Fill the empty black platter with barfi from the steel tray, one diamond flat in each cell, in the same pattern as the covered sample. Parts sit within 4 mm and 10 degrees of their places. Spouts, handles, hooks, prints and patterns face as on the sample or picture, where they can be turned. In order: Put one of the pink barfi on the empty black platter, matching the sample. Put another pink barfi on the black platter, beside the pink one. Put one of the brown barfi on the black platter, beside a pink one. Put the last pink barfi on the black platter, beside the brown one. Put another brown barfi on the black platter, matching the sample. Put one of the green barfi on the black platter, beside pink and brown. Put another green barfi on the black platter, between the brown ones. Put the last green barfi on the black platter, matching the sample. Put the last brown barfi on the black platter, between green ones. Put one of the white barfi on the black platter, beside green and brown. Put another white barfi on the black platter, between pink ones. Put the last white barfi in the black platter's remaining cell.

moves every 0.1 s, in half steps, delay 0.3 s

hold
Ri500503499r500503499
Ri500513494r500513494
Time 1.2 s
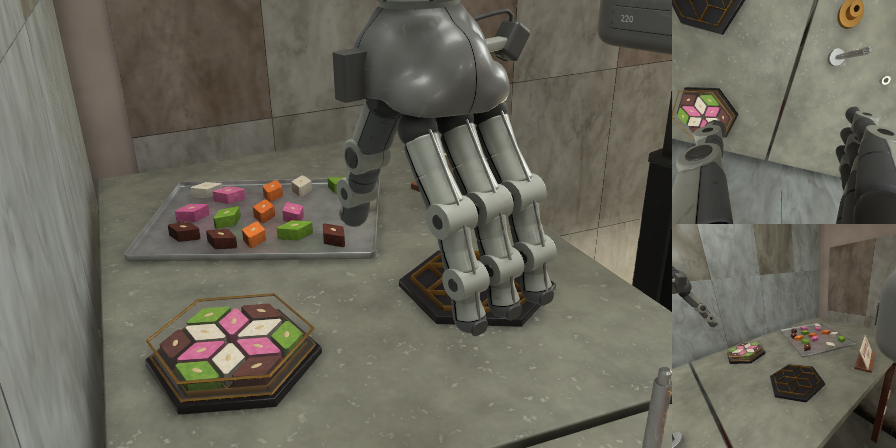C525 R514560363500600500552500415152t500408676i530590678m500590678r470590678e566435426

Ri500520490r500520490
Ri500528483r500528483
Ri500521485r500521485
Ri500511491r500511491
Ri500505496r500505496
hold
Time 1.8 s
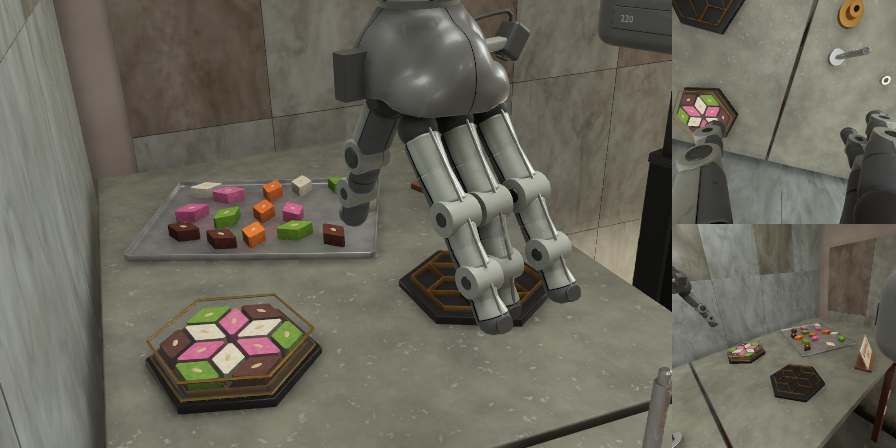C525 R514560363500600500552500415152t500407676i530616665m500590678r470616665e566435426

hold
Ri500505496r500505496 B500500497
Ri500504496r500504496 B500500489
Ri500502498r500502498 B499500477
R498500502i500501499r500501499 B499500465
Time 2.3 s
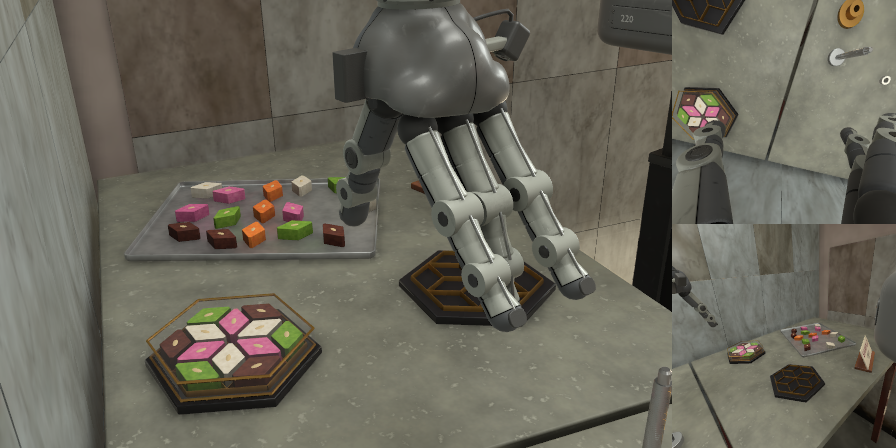C525 R514560363500600500552500415152t500407676i530622660m500590678r470622660e566435426

R498500504 B499500455
B499500447
R498500502 B499500439
B499500433
B498500428
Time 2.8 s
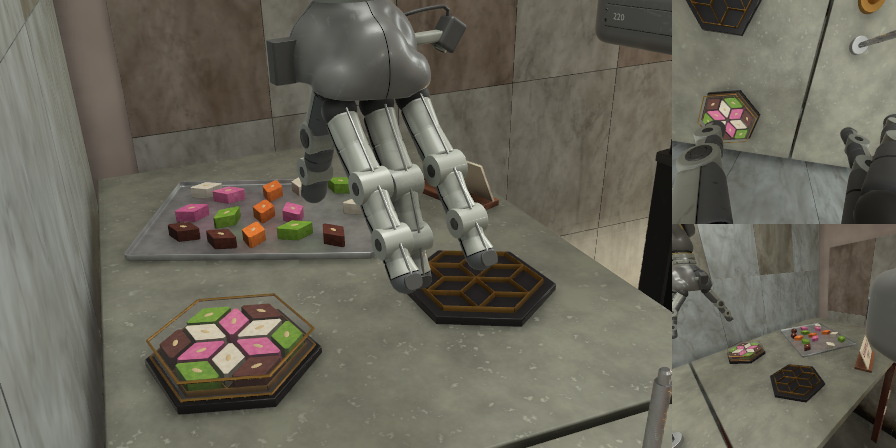C525 R503560376500600500543500410152t500407676i530625657m500590678r470625657e561435434

B498500425
R500498502 B498500424
B498500425
R500500500 B498500427
B499500430
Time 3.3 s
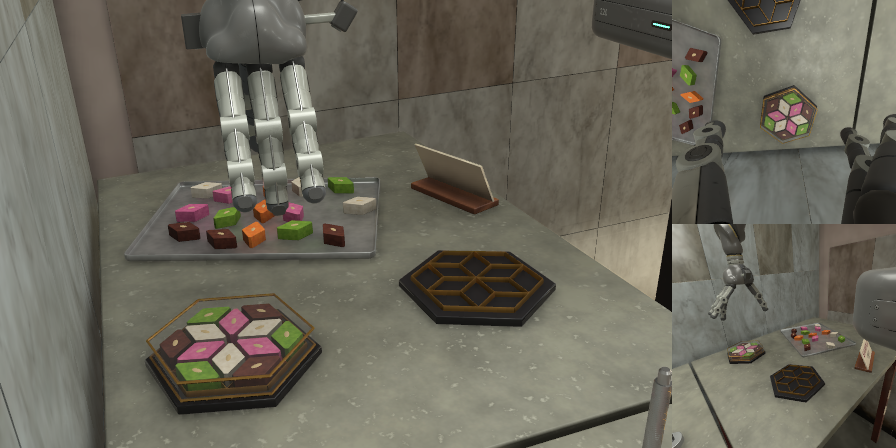C525 R480560414500600500518500402152t500407676i530625657m500590678r470625657e552435454

B499500436
B499500444
B499500453
B499500462
R500500496 B499500472
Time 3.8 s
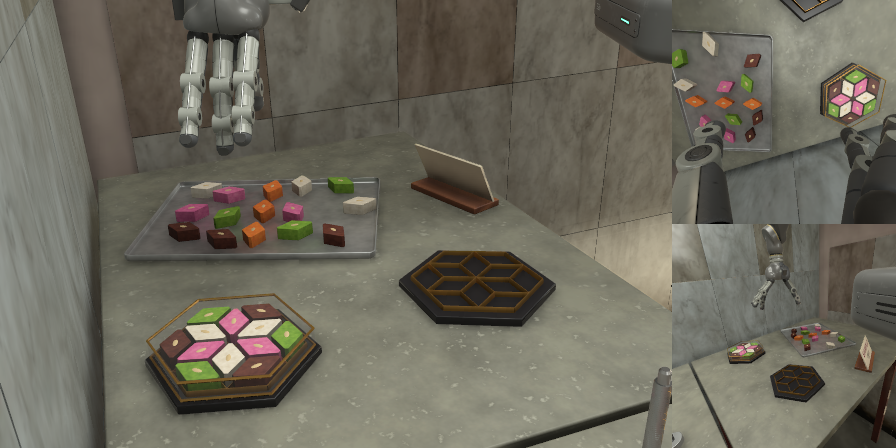C525 R468560462500600500488500401152t500407676i530625657m500590678r470625657e548435477

B499500483
R500500496 B500500493
hold
hold
hold
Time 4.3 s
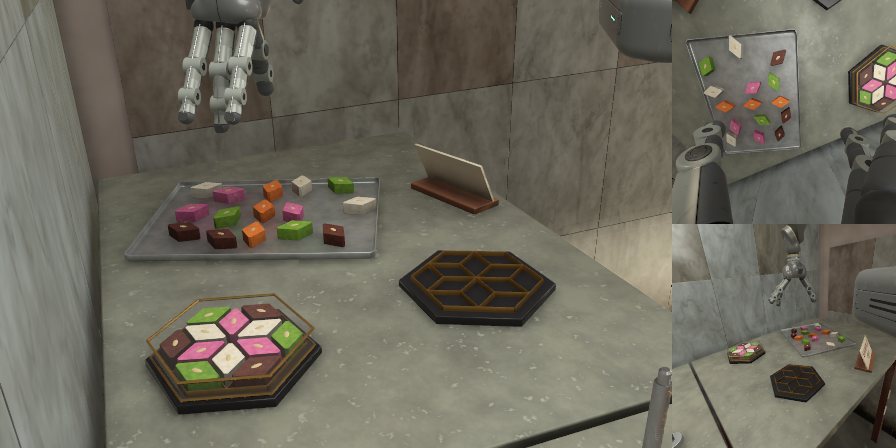C525 R467560480500600500477500403152t500407676i530625657m500590678r470625657e549435489

Rt500501500m500499500
R498502504t500509500m500491500
R497508510500502500500t500512500m500488500
R493514520498504500500t500511499m500489499
R490516527498506500500t500509499m500490499
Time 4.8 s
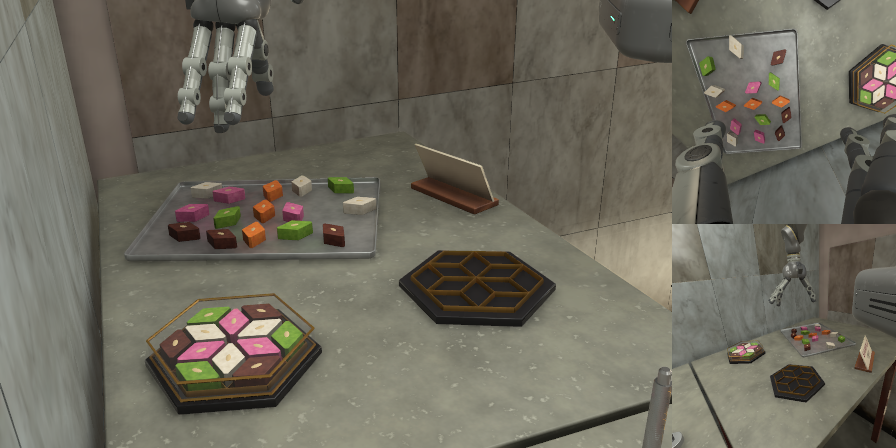C525 R467560480500600500477500403152t500408676i530625657m500590678r470625657e548435489

R486520533500506500500t500507500m500489500
R486528537500504500500t500507500m500488500
R484532537500504502500t500507500m500488500
R486534537500506502500t500507500m500488500
R486536537498506500500t500507499m500488500
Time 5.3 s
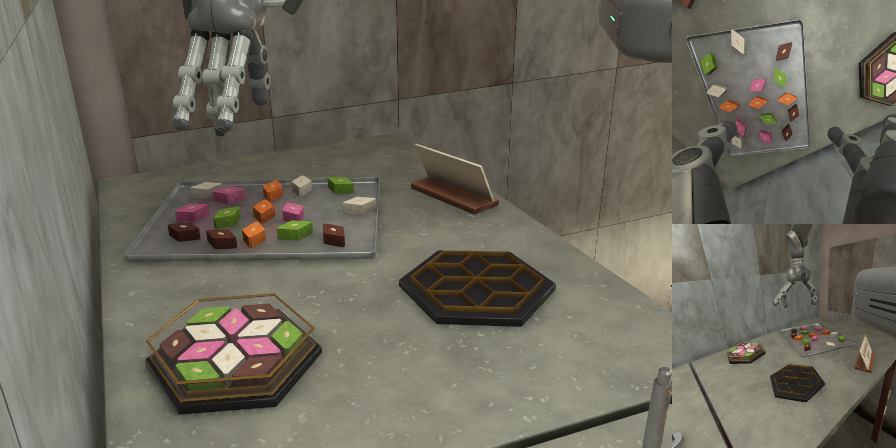C525 R465563486500600499473499404125t500423676i530625657m500572678r470625657e546438491

R486540535498506500500t500508499m500488500
R486542535t500509500m500488500
R486544537500504502500t500509500m500488500
R486544535500506502500t500510500m500488500
R486544537500506500500t500510500m500489500
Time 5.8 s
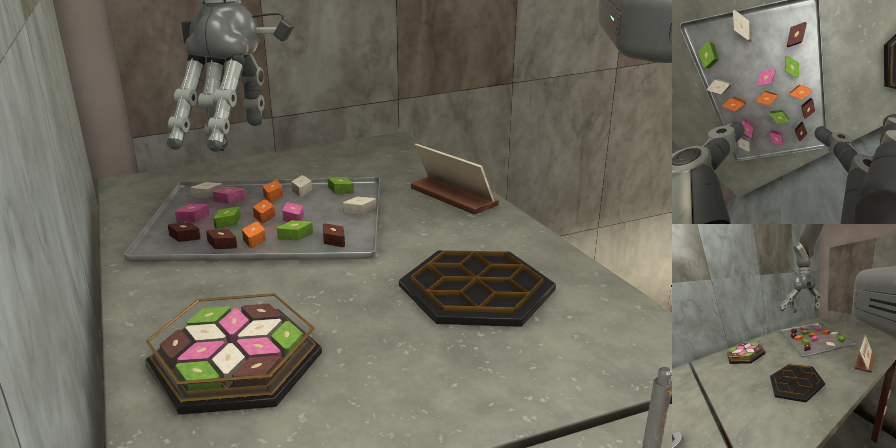C525 R460575497500600498468498405093t500435676i530625657m500551678r470625657e540446497

R486544537500506500500t500510500m500495500
R486544535500506502500t500510500m500496500
R486542535500504502500t500512500
R486540537500504502500t500512500
R486538537498506502500t500503500
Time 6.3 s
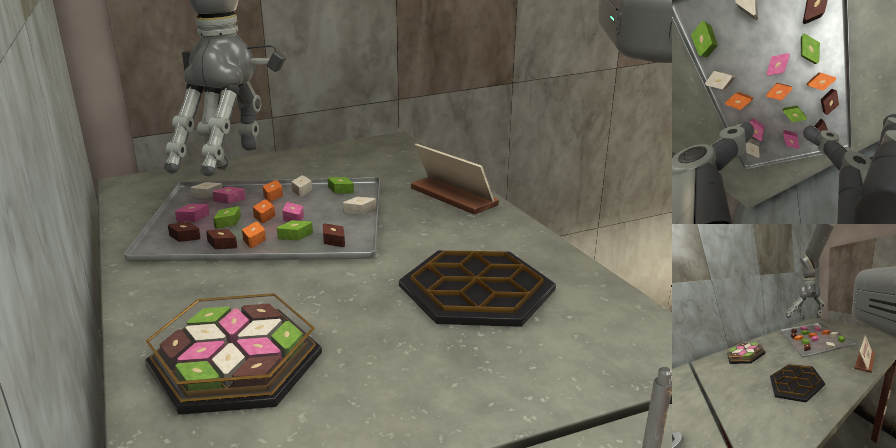C525 R456586506500600498464498407067t500446676i530625657m500537678r470625657e535457502

R484534537498506502500t500507499i500497502m500486497r500497502
R484528537500504500500t500504500i500500499m500499500r500500499
R486524535500504500500t500505500i500501499r500501499
R488522531500506502500
R490518527500506502500
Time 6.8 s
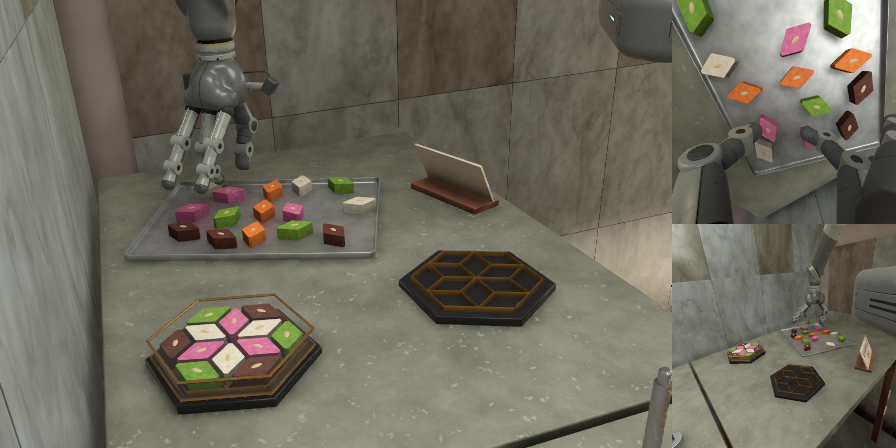C525 R452598517499600497459497409047t500459676i530623658m500529677r470623658e531468507

R493510519
R497506510500502502500
R498502504
hold
hold
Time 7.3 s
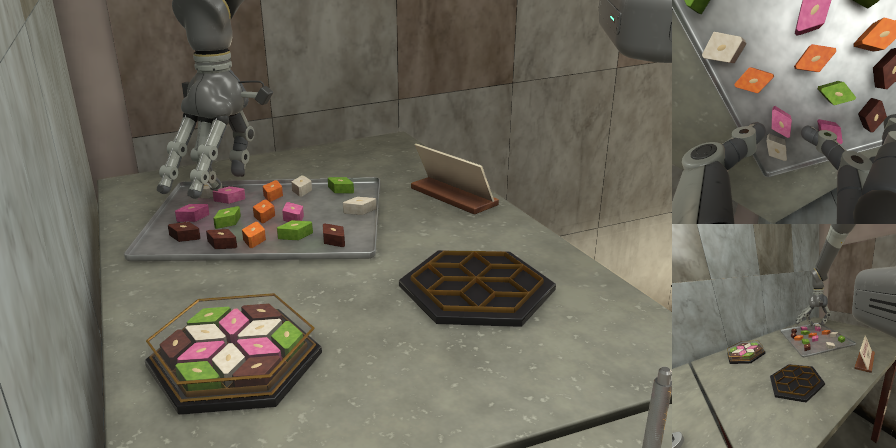C525 R449602524499600497455497411048t500463676i530625657m500534678r470625657e529476511

R500512500t500504500m500496500
R500522500500502500500t500505500m500495500
R500526500t500505500m500495500
R500520500t500505500m500495500
R502512500t500505500m500495500
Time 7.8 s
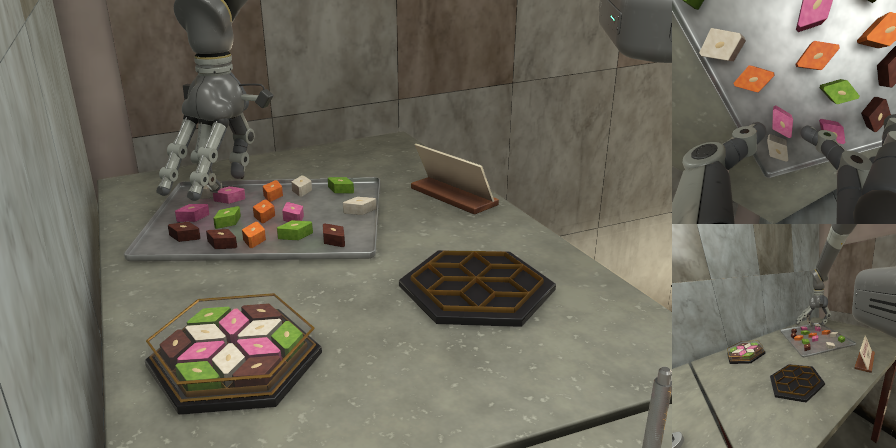C525 R449605525498600497454497411044t500465676i530625657m500532678r470625657e529477511

R500506500t500505500m500495500
Rt500505500m500495500
Rt500505500m500495500
Rt500501500m500498500
Rt500503499i500496504m500494498r500496504
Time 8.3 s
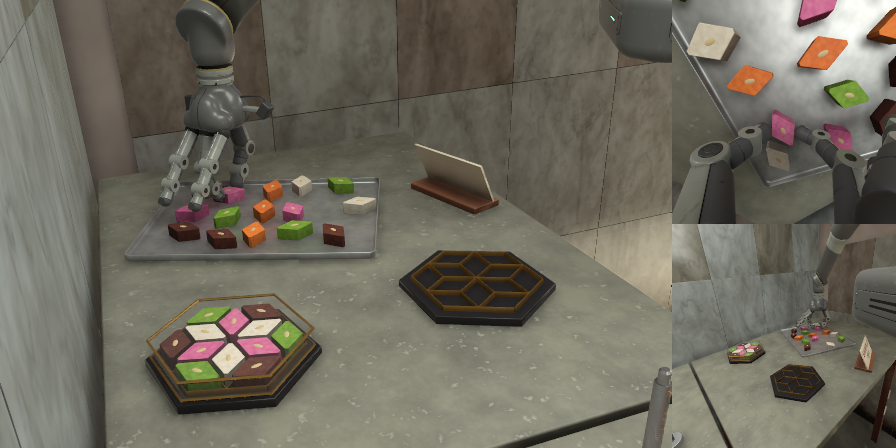C525 R449608525498600497454497411031t500471676i530625657m500525678r470625657e528481512

Ri500493506r500493506
Rt500505499i500493506m500493498r500493506
Ri500493506r500493506
R502492500i500492506r500492506
R502482500i500494504r500494504
R502472498
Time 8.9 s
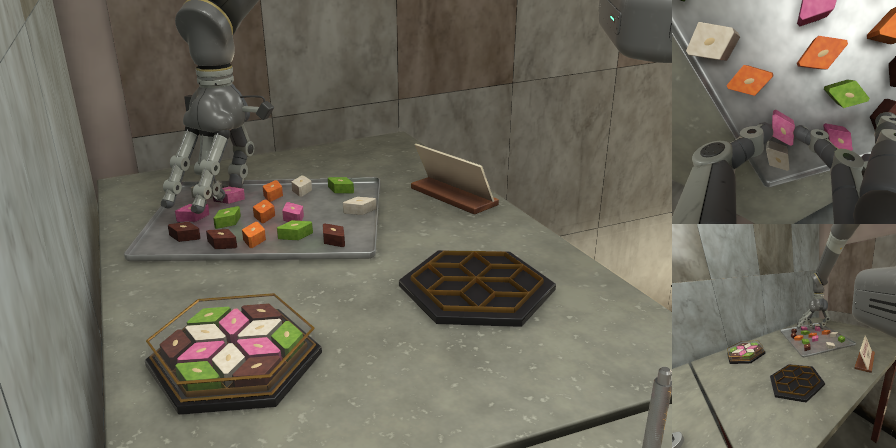C525 R449608525498600497454497411027t500473676i530618662m500523678r470618662e528481512

R504468494500502498500i500497502r500497502
R515468485500506498500i500495503r500495503
R534472470500508500500
R551478454500510500500
R564486442500514500500
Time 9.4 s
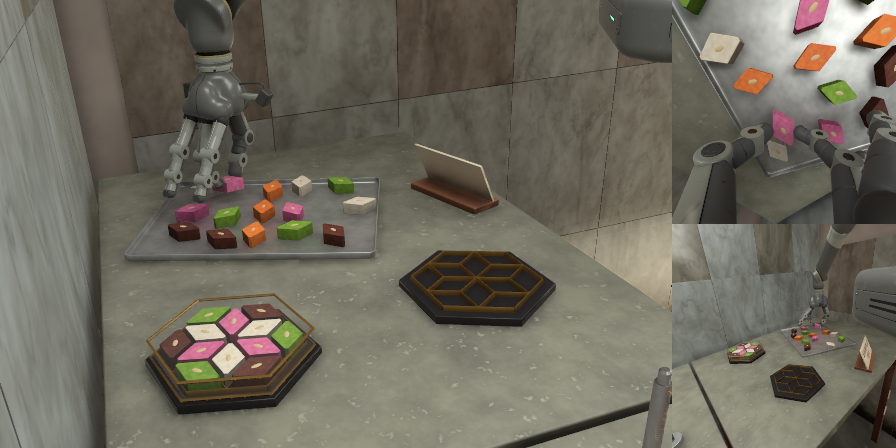C525 R450602524498600497453497412026t500474676i530611668m500523678r470611668e529476511

R574494433500516500500i500498501r500498501
R577498429500516498500
R579498428500514498500
R579500428500514498500
R579500426500516498500
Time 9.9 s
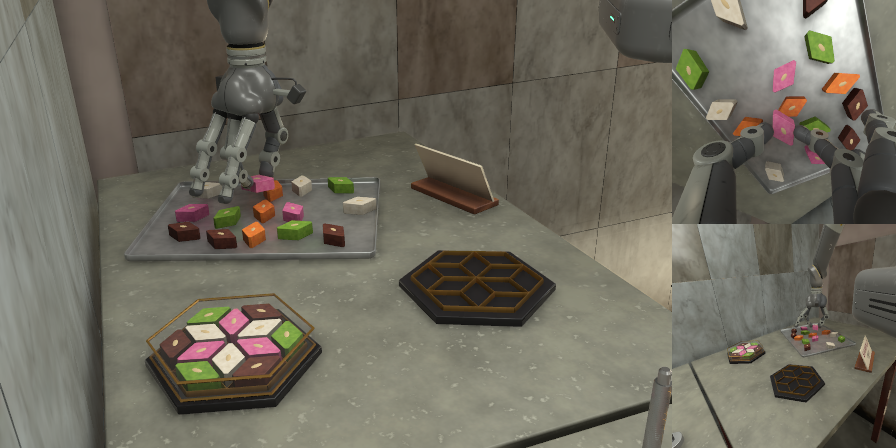C525 R466598509497600498442496419026t500474676i530606671m500523678r470606671e534458505

R577500427500514498500e520462446
R577500427498514498500e520464444
R579500426498514500500e520468446
R579498428500514500500e522470446
R579498426500516498500e524474444
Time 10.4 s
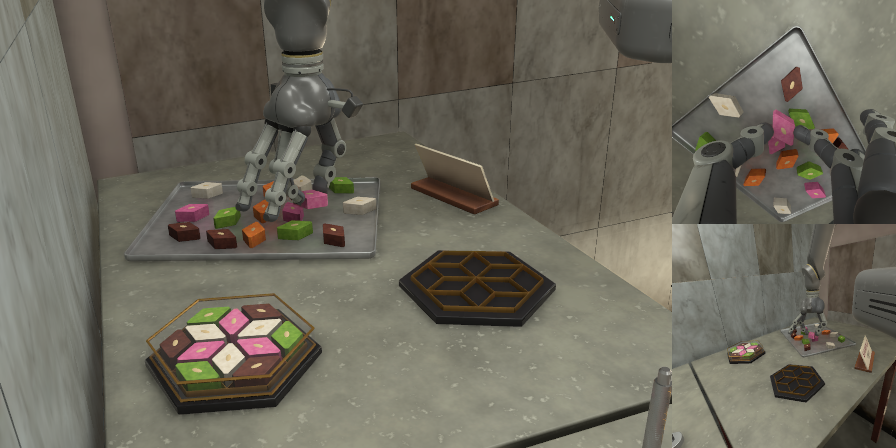C525 R488598489497600498431497428026t500474676i530605671m500523678r470605671e540445491

R577500427500516498500e524478442
R579502428500514498500
R579500428500514498500
R579500426500514498500
R577498427500514498500
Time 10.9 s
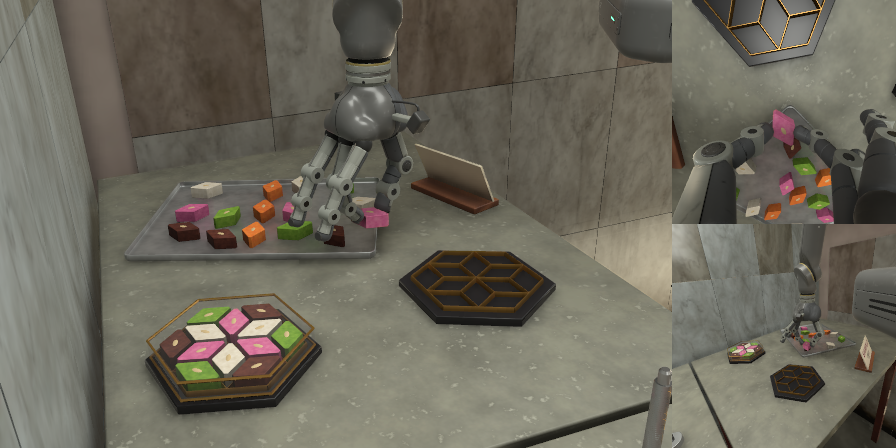C525 R511598469497600498421496439026t500474676i530605671m500523678r470605671e547437476

R577500427500514500500
R579502426500514500500
R577504431500514498500
R566506439500514498500
R553506452500514500500
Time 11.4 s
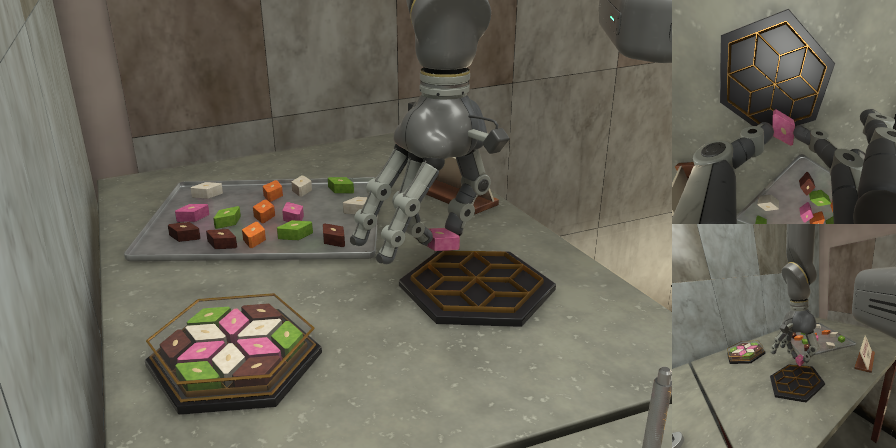C525 R533598448497600499413497451026t500474676i530605671m500523678r470605671e556433458

R536506467498512500500
R523504480498508498500
R509502491
hold
R500500500500500500500
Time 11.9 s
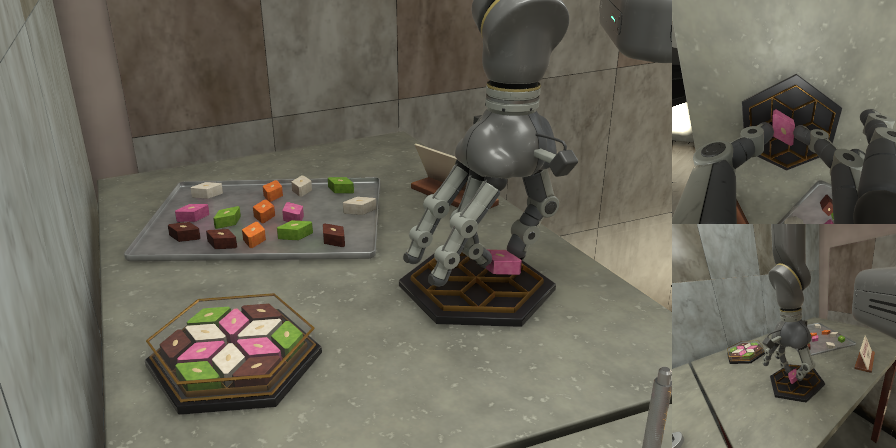C525 R548600435497600499407497463026t500474676i530605671m500523678r470605671e564433444

hold
hold
R498510500
R498520500500502502500
R498524500
R500522500500500500500
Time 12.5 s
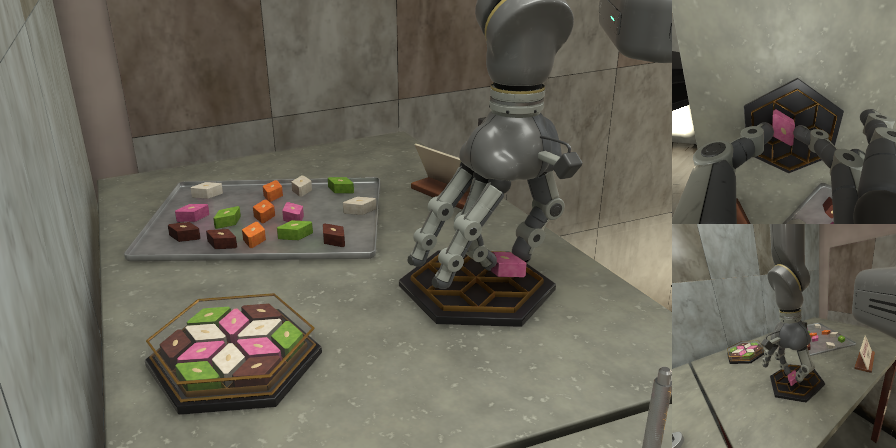C525 R549600434497600499407497463026t500474676i530605671m500523678r470605671e564433443

R500514500
R500508500
R500504500
hold
hold
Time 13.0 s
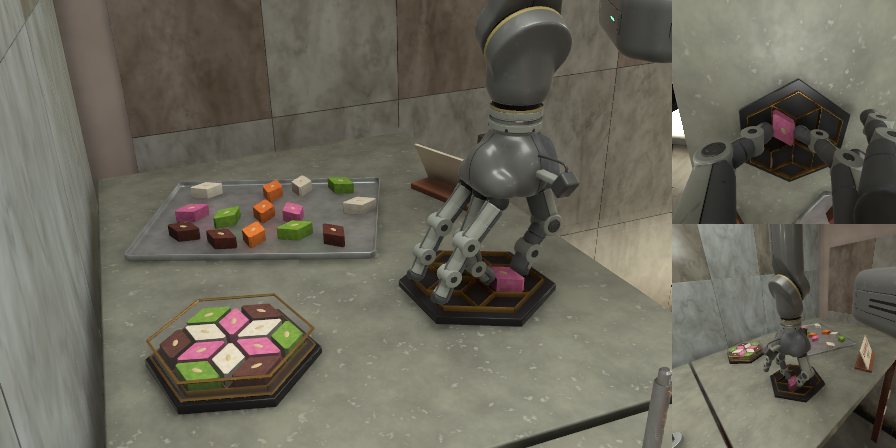C525 R548606434497600499407497464026t500474676i530605671m500523678r470605671e560438442

R500500502t500503499m500495499
R500502500t500501500m500498500
R500502500t500499500m500501500
Rt500498500m500502500
R500494502t500496500m500503500
R500488502t500495500m500504500
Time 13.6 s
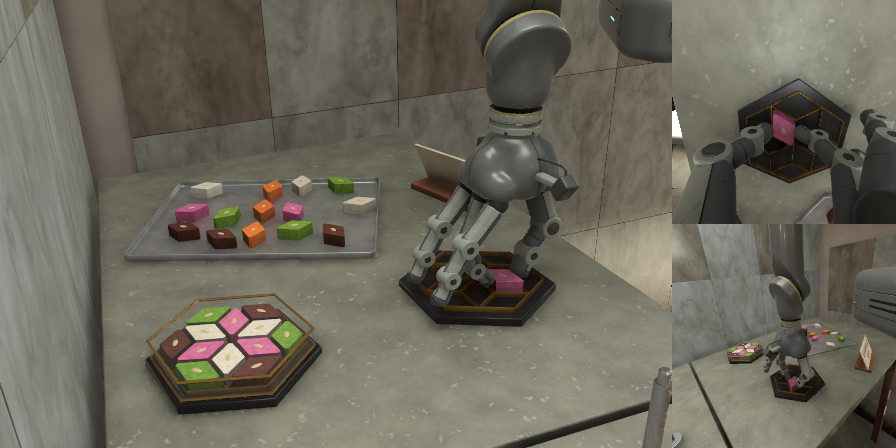C525 R548606434497600499407497464027t500474676i530605671m500524678r470605671e559439442

R496480504500498500500t500491500i500509494m500509500r500509494
R489474511500494500500t500493500i500514491r500514491
R474470526500490500500i500514490r500514490
R459472541500488500500i500510492r500510492
R444484556500486500500i500506495r500506495
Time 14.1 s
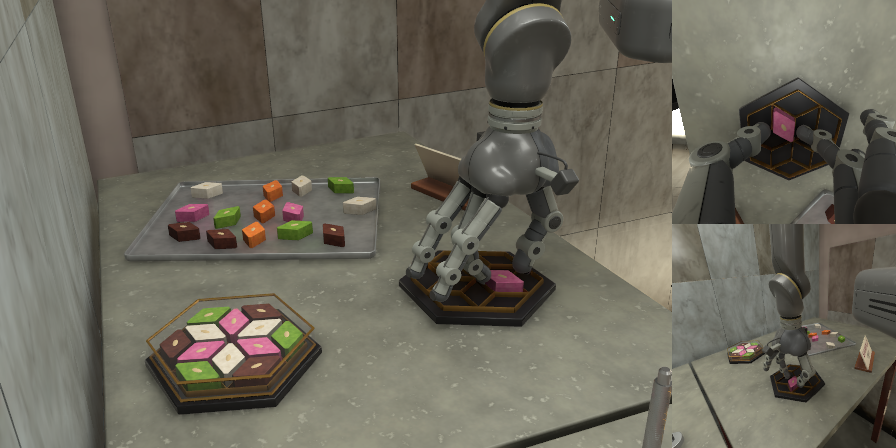C525 R548604435497600499407497463038t500468676i530607670m500529679r470607670e561437442

R432496565500486500500i500504496r500504496
R429500569500486500500i500502498r500502498
R429500571500486500500
R431500571500486500500i500501499r500501499
R429500569500486500500
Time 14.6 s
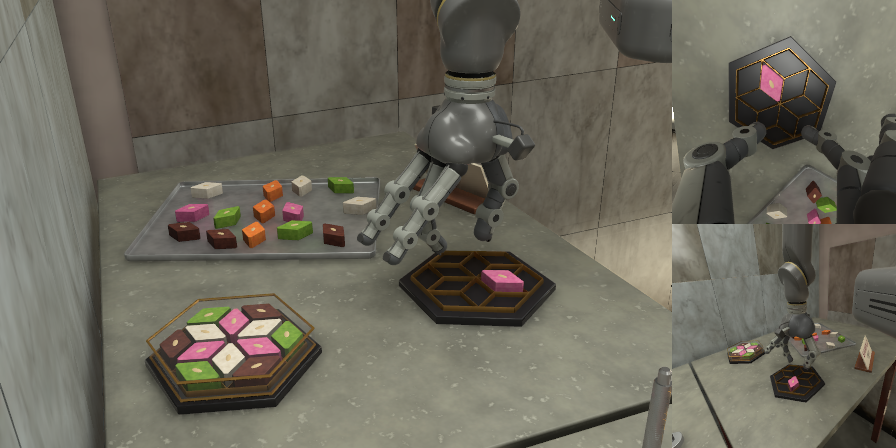C525 R535599447497600498412496452048t500463676i530623658m500535679r470623658e557433455

R429500569500486500500
R429500569500488500500i500501500r500501500
R429500569500488502500
R431500571500486502500e481520545
R431498571500486500500e481522545
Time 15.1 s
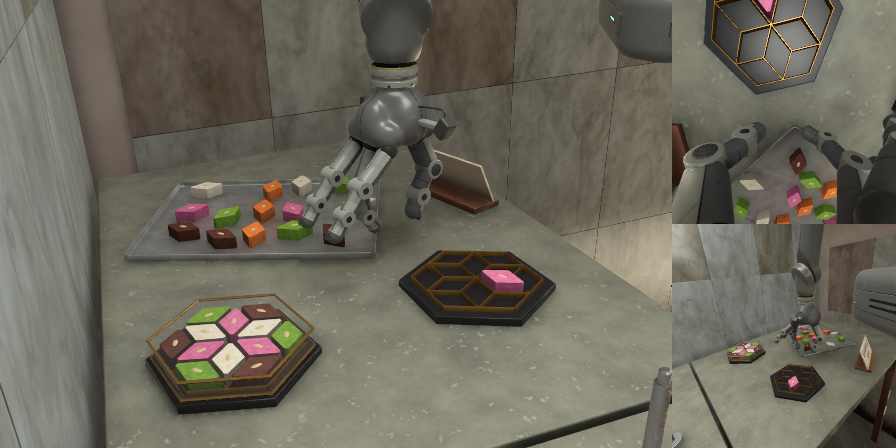C525 R515599466498600498420497440048t500463676i530624657m500535679r470624657e548436473

R428500567500486500500e479526550
R429506569500486502500e477532550
R431512569500486502500e477538548
R440516558500486502500e477540544
R453518547502488502500e480536535
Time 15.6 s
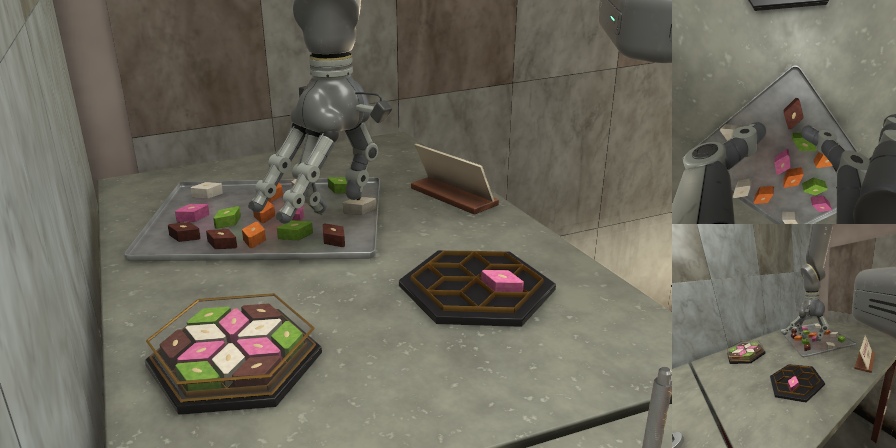C525 R495599485498600497429497430048t500463676i530625657m500535679r470625657e542442488

R468516532502490502500e486528523
R481512519500492500500
R490506507
hold
R500498500500500502500
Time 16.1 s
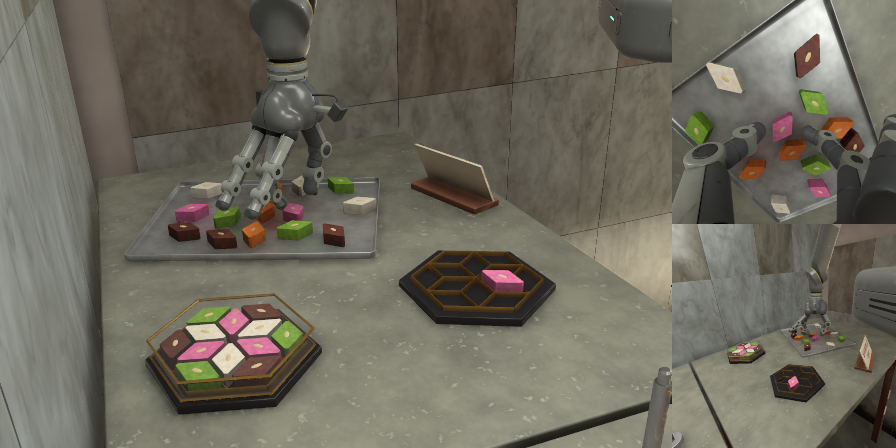C525 R480603500498600498438497422048t500463676i530625657m500535679r470625657e537452499

hold
hold
R500510500t500505499m500495499
R500520500t500506499m500494499
R498522500t500506500m500494500
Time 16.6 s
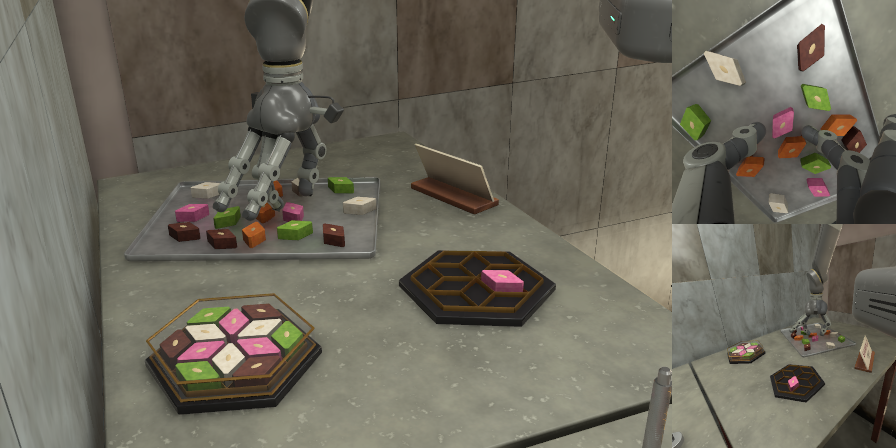C525 R478604501498600497439496421048t500463676i530625657m500535679r470625657e536453500

R498518500t500505500m500495500
R500510500t500505500m500495500
R502506500t500505500m500495500
Rt500505500m500495500
Rt500505500m500495500
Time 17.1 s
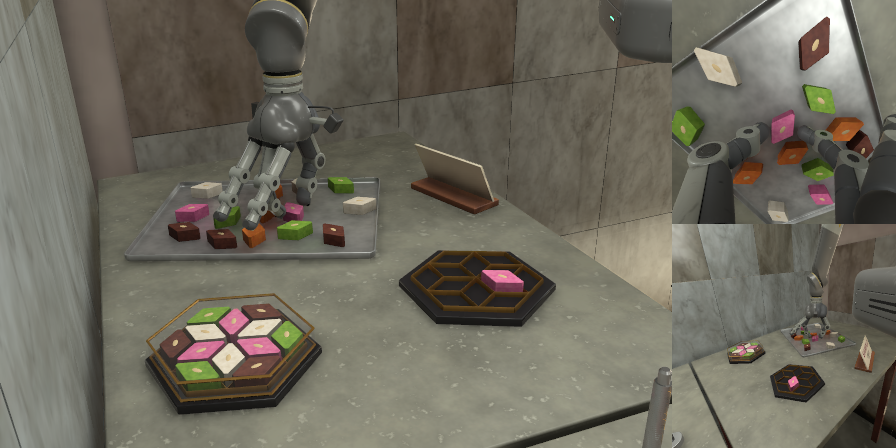C525 R478608501498600497439497421036t500469676i530625657m500528678r470625657e534457500

Rt500502500i500499501m500496499r500499501
Rt500503499i500495504m500494498r500495504
Ri500493506r500493506
Rt500505499i500493506m500492498r500493506
Ri500492506m500493498r500492506
R500492500
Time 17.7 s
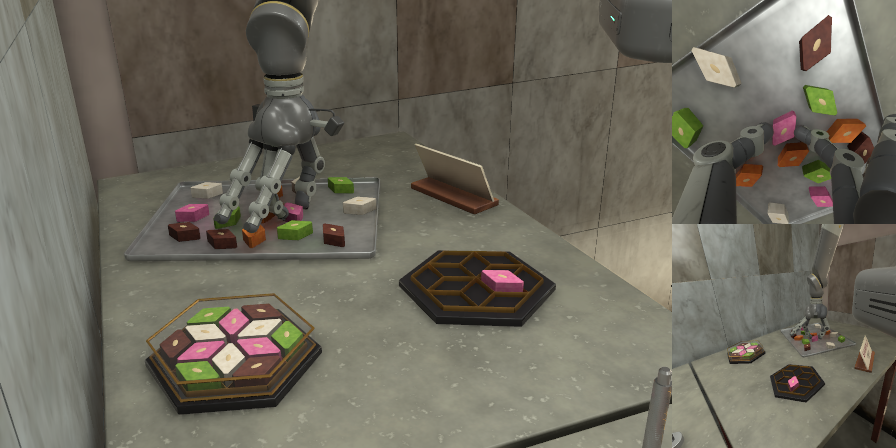C525 R478608501498600497439496421027t500473676i530623658m500524678r470623658e534457500

R500482500
R500472500i500495503r500495503
R504466498i500495503r500495503
R517468487500506500500i500495503r500495503
R532472474500510500500i500496503r500496503
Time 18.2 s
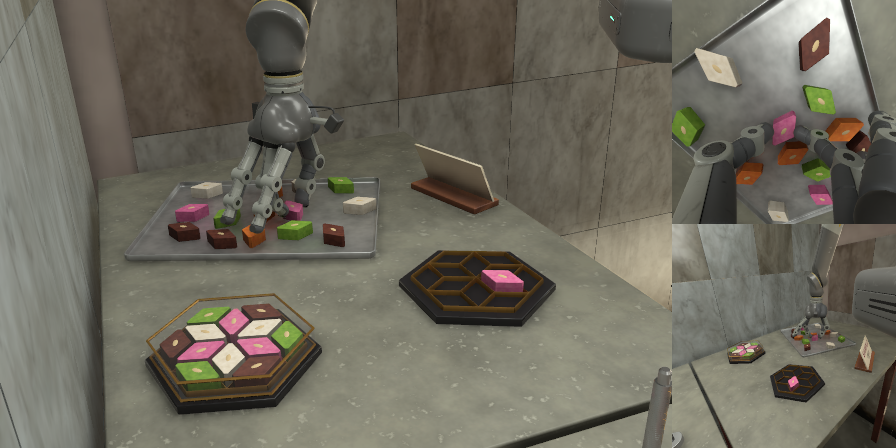C525 R478607501498600497439497421026t500474676i530613666m500523678r470613666e535456500

R549480457500512500500
R564488446500516500500
R574494439500518498500
R578498437500518498500i500501499r500501499
R578500435500516498500
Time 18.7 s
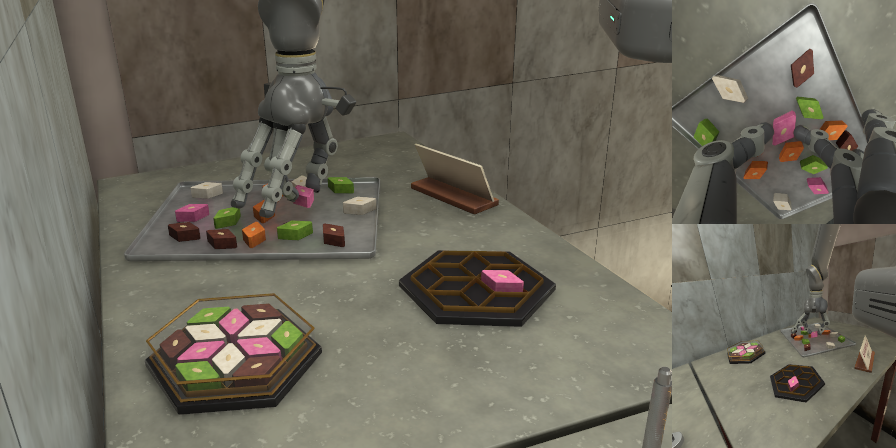C525 R485599495497600497434496425026t500474676i530607671m500523678r470607671e540446496

R580500434500516498500
R580500434500518500500i500499500r500499500
R578500435500518500500
R578500435500516498500
R578500435500516498500
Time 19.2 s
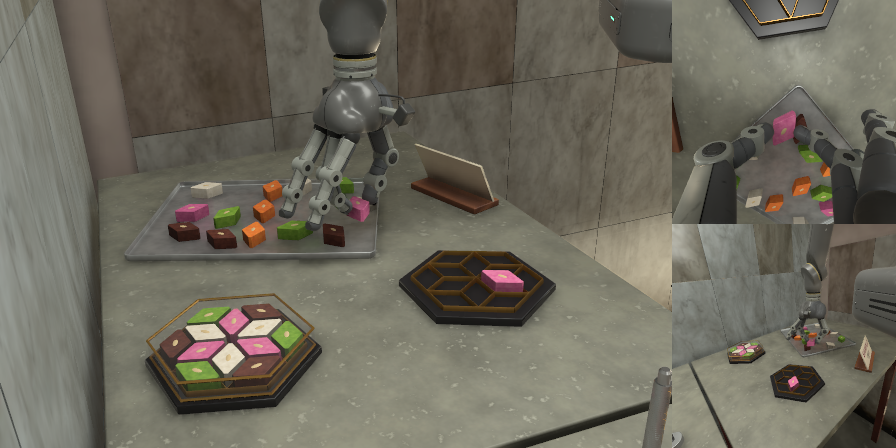C525 R505598480497600498424496436026t500474676i530607670m500523678r470607670e546438482

R580502434500518498500
R578502437500518498500
R566504445500516500500
R553508456500516500500
R538506469500512498500
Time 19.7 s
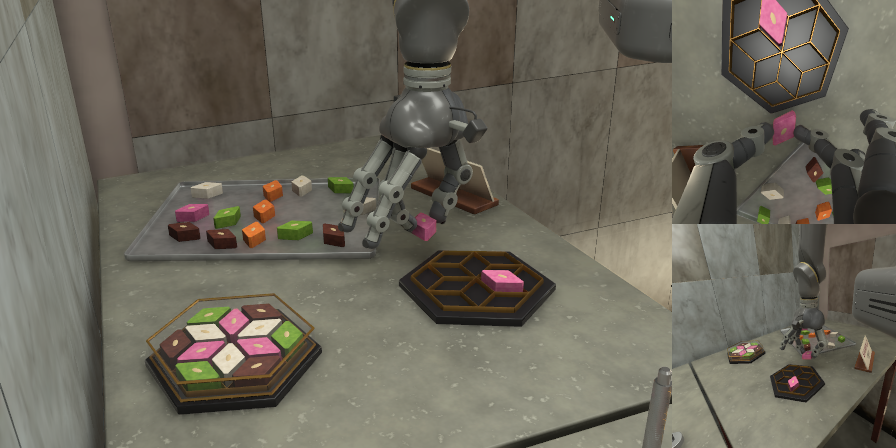C525 R527599462497600498414497450026t500474676i530605671m500523678r470605671e553433466

R523504482500508498500
R509502491
R502500498498502500500
hold
hold
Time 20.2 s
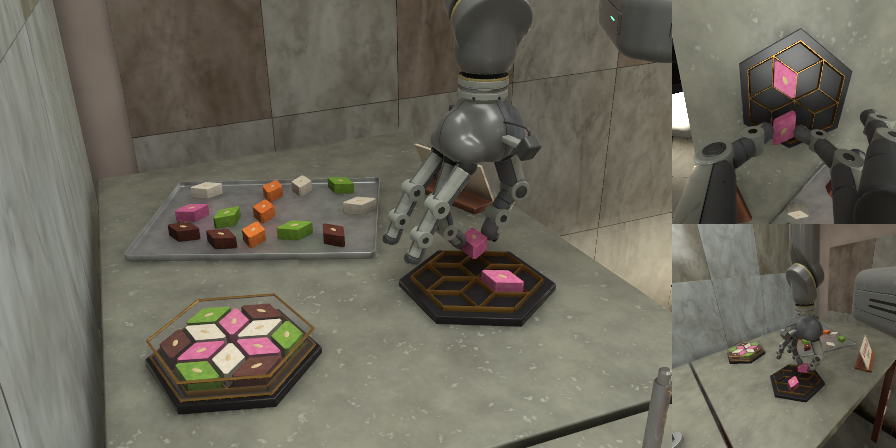C525 R542600449497600499407497464026t500474676i530605671m500523678r470605671e557433455

R500510500
R500522500
R500524500
R500522500
R500516500
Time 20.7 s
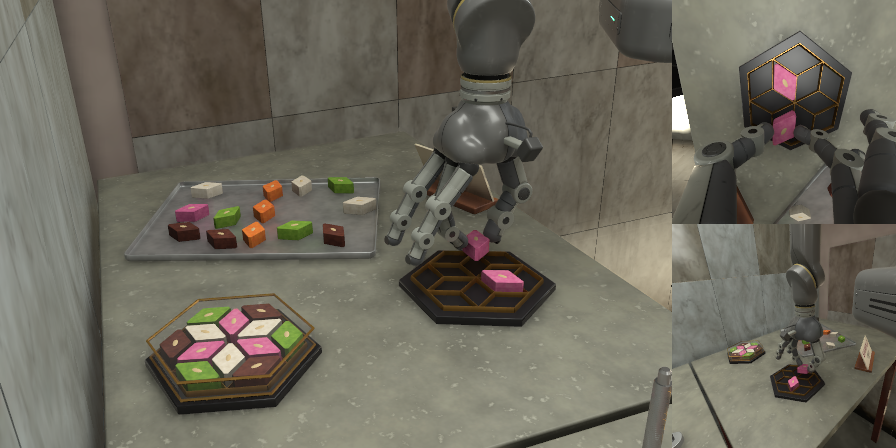C525 R543600449497600498407497464026t500474676i530605671m500523678r470605671e556434455

R500510500
hold
hold
hold
hold
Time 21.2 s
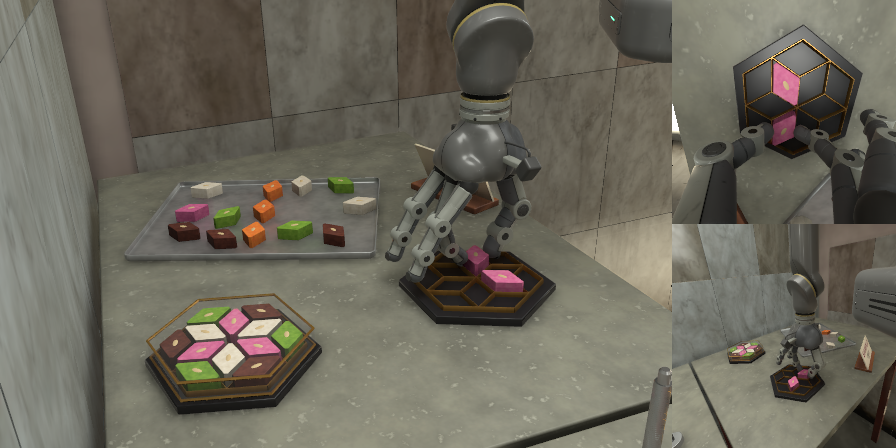C525 R542606449497600498407497464026t500474676i530605671m500523678r470605671e552439455

Rt500503499m500495499
R500502500t500501500m500498500
Rt500499500m500501500
Rt500498500m500502500
R502496502t500496500m500503500
R500490502t500495500m500504500
R494480504500502500500t500491500i500509494m500509500r500509494
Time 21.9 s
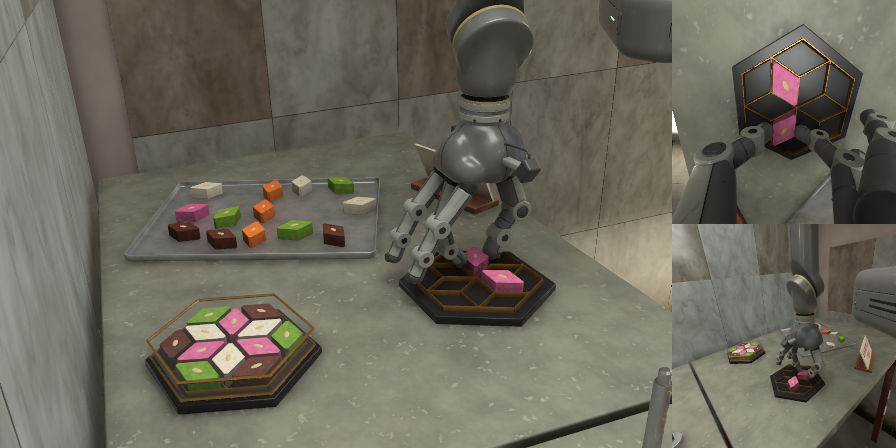C525 R542607449497600498407497464028t500473676i530605671m500524679r470605671e551439455

R487472509500506500500i500513491r500513491
R467470520500510500500t500495499i500513491r500513491
R446472534500512500500i500509493r500509493
R427484547502514500500i500507495r500507495
R414494556500514500500i500505496r500505496
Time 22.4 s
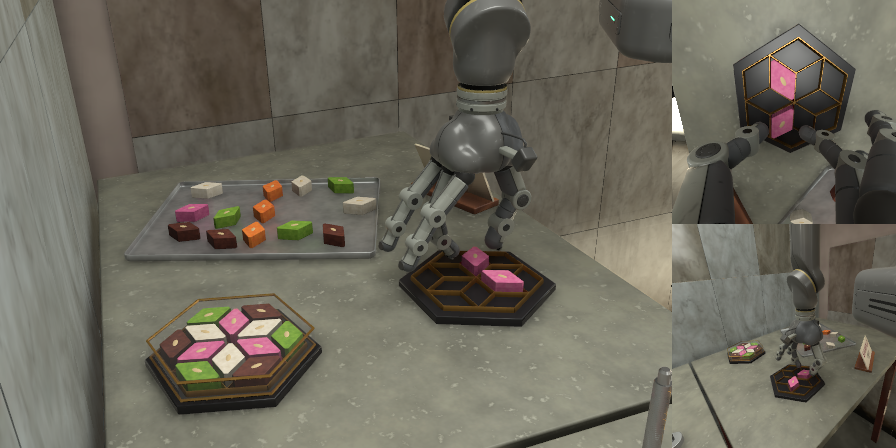C525 R541603450497600499406497466044t500465677i530612666m500533679r470612666e554435456

R410500558500514500500i500503497r500503497
R408502560500514500500e474520524
R410506558500514500500e469526520
R411510554500516502500e466532524
R423516549500516502500i500501500r500501500e467534522
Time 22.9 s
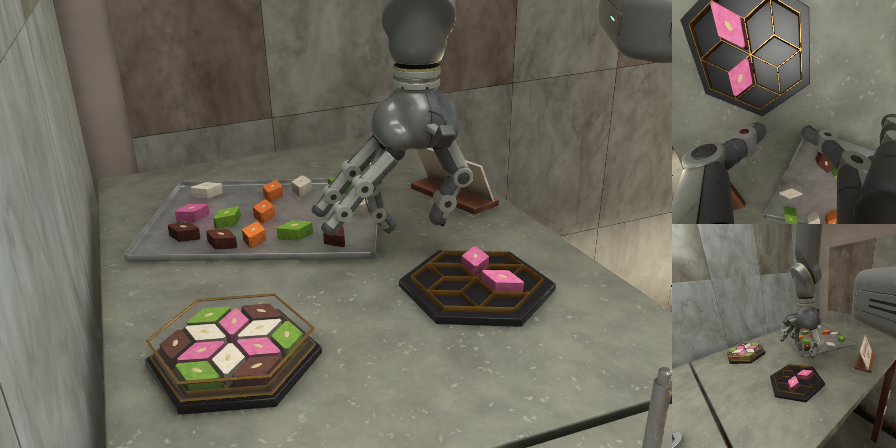C525 R521599463497600499402497479048t500463676i530623658m500535679r470623658e551435466

R439520542500514502500e471534518
R460516529502510502500e479526511
R477510514500508502500e486516505
R488504507e494508502
Re498502500
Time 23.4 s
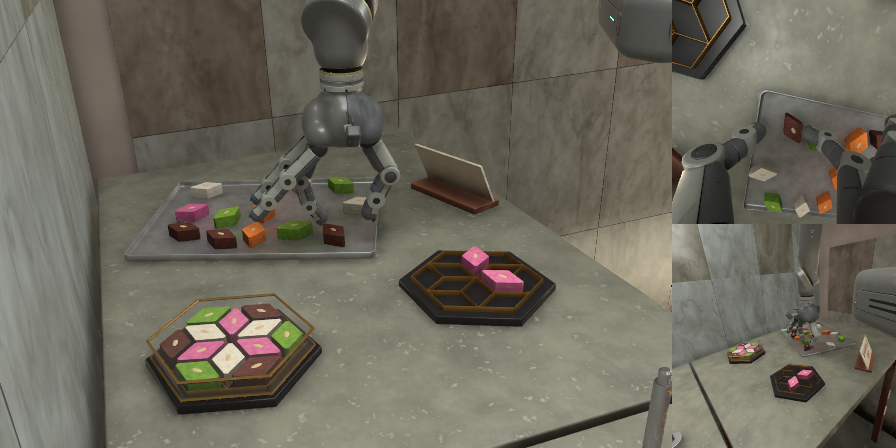C525 R498602477497600499400497493048t500463676i530626656m500535679r470626656e542444471

R500500500
hold
R502502500t500504500m500494499
R500510500
R500518500500498500500t500505500m500494499
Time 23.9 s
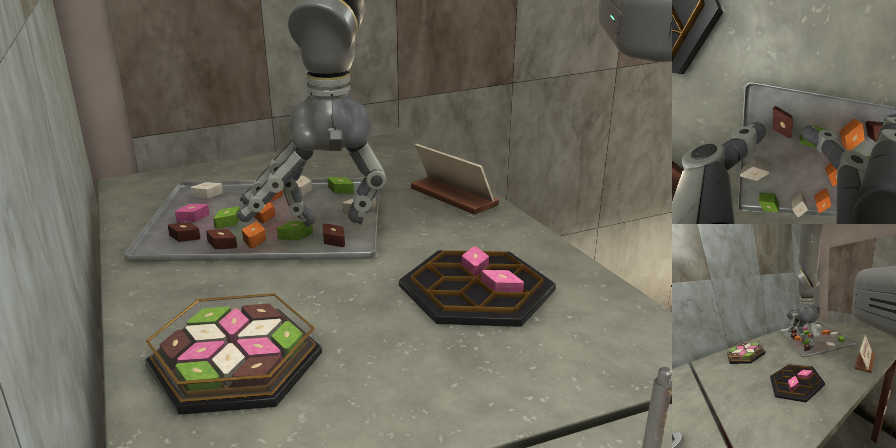C525 R495604479496600499400496497048t500463676i530625657m500535679r470625657e541446472

R500520500t500505500m500495500
R498518500t500504500m500496500
R500512500t500504500m500496500
R500506500t500504500m500496500
Rt500504500m500496500
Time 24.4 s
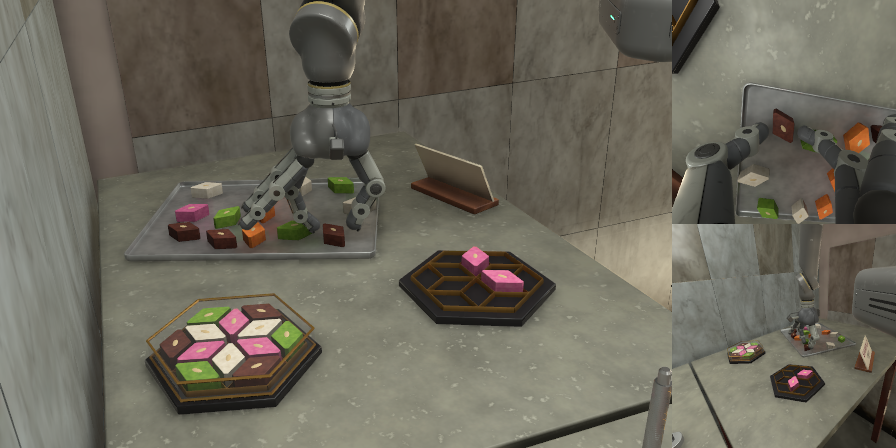C525 R495607479496600500400496496037t500468676i530625657m500528678r470625657e539448472

Rt500501500m500496500
Rt500501500i500499501m500497499r500499501
Rt500503499i500496504m500495498r500496504
Ri500493506r500493506
Rt500504499i500493506m500495499r500493506
Ri500494505r500494505
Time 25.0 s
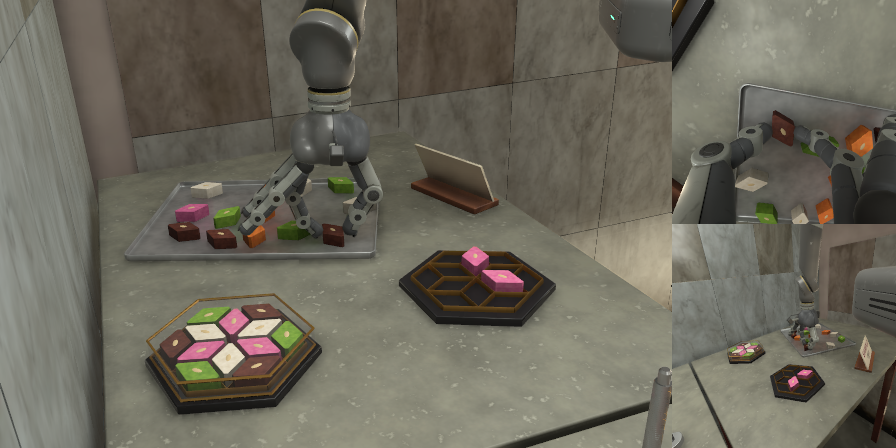C525 R495609479496600500400496496028t500472676i530625657m500524678r470625657e538450473

R502492500t500504499i500495504r500495504
R502482500
R502472500500502500500
R504468496500504500500
R513468483500512498500
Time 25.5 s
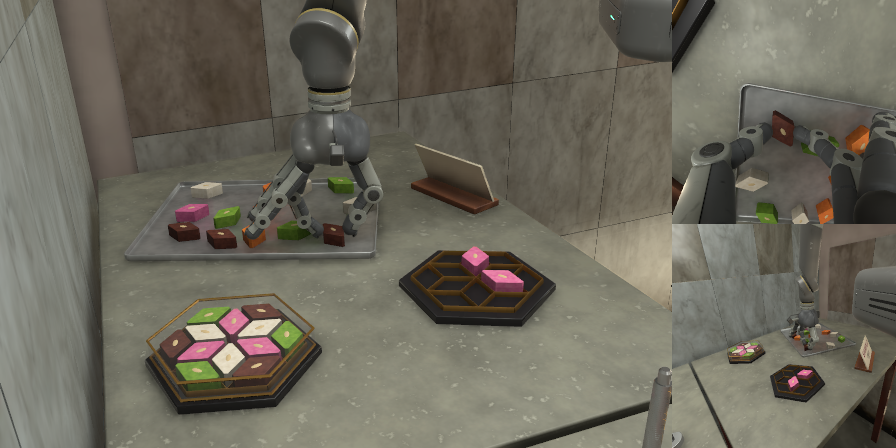C525 R495608479496600500400496496027t500473676i530616665m500523678r470616665e538449472

R526472470502520498500
R539480451502526500500
R552488434500532500500
R559496428500536500500
R563500424500536500500
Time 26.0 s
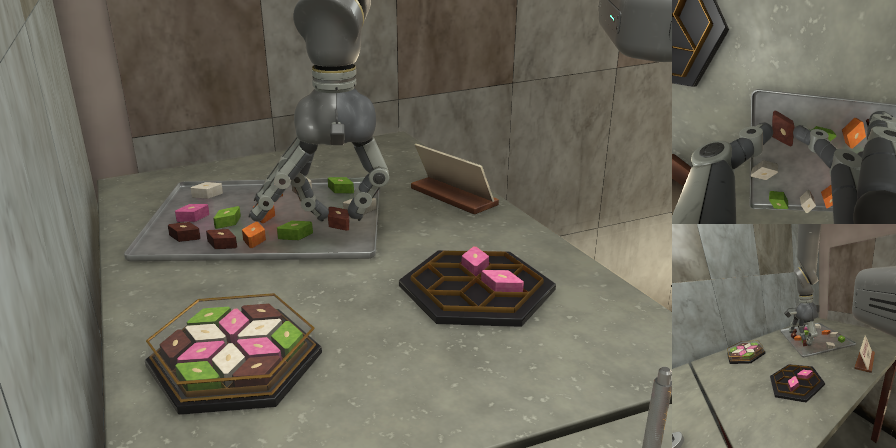C525 R498600475497600500400497505027t500473676i530614666m500523678r470614666e544443468

R565502423500534500500
R563504426500534498500
R556506434500534498500
R543506447500534500500
R530506464500526500500
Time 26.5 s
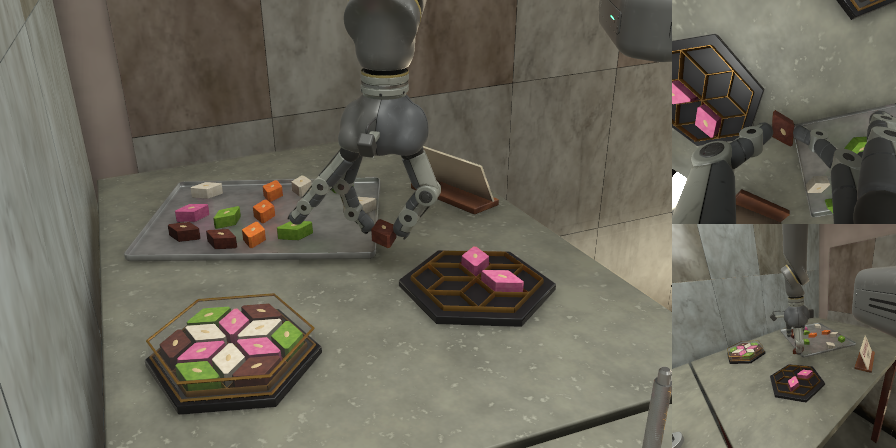C525 R514599455496600501407496537027t500473676i530614666m500523678r470614666e554438451

R517504479500518498500
R507502491
R502500498500502500500
hold
hold
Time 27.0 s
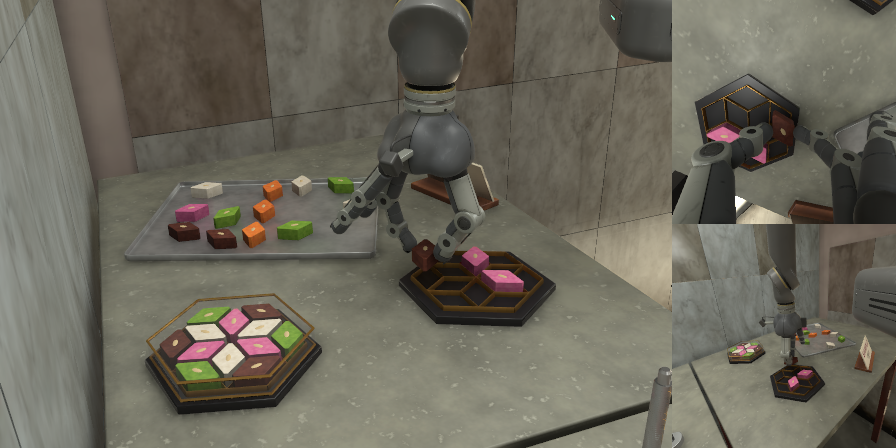C525 R525600443498600502421497562027t500473676i530614666m500523678r470614666e562439438

R500510500
R500520500
R500524500
R500522500
R502516500
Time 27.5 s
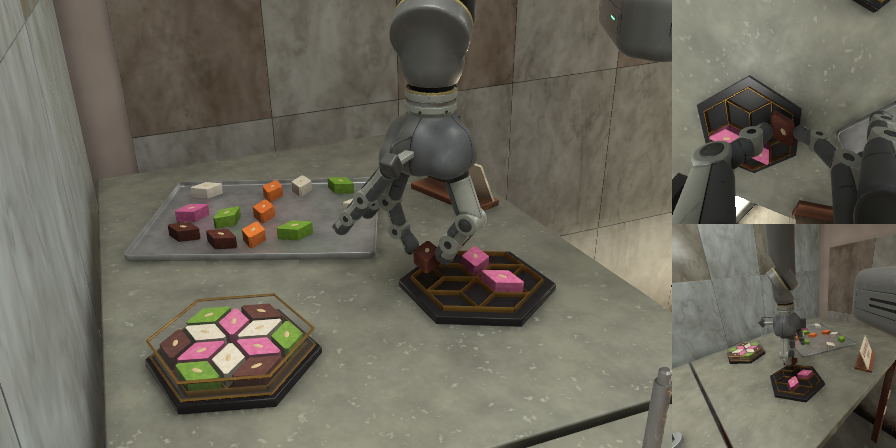C525 R525601442498600502422497562027t500473676i530614666m500523678r470614666e562439438

R500508500
hold
hold
hold
R500502500t500502499m500497499
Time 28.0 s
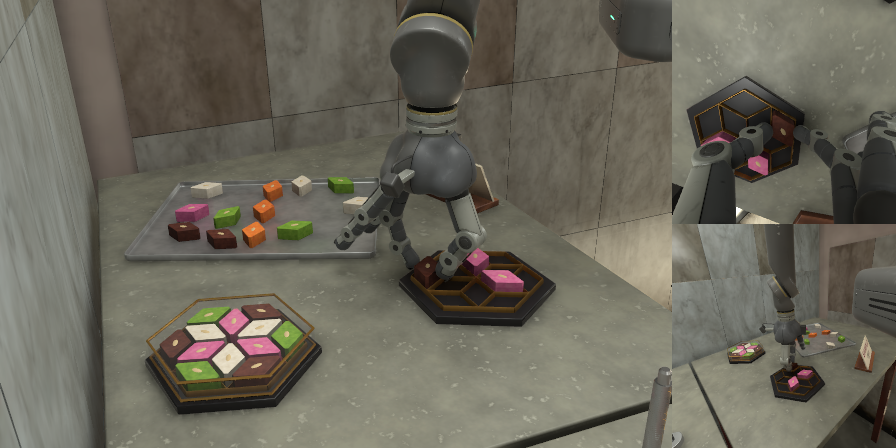C525 R525606442498600502422497562027t500473676i530614666m500523678r470614666e558443438

Rt500501500m500499500
Rt500498500m500502500
Rt500497500m500503500
R502496500t500495500m500504500
R500490502t500492500i500503498m500509500r500503498
R494480504500504500500i500506495r500506495
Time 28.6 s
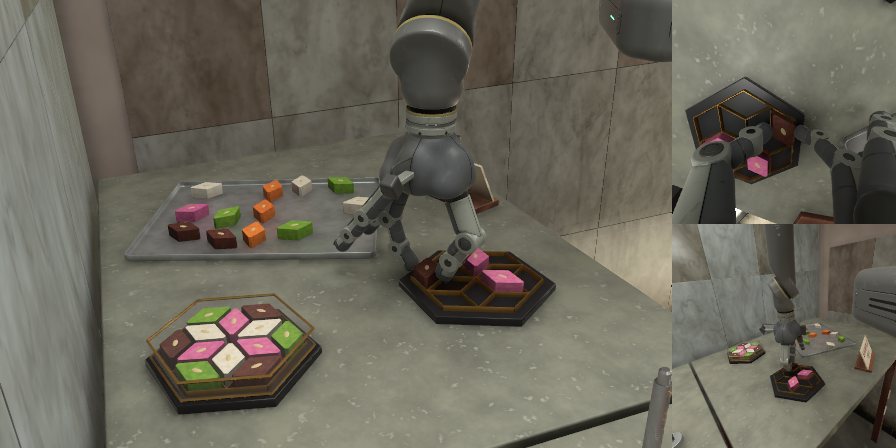C525 R525607442498600502422497562030t500472676i530614666m500525678r470614666e557443438

R487472509500510500500i500507495m500506500r500507495
R469470522500516500500i500505496r500505496
R452472535500520500500i500505495r500505495
R435482551500524500500i500505496r500505496
R422494559500524500500
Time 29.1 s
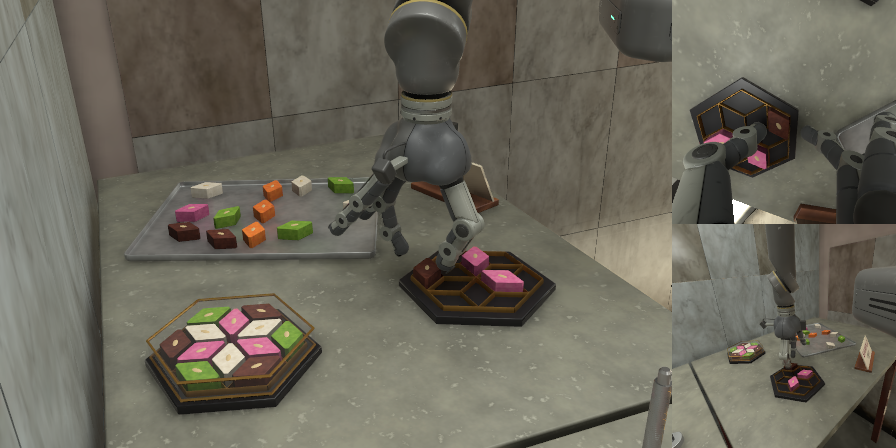C525 R524603443498600502424497565046t500464676i530618663m500533678r470618663e560441438

R418500562500524500500i500505496r500505496
R416502562500524500500
R418500562500522500500i500502498r500502498
R418500562500524502500
R418500562500524502500
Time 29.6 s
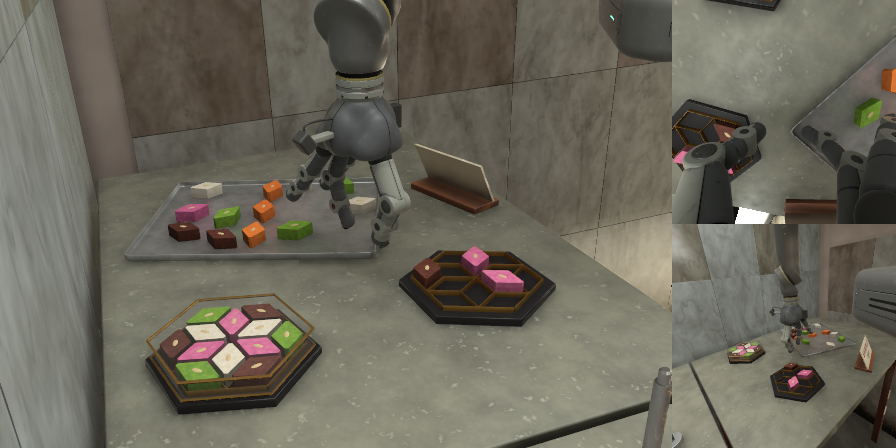C525 R503599458499600503442497582048t500463676i530624658m500534678r470624658e554444442

R418500562500524502500
R418500562500524502500
R418500560500522500500
R418498562500522500500
R418500562500524502500e464558529
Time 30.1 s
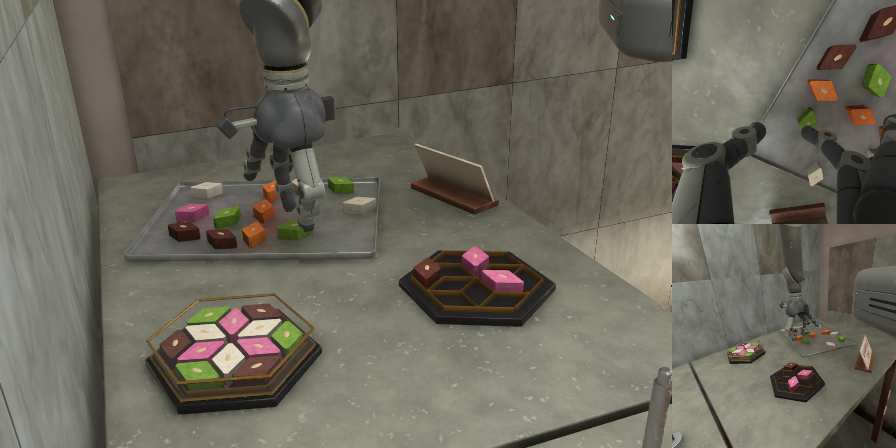C525 R480599475499600503463497593048t500463676i530625657m500534678r470625657e543455448

R418500562500524502500
R418502562500524502500
R418506562500524502500
R422512559500524502500
R429516553500524502500
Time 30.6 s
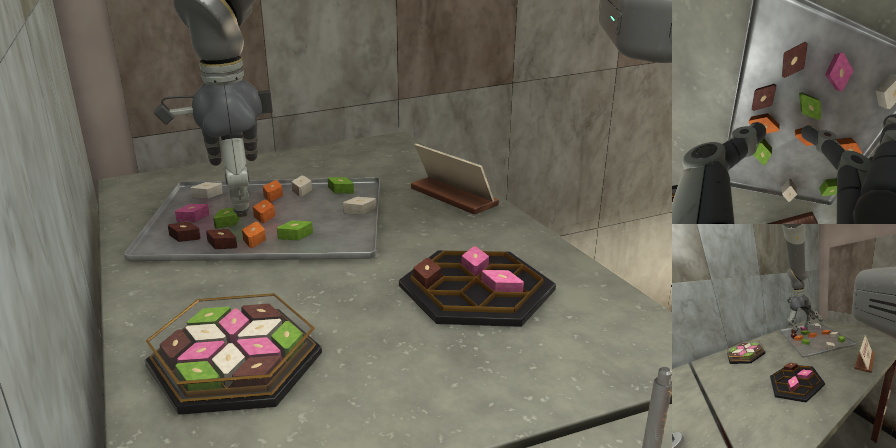C525 R457599492501600503485497599048t500463676i530625657m500534678r470625657e532471456

R443518542500522502500
R462516529500518504500
R477512516500512504500
R488504505
hold
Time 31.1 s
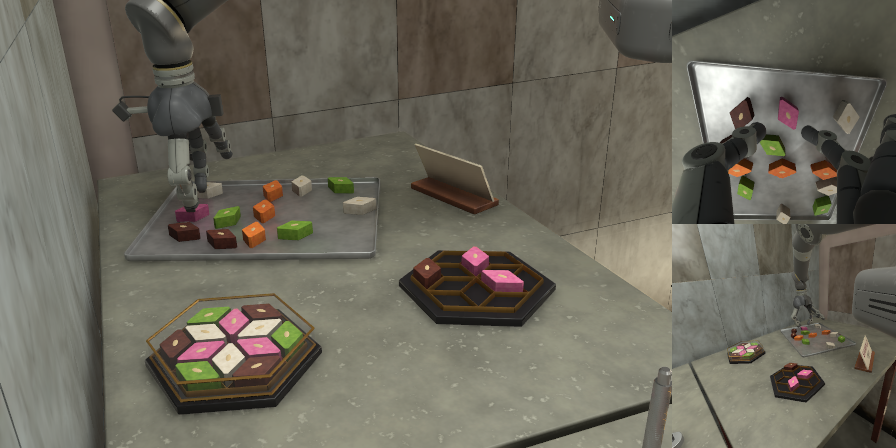C525 R438603506502600503507497600048t500463676i530625657m500534678r470625657e523493473

hold
hold
R500500502
R500500500
R500500502
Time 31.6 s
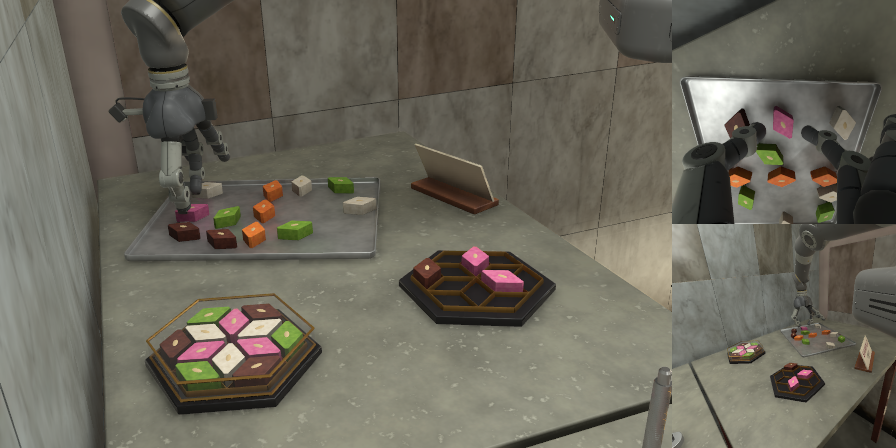C525 R436604507500600503511497599048t500463676i530625657m500534678r470625657e522497476

hold
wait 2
R500510500t500505500m500494500
R500520500
R500522500t500505500
R502518500t500505500m500494500
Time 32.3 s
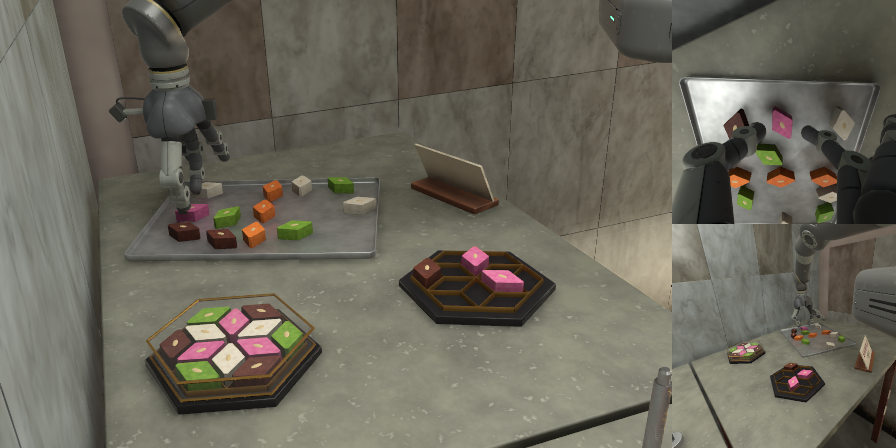C525 R436604508500600503511497599048t500463676i530625657m500534678r470625657e522497476

R502512498t500505500m500494500
R500506498t500505500m500494500
Rt500505500m500494500
Rt500501500m500498499
Rt500503499i500496503m500494498r500496503
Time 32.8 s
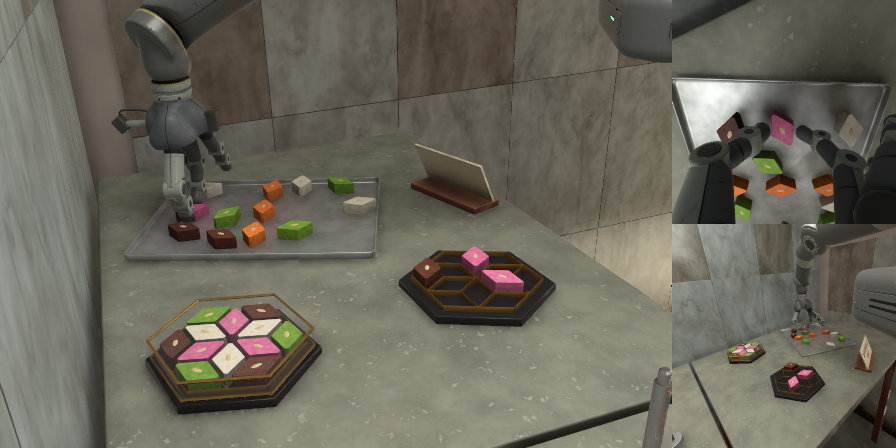C525 R436608508500600503511497599032t500470676i530625657m500526678r470625657e522500477

Ri500493506r500493506
Rt500504499i500493506m500493498r500493506
Ri500492506r500492506
R500498500i500492506r500492506
R500490500i500492505r500492505
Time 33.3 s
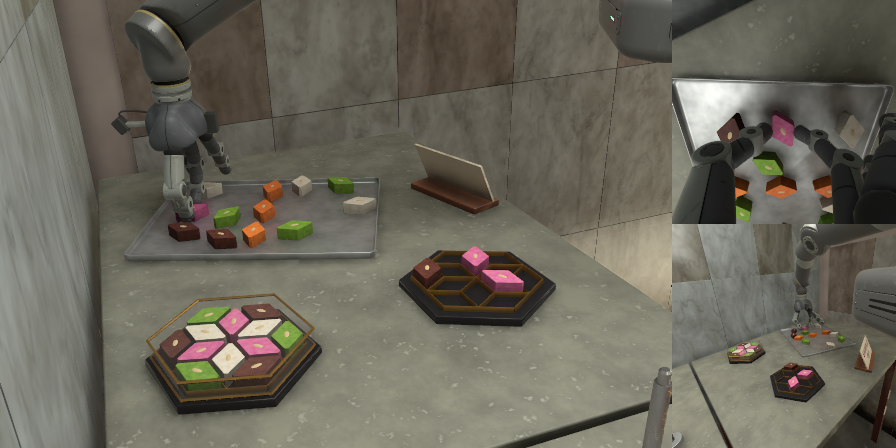C525 R436609508500600503511497599027t500472676i530621660m500523678r470621660e522500477

R500482500i500493505r500493505
R502472500
R506468498i500496502r500496502
R517468487
R534472476
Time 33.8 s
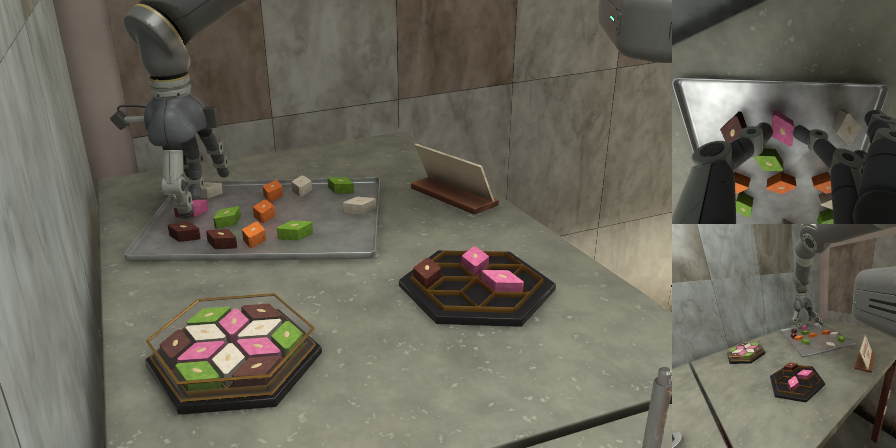C525 R436606507500600503511497599027t500472676i530609669m500523678r470609669e522499477

R553480458
R571488447e527434422
R580494442502502498500e533438422
R582498440
R584500438500502498500
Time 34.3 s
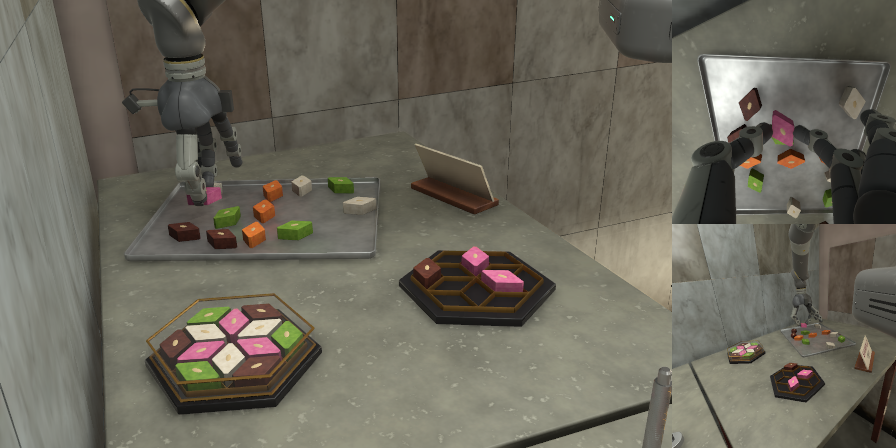C525 R445599500500600503511497599027t500472676i530605670m500523678r470605670e525485467

R584500440
R584500438
R584500434
R584500436500502498500
R584500438
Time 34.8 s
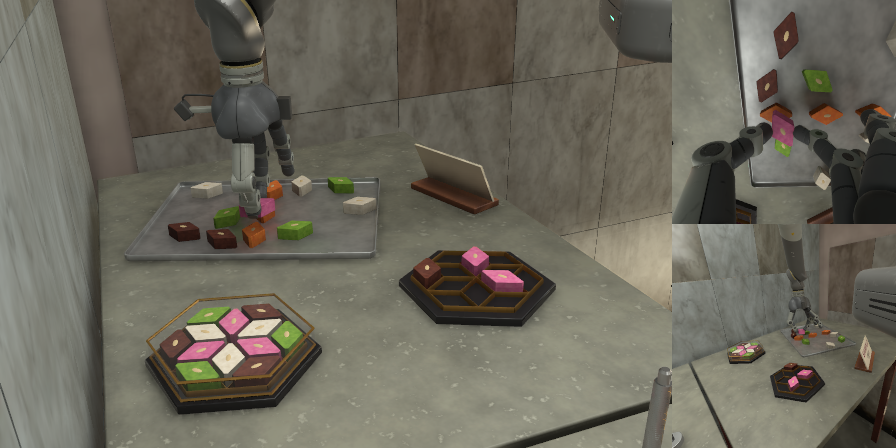C525 R466599486500600503512497599027t500472676i530606670m500523678r470606670e536467449

R582500438e549468453
R582500438
R584500438500502498500
R584500438
R582500438
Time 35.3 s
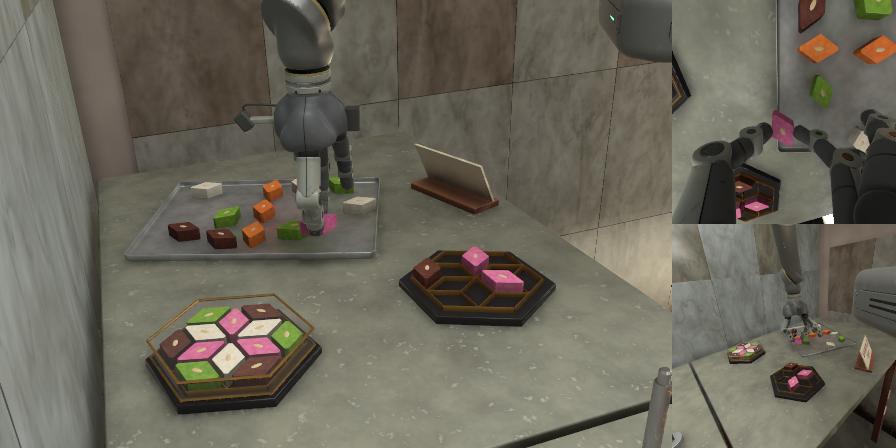C525 R490599468500600503513497599027t500472676i530606670m500523678r470606670e549456436

R582500438
R584502438
R582504438500502500500
R571504447
R557506458500500498500
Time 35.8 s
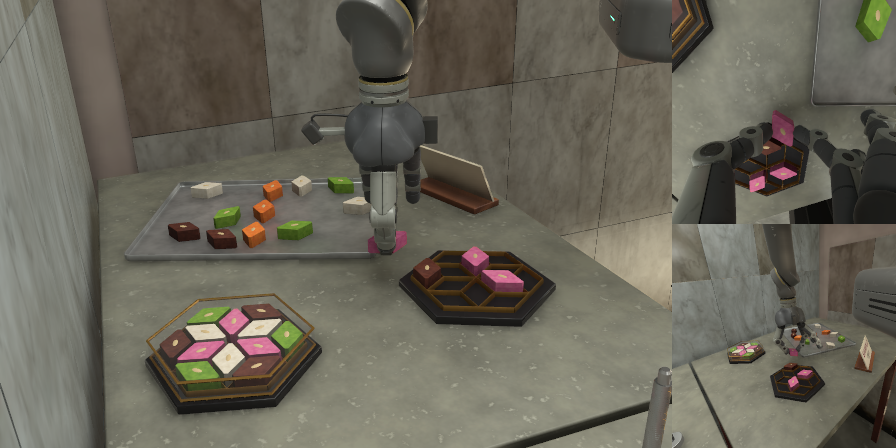C525 R514599451500600503514497599027t500472676i530606670m500522678r470606670e563447427

R538504471500500498500
R521504485
R510502493
hold
hold
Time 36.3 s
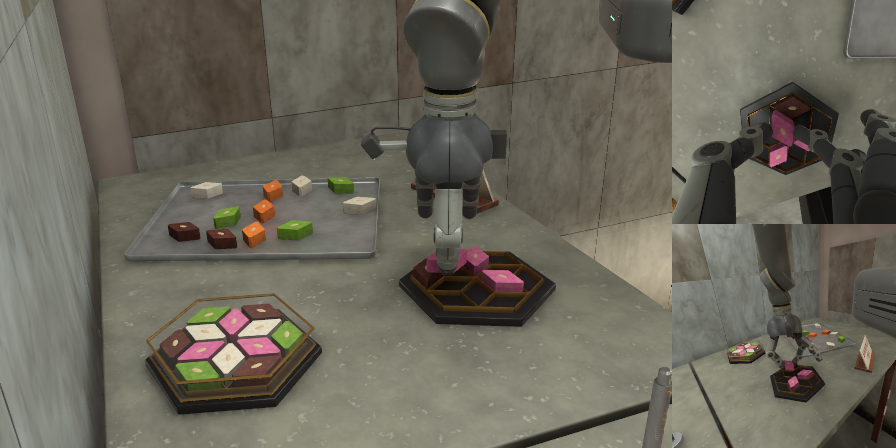C525 R532600438500600504515496599027t500472676i530606670m500522678r470606670e575444421

R500500500
hold
R500500498
hold
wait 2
R500510500
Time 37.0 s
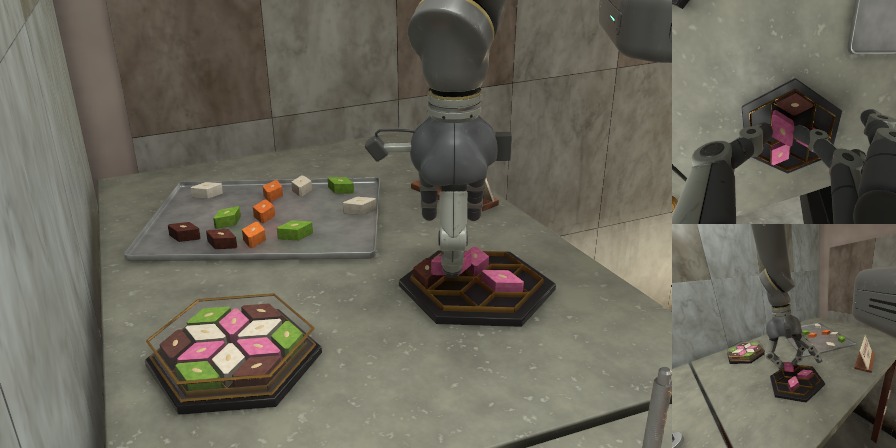C525 R533600437501600503515497599027t500472676i530606670m500522678r470606670e576444420

R502520500
R500522500
R500520502e489516493
R502516502e494514494
R500510500e494506498
hold
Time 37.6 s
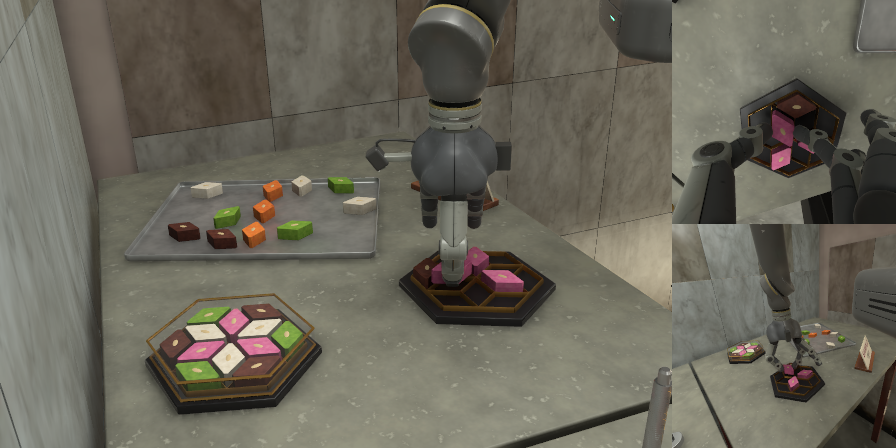C525 R533603437501600503515496599027t500472676i530606670m500522678r470606670e573446420

hold
hold
hold
hold
hold
hold
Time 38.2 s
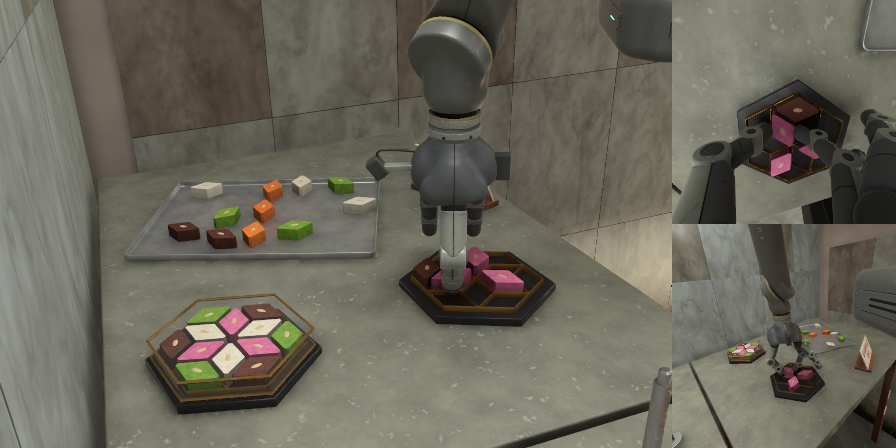C525 R533606437501600503515497599027t500472676i530606670m500522678r470606670e572448419

Rt500502499m500497499
R500502502t500501500m500499500
Rt500498500m500502500
R500500500t500497500m500503500
R500494500t500496500m500504500
R498488500t500492500i500505497m500509500r500505497
R494480504t500494500i500511493m500509500r500511493
R489474509500498500500i500514490r500514490
R469470516500494500500t500498500i500511492r500511492
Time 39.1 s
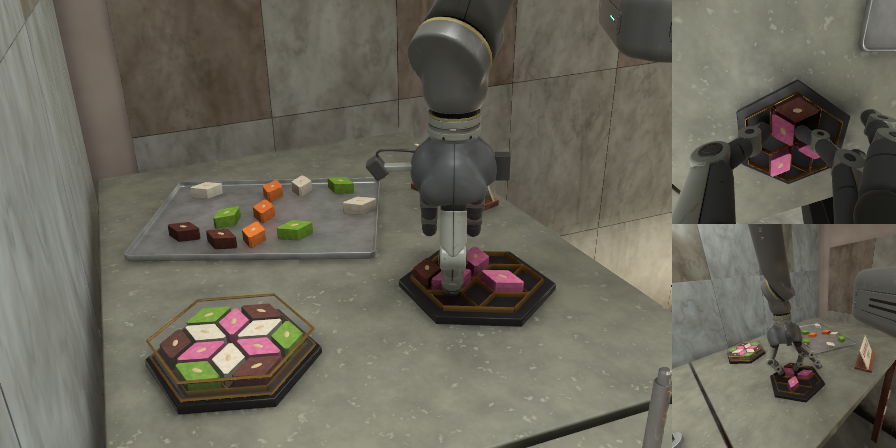C525 R533606437501600503515497599031t500470676i530606670m500525678r470606670e572448419

R448472528500494500500i500509493r500509493
R429484541500494500500
R417496548500492500500
R411500550500492500500
R409500550500494500500i500501499r500501499
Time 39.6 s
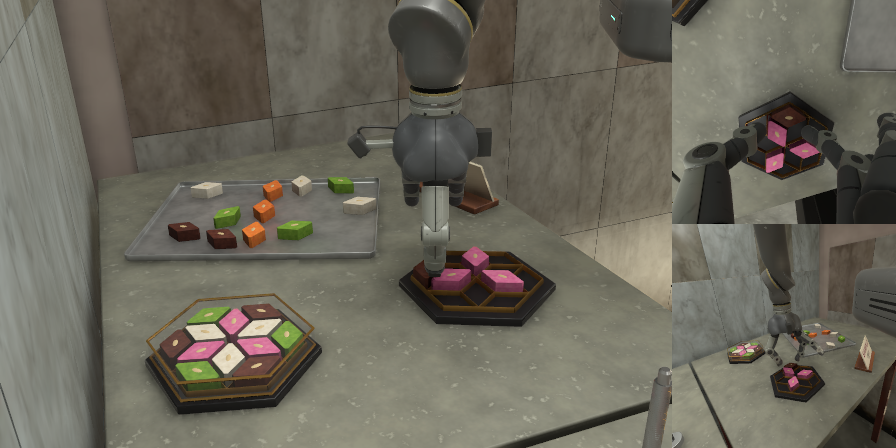C525 R528600440500600503513497599047t500464676i530620661m500534678r470620661e572445422

R411500550500494500500
R411500550500494500500
R411498550500494502500
R413498550500492502500
R413500548500492500500
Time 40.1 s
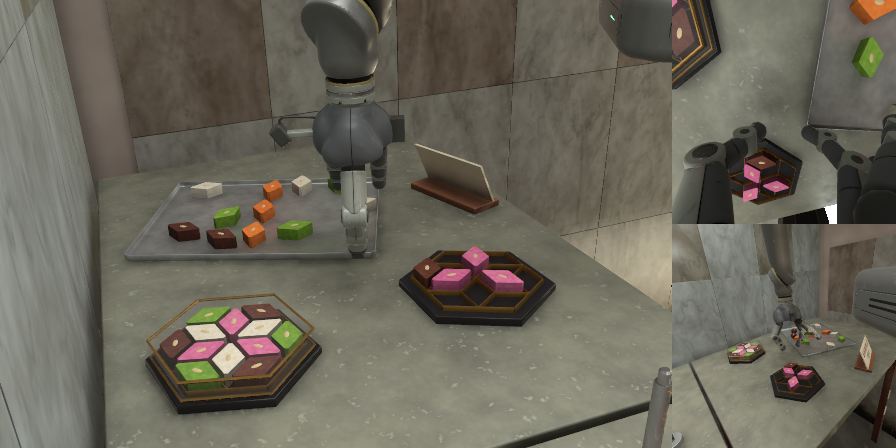C525 R501599454501600504505496600048t500464676i530624657m500534678r470624657e557452429

R411500548498494500500
R411500550498494502500e455544539
R411500550500494502500
R413500548500492502500
R411500550500492502500
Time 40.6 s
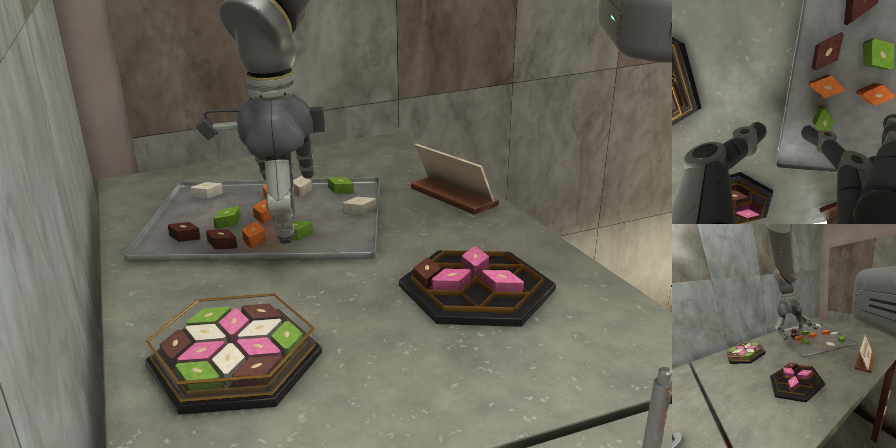C525 R476599467501600503498497600048t500464676i530624657m500534678r470624657e543462439

R411506550500494502500
R415512548500494502500
R427518541498492502500
R440520534498494502500
R458516525500496502500
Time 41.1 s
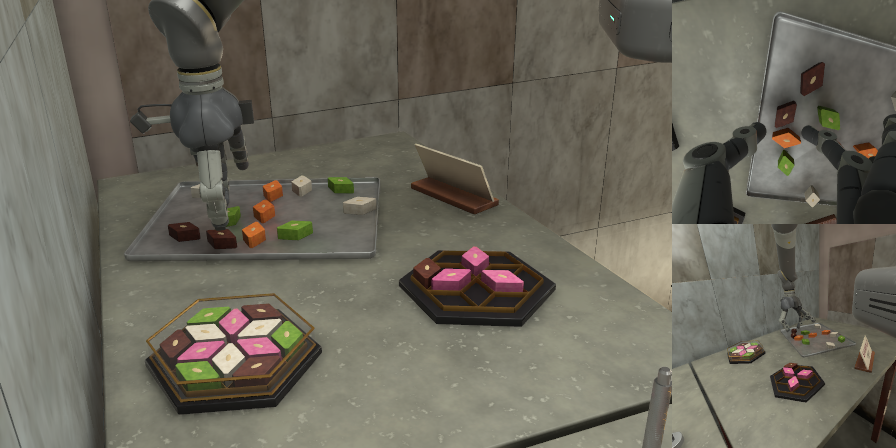C525 R454599480501600504492496600048t500464676i530624657m500535678r470624657e531478453

R473510512500496504500
R488504505
R498502500
R500500500500500500500
hold
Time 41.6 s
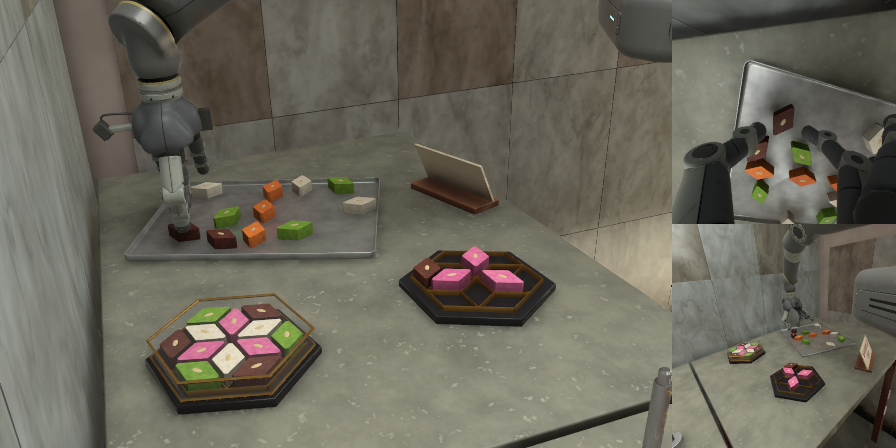C525 R436603489500600504486496599048t500464676i530624657m500535678r470624657e524494466

hold
R500510500t500504500m500495500
R500518500t500505500m500494500
R500522502500502500500t500505500m500494500
R498516500t500505500m500494500
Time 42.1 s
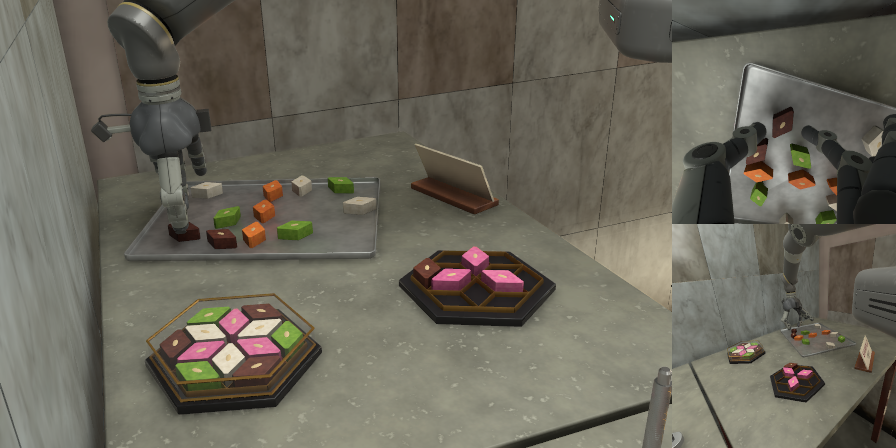C525 R436604489500600504486496599048t500464676i530624657m500535678r470624657e524494467

R500512500t500505500m500494500
Rt500505500m500494500
R500502500t500505500m500494500
Rt500501500m500498500
Rt500503499i500497503m500494498r500497503
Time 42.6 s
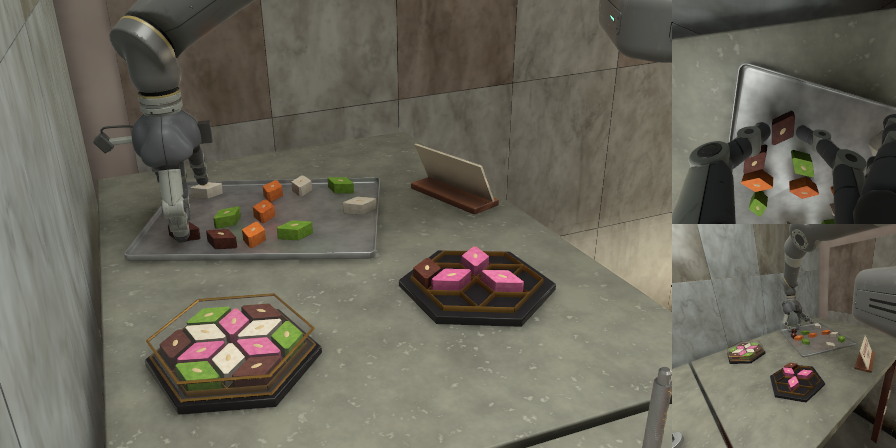C525 R436608489500600504487496599032t500470676i530624657m500526678r470624657e523498468

Ri500493506m500493497r500493506
Rt500505498i500493506m500492497r500493506
Ri500492506m500493498r500492506
R500498500t500505499i500492506r500492506
R500490500i500492506r500492506
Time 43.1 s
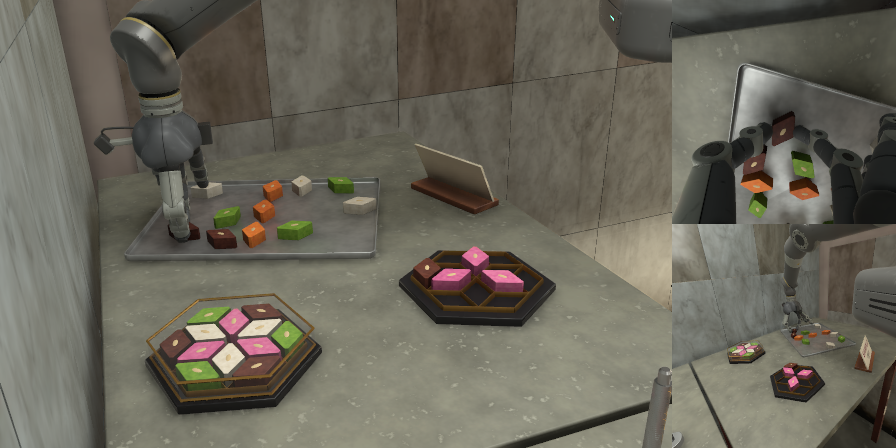C525 R436609489500600504487496599027t500472676i530620661m500523678r470620661e523498468

R500482500i500493505r500493505
R502472500
R506468498500498500500
R519468489500494500500
R537472479500492500500
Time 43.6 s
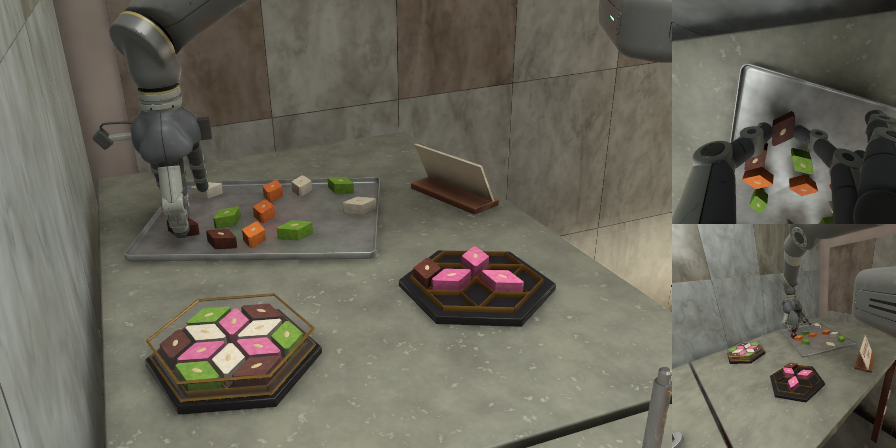C525 R436607489500600504486496599026t500473676i530610668m500523678r470610668e524496467

R556480466500488500500
R571488457500484498500e532432444
R583494450500484498500e536434441
R587498448502484498500
R589498448502484498500
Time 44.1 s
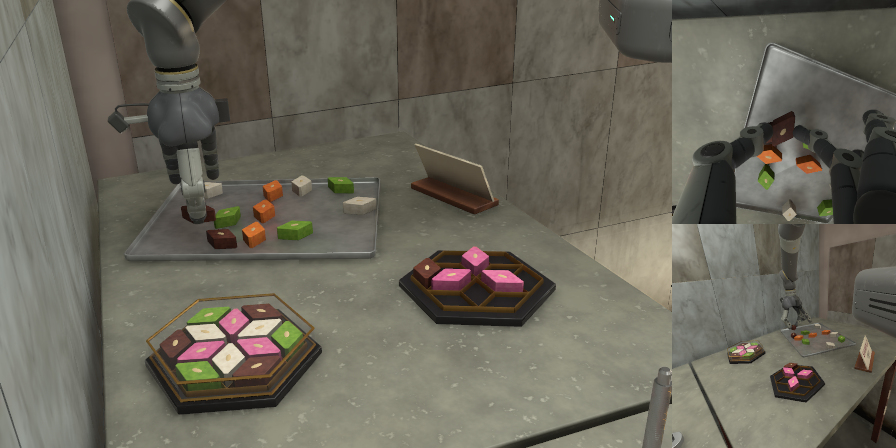C525 R446599484499600503478497598026t500473676i530608670m500523678r470608670e527482459

R589500448500484498500
R587500450500486498500
R587500450500486498500
R587500448500484498500
R587500448500484498500
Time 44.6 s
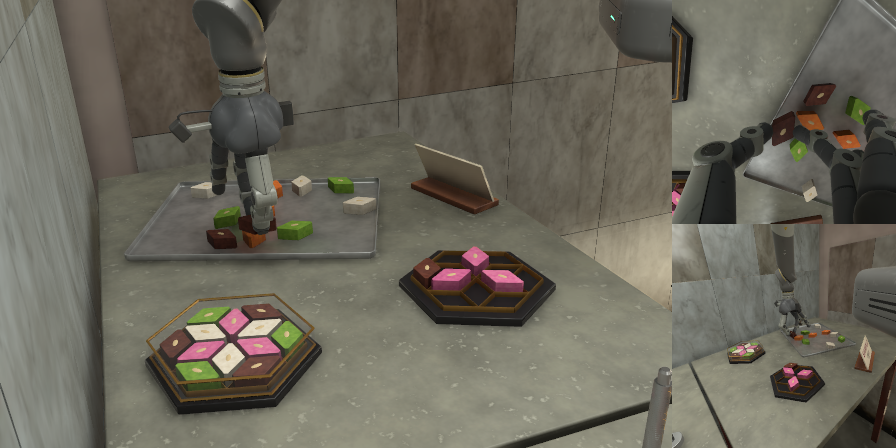C525 R470599470498600503464496593026t500473676i530608670m500523678r470608670e539463446

R587500450500484500500
R589500448500484500500
R587498448500484498500
R587498448500484498500e544472475
R587500450500484498500
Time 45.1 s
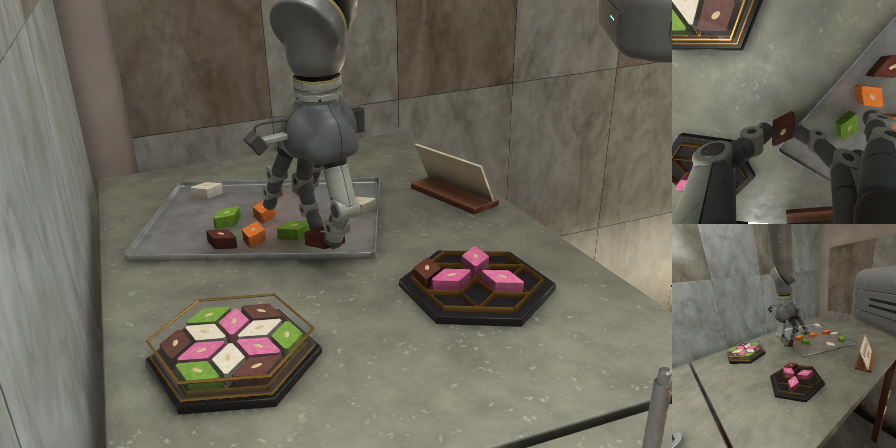C525 R495599455497600503450496586026t500473676i530608670m500523678r470608670e551450439

R589500448500484498500
R587500450500484498500
R587500450500486498500
R587502448500486500500
R585504448500484500500
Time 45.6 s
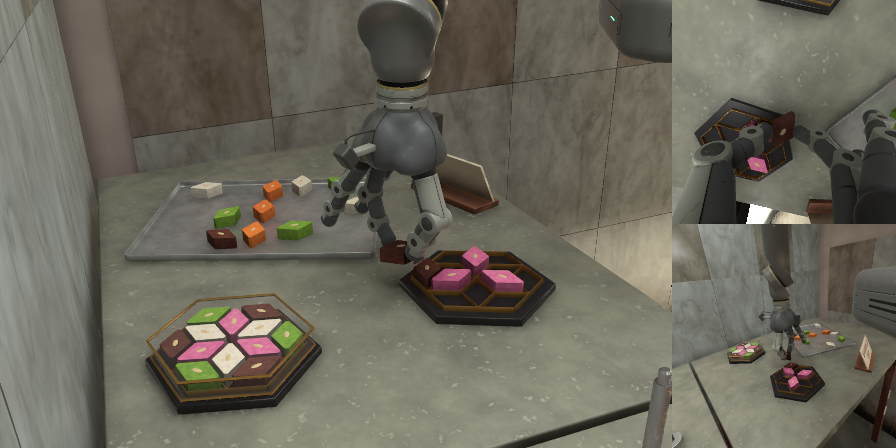C525 R519598441498600503437496577026t500473676i530608670m500523678r470608670e563441434

R575506457500484498500
R560506466500484498500
R541504477500488498500
R523504486498492498500
R510502495
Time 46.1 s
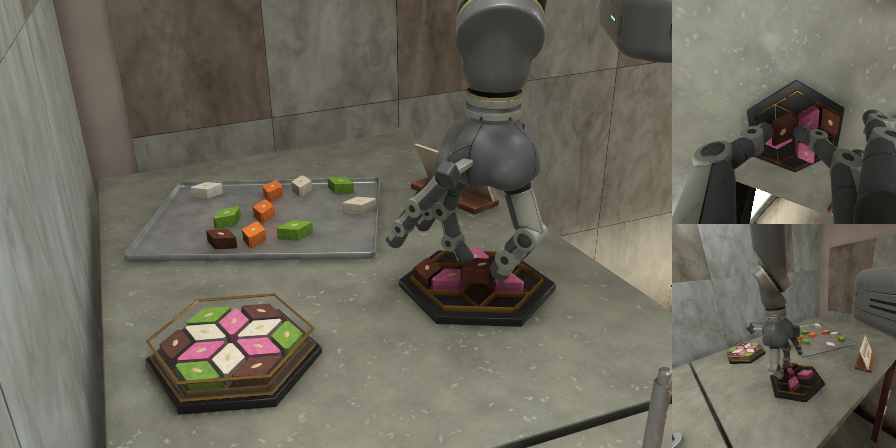C525 R542599428497600503426496567026t500473676i530608670m500523678r470608670e574437429

R502500500
R500500500500500500500
hold
R500500500
R500510500
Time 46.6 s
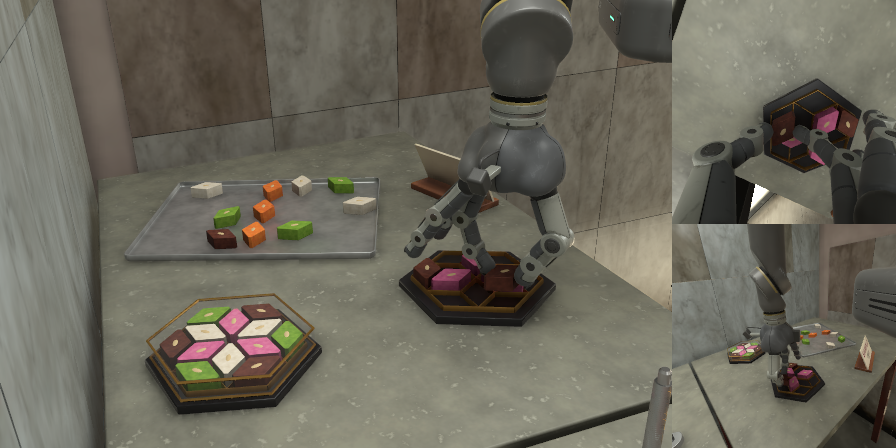C525 R547600426498600502422497563026t500473676i530608670m500523678r470608670e576436428

R502520500
R500524500
R498522498
R500514498
R500508500
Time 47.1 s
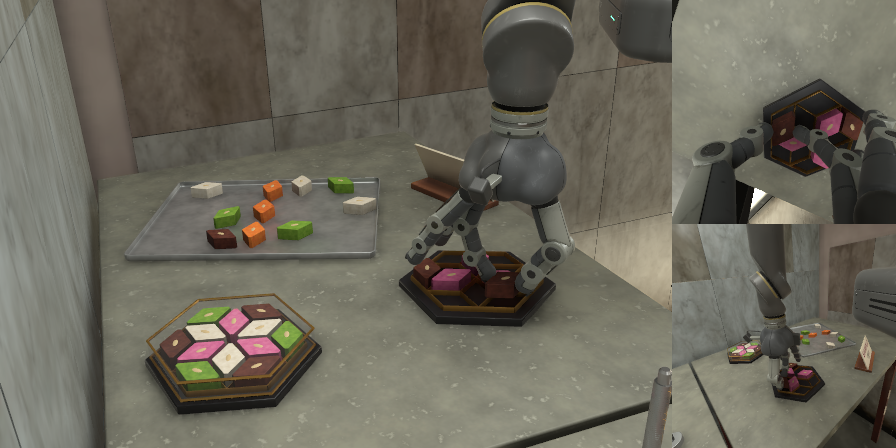C525 R547603425498600502422497563026t500473676i530608670m500523678r470608670e574438427

hold
hold
hold
R502502500t500504499i500499500m500495499r500499500
Rt500501500m500498500
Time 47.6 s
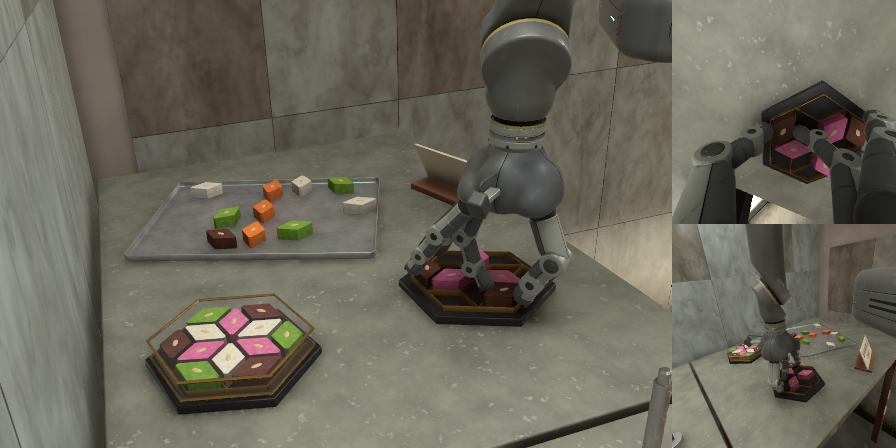C525 R546606425498600502422497563026t500473676i530608670m500523678r470608670e570441427

Rt500499500i500501500m500501500r500501500
Rt500498500m500502500
R500496500t500496500m500503500
R498490502t500495500m500504500
R494480504500502500500t500492500i500506495m500509500r500506495
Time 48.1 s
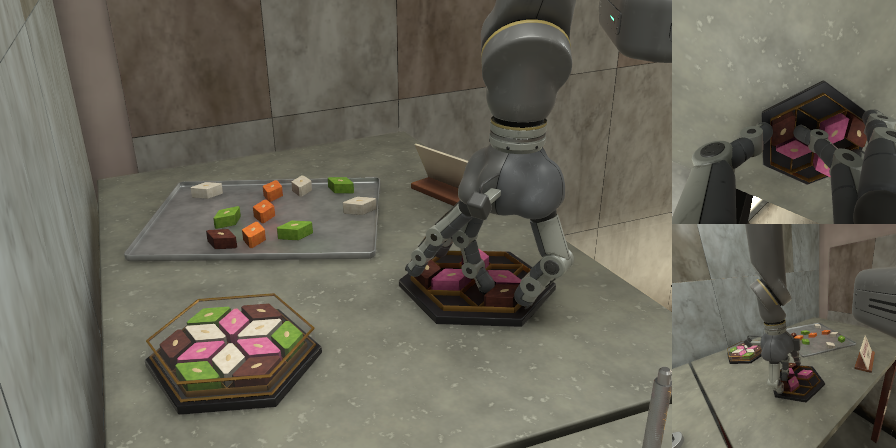C525 R547607425498600502422497563029t500472676i530609669m500524679r470609669e570441427

R489472511500504500500
R472470524500506500500i500509493m500506499r500509493
R454472537500510500500i500511491r500511491
R435484553500512500500i500509492r500509492
R426496561500512500500i500506495r500506495
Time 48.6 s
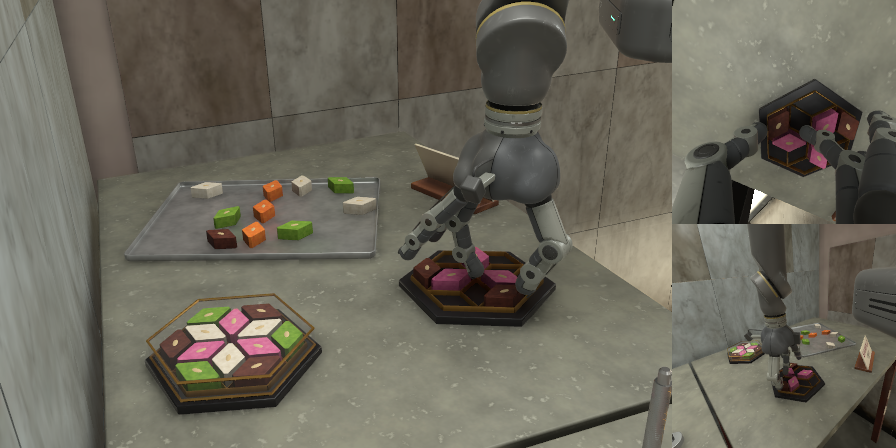C525 R545602427498600502424497564045t500464676i530613666m500533679r470613666e573438428

R420500566502512500500i500503497r500503497
R420500566502510500500i500502499r500502499
R422500563500510500500
R420500566500512502500e460520525
R420500566500512502500e461522523
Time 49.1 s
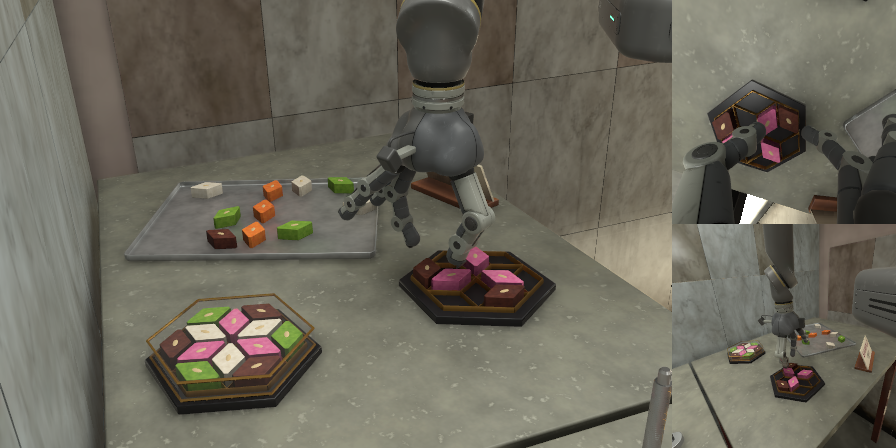C525 R525599442498600503431497572048t500463676i530624657m500535678r470624657e565438436

R422498563500510500500e462524525
R422498563500510500500
R422500565500512502500
R420500566500512502500
R422500563500510500500
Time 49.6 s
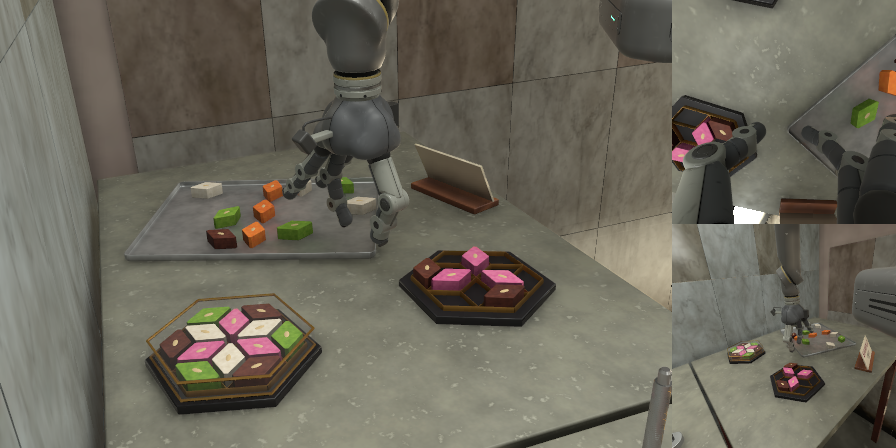C525 R503599460499600503439497579048t500463676i530625657m500535678r470625657e554444443

R422500563500510500500
R420500564500512502500
R420500564500512502500
R422500565500510502500
R422506563500510502500
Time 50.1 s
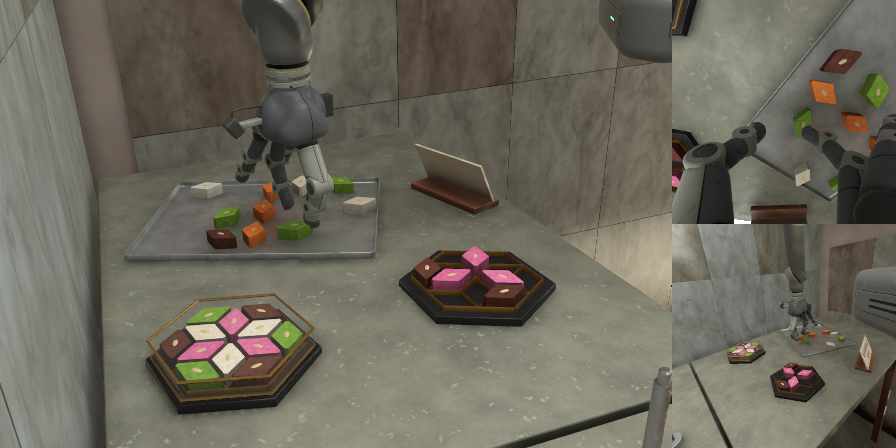C525 R481599478499600503448497585048t500463676i530625657m500535678r470624657e542453451

R424512561500512502500
R434516555500512502500
R447518544500510502500
R464516529500508502500
R479510517500506502500
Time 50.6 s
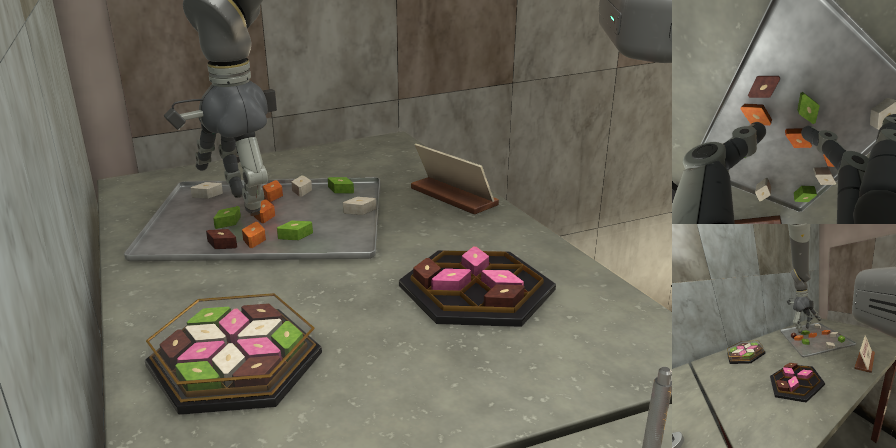C525 R461600494499600503457497590048t500463676i530625657m500535678r470624657e531468462

R491504509
hold
hold
hold
R500510498t500505499m500496500
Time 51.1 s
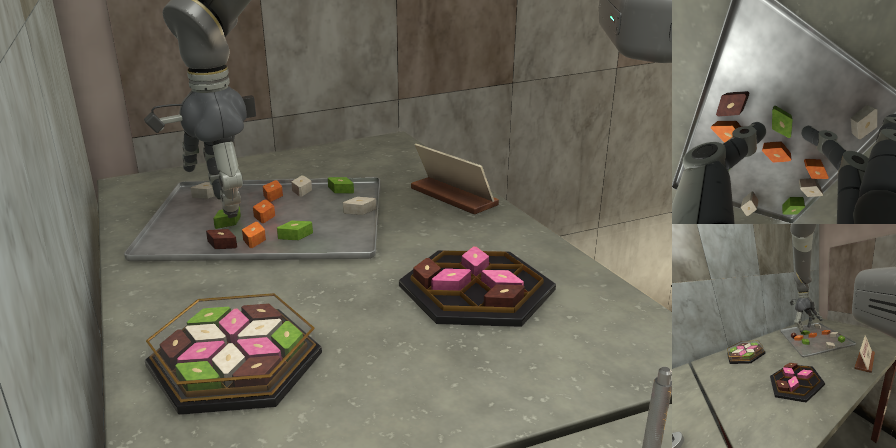C525 R451604501499600503463497593048t500463676i530625657m500535678r470624657e527477468

R500520498500502500500t500506499
R500522500t500505500m500496500
R500518500t500505500m500496500
R500510500t500504500m500496500
R500506500t500505500m500496500
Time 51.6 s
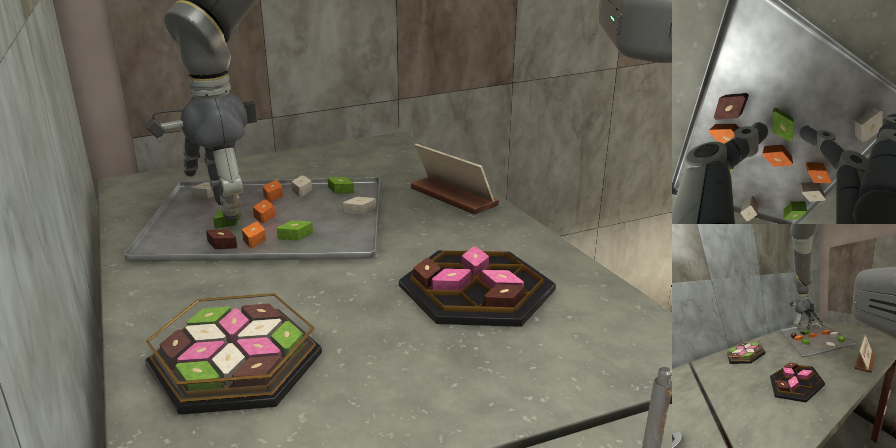C525 R451606501499600503464497593041t500467676i530625657m500531678r470624657e526479468

Rt500505500m500496500
Rt500504500m500496500
Rt500504500m500496500
Rt500501499m500498499
Rt500503499i500496503m500495498r500497503
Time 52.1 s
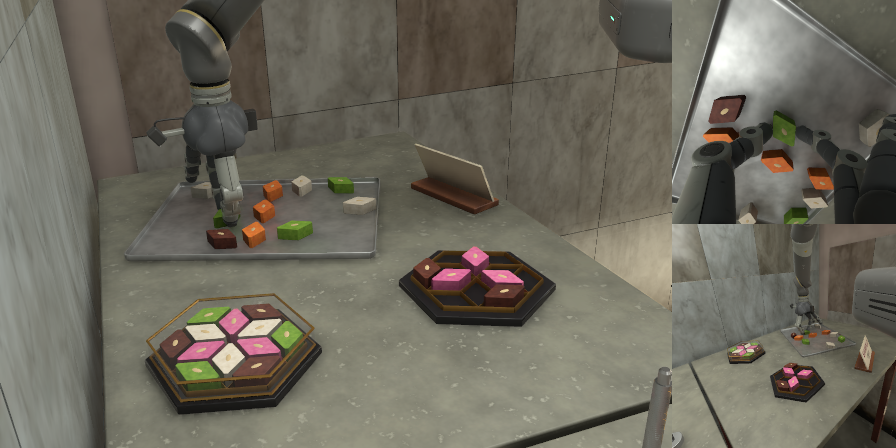C525 R451609501499600503464497593031t500473676i530625657m500526678r470624657e526481468

Ri500494505r500494505
R500498500t500504499i500493506m500494499r500492506
R500490500i500497502m500495499r500493505
R500480500i500499501r500492506
R502472498i500499501r500492505
R506468496500498500500i500497502r500492505e509478485
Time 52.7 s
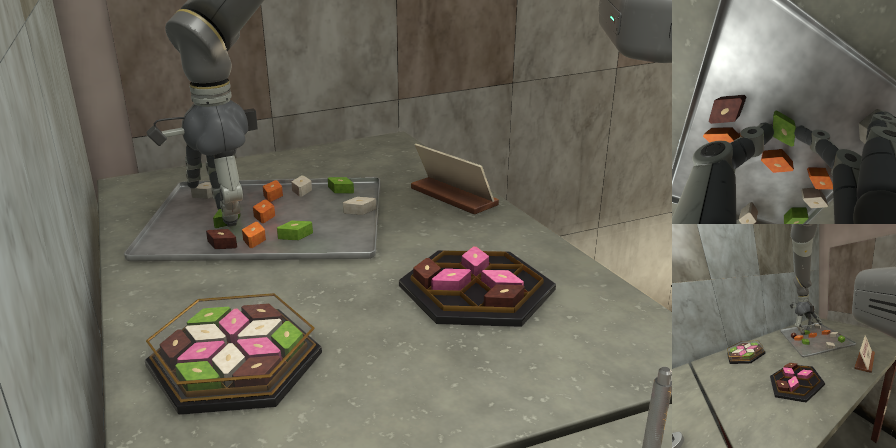C525 R451608501499600503464497593027t500474676i530616665m500525678r470617663e526481468

R521470489500496500500i500498501e513466481
R537472477500494500500r500497502e518452477
R558480464500490500500
R575490455502488498500
R585496448500488498500
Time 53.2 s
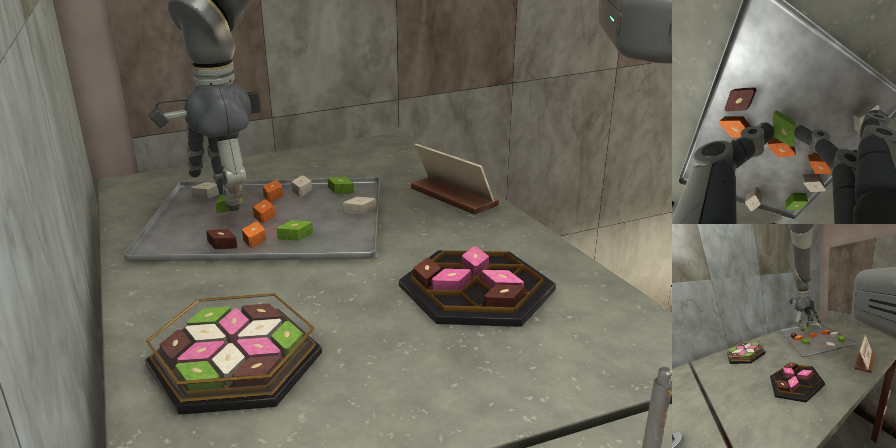C525 R455601499498600503462497592027t500474676i530609669m500525678r470607670e528474466

R590498444500488500500
R592498444500488500500
R592500444500488498500
R591500446500490498500
R590500444500490498500
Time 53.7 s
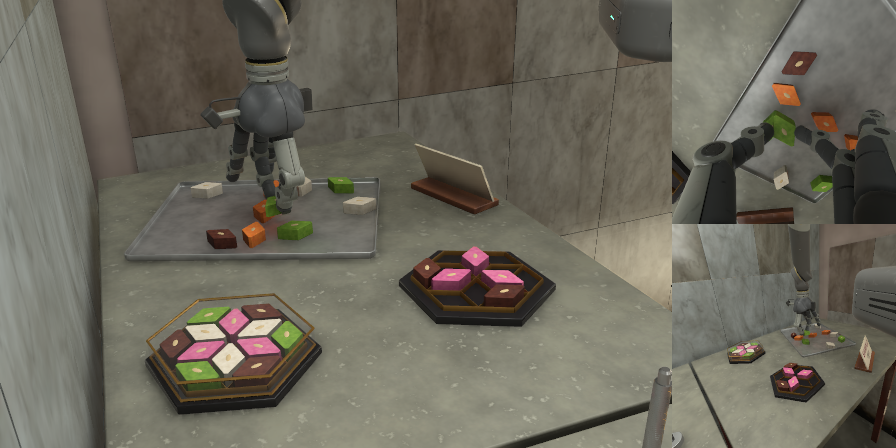C525 R474599487497600503453496588027t500474676i530608670m500525678r470606671e537457457

R590498444500488498500
R590500444500488498500
R590500444500488498500
R592500444500488498500
R592500444500488498500
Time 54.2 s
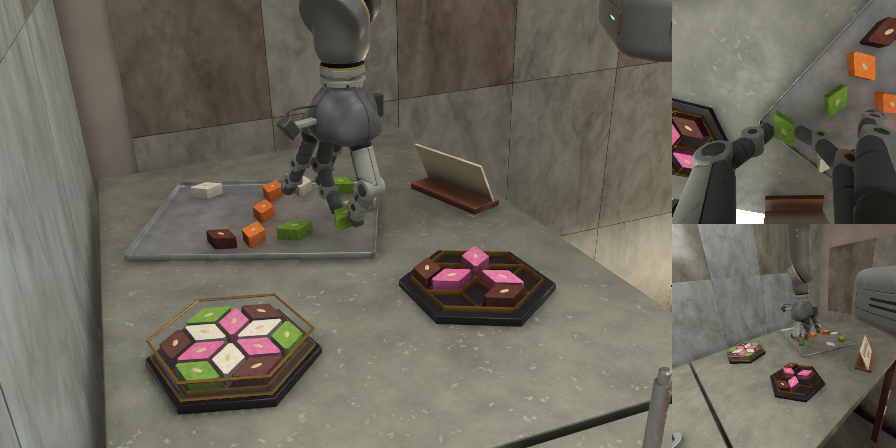C525 R503598470497600503442496582027t500474676i530608670m500525678r470606671e549444451

R590500444500488498500
R590500444500488498500
R590500444500488498500
R590502444500488500500
R591504446498490500500
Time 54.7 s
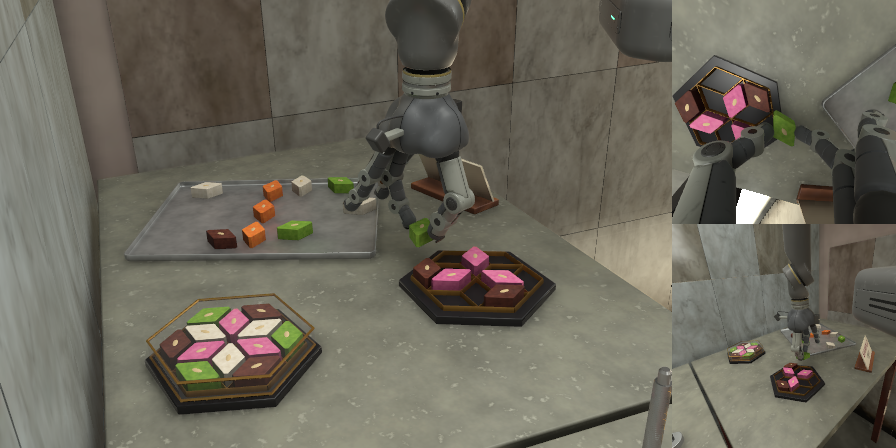C525 R528599454497600503433496574027t500474676i530608670m500525678r470606671e559436446

R577506453498488498500
R562506464500488498500
R542506475500492498500
R525504484498494498500
R512502493
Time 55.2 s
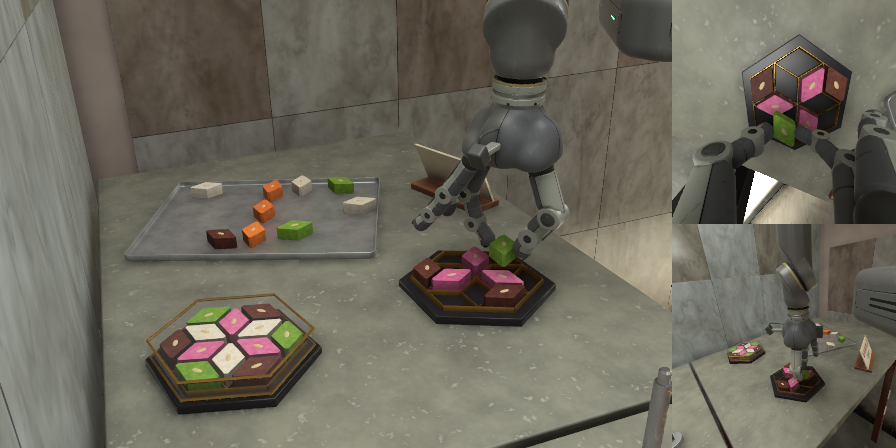C525 R552600440497600502425496566027t500474676i530608670m500525678r470606671e566432442

hold
hold
hold
R498510500
R498520500
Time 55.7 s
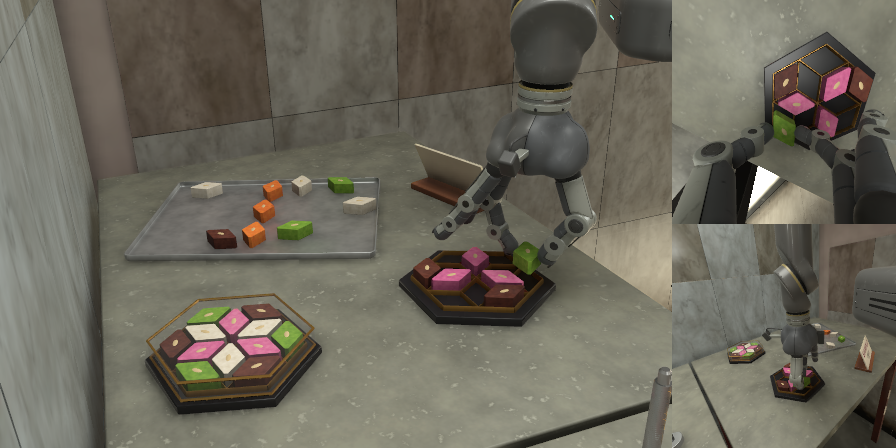C525 R557600437498600502423497563027t500474676i530608670m500525678r470606671e567433441

R500522500
R500520500
R500516500
R500510500
hold
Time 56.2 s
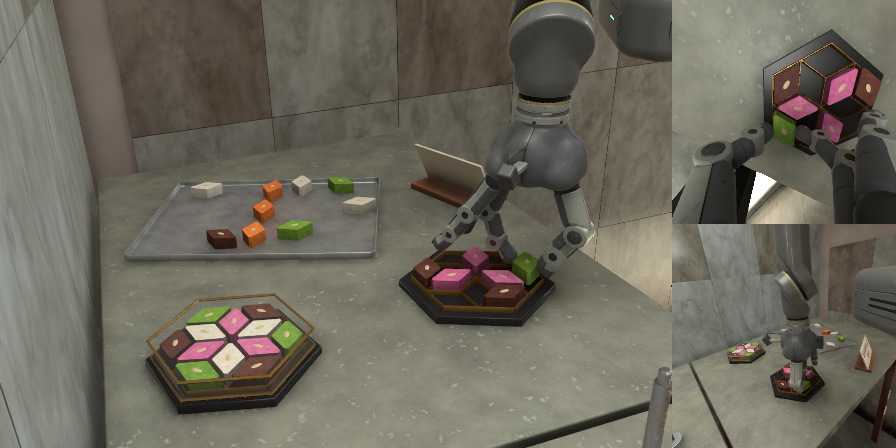C525 R557604437498600502423497563027t500474676i530608670m500525678r470606671e562436441

hold
hold
R500502500t500502500i500503498m500497500
Rt500499500i500501500m500499500
Rt500498500m500501500
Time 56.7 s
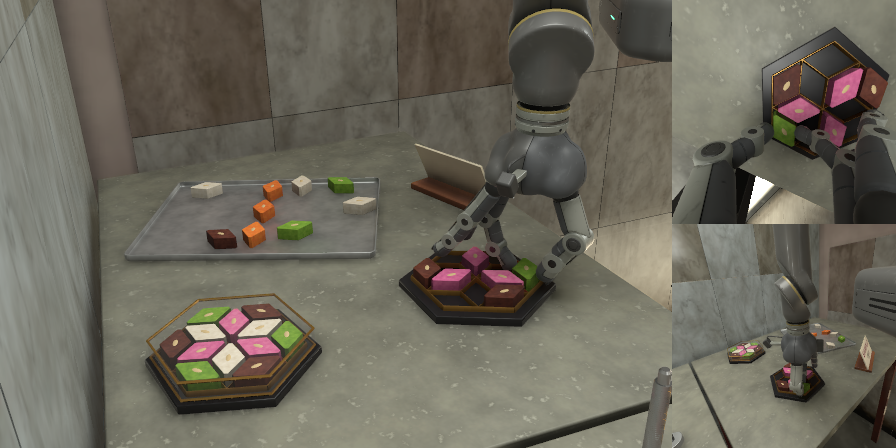C525 R557606437498600502423497563027t500474676i530608670m500525678r470606671e559439442

Rt500497500m500503500
R500496500t500496500i500499501m500504500
R500490502t500492500i500504497m500508500r500505497
R498480506502496502500t500492500i500510492r500512492
R493472513502492502500i500511492r500514490
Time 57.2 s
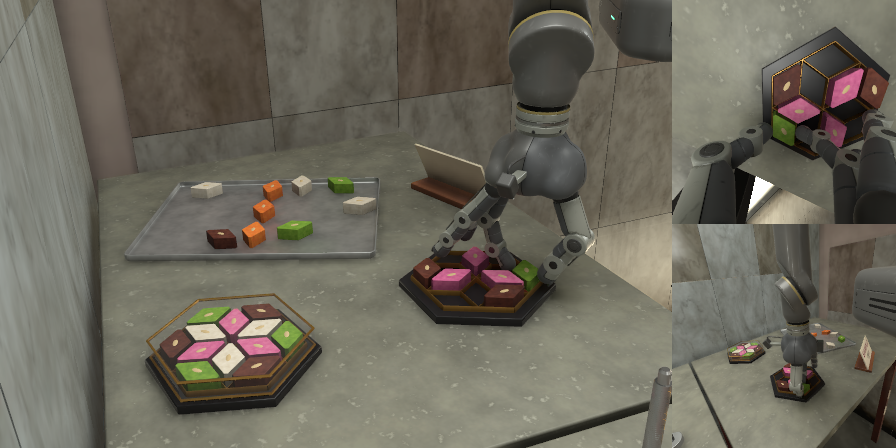C525 R557606437498600502423497563032t500472676i530608670m500527678r470606671e559439442

R482470531500484500500i500512491r500512491
R469472552500478498500i500508493m500501500r500508494
R457484571500476498500r500505496
R449496582500474500500i500504496
R446500586500474500500r500501499
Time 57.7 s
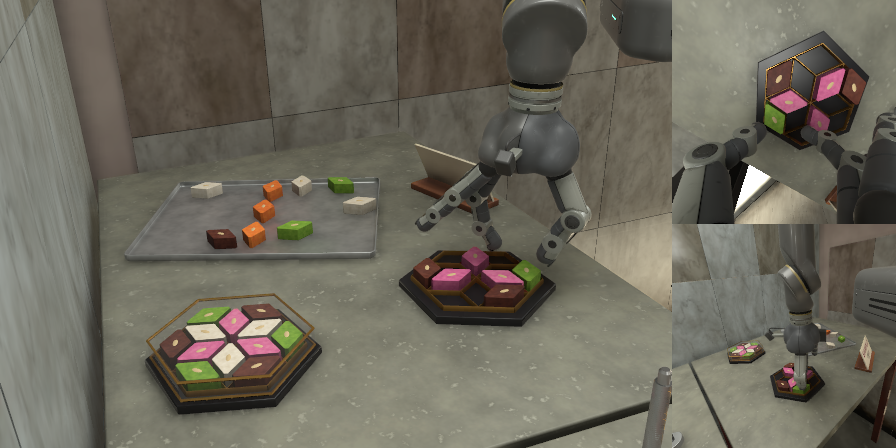C525 R555601440497600502418496558047t500464676i530620661m500534678r470619661e564433444

R446500586500476500500i500505496
R448500586500476500500i500505496
R448500586500476500500
R446500586500476502500i500501499
R448500586502476502500i500501499
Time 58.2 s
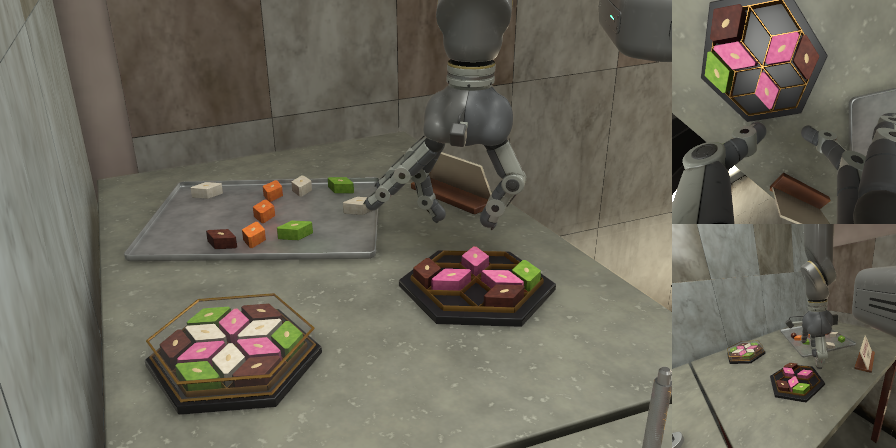C525 R539599465497600501406497534047t500463676i530622659m500534678r470624657e555432463

R450500586502476500500
R448500586500476500500i500502498
R446500586500476500500
R446498586500476500500e494514555
R448498584500476502500
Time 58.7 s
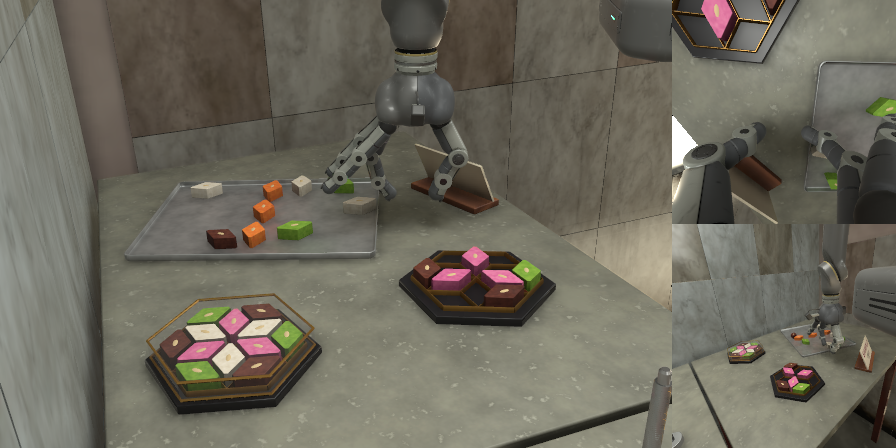C525 R524599488497600500401497510047t500463676i530623659m500534678r470625657e550433483

R448500584500476502500i500503497
R448506586500476500500
R448512584500476500500
R453516571500476502500
R464518559502478502500
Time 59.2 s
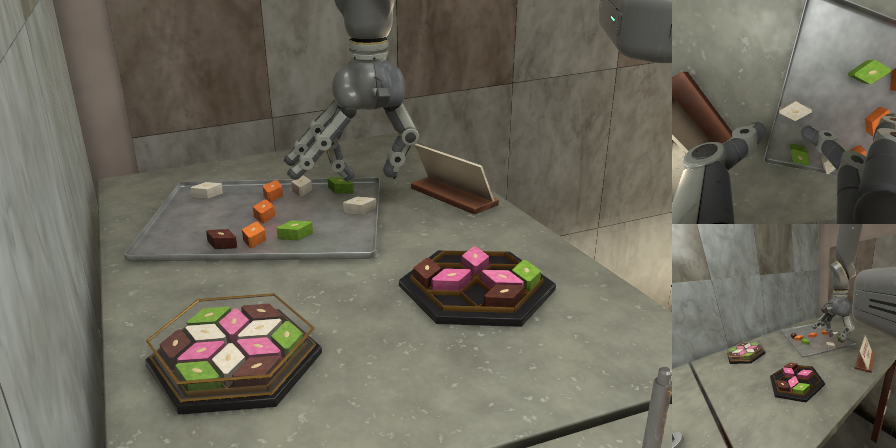C525 R509599512497600499401497486047t500463676i530623659m500534678r470625657e548438500

R477516540502482502500
R486512523500488502500
R493504511500494502500
R500500502500498500500
R500500498
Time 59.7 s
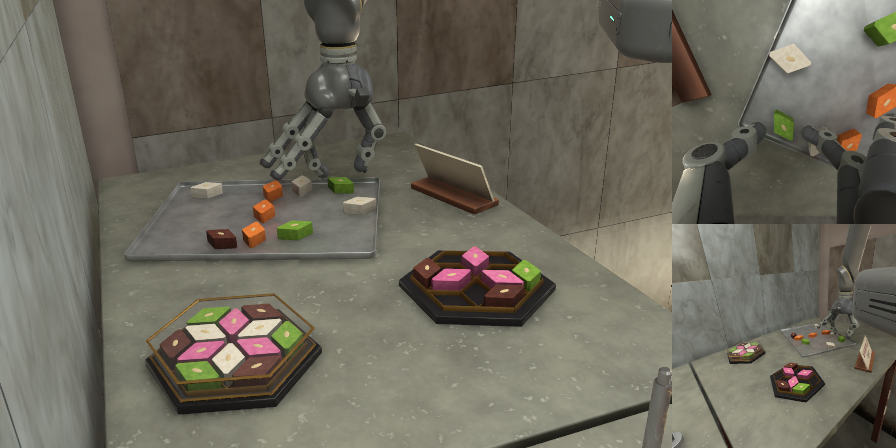C525 R499603528497600499406497467047t500463676i530622659m500534678r470625657e545446514

hold
R500500500
hold
R500504500t500505500i500502498m500495500
R500514500500498500500
R500520500t500505500m500495500
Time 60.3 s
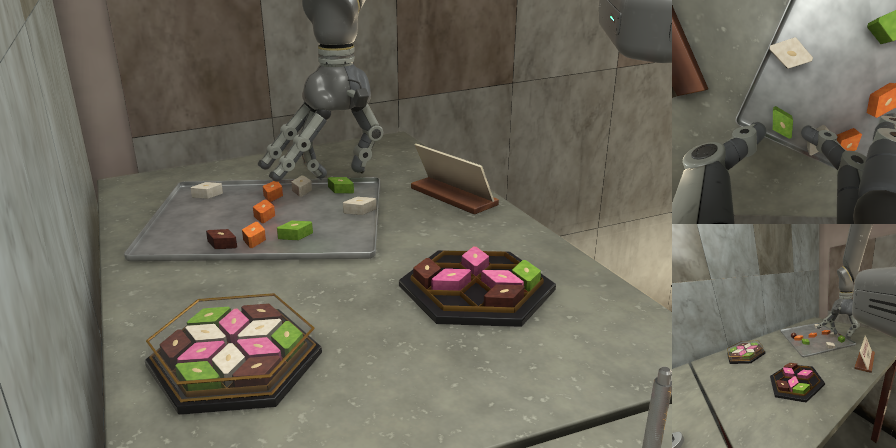C525 R498604529497600499407497464047t500463676i530622659m500534678r470625657e545447515

R498520500t500505500m500495500
R500514500t500505500m500495500
R500508500t500505500m500495500
R500504500t500505500m500495500
Rt500505500m500495500
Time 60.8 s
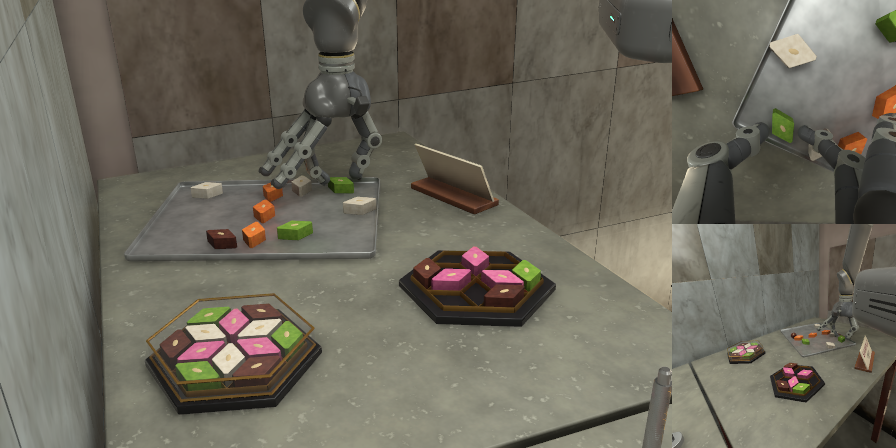C525 R498607529497600499407497463038t500468676i530621660m500529678r470625657e543450516

Rt500501499m500497499
Rt500503499i500499500m500494498r500496504
Ri500497503r500493506
Rt500505499i500496503m500493498r500493506
Ri500498502r500493506
R500496500i500497502r500494505
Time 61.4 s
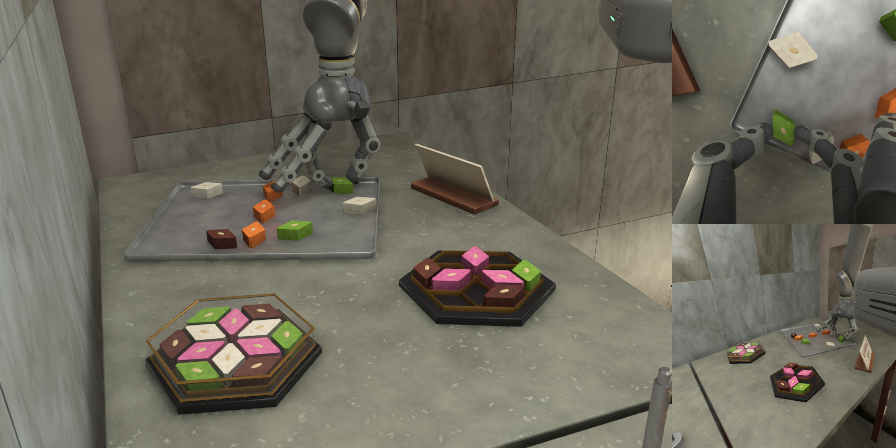C525 R498608529497600499407497463027t500473676i530620661m500524678r470624658e542451516

R500486500t500504499i500495503r500496503
R502476498
R502470496i500495503
R503470488i500494504
R508470471
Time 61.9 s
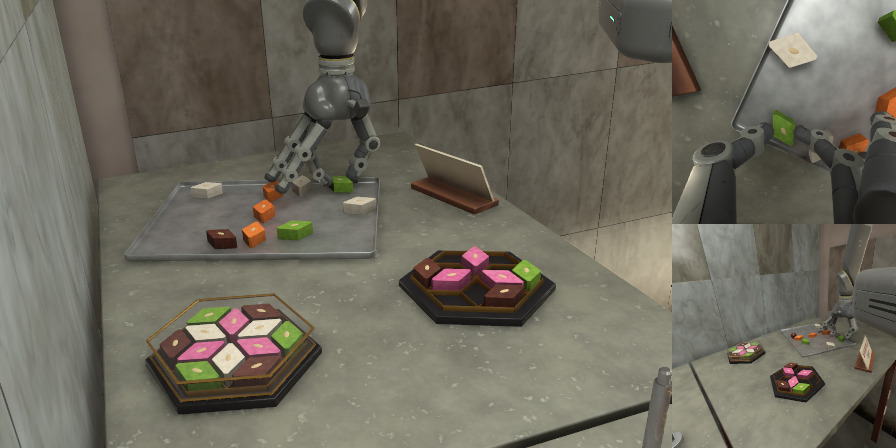C525 R498607529497600499407497463026t500474676i530614666m500523678r470614666e543450516

R517476449
R523484426
R528492412
R530498406
R530498404
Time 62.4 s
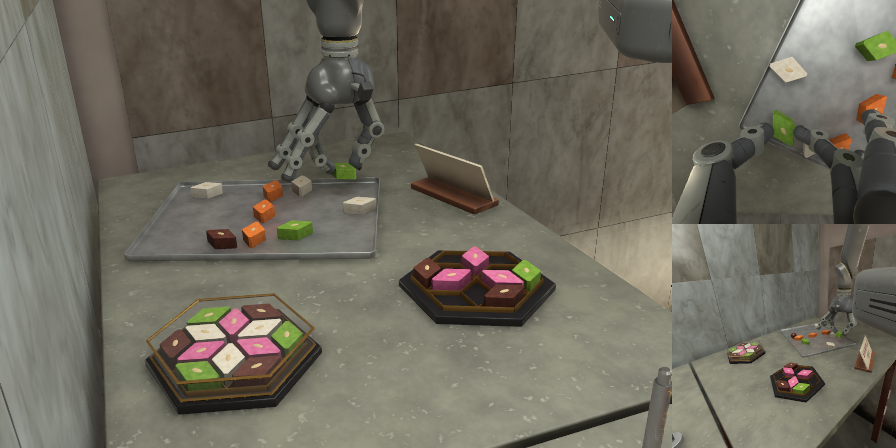C525 R500599523497600499407496463026t500474676i530606671m500523678r470610669e546443511

R532500404
R531500402
R531500400
R531500400
R531500402
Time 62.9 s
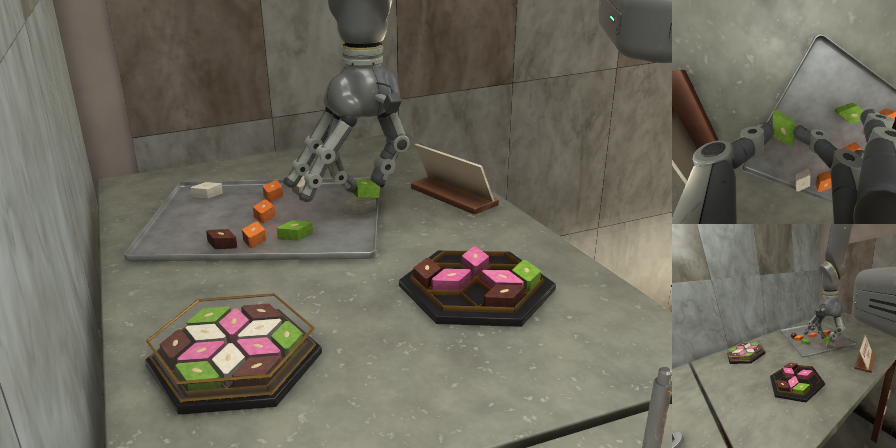C525 R508598499497600499407496463026t500474676i530606671m500523678r470610669e547437494

R531500402
R531500402
R531500402
R531500402
R532500404500502500500
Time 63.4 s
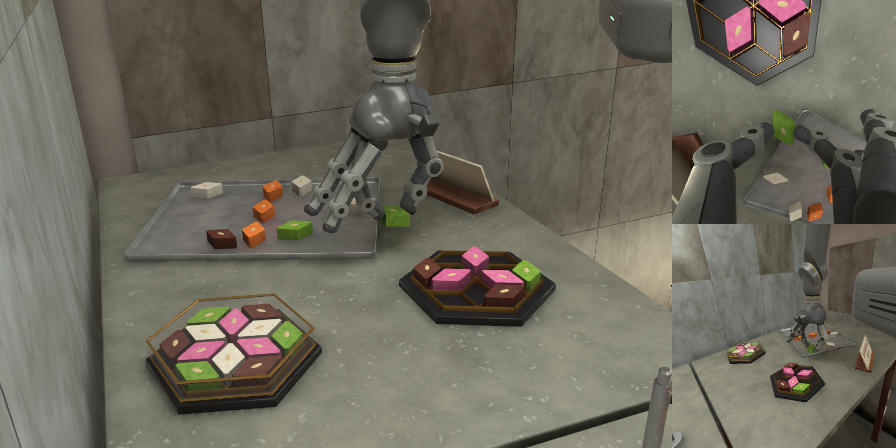C525 R518599469497600499407497463026t500474676i530606671m500523678r470610669e549435473

R532502404
R530504410
R525506424
R516506445498500500500
R510504463
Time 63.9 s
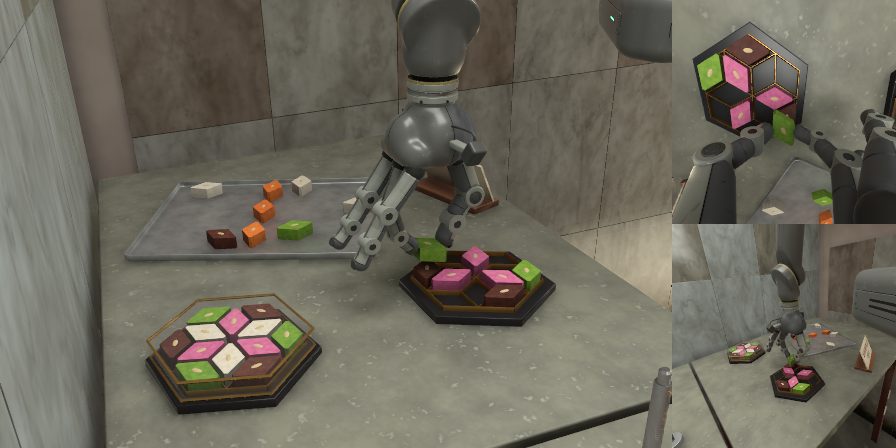C525 R527599441497600499407497464026t500474676i530606671m500523678r470610669e557435451

R507502481
hold
R500500500
hold
hold
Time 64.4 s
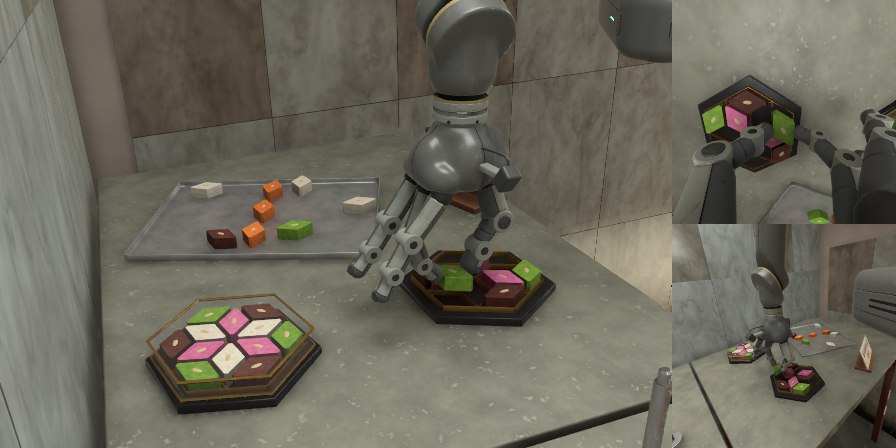C525 R531600427497600499407496464026t500474676i530606671m500523678r470610669e561437441

R500510500
R500520502
R498524502
R498522500
R502516500
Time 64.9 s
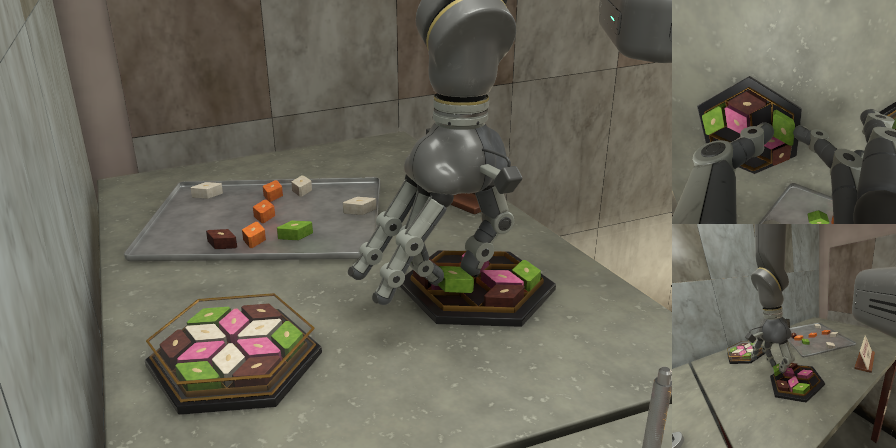C525 R531601427497600498407496464026t500474676i530606671m500523678r470610669e561438441

R500508500
hold
hold
R502500500
hold
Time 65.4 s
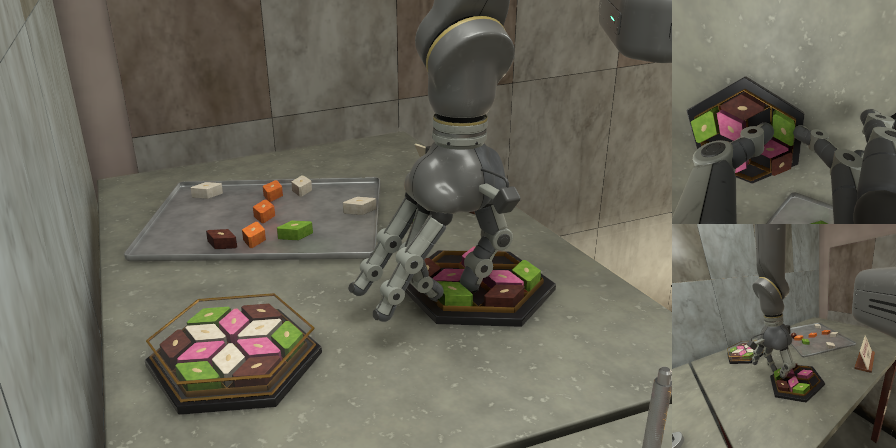C525 R531606428497600498407496464026t500474676i530606671m500523678r470610669e557442440

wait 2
R500502500t500502499m500497499r500502499
Rt500500499m500499500r500501500
Rt500498500m500502500
Rt500497500m500503500
R500496502t500496500m500504500
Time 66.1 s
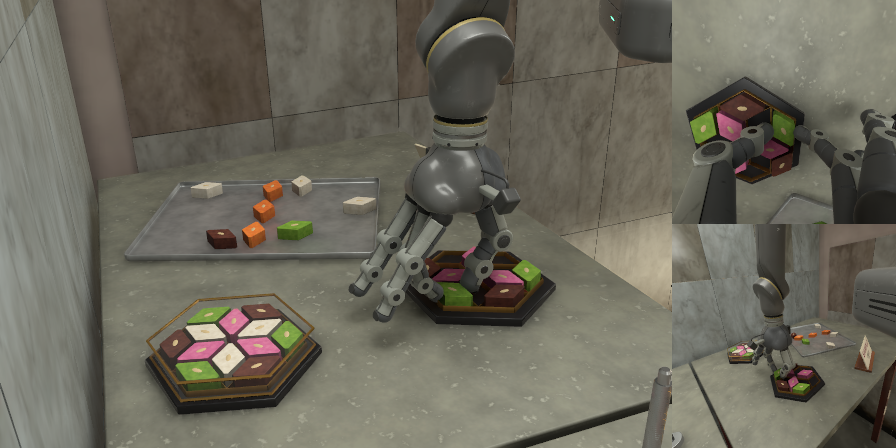C525 R531606427497600498407496464026t500474676i530606671m500523678r470610669e557442440

R500490502t500492500i500505497m500508500r500504497
R496480506500496500500t500492500i500512492m500508500r500507494
R489472513500488500500i500514490r500506495
R474470528500480500500t500497500i500512491r500512490
R461472545502472500500i500508493r500513490
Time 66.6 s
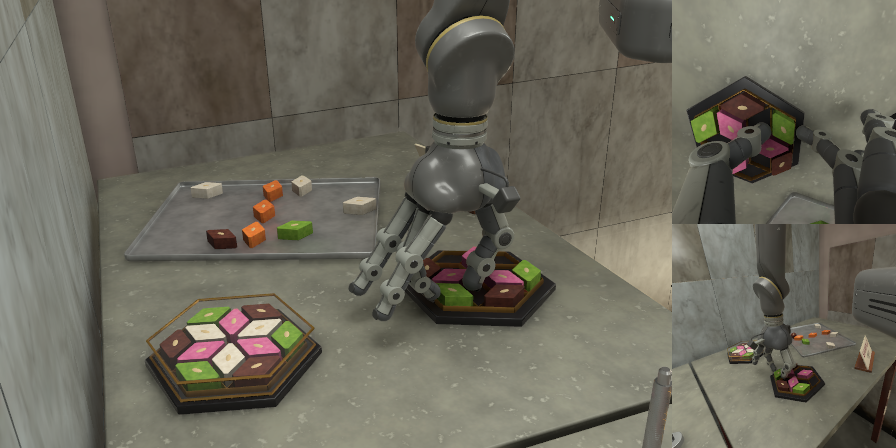C525 R531606428497600498407496464036t500469676i530607670m500528678r470610669e558441441

R444482562500470500500r500511491
R435494573500470500500i500502498r500508493e463504569
R431500579500468500500i500505496e461510569
R433500579500468500500
R433500579500470500500i500503497
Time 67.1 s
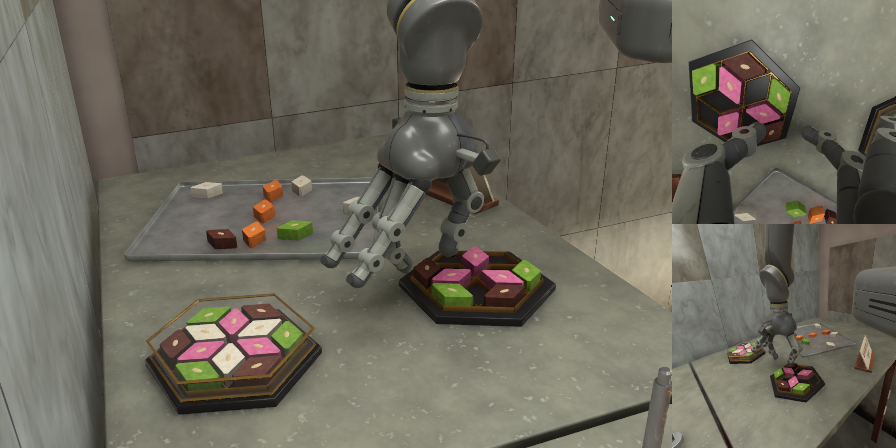C525 R522599437497600498416496446047t500463676i530621660m500534678r470621660e555437452

R431500577500470500500
R431500579500470500500
R431502579500470500500
R431506579500470500500
R435512577500470500500
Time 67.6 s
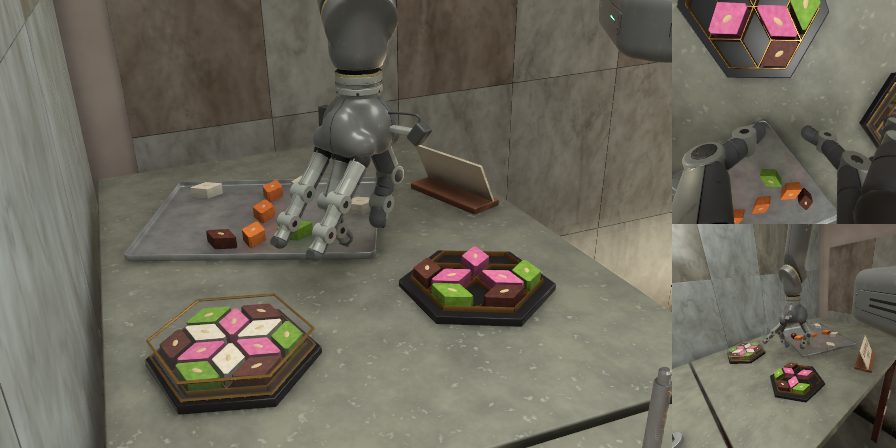C525 R503599459498600497437497423048t500463676i530625657m500534678r470625657e545440472

R442516564500468502500
R453518551500470502500
R468516536500476502500
R481510519500484502500
R493504509500492500500
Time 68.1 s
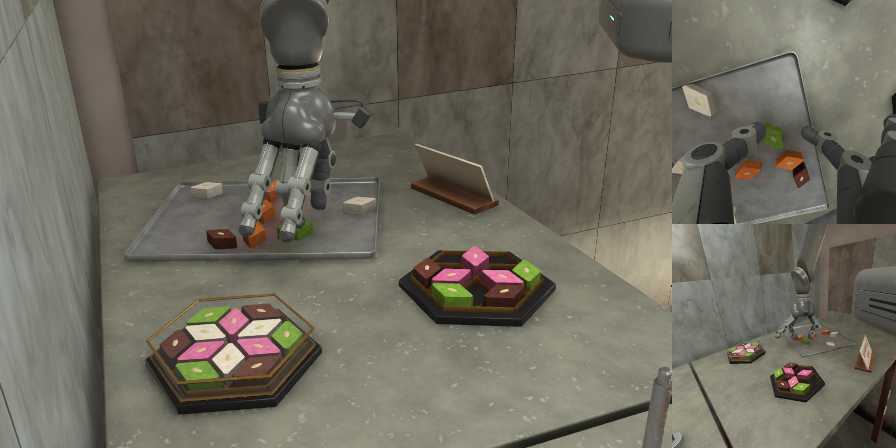C525 R486600478499600497460497409048t500463676i530625657m500534678r470625657e538449492

hold
R500500500
hold
R500502500t500504500m500495500
R500510498t500505500
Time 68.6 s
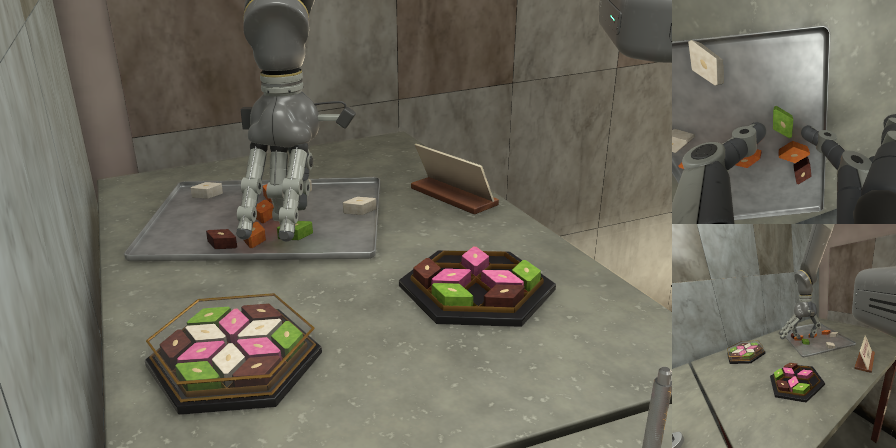C525 R480604485500600496476496403048t500463676i530625657m500534678r470625657e536453497

R500518498m500495500
R500520500t500505500m500495500
R500518500t500505500m500495500
R502512500t500505500m500495500
R502506500t500505500m500495500
Rt500505500m500495500
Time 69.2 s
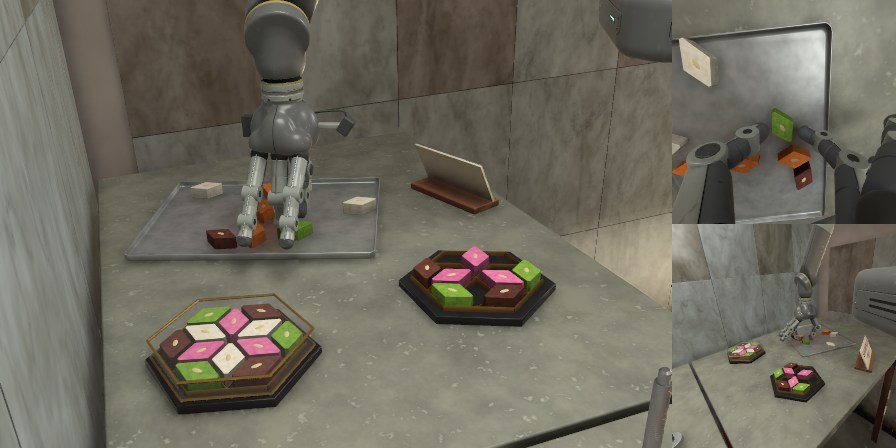C525 R480607485500600497476497403037t500468676i530625657m500528678r470625657e534456497

Rt500501500m500498499
Rt500503499i500495504m500494498r500497503
Ri500493506r500494505
Rt500504499i500493506m500493498r500493506
Ri500492506r500493506
Ri500492506r500493506
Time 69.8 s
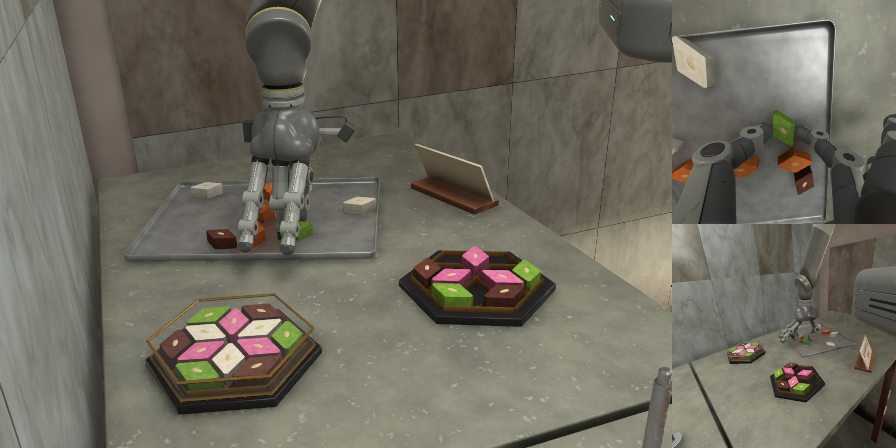C525 R480608485499600497476497403028t500473676i530624658m500524678r470624657e534457497

R500492500i500492506r500495504
R500482500i500492505r500498501
R502472500
R506468498
R519468489500498500500i500499501r500496502
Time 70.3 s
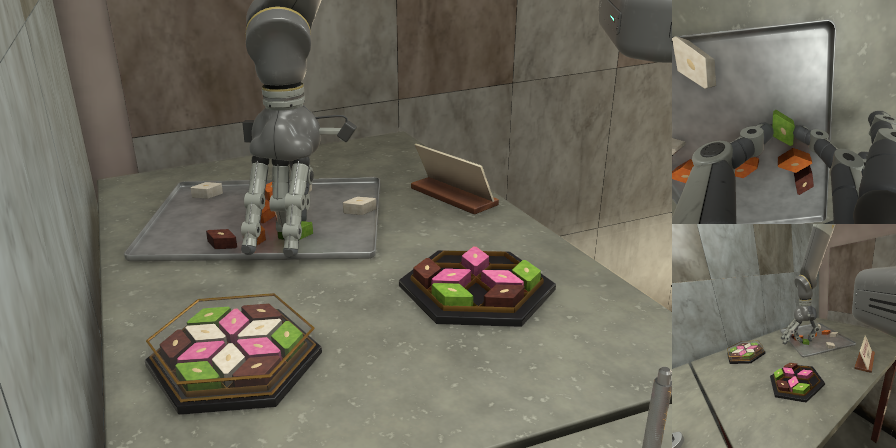C525 R480608485499600497476497403027t500473676i530613666m500523678r470615665e534456497

R537472479r500494504
R560480466500498500500r500494504
R577488457500496500500
R589494450
R593498448500496500500r500498501
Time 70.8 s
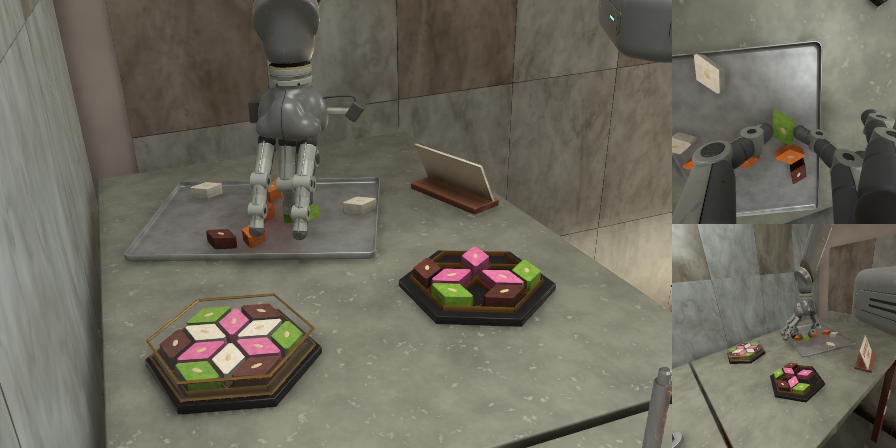C525 R483601483499600497476496403026t500473676i530606671m500523678r470611667e538449496

R595500447500496498500
R595500447500496498500
R595502447500496498500
R593504450500496498500
R579506457500496498500
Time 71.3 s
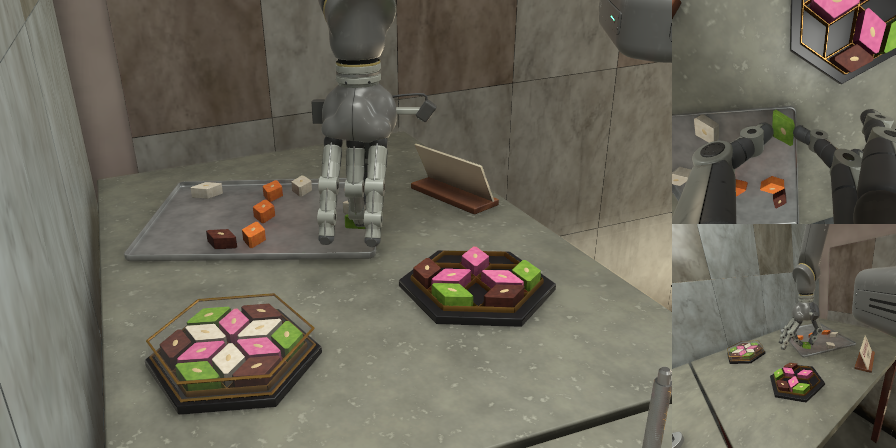C525 R509598469499600497480496402026t500473676i530606671m500523678r470605671e545438485

R564506466500496500500
R545504477500496500500
R527504486
R512502493
hold
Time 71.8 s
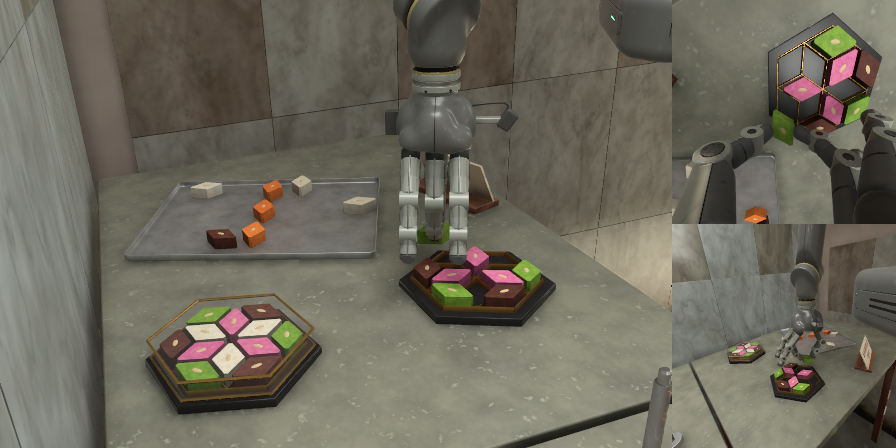C525 R532600456499600497484496401026t500473676i530606671m500523678r470605671e551434470

hold
hold
R500510500
R500522500
R500524500
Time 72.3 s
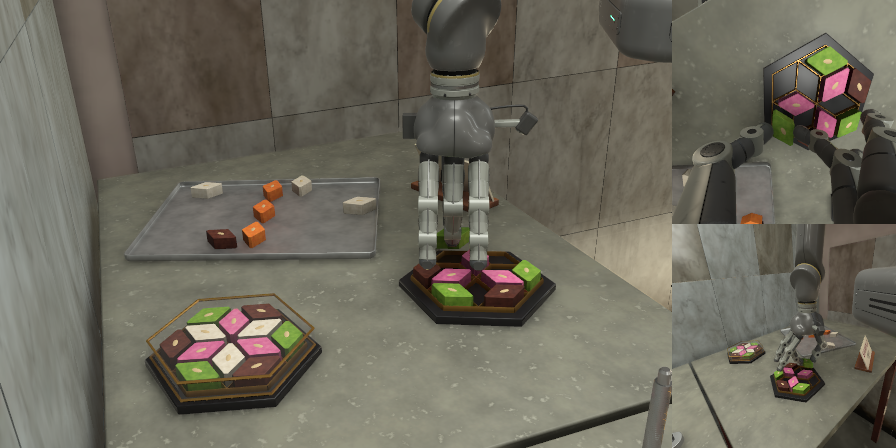C525 R536600454499600497484496401026t500473676i530606671m500523678r470605671e552434467

R498522500
R500516500
R500508500
R500504500
hold
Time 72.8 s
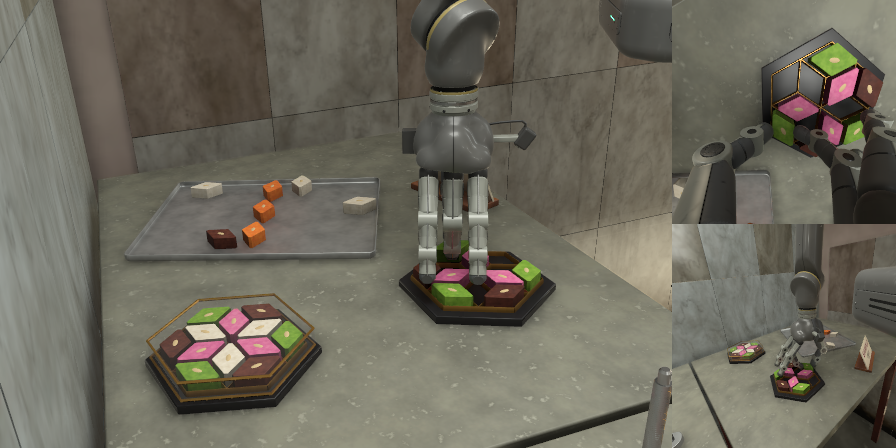C525 R536606454500600497484497401026t500473676i530606671m500523678r470605671e548438465

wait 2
Rt500502499m500497499
R500502502t500499500m500499500
Rt500498500m500502500
R500500500t500497500m500503500
R502496500t500496500m500504500
R500490500t500492500i500505497m500508500r500505497
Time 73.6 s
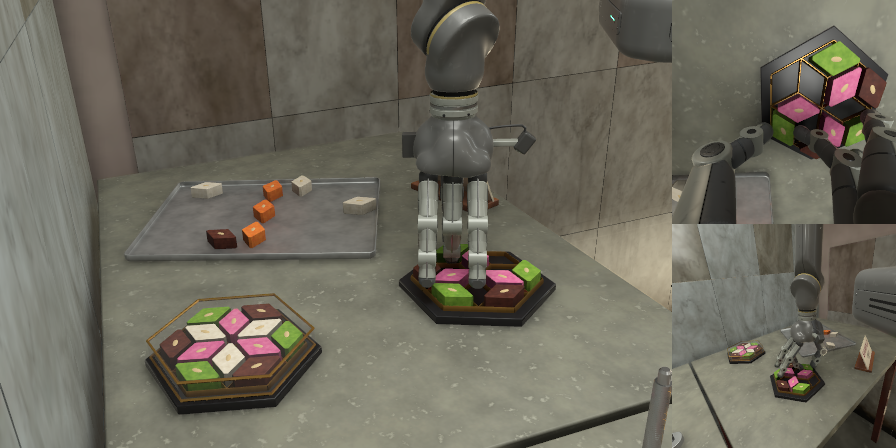C525 R535606454500600496484496401027t500473676i530606671m500523678r470605671e547440464

R494480502500498500500i500512492m500509500r500512492
R484472505i500513490r500515490
R465470512500498500500i500511492r500513490
R443472518500496500500i500508493m500501500r500508493
R422484525500496500500i500506495
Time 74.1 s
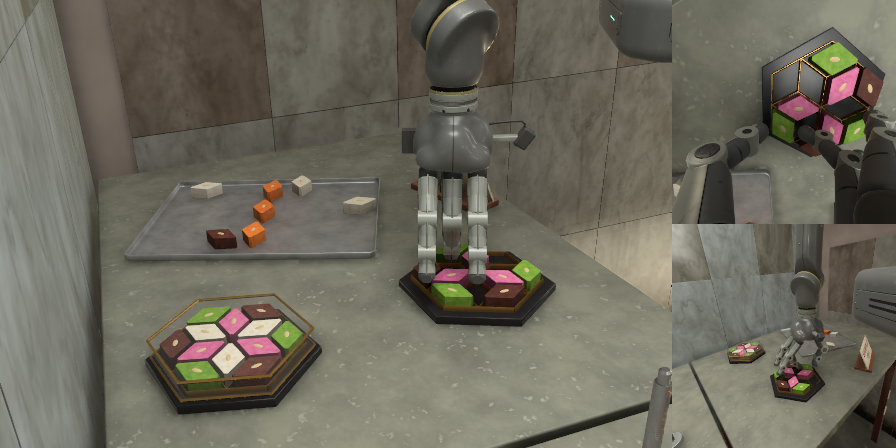C525 R535604455500600497485497401042t500466676i530611668m500531678r470610668e549438466

R408496530500496500500r500503498e479518546
R404500531e475524542
R404498531500496500500e473528542
R402500533e473530540
R402502533500496500500e472534534
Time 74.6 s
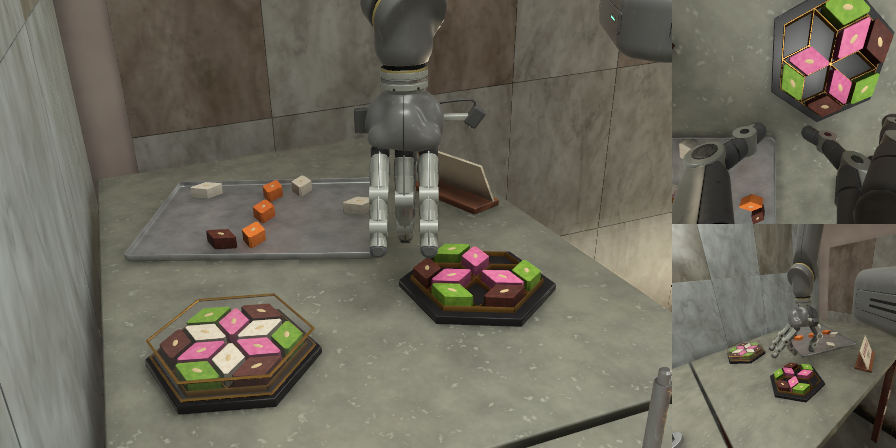C525 R518599460500600497488497401048t500464676i530624658m500535678r470624658e547437477

R404500533
R404500531500496502500
R402500531
R404500533500496502500
R404506533
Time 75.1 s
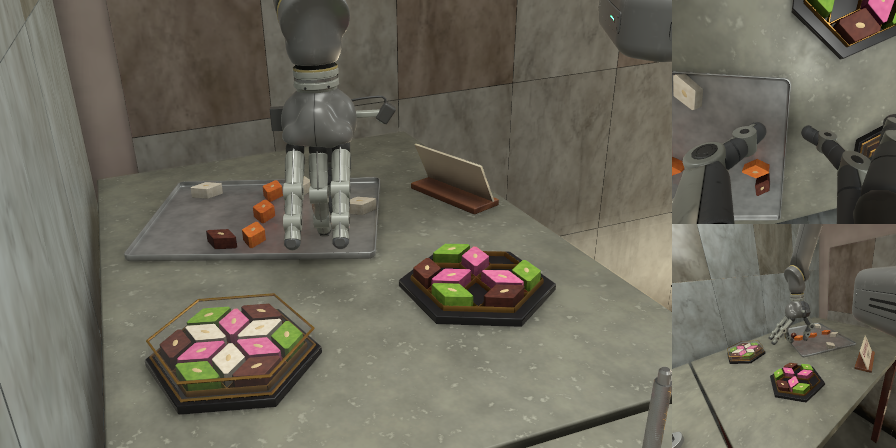C525 R490599469501600497492497400048t500463676i530625657m500535678r470624657e540446488

R406512530500496502500
R418516526
R435518522500496502500
R455516515
R472512508
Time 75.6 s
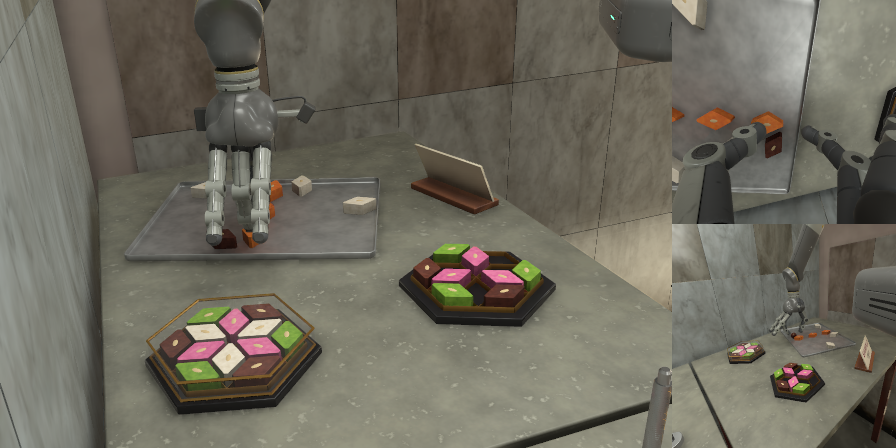C525 R463600477500600497496497400048t500463676i530625657m500535678r470624657e531461494

R488506503
hold
hold
R500508500t500504500m500495500
R498518500t500505500
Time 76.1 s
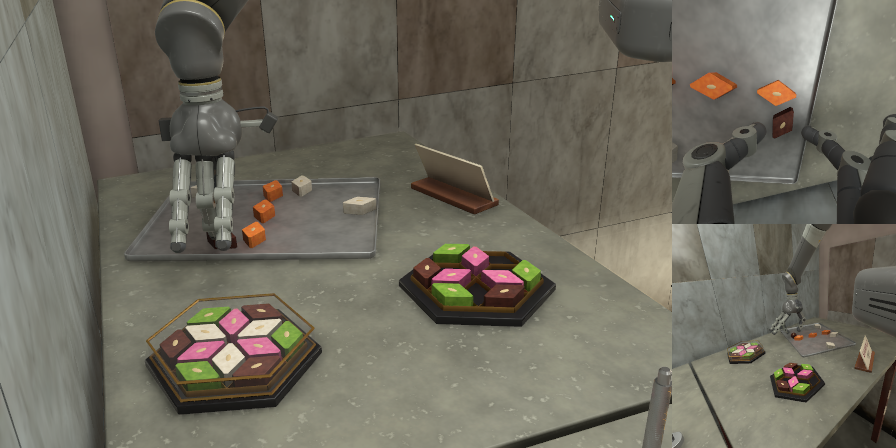C525 R452604480500600497497497400048t500463676i530625657m500535678r470624657e527472495

R498520500t500505500m500495500
R500516502t500505500m500495500
R502512502t500505500m500495500
R500506500t500505500m500495500
R500502500t500505500m500495500
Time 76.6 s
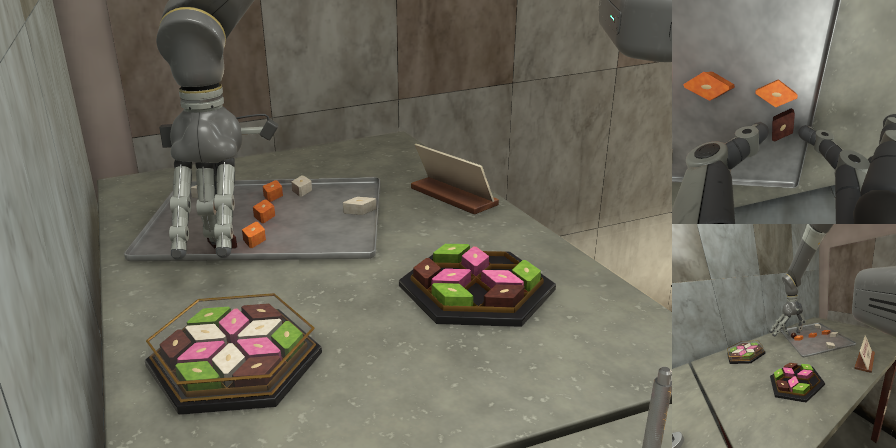C525 R452606481500600497497497400041t500467676i530625657m500531678r470624657e526474495

Rt500505500m500495500
Rt500501500m500497499
R500500500t500503499i500496504m500493498r500497503
Ri500493506r500494505
Rt500505499i500493506m500493498r500493506
R500498500i500493505r500493506
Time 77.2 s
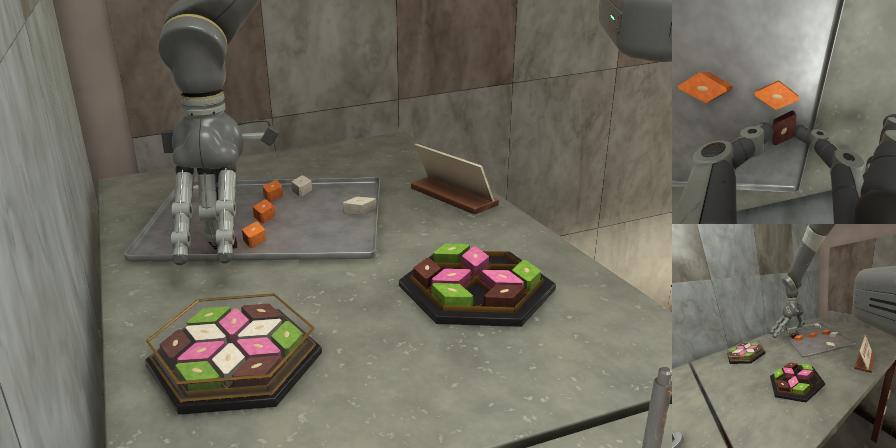C525 R452608481500600497497497400028t500473676i530625657m500524679r470624657e526475495

R500490500i500494505r500493505
R500482500i500494504r500496503
R502474500i500495504
R508470499i500498501r500496502
R520468495500502500500i500498501r500497502
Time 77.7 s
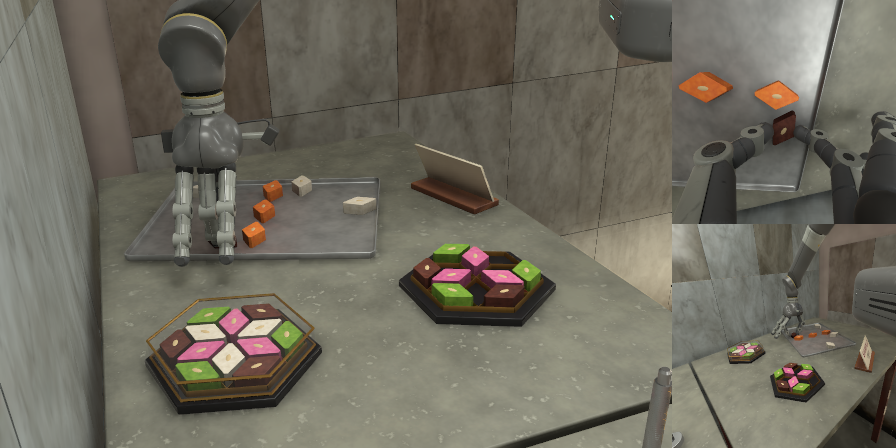C525 R452608481500600497497497400026t500474676i530615665m500523678r470615665e526474495

R539470487i500502499r500496502
R561480480500502498500r500495503
R579488477500504498500
R588494474
R594498472500502500500
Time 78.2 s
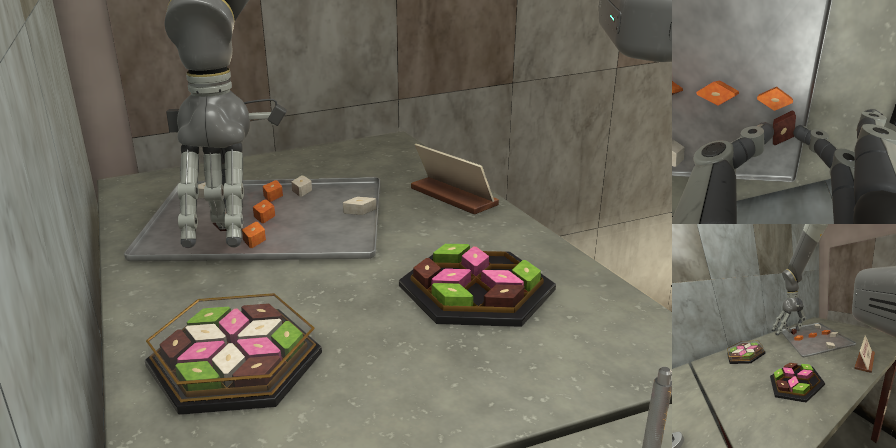C525 R457600479499600497497497400026t500474676i530607671m500523678r470610668e530465495

R596500471500504500500
R594500472
R596500469500502498500
R596500471500504498500
R594498472
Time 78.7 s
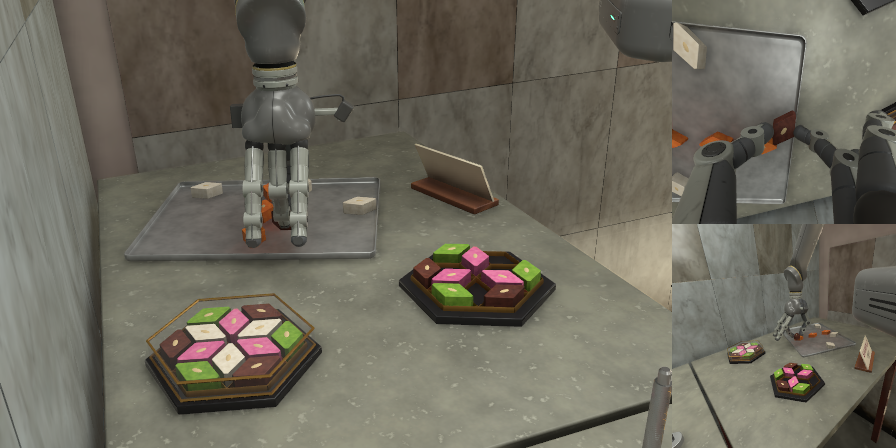C525 R481598472499600497493497400026t500474676i530612668m500523678r470606671e537449491

R594500472500502498500
R596500471500502498500
R596500471500504498500
R596500471
R594500472500502498500
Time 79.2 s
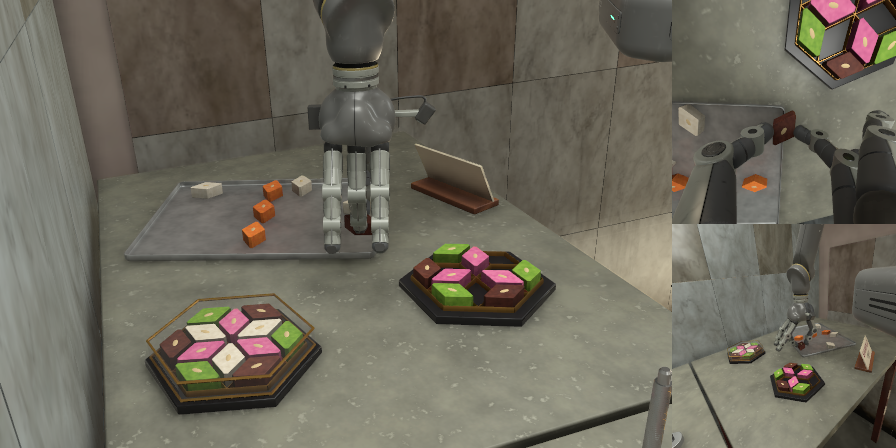C525 R505598465499600497491497400026t500474676i530612668m500523678r470606671e545439483

R594502472500502498500
R592504474500502498500
R581504476500504500500
R565506482
R545506487500502498500
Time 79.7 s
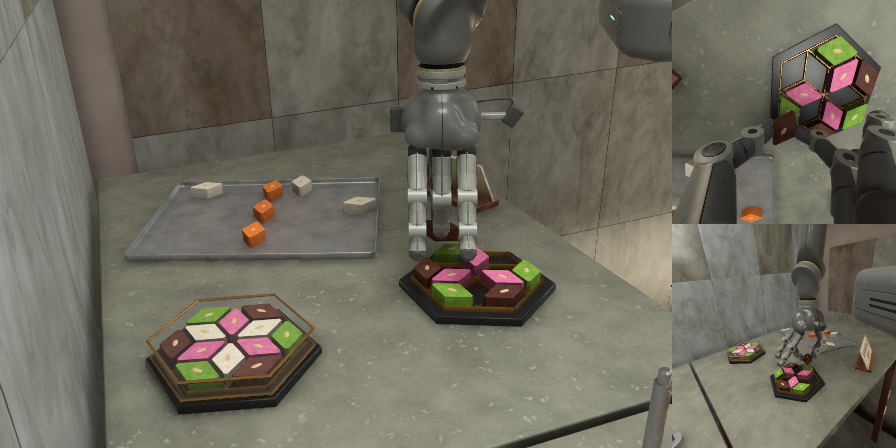C525 R535599457500600497488497401026t500474676i530612668m500523678r470606671e552433470

R526504492
R512502497
R504500500500500500500
hold
hold
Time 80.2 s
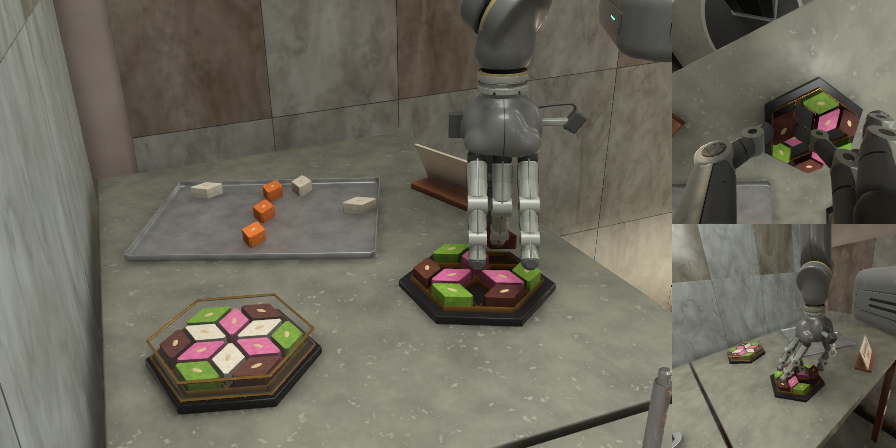C525 R550600452500600497485497401026t500474676i530612668m500523678r470606671e556432459

R498510500
R500522500
R500524500
R500522500
R500516500
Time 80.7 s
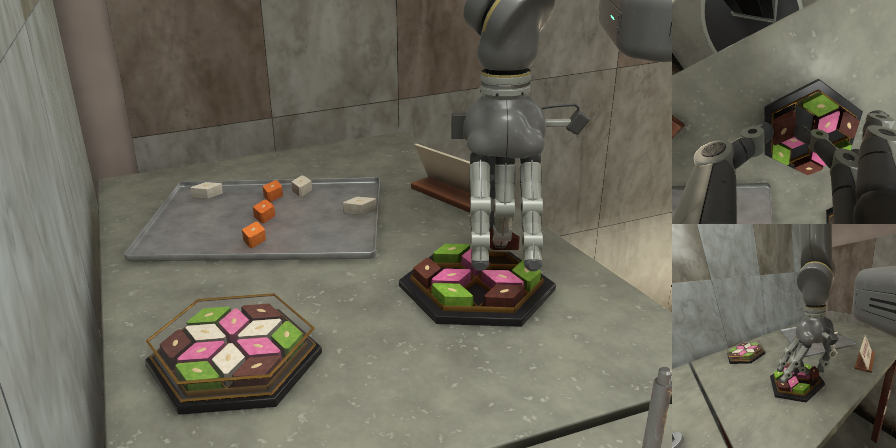C525 R551601452500600497485497401026t500474676i530612668m500523678r470606671e556433458

R500510500
hold
hold
hold
R500500500t500502499i500501499m500497499
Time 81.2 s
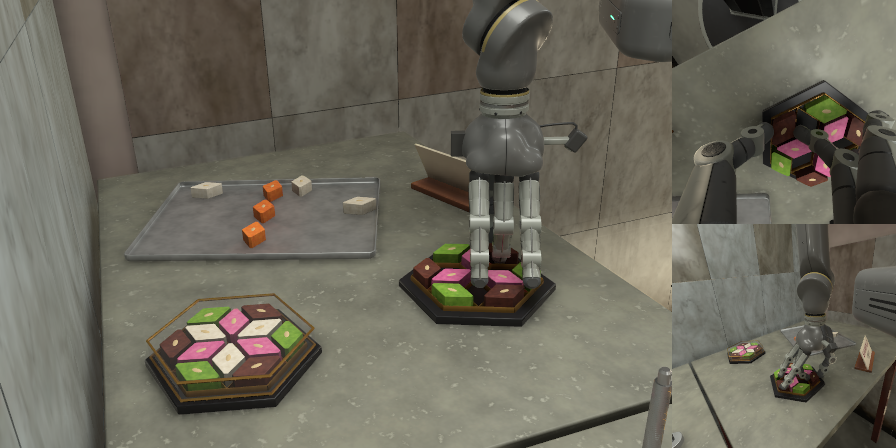C525 R551606452500600497485497401026t500474676i530612668m500523678r470606671e552438455

R500502500t500501500i500501500m500499500
Rt500498500i500501500m500502500
Rt500497500m500503500
R500496500t500496500m500504500
R500490500t500492500i500503498m500507500r500505497
R502478500t500492500i500507494m500508500r500512492
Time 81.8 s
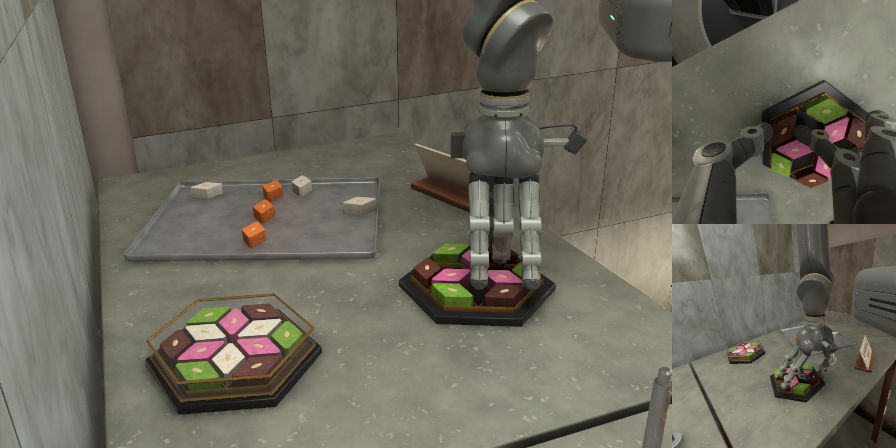C525 R551607452500600497485497401029t500473676i530612667m500525679r470606671e551439455

R502466500i500510492r500514490
R500464502i500509493r500512491
R500468502i500507494r500508494
R500480500r500505496
Ri500503497
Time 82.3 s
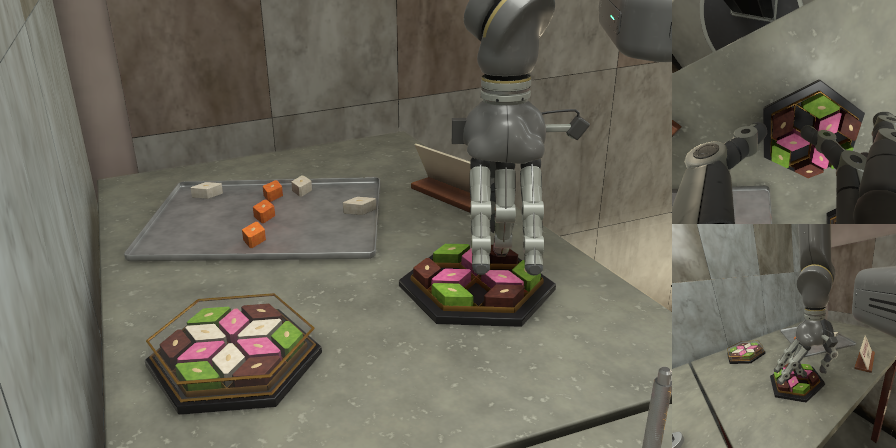C525 R551602452500600497485497401046t500465676i530617664m500533679r470616664e555434457

Ri500504496
Rr500501499
Ri500505496
Rt500492503m500508502
Rt500474505i500503497m500526504
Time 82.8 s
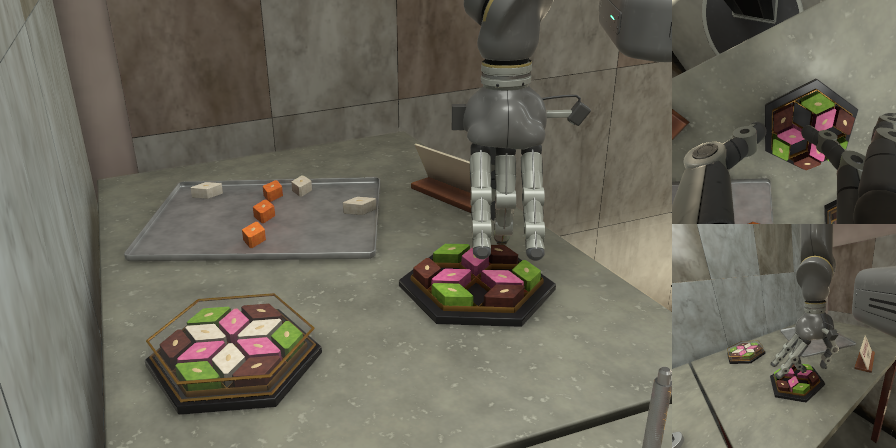C525 R551597452500600497485497401048t500463676i530621660m500535679r470624658e558430460

Rt500456502m500540502r500502498
Rt500453497m500545497
Rt500467495m500532495
hold
Rt500492497
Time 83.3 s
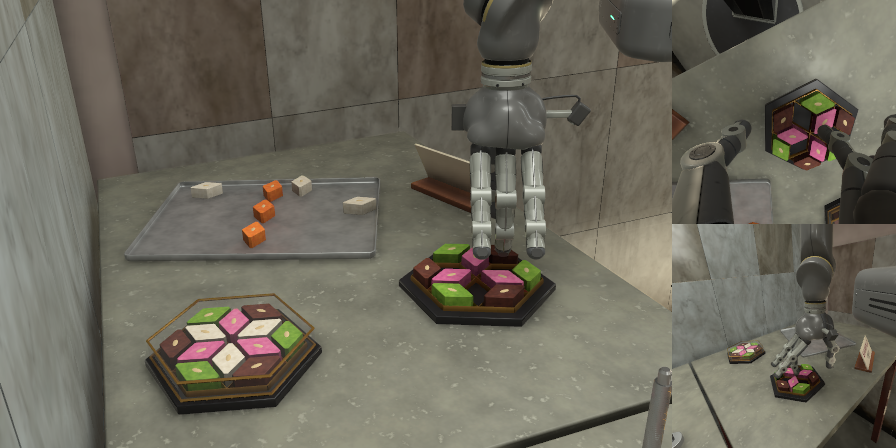C525 R551597452500600497485497401109t500433681i530625657m500566683r470623658e558430460

hold
Rt500501499m500496500r500502498
R494500506500502502500t500510499m500488500
R489500513t500511500m500488500
R483500521500502500500t500510499m500489499
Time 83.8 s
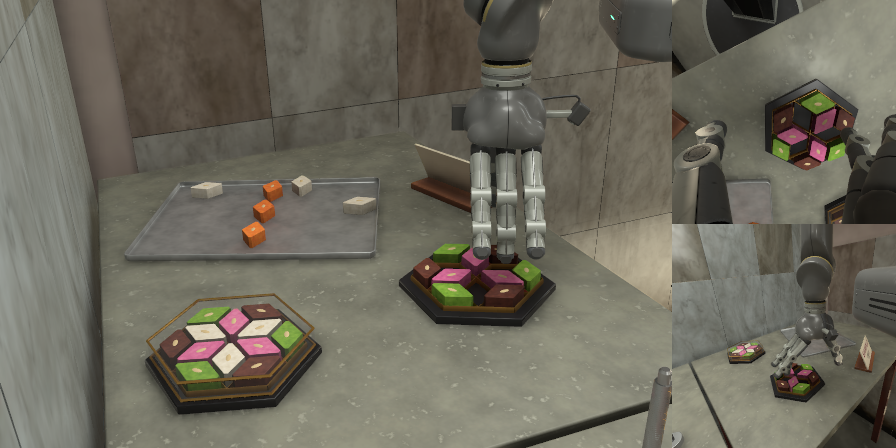C525 R551597452500600497485497401152t500409676i530625656m500590678r470623659e558430460

R476500530500504498500t500508500m500489500
R468500536500504500500t500507500m500488500
R465500542500504500500t500506500m500488500
R465498544500504500500t500507499m500488500
R463498545500506500500t500507499m500488500
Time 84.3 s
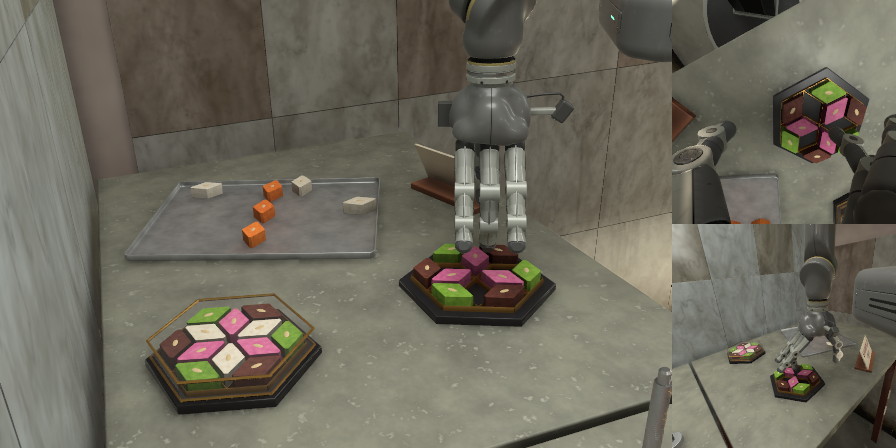C525 R546597457500600497482497402125t500423676i530625656m500571678r470622659e556430465

R463500545t500508499m500488500
R463500543500504500500t500509500m500488499
R463500543t500509500m500488494
R463500543500504502500t500510500m500488488
R463500545500506502500t500510500m500487484
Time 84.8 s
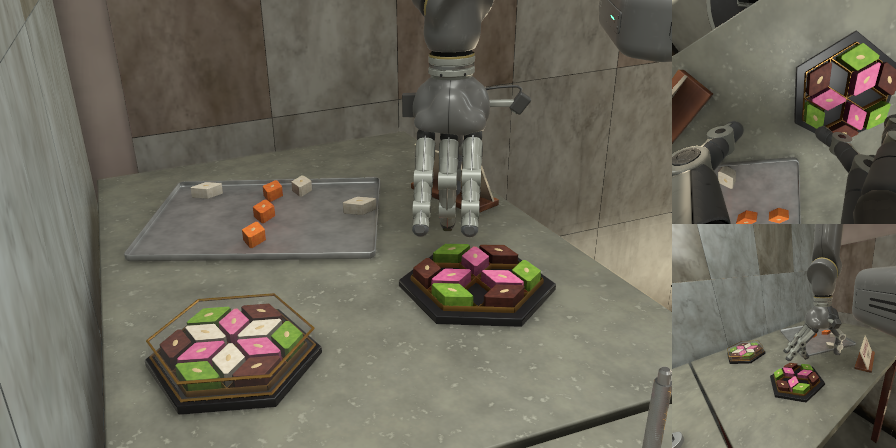C525 R536597470500600497479497402096t500433676i530625656m500552678r470622659e553431479

R463500545500506500500t500510500m500496493
R463500545500504500500t500510499m500497494e496508534
R463500543500504500500t500512492e498508530
R463500543500504500500t500512487m500498497
R463500545500504500500t500512484
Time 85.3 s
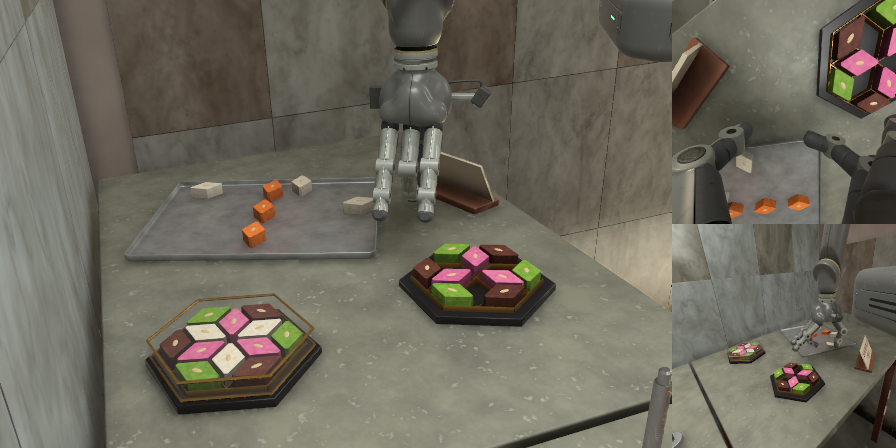C525 R525597482499600496474496403066t500447676i530625656m500536663r470622659e551433492

R463500545500504500500t500511494i500497502m500492497r500501499
R465502542500504500500t500498501i500500501m500500499r500502498
R465510542500504502500t500499498m500501500
R465522542500504502500t500499496
R471532538502504500500t500504499i500498502m500493498r500502498
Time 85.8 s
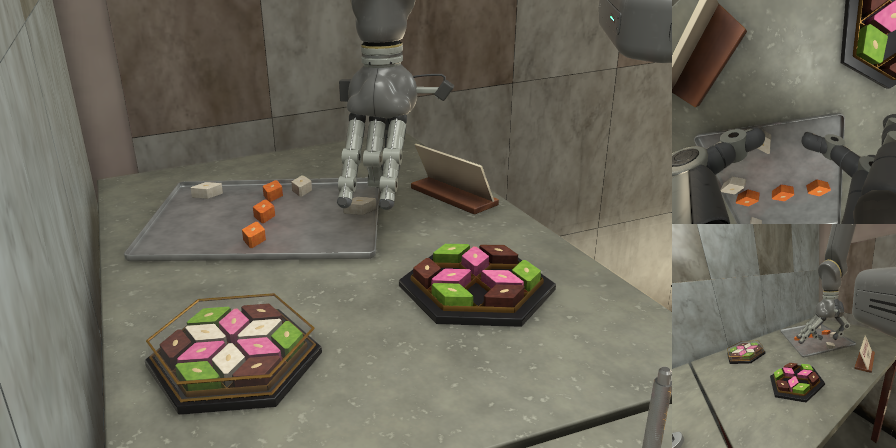C525 R515598494500600496471496404042t500465661i530623658m500530659r470622660e550436502

R474534530502504500500t500498502i500501500m500501501r500504497
R481528519500504500500t500500499m500500501
R491520511i500501499m500504501
R496510506
Rm500502500
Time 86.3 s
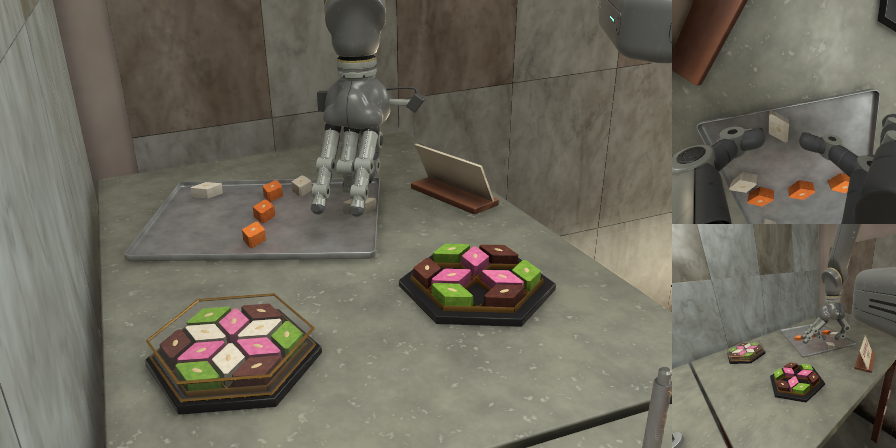C525 R506605504499600497467497406043t500464661i530624657m500530659r470622659e545444509

hold
R502500500
hold
hold
R500510498500502502500t500503500m500495500
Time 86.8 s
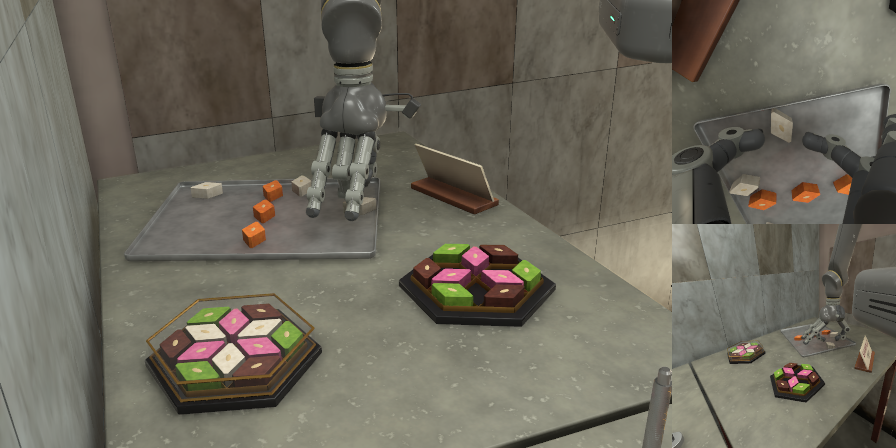C525 R505607505499600497466497406046t500464658i530625657m500533660r470625657e544446510

R500520498
R500520500t500503500m500495500
R500516500t500506500m500495500
R500512500m500495501
R500506500t500505500m500495501
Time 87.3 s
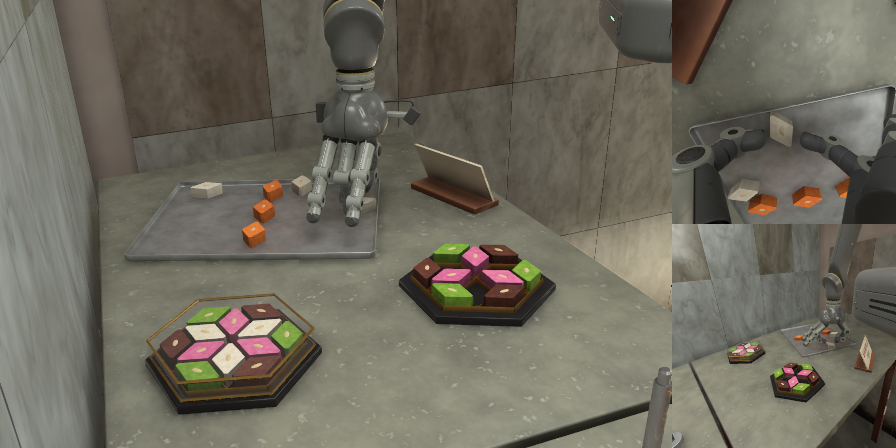C525 R506610505499600497466496406040t500466658i530625657m500529660r470625657e542448510

R500502500t500504500m500495500
Rm500494500
Rt500503500m500494500
Rt500499499m500499499
Rt500501498i500496503m500497497r500496503
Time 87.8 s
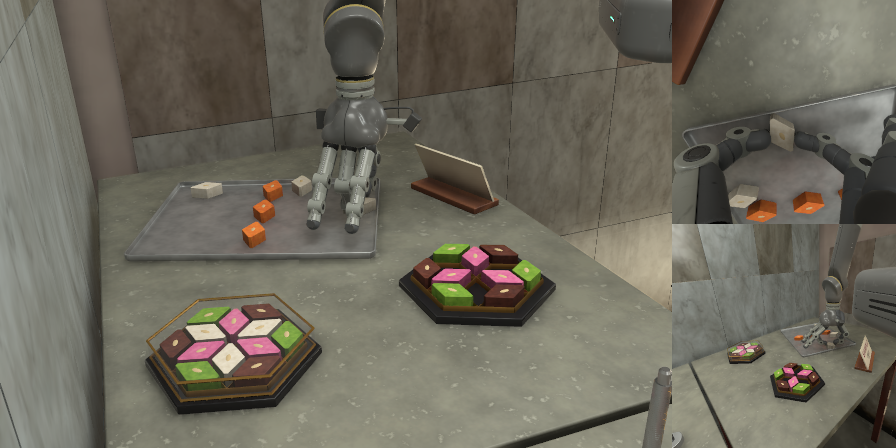C525 R505612505498600497466496406027t500472658i530625657m500522660r470625657e541450510

Ri500493506r500493506
Rt500503499i500492506m500496499r500493506
Ri500492506r500492506
R500498500i500492506r500492506
R500492500r500492506
R500482500t500503499i500494504m500496498r500492505
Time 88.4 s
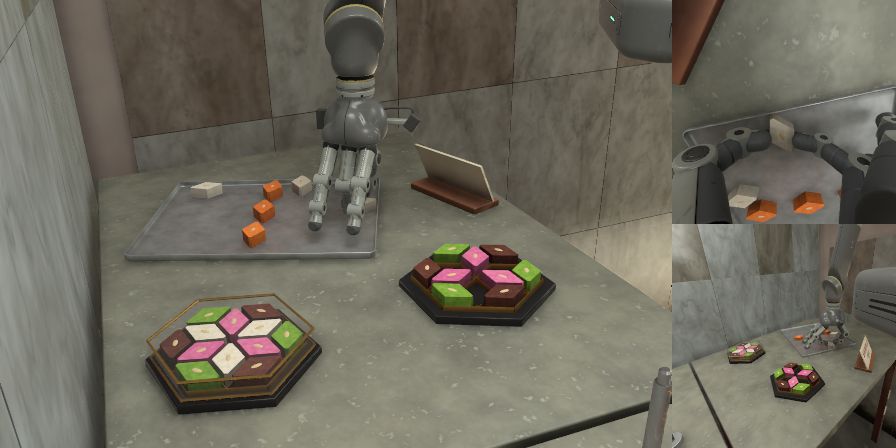C525 R505612505498600497466496406024t500473657i530617663m500520659r470618662e541450510

R502474498i500494504r500495503
R506468494
R513468481500498498500i500497502r500498501
R524472464500496498500
R538480443500494500500
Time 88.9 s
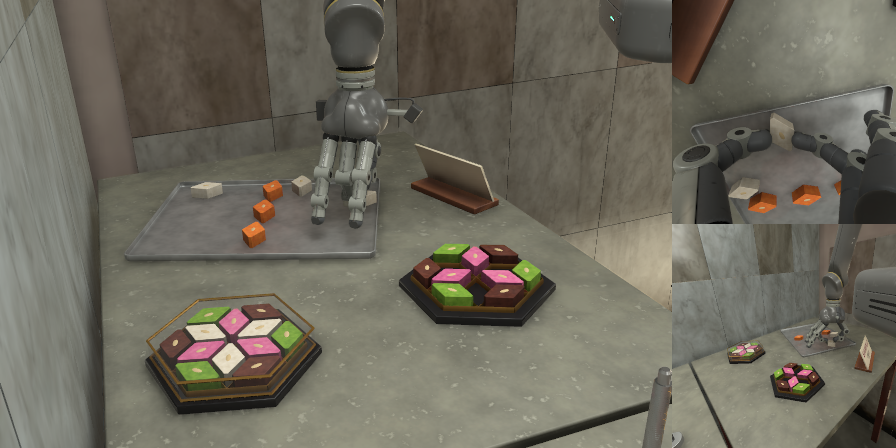C525 R506608504498600497466496406023t500473658i530609669m500520660r470607670e543447510

R551486426500494500500
R558494416500494500500
R560498412500492500500
R562500410500492498500
R564500411500492498500
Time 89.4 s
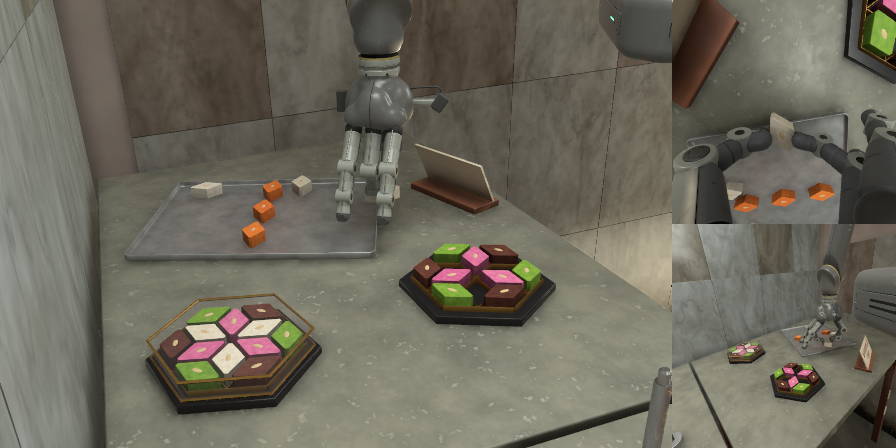C525 R516601490499600497470496405023t500473658i530606671m500519660r470605671e547439501

R562500412500492500500
R562500410500492500500
R562502410500492500500
R560504414500492498500
R553506426500492498500
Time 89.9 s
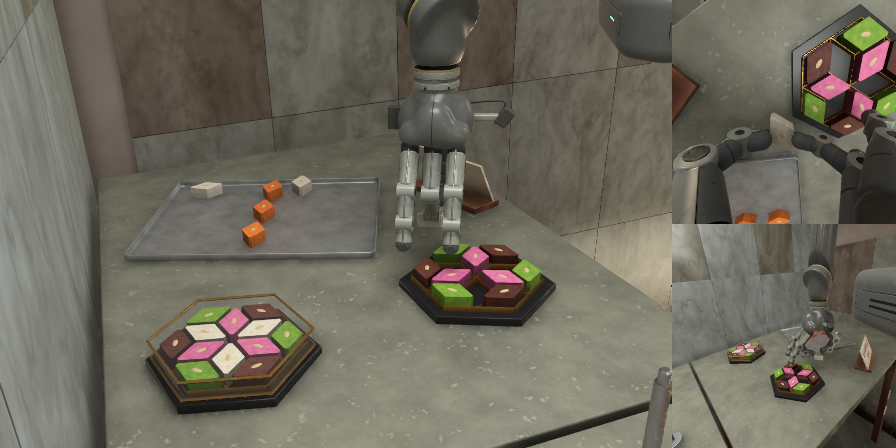C525 R533601465499600497477497403023t500473658i530606671m500519660r470605671e549435478

R542506439498492500500
R529504458498494500500
R518502477
R507502489
hold
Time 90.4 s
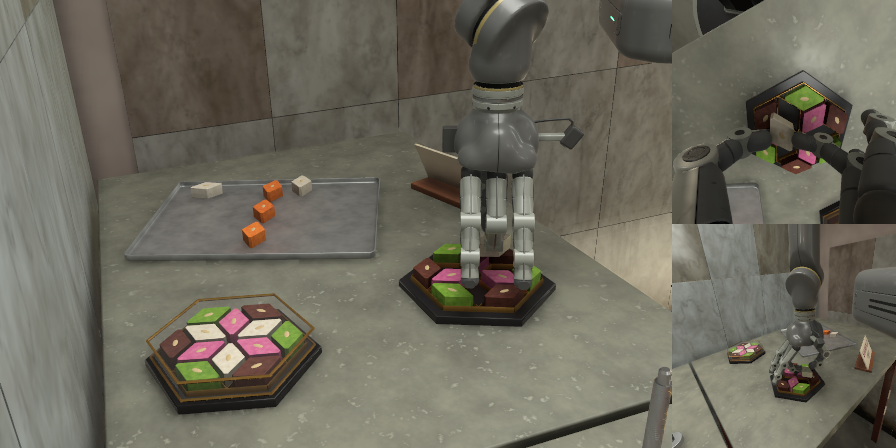C525 R548603445499600497484497401023t500473658i530606671m500519660r470605671e555435455

R500500500
hold
R500500500
R500508500
R500516500
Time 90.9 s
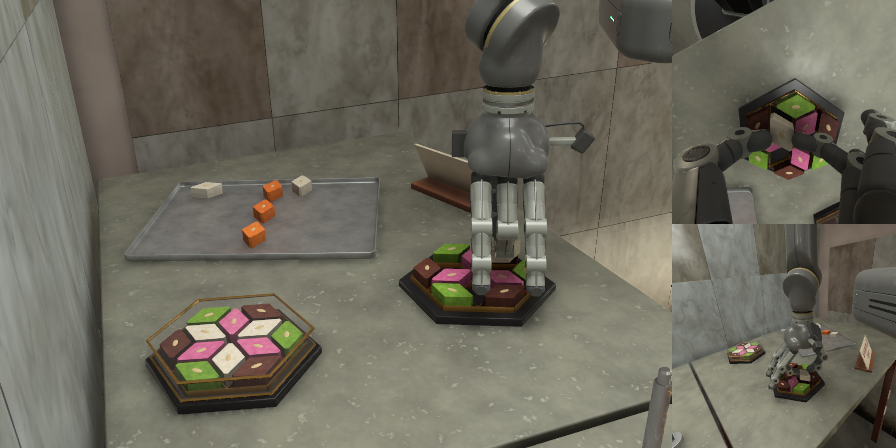C525 R550603442500600496485496401023t500473658i530606671m500519660r470605671e557435452

R500520500
R500518500
R500512502
R500508502
hold
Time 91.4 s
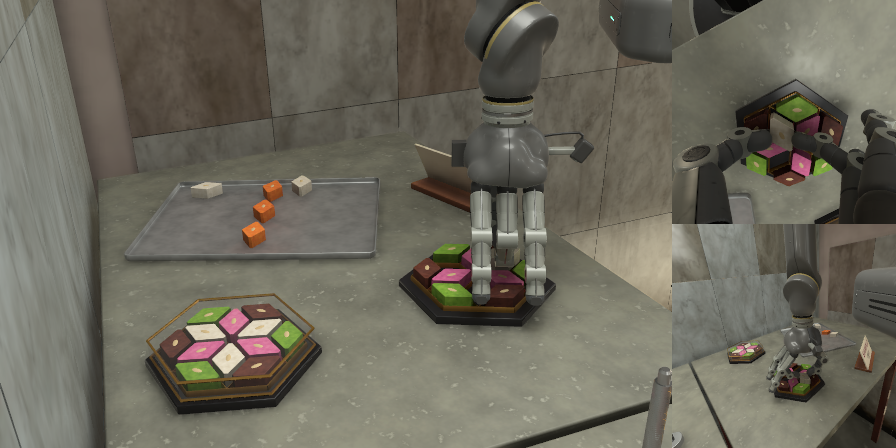C525 R550607442500600496485496401023t500473658i530606671m500519660r470605671e555438450

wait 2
R500500500m500497499
R500502500t500501500m500499500
Rt500499500m500501500
Rt500497500m500502500
R500494500t500496500m500504500
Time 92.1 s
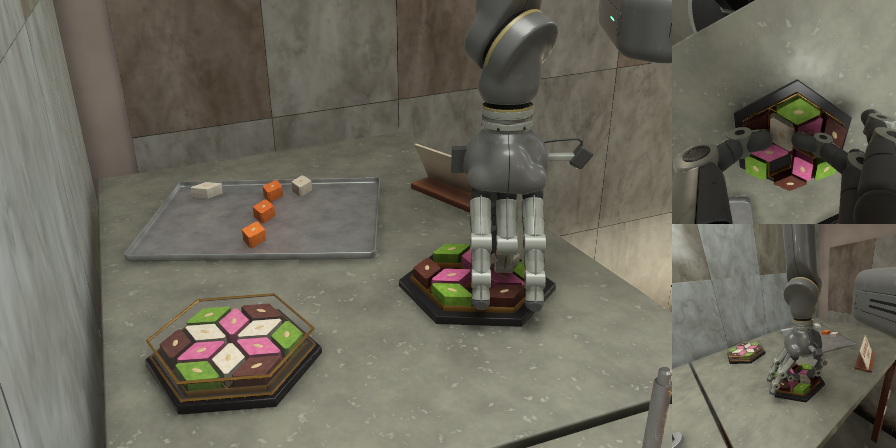C525 R550608443500600496485496401023t500473658i530606671m500519660r470605671e553440449

R498488500t500490501i500508495m500512500r500508495
R494480504t500492500i500513491m500512500r500513491
R489474511t500495500i500514490r500514490
R472472526502502500500i500510492r500511492
R451474541502504500500i500506495r500507494
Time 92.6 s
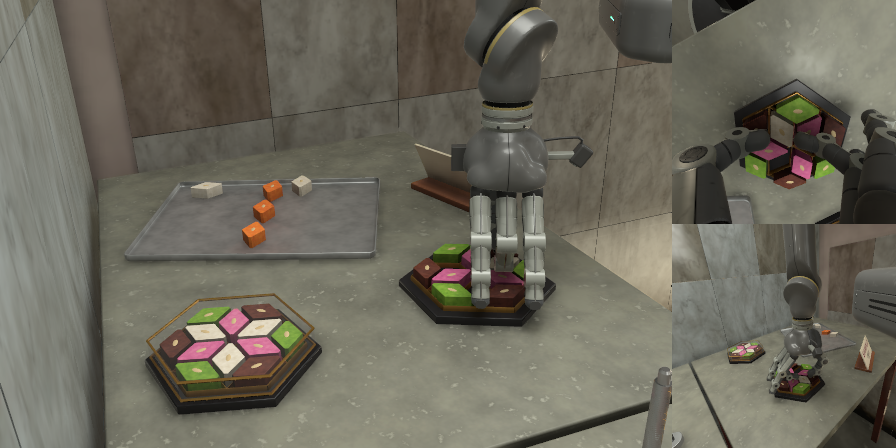C525 R549607442499600496485496401032t500469658i530608670m500524660r470607670e554439450

R432484555500504500500i500504497r500504497
R420494566r500502498
R415500570500504500500i500501499
R415500570500504500500
R417500570500504500500r500503497
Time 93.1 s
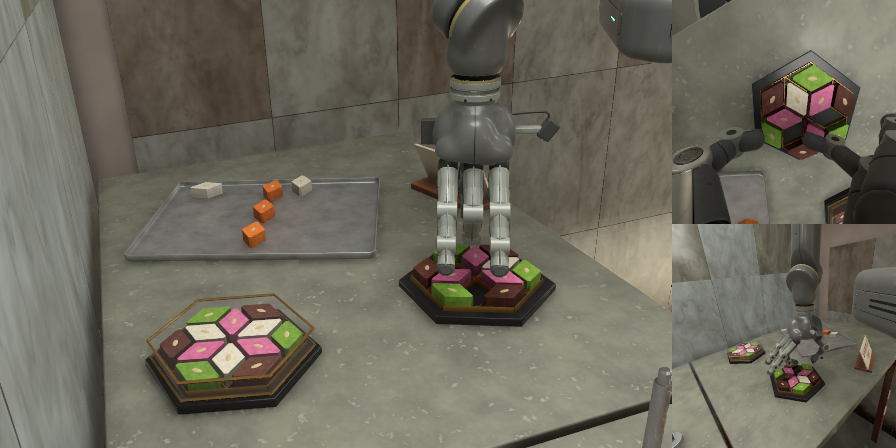C525 R541601449499600497483497401046t500464658i530623659m500533660r470623659e553434463

R414500568500504500500i500501499
R416500568500504500500e480522561
R415500570500504502500e484524557
R415500570500504502500e484528555
R417500570500504500500r500504496e483530551
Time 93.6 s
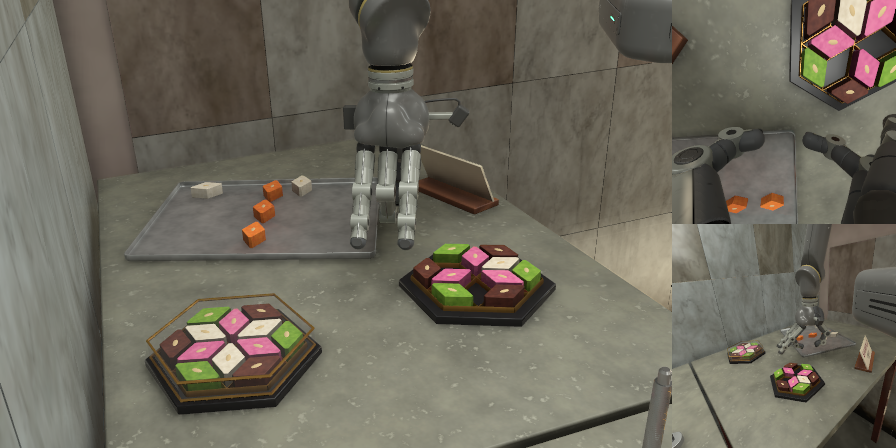C525 R515600470500600497480497402046t500464658i530624657m500533660r470621660e546438485

R416500568500504500500
R414500566500504502500
R414500568500504502500
R417500570
R417500570500504502500
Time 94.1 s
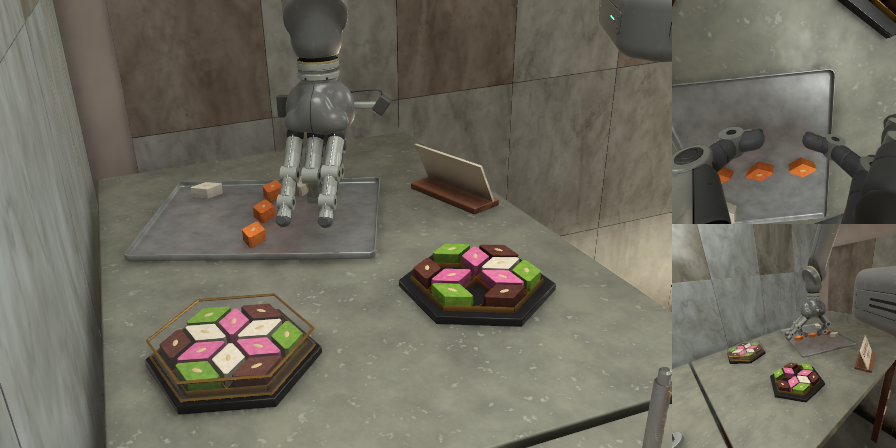C525 R491600489500600497476497403046t500464658i530625657m500533660r470622659e541447501

R414500568500504502500
R414500568500504502500
R416502568500504500500
R418506566500504500500
R422512563502504502500
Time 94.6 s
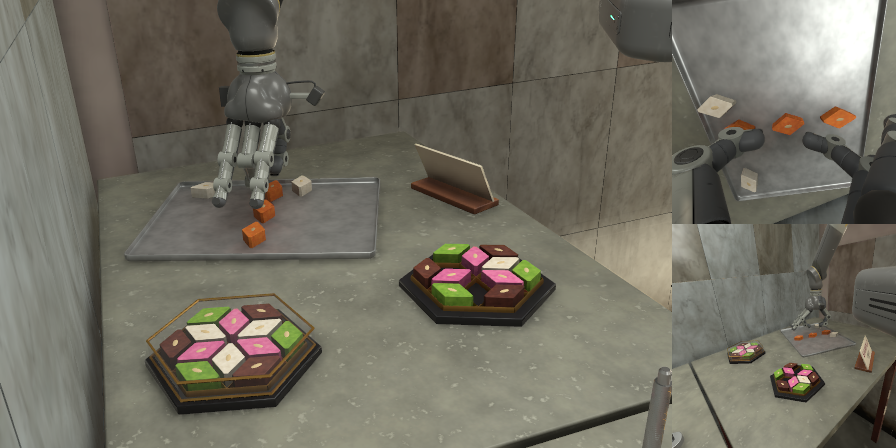C525 R467600508499600496473496404046t500464658i530625657m500533660r470622659e535460511

R430520557
R439524548500502502500
R456520535500504502500
R471514522
R485506511
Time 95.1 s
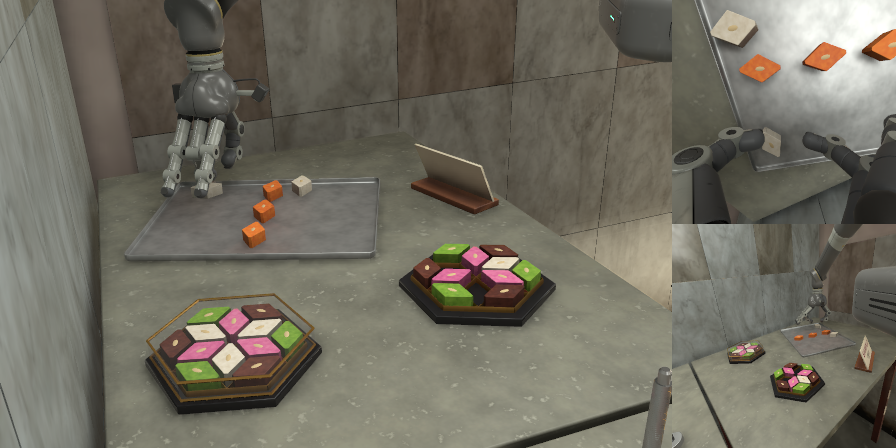C525 R445603526500600496470497405046t500464658i530625657m500533660r470622659e528483515

hold
R498500500502500502500
R500500500
hold
Rt500501500m500497500r500503497
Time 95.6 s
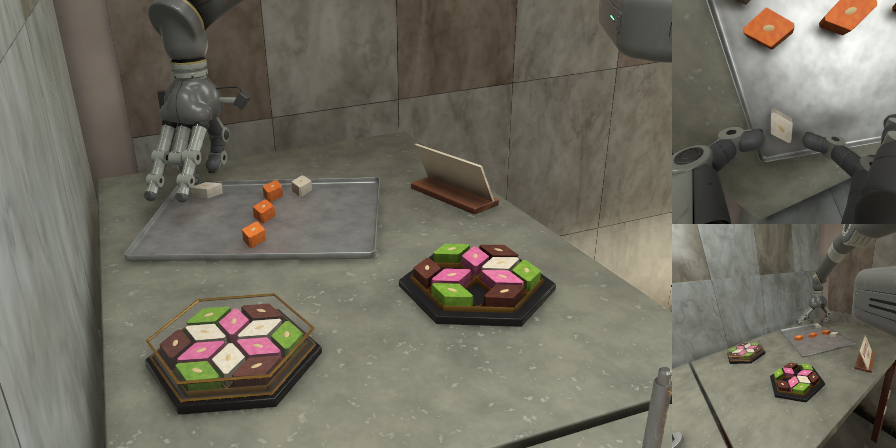C525 R438607531500600496468496405046t500464658i530625657m500533660r470622660e527498515

R500506500t500504500m500495500
R500516500m500495500
R500522498t500504500m500495500
R500520498t500506500m500495500
R500512500m500495500
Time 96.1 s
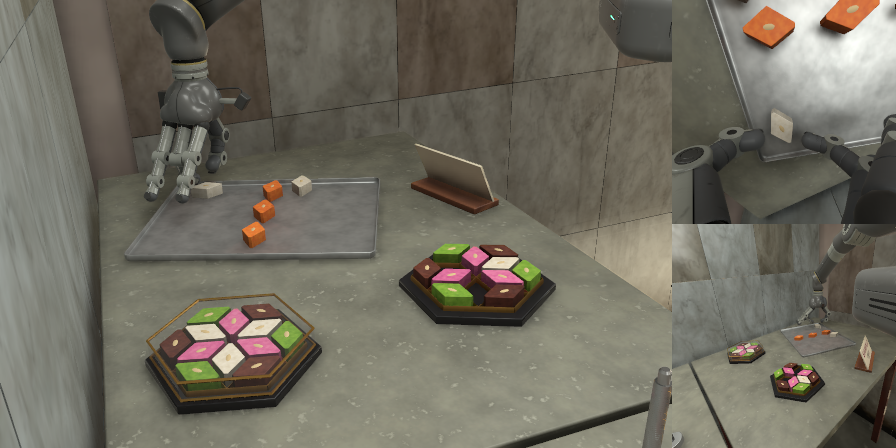C525 R438607531499600497468497405044t500465658i530625657m500532660r470622660e527498515

R500506500t500504500m500495500
R500502500t500503500m500495500
Rt500503500m500495500
Rt500504500m500495500
Rt500500499i500499501m500498499r500503497
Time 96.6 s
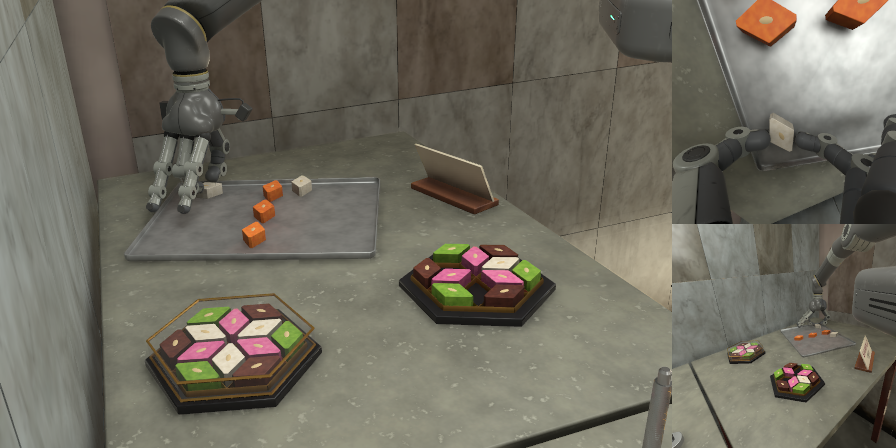C525 R438611531499600497468497405030t500471658i530625657m500524660r470621660e526502514

Rt500501498i500494505m500496497r500499500
Ri500493506r500497502
Rt500503498i500492506m500495498r500497502
Rt500503499i500492506m500496499r500499501
Ri500492506r500501499
R500494500i500492505
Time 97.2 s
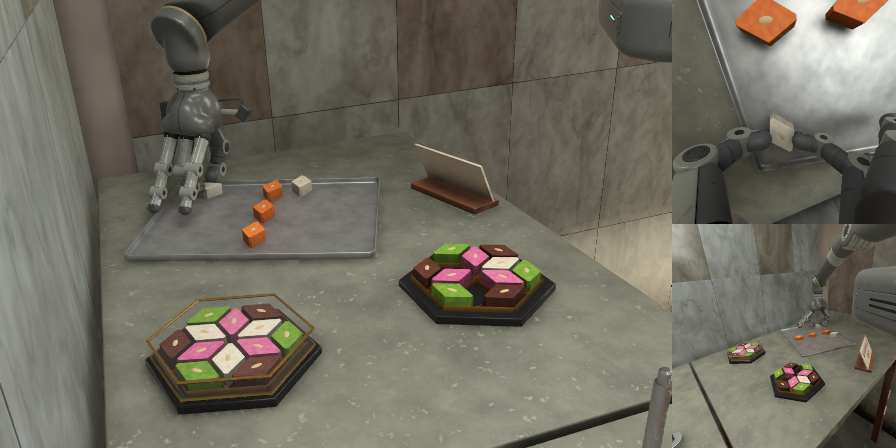C525 R438612531499600497468497405024t500473658i530620661m500520659r470616664e526501514

R500484500i500493505r500501499
R502474500i500495503r500497502
R504468498500502500500
R513466487500506500500
R526470476500510500500r500497502
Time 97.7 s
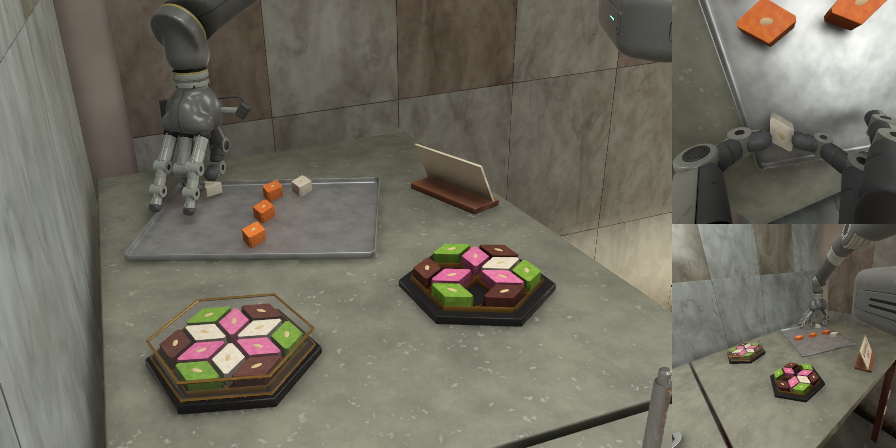C525 R438611531499600497468497405023t500473658i530609668m500520660r470614666e526500515

R543476461500512500500
R557484450500514500500
R566492441498516498500
R572498435498518498500
R573500431500518498500
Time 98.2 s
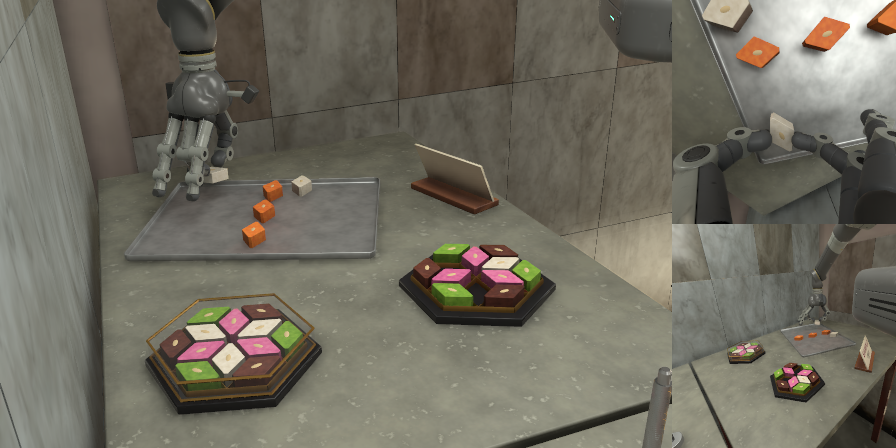C525 R444602526498600497462497408023t500473658i530606671m500519660r470610669e528482515

R575500429500518498500
R577500431500518498500
R578500433500518498500
R575498431500518500500
R575498431500518500500
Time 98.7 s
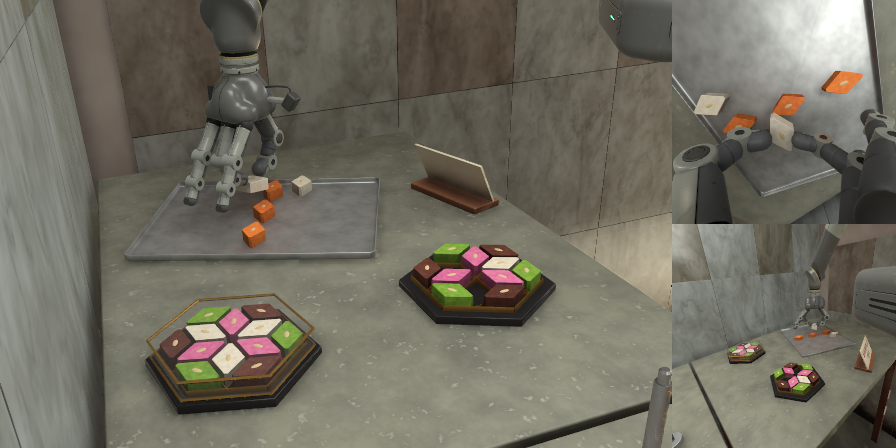C525 R461601510498600497448497415023t500473658i530606671m500519660r470609669e534461508

R575500431500518498500
R575500431498518498500
R575500431500518498500
R576500433500518498500
R575500431500518498500
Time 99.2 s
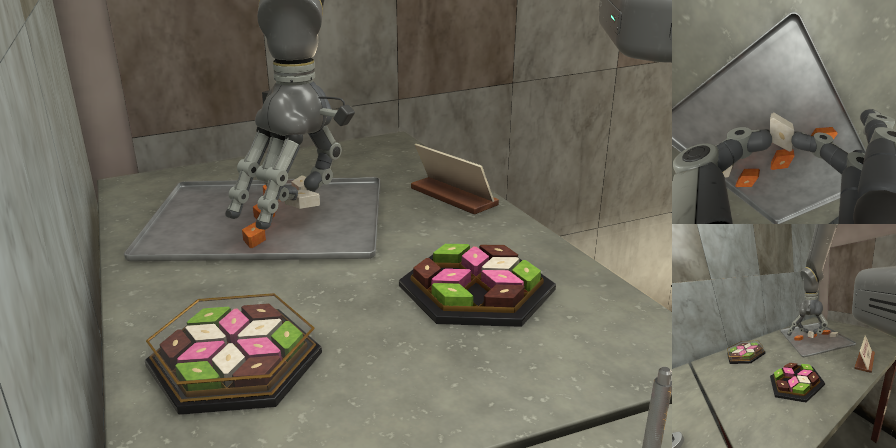C525 R485601489497600498432496427023t500473658i530606671m500519660r470609669e539448495

R576500433500518498500
R575500431500516498500
R573500431500516500500
R573500431500518500500
R575502431500518498500
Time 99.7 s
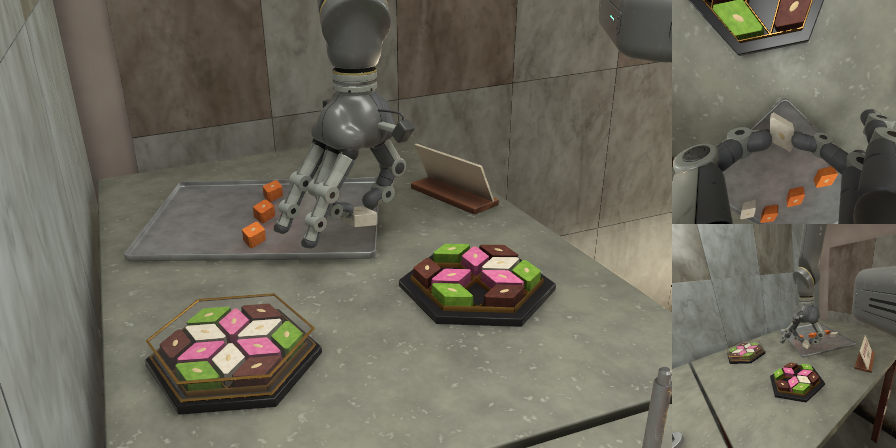C525 R506601470497600498420497440023t500473658i530606671m500519660r470609669e544440479

R568504437500518498500
R557506448500518500500
R542506463500514500500
R527506478500510498500
R513504489500506498500
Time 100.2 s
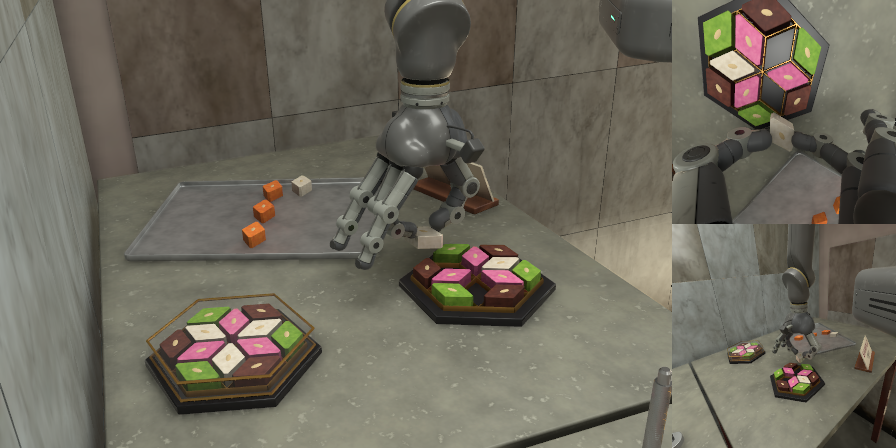C525 R527602451497600499411497455023t500473658i530606671m500519660r470609669e551437460

hold
R502498500
R502498500498500500500
hold
hold
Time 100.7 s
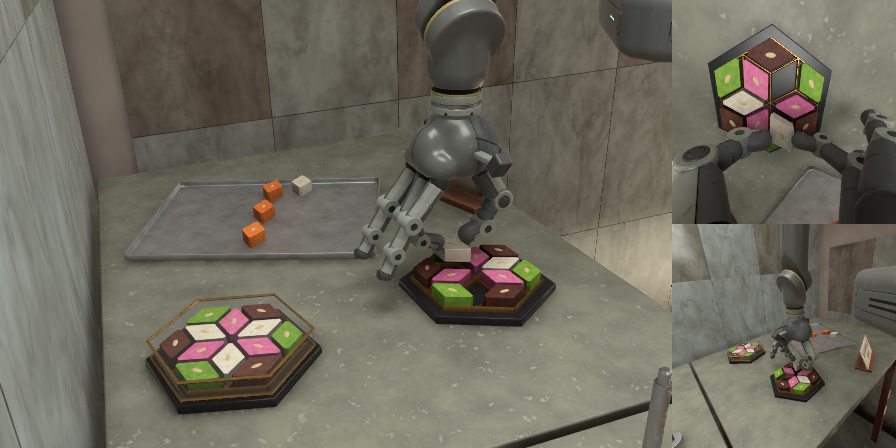C525 R533603446497600499407497463023t500473658i530606671m500519660r470609669e554437453

R498506500
R500514500
R500520500
R500520500
R500516500
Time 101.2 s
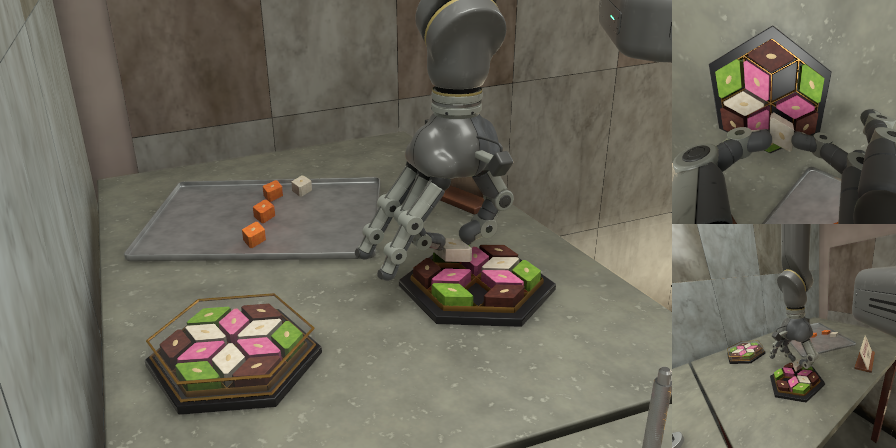C525 R534603445497600498407497463023t500473658i530606671m500519660r470609669e553437454

R498508500500502502500
R500504500
hold
R500500500
hold
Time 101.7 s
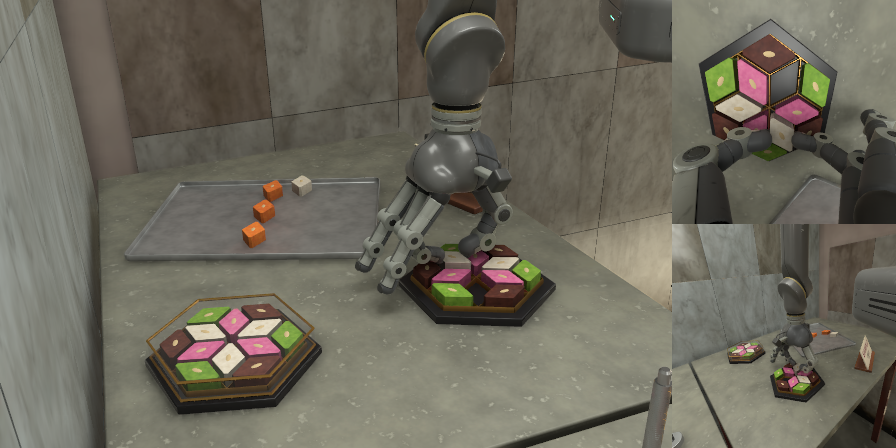C525 R533608445497600498407496464023t500473658i530606671m500519660r470609669e550441453

Rr500499500
Rt500501499m500498499
R500502500t500499500m500501500r500501500
Rt500498500m500502500
Rt500497500m500503500
R500496500t500491500i500508495m500511500r500505496
R500492502i500513491m500512500
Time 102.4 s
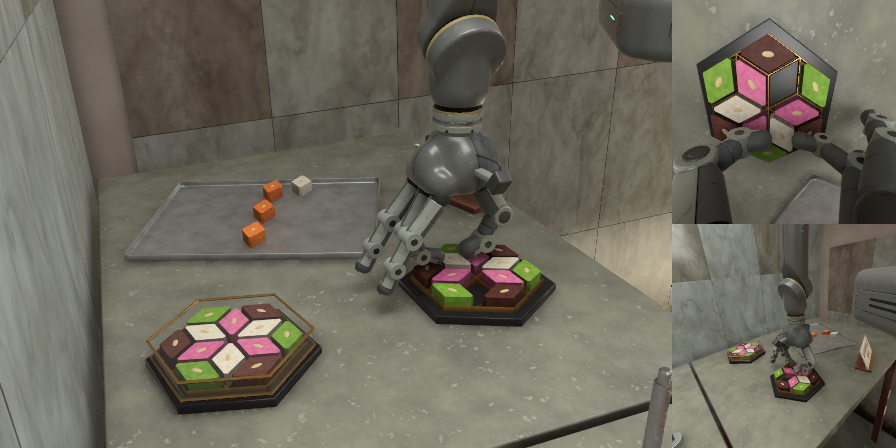C525 R533608445497600499407496464024t500473658i530606671m500520660r470610669e550442453

R498484504500502500500i500514490m500510500r500506495
R495476508500506500500i500511492r500514489
R486470525500512500500t500499500i500507494
R475472546500518500500
R462480565500522498500i500502498r500505496
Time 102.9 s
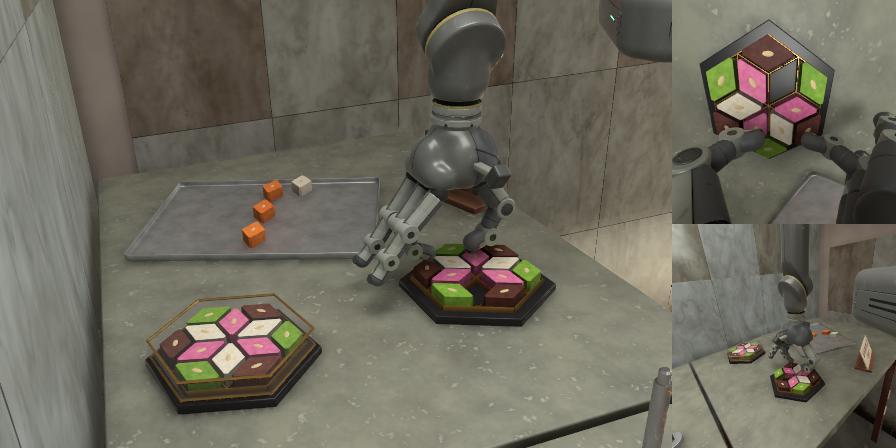C525 R533606446496600498406496465044t500465658i530619662m500532660r470611668e551440453

R451492579500524498500r500504496
R446498588500526500500r500502498
R446500590500526500500
R446500590500524500500
R446500590502524500500
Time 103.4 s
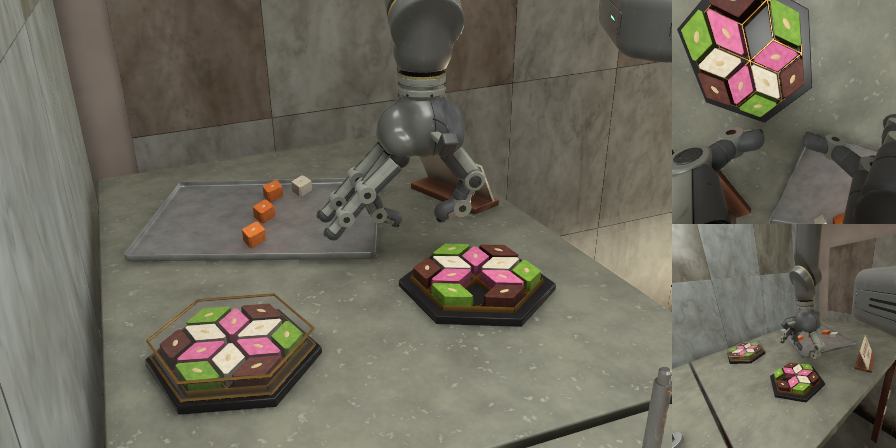C525 R523601462497600499401497484046t500464657i530624657m500533660r470624658e551436465

R446500590502524500500e487514541
R446500588500524502500e487516541
R446500588500524502500e485516543
R446500590500524500500
R446500590500524500500
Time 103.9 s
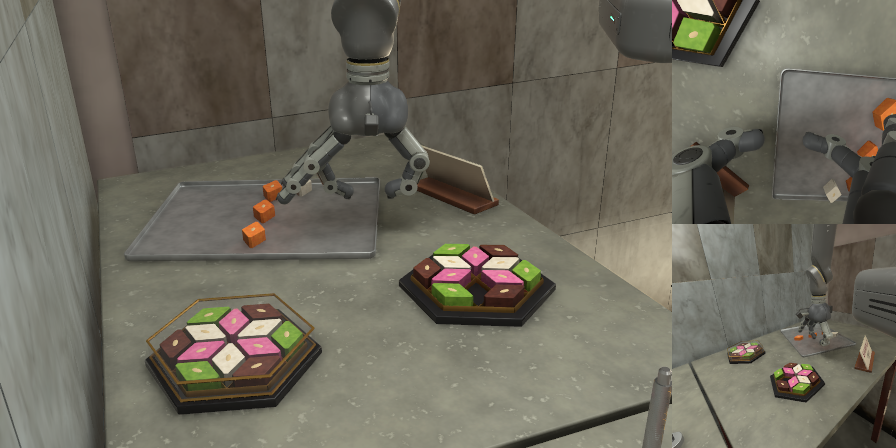C525 R509601485497600500400497506046t500464657i530625657m500533660r470624657e545439481

R448500588502524502500
R446502588502524502500
R446510588500524500500
R451518581500524500500
R459524569500524502500
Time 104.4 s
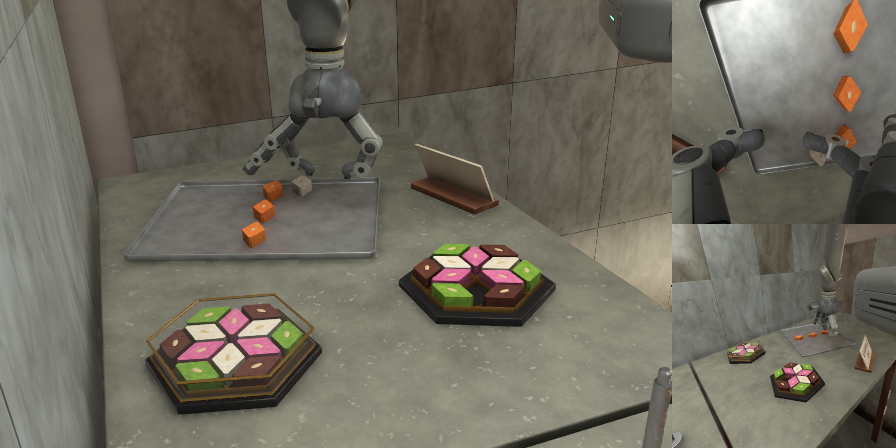C525 R492601512497600501405497531046t500464657i530625657m500533660r470624657e541445492

R471522548500520502500
R482516529502516502500
R491508515502510502500
hold
hold
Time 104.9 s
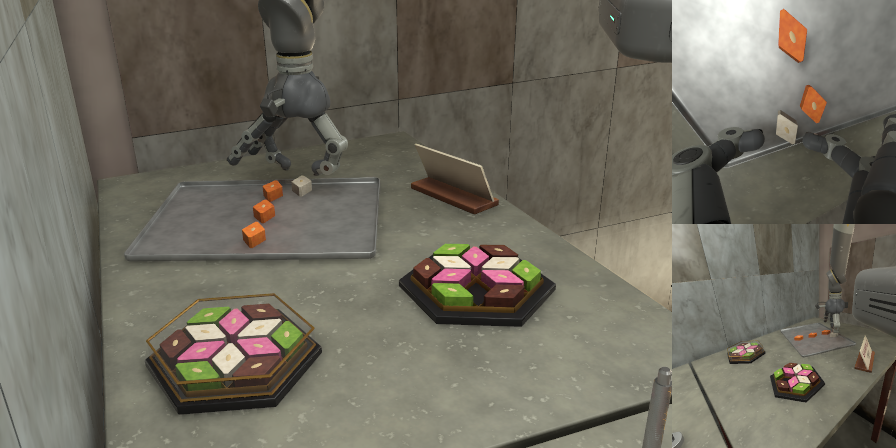C525 R481606529498600501413498550046t500464657i530625657m500533660r470625657e534457501

hold
R498502500m500499500
R498510500t500504500m500495500
R500518500
R502520500m500495500
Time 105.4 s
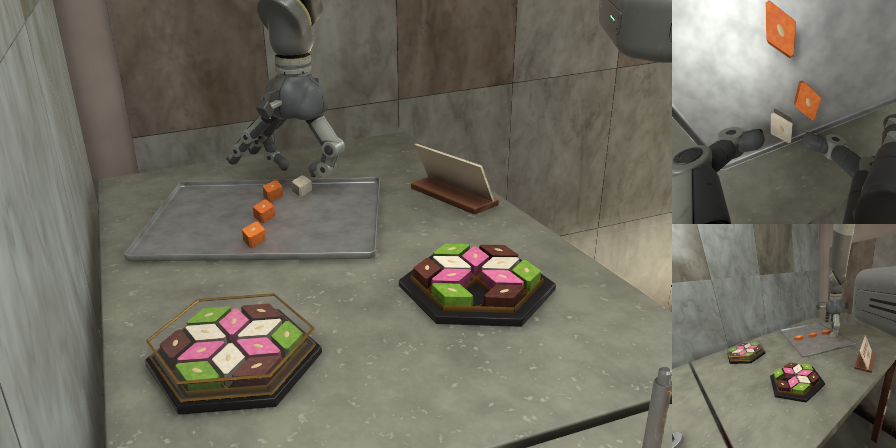C525 R480607531497600502416497554046t500464657i530625657m500533660r470625657e534458501

R502518500t500506500m500495500
R500512500m500495500
R500506500m500495500
Rt500503500m500495500
Rt500503500m500495500
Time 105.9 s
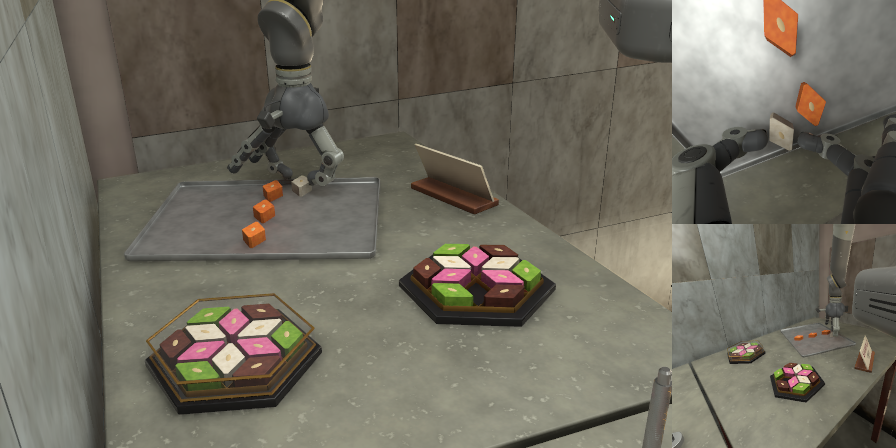C525 R480611531497600502416497553034t500469658i530625657m500527660r470625657e532461502

Rt500503500m500495500
Rt500501500m500495500
Ri500499501m500498499r500499501
Rt500501499i500493506m500497498r500493505
Rr500493506
Rt500504498i500492506m500496498r500492506
Rt500504499i500492506m500496499r500492506
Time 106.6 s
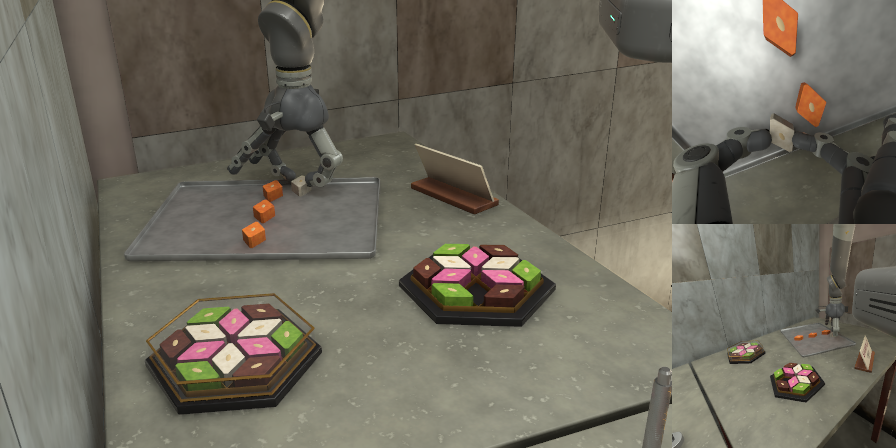C525 R480611531497600502416497553024t500473658i530624657m500520661r470624657e532462502

Ri500492506r500492506
R500496500t500503499i500492505r500492505
R500488500i500493504r500493504
R500478498
R500470498
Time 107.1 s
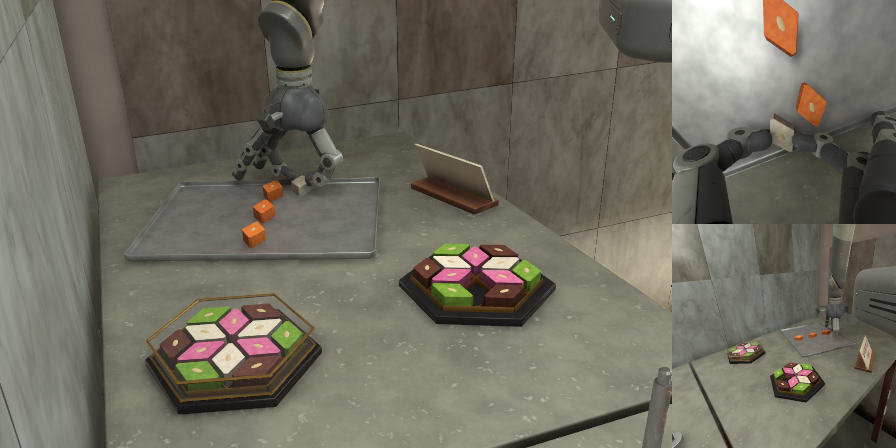C525 R480611531497600502416497553023t500474658i530613666m500520660r470612666e532462502

R505466490
R516468475500502500500
R527474454
R538484435500502500500
R545492421
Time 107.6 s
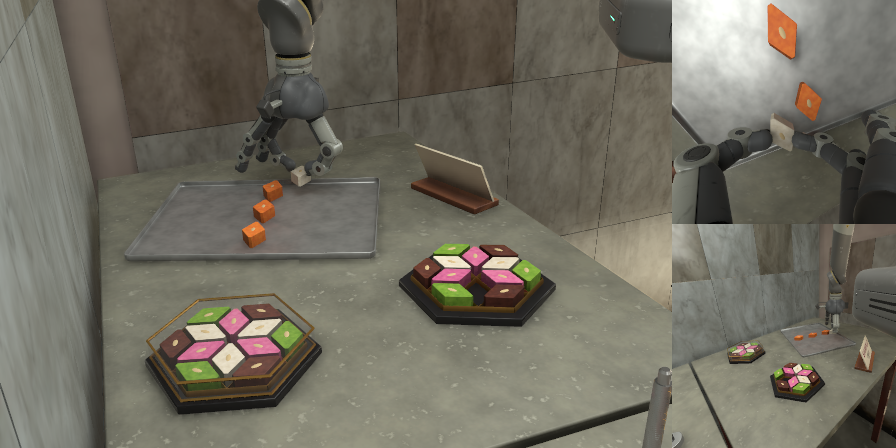C525 R481605530497600502416496553023t500474658i530606670m500520660r470606670e534457501

R548496415500502498500
R550498412
R552500412500502500500
R552500412500504500500
R550500412
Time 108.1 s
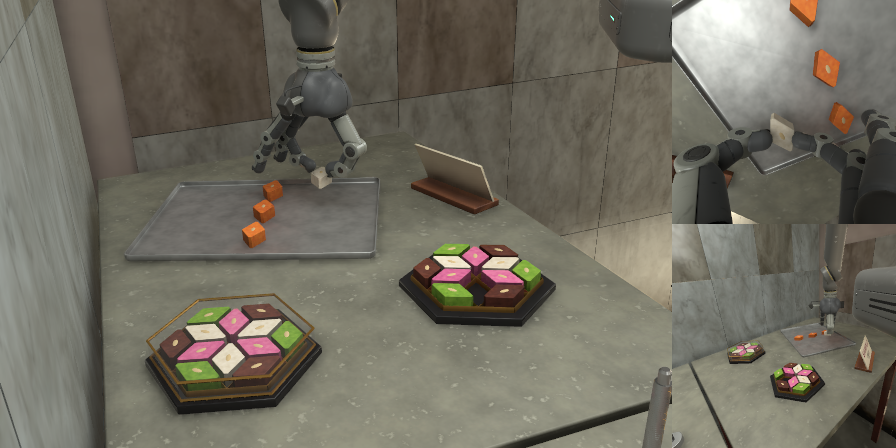C525 R491601512497600502417496555023t500474658i530606670m500520660r470606670e539447490

R550500412500502498500
R550500412
R550500412498502498500
R550500412
R550500412500502500500
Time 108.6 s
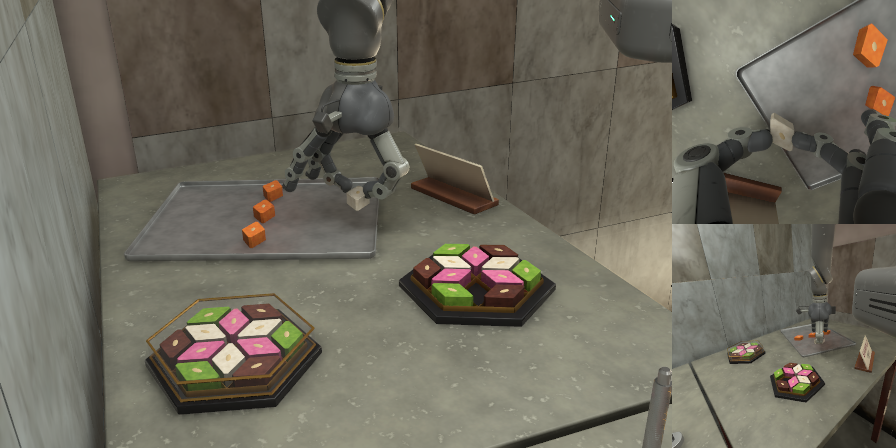C525 R506601488497600503418496558023t500474658i530606670m500520660r470606670e544441475

R552500412500504500500
R552500412
R550500412
R550502414500502498500
R550502412
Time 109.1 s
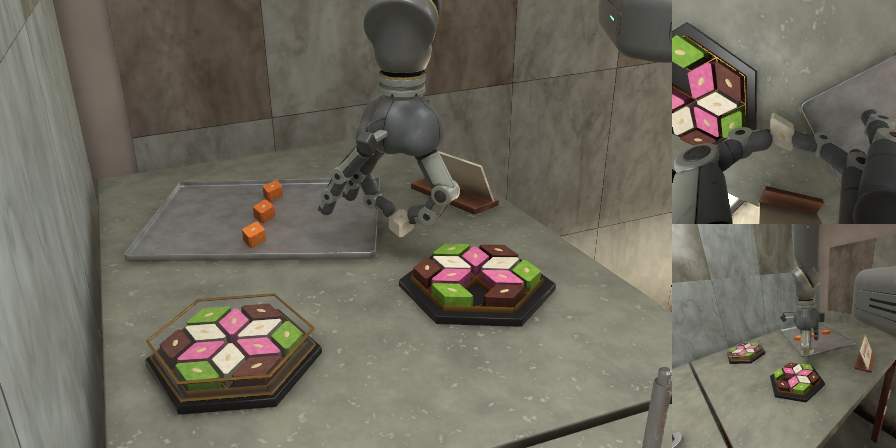C525 R521601463497600502420496560023t500474658i530606670m500520660r470606670e551438458

R547504419500502500500
R540506433498502500500
R529506452498502500500
R518504469
R509502483
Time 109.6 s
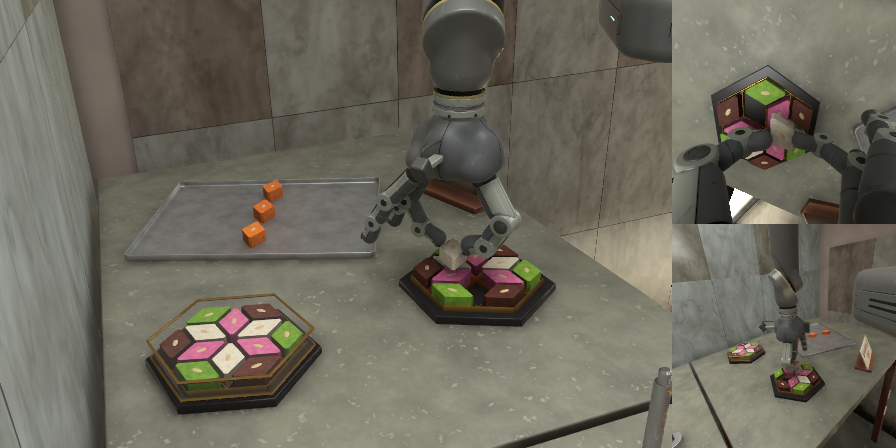C525 R534602439497600503421496561023t500474658i530606670m500520660r470606670e562437440

R504500494
R500500500
R500500500500502500500
R500500500
hold
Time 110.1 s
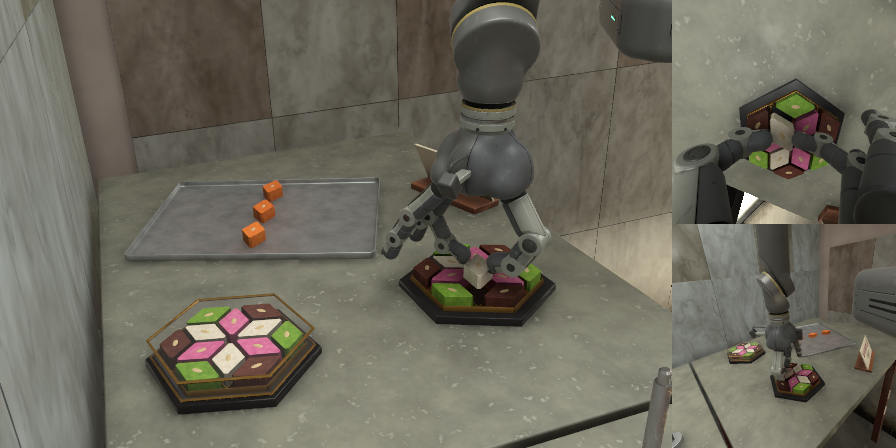C525 R539603431497600502422496562023t500474658i530606670m500520660r470606670e566438434

R500504502
R500512502
R500518500
R500520500
R498516500i500499501m500495497
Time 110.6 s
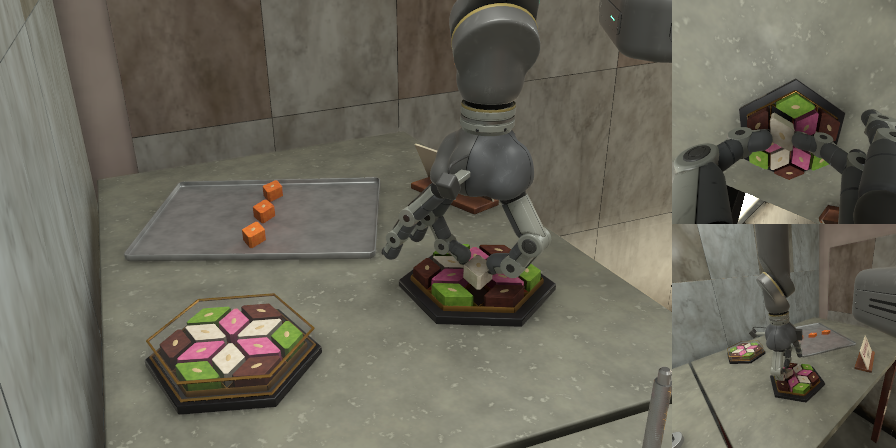C525 R539603431497600502422496563023t500474658i530606670m500520660r470606670e566439434

R498510500
R500504500
hold
hold
R500502500t500502499m500497498
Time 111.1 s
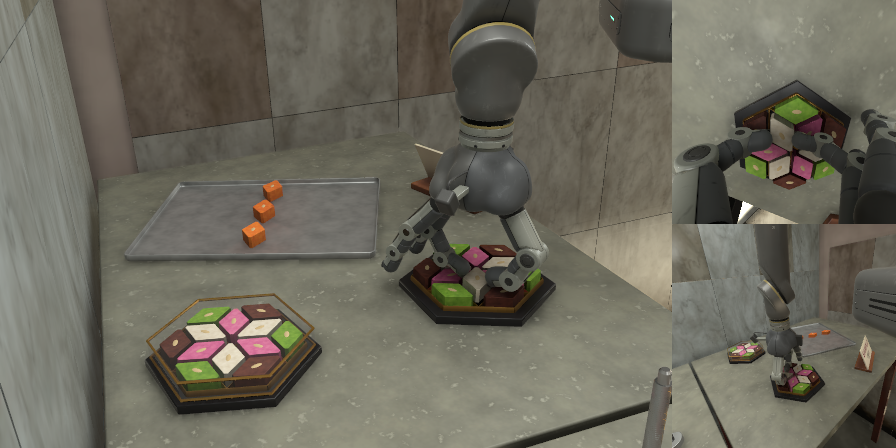C525 R539608431497600502422496563023t500474658i530606670m500520660r470606670e562442433

Rt500501500m500499500
Rt500499500m500501500
Rt500497500m500502500
R500496502t500496500m500504500
R502490502t500491500i500508495m500511500r500508495
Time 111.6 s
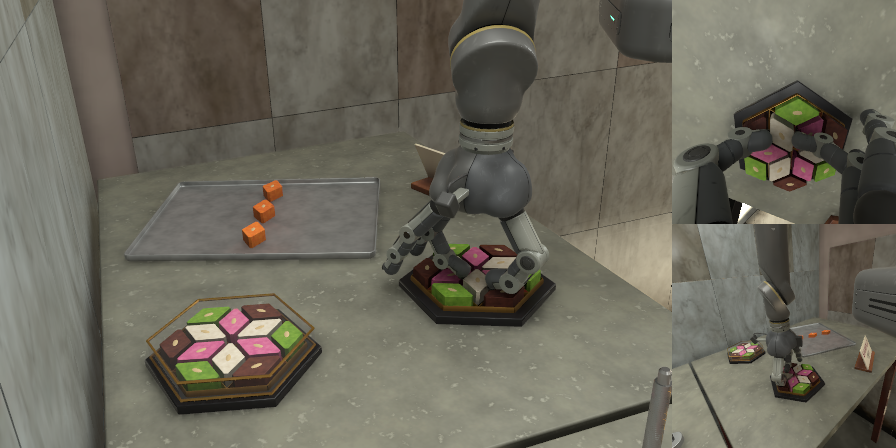C525 R539608431497600502422496563023t500473658i530605671m500520660r470606670e562443433

R506478500i500513491m500512500r500512492
R512468501i500514490r500514490
R526460502i500511491r500510492
R540452503t500499500i500507494r500507494
R552448502i500505496r500505496
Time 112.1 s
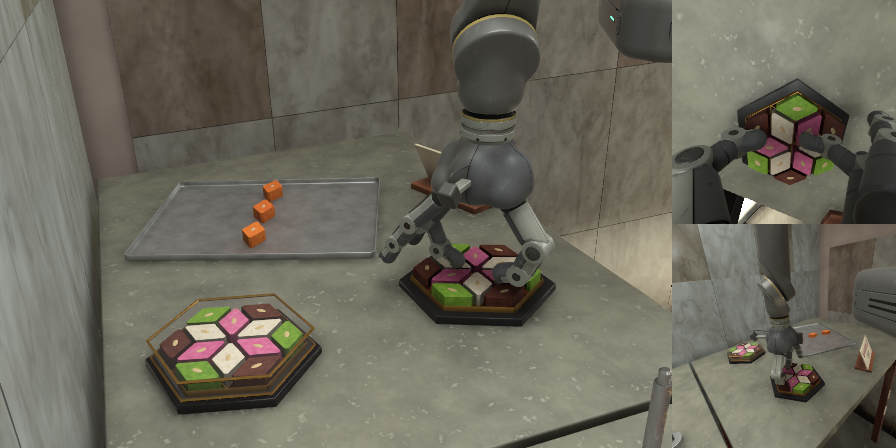C525 R540605431497600502422497563042t500466658i530614665m500531660r470614665e564440434

R558448504r500503498
R554456504
R546464503
R532474502
R518482501
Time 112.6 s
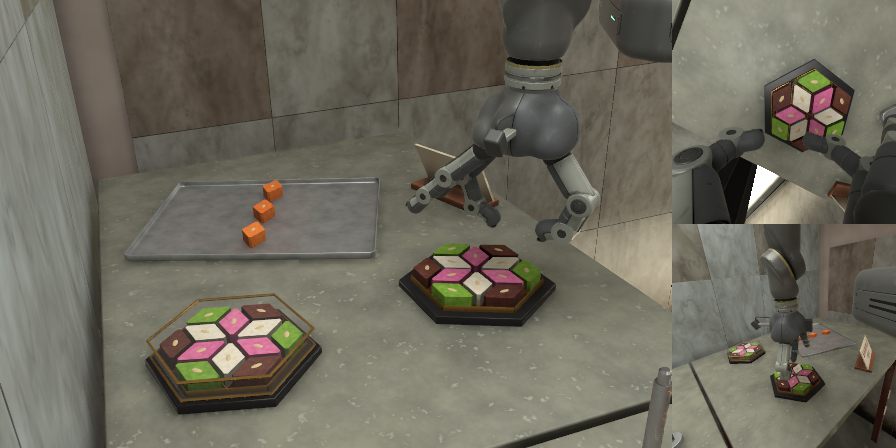C525 R553591432497600502422496563046t500464658i530625657m500533660r470625657e579428437

R508492501
hold
R500500500
hold
hold
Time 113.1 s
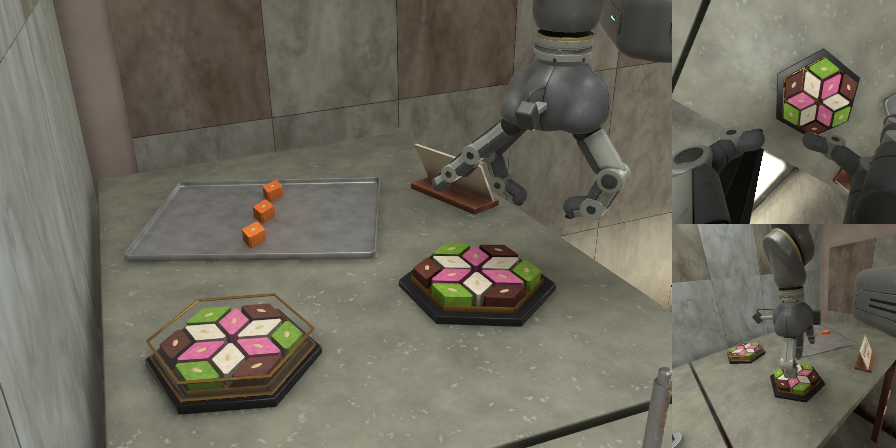C525 R559586433497600502422496563046t500464658i530625657m500533660r470625657e589422439

hold
hold
hold
hold
hold
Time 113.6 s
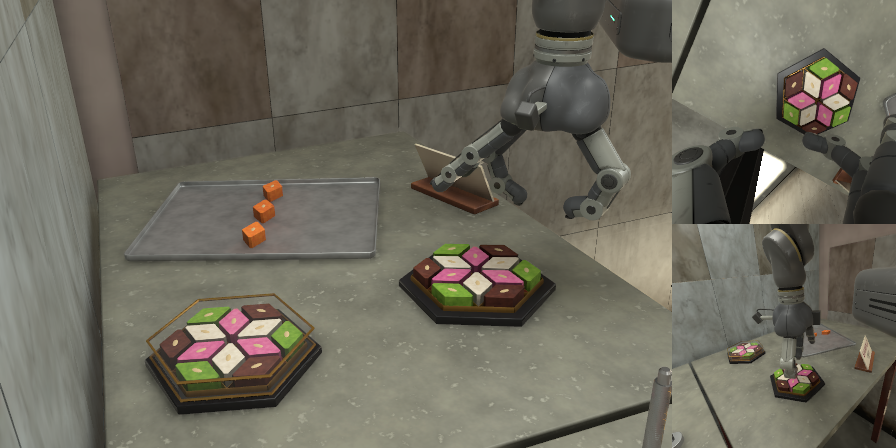C525 R559586433497600502422497563046t500464658i530625657m500533660r470624657e589422438

hold
hold
hold
hold
hold
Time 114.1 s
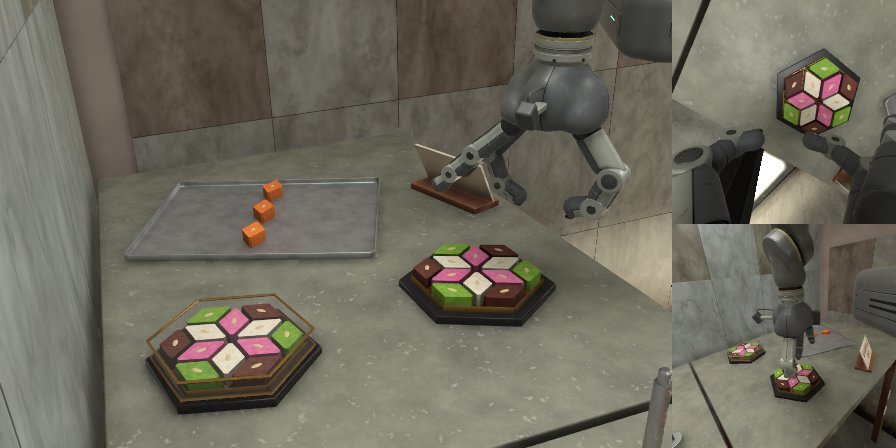C525 R559586433497600502422497563046t500464658i530625657m500533660r470624657e589422438

done
